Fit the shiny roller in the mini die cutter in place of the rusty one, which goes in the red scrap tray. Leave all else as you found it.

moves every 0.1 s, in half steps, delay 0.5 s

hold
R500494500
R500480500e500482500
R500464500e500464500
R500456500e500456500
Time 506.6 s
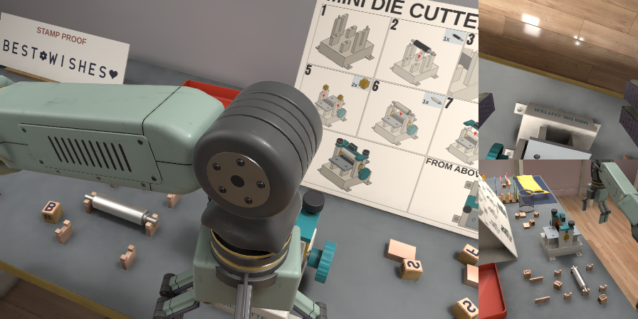C541 R506600302500600500400500509120e424567330

R500464500e500460500
R500474500e500470502
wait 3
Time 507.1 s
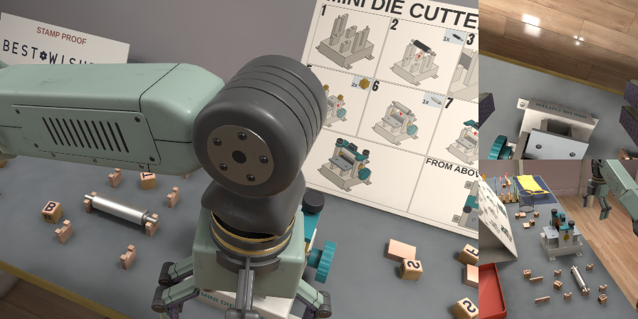C541 R506594302500600500400500509120e425562330

hold
hold
R497480503500504500460
R492462510500510500460
R477450524500522500460
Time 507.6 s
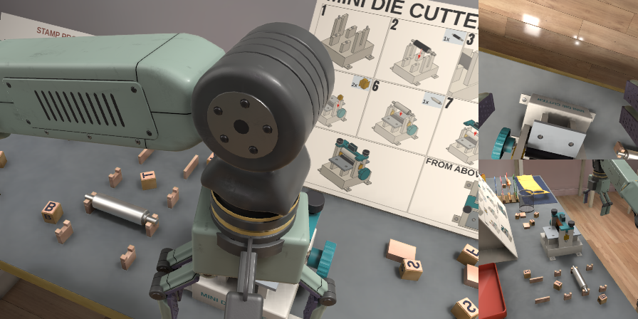C541 R506590302500600500400500509120e424556331

R463448539500536500460
R449460557500552500460
R440476571500566500460e446514515
R432490577500572500460e427502507
R430496577502572500460e422498502
R431500575502570502468e425498496
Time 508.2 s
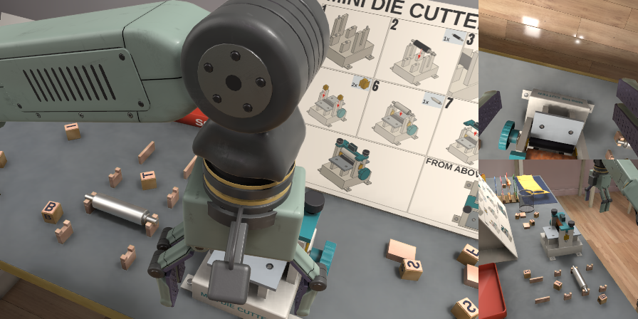C541 R503583305500600500402500517106e423555330

R438500569502564502500e436496492
R454500551500550500500e452498494
R468500536500536500500e468498495
R484500519502518500500e486498497
Re497498497
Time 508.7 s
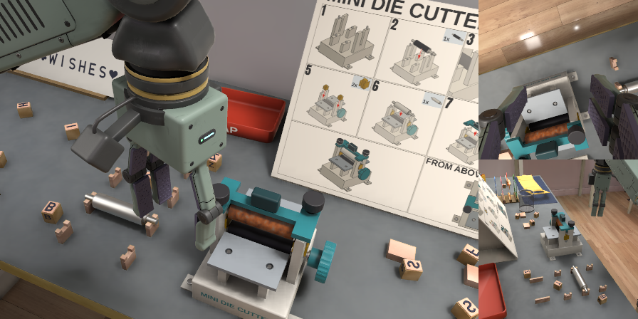C541 R487576324501600500428501570061e407558333

hold
R500500498500500502500
hold
B501500499
B509497490
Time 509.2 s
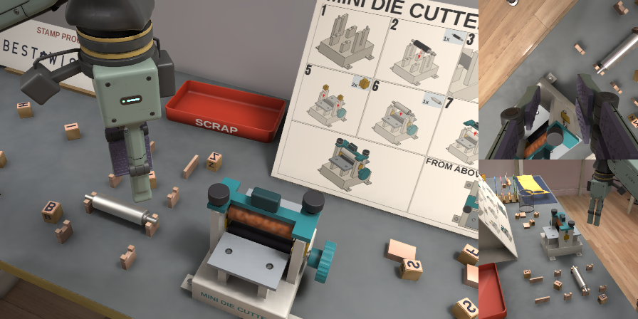C541 R475576336501600500462501593038e395558332

B523492476
B535488465
B536487463
B529490470
B512495487
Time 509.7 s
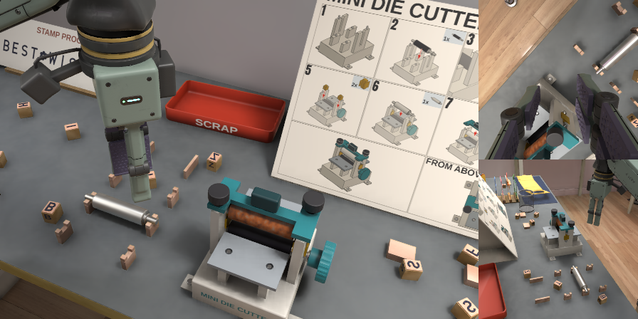C541 R475576336500600500462500593038e396558332

hold
hold
hold
hold
hold
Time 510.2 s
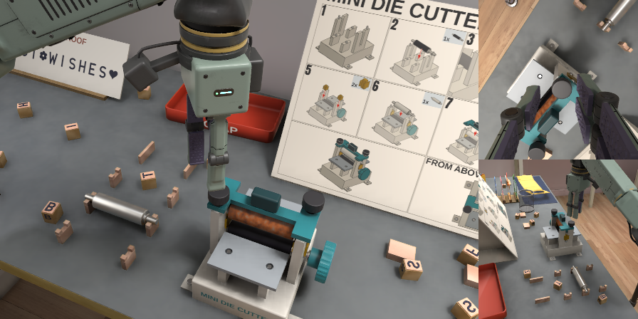C541 R498577343499600499473500596038e418558346

hold
R501504506500516500497e500502502
R503510513500528500500
R504520511500524500500e498514508
R501530506500516500500
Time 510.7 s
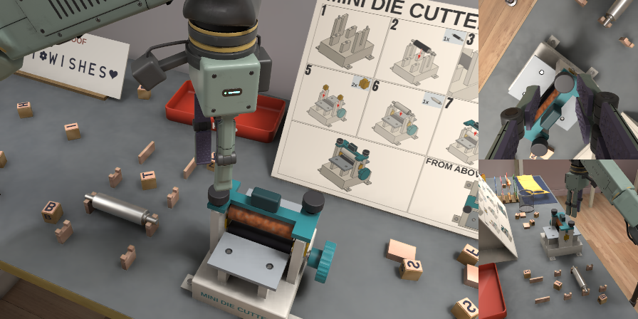C541 R498576342500600500473500596038e419558347

R500536502
R500538500
R500536500
R500530500
R500518500
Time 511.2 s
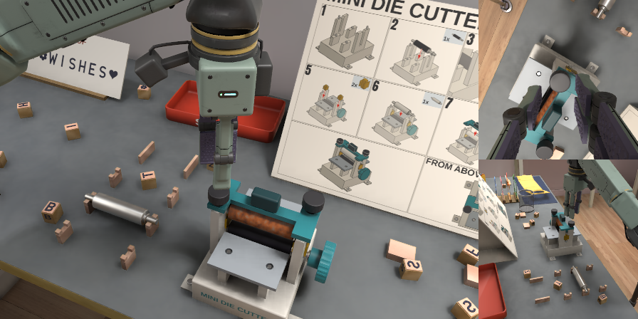C541 R499579344500600500487500599035e419559348

R500506500
hold
R500500502500502500465
hold
hold
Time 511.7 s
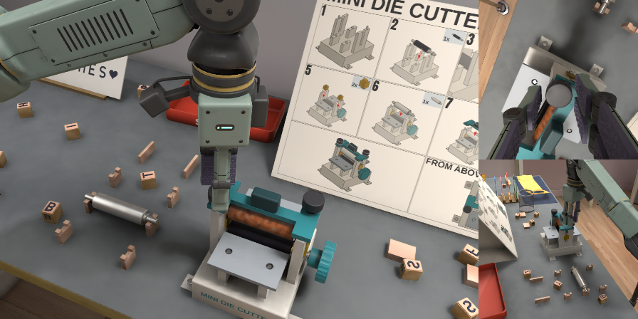C541 R499588344500600500491500600035e417565350

hold
hold
hold
hold
hold
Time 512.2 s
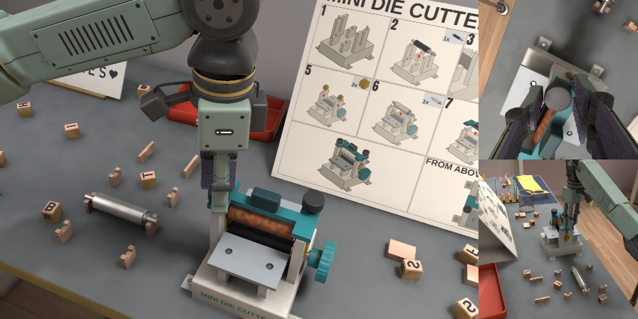C541 R499589344500600500492500600026e417565351

hold
hold
R500498500500456500500
R500498500500414500500e482460478
R500498500502392500500
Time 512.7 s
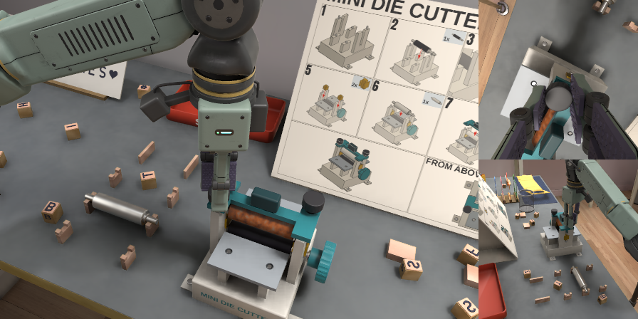C541 R499589344500600500491500600025e417565350

R500498500502384500500e486466479
R500498500502380500500e496488491
R500498500502382500500e497494495
R500498500502382500500e500496498
R500498500502380500500e500498500
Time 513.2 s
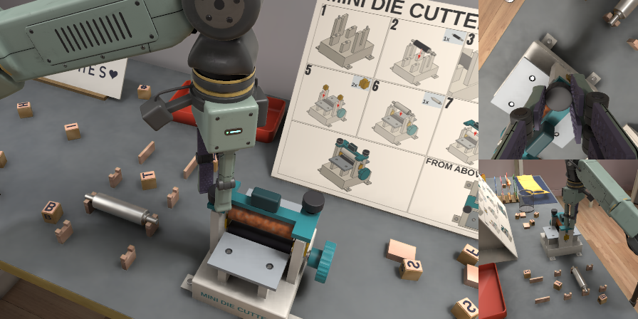C541 R499589344500600500461500592025e415561348

R500496500500382500500e499494496
R500496500500382500500e501494496
R500496500500384500500e503502503
R500496498500382500500e505504503
R500496498500380500500e503494497
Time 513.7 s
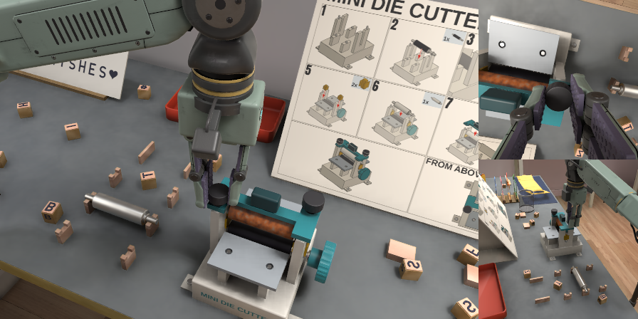C541 R499589344500600500400500494025e413557346

R500496498500380500500e501494496
R500496498500382500500e502498500
R500496498500382500500e505504503
R500496498500382500500e502498498
R500494498500384500500e500496498
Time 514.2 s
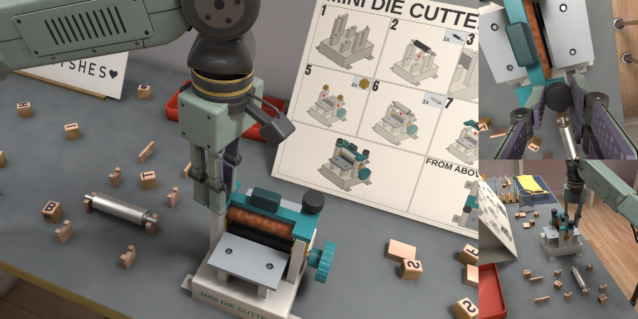C541 R498589344500600500451500413025e413557346

R500494500500380500500e502498500
R502494500500382500500e501494496
R502494500500382500500e501496496
R502494500500382500500e502502500
R502494500500380498500e502504502
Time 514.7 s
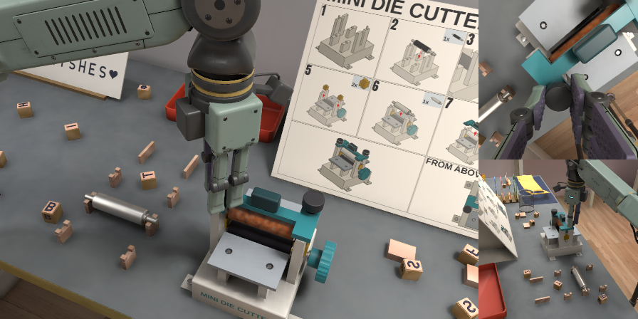C541 R498589344500600500557500418025e413557345

R502494500500382498500e500496498
R502494500500390500500e498494498
R502494500500404500500e496484489
R500494500500440498500
hold
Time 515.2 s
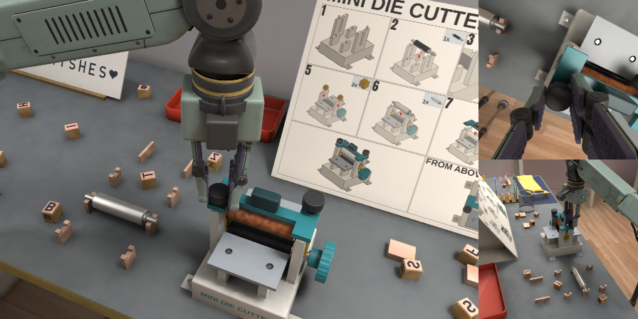C541 R498589344500600500596500527025e413557345

hold
hold
R502494500502500500511
hold
R500496500
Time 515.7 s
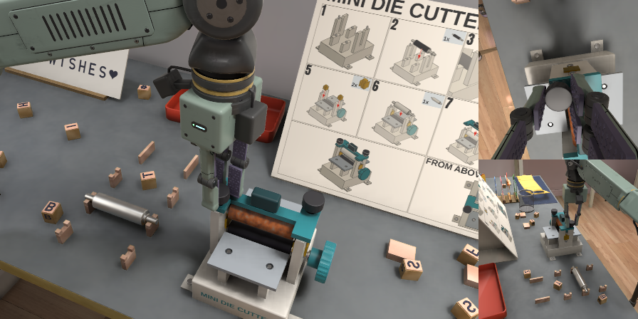C541 R498589344500600500549500587025e412554344

hold
R500502500500524500500
R500500500500564500500
R500500500498596500500e516546530
R500502502500610500500
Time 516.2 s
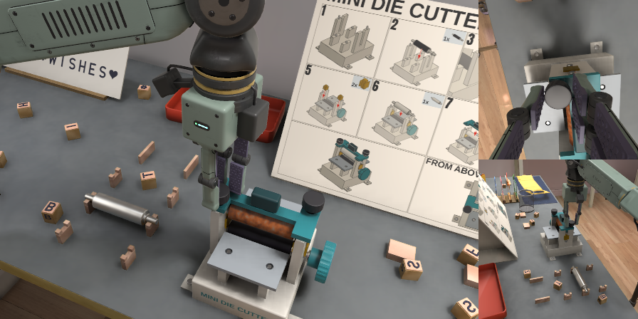C541 R499588344500600500548500588036e412553343

R500502500500616500500
R500500500500616500500e512524513
R500500500500618500500e502500500
R500500500502618500500e503504503
R500500500500620500500e503504503
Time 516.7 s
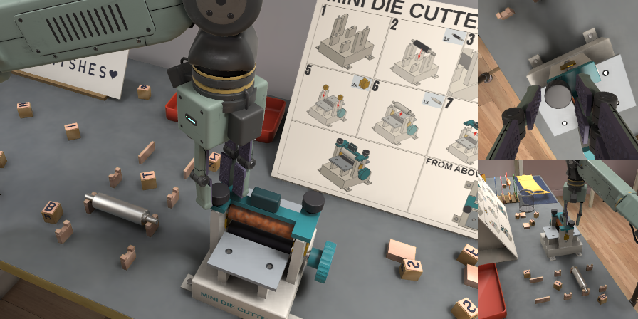C541 R499588344500600500580500561036e414559347

R500502500500618502500e498496498
R498500500500620500500e498498500
R500500500500618500500e500500500
R500502502500618500500e498496498
R500500500500620500500e498496498
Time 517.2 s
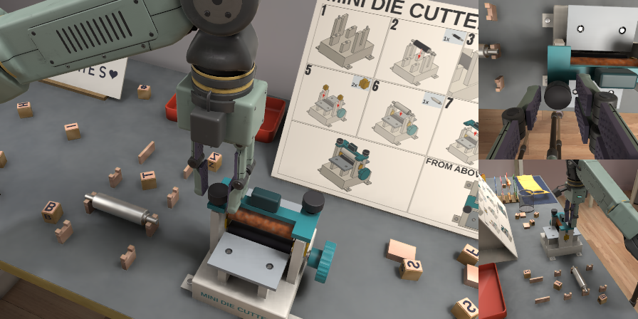C541 R499588344500600500590500456036e417565350

R500500500500618500500e502504502
R500500500500618500500e500498500
R500500500500618500500e502504502
R500500500500620500500e502504502
R502502500500618500500e498498498
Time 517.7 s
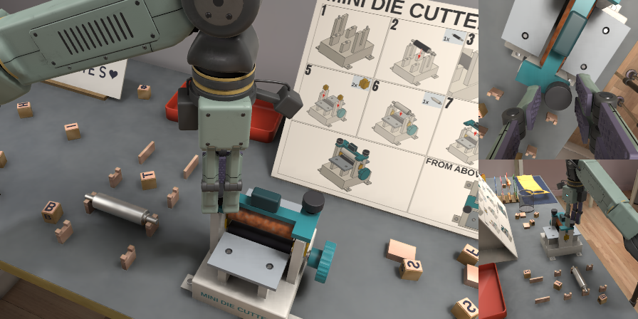C541 R498589344500600500488500401036e416565350

R500500500500620500500e498496498
R500500500500618500500e502502500
R500500500500616500500e500498500
R500500500500620500500e498496498
R500500500500618500500e502502500
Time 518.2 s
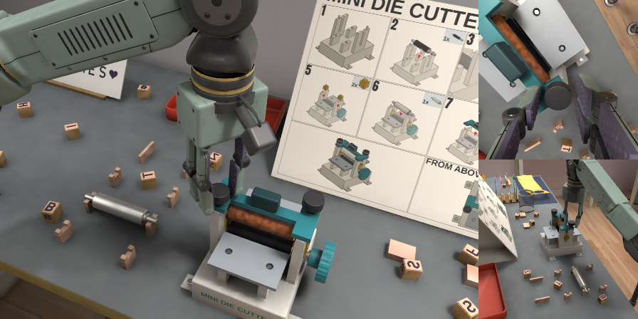C541 R499589344500600500410500457036e417566351

R500500500500614500500
R500500500500606500500e517528514
R500502500500580500464e509514508
R500500500502536500500
hold
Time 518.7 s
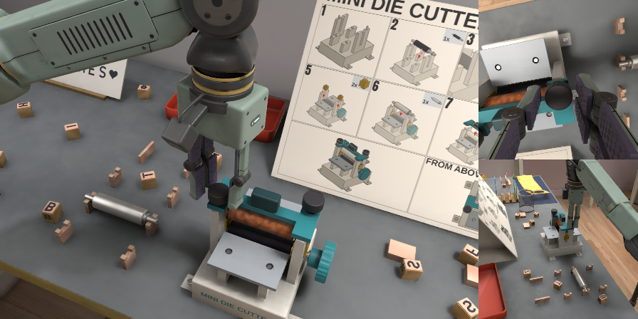C541 R499589344500600500430500571036e417565350

hold
hold
hold
hold
hold
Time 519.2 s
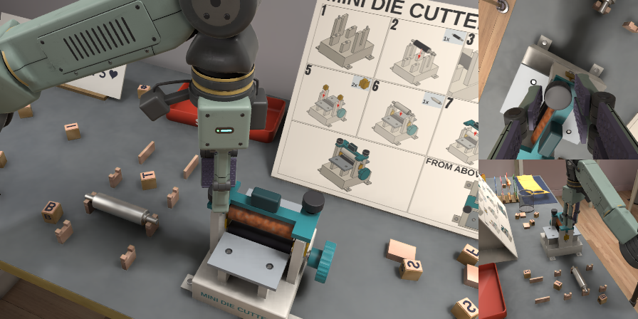C541 R499589344500600500491500600027e419569352

R500500500500478500500
R500500500500438500500
R500500500500406500500
R500500500500388500500
R498500500500384500500e478448469
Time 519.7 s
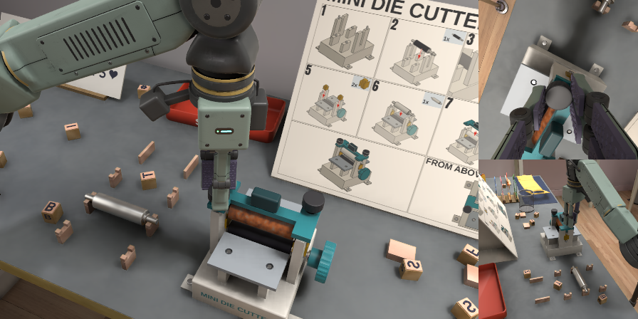C541 R499589344500600500491500600025e419569352

R498498500500382500500e482456471
R498498500500382500500e489476483
R500498498500384500500e497494497
R500498498500382500500e501506504
R500498498500384498500e500504502
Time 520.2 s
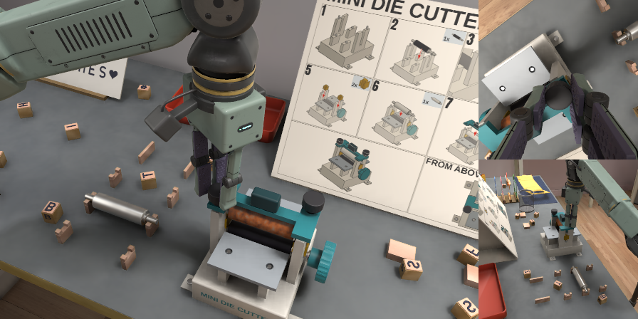C541 R499589344500600500426500567025e414559347

R500498498500380498500e497496497
R500498498500384498500e498498500
R500498498500380498500e500500500
R500498498500382498500e500502500
R500498498502382498500e500498500
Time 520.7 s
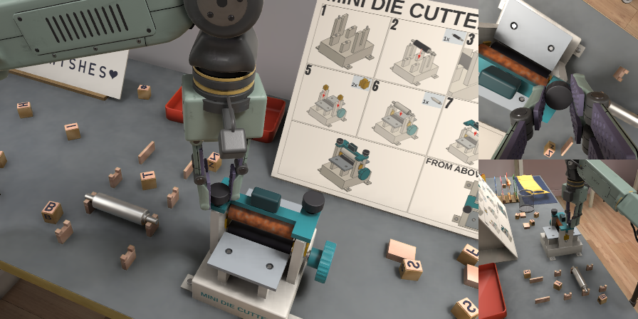C541 R499589344500600500404500473025e413557345

R502496498502384500500e502500500
R502496498502380500500e502500500
R502496498502384500500e499492496
R502496500502382500500e499494496
R502496500502380500500e504502501
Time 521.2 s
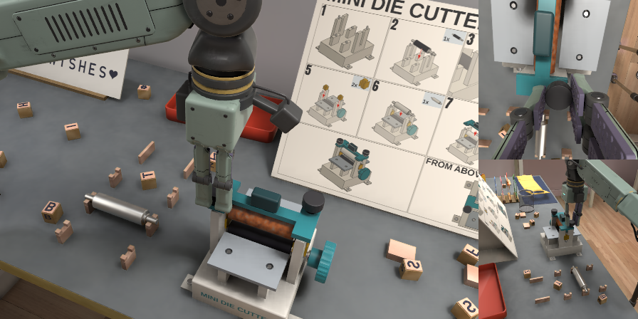C541 R498589344500600500483500401025e413556345

R502496500502384500500e504502501
R502496500502380500500e503492497
R502496500502382500500e503494497
R502496500502382502500e506502501
R502496500502388502500e503492495
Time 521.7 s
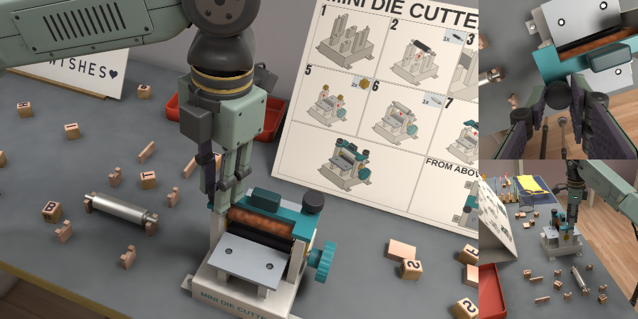C541 R498589344500600499581499442025e413556345

R502494500500390502500e503492497
R500494502500418502500
R500494502500464502500
hold
hold
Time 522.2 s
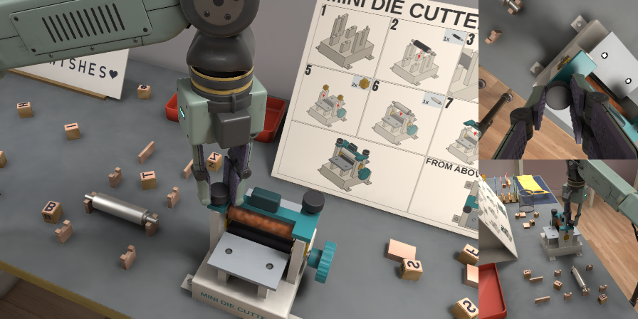C541 R498588344501600500588500547025e413557345

R500494500500500500511
hold
hold
hold
R500502500500508502500
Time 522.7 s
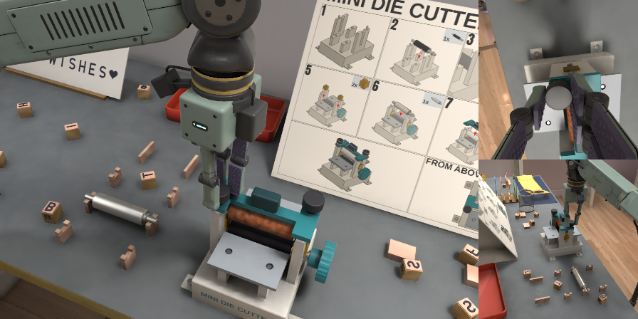C541 R499588344500600500548500588025e412554344

R500502500500542502500e511524517
R500502500500582500500
R500502502500606500500
R500500500500614500500
R500500500500618500500e515528516
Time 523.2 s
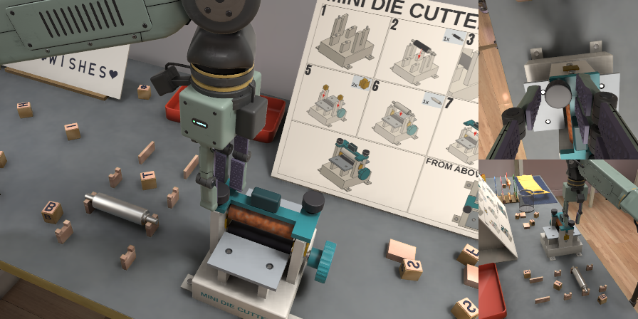C541 R499588344500600500548500588036e412554344

R500500500500618500500e505506503
R500500500500620500500e502502500
R500500500500620500500e500500500
R500502500500620500500e502500500
R500500500500618500500e502506502
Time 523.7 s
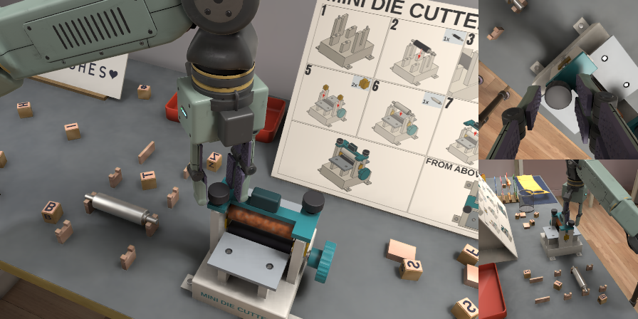C541 R499588344500600500595500532036e416563350

R500500500500618500500e500502500
R500500500500618500500e497496497
R500500500500620500500e500500500
R500500500500616500500e498502502
R500502500500616500500e496496499
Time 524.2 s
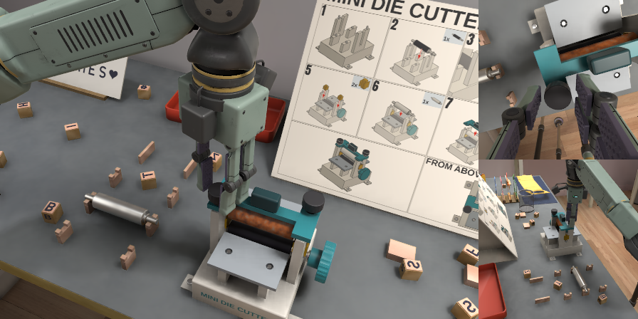C541 R499588344500600500570500429036e417565350

R500500500500616500500e498498500
R500500500500618500500e500502500
R500500500500620500500e498498498
R500500500500618500500e502504502
R500500500500618500500e502504502
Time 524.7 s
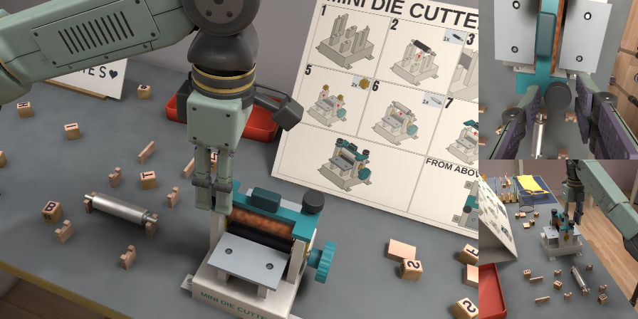C541 R499588344500600500465500406036e417565350

R502502500500618500500e498498500
R500500500500620500500e500500500
R500500500500620500500e502502500
R500502500500618500500e502502500
R500500500500610500500e503504503
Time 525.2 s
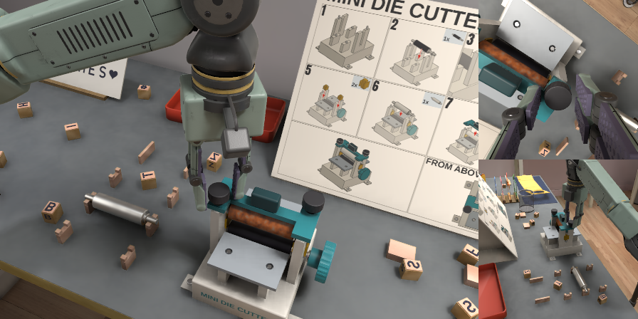C541 R498588344500600500401500490036e417565350

R500500500500600500464
R500500500500558500500
R500502500500520500500
hold
hold
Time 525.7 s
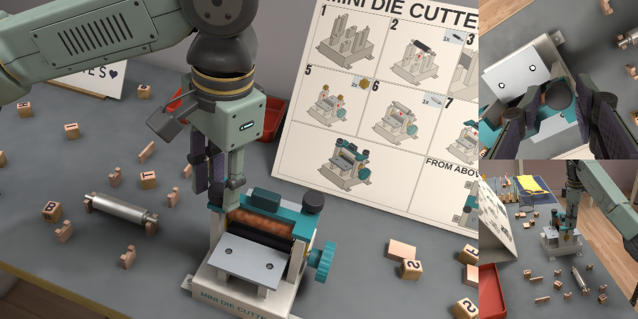C541 R499589344500600500446500584036e417566351

hold
hold
hold
R500500500500494502500
R500500500500458502500
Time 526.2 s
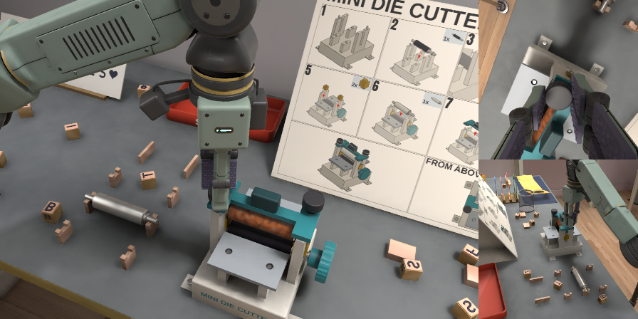C541 R499589344501600500491500600026e418569352

R500498500500418500500
R498498500500396500500e477452475
R498498500500388500500
R498498500500384500500
R498498500500380500500e490470481
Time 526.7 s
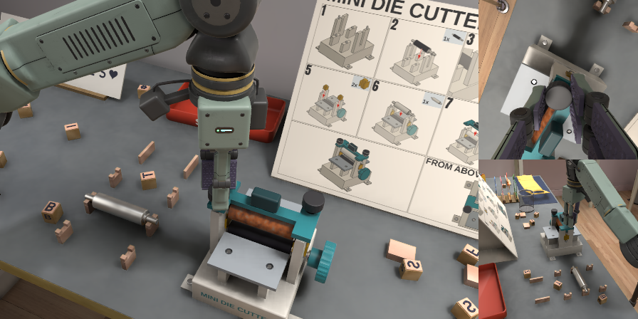C541 R499589344500600500489500599025e418569352

R500498498500382500500e499492496
R500498498500380500500e503504503
R500498498500380500500e500498498
R500498498500380500500e500496498
R500496498500380500500e502500500
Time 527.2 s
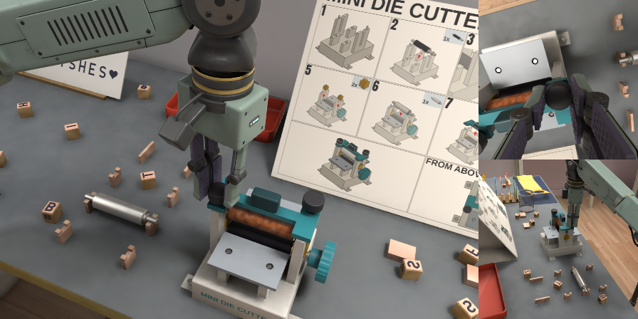C541 R499589344500600500413500549025e413557346

R500496498500380500500e503506505
R500496498500382500500e500500500
R500496498500382500500e498496498
R502496498500382500500e500498498
R502496498500380500500e500496498
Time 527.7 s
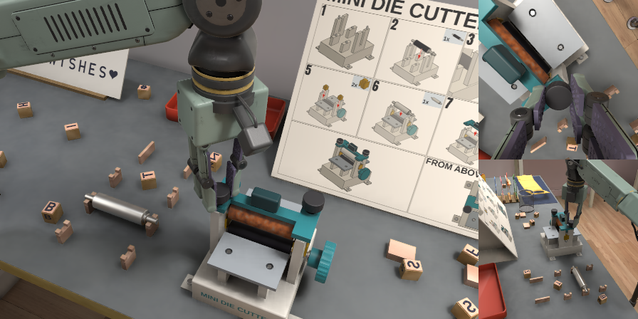C541 R498588344500600500418500443025e413556345

R502496498500384500500e500498498
R502496500502384500500e502502500
R502496500502380500500e503504503
R502494500502380500500e500496498
R502494500502382500500e501494496
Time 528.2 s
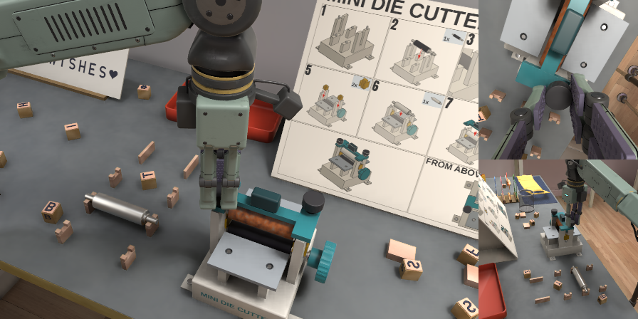C541 R498588344500600500517500401025e413556345

R502494500502380500500e502498498
R502494500502382500500e504500501
R502494500502384500500e503494497
R502494502500390500500e501494496
R500494502500400500500e498484489
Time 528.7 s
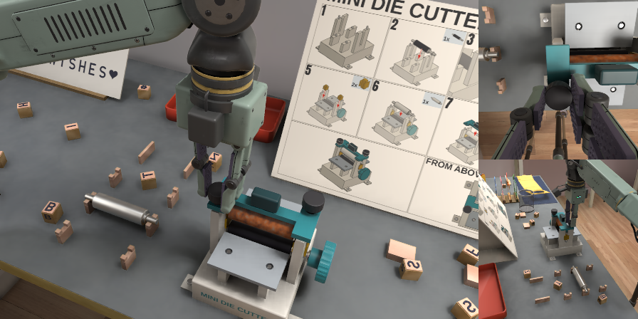C541 R498588344500600500598500482025e413556345

R500494502502440500500
hold
hold
hold
R500494500500500500511
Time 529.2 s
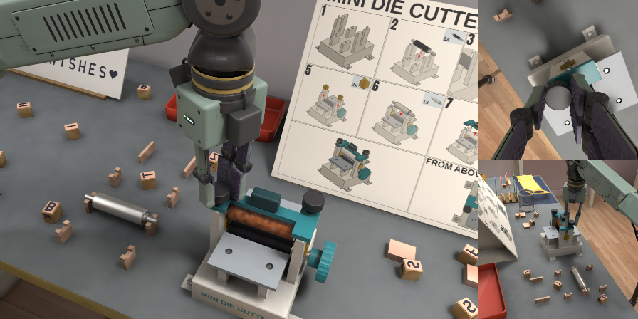C541 R499588344500600500569500572025e413556345

hold
hold
hold
R500502500502524500500
R500502500500564500500
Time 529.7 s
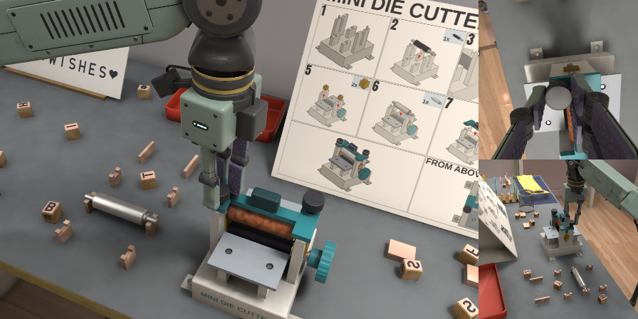C541 R499588344500600500548500588025e412554343

R500500500500596500500
R500500502500612500500e522550531
R500502500500614502500
R500502500500618502500e514524513
R500500500500618500500e503504503
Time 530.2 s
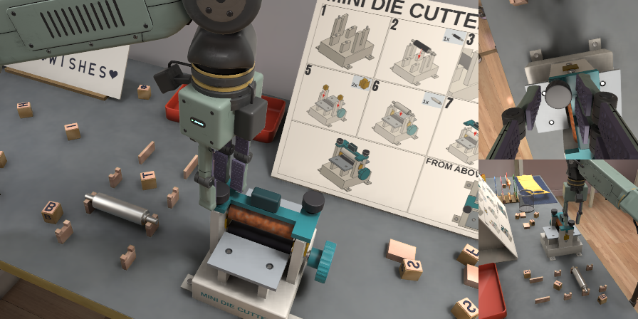C541 R499588344500600501559499581036e412554344

R500500500500616500500e502504502
R500502500500618500500e500500500
R500502500500620500500e497494497
R500498500500618500500e498500500
R500500500500618500500e500502500
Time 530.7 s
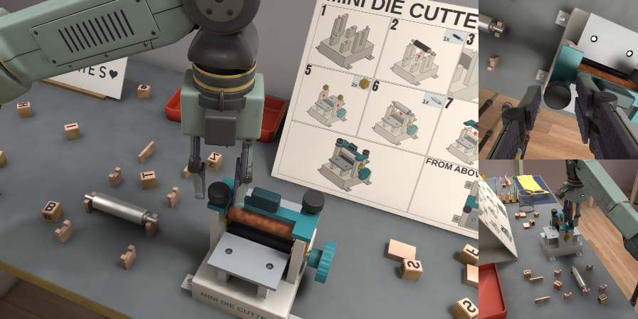C541 R499588344500600500599500488036e417565350

R500502500500618500500e497496497
R500500500500620500500e496498499
R500498500500616500500e500502502
R500500500500616500500e498498500
R500502500500616500500e502504502
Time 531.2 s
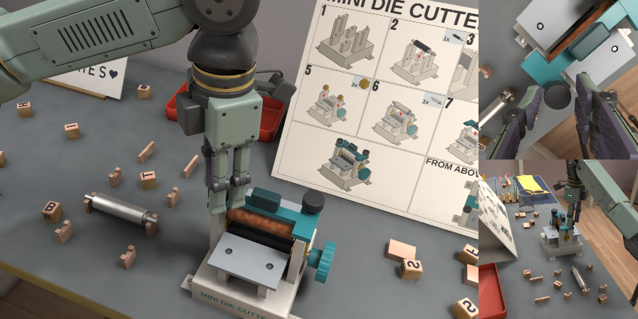C541 R499588344500600500533500406036e417565350

R500500500500618500500e502506502
R500500500500618500500e498498498
R500500500500616500500e498498498
R500500500500616500500e502504502
R500500500500620500500e500498500
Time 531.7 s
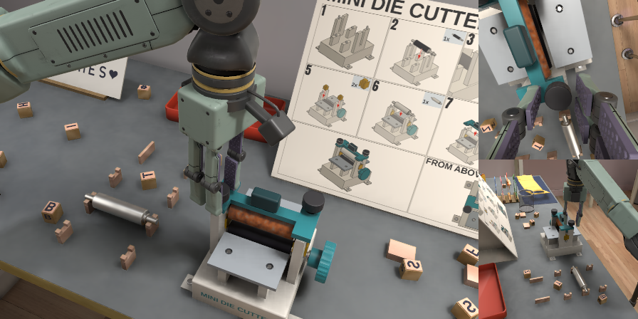C541 R498588344500600500429500429036e417564350

R500502500500620502500e498494498
R500500500500618502500e502502500
R500500500500616500500
R500502500500606500500e514528513
R500502500500578500464e507512506
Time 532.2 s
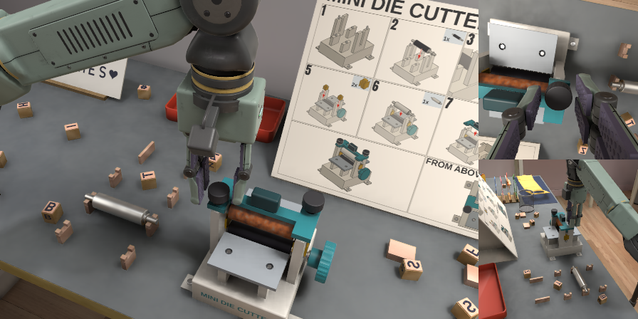C541 R499588344500600500405500533036e417565350

R500500500500536500500
hold
hold
hold
hold
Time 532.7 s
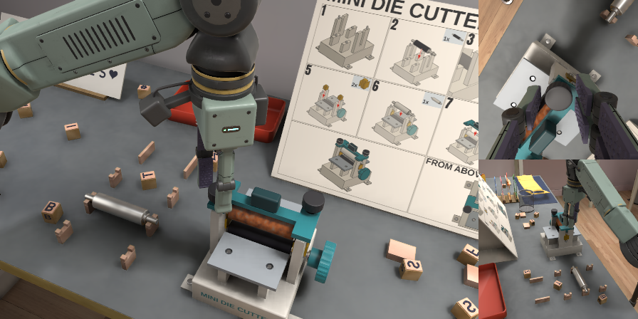C541 R499588344500600500481500598036e419568352

hold
hold
hold
hold
R500500500500476500500
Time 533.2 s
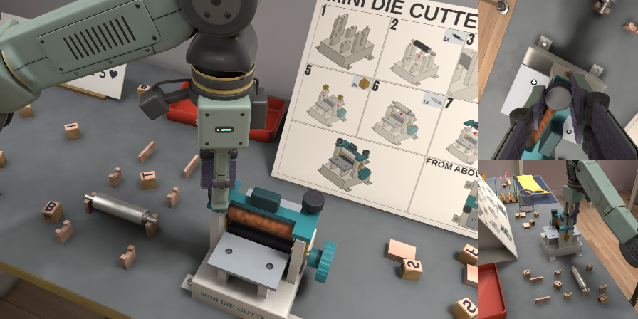C541 R499588344500600500490500599025e419569352

R500498500500436500500
R500498500500406500500
R500498500500390500500e477450475
R500498500500384500500
R500498500500382500500e485458474
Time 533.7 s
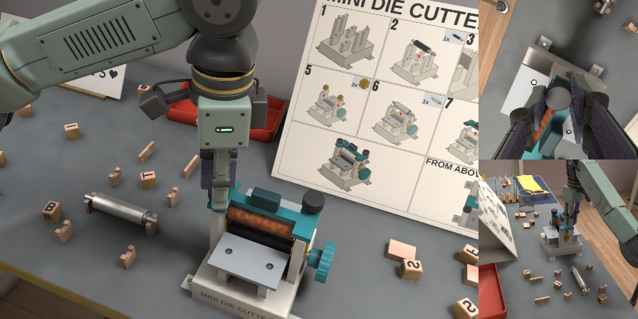C541 R499588344500600500487500599025e419569352

R500498500500382500500e495482487
R500498500500382500500e498496498
R500498500500382500500e502502502
R500498500500380500500e500498500
R500496500500380500500e499494496
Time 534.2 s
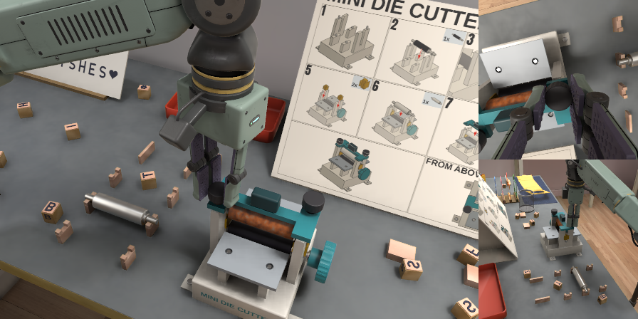C541 R499588344500600500412500548025e414559347

R500496500500382500500e500498498
R500496500500384500500e503506503
R500496498500384500500e502502500
R500496498500382500500e501494496
R500496498500382500500e500496498
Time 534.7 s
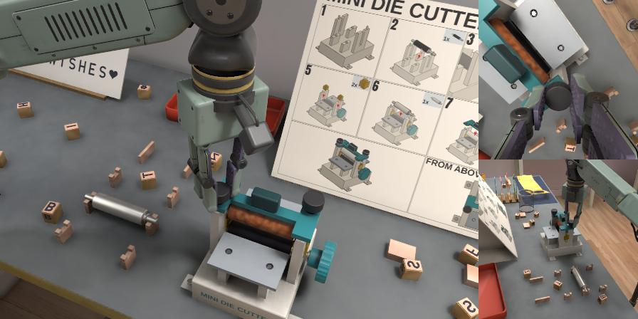C541 R499588344500600500419500441025e413556345

R500496500500380500500e503504505
R500496500500382500500e503502503
R500496498500380500500e501494496
R502494500500382500500e500496498
R502494500500384500500e502500500
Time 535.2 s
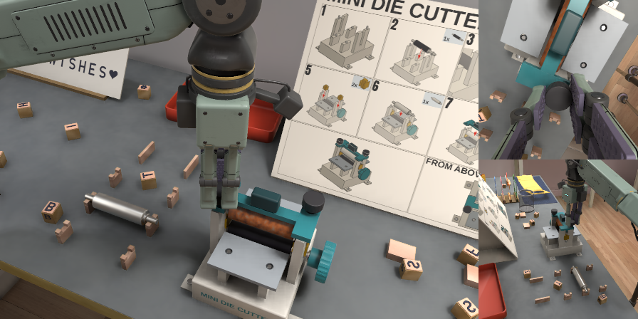C541 R498588344500600500516500401025e413556345

R502494500500382500500e502500500
R502494500500382500500e500496498
R500494500500380500500e502498498
R500494500502386500500e500490492
R502494500500392500500e499492494
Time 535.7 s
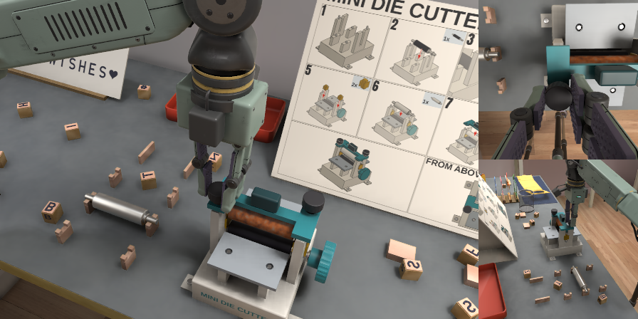C541 R498588344500600500596500472025e413556345

R502494500500422500500e501492496
R502494500502462500500
hold
hold
R500494500500500500511
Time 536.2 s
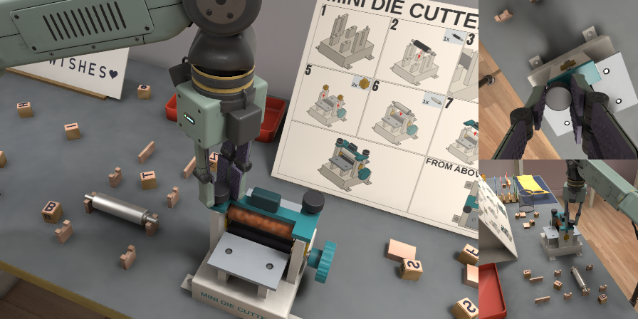C541 R498588344500600500569500572025e413555345

hold
hold
hold
R500502500500508500500
R500502500500538500500
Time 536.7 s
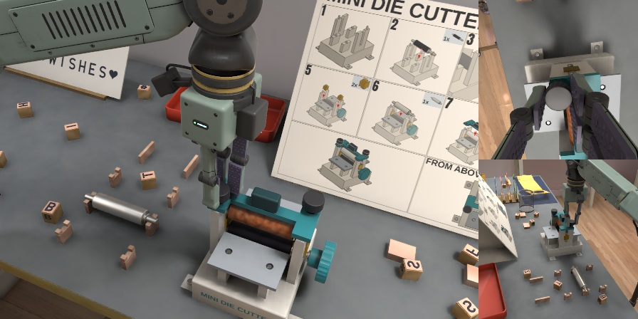C541 R498588344500600500548500588025e413554344

R500502500500572500500
R500502500500592500500e517542526
R500500500500600500500
R500500500500606500500
R500500500500604500500e510518510
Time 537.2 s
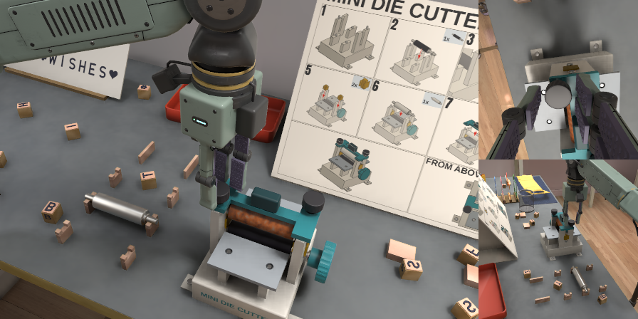C541 R499587344500600500553500585036e413554344

R500502500500604500500e500500500
R500500500502606500500e502502500
R500500500502604500500e500500500
R500502500500606500500e500500500
R500500500500604500500e498500500
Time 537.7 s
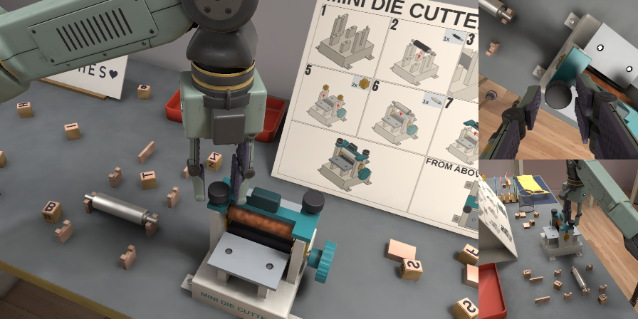C541 R499588344500600500599500512036e417565350

R500500500500602500500e498498500
R500500500500606500500e502502502
R500502500500604500500e498498500
R500502500500596500500e502502500
R500500500500584500464e498496498
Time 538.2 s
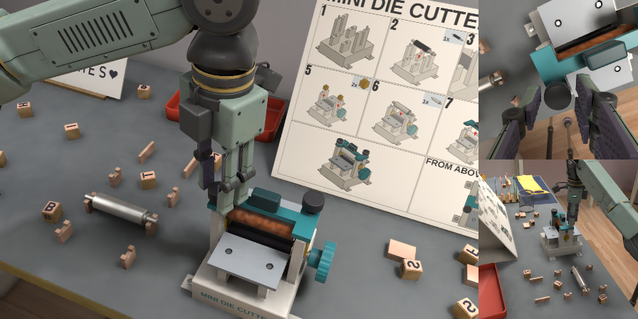C541 R499588344500600500564500423036e417565350

R500500500500552500500e495490495
hold
hold
R500500500
hold
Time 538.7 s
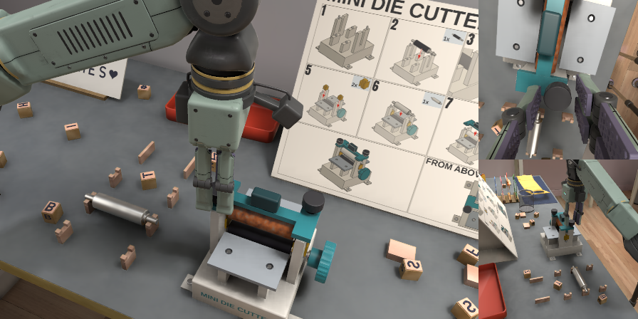C541 R499588344500600500474500403036e417565351

hold
hold
R500500500500494500500
R500500500500464500500
R500500500500428500500
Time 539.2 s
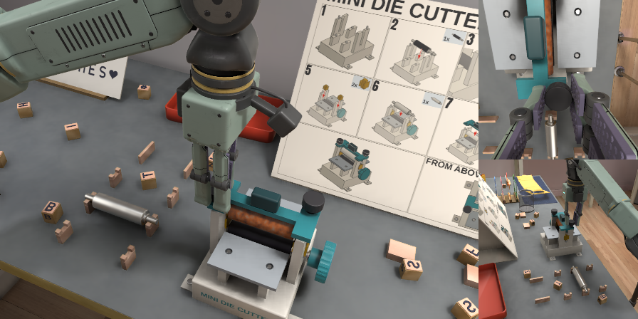C541 R499588344500600501460501408026e416564350

R500498500500408500500
R500498500500400500500e490472481
R500498500500394500500e494482489
R500498500500396500500e498494498
R500498498500394500500e499494496
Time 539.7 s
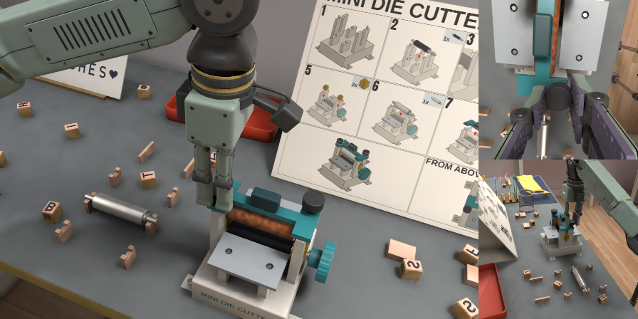C541 R499588344500600500478500402025e416563349

R500498498500394500500e500498498
R500496498500396500500e503504503
R500496498500396500500e500498500
R500496498500396500500e500496498
R500496498500396500500e503504503
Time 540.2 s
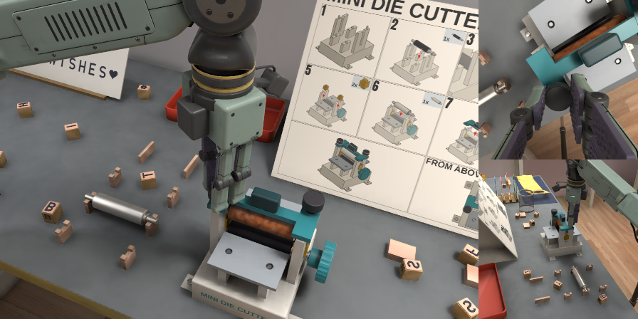C541 R499588344500600500568500427025e413556345

R500496498500394500500e502498498
R500496498500396500500e500496498
R500494498500402500500
R502494498500416500500e492470480
R502494498500446500500
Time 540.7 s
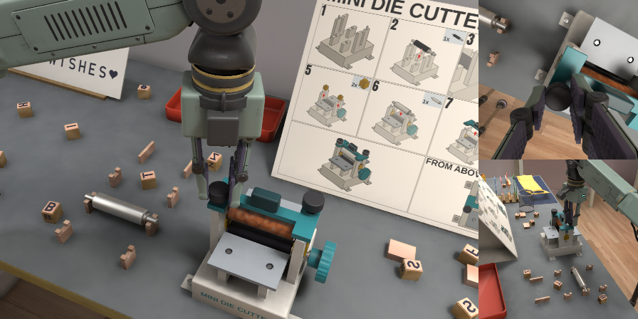C541 R498588344500600500599500516025e413556345

hold
hold
hold
R502494500500502500511
hold
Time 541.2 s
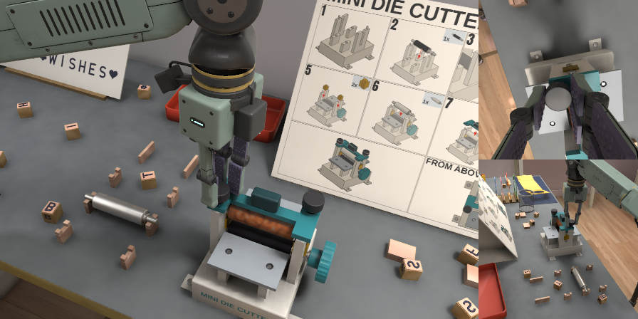C541 R498588344500600500551500586025e412553343

hold
R500500500500500500500
hold
hold
R500500500500520500500
R500502500500556500500
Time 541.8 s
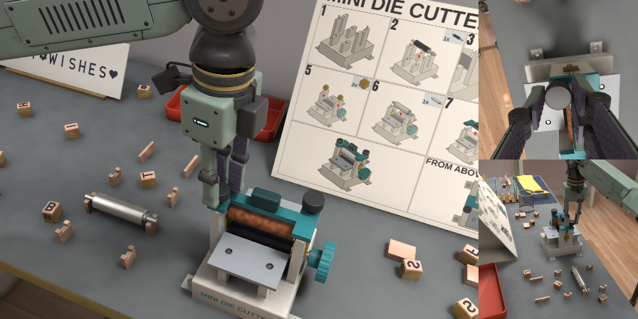C541 R499587344500600500548500588030e412552342

R500502500500586500500
R500500500500600500500e516548530
R500500500500604500500
R500502500500602500500
R500502500500606500500e510520510
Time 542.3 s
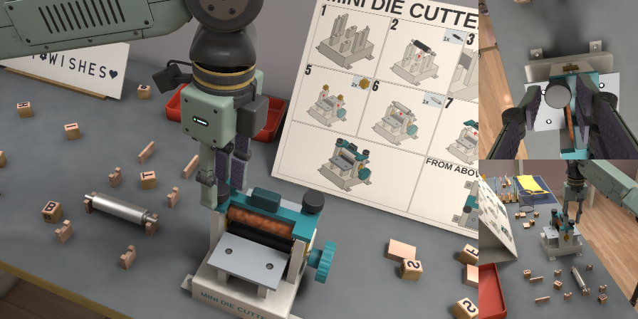C541 R499587344500600500552500585036e412552343

R500502500500604502500e502502500
R500500500500604500500e502500500
R500500500500604500500e498498500
R500502500500604500500e500504502
R500500500500602500500e500500500
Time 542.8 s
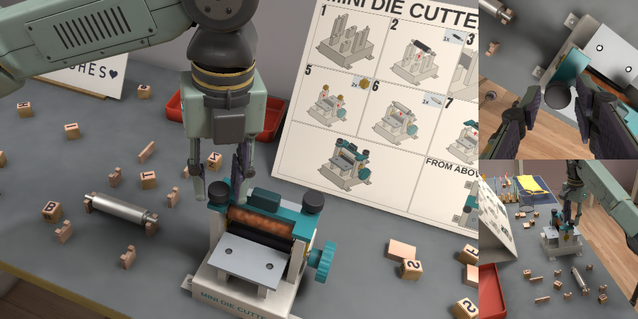C541 R499587344500600500600500501036e417564350

R500500500500604500500e498500500
R498500500500604500500e500504502
R500502500500600500500e498500500
R500502502500594500500e500502500
R500500500500572500464
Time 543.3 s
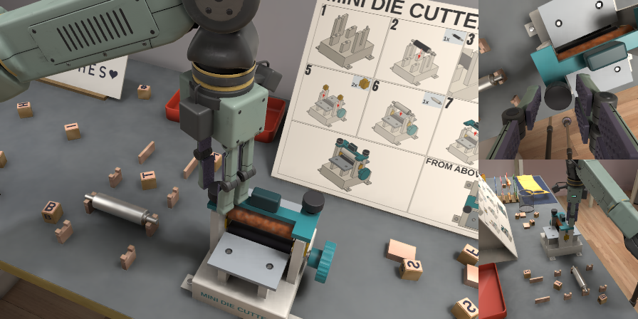C541 R499588344500600500564500423036e417565350

R500500500500534500500
hold
hold
hold
hold
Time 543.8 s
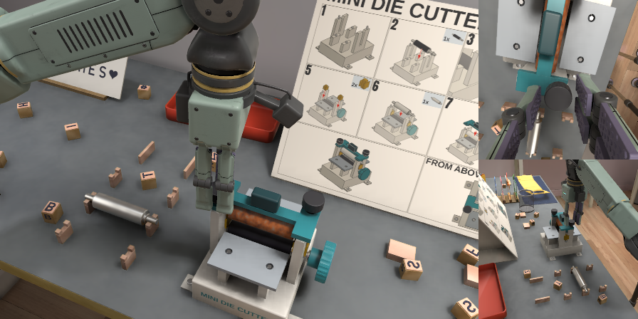C541 R498588344500600500468500405036e417566351

hold
hold
hold
hold
R500498500500480500500
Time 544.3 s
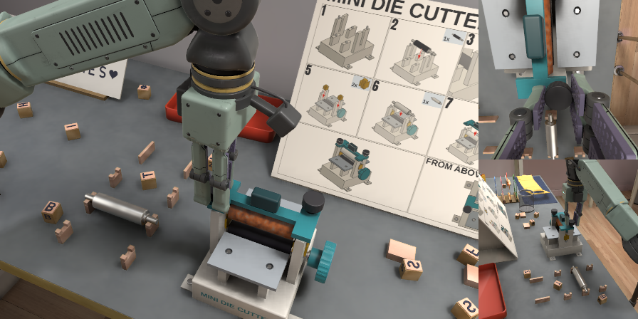C541 R498588344500600500460500409026e417566351

R500498500500444500500
R500498500500416500500
R500498500500402500500
R502498500500396500500
R502498500500398500500e492478488
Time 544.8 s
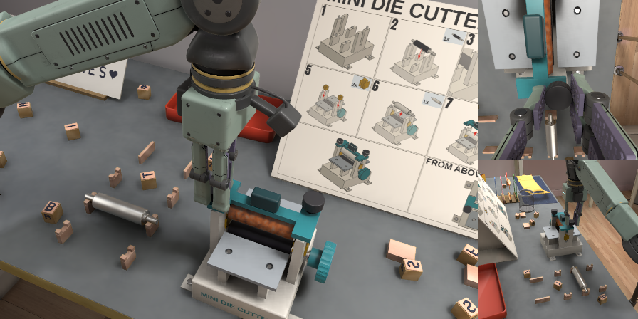C541 R498588344500600500461500408025e417565350

R502496500500394498500e498494498
R500496500502396500500e500498498
R500496500502394500500e502502500
R500496500502398500500e500500500
R502496500502396500500e500496498
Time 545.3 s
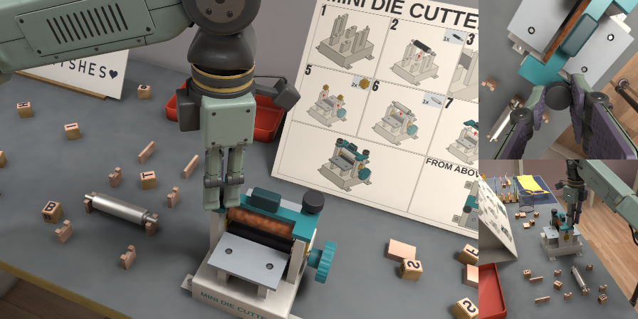C541 R498588344500600500534500406025e413557345

R500494502502394500500e502500500
R500494502502396500500e500498498
R500494502502396500500e499490494
R500494502502398500500e501494496
R500494502500404500500e499492496
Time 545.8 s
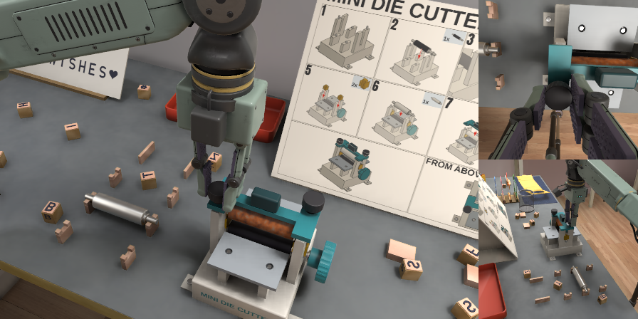C541 R498588344500600500597500476025e413557345

R500494502500428500500
R500494502502466500500
hold
hold
R500494502502502500511
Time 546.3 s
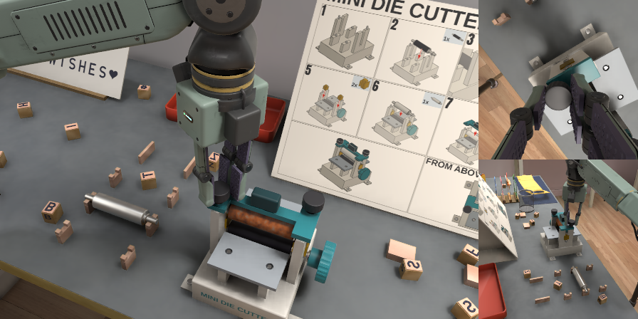C541 R499588344500600500574500567025e413556345

hold
hold
hold
R500500498500506500500
R498500498500538500500
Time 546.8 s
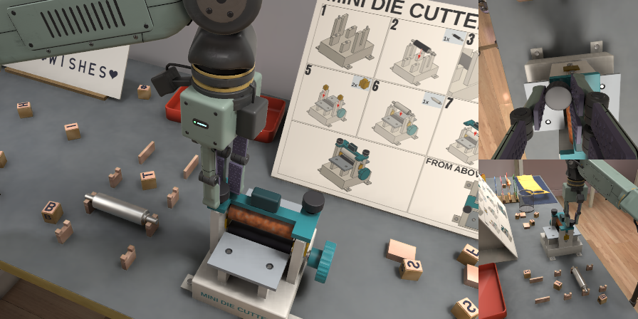C541 R499588344500600500547500588025e412554344

R500502500500572502500e513538525
R500502500500592502500
R500502500500602500500
R500500500500604500500
R500500500500602500500e510518510
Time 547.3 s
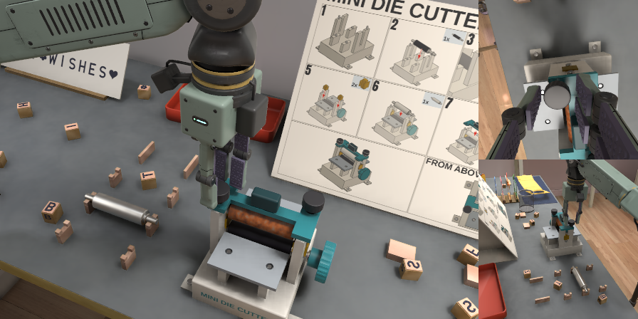C541 R498587344500600501553499585036e413555344

R502502500500604500500e502500500
R500502500500606500500e502502500
R500500500500606500500e500498498
R500500500500604500500e500500500
R500500500500602500500e500500500
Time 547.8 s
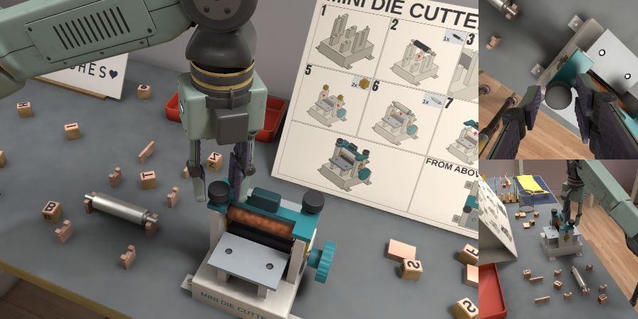C541 R498587344500600500598500521036e417564350

R500502500500604500500e498498500
R500502500500604500500e502500500
R500500500500604500500e500500500
R500500500500600500500e502504502
R500500500500586500464e497496497
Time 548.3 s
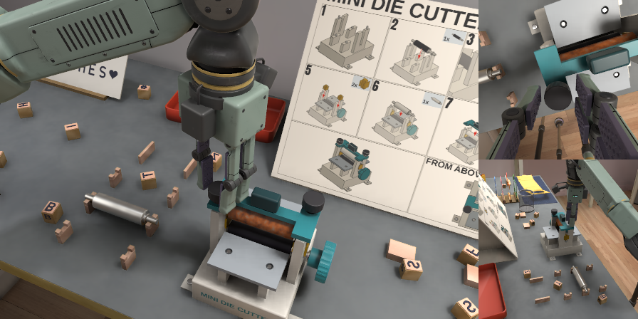C541 R499587344500600500571500429036e417565350

R500502500500552500500
R500500500500518500500
Re497494497
hold
hold
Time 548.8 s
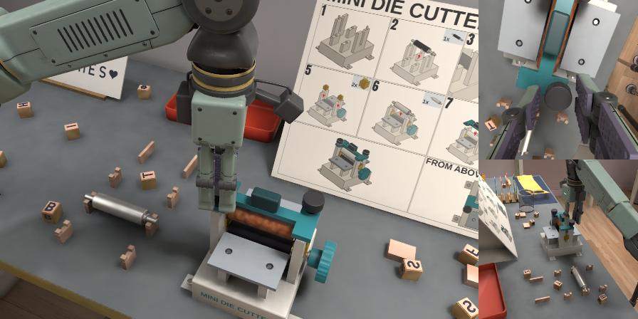C541 R499588344500600500474500403036e417565350

hold
hold
R500500500500494500500
R500500500500462500500
R500498500500428500500
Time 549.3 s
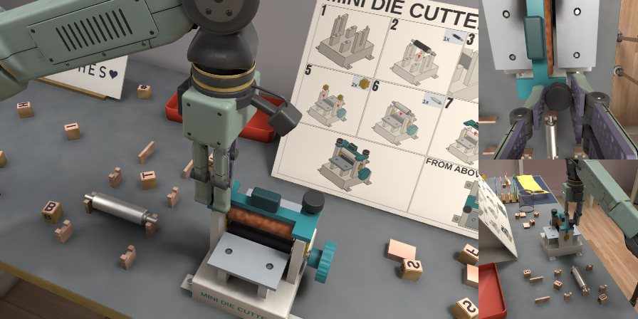C541 R499588344500600500460500408025e416564350

R500498500500406500500
R500498500500400500500e489474483
R500498500502396500500e496484489
R500498500500396500500e500496498
R500498498500396500500e503504503
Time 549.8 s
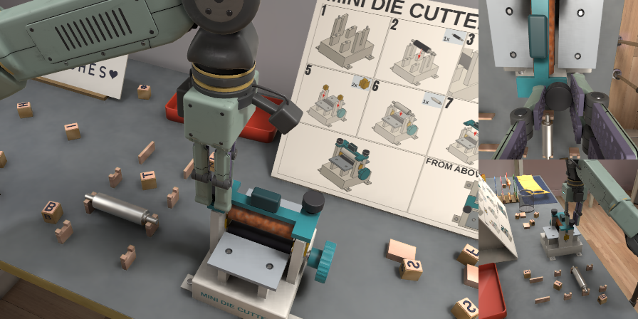C541 R499588344500600500471500404025e416562349

R500496498500396500500e500496498
R500496498500396500500e502496498
R500496498500394500500e501494496
R500496500500396500500e500496498
R500496500500396500500e503502503
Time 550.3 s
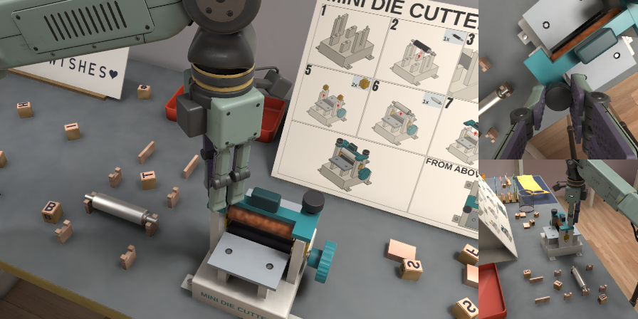C541 R499588344500600500561500420025e413557345

R500498500500396500500e502500500
R500500500500398500500e500498498
R500500500500404500500
R500500500500412500500e492470480
R500500500500446500500
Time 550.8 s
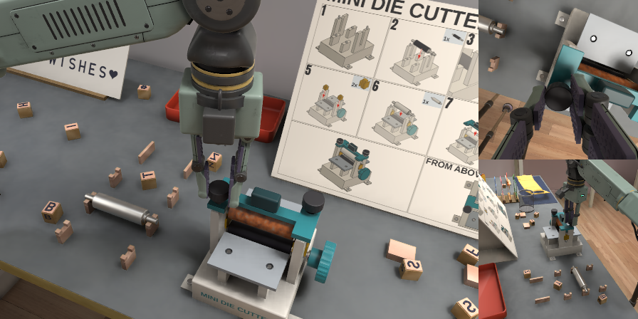C541 R498587344500600500600500507025e413556345

R500500500
hold
hold
R500488500500522500500
R500480500500544500500
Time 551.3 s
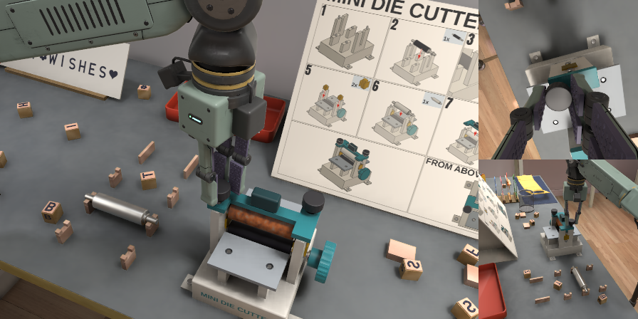C541 R499587344500600500554500584025e412552343

R503482495500566500500
R505490487500582500500
R508496483500594502500e527538526
R508498481500602502500e533544528
R509500479500606500500e533544526
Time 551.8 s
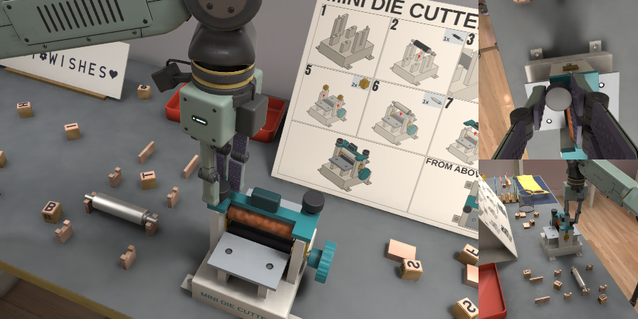C541 R499586344500600500553500585025e412552342

R509500479500606500500e527530516
R509500479500606500500e519512506
R509500479500606500500e514502501
R509500479500606500500e512500501
R509502479500604500500e512502501
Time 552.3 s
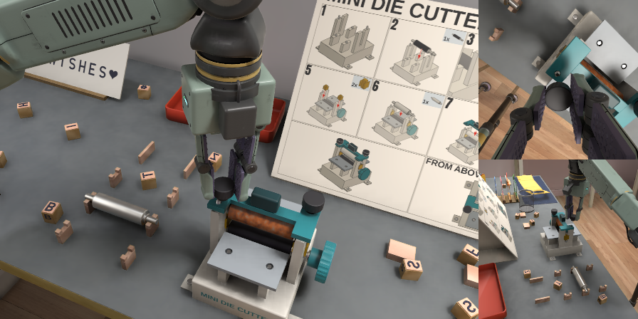C541 R500583341500600500598500521025e418560348

R506506481500604500500e512506503
R505512485500598500500e505506503
R504528491500594500500e493504503
R503546497500592500500e484502501
R500548500498570500500e485514505
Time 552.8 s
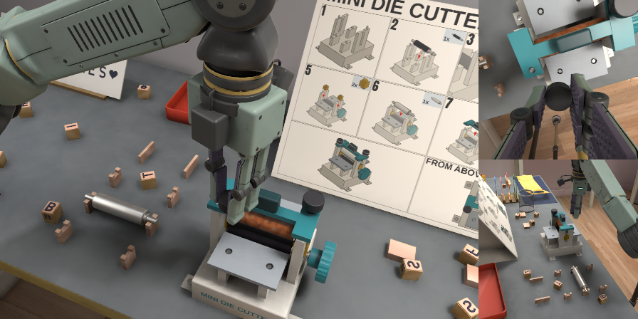C541 R502583335500600500570500429025e424564350

R500542500498548500500e487514505
R500544500500526500500e483504502
R500546500500508500500e483504502
R500536500
R500526500500500500512
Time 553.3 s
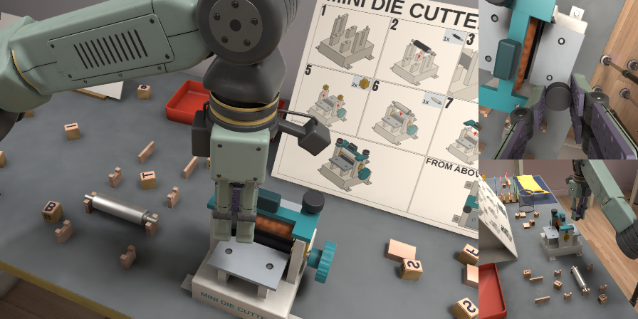C541 R504590332500600501485501401025e424565351

hold
hold
R500500500
hold
hold
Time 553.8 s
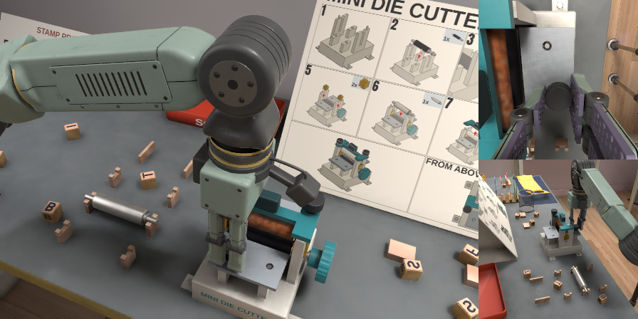C541 R504601332500600500463500407025e420568352

R500478500
R500452500500504500500
R500428500500524500500
R500414500500546500500
R503424503500560500500
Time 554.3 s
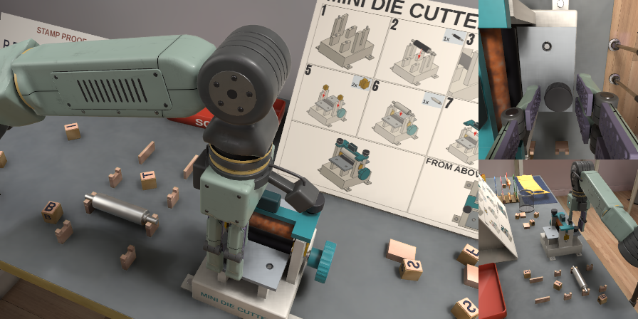C541 R504603332500600500463500407037e420569352

R511446504500566500500e526488493
R523474509500576500500e526486491
R530492513502584500500e528492494
R537500516502594500500e533498497
R541502519500600500500e536498495
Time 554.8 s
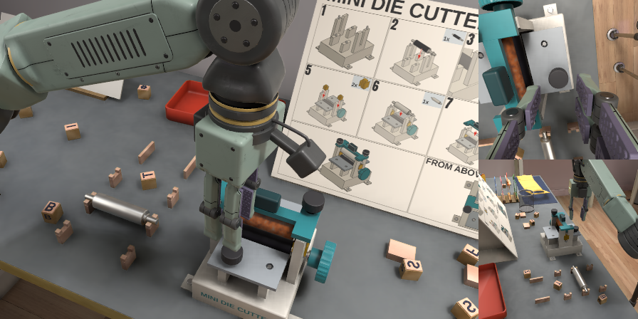C541 R504585332500600500438500422037e425564350

R541502519500602500500e534500495
R541502519500606500500e536500493
R541502517500606498500e536498493
R541502517500604498500e535498491
R541500517500602498500e537498490
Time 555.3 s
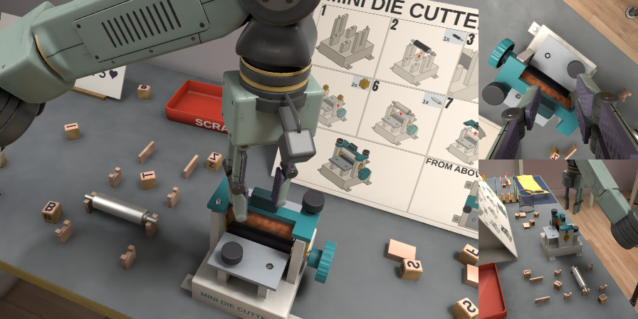C541 R511581335500600500401500483037e432562349

R539500517500596500500e535498489
R530500513502576500500e526498491
R521502509502552498500e517500496
R509500504500526498500e507498497
hold
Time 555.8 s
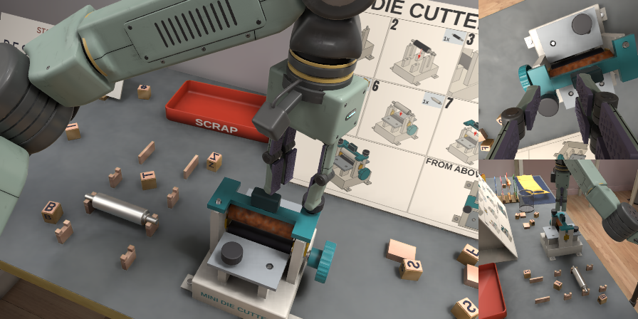C541 R523582340500600499432500573037e442562347

R500500500
hold
R500502500500502500500
R500514500500512500500
R500528500500522500500
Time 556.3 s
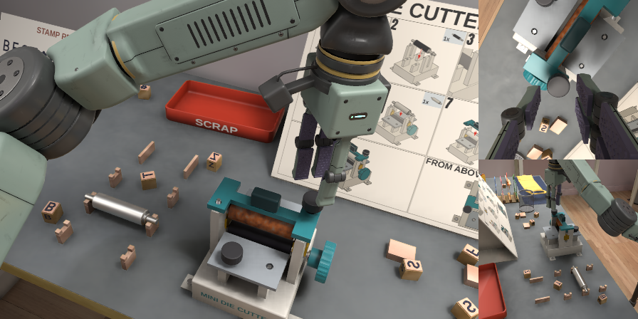C541 R529582343500600500477500597037e448561345

R500536500500518500500
R500534500
R498520500
hold
hold
R500498498500500500463
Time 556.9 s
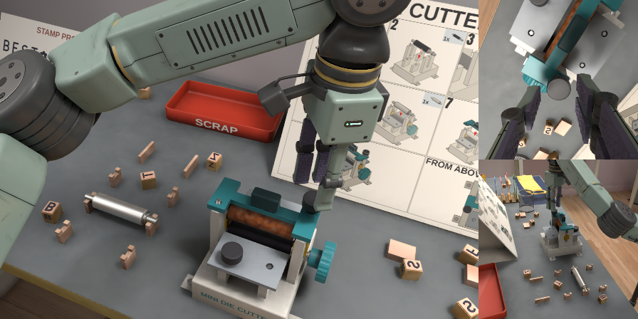C541 R529585343500600500485500599037e448563346

hold
R500500500
hold
hold
hold
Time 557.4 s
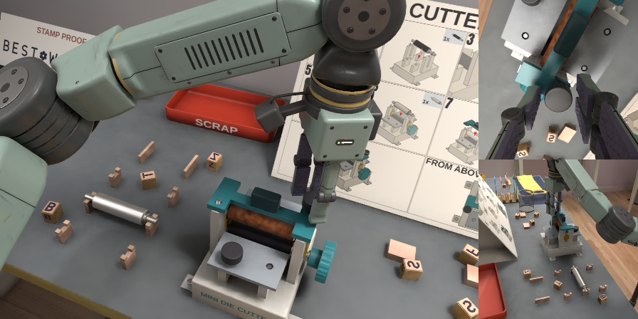C541 R528589343500600500488500599037e447566348

hold
hold
hold
hold
R502500500500458500500
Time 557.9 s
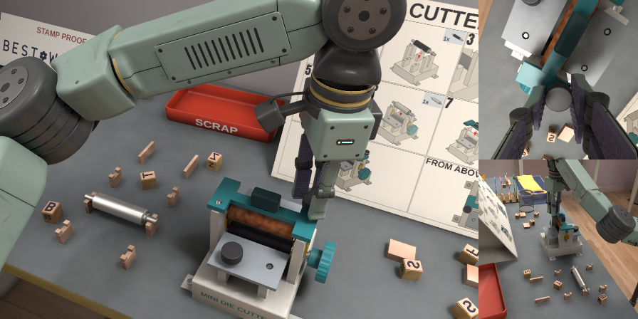C541 R529589343500600500488500599025e447566348

R502500500500414500500
R500500500500394500500
R500500500500386500500
R500500500500382500500
R500500500500380500500
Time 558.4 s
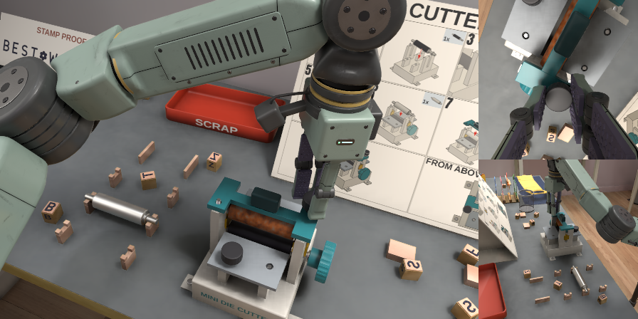C541 R529589343500600500484500599025e447566348

R500498500500382500500e496482491
R500498500500380500500e497490495
R500498500500382500500e500498500
R500498500500382500500e498498498
R498498500500380500500e504502501
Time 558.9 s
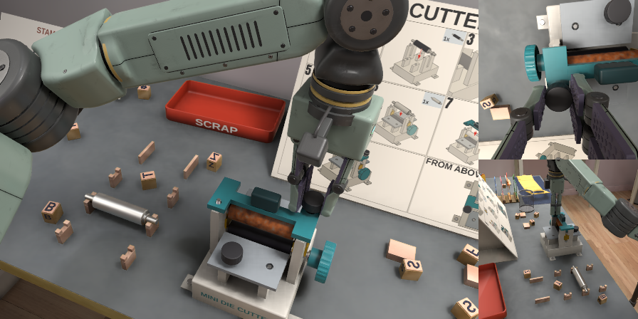C541 R529589342500600500407500537025e444560345

R498498500500382500500
R498498500500382500500e500500500
R498498498500380500500
R498498498500382500500e500502502
R498498498500380500500e503504503
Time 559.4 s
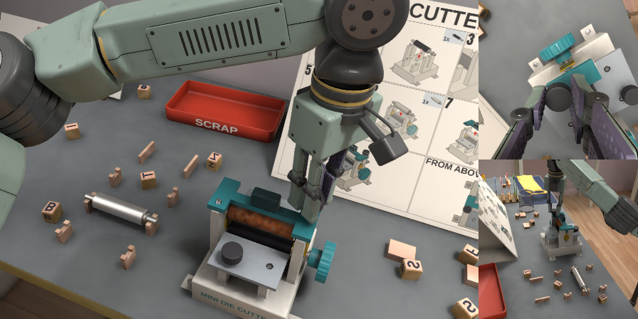C541 R529589343500600500427500431025e443557344

R498496498500384500500e503504503
R500496498500382500500e502498498
R500496498500380500500e502498498
R500496498500382500500e500496498
R500496498500382500500e502498498
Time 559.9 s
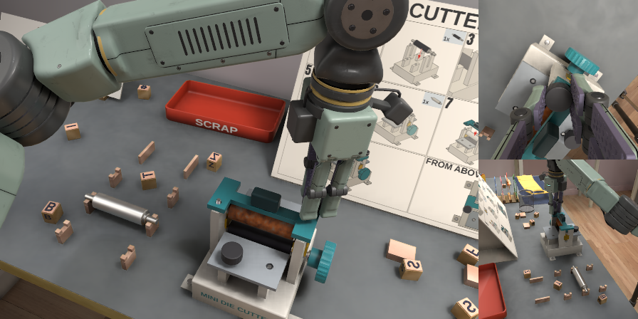C541 R529589343500600500530500405025e443557344

R500496498500380500500e504504501
R500496498500382500500e504500499
R500496498500382500500e501490494
R500496498500390500500e505494497
R502496498500404500500
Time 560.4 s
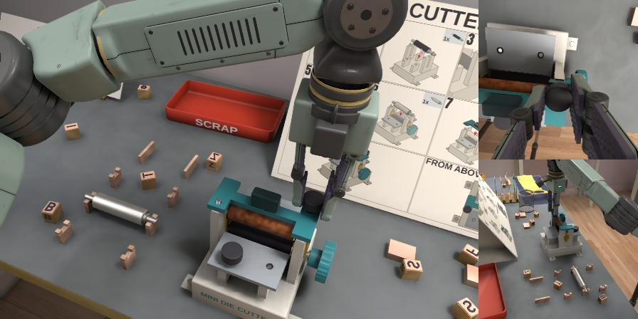C541 R529589343500600500599500485025e443557344

R502496498500442500500
R502496500500478500500
hold
hold
R502496500500502500511
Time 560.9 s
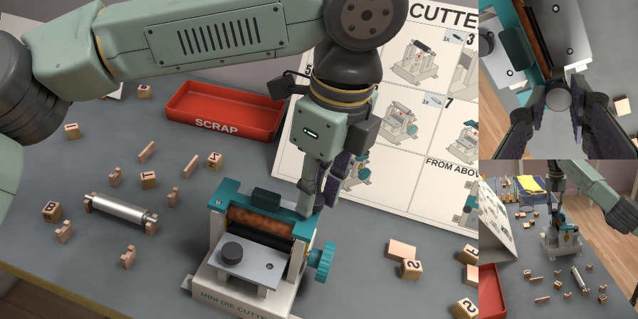C541 R528589343500600500560500580025e443556343

hold
hold
R500498500
R500500500500506500500
R500500500500542500500
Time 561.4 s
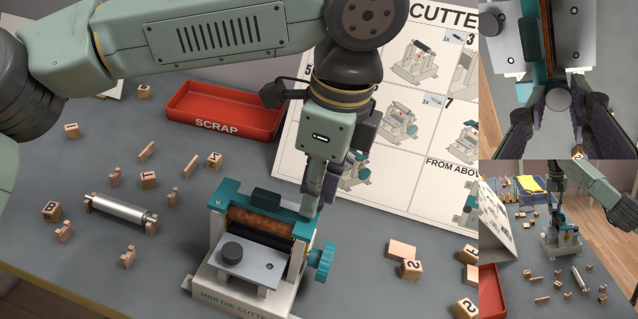C541 R528589343500600500545500589025e442555343

R500502500500582500500e509528516
R500502500500604502500
R500502500500614502500
R500500500500620500500
R498502500500616500500
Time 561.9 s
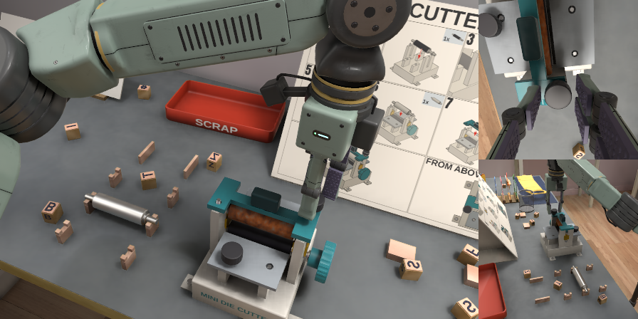C541 R529588343500600501551499586036e443555342

R500502500500618500500e514532511
R500500500500618500500e509516506
R500500500500618500500e502502500
R498500500500620500500e500500500
R500502500500618500500e500496498
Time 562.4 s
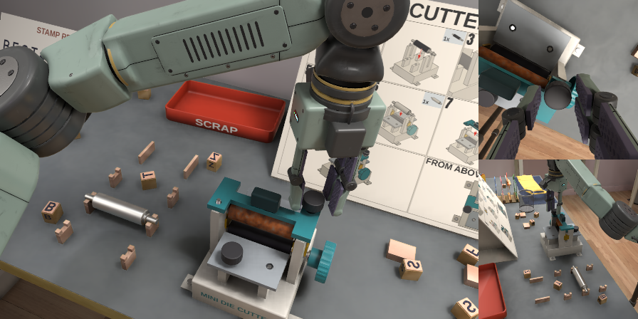C541 R529588343500600500600500501036e445562346

R502500500500616500500
R500500500500618500500e498496500
R500502500500620500500
R498500500500618500500e502502500
R500502500500618500500e496498499
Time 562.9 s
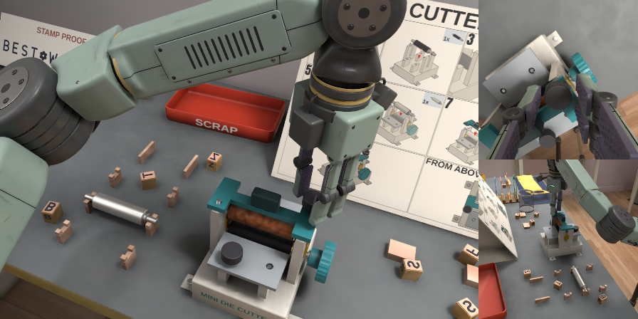C541 R529589343500600500535500406036e447566347

R500500500500618500500
R500500500500620500500e500496498
R502500500500616500500
R500498500500618500500e500498500
R500502500500618500500e498496500
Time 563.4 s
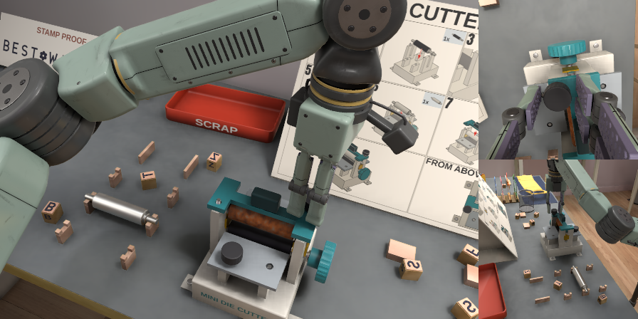C541 R529589343500600500440500420036e447566348

R500502500500620500500e498498500
R498500500500618500500e498498500
R500500500500616500500
R500500500500610500500
R500502500500598500464
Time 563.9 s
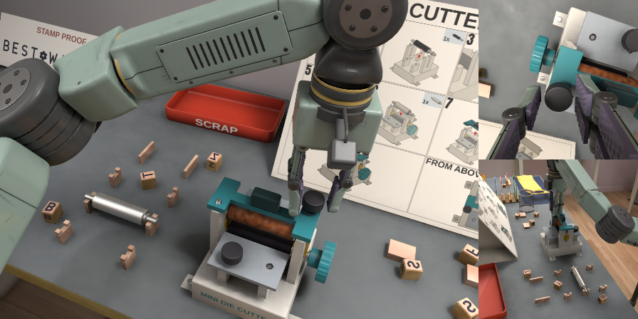C541 R529589343500600500405500531036e447566348

R500502500500558500500
R500500500e500494498
R500498500500502500500
hold
hold
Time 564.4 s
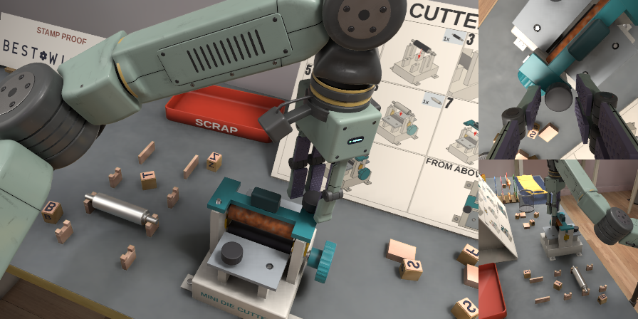C541 R529589343500600500472500596036e448568348

hold
hold
R500498500500494500500
R500498500500458500500
R500498500500418500500
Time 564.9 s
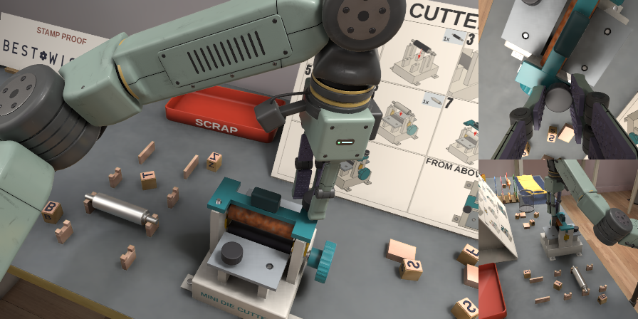C541 R529589343500600500488500599025e448569348

R500498500500396500500
R500498500500386500500
R500498500500382500500
R500498500500384500500
R500498500500382500500
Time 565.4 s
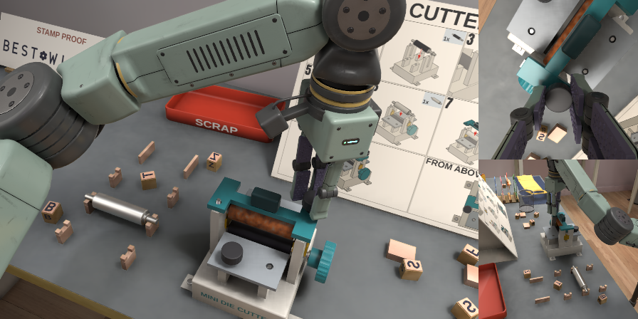C541 R529589343500600500467500594025e448568348

R500496500500380500500
R498496500500380500500e496482491
R498496500500382500500e497490495
R498496500500382500500e502500500
R498496500500382500500
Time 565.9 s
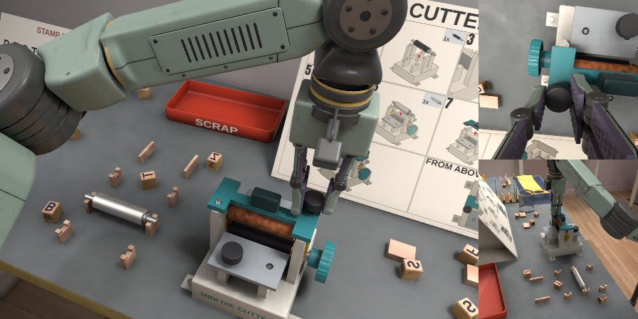C541 R529589343500600500401500515025e445561346

R498496500500380500500e502500500
R498496500500380500500
R498496500500382500500e504502501
R498496500500382500500
R498496500500382500500e504502501
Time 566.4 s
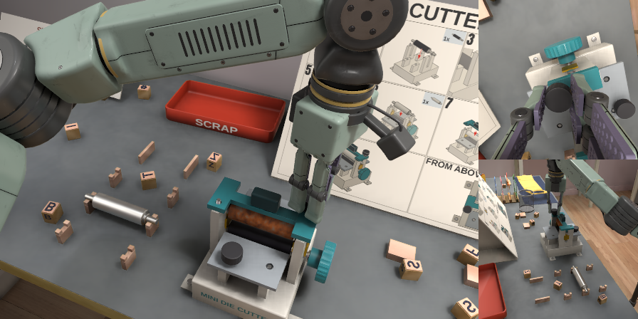C541 R529589343500600500443500418025e443557344

R498494500500382500500e503504503
R500494498500380500500e504504501
R500494498500382500500e503496497
R500494498500382500500e502498498
R500494500500380500500e502502500
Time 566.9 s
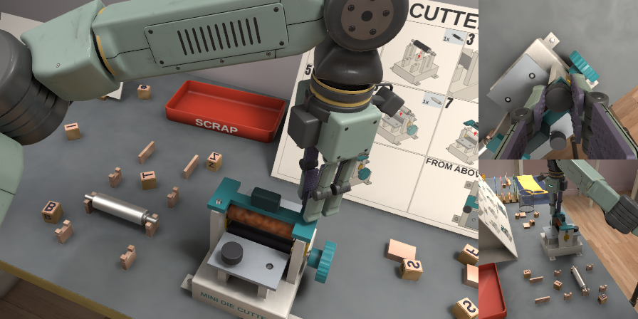C541 R529589343500600500550500413025e443556343

R500494500500384500500e502500498
R500494500500384500500e499492494
R500494500500388500500e500496498
R500494500500400500500
R500494500500442500500
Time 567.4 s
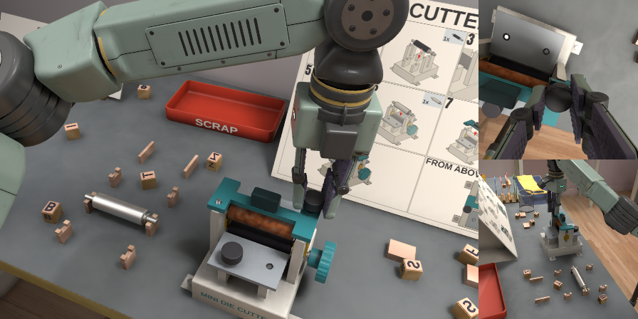C541 R529589343500600500600500508025e443557344

R500494500500478500500
hold
hold
R500494500500500500511
hold
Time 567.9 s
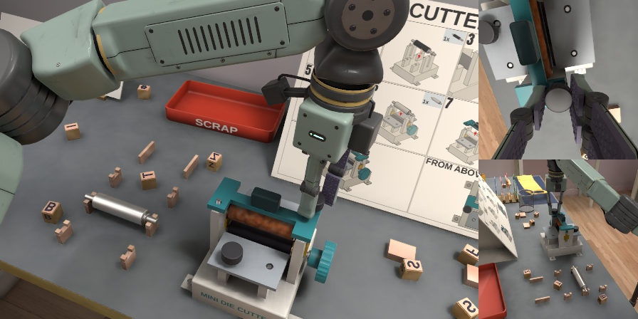C541 R528589343500600500549500587025e443556343

hold
hold
R498498498500508500500
R500502500500542500500
R500502502500582500500e509528514
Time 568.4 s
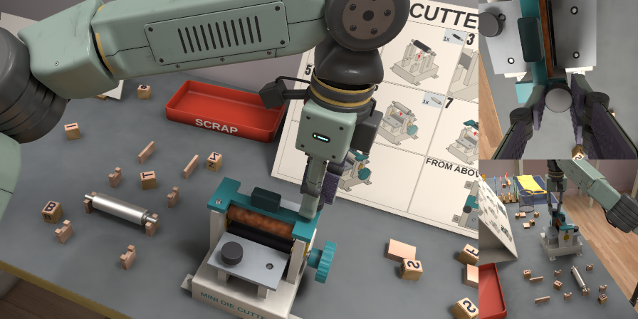C541 R529589343499600500545500589027e443555343

R500502500500606500500
R500502500500614500500
R500500500500618500500
R500500500500620500500
R500502500500620500500
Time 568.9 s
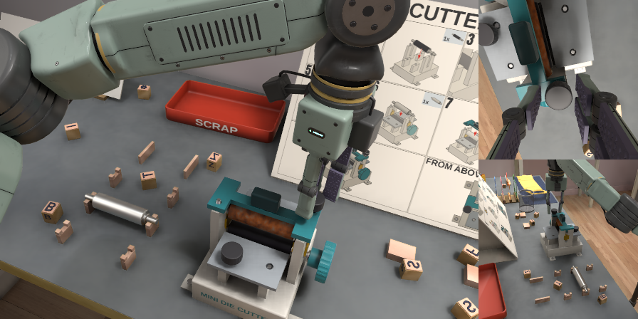C541 R528588343500600500564500577036e443556343

R500502500502616502500e509514504
R500500500502616500500e506504501
R500500498500618500500e504502501
R500500500500618500500e498498500
R500500500500616500500
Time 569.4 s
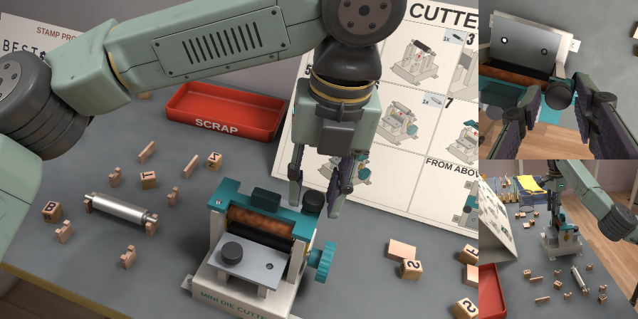C541 R528588343500600500598500478036e446564347

R500500500500616500500e500494498
R502502500500618500500
R500500500500620500500e500500500
R500502500500618500500e498498500
R500500500500620500500
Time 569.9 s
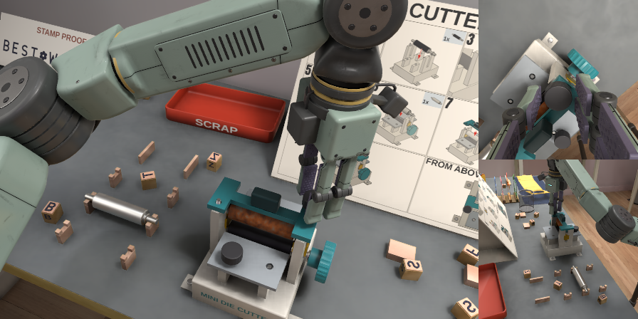C541 R529588343500600500524500403036e447566347

R500500500500616502500e500496498
R500500500500616500500
R498498500500618500500e496494499
R500502500500620500500
R500500500500618500500e502504500
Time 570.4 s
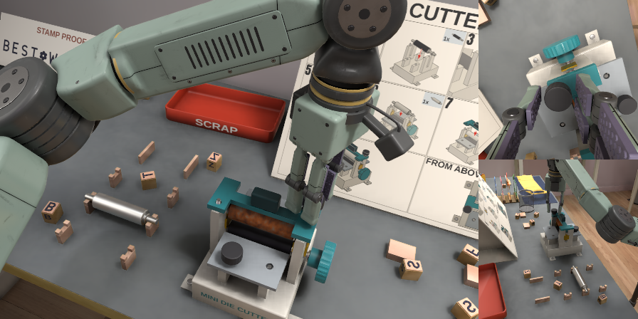C541 R529589343500600500422500437036e447566348

R500502500500618500500e498496498
R500500502500618500500
R500500500500610500500
R502502500500598500464e507512504
R500500500500560500500
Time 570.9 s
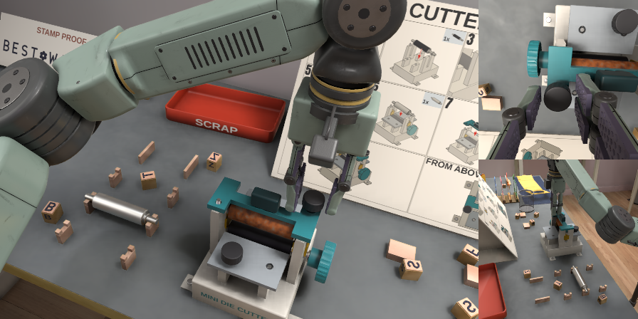C541 R529589342500600500414500551036e447567348

R498498500500522500500
R500500500
hold
hold
hold
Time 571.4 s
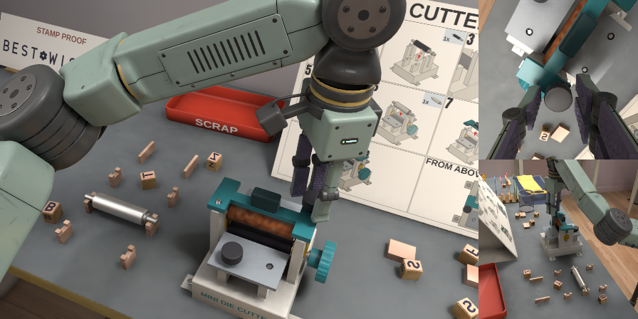C541 R529589343500600500484500599034e448568348

hold
R500500500500494500500
R500500500500458500500
R500500500500418500500
R500500500500396500500
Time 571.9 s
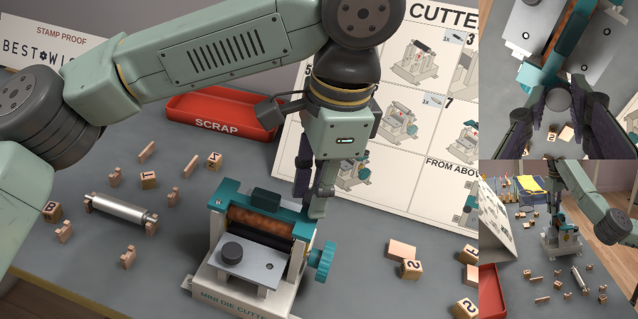C541 R528589343500600500488500599025e448569348

R500500500500386500500
R500500500500382500500
R500500500500380500500
R500500502500380500500
R500498502500380500500
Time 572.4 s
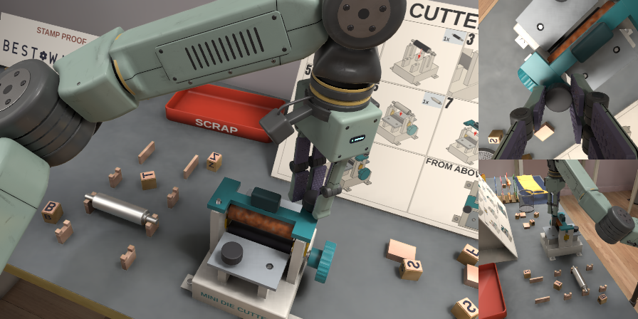C541 R529589342500600500449500586025e447567348

R500498502500384500500e494482490
R498498500500384500500e497490495
R498498500500382500500e502500500
R498498500500382500500
R498498500500382500500e502500500
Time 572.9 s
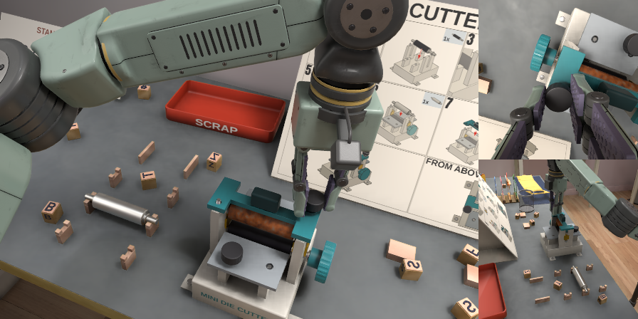C541 R529589342500600500400500491025e444560345

R498498500500382500500e505504503
R498498500500384500500e502504502
R498498500500380500500e500498500
R498498500500382500500e500500500
R498496500500382500500e500496498
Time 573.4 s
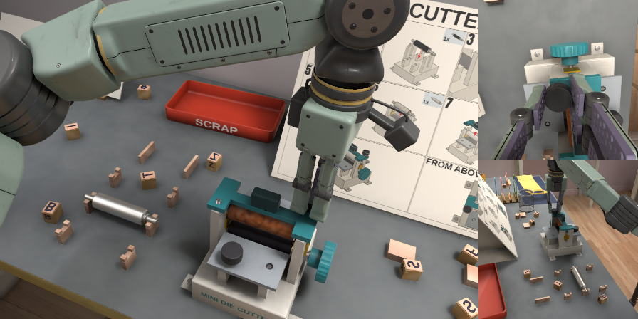C541 R529589343500600500464500407025e443556343

R498496498500380500500e500500500
R498496498500384500500e502504502
R500496498500382500500e502500498
R500496498500382500500e500498498
R500496498500384500500e500496498
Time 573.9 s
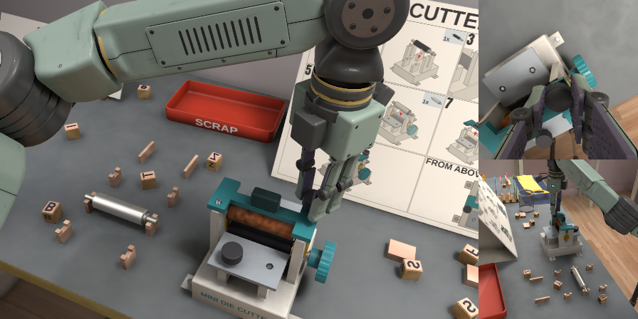C541 R529589343500600500569500427025e443557344

R500496498500384500500e500498498
R500496500500388500500e500498498
R500496500500400500500
R500496500500440500500
hold
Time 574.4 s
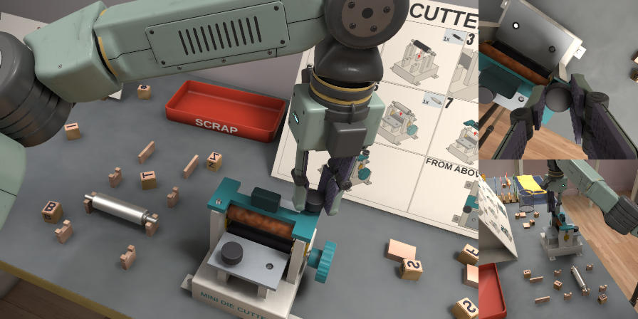C541 R529589343500600500596500529025e443557344

hold
hold
R500496500500500500511
hold
hold
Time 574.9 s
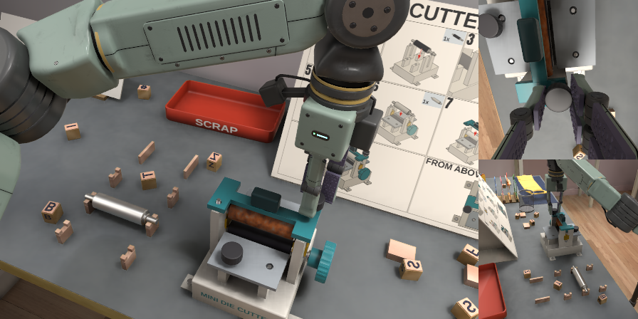C541 R528589343500600500546500589025e443555343

R500500500
hold
hold
R500500500500522500500
R500500500500562500500
R500502500500596500500e511530517
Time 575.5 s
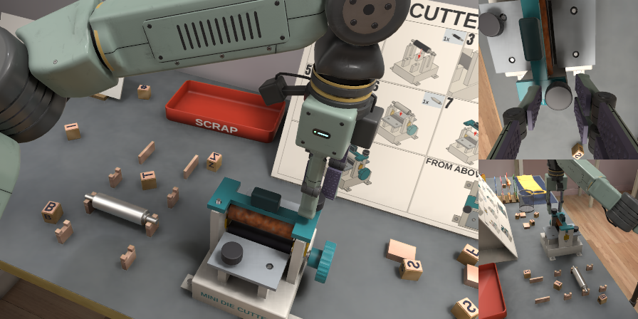C541 R529588343500600500545500589036e443555342

R500502500500610500500
R500502500500618500500
R500500500500618500500
R500500500500620500500
R500502500500618500500
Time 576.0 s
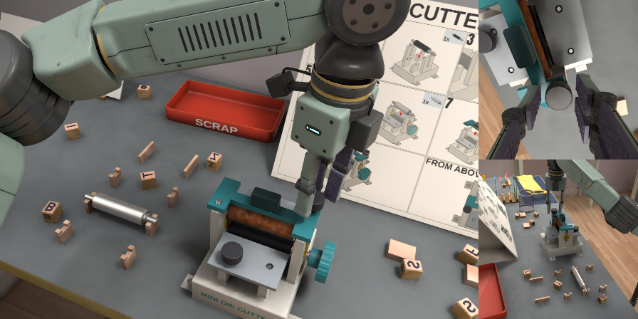C541 R528588343500600500570500571036e443556343

R500502500500616500500e503508503
R500500500500616500500
R500498500500620500500e498496498
R500502500500618500500
R500500500500616500500e502506502
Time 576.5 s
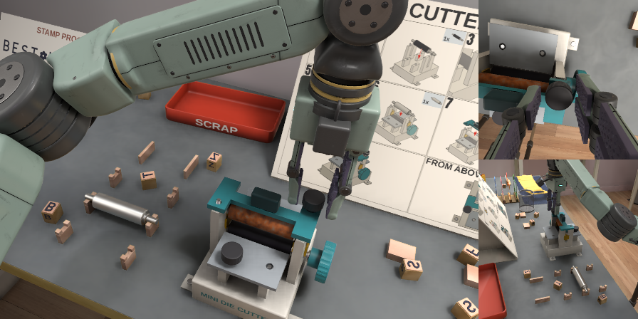C541 R528588343500600500595500468036e446564347

R500502500500618500500e498496500
R500500500500620500500
R500500500500618500500e498496498
R502500500500616500500
R500498500500616500500e498494498
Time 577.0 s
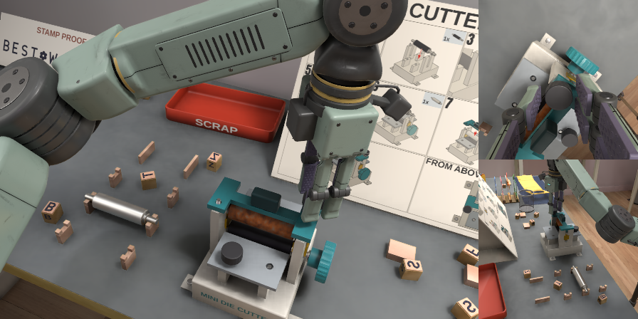C541 R528588343500600500513500401036e447566348

R500502500500618500500e496496499
R500500500500620500500
R500502500500618500500e500504502
R500502500500620500500
R498500500500620500500e497490497
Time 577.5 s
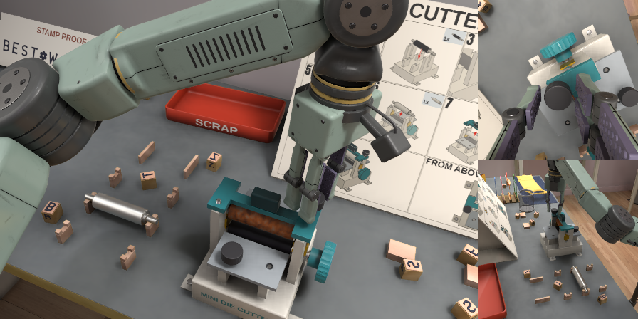C541 R529588343500600500411500454036e447566347

R500500500500618500500
R500498500500612500500
R500502500500606502500e509514504
R500502500500580500464
R500500500500538500500
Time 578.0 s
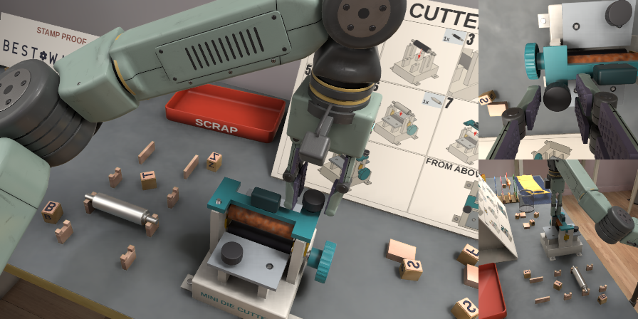C541 R528589343500600500415500552036e447567348

hold
hold
hold
hold
hold
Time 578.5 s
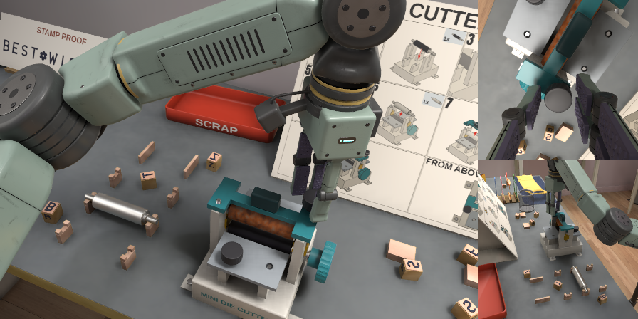C541 R528589343500600500487500599034e448568348

hold
hold
hold
R500500500500478500500
R500500500500438500500
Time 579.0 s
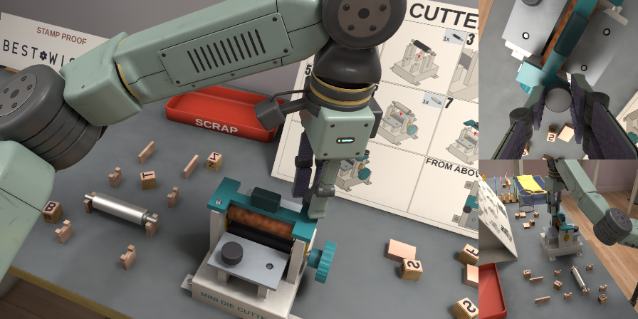C541 R528589343500600500488500599025e448569348

R500500500502406500500
R500498502502390500500
R500498502500382500500
R500498502500380500500
R500498502502380500500e487464483
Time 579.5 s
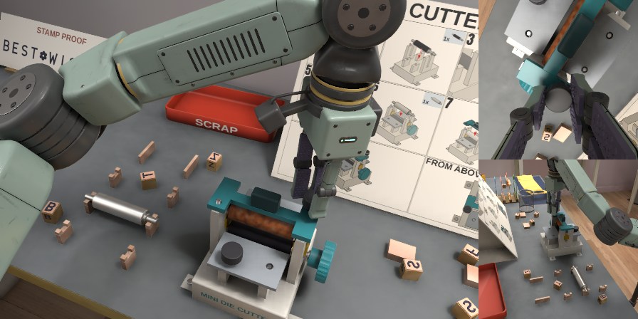C541 R528589343500600500475500597025e448568348

R500498502500382500500
R500498502500380500500e492476488
R500498502500380502500e499488494
R498498502500382500500e500496498
R498498502500380500500e500498500
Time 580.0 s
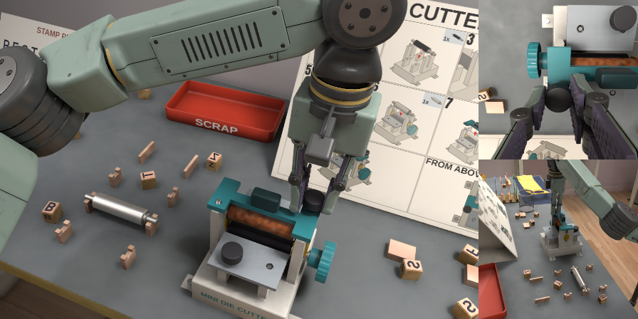C541 R529589342500600500404500526025e445562346

R498496502500382502500e502498498
R498496502500382502500e500496498
R498496502500380500500e506502501
R498496500500382500500e500498498
R498496500500382500500e502500498
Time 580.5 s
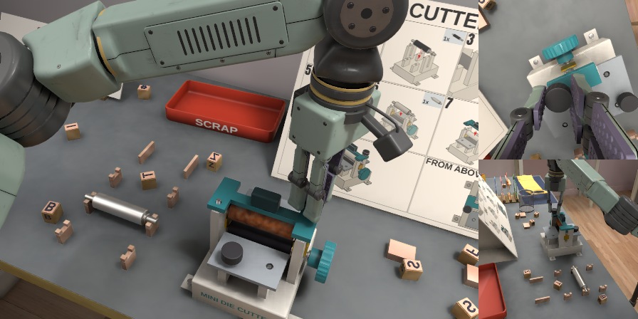C541 R529589343501600500435500424025e443557344

R498496500500382500500e500498498
R498496500500382500500e502502502
R498496500500384500500e500498500
R498496500500380500500e502500500
R498496500500382500500e499494496
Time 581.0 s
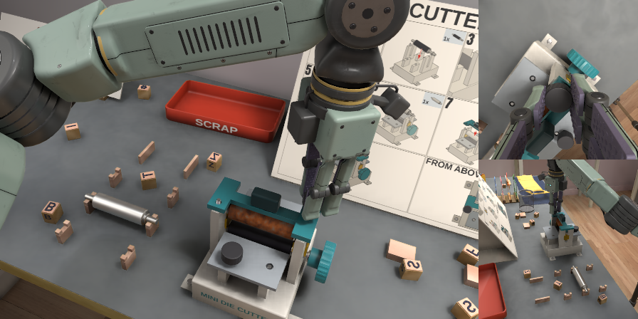C541 R529589343500600500541500409025e443557344

R498494500500382500500e500500498
R500494500500380500500e498496498
R500494500500384500500e500500500
R500494500500394498500
R500494500500420500500e497488493
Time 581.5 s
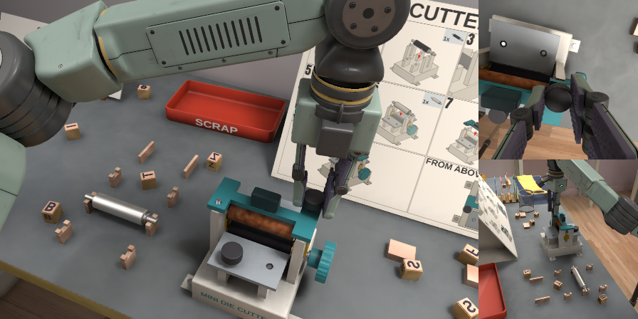C541 R529589343500600500600500496025e443557344

R500494500500460500500
hold
hold
R500494500500500498511
hold
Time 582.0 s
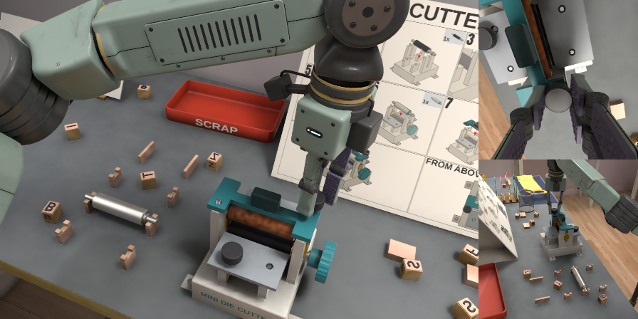C541 R528589343500600500554500584025e443556343

hold
R502494502502502500500
R502498500502508500500
R500502500500542500500
R498502500500582500500
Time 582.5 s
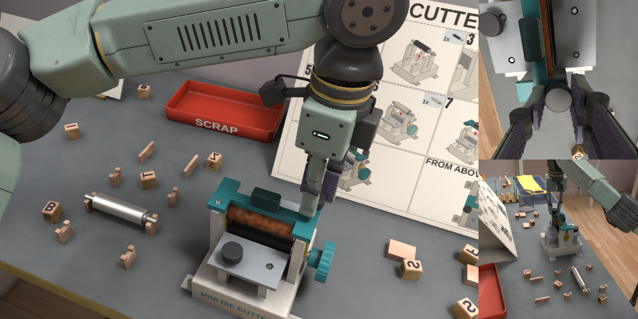C541 R528589343500600499545501589028e442555343

R500502500500606500500
R500502500500614500500
R500500500500618500500
R500500500500618500500e516532512
R500502500500618500500
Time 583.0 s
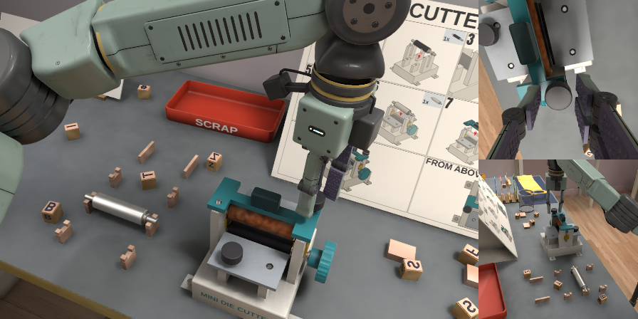C541 R528588343500600500564500577036e443556343

R500502500500618500500e507516506
R500500500500620500500e502502500
R500500500502618500500
R500500500500618500500e500500500
R500500500500618500500
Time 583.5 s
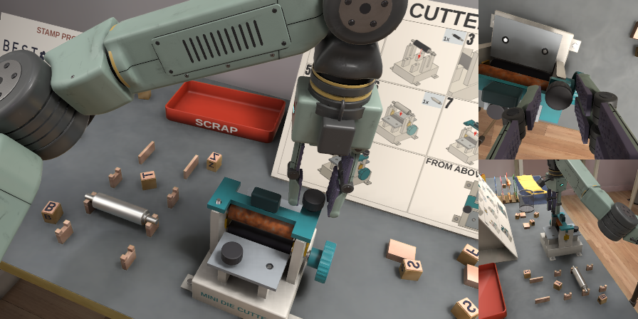C541 R528588343500600500598500480036e446563347

R500500500500618500500e498494498
R502502498500618500500
R500500500500616500500e500498500
R500500500500616500500e496494499
R500500500500618500500
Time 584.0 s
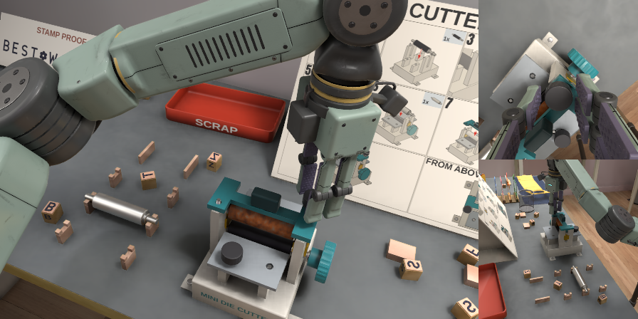C541 R528588343500600500524500403036e447566348

R500500500500620500500e500500500
R500502500500620500500
R500500500500620500500e498496498
R500500500500620500500e498494498
R500498502500618500500e500498500
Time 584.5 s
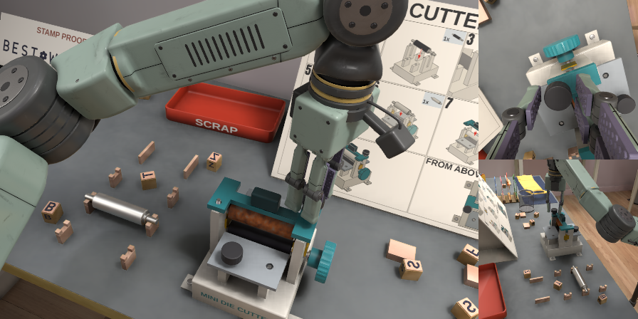C541 R528588343500600500417500445036e447566348

R500500500500620500500e498498500
R500502500500618500500
R500502500500610500500
R500500500500596500464e507512504
R500500500500558500500
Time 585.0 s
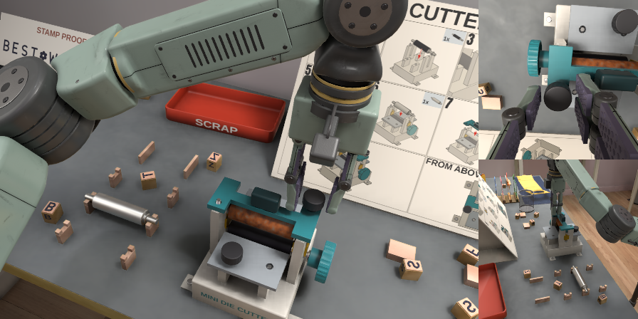C541 R528588343500600500409500541036e447566347

hold
hold
hold
hold
hold
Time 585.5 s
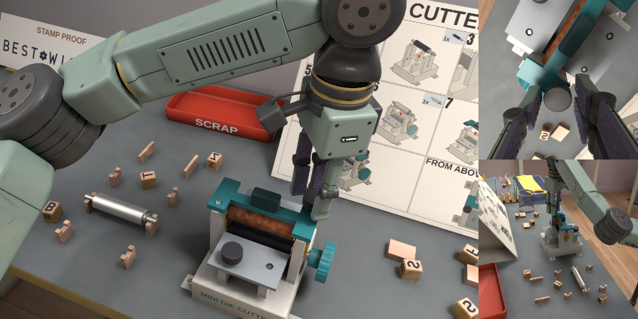C541 R529588343500600500487500599028e448568348

hold
R500500500500494500500
R500500500500458500500
R500500500500418500500
R500500500500394500500
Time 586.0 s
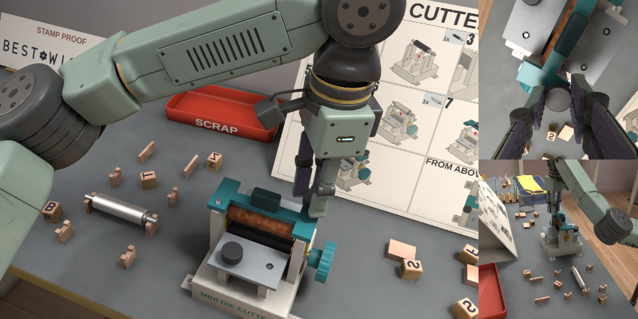C541 R529588343500600500488500599025e448568348

R500500502500386500500
R500500502500384500500
R500500502500382500500
R500498502500382500500
R500498502500378500500
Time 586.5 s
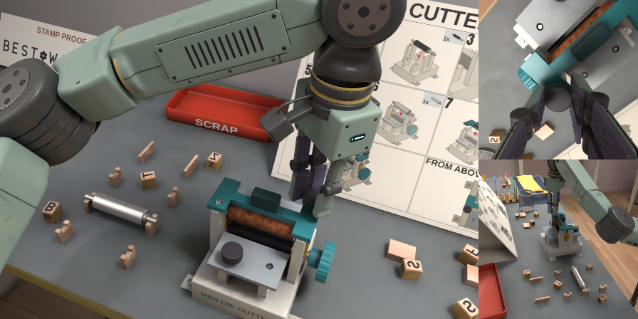C541 R529588343500600500448500586025e447566348

R500498502500382500500e491484492
R500498502500384500500
R498498502500380500500e498498500
R498498502500382500500e497506503
R498498502500380500500e500504502
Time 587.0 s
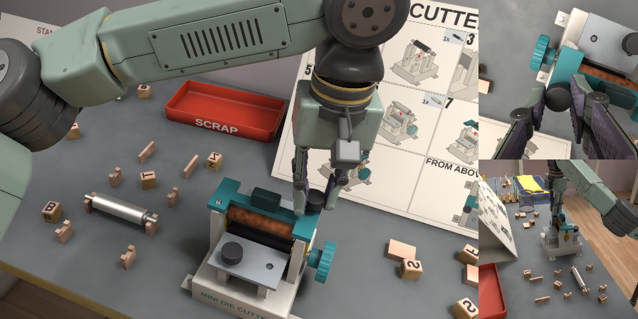C541 R529588343500600500400500492025e444559345

R498498500500382500500e498498500
R498498500500382500500e500500500
R498498500502380500500e498496498
R498496500502382500500e498500500
R498496500500382500500e502504502
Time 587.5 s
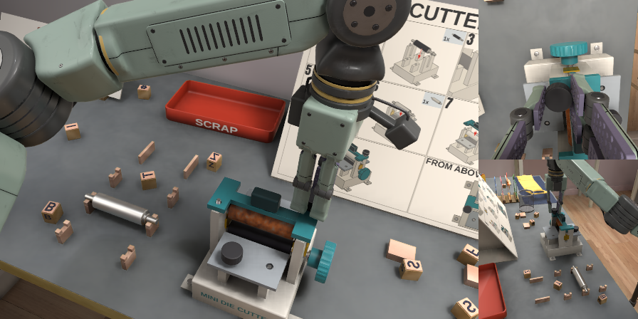C541 R529588343500600500474500403025e443557344

R498496500500382500500e500498498
R498496500502380500500e500498498
R498496500502380502500e502496498
R498496500500384502500e504502501
R498496500500382500500e500496498
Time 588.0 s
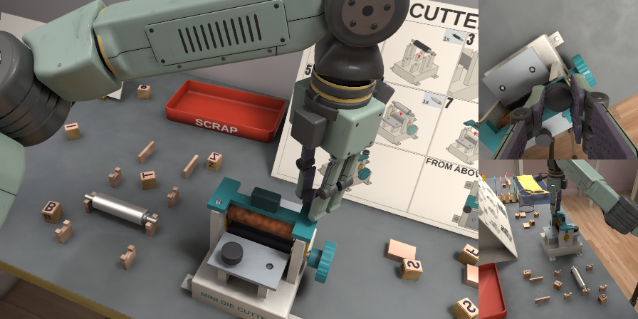C541 R529588343500600500568500427025e443557344

R500496500500382500500e502500498
R500496500500388502500e503496497
R500496500500404500500
R500496500500442500500
hold
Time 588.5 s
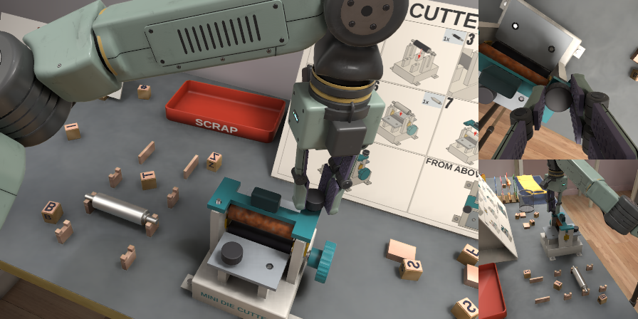C541 R529588343500600500596500529025e443557344

hold
hold
R500496500500500500511
hold
hold
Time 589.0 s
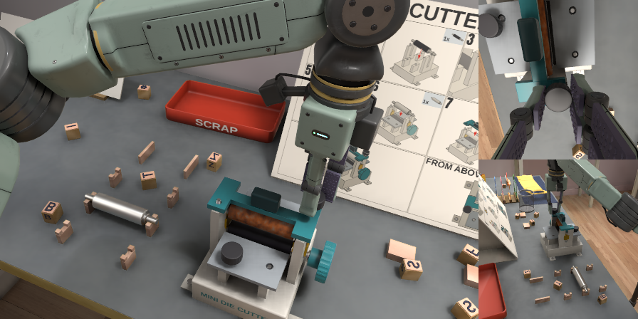C541 R529588343500600500546500589025e442555343

hold
hold
R500500500
R500500500500520500500
R500500500500556500500
R500502500500584502500
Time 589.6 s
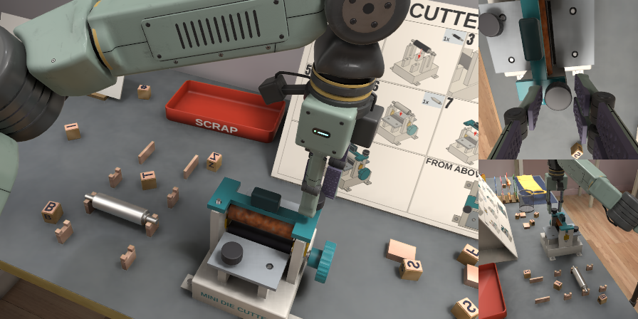C541 R529587343500600501545499589036e442554342

R500502500500598502500
R500500500500602500500e511532515
R500500500500602500500
R500502500500606500500
R500502500500606500500
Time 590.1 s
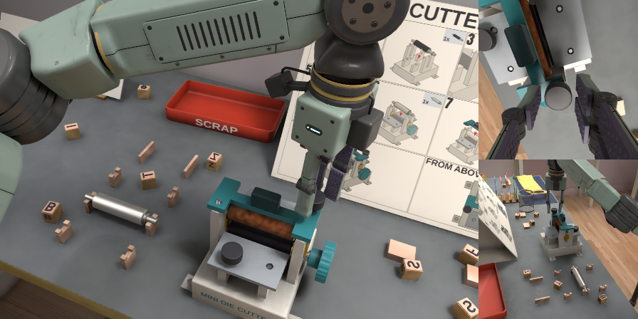C541 R528588343500600500568500573036e443556343

R500500500500604500500
R500500500500606500500e503506503
R500502500500604500500
R500500500500602500500e504506501
R500500500500606500500e498494498
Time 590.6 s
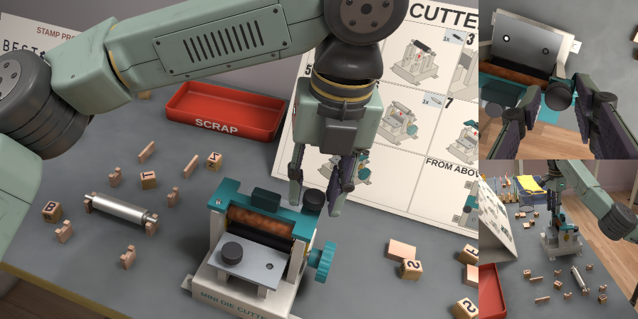C541 R529588343500600500599500484036e446563346

R500500500500604500500
R500500500500604500500e500500500
R500502500500606500500e500494498
R500500500500602500500
R500500498500594500500e500502500
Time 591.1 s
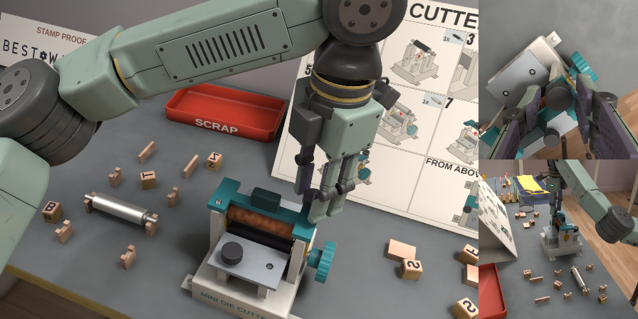C541 R529588343500600500540500409036e447566348

R500502500500568500464e495490497
R500500500500532500500
R500500500
hold
hold
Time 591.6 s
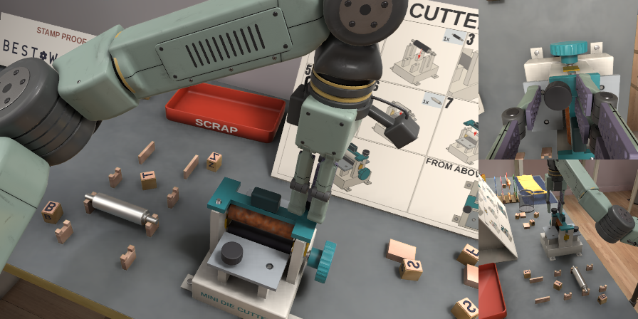C541 R529588343500600500447500415036e447566348

hold
hold
hold
R498500500500480500500
R498500500500444500500
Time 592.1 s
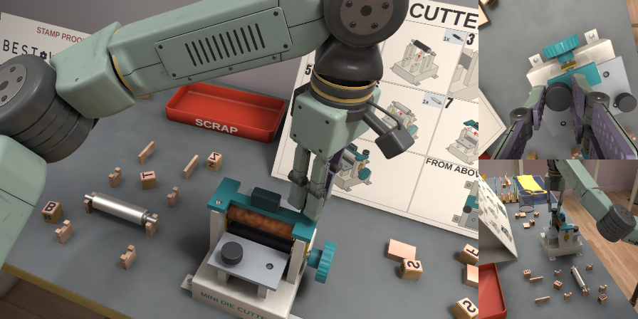C541 R529588343500600500429500429026e447565347

R498500500500416500500
R500500500500400500500
R500498500500396500500
R500498500500396500500
R500498500500396500500
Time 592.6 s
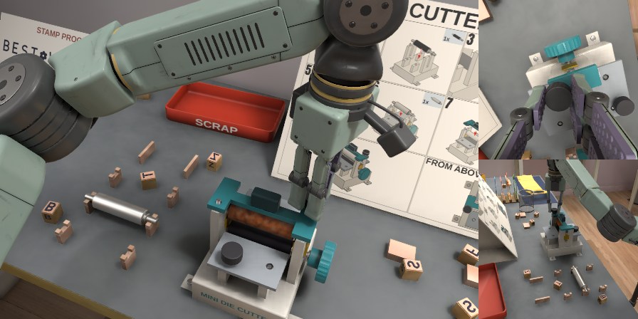C541 R529588343500600500438500422025e446565347

R500498500500396500500e497490495
R500498500500394500500e498496498
R500498500500396500500e502502500
R500498500500394500500
R500496500500394500500e502500500
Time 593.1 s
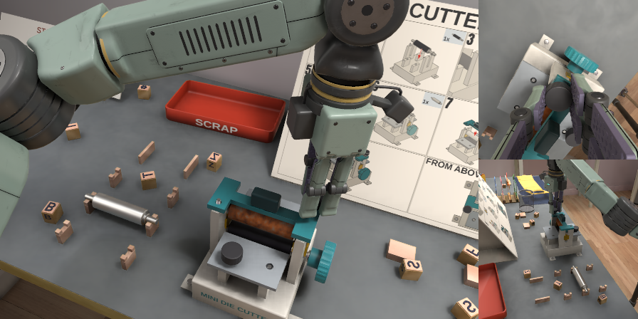C541 R529588343500600500526500404025e444558344

R500496500500394500500e502500500
R500496500500394500500e504504501
R500498500500396500500e502498498
R500500500500394500500e503504503
R500500500500400500500e504500501
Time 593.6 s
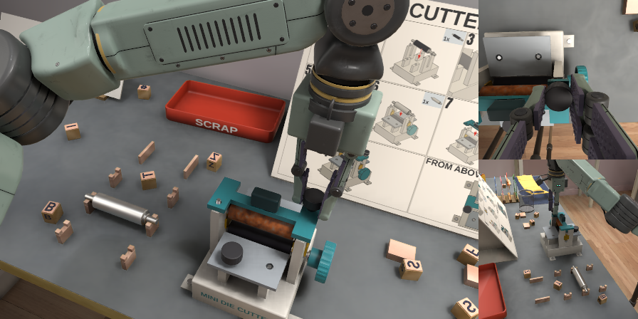C541 R528588343500600500595500470025e443556343

R500500500500404500500
R500498500500428500500
R500498502500466500500
hold
hold
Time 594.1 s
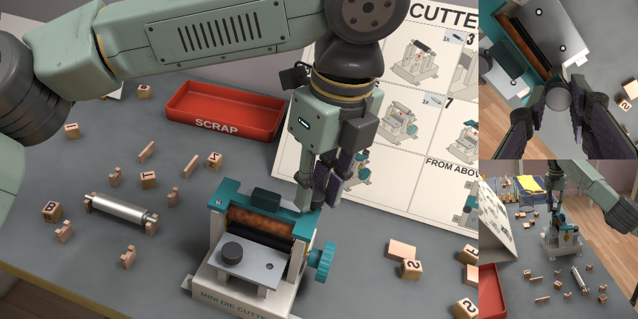C541 R529587343500600500578500563025e443557344

hold
R500488498500522500500
R498480498500544500500
R491482492500562500500
R486488487500580500500
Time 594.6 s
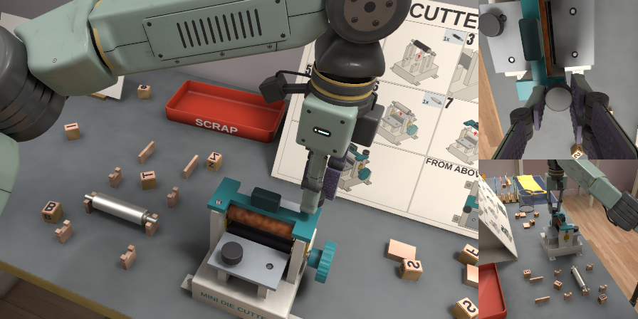C541 R529587343500600500545500589025e443554342

R479494481500594500500e494524517
R474498478500604502500e493532521
R474502478500606502500
R474500476500608502500
R475500474500606500500
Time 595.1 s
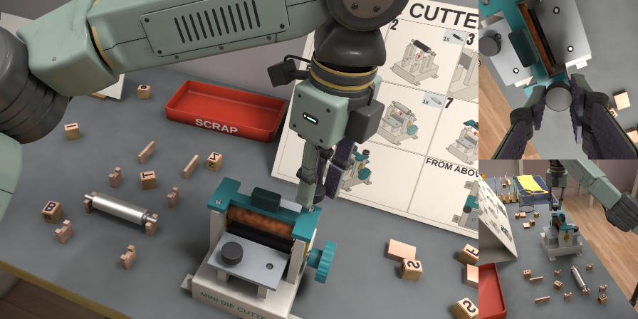C541 R527584342500600500575500567025e443555342

R474500476500608500500e488514510
R473500476500610502500e483502504
R474500476500606502500e483502504
R476504478498602500500e484506507
R479512483498600502500e482506506
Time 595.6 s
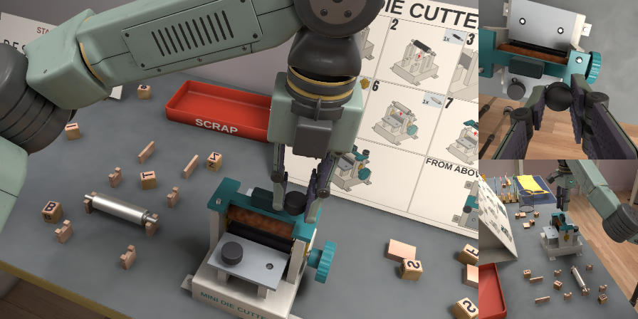C541 R521583335500600500597500475025e441562347

R488528489500596502500e481504504
R495544493500592500500e479502504
R500546498500572500500e484514509
R500542500498550500500e495528513
R500546500498528500500e496526511
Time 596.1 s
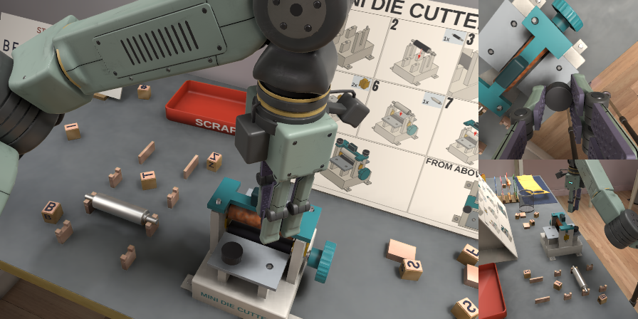C541 R513585329500600500522500402025e436565350

R500548502500510500500e487510505
R500540502e484498501
R500526500500500500512e488494499
R500510500e494496499
R500502500
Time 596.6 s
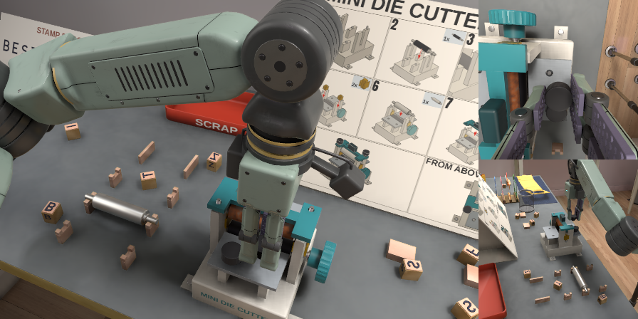C541 R513595328500600500465500406025e433568351

hold
hold
hold
R500480500
R500456500
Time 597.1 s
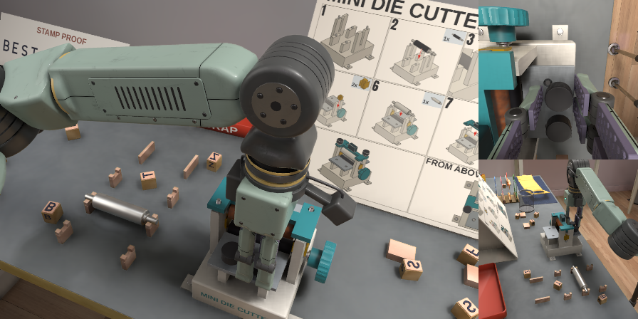C541 R513603328500600500463500407036e430568352

R500432500
R500418500
R500428508
R502448521500500500494
R502472546
R503488562
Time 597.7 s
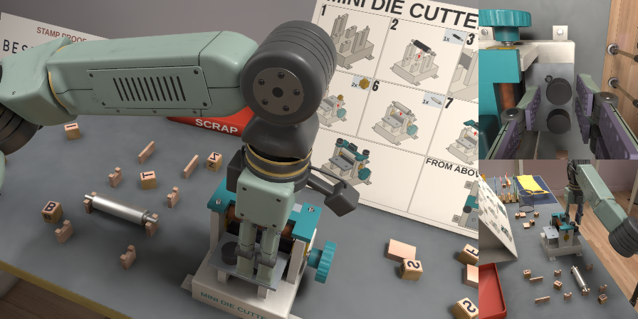C541 R513598328500600500463500407037e430566351

R503500560
R502502547
R501500525
R500500508
hold
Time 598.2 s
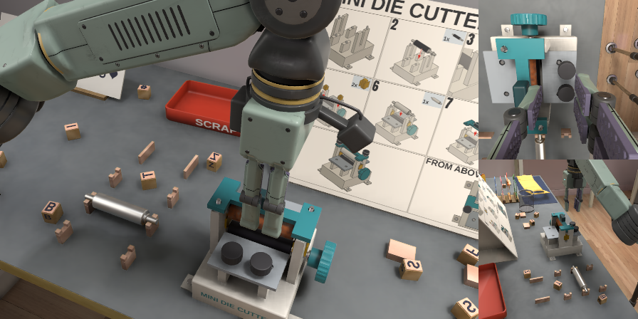C541 R513582333500600500463500407031e433559347

hold
R500516500
R502534500
R502540500
R500534500
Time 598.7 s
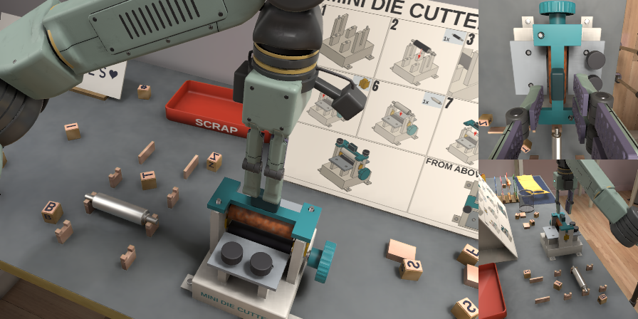C541 R513582343500600500463500407031e433561348

R498520498
hold
R500500500
R500500500500500500469
R500500500
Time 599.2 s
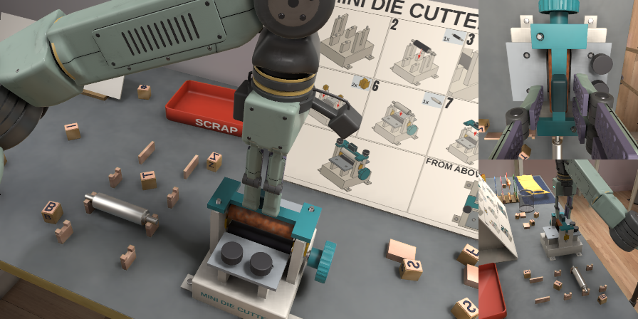C541 R514589344500600500463500407031e432563349

hold
hold
hold
hold
hold
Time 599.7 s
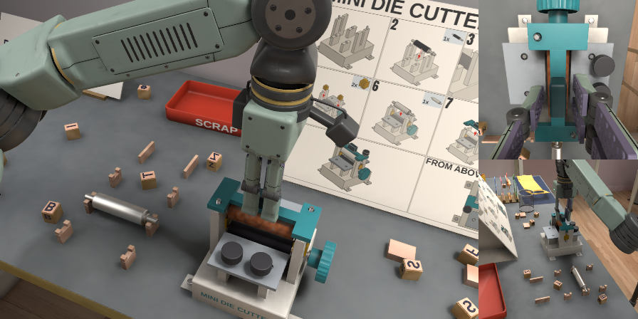C541 R514590343500600500463500407028e431565350

hold
hold
hold
R500482500
R500466500
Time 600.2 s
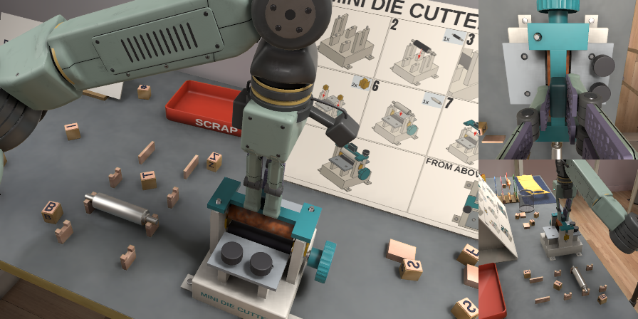C541 R514590343500600500463500407015e431565350

R502460500
R503462507
R508476522
R516490538
R522504550
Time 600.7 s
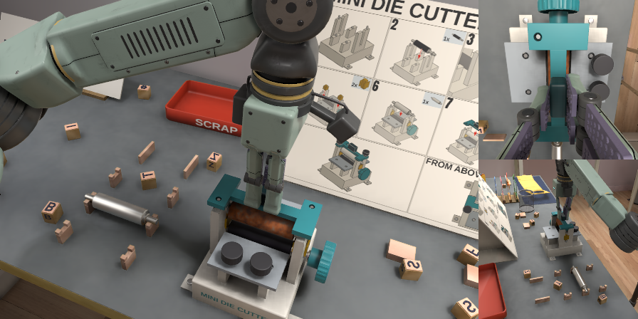C541 R513588344500600500463500407015e431564350

R523510556
R517518545
R511522533
R506516518
hold
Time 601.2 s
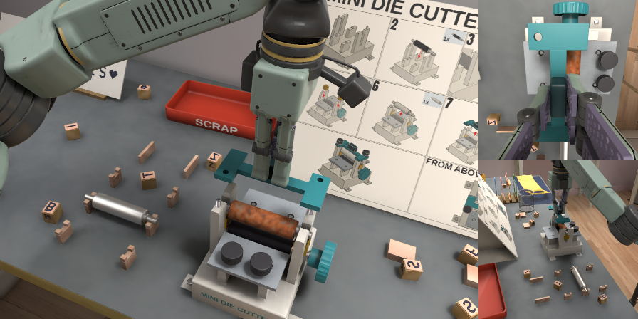C541 R516581349500600499463499407015e435561347

hold
hold
R500518500
R500536498
R500550500
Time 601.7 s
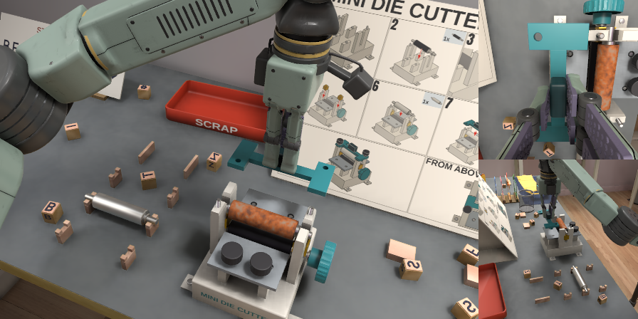C541 R520585359500600500463500407015e439563348

R498552500
R498548500
R500538500
R500528500
R500520500500498500516
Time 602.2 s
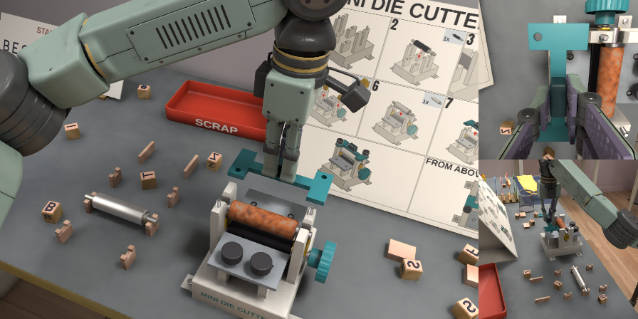C541 R520590358500600500463500407015e438565349

R500512500
hold
hold
hold
hold
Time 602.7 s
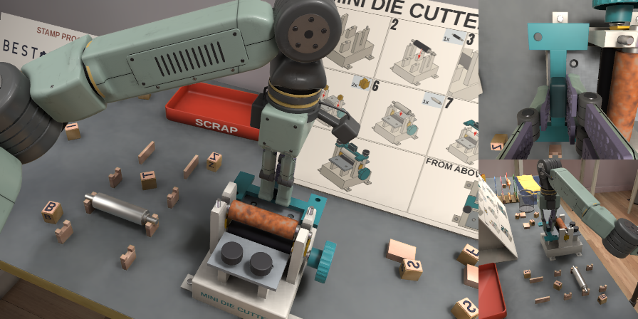C541 R519601358500600500463500407015e435571352

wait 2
R500476500
R500452498
R498444491
R492450480500500500509
R483468457
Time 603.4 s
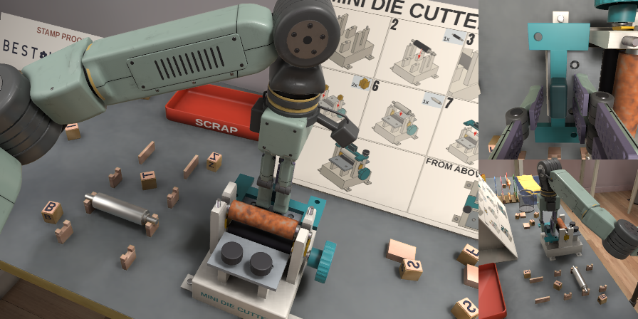C541 R519602358500600500464500407031e435571352

R473488437
R474500439e477500503
R481504455e485506505
R491504477
R497502493
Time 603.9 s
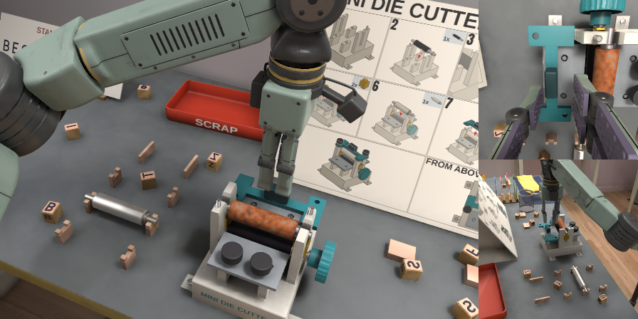C541 R518590355500600500464500407033e436566350

hold
hold
R500520500
R500538498500502500500
R500542500
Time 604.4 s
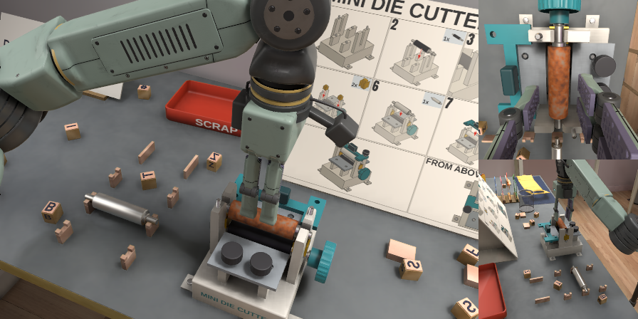C541 R513590343500600500463500407040e431565350

R500536500
R500522500
hold
hold
R500500500500500500460
hold
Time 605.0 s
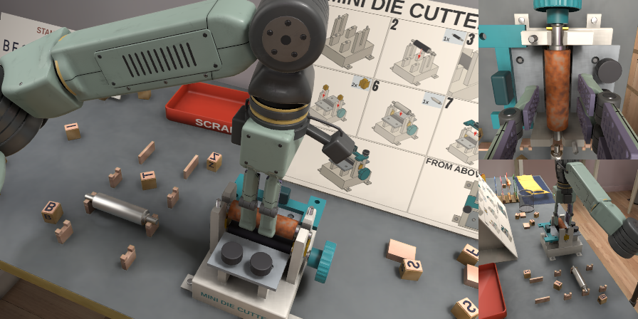C541 R514597343500600500463500407040e430568352

hold
hold
hold
hold
hold
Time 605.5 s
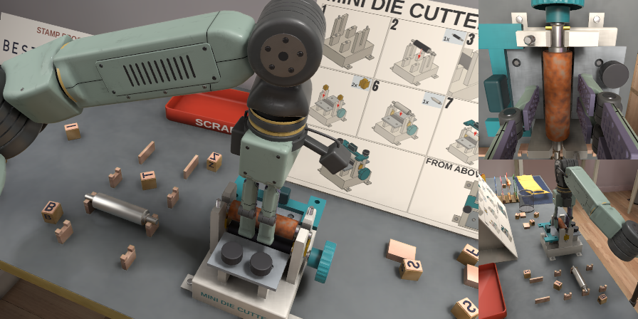C541 R514600343500600500463500407039e429570352

hold
hold
hold
R500478500
R500456500
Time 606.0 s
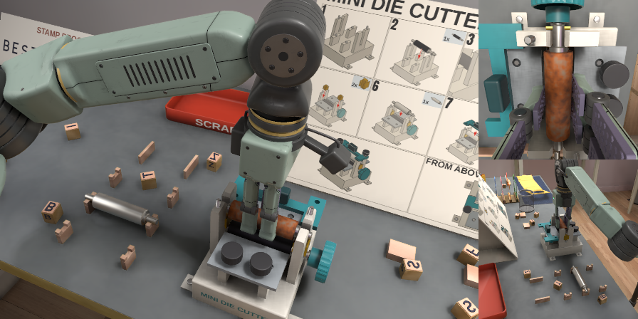C541 R514600343500600500463500407026e429570352

R500440498
R500434500
R500434502
R499438504
R495452522502498498500
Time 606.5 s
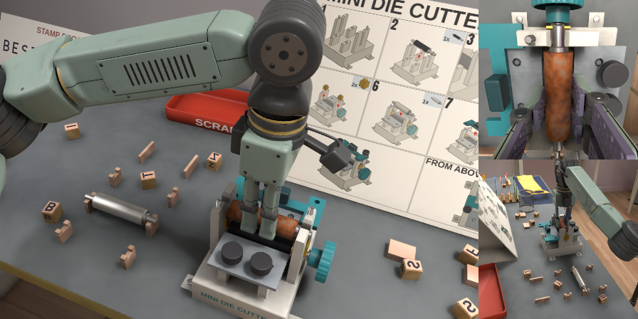C541 R514598343500600500463500407025e430569352

R492468547504498499500
R485482579506498499500e487490495
R482490603509498498500
R479492616511498496500
R480492622511498496500
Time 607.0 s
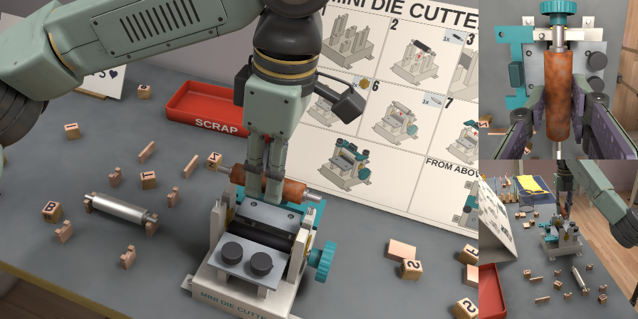C541 R514581344500600500463500407025e433561348

R480494621511496496500
R480494621513496497500
R478492622513496497500
R480492621513498497500
R480496622513498497500
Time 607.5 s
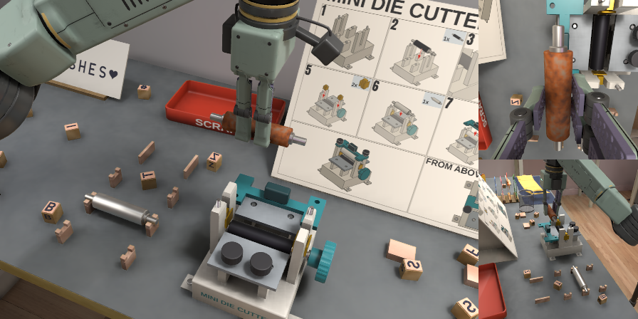C541 R509576369502600507465507407025e431559347

R481504619513498495500
R481524615511496496500
R483548607511496496500
R486572593511498498500
R486586583509498498500
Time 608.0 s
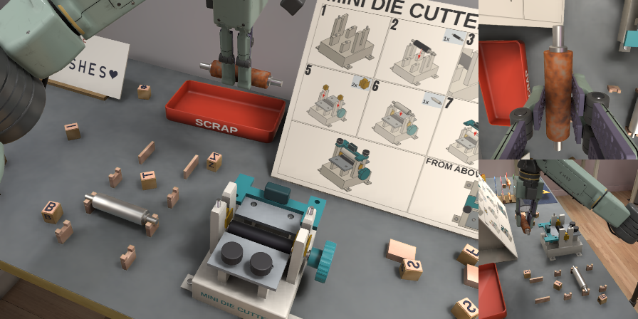C541 R504575399504599515468515407025e435559347

R491594570507498497500
R494596558
R495580542
R499556524
R502526511
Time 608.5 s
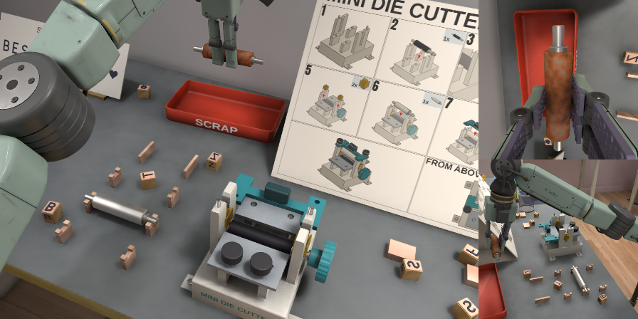C541 R498585428507597523471524407025e449565347

R502506502502500500500
hold
hold
hold
hold
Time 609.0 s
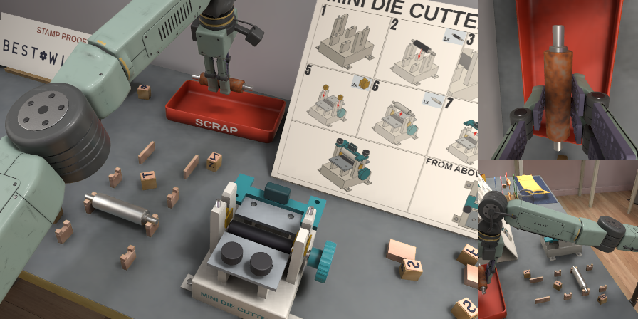C541 R496608442508596526472527408025e450577351

R502516500
R504534501498500500500
R502548500496500501500
R500550498493500503500
R500540498494500501500
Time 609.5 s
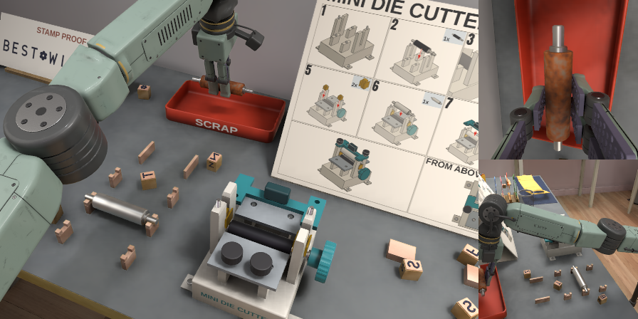C541 R496609443508596526472527408025e449577351

R500528500496500501500
R500520500
R500518498500500500510
R498508500500500500507
R500502500
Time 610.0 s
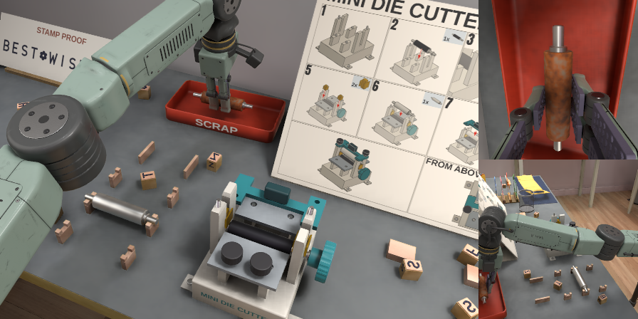C541 R497620443507597522472523407025e448582353

hold
hold
hold
R497476493
R496448489
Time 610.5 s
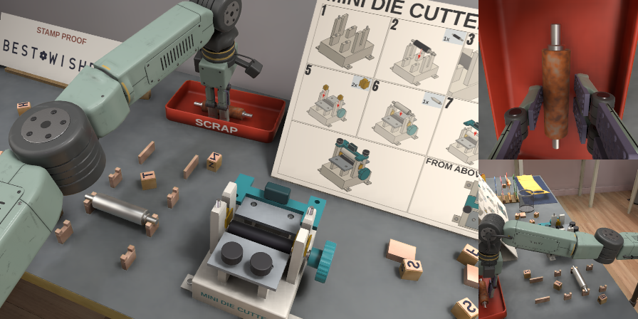C541 R497624443506597522472522407032e447584354

R492414480
R492398472
R486388462
R481392453
R470408440498500502500
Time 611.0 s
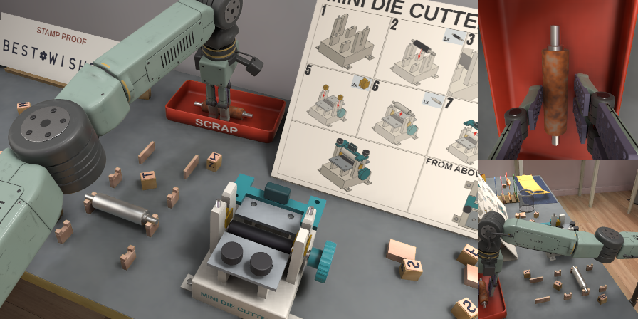C541 R497621442506597522472522407032e447583354

R463426425493502503508
R454448410489504502500
R447468396487504503500
R443482396487504505500e401496495
R443486394485506505500
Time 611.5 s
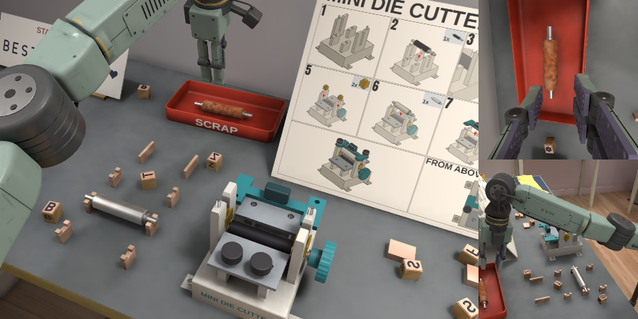C541 R492591430506597522471522407033e439567350

R444488392485506505500
R442492389485504505500
R443510394485504503500
R447534403485504503500e418514480
R455564417487504503500e418508470
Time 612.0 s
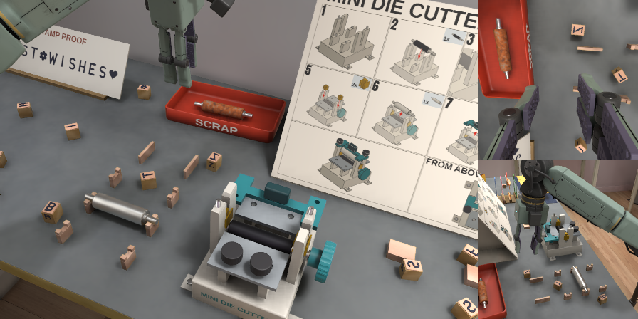C541 R479582406504599514468514406040e416563349

R463588433e424520473
R474604449494500501500
R481606463
R487588475
R492558482
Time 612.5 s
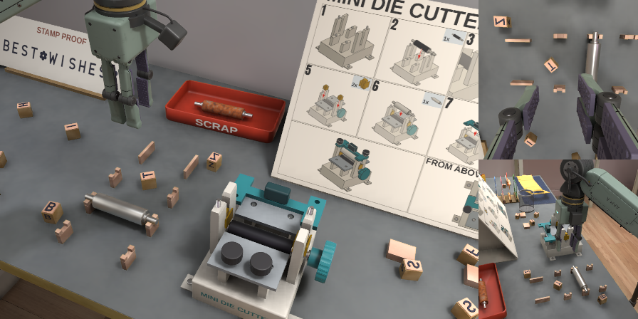C541 R465585378501600503463503407040e393564344

R496530489
hold
hold
hold
R500514500
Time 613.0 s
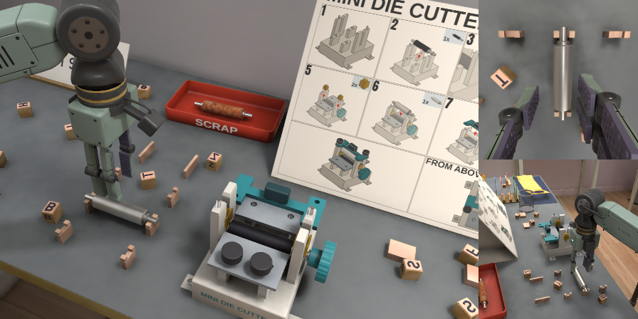C541 R459610367500600501463500407040e377573340

R500526502
R500532502
R500532500
R500530498
R500526500
R500514500
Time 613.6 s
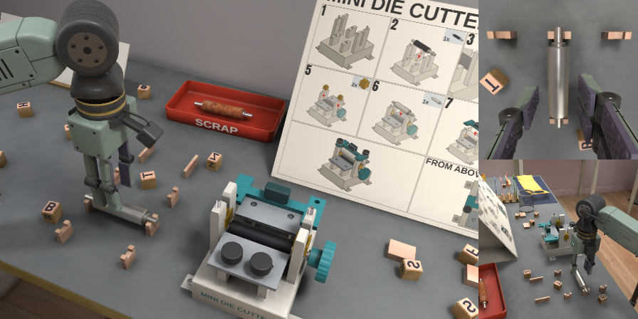C541 R459613366500600500463500407040e375576340

hold
hold
R500500500500500500460
hold
hold
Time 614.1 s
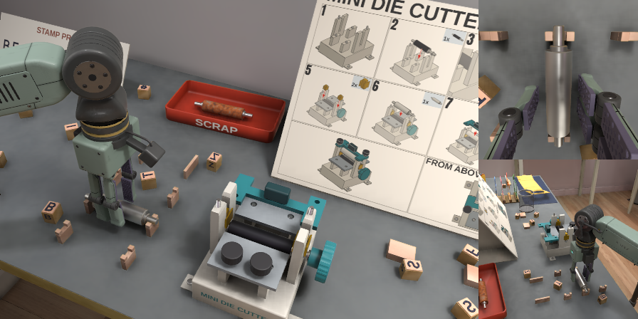C541 R459622366500600500463500407041e374580341

hold
hold
hold
hold
hold
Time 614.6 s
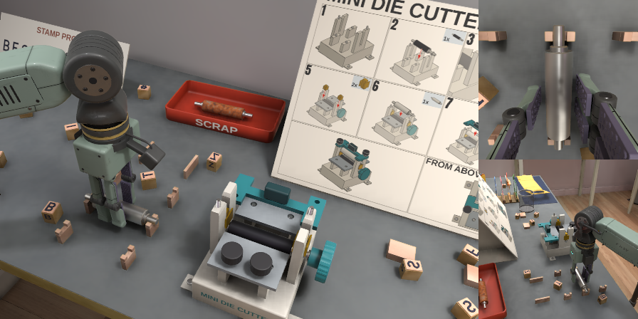C541 R459622366500600500463500407032e374580341

hold
hold
hold
hold
R500478500
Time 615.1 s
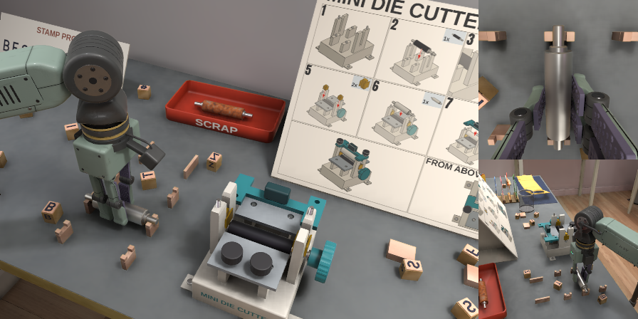C541 R459622366500600500463500407025e374580341

R500454500
R500422500
R500400500
R505388497
R511392494
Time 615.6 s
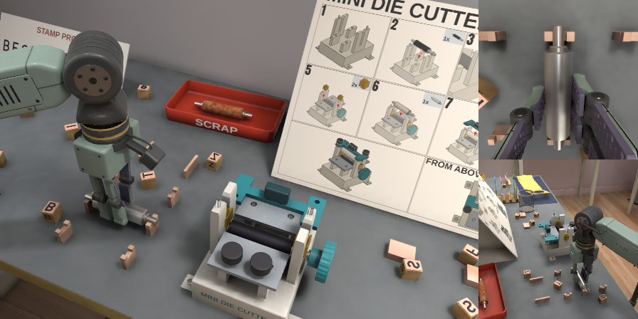C541 R458622366500600500463500407025e374580341

R529406488
R549426480
R572452470
R590472464
R596490461
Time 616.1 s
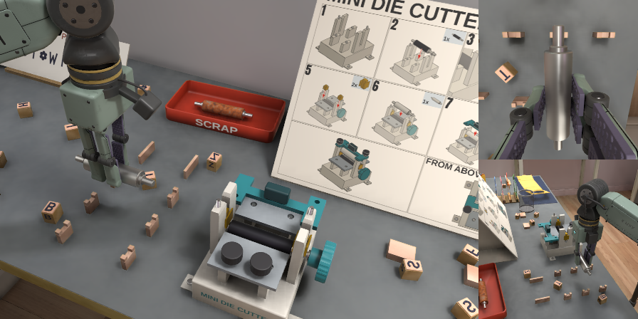C541 R459598366500600500463500407025e378570339

R603496457
R601498458e586494519
R599498458e591506522
R599500460e591502514
R592500463
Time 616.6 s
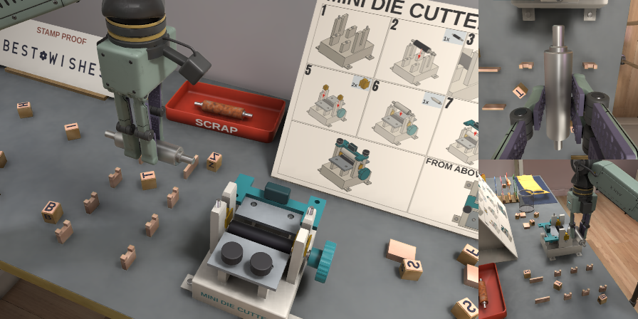C541 R477583359499600500463500407025e393558341

R570506470
R547516480
R523526491
R507532497
R500520500
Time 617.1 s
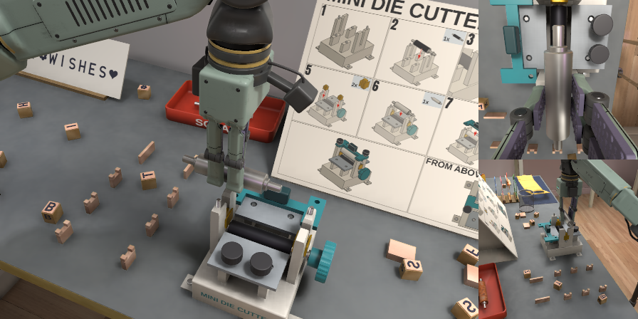C541 R507584346499600500463499407025e423555345

hold
R500498500
hold
R500500500
R500510500
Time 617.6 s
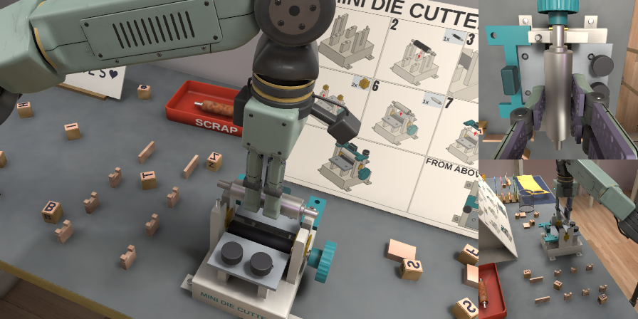C541 R514590343500600500463500407025e428557346

R500520500
R498526502
R498526500
R500524500
R500522498
R500512500
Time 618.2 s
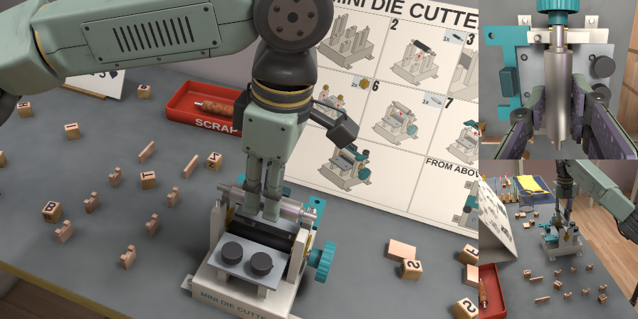C541 R514592343500600500463500407025e427558347

hold
R500498500
hold
R500500500500500500510
hold
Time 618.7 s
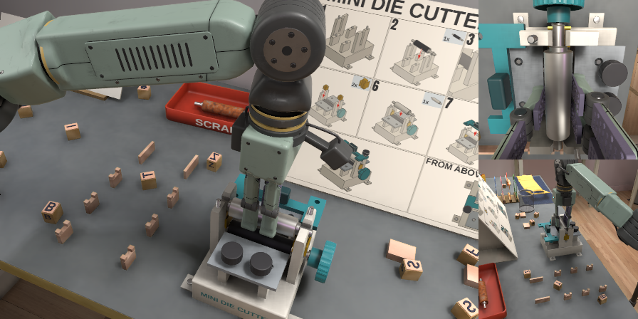C541 R514599343500600500463500407025e426560348

hold
hold
R500498500
R500482500
R500464500
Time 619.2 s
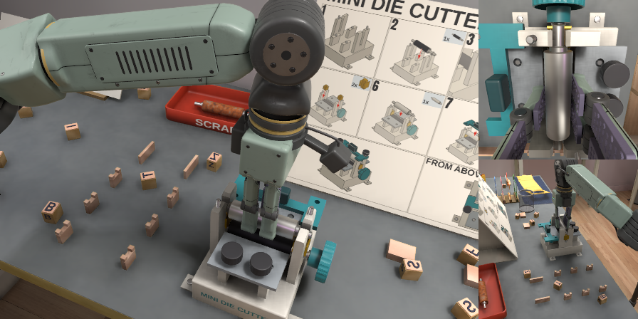C541 R514599343500600500463500407027e426560348

R503458507
R507460516500500500496
R515474536
R521488554
R523500556
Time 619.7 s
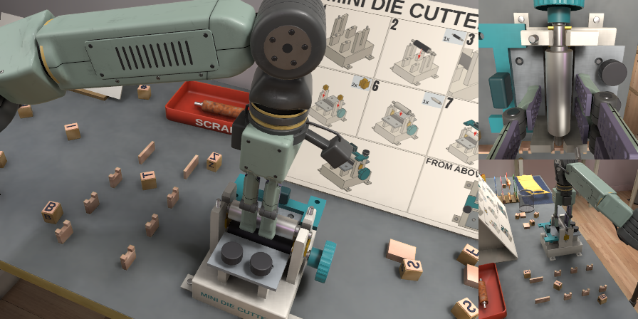C541 R514597344500600500463500407035e426560348

R520506549
R512514531
R505522515
R503516505
hold
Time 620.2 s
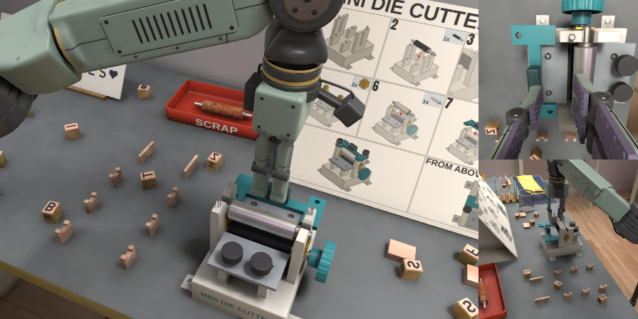C541 R517589353500600499463499407031e431558346

R500500500
hold
hold
hold
R500518498
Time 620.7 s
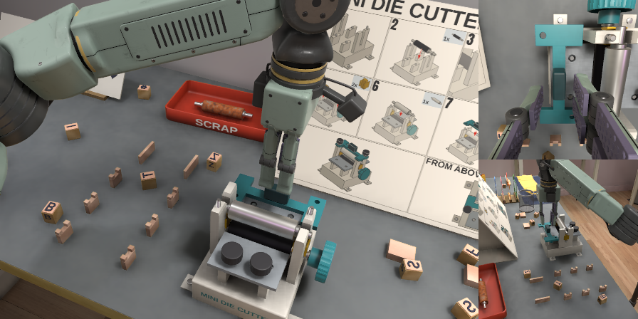C541 R520593359500600500463500407031e435560347

R498536498
R498542500
R500536502
R500520500
R500508500
hold
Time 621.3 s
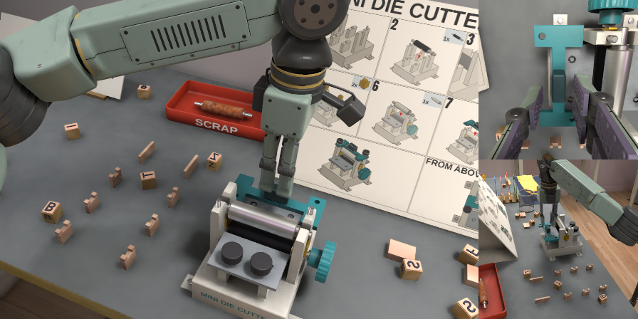C541 R520595358500600500463500407031e434561348

R500500500500500500469
hold
hold
hold
hold
hold
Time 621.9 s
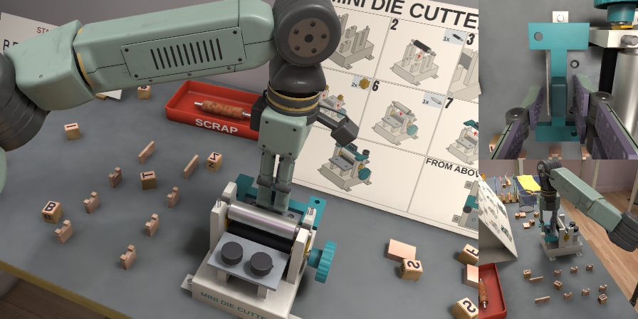C541 R519602358500600500463500407031e433564350

hold
hold
hold
hold
hold
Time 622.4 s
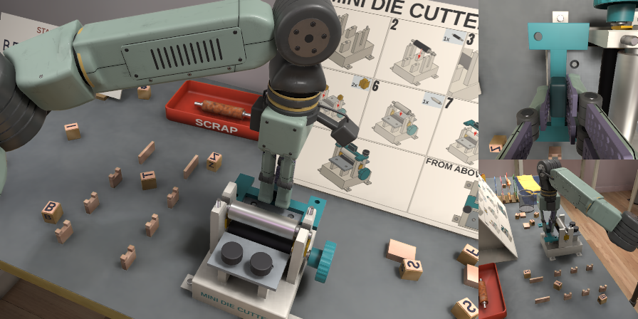C541 R519602358500600500463500407016e433564350

hold
R500480500
R500456500
R500436500
R498428498
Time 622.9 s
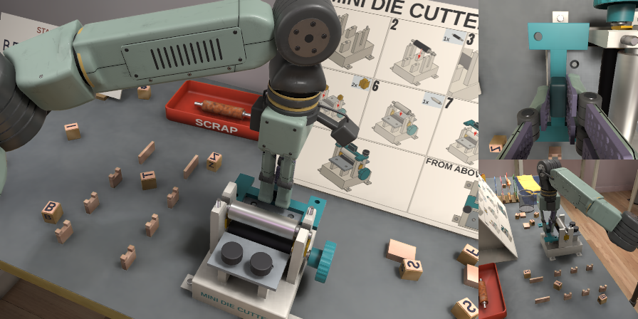C541 R519602358500600500463500407015e433564350

R496434491
R492448480
R486466462
R479482446
R477494446
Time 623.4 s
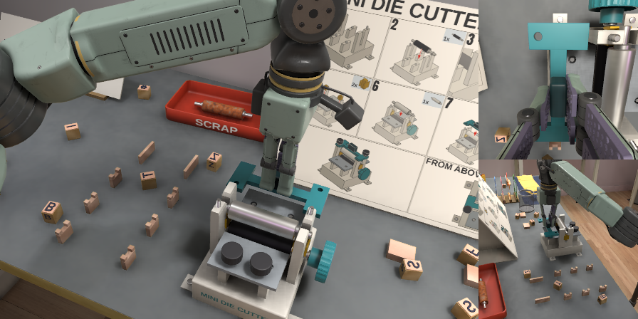C541 R519591358500600500463500407015e435559346

R481502453
R488516471
R496524489
R500518498
hold
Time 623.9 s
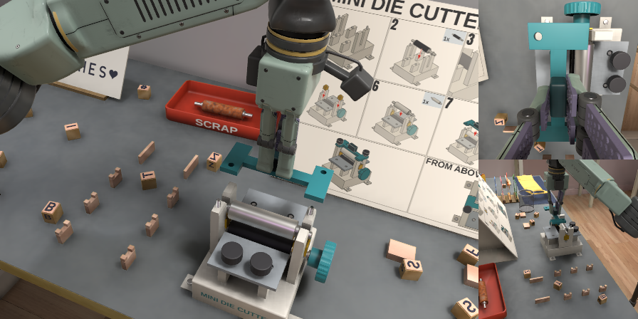C541 R516581350500600501463500407015e433554344

hold
R500508500
R500518500
R500520500
R500518500
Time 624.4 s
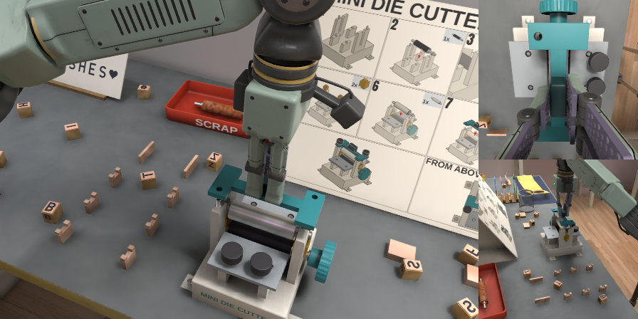C541 R514585344500600500463500407015e429554345

R498516500
R498516500
R500510500
hold
hold
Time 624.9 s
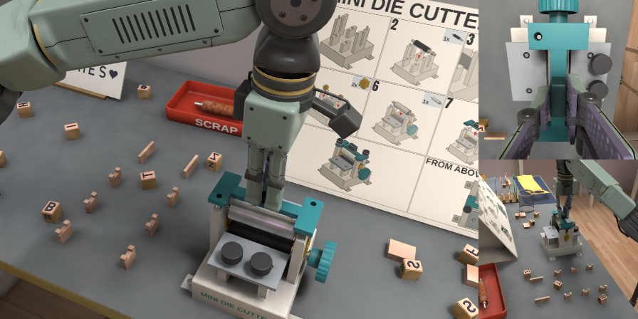C541 R514588343500600500463500407015e428556346

R500502500500500500516
hold
hold
hold
hold
hold
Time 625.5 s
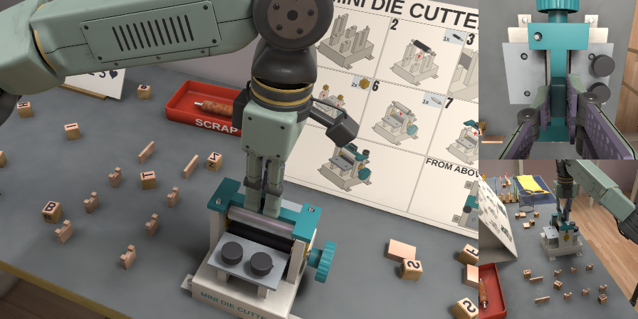C541 R513590343500600500463500407015e428557346

R500488500
R500468500
R500458492
R499466477e513500499
R499482459500500500506e511510504
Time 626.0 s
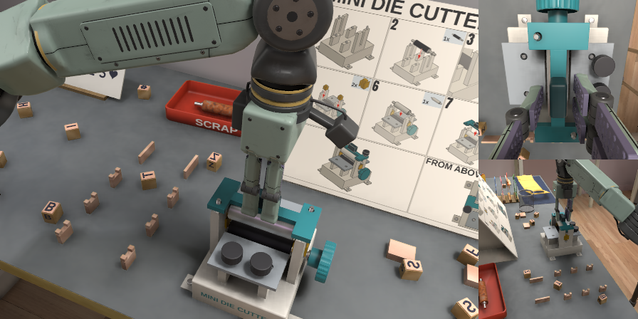C541 R513591343500600500463500407031e428557346

R497494436e506500499
R495510436e498496498
R498532454e495506505
R499548477e494516511
R499552494e493522513
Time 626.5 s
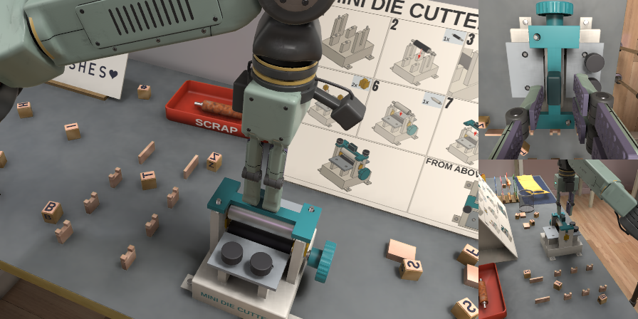C541 R513583341500600500463500407031e429555345

R500540498
R500520500
hold
hold
hold
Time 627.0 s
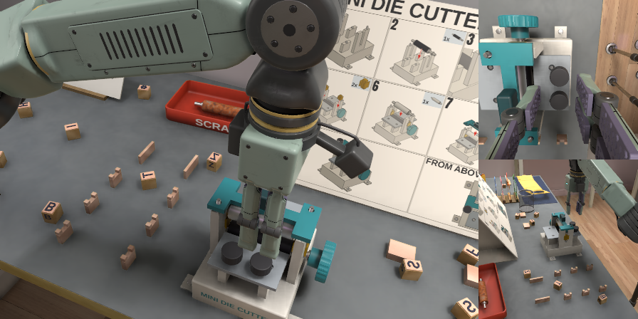C541 R513588328500600500463500407037e429556346

R500518500
R500536500
R500542502
R500538502
R500522500
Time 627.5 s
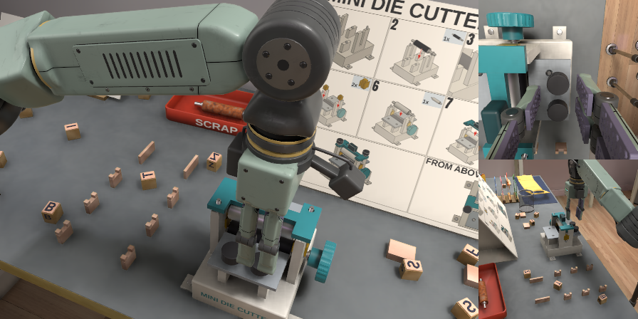C541 R513594328500600500463500407037e428559347

hold
hold
R500500500500500500463
hold
hold
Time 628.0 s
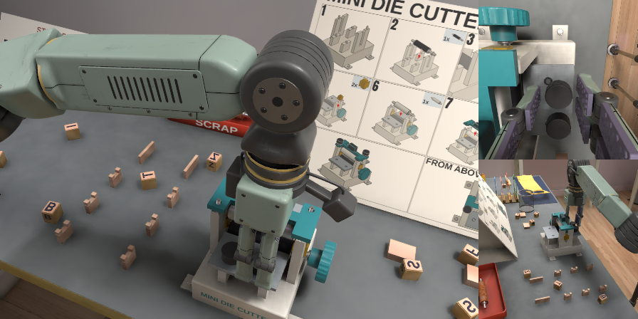C541 R513603328500600500463500407037e428562349

hold
hold
hold
hold
hold
hold
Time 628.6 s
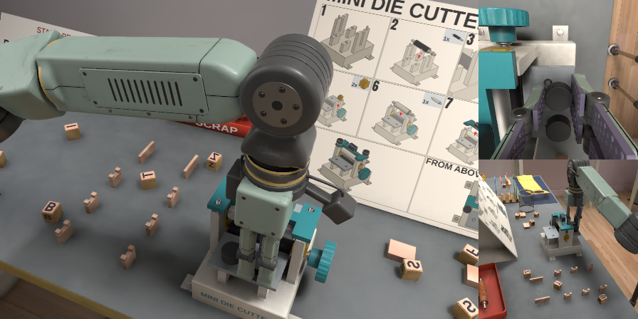C541 R513603328500600500463500407026e427563349

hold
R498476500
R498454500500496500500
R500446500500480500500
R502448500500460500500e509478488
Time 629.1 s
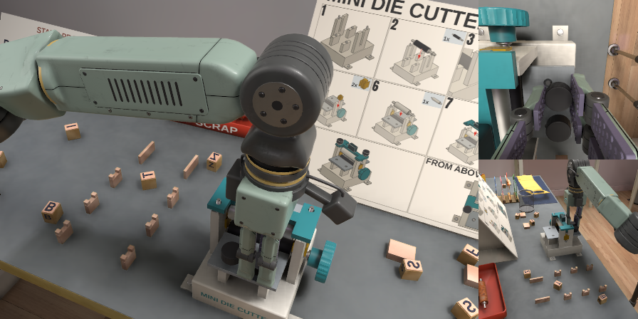C541 R513603328500600500463500407025e427563349

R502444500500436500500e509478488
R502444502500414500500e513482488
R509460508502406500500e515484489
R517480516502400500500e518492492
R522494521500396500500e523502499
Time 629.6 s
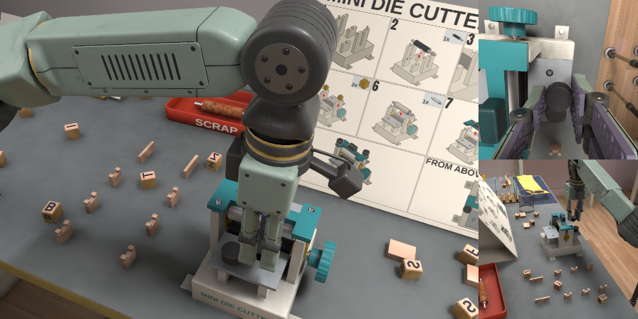C541 R513592328500600500478500402026e428558347

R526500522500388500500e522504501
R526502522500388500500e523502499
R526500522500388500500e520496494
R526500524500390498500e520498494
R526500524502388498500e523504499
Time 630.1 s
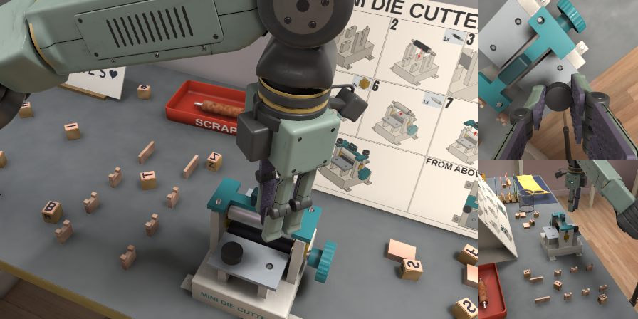C541 R515583330500600500554500416025e431554344

R524502523502388500500e523502497
R524500522500390500500e521492490
R522500521500400500500e520502494
R521502517500412498500e517502498
R512514511500430498500
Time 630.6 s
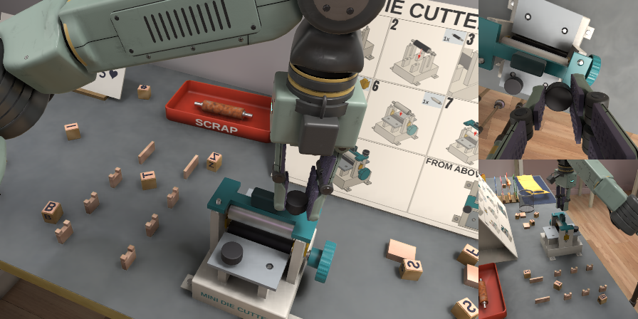C541 R522583337500600500600500507025e438555343

R503520503502450500500
R500514502500472500500
hold
R500500500500498500500
hold
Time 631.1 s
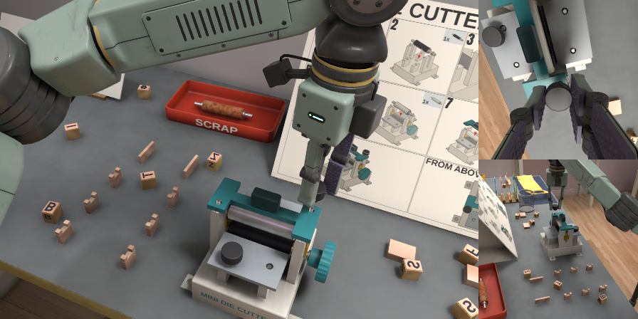C541 R528584342500600500554500584025e444555342

R500500500
hold
R500506500
R500510498
R500512500
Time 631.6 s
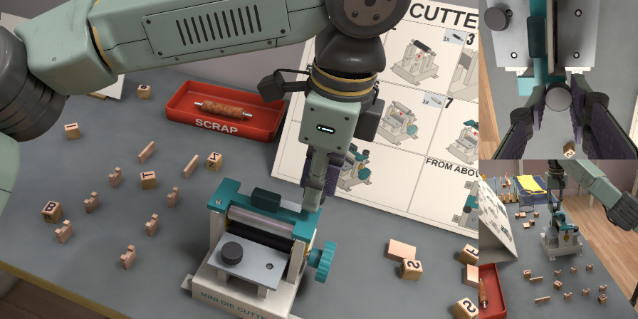C541 R528586343500600500537500593025e443554342

R500510500500506500500
R500506500500528500500
R500506500500556500500
R500506500500584500500
R500506500500602500500
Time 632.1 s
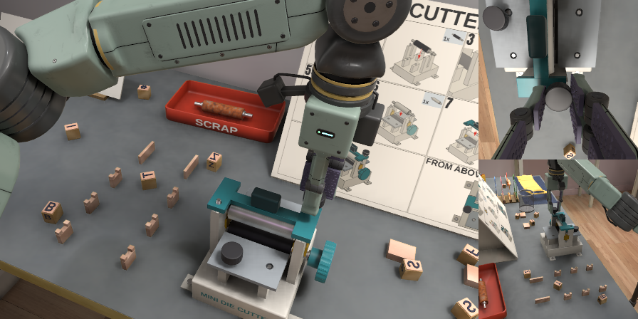C541 R529588342500600500538500593025e443554342

R500506500500612500500e513534517
R500506500500614500500
R500504500500614500500
R500504498500614500500
R500504498500614500500
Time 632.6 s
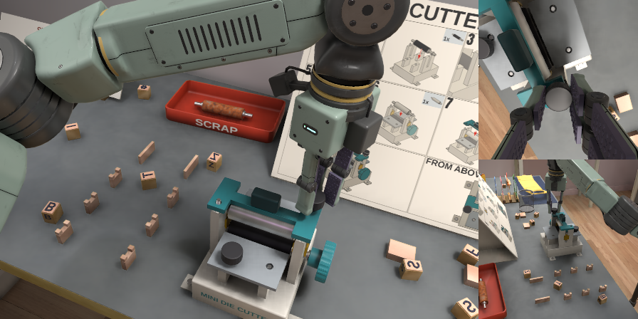C541 R529588343500600500583500556025e444559345

R500504498500614500500e502506502
R500504498500612500500
R500504498500612500500e498500500
R498504498500614500500
R498504498500614500500e500504502
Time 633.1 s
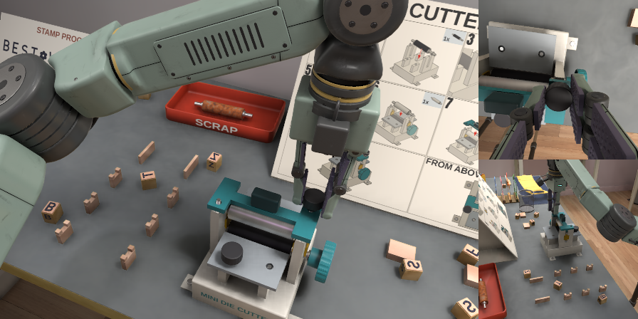C541 R529588343500600500589500455025e447566348

R498504498500612500500e496494499
R498504498500614500500
R498504498500612500500e498496500
R498504498500614500500
R498504498500614500500e500502502
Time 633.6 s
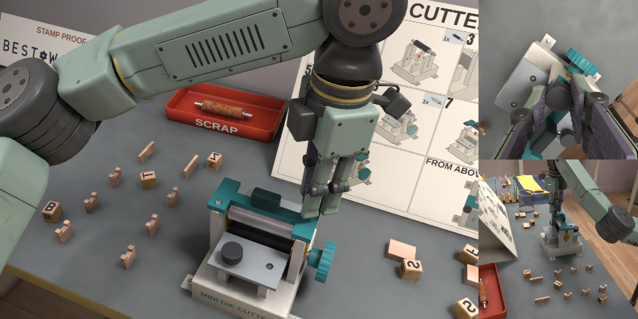C541 R529588343500600500516500401025e447566348

R498504498500614500500e496496499
R498504500502612500500
R498504500502610500500e498500502
R498502500500614500500
R498502500500614500500e502504502
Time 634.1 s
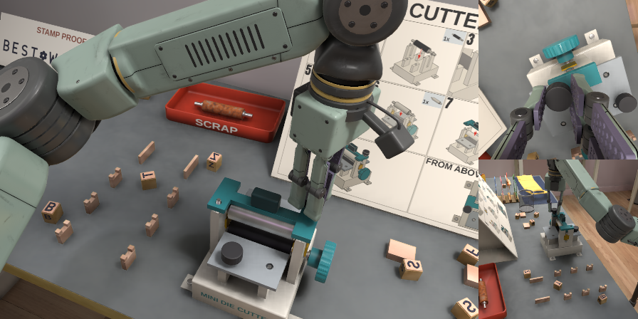C541 R529588343500600500422500437025e447566347

R498500500500612500500e497492497
R498498500500610500500
R498498500500608500500
R498496500500598500500e507510504
R498496500500560500500
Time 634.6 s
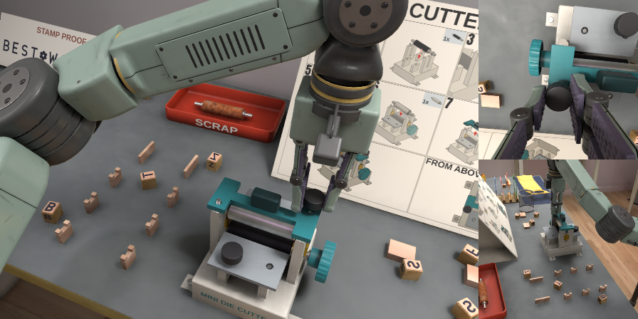C541 R529588343500600500407500538025e447566348

R498496500500520500500
hold
hold
R500496500500500500511
hold
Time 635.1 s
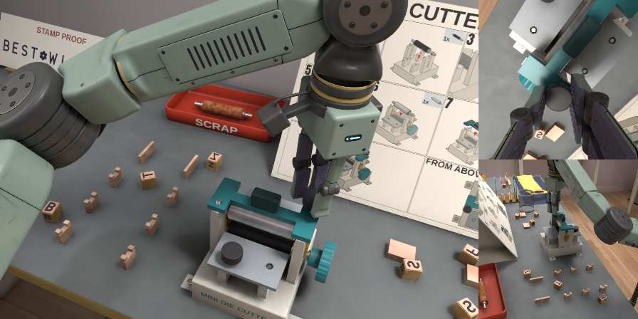C541 R529588343500600500476500597025e448568348

hold
hold
R500502500500492500500
R500502500500456500500
R500500500500418500500
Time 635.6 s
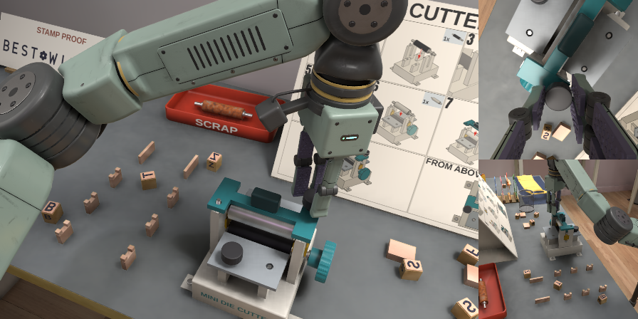C541 R529588343500600500481500598030e448568348

R500500500500396500500
R500500500500388500500
R500500500500384500500
R500500500500382500500
R500500500500382500500e485466484
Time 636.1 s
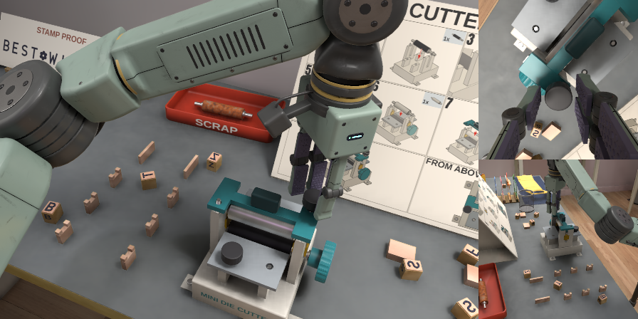C541 R529588343500600500459500591036e448567348

R500500500500380500500
R500498500500380500500e495490495
R500500500500382498500e498502502
R500502500500384498500e498504502
R500500500500384500500e502506502
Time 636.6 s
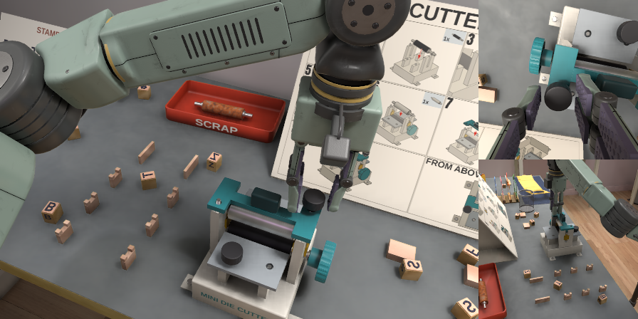C541 R529588342500600500400500507036e445560345

R500500500500382500500e502502500
R500500500500382500500e500500500
R500500500500382500500e498498500
R500500500500380500500e500500500
R500500500500384500500e498498498
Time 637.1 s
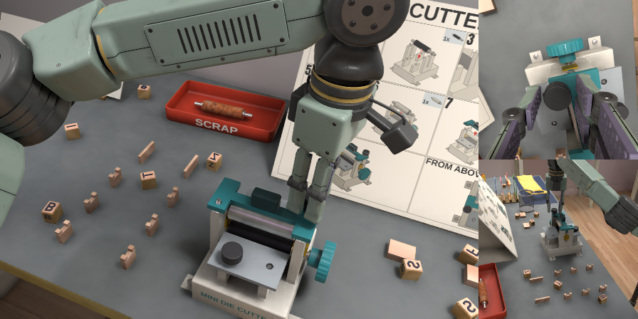C541 R528588342500600500451500413036e443557344

R500500500500382500500e502504502
R500500500500380500500
R500502500500382500500e500502502
R500500500500382500500
R500502500500382500500e502504502
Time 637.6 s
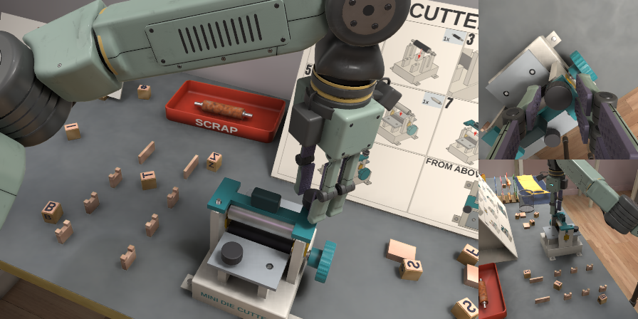C541 R529588343500600500557500418036e443557344

R500498500500382500500
R500500500500382500500e502504502
R500500500500390500500e500502500
R500502500500402500464
R500500502500440500500
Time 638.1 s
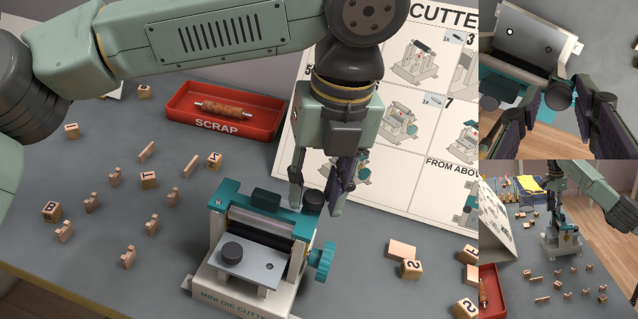C541 R528588343500600500597500526036e443556343

R500498500500480500500
hold
R500500500500500500500
hold
hold
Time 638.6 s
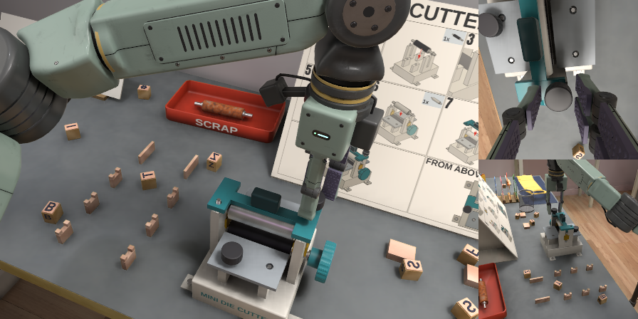C541 R528588343500600500539500592030e442554342

hold
R500500500500508500500
R500500500500542500500
R500500500500580500500
R500500500500604500500
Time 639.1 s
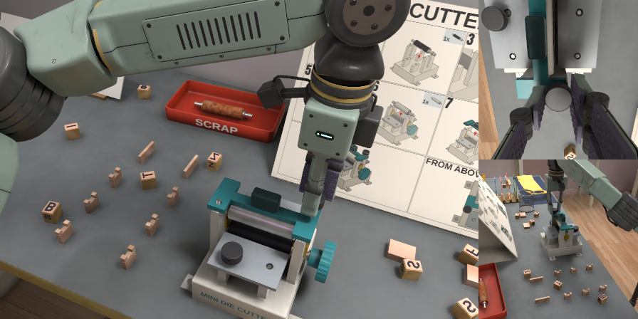C541 R528588343500600500538500593025e442554342

R500500500500616500500e513534517
R500500500500616500500
R500500498500618500500
R500500498500620500500
R500500498500618500500
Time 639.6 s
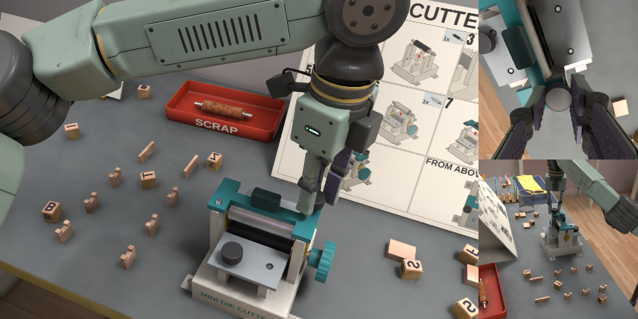C541 R528588343500600500579500561025e444558344

R500500498500616500500e503506503
R500500498500618500500
R500500498500618500500e500500500
R498500498500620500500e502496498
R498500500500620500500e498498500
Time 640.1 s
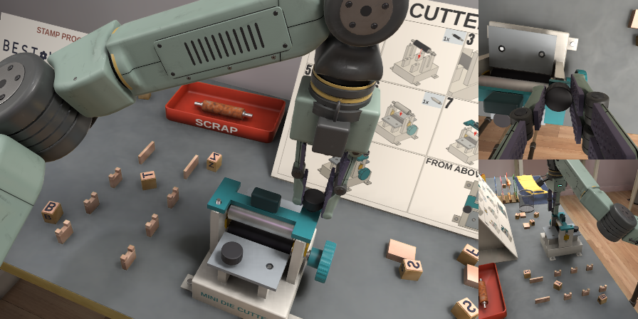C541 R529588343500600500590500456025e447565347

R498500500500618500500e498498500
R498500500500616500500
R498500500500620500500e496496499
R498500500500620500500
R498500500502618500500e500500500
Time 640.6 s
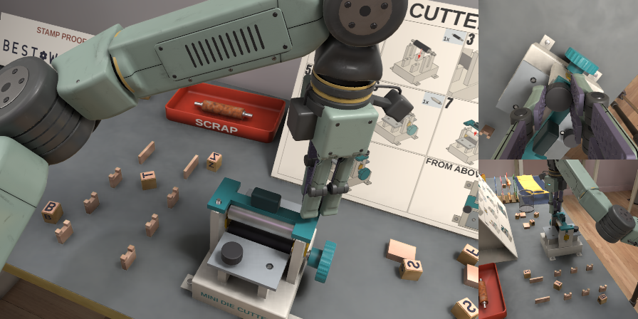C541 R529588343500600500510500400025e447566347

R498500500502620500500e500498500
R498500500500616500500e500500500
R498500500500618500500e498496500
R500500500500618500500
R500500502500618500500e498498500
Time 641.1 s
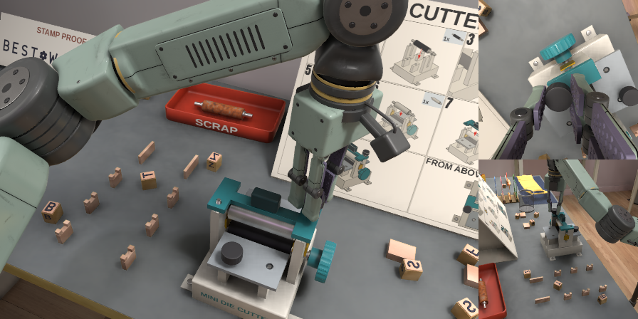C541 R529588343500600500415500448025e447566348

R500500502500616500500
R500500502500610500500e503508503
R500500500500598500500
R500500500500560500500
hold
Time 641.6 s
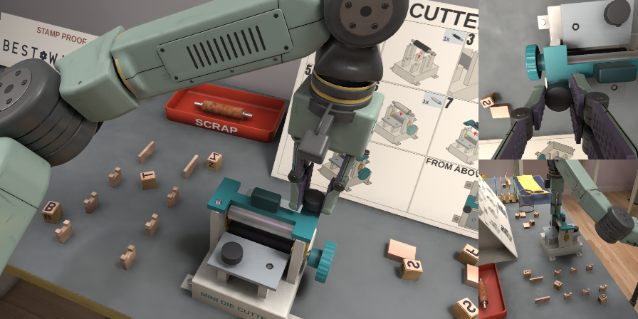C541 R529588342500600500416500554025e447566348

hold
hold
R500500500500500500511
hold
hold
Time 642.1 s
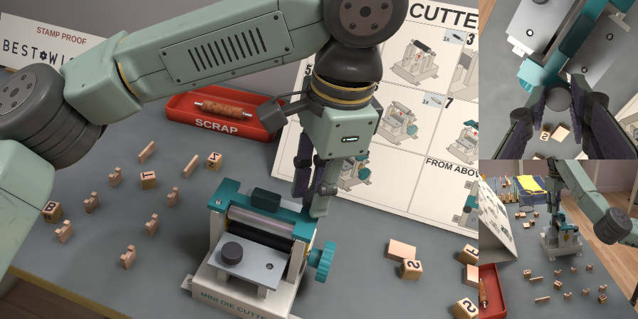C541 R529588343500600500480500598025e448568348

hold
R500500500500476500500
R500500500500436500500
R500500500500406500500
R500500500500388500500
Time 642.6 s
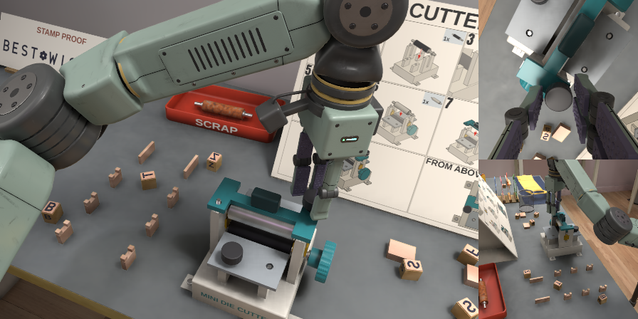C541 R529588342500600500480500598036e448568348

R500500500500384500500
R500500500500384500500
R500500500500382498500
R500500502500380498500e483466484
R500498500500382500500e490476488
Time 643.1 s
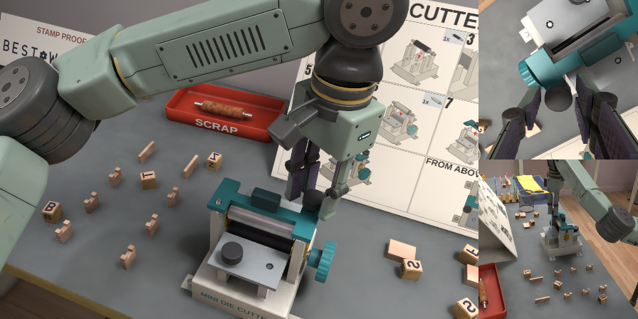C541 R529588343500600500433500575036e447566347

R500498500500382500500e499492496
R500500500500382500500e500500500
R500500500500382500500e500498498
R500500500500384500500e502504502
R500500500500380500500
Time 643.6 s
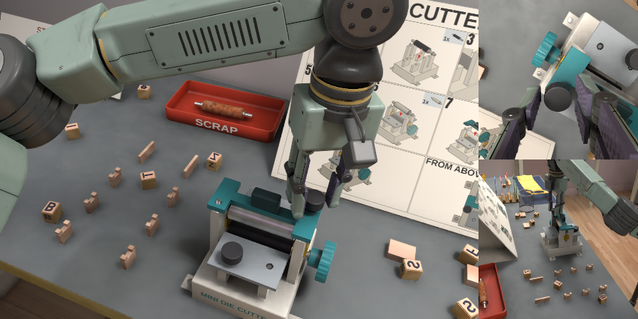C541 R528588343500600500404500473036e443558344

R500500500500382500500e500502500
R500500500500382498500
R500502500500382500500e500504502
R500498500500382500500e502502502
R500500500500384500500e503506503
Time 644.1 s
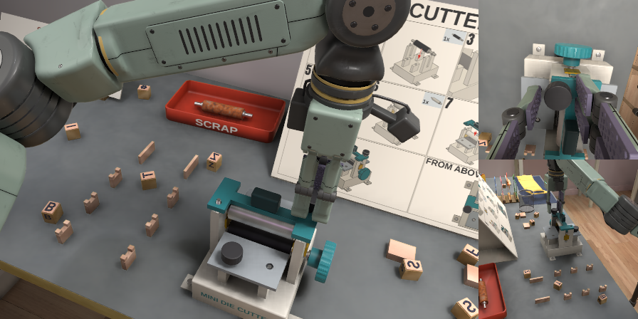C541 R529588343500600500482500402036e443557344

R500500500500382500500e498498498
R500500500500384500500e500500500
R500500500500382500500e500494498
R500502500500382500500e498502502
R500500500500382500500
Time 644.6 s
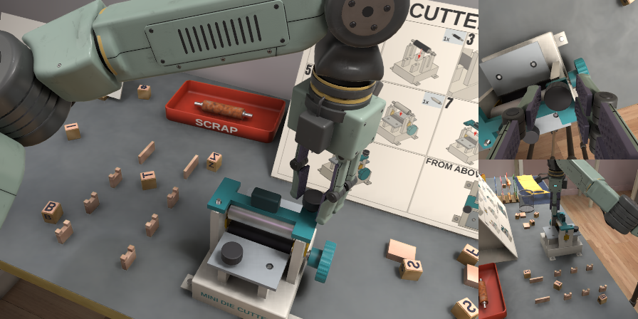C541 R529588343500600500582500442036e443557344

R500500500500386500500e500498498
R500498500500392500500e500500500
R500500500500420500464
R500500500500460500500
hold
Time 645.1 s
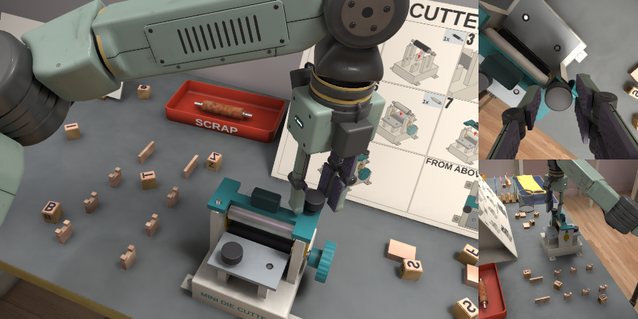C541 R529589343500600500582500557036e443556343

hold
hold
hold
hold
hold
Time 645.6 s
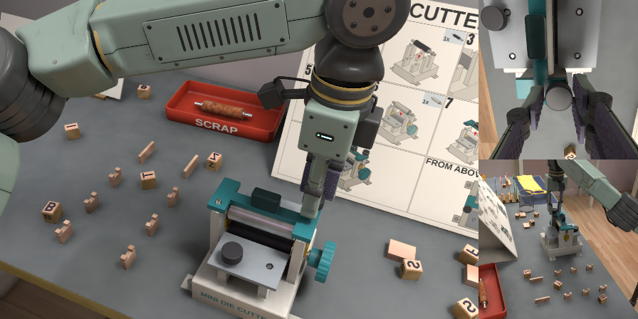C541 R529588343500600500538500593026e442555342

R500500500500522500500
R500500500500564500500
R500500500500594500500
R500500500500610500500
R500500500500616500500e513534515
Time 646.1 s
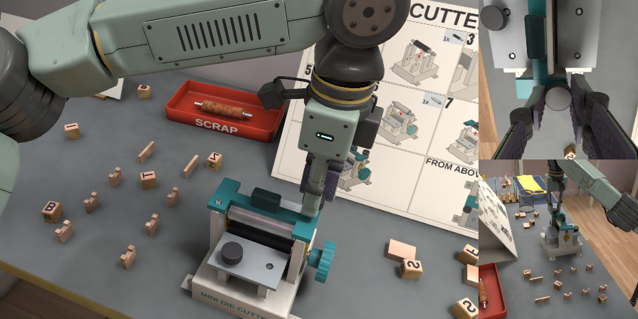C541 R529588343500600500538500593025e442555342

R500500500500618500500
R500500500500616500500
R500500500500620500500
R500500500500618500500e505508503
R500500500500618500500
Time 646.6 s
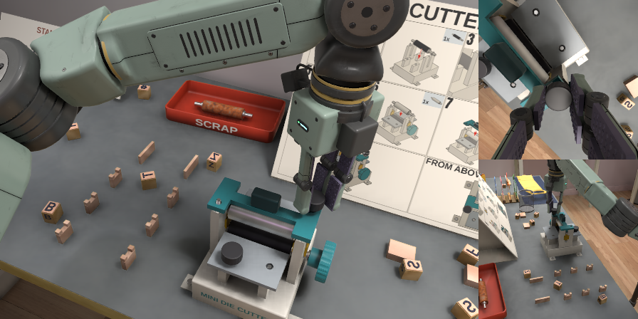C541 R529588343500600500591500542025e444559345

R500500500500618500500e500500500
R500500500500620500500e498494498
R500500500500620500500
R500500500500620500500e498496500
R500500500500620500500
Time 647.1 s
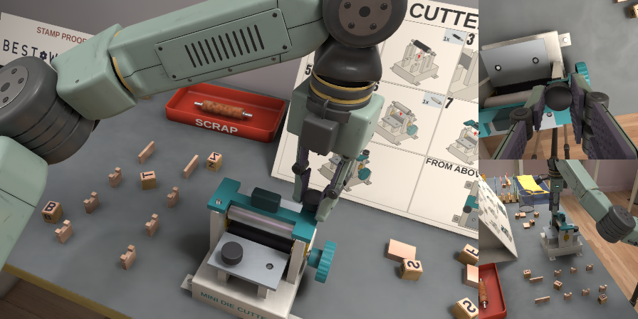C541 R529588343500600500578500437025e447566347

R500500500500618500500e500496498
R500500500500618500500
R500500500500618500500e500502500
R500500500500618500500e494496499
R498500500500620500500
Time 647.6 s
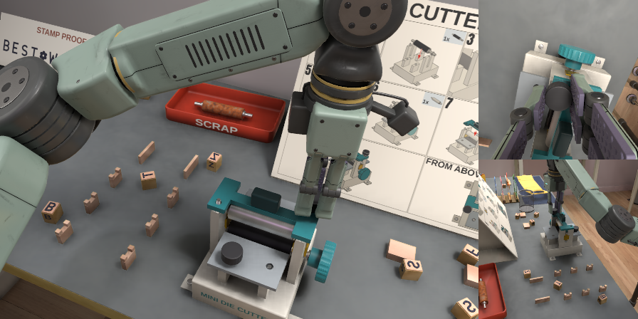C541 R529588343500600500477500403025e447566348

R498500500500618500500e500498500
R500500500500620500500
R500500500500618500500e498498500
R498500500500618500500e494494499
R498500500500612500500
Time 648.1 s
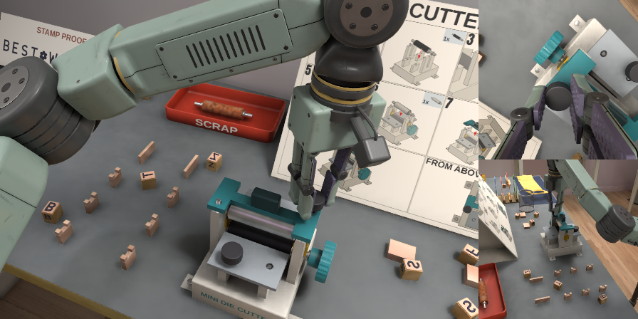C541 R529589343500600500402500478025e447566347

R498500500500608500500
R500500500500580500500
R500500500500538500500
hold
hold
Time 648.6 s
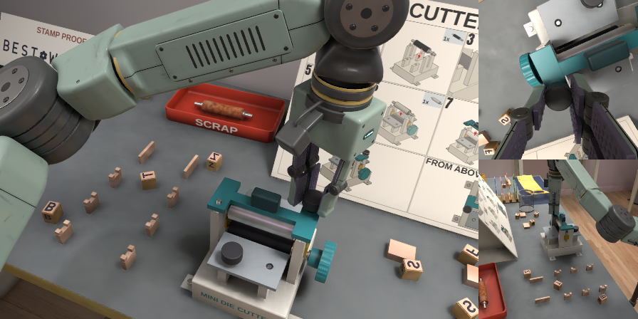C541 R529589343500600500438500578025e447566347

R500500500500500500511
hold
hold
hold
R500500500500492500500
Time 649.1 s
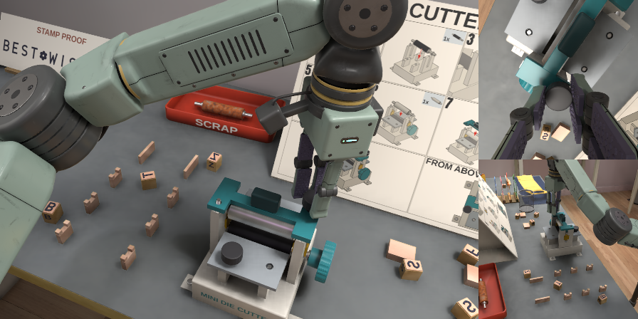C541 R529589343500600501480499598025e448569348

R500500500500458500500
R500500500500420500500
R498500500500394500500e486472491
R498500500498386500500
R500498500500384500500
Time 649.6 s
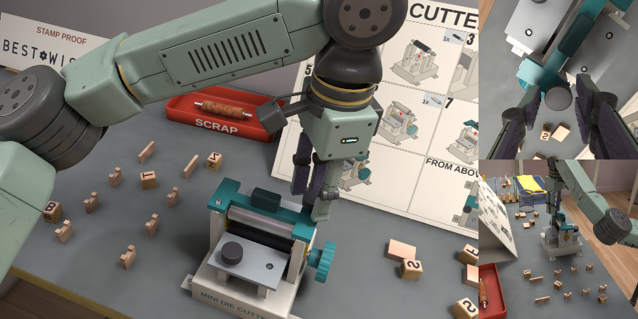C541 R529589343500600501479499598036e448569348

R502500500500382500500
R500500500500380498500
R498500502500380498500
R500500500500382500500e495488495
R502500500500380500500
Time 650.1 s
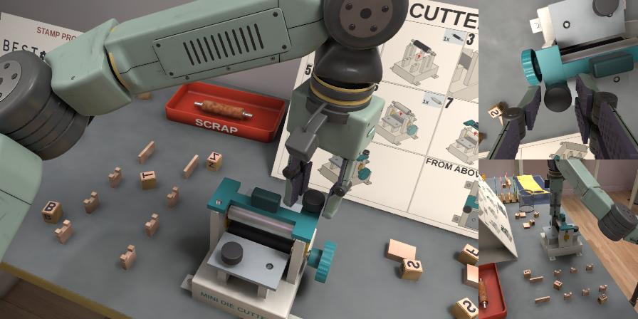C541 R528589343500600500413500549036e446564347

R502500500500384500500e500500500
R498498500500382500500
R500500500500380500500e500506502
R500500500500382498500e501506504
R500502500500380498500e499506504
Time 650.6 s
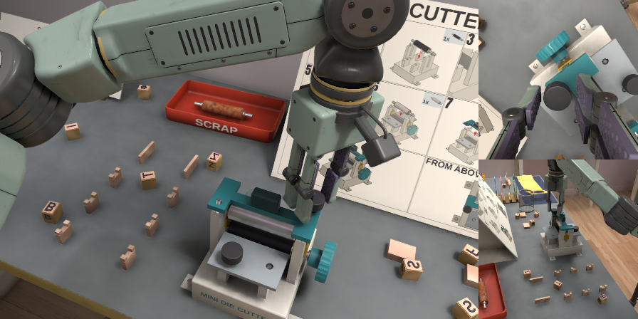C541 R529589343500600500418500443036e443557344

R500500500500380500500e498498498
R500500500500380500500e502500500
R500500500500382500500e500498500
R500500500500382500500e500500500
R500500500500384500500e502504500
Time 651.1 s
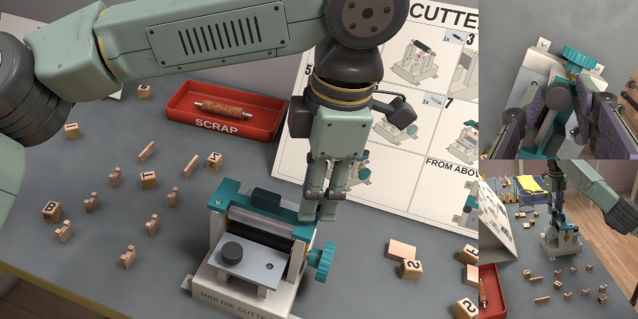C541 R529589343500600500515500401036e443557344

R500500500500380500500e500500500
R500500500500382500500e500500500
R500498500500384500500e498498500
R500500500500382500500
R500500500500388500500e495488493
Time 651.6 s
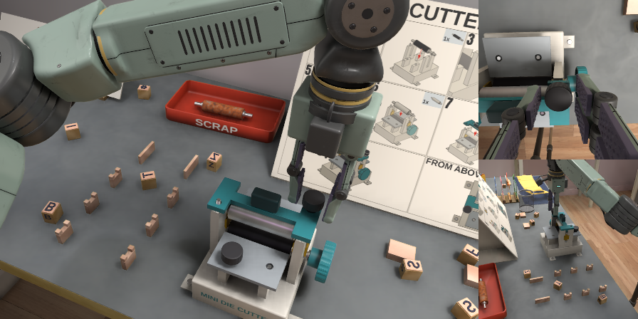C541 R529589343500600500596500471036e443557344

R498500500500402500464e498500500
R500500500500442500500
R500500500500480500500
hold
hold
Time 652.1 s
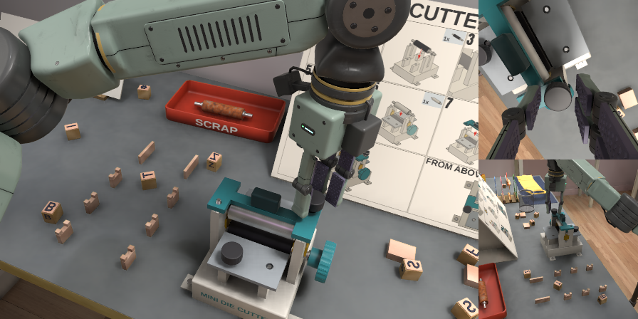C541 R529589343500600500561500579036e443555343

R500500500500500500500
hold
hold
R500500500500508500500
R500500500500542500500
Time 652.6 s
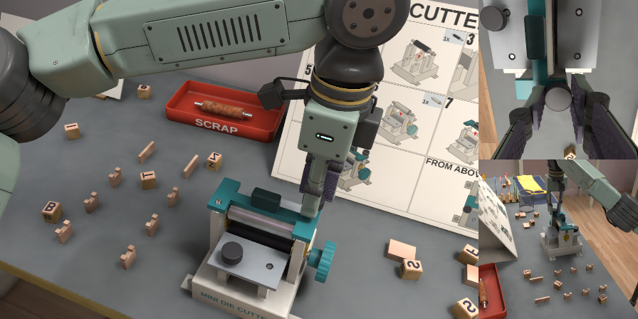C541 R529589343500600500538500593026e443555343

R500500500500580500500
R500500500500606500500
R500500500500616500500
R500500500500616500500e513534515
R500500500500620500500
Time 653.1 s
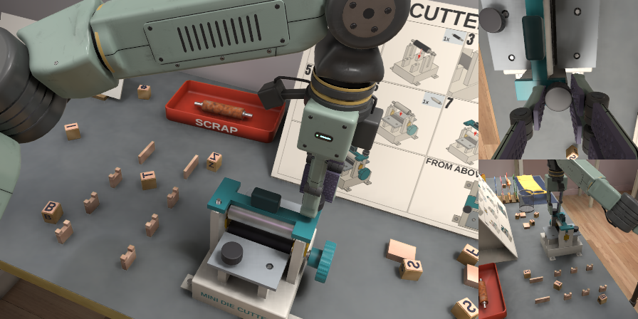C541 R529589343500600500544500590025e443555343

R500500500500620500500
R500500500500618500500e507512504
R500500500500618500500e504502501
R500500500500618500500
R500500500500620500500e500500500
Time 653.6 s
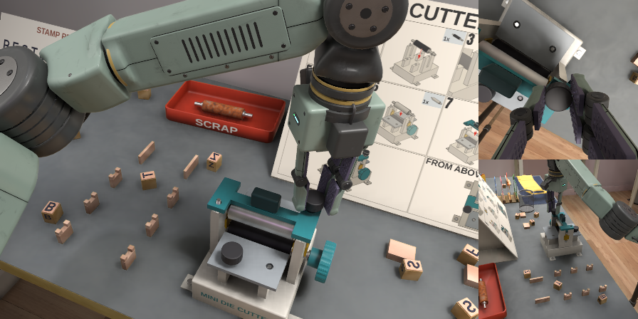C541 R529589343500600500600500499025e446564347

R500500500500620502500
R500500500500620500500e500494498
R498500500500618500500
R498500500500618500500e503506503
R500500500500618500500e498496498
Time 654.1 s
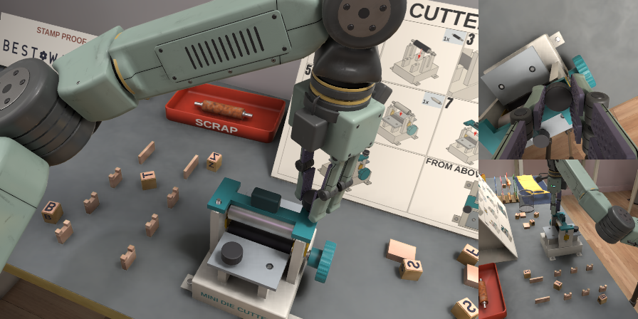C541 R529589343500600500553500415025e447566348

R500500500500620500500
R500500500500618500500e498496500
R498500500500620500500
R500500500500618500500e498494498
R500500500500620500500e497496497
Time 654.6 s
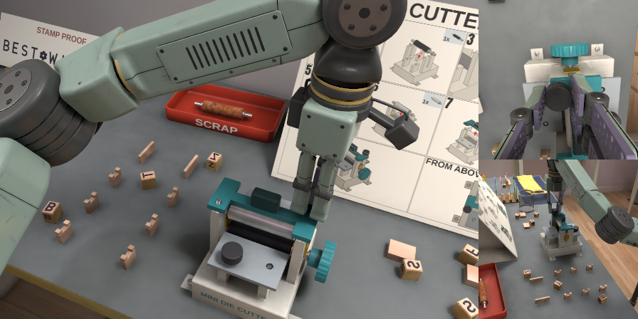C541 R529589343500600500445500416025e447567348

R500500500500618500500
R500500500500618500500e498498500
R500500500500616500500
R500500500500610500500
R500500500500598500500
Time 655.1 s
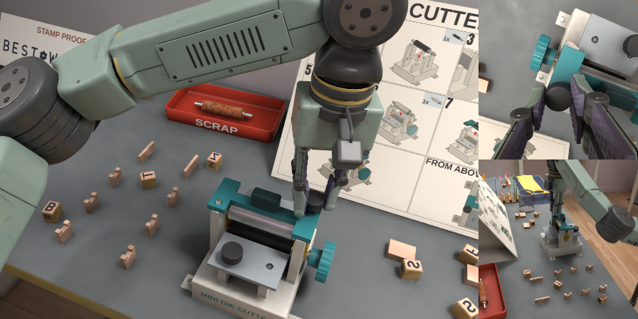C541 R529589343500600500401500512025e447566348

R500500500500560500500
hold
hold
R500500500500500500500
R500500500500500500510
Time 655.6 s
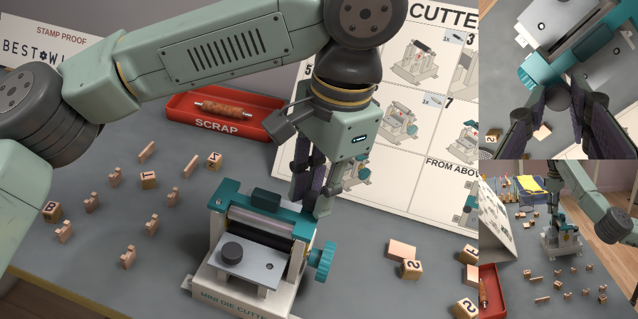C541 R529589343500600500464500593025e448567348

hold
hold
hold
R500500500500494500500
R500500500500458500500
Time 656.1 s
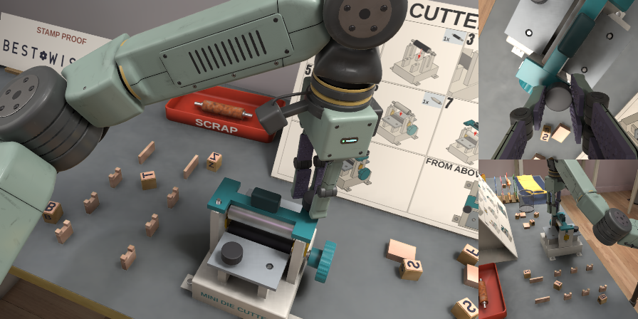C541 R529589343500600500480500598025e449569348

R500500500500418500500
R500500500500396500500e486472491
R500500500500386500500
R500498500500380500500
R500500500500380500500
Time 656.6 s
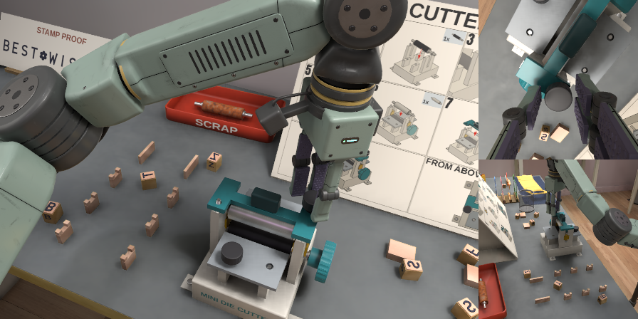C541 R529589343500600500467500594035e448568348

R500500502500384498500
R500500500500384498500
R500500500500380500500e493484492
R500500500500384500500e499492496
R500500500500382500500e502504502
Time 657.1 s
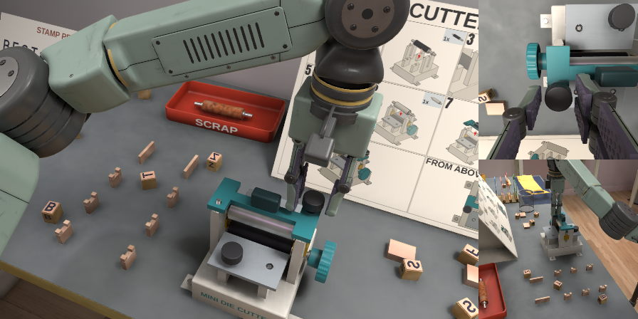C541 R529589343500600500404500528035e445562346

R498498500500380500500
R500500500500382500500e500502500
R500500500500380500500
R502502500500380500500e500504502
R500498500500380500500e501504504
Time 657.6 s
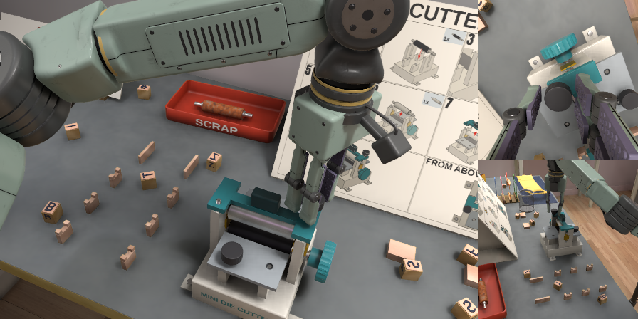C541 R529589343500600500433500426035e443557344

R500500500500382500500e501506504
R500500500500380500500e498500500
R500500500500382500500e498500500
R500500500500380500500e498496498
R500500500500382500500e500500500
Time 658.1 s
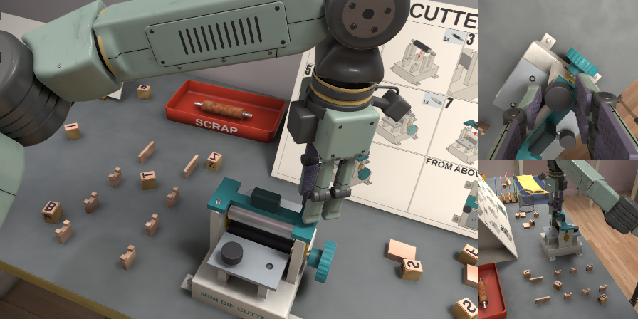C541 R529589343500600500547500412035e443557344

R500500500500380500500e502504502
R500500500500382500500e500500500
R500500500500384500500
R500500500500390500500e494482489
R498500500500404500465e500500500
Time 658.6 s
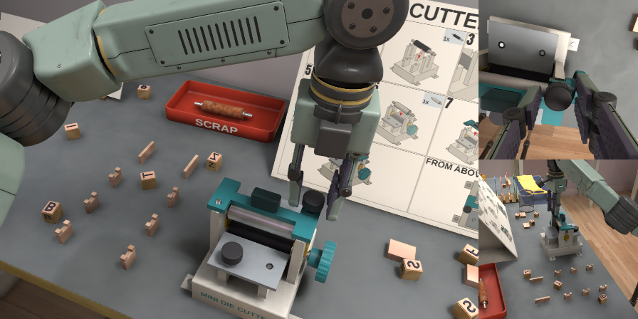C541 R529589343500600500600500504035e443557344

R500500500500442500500
R500500500500480500500
hold
R500500500500500500500
hold
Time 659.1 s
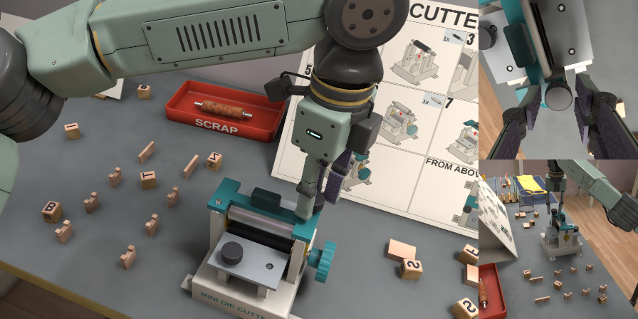C541 R528589343500600500546500589034e442555343

hold
hold
R500500500500508500500
R500500500500542500500
R500500500500580500500
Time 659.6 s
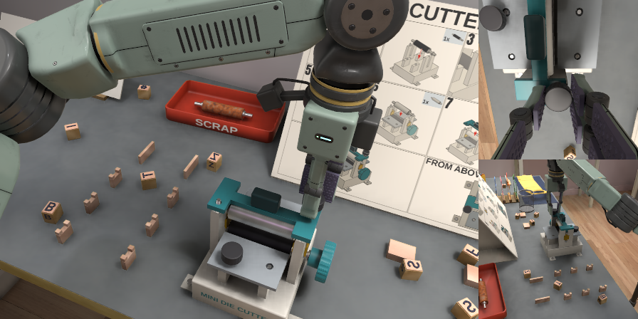C541 R529589343500600500538500593025e442555343

R500500500500606500500
R500500500500614502500e515534516
R500500500500618502500
R500500498500618500500
R500500498500618502500
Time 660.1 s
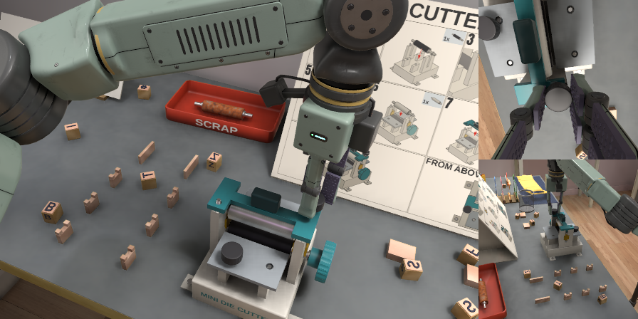C541 R529589343500600500558500582025e442556343

R500500500500620502500e509512504
R500500500500618500500e504504501
R500500500500618500500e504502501
R500500500502618500500e500496498
R498500498502618500500
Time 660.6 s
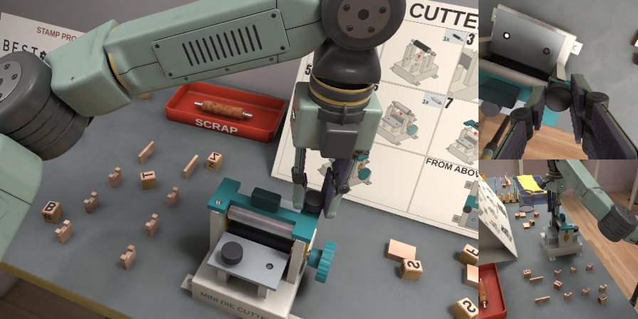C541 R529589343500600500597500477025e446565347

R498500500502620500500e502496498
R498500500502620500500
R498500500502620500500e500498500
R498500500502620500500e497492497
R498500500502616500500
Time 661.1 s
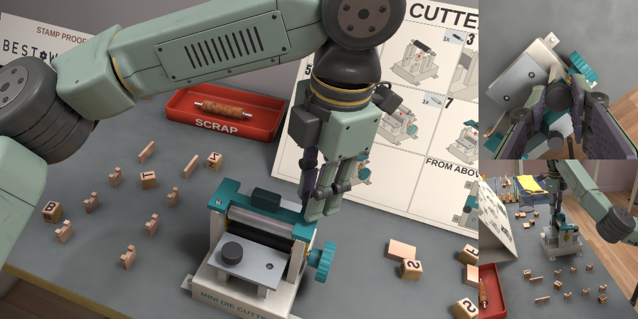C541 R529589343500600500533500405025e447566348

R498500500502616500500e498498500
R498500500500618500500
R500500500500618500500e498498500
R500500500500620498500e496494499
R500500500500616498500e500498500
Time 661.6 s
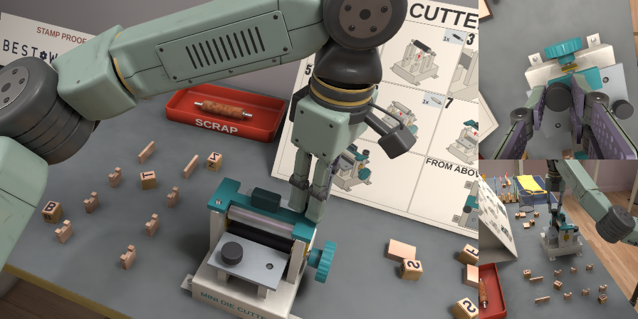C541 R529589343500600500421500439025e447567348

R500500500500618498500e496498499
R500500500500616498500
R500500500500608500500
R500500500500598500500
R500500500500560500500
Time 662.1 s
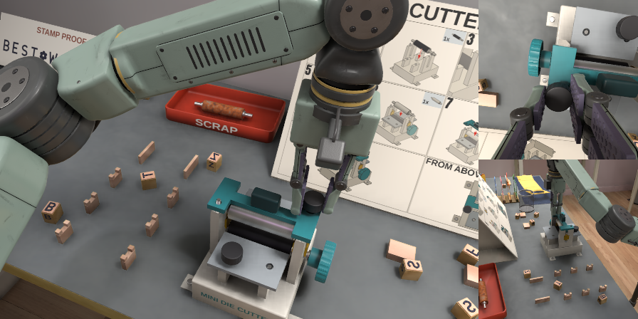C541 R529589343499600500406500535025e447566348

hold
hold
hold
R500500500498500500511
hold
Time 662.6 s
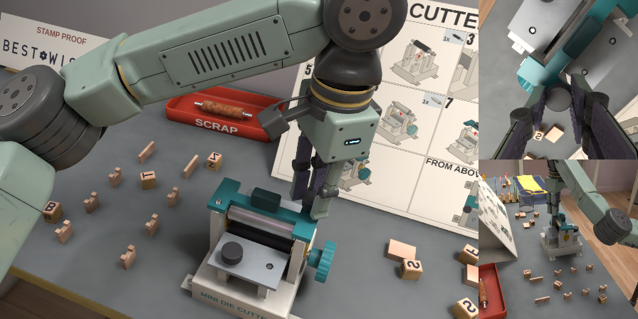C541 R529589343500600501477499597025e448569348

R500500500500500500500
hold
R500500500500480500500
R500500500500444500500
R500498500500416500500
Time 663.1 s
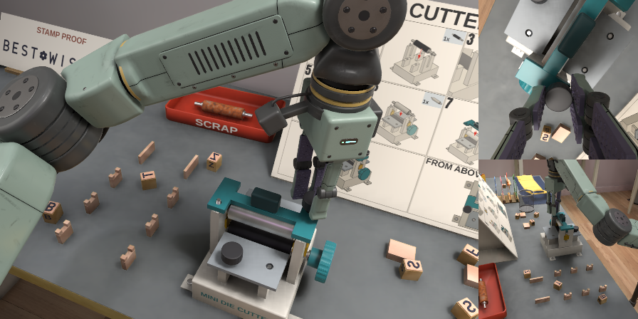C541 R529589343500600500480500598028e448569348

R500500500500400500500
R500500502500396500500e486472491
R500500500500396500500
R500500500500396498500
R500500500500396500500
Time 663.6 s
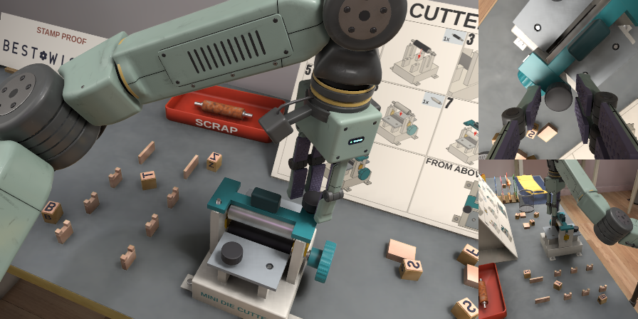C541 R529589343500600500454500589036e448568348

R500500500500394500500
R500500500500396500500
R498498500500396500500e495492497
R500498500500394498500
R502500500500394500500e502504502
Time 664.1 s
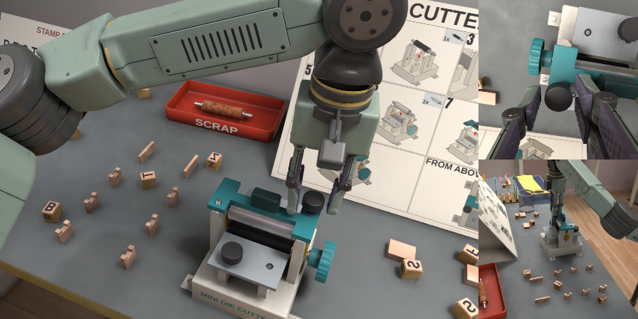C541 R529589343500600500400500501036e444560345

R500500500500396500500
R500502500500396500500e500504502
R498500500500394500500e500502500
R500500500500398500500e502506502
R500498500500406500500e502502502
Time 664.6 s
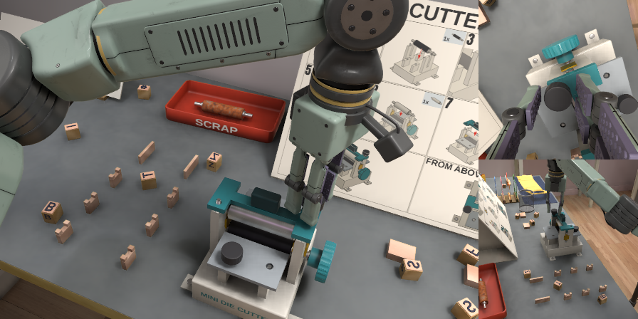C541 R529589343500600500437500423036e443556343

R500500500500430500464
R500502500500466500500
R500500500
hold
hold
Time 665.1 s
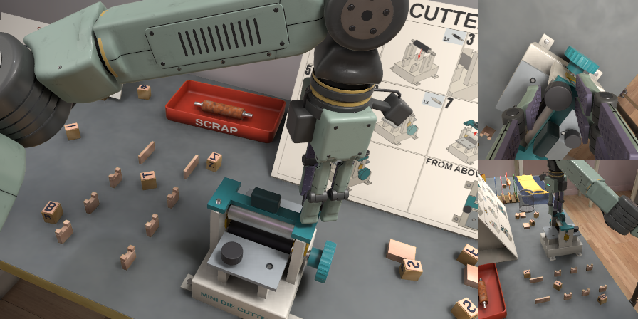C541 R529589343500600500528500404036e443557344

hold
hold
hold
R500498500500522500500
R500498500500558500500
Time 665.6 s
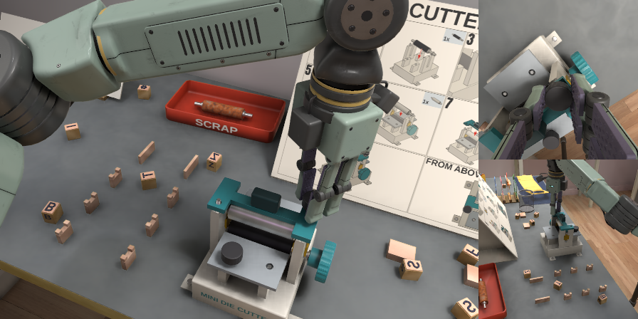C541 R528589343500600500550500413026e443557344

R500500500500588500500
R500498498500602500500
R500498498500606500500
R500498498500606500500
R500498498500606500500
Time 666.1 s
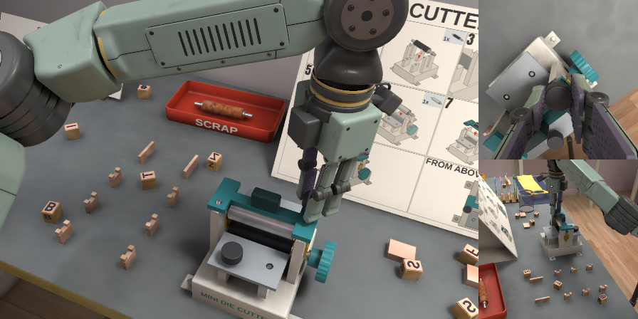C541 R528589343500600500538500408025e443557344

R500498498500610500500
R500498498500606500500e502504500
R500498498500610500500
R498498498500608500500e500502500
R498498498500608500500e496496499
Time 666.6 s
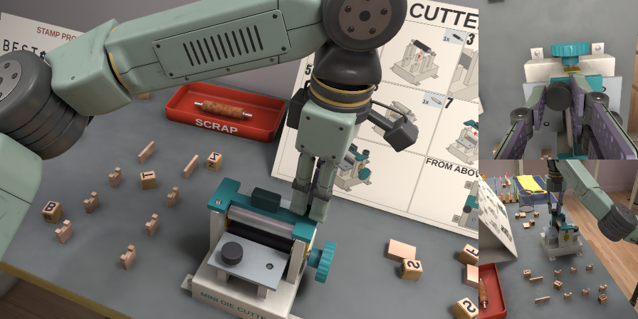C541 R529589343500600500445500416025e446564347

R498498498500608500500
R498500500500612500500e498496500
R498500500500610500500
R498500500500612500500e503508503
R500500500500602502500
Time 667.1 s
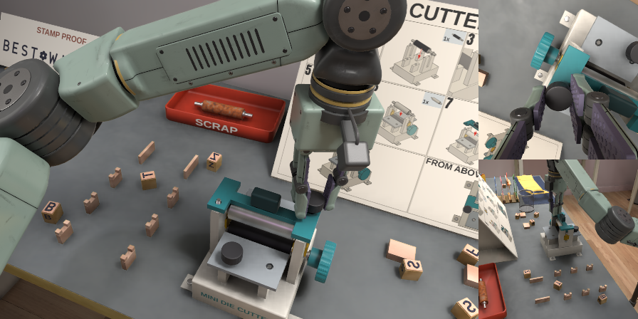C541 R529589343500600500400500502025e447566348

R500500500500588500500
R500500500500562500500
R500500500500532500500
hold
hold
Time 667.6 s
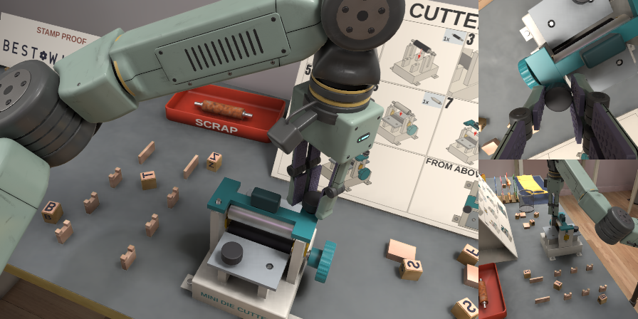C541 R529589343500600500447500585026e447567348

R500500500500504500511
hold
hold
hold
R500496500
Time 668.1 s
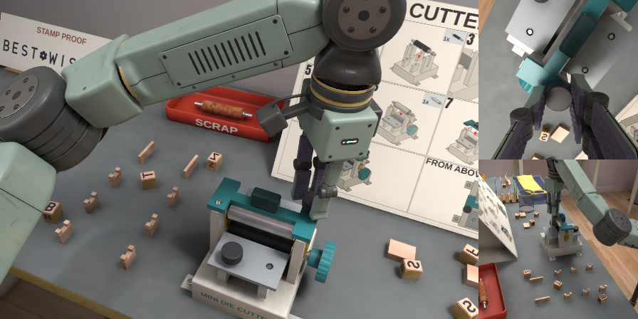C541 R529589343500600500478500598025e448569349

R498478500e496476491
R498462500500496500500e496460483
R493464496502482500500e493464484
R485480495500464500500e485478493
R473492490500436500500
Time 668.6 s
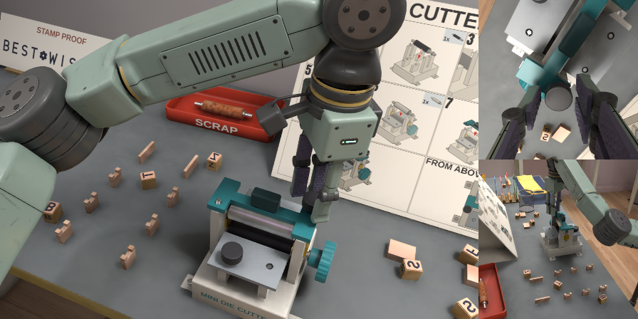C541 R529589343500600500480500598036e448569349

R465498484500412500500
R461498481500396500500
R459500483500392500500
R459500483500390500500
R457500482498390500500e452482496
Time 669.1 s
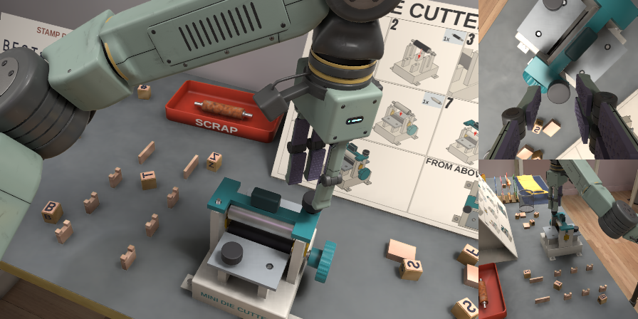C541 R526582342500600500461500592036e446562346

R459500481498392500500e462504506
R459500483498392500500e462502504
R461500483500398500500e465500501
R465504484500404500500e469502501
R478524489498418502500e476510507
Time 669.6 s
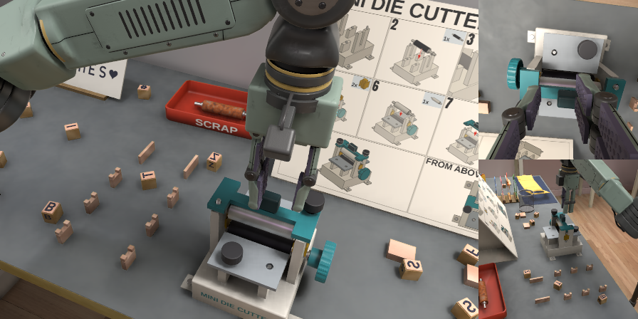C541 R515582337500600501402500518036e433554344

R487542495498426502500e478510506
R494550499500440500500e487522514
R498546500500454500500e495526515
R500528500500476500500
R500510500500492500500
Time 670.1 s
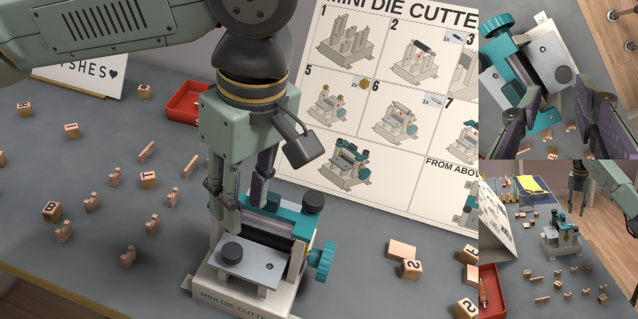C541 R505583332501600501428501430036e422554345

hold
hold
R500518500
R500538500
R500544500
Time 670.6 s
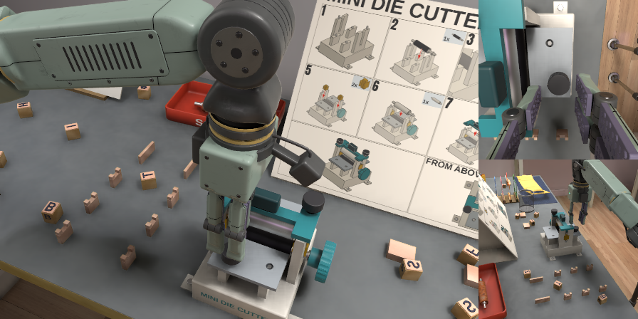C541 R504594332500600501463501407036e419559347

R500538500
R498520500
R500506500
R500500500
R500500500500500500464
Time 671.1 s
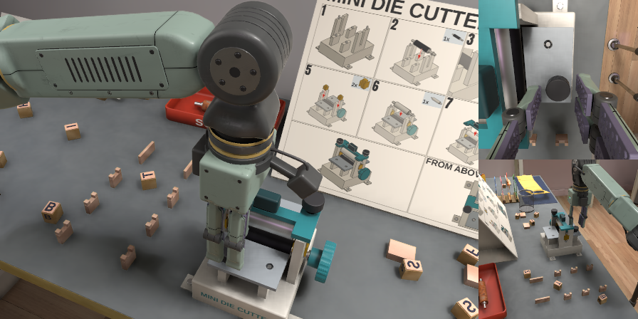C541 R504600332500600500463500407036e418561349

hold
hold
hold
hold
hold
hold
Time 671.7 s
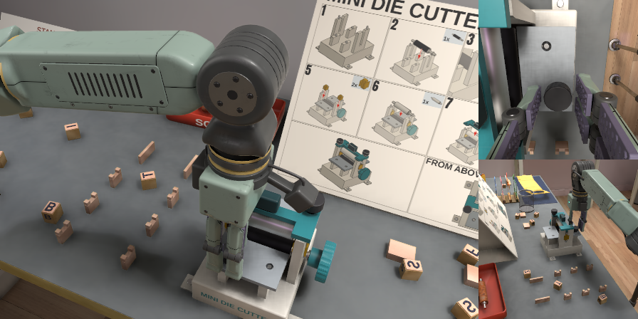C541 R504603331500600500463500407034e417563349

hold
hold
hold
R500476500
R500454500500496500500
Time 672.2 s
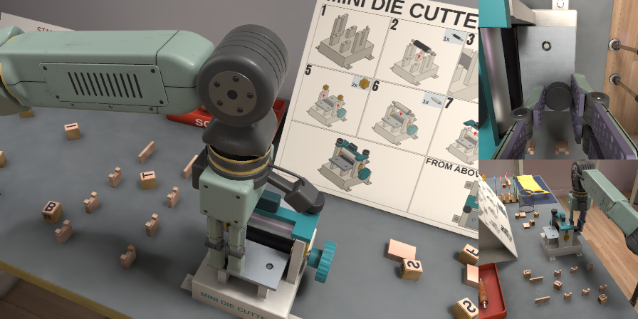C541 R504603332500600500463500407025e417563349

R500446500500480500500
R500450500500460500500e508480490
R500444500500436500500e509480488
R500442502500414500500e511480488
R497458505500404500500e508490493
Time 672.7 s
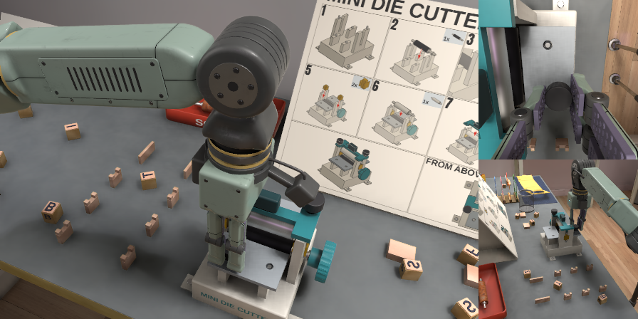C541 R504599332500600500463500407025e418562349

R495482513500400500500e497492495
R494496519500394500500e492498498
R491498521500392500500e493504503
R491500521500390500500e488496497
R491502521500388500500e488496497
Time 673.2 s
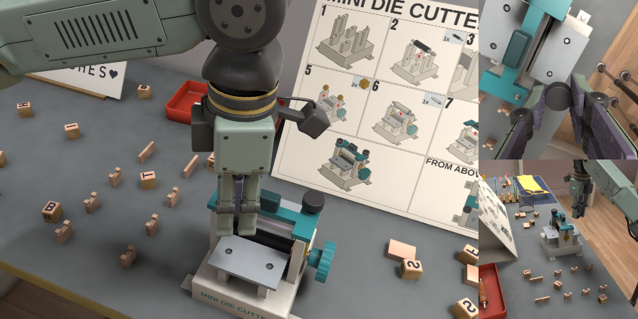C541 R503584332500600500518500402025e420556345

R492502519500386500500e490500500
R492500519500388500500e490500498
R491500521500386500500e492502500
R491500521500388500500e491496496
R494500519500398500500e492498498
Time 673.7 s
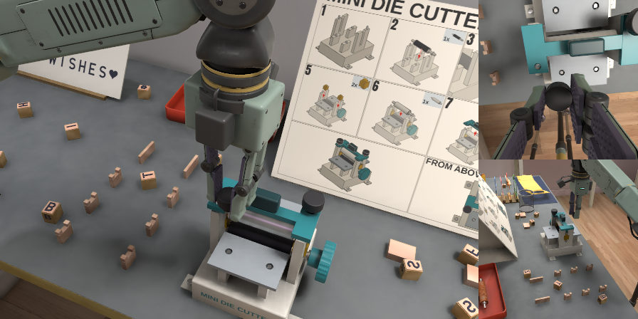C541 R501583337500600500593500463025e418555345

R495502515500410500500e489492494
R496512507500430500500e486486489
R497520503500448500500
R500514502500472500500
R500506500
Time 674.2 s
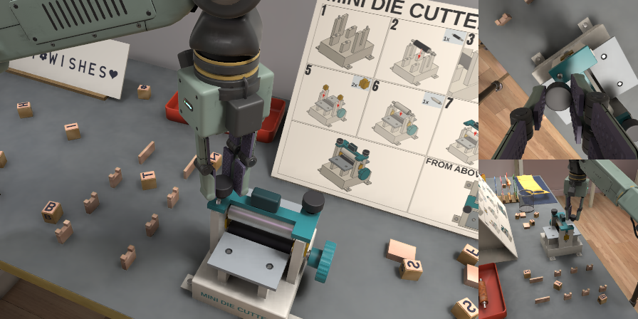C541 R499583343500600500572500570025e415554344

hold
hold
R500504500
R500510500
R500512500
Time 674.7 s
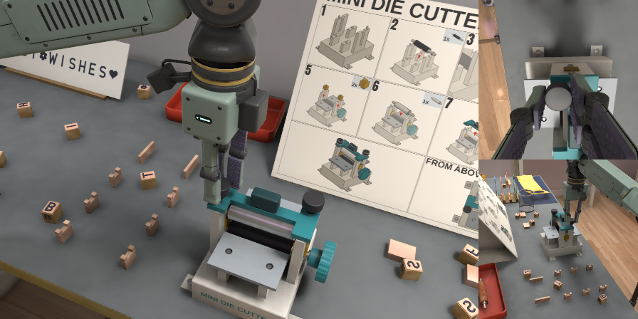C541 R498586344500600500539500592025e412552342

R500510500500504500500
R500506498500528500500
R500508500500556500500
R500508500500584500500e513542527
R500506498500602500500e518550532
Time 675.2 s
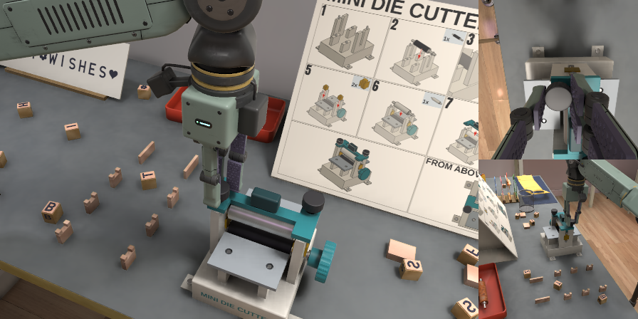C541 R498588344500600500539500592025e412552342

R500506498500612500500
R500506498500612500500
R500506498500612500500e508524512
R500506498500614500500e496500499
R500506498500614500500e498504502
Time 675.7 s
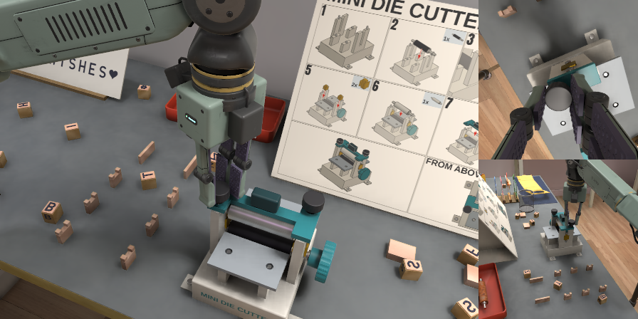C541 R498588344500600500584500555025e415560348

R500506498500612500500e500506502
R500506498500614500500e496500499
R500506498500612500500e500506502
R500506498500612500500e500504502
R500506498500612500500e496496499
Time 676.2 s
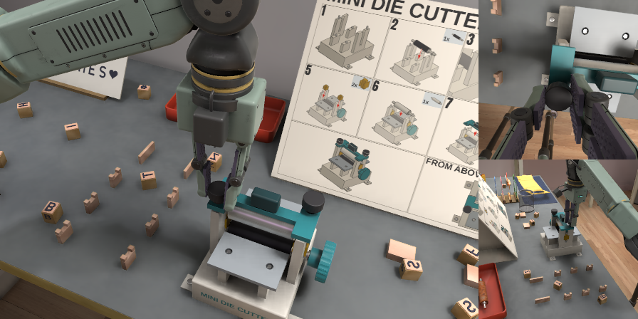C541 R498588344500600500593500464025e417564350

R500506498500612500500e500504502
R500506498500612502500e502502500
R500506498500614502500e498500500
R500506498500612500500e500504502
R500506498500612500500e498502502
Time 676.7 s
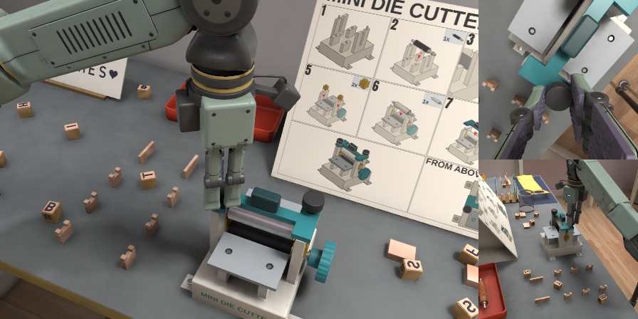C541 R498588344500600500514500401025e417565350

R500506498500612500500e500500500
R498506498500612500500e500502500
R498506498500614500500e500502500
R498504498500614500500e502504502
R500504498500614500500e500500500
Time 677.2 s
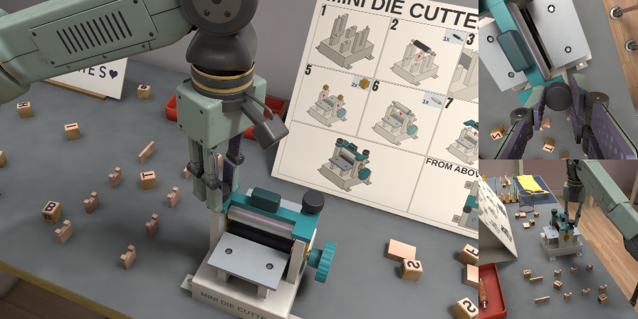C541 R499588344500600500415500447025e417565350

R500502498500612500500e500498500
R500500498500614500500e502504502
R498500498500608500500
R498498500500596500500e514524511
R500498498500562500500
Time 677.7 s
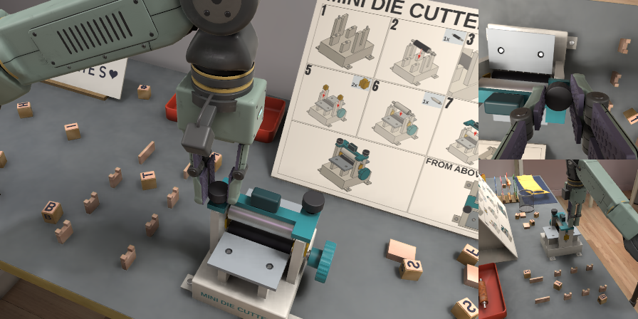C541 R499588344500600500407500537025e417565350

R500498498500524500500
hold
hold
R500496500
hold
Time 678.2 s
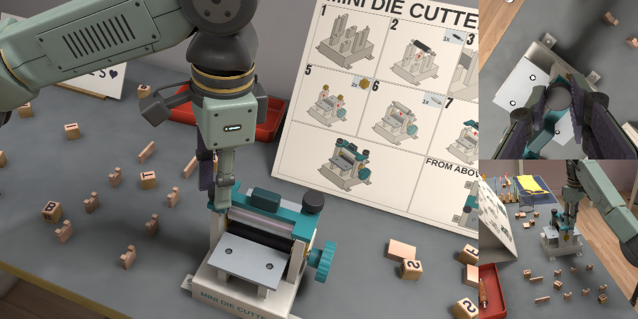C541 R498588344500600500477500597025e418568352

R500494500
hold
hold
R500494498500500500511
hold
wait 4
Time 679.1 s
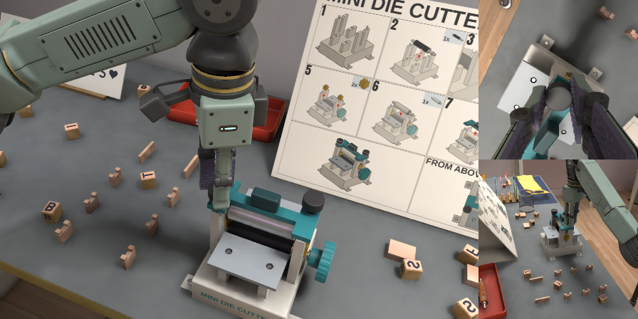C541 R498588344500600500481500598025e419569352

R500502500500476500500
R500502500500436500500e481470486
R498500502500404500500
R498498500500390500500
R500500500500386500500
R502500500500382500500e486466479
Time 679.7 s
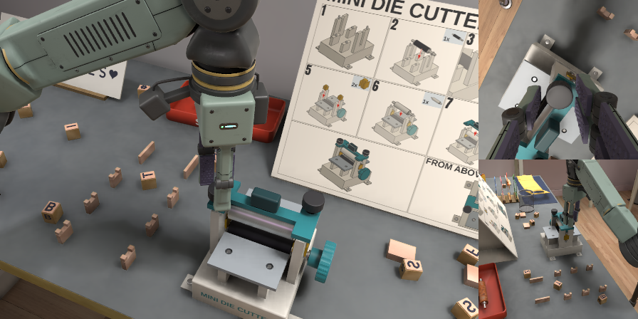C541 R499587344500600500481500598036e419569352

R500500500500380500500e491480486
R500500500500380500500e497496497
R500500502500382500500e499504504
R500500500500380500500e501506504
R500502500500384500500e498498498
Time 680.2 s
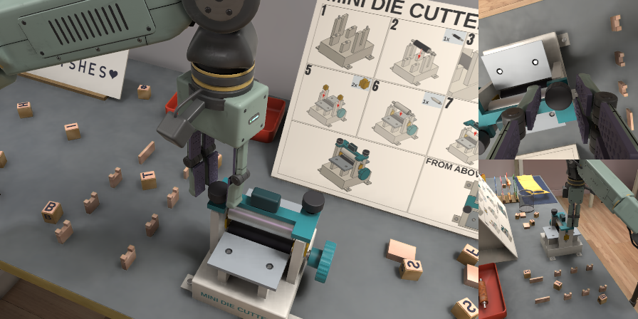C541 R498588344500600500414500550036e414558347

R500500500500382500500e497494495
R500500500502382500500e498500500
R500500500502380500500e501508504
R500500500500382500500e500502502
R500500500500382500500e497496497
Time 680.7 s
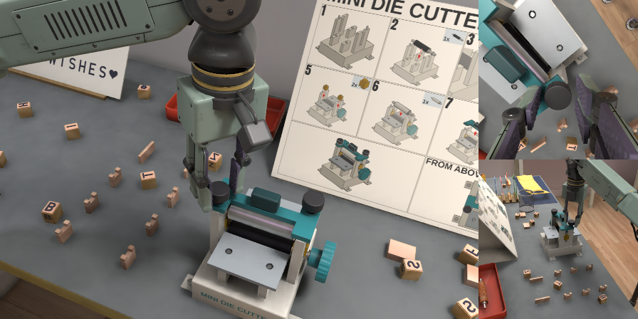C541 R498588344500600500417500444036e413556345

R500500500500382500500e498500500
R500502500500382500500e498500500
R500500502500380500500e498500500
R500500500500384500500e500500500
R500500500500384500500e500504502
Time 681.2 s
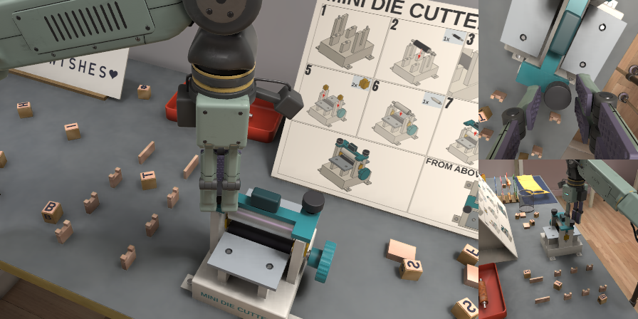C541 R498588344500600500515500401036e413556345

R500502500500380500500e500500500
R500500500500382500500e500500500
R500500500500380500500e500500500
R500500500500384500500e496486491
R500500500500390500500e495488493
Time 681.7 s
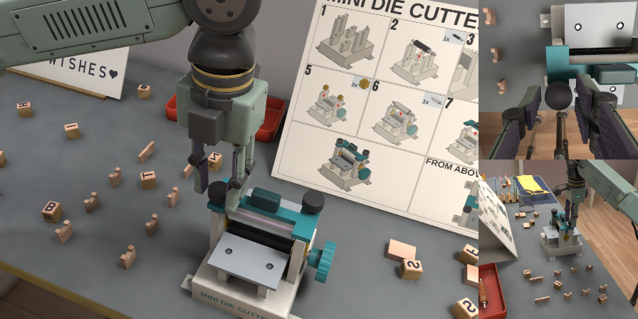C541 R498588344500600500595500470036e413556345

R500500500500420500464
R500502500500464500500e500498498
hold
hold
hold
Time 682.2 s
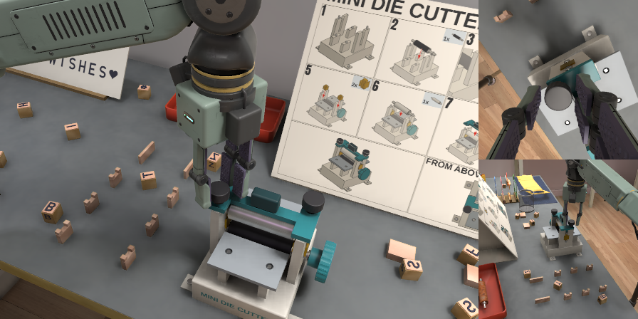C541 R498588344500600500569500572036e412555344

hold
hold
hold
hold
hold
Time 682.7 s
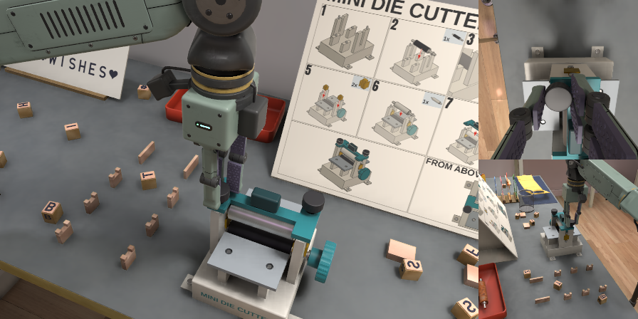C541 R498588344500600500538500592026e412554344

R500500500500522500500
R500498500500564500500
R500500500500596500500
R500500500500608500500e520548529
R500500500500616500500
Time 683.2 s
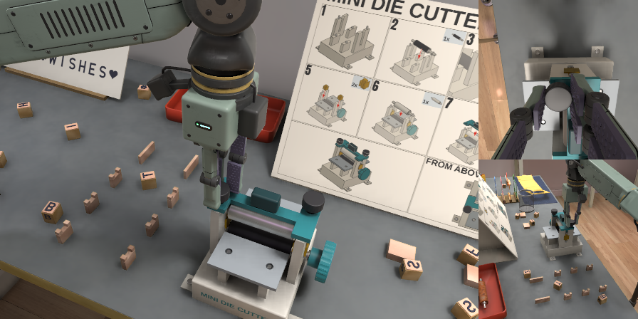C541 R498588344500600500539500592025e412554344

R500500500500618500500e512524513
R500500498500618500500e503504503
R500500500500618500500e502504502
R500500500500618500500e502500500
R500500500500618500500e498494498
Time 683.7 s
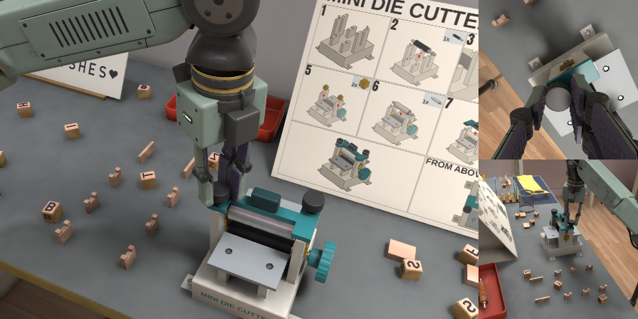C541 R498588344500600500586500551025e415562349

R500500500500620500500e500498500
R500500500500618500500e502500500
R500500500500618500500e498496498
R500500500500618500500e498496498
R500500500500616500500e502502500
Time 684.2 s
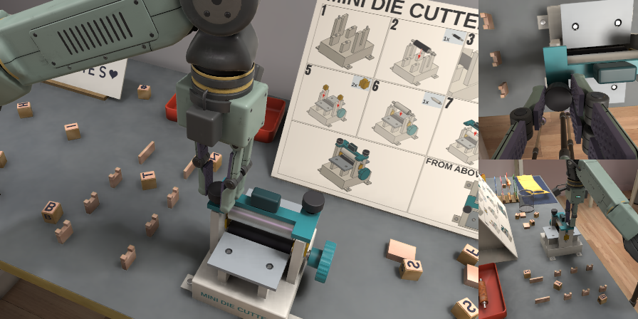C541 R498588344500600500584500445025e417565351

R500500500500618500500e500498498
R500500500500618500500e503504503
R500500500500618500500e503504503
R500500500500620500500e500496498
R500500500500620500500e498496498
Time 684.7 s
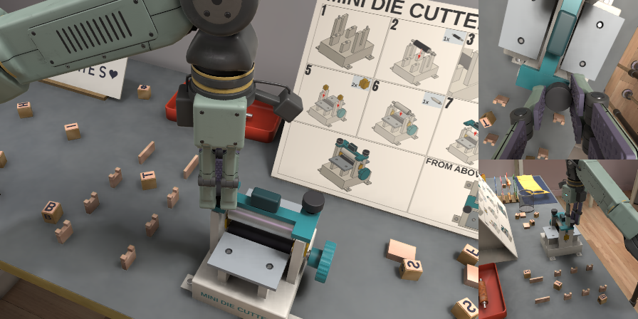C541 R499588344500600500487500401025e416565350

R500500500500616500500e500504502
R500500500500618500500e498498500
R500500500500620500500e498496498
R500500500500618500500e502504502
R500500500500616500500e502500500
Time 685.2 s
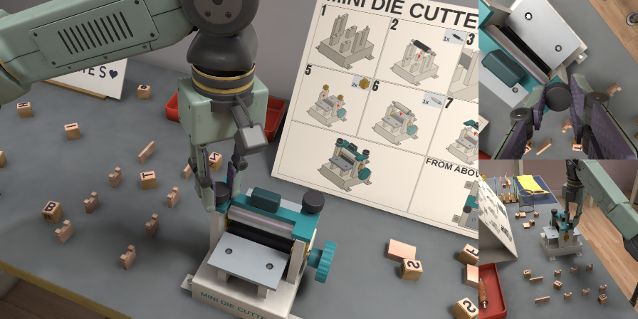C541 R499588344500600500402500480025e417565350

R500500500500610500500e503506503
R500500500500580500500
R500500500500538500500
hold
hold
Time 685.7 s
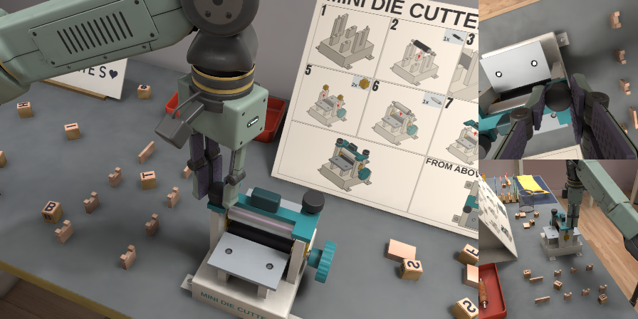C541 R498588344500600500430500571025e417565350

R500500500500500500511
hold
hold
hold
R500500500500492500500
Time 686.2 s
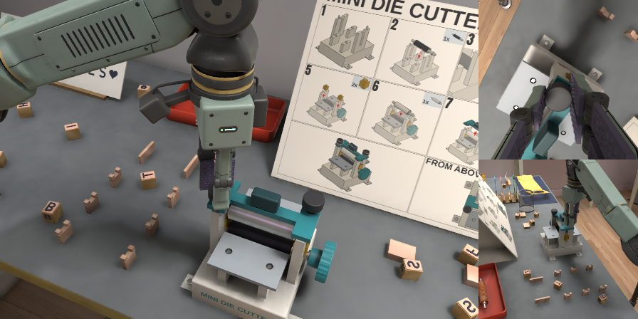C541 R498588344500600500481500598025e418567351

R500498500500458500500
R500498500500420500500
R500500500500394500500
R500500500500386500500e478450471
R500500500500380500500e481458473
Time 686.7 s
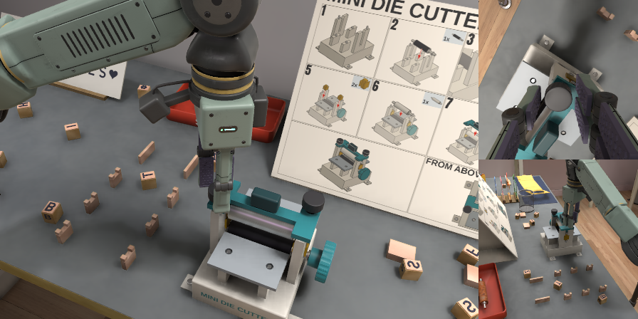C541 R498588344500600500481500598036e418567351

R500500500500382498500e492484490
R500500500500382498500e496498499
R500500502500382500500e500502502
R500500500500380500500e502500500
R500500500500382500500e502502500
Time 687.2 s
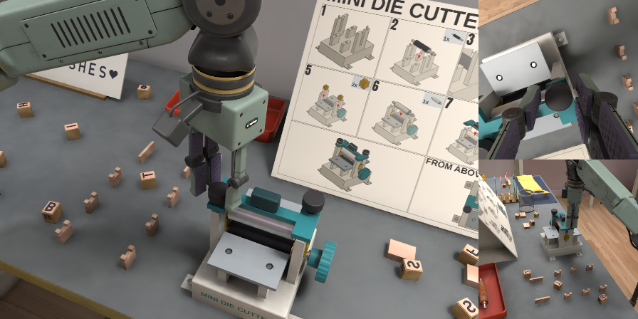C541 R498588344500600500419500559036e414558347

R500500500500382500500e500500500
R500500500500382500500e502502502
R500500500500382500500e500500500
R500500500500382500500e497494495
R500498500500380500500e498498498
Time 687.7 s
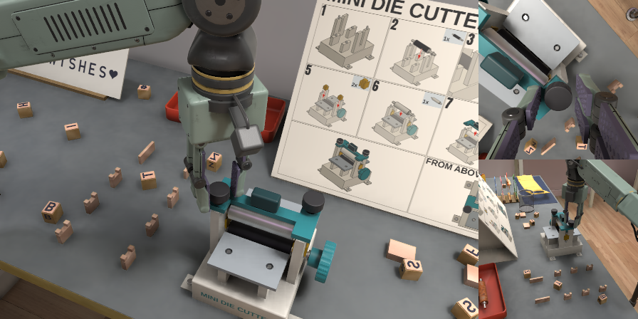C541 R499588344500600500418500443036e413556345

R500498500500380500500e501506504
R500500500500382500500e502504502
R500502500500380500500e498496498
R500500500500382500500e498498498
R500500500500384500500e500500500
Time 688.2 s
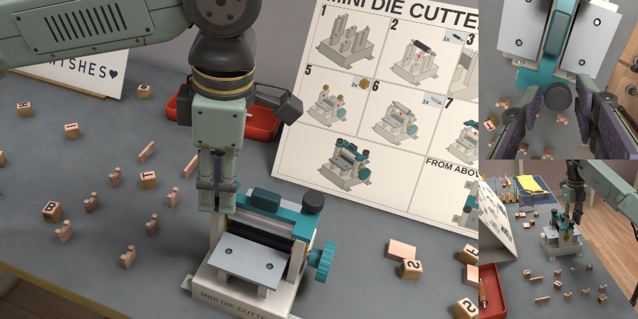C541 R499588344500600500503500400036e413556345

R500500500500382500500e502504502
R500500500500380500500e500498500
R500500500500380500500e500500500
R500500500500384500500e497492493
R500500500500388500500e497492493
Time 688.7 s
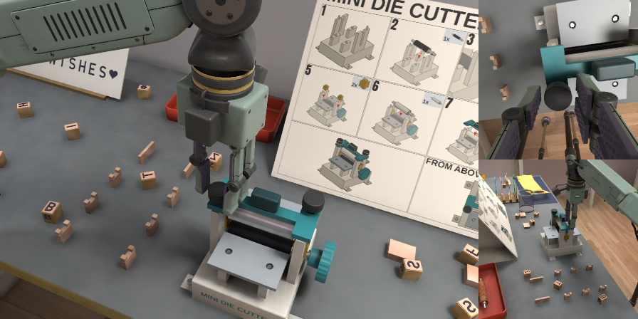C541 R498588344500600500592500460036e413556345

R500500500500402500464
R500500500500442500500e496484491
hold
R500500500500498500500
hold
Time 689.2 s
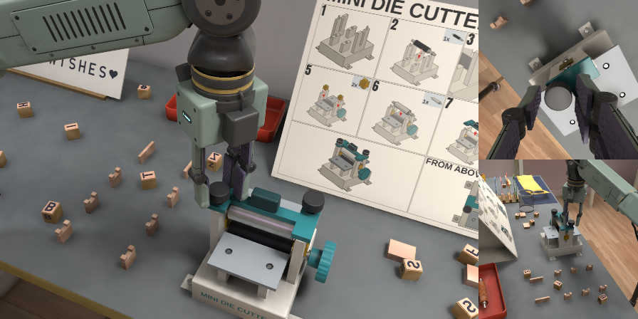C541 R499588344500600500576500565036e413555345

hold
hold
hold
R500502500500506500500
R500502500500542500500
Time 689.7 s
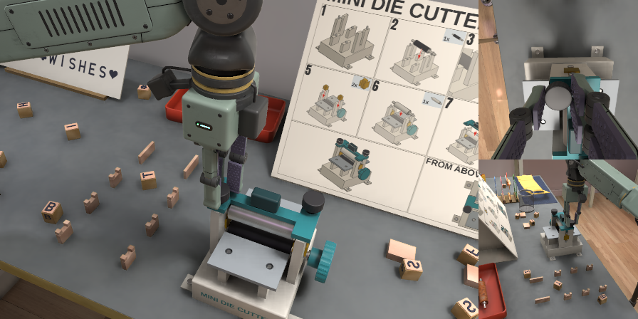C541 R498588344500600500539500592026e412553343

R500502500500582500500
R500502500500606500500
R500502500500616500500e522554531
R500502500500618500500
R500502500500620500500e513528515
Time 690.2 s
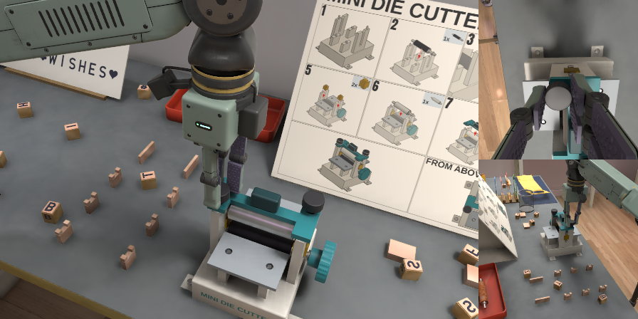C541 R498588344500600500540500592025e412553343

R500502500500618500500e500500500
R500502500500618500500e500498500
R500502500500618500500e502502500
R500502500500618500500e498496498
R500502500500618500500e498496498
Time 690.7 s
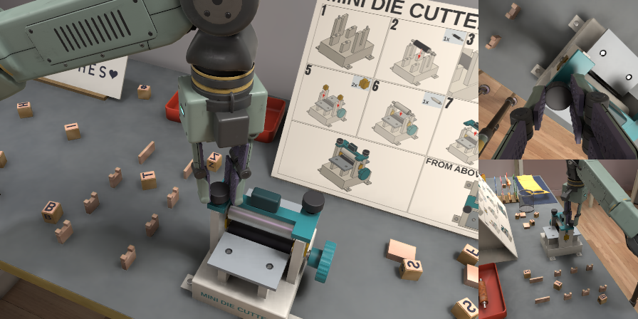C541 R498588344500600500600500509025e417565351

R500502500500620500500e502502502
R500502500502618500500e500498500
R500502500502618500500e502502500
R500502500502616500500e503506503
R500502500502616500500e498498500
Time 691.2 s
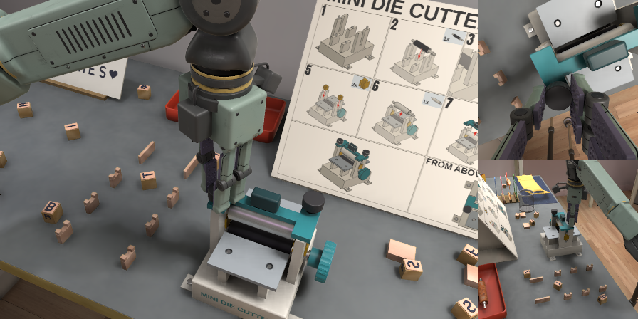C541 R498588344500600500561500421025e416565350

R500502500502620500500e497496497
R500502500500620500500e500502500
R500502500500618500500e498498500
R500502500500620498500e495494497
R500502500500620498500e498504502
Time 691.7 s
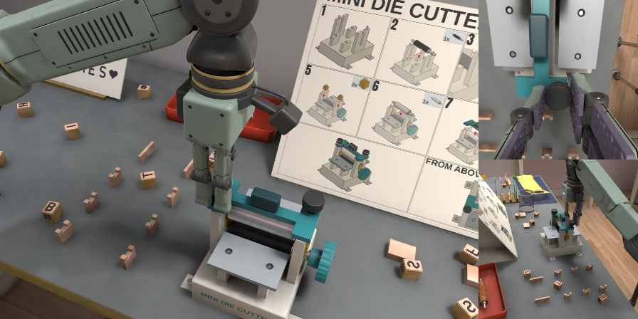C541 R498588344500600500455500411025e417566351

R500502500500618498500e498504502
R500502500500620500500e498504502
R500502500500618500500e501508504
R500502500498612500500e505516507
R500502500498596500500e500506502
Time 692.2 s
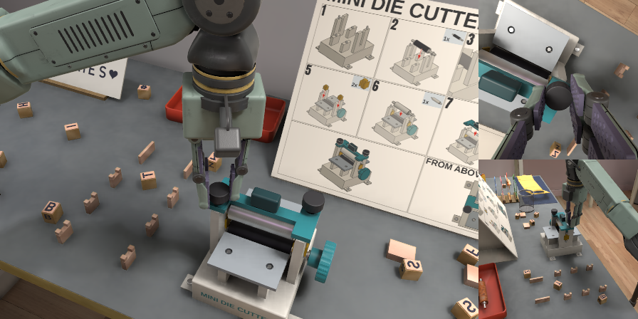C541 R499588344500600500400500502025e417564350

R500502500498560500500
R500502500498520500500
hold
hold
R500502500498498500511
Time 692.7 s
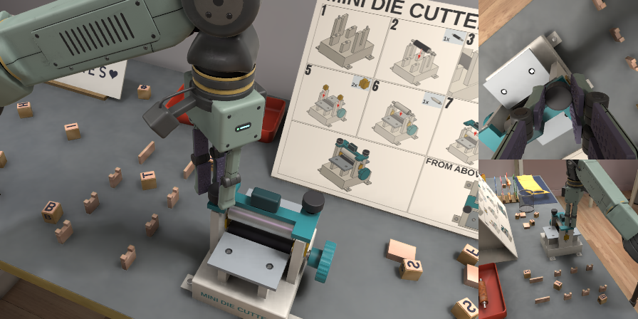C541 R499588344500600501455499590025e418566351

hold
hold
hold
R500498500500492500500
R500498500500458500500
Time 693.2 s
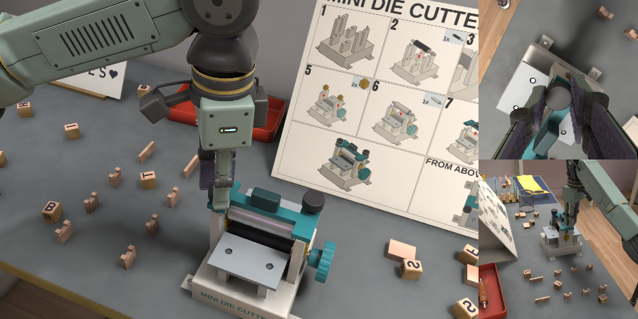C541 R498588344500600501482499598025e418566351

R500500500500420500500
R500500500500396500500e477452475
R500500500500388500500
R500500500500384500500e487472483
R500500500500382498500e495494495
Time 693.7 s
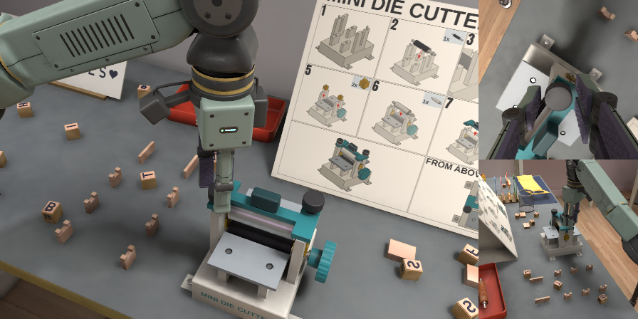C541 R498589344500600500479500598036e417566351

R500500502500380500500e497496495
R500500500500382500500e500498498
R500500500500382500500e501506504
R500500500500382500500e501506504
R500500500500380500500e498498498
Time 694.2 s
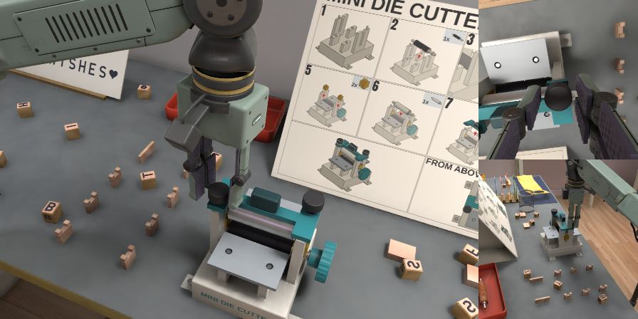C541 R499588344500600500408500540036e413556345

R500500500500382500500e498496498
R500500500500380500500e500500500
R500500500500382500500e501506504
R500500500500380500500e500500500
R500500500500384500500e498496498
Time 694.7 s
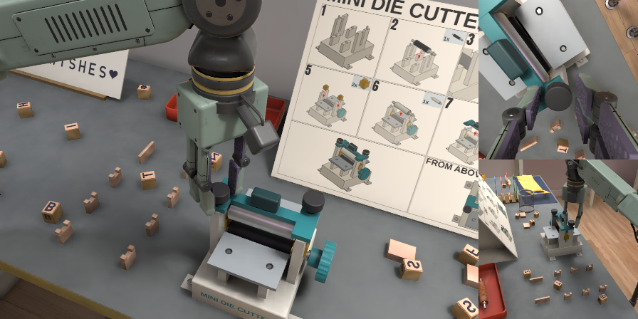C541 R499589344500600500424500435036e413557345

R498500500500384500500e500500500
R500500500500382500500e501506504
R500500500500380500500e500500500
R500500500500380500500e500498498
R500500500500384500500e502500500
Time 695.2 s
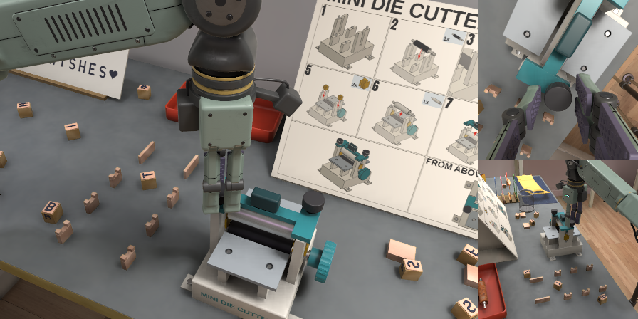C541 R499589344500600500527500404036e413556345

R500500500500382500500e500496498
R500500500500380500500e499494496
R500500500500382500500e500500500
R500500500500388500500e497490493
R500500500500402500464
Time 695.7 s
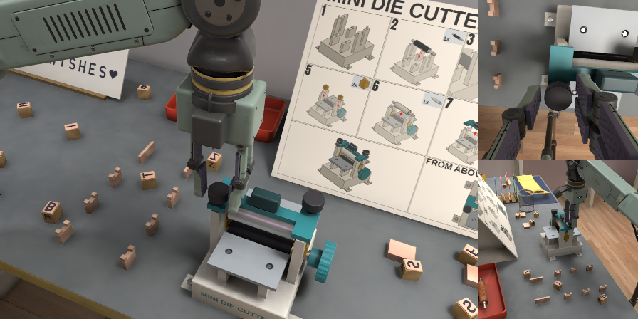C541 R498589344500600500598500482036e413556345

R500500500500444500500
R500498500500480500500
hold
R500500500
hold
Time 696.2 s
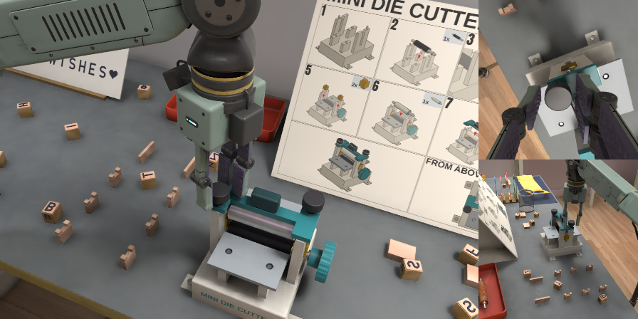C541 R498589344500600500561500579036e412555344

hold
hold
R500500500500508500500
R500500500500542500500
R500500500500580500500e512540529
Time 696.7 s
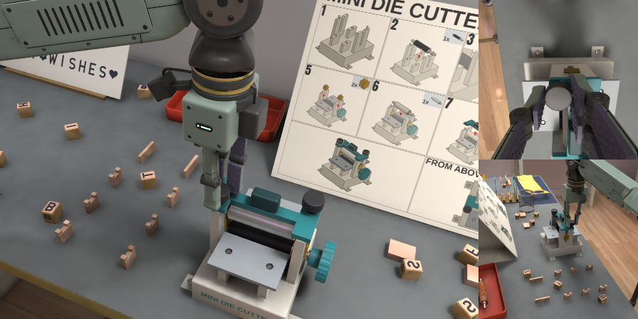C541 R498588344500600500538500592026e411551342

R500500500500604500500
R500500500500614500500
R500500500500616500500
R500500500500618500500e515530516
R500500500500618500500e507510506
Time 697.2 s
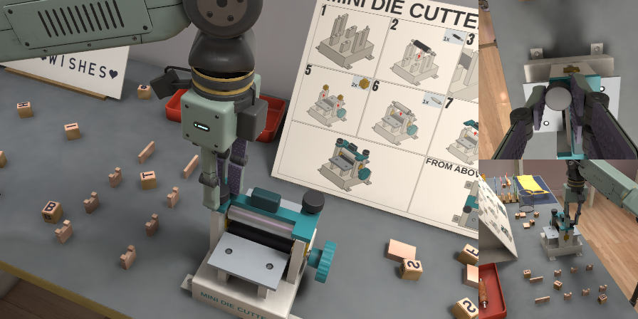C541 R498589344500600500551500586025e412553343

R500500500500620500500e503504503
R500500500500618500500e500496498
R500500500500620500500e499494496
R500500500500620500500e503504503
R500500500500620500500e503504503
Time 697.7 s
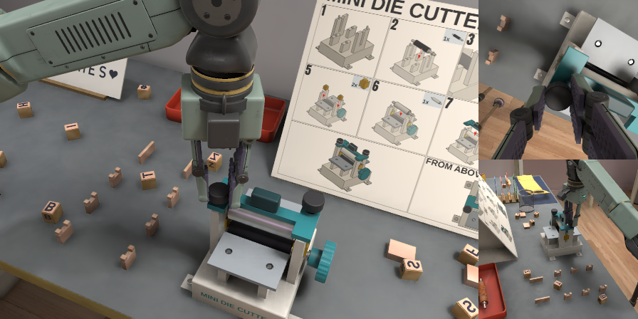C541 R498589344500600500599500487025e416565350

R500500500500618500500e502498498
R500500500500620500500e502502500
R500500500502618500500e500498500
R500500500502618500500e498494498
R500500500502620500500e500498498
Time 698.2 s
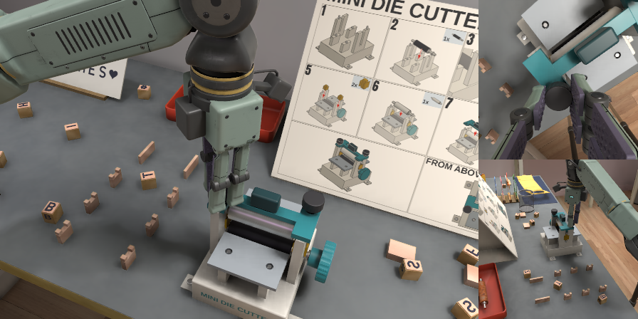C541 R498589344500600500541500409025e416565350

R500500500500618500500e500496498
R500500500500620500500e497494497
R500500500500618500500e502506502
R500500500500620500500e502506502
R500500500500620500500e498498500
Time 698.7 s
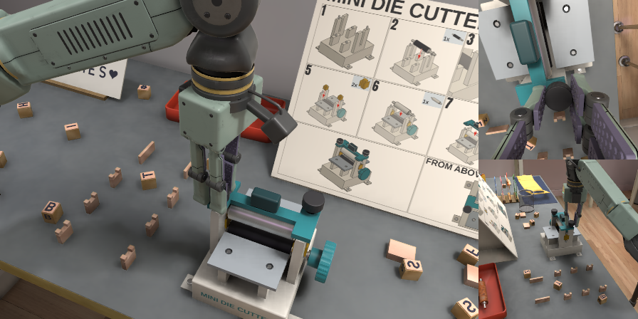C541 R498589344500600500436500423025e417565350

R500500500500620500500e498502502
R500500500500616500500e498500500
R500500500500610500500
R500500500500598500500
R500500500500562500500e508520510
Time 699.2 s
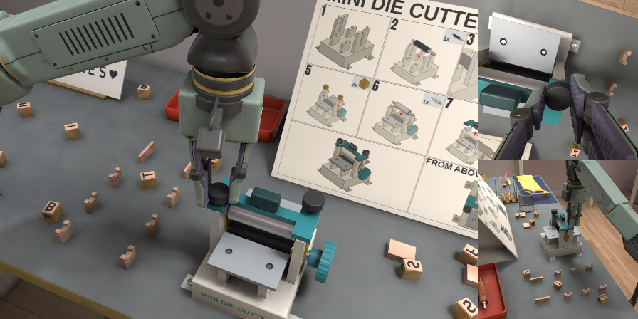C541 R499589344500600500403500523025e417565350

hold
hold
hold
R500500500500500500511
hold
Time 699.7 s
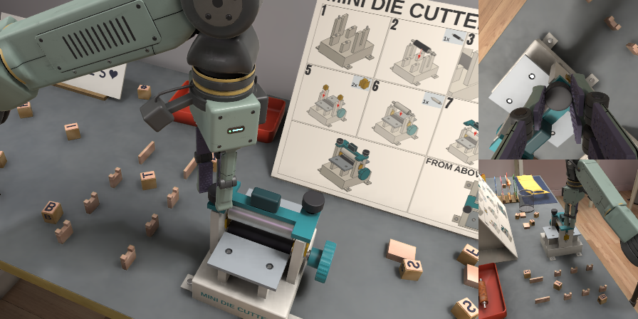C541 R499589344500600500472500596025e419569352

hold
hold
hold
hold
R500500500500478500500
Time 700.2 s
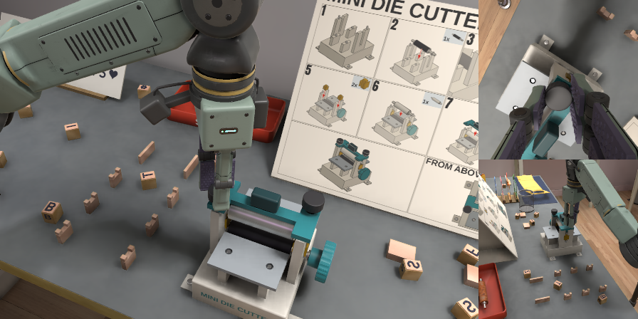C541 R499589344500600500481500598028e419569352

R500500500500436500500
R500500500500406500500
R500498500500392498500
R500500500500382498500e474450470
R500500500500382500500e481458473
R500498500500380500500e491476484
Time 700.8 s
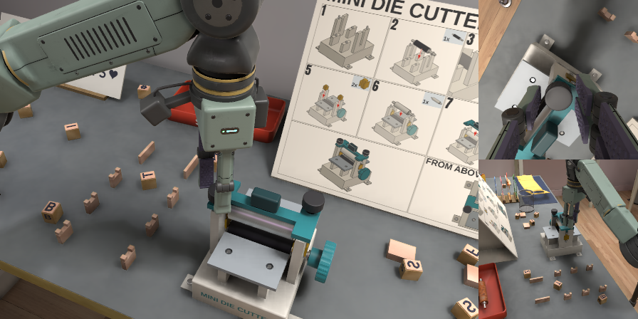C541 R499589344500600500474500597036e418568352

R500500500500384498500e497496497
R500500500500384500500e498500500
R500500500500384500500e500502502
R500500500500382500500e498500500
R500500500500382500500e500502502
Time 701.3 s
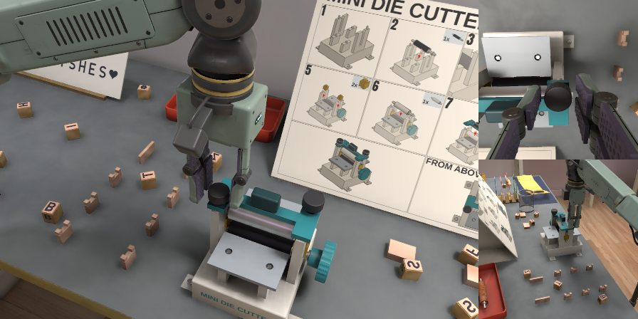C541 R499589344500600500402500518036e413556345

R500500500500382500500e500502502
R500500500500384500500e500504502
R500500500500382500500e498500500
R500500500500380500500e500502500
R500500500500382500500e498502500
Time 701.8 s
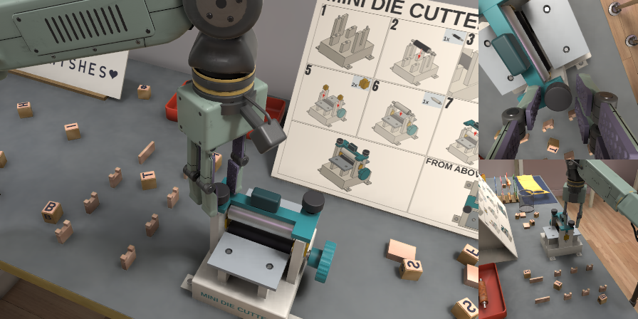C541 R499589344500600500432500426036e413556345

R500500500500382500500e497494495
R500498500500384500500e498496498
R500500500502380500500e501506504
R500502500500380500500e501506504
R500500500500382500500e498496498
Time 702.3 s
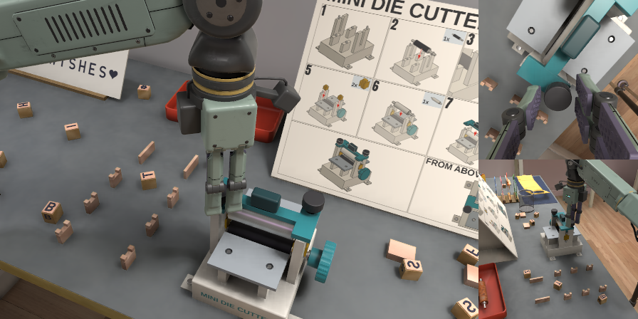C541 R498589344500600500537500407036e413556345

R500498500500380500500e498496498
R500500500500382500500e500500500
R500502500500388500500e497492493
R500500500500392500500e493476484
R500498500500422500464e494482489
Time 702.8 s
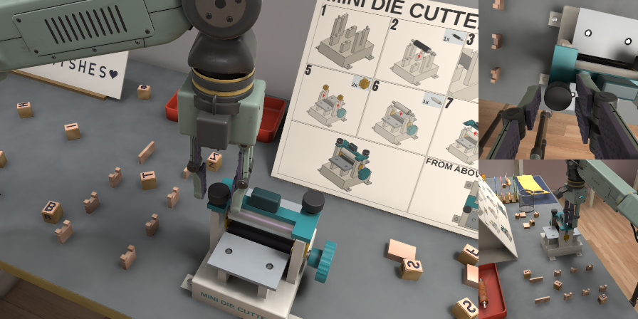C541 R498589344500600500600500504036e413556345

R500500500500464500500
R500502502500492500500
R500500500
hold
hold
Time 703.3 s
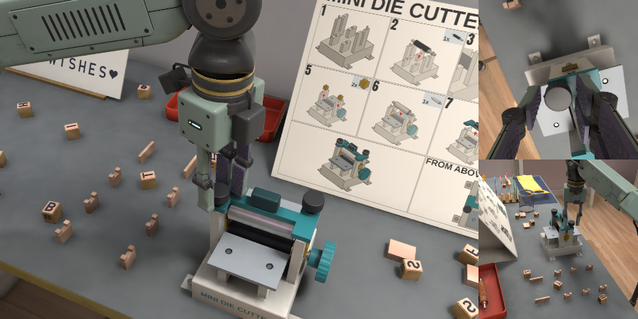C541 R499589344500600500553500585036e412554343

hold
hold
hold
hold
R500498500500522500500
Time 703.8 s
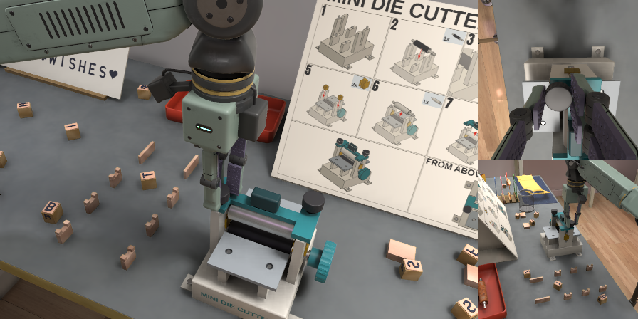C541 R498589344500600500539500592026e412553343

R500498500500562500500
R500498500500596500500e516546530
R500500500500612500500
R500500500500616500500
R500500500500616500500e513526515
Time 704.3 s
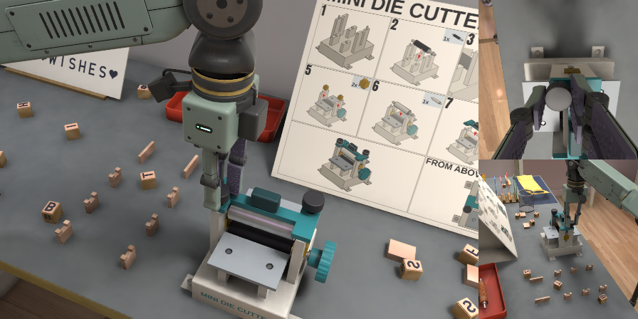C541 R498589344500600500539500592025e412553343

R500500500500618500500e509516508
R500500500500618500500e505508503
R500500500500618500500e500496498
R500500500500620500500e498494498
R500500500500618500500e502500500
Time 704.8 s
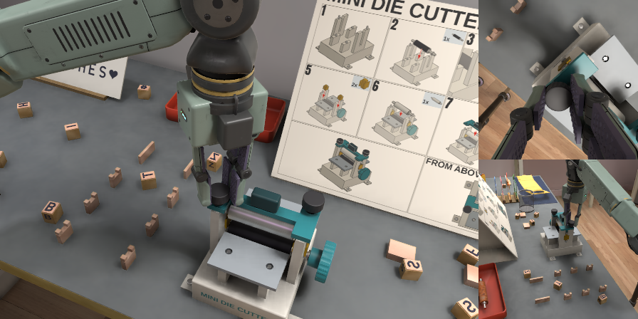C541 R498589344500600500595500531025e416564350

R500500500500620500500e500496498
R500500500500618500500e500494498
R500500500500616500500e504502501
R500500500500618500500e502500500
R500500498500620500500e502502500
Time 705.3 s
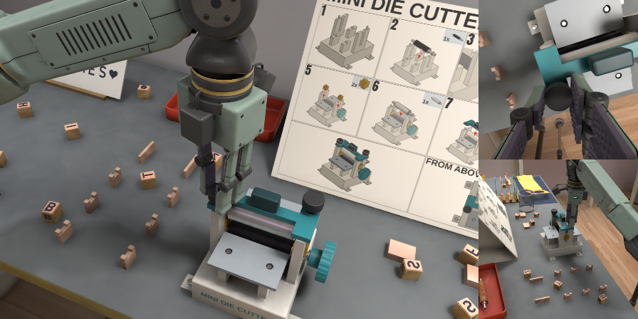C541 R498589344500600500570500428025e416565350

R500500500500620500500e503504503
R500500500500618500500e500498500
R500500500502618500500e498494498
R500500500502616500500e502502500
R500500500500618500500e500500500
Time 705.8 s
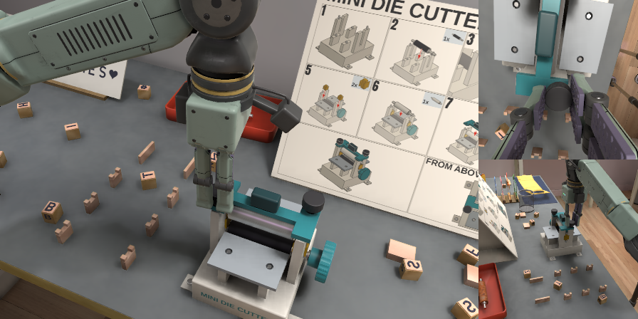C541 R499589344500600500466500406025e416565350

R500500500500618500500e497494497
R500500500500620500500e498498498
R500500500500620500500e500502500
R500500500500616500500
R500500500500608500500e505512507
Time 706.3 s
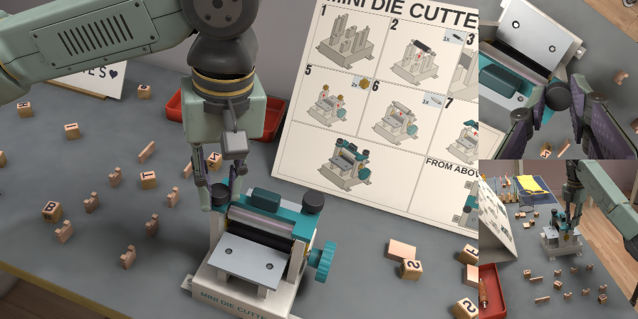C541 R499589344500600500400500491025e417566351

R500500500500580500500e498498500
R500500500500536500500
hold
R500498500500502500500
hold
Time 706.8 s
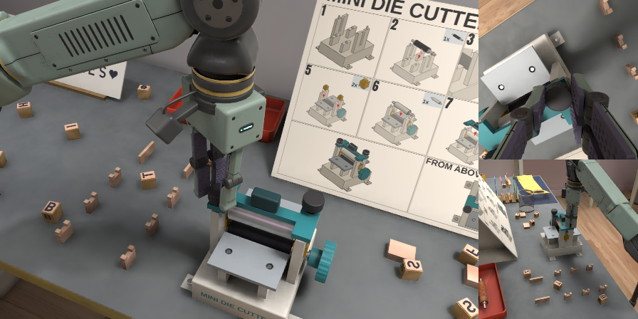C541 R499589344500600500447500585025e417567351

hold
R500498500500498500511
hold
R500500500500500500500
hold
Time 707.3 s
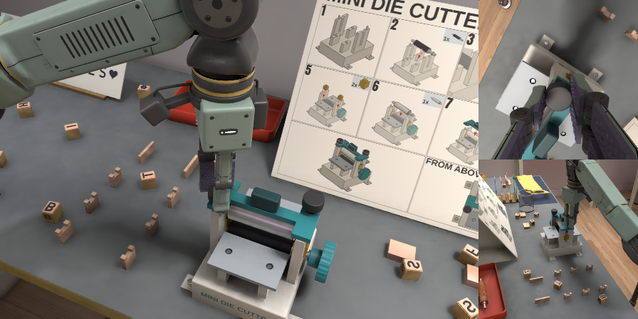C541 R498589344500600500481500598025e417567351

R500500500500480500500
R500500500500444500500
R500500500500416500500
R500500500500402500500e479456475
R500500500500396500500
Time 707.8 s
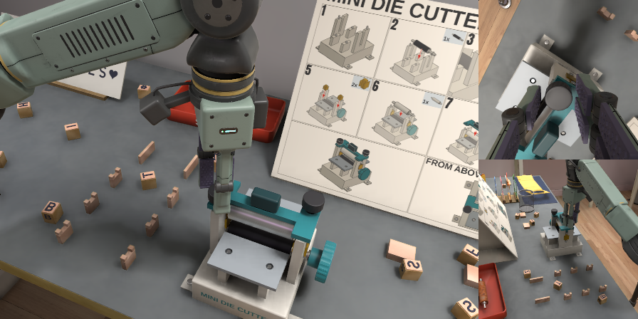C541 R498589344500600500481500598036e417567351

R500500500500396498500e489478485
R500500500500394498500e495494495
R500500502500394500500e498500500
R500498500500396500500e502504502
R500500500500394500500e502504502
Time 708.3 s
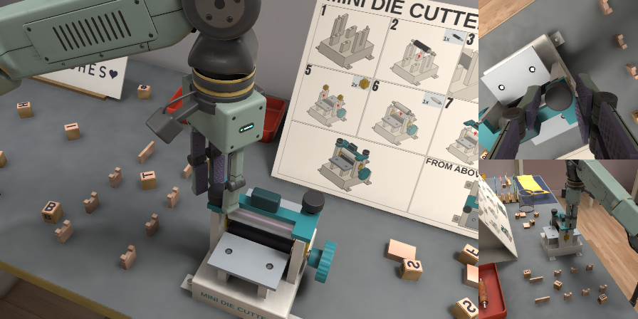C541 R499589344500600500425500566036e413557346

R500500500500396500500e498496498
R500500500500396500500e498498500
R500500500500396500500e500504502
R500500500500396500500e498500500
R500500500500396500500e500502500
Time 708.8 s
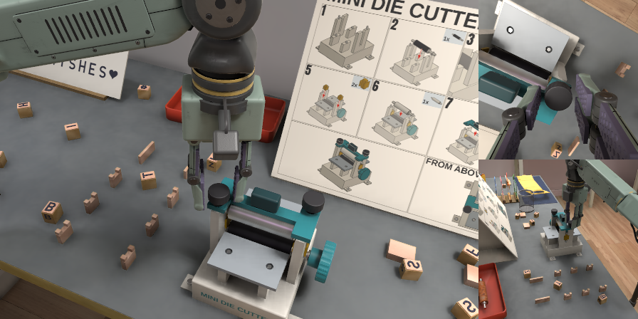C541 R499589344500600500402500482036e413557346

R500500500500394500500e500504502
R500500500500398500500e500502502
R500500500500406500500e498498500
R500500500500430500464e501506504
R500500500500466500500
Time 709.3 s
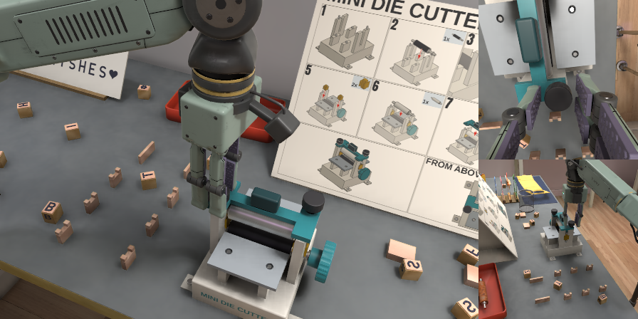C541 R499589344500600500461500408036e413557345

hold
hold
hold
hold
hold
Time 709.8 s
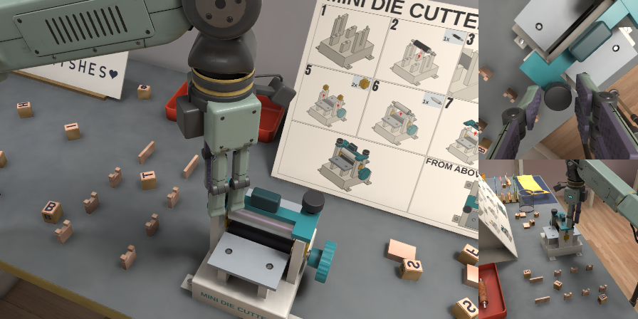C541 R498589344500600500545500411036e413557346

hold
R500500498500520500500
R500500498500558500500
R500500498500588500500
R500500498500602500500
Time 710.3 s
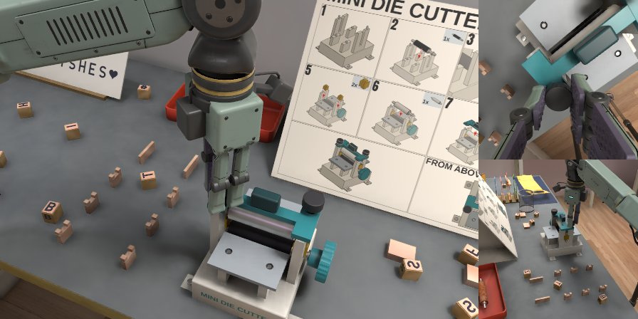C541 R498589344500600500549500413025e413558346

R500500500500608500500e510524512
R500500500500608500500e502506502
R498500500500610500500e502504502
R498500500500608500500e498500500
R498500500500608500500e502502500
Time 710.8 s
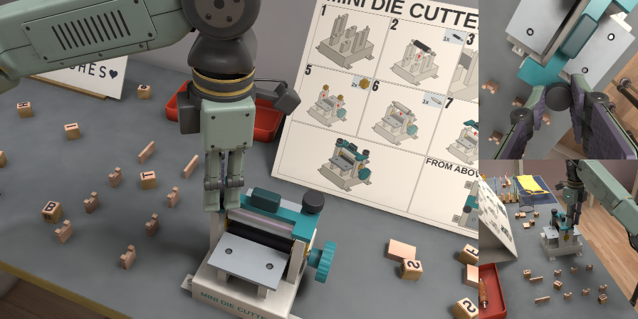C541 R499589344500600500513500401025e415562349

R500500500500606500500e500500500
R500500500500610500500e500500500
R500500500500610500500e500500500
R500500500500608500500e497494497
R500500500500606500500e497496497
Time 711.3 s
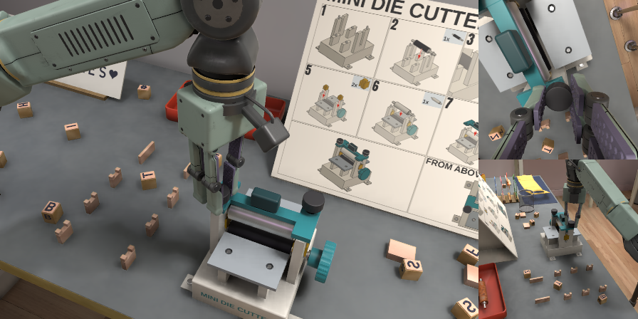C541 R499589344500600500422500437025e417565350

R500500500500610500500e502504502
R500500500500612500500e505510505
R500500500500602500500e502506502
R500500500500586500500
R500500500500562500500
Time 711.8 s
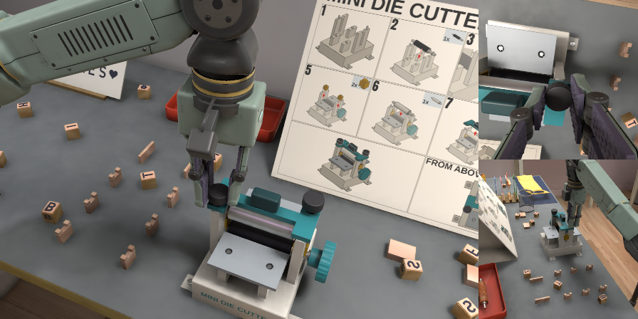C541 R499589344500600500405500533025e416565350

R500500500500530500500
hold
hold
R500500500500504500511
hold
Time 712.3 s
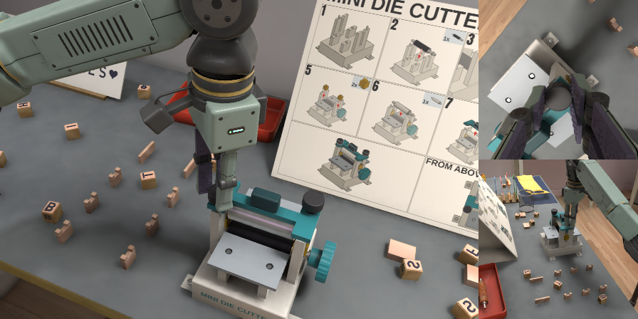C541 R499589344500600500468500595026e417567351

hold
hold
R500496500
R500476500
R500454500e503464484
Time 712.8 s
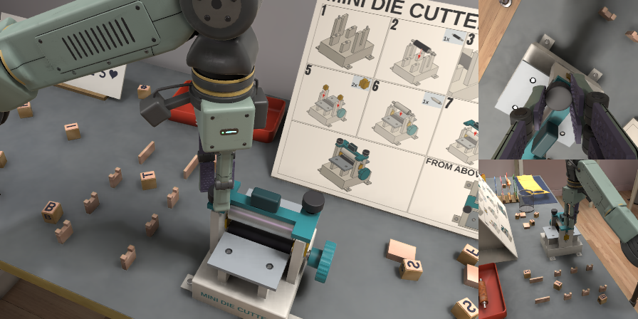C541 R499589344500600500479500598026e418568352

R498436498e500442471
R496430491e497436465
R488450471e491454474
R480472449e483472482
R471490426e474486488
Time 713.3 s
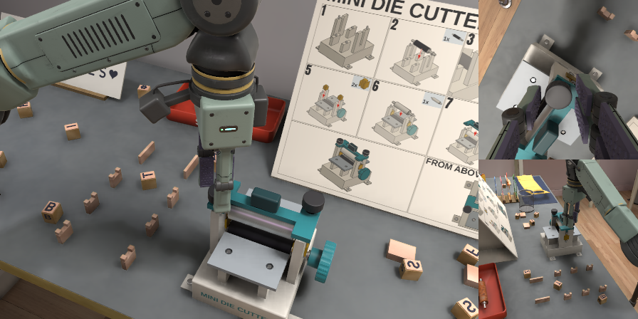C541 R499587344500600500481500598036e419567351

R464498412e470488487
R468500421e476488489
R477500444
R489500473
R497502493
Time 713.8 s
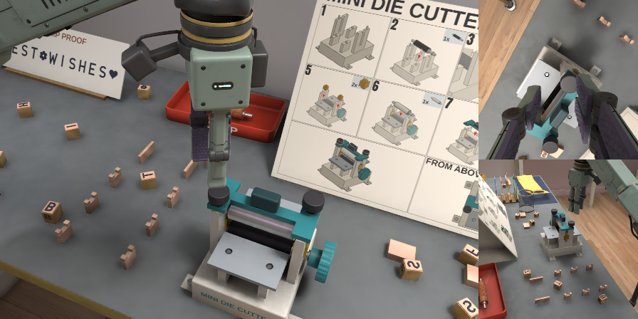C541 R496573338500600500481500598036e417554344

hold
R500500500
hold
hold
hold
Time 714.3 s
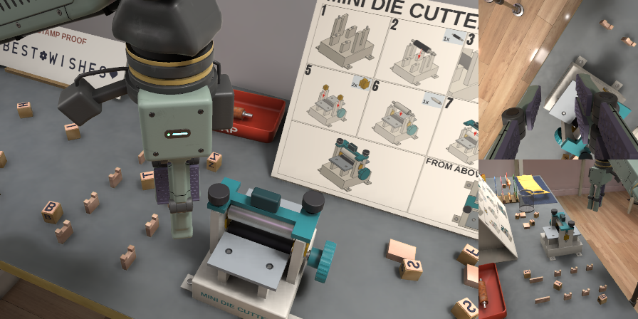C541 R489573321500600501481499598036e411552342

hold
hold
hold
hold
hold
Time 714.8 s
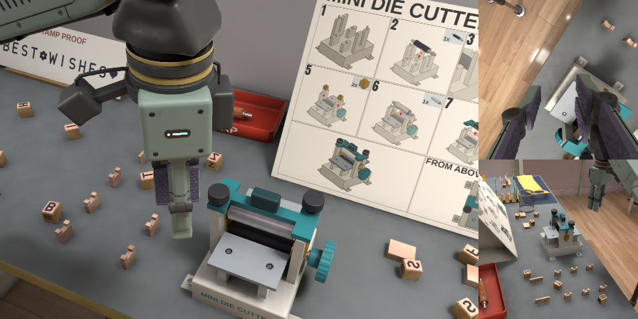C541 R489573321500600500481500598036e411552342

hold
hold
hold
hold
hold
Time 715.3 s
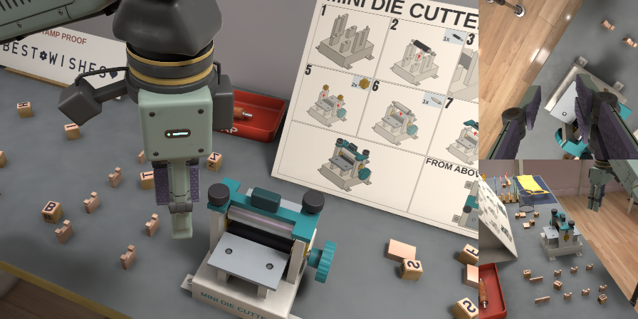C541 R489573321500600500481500598036e411552342

done
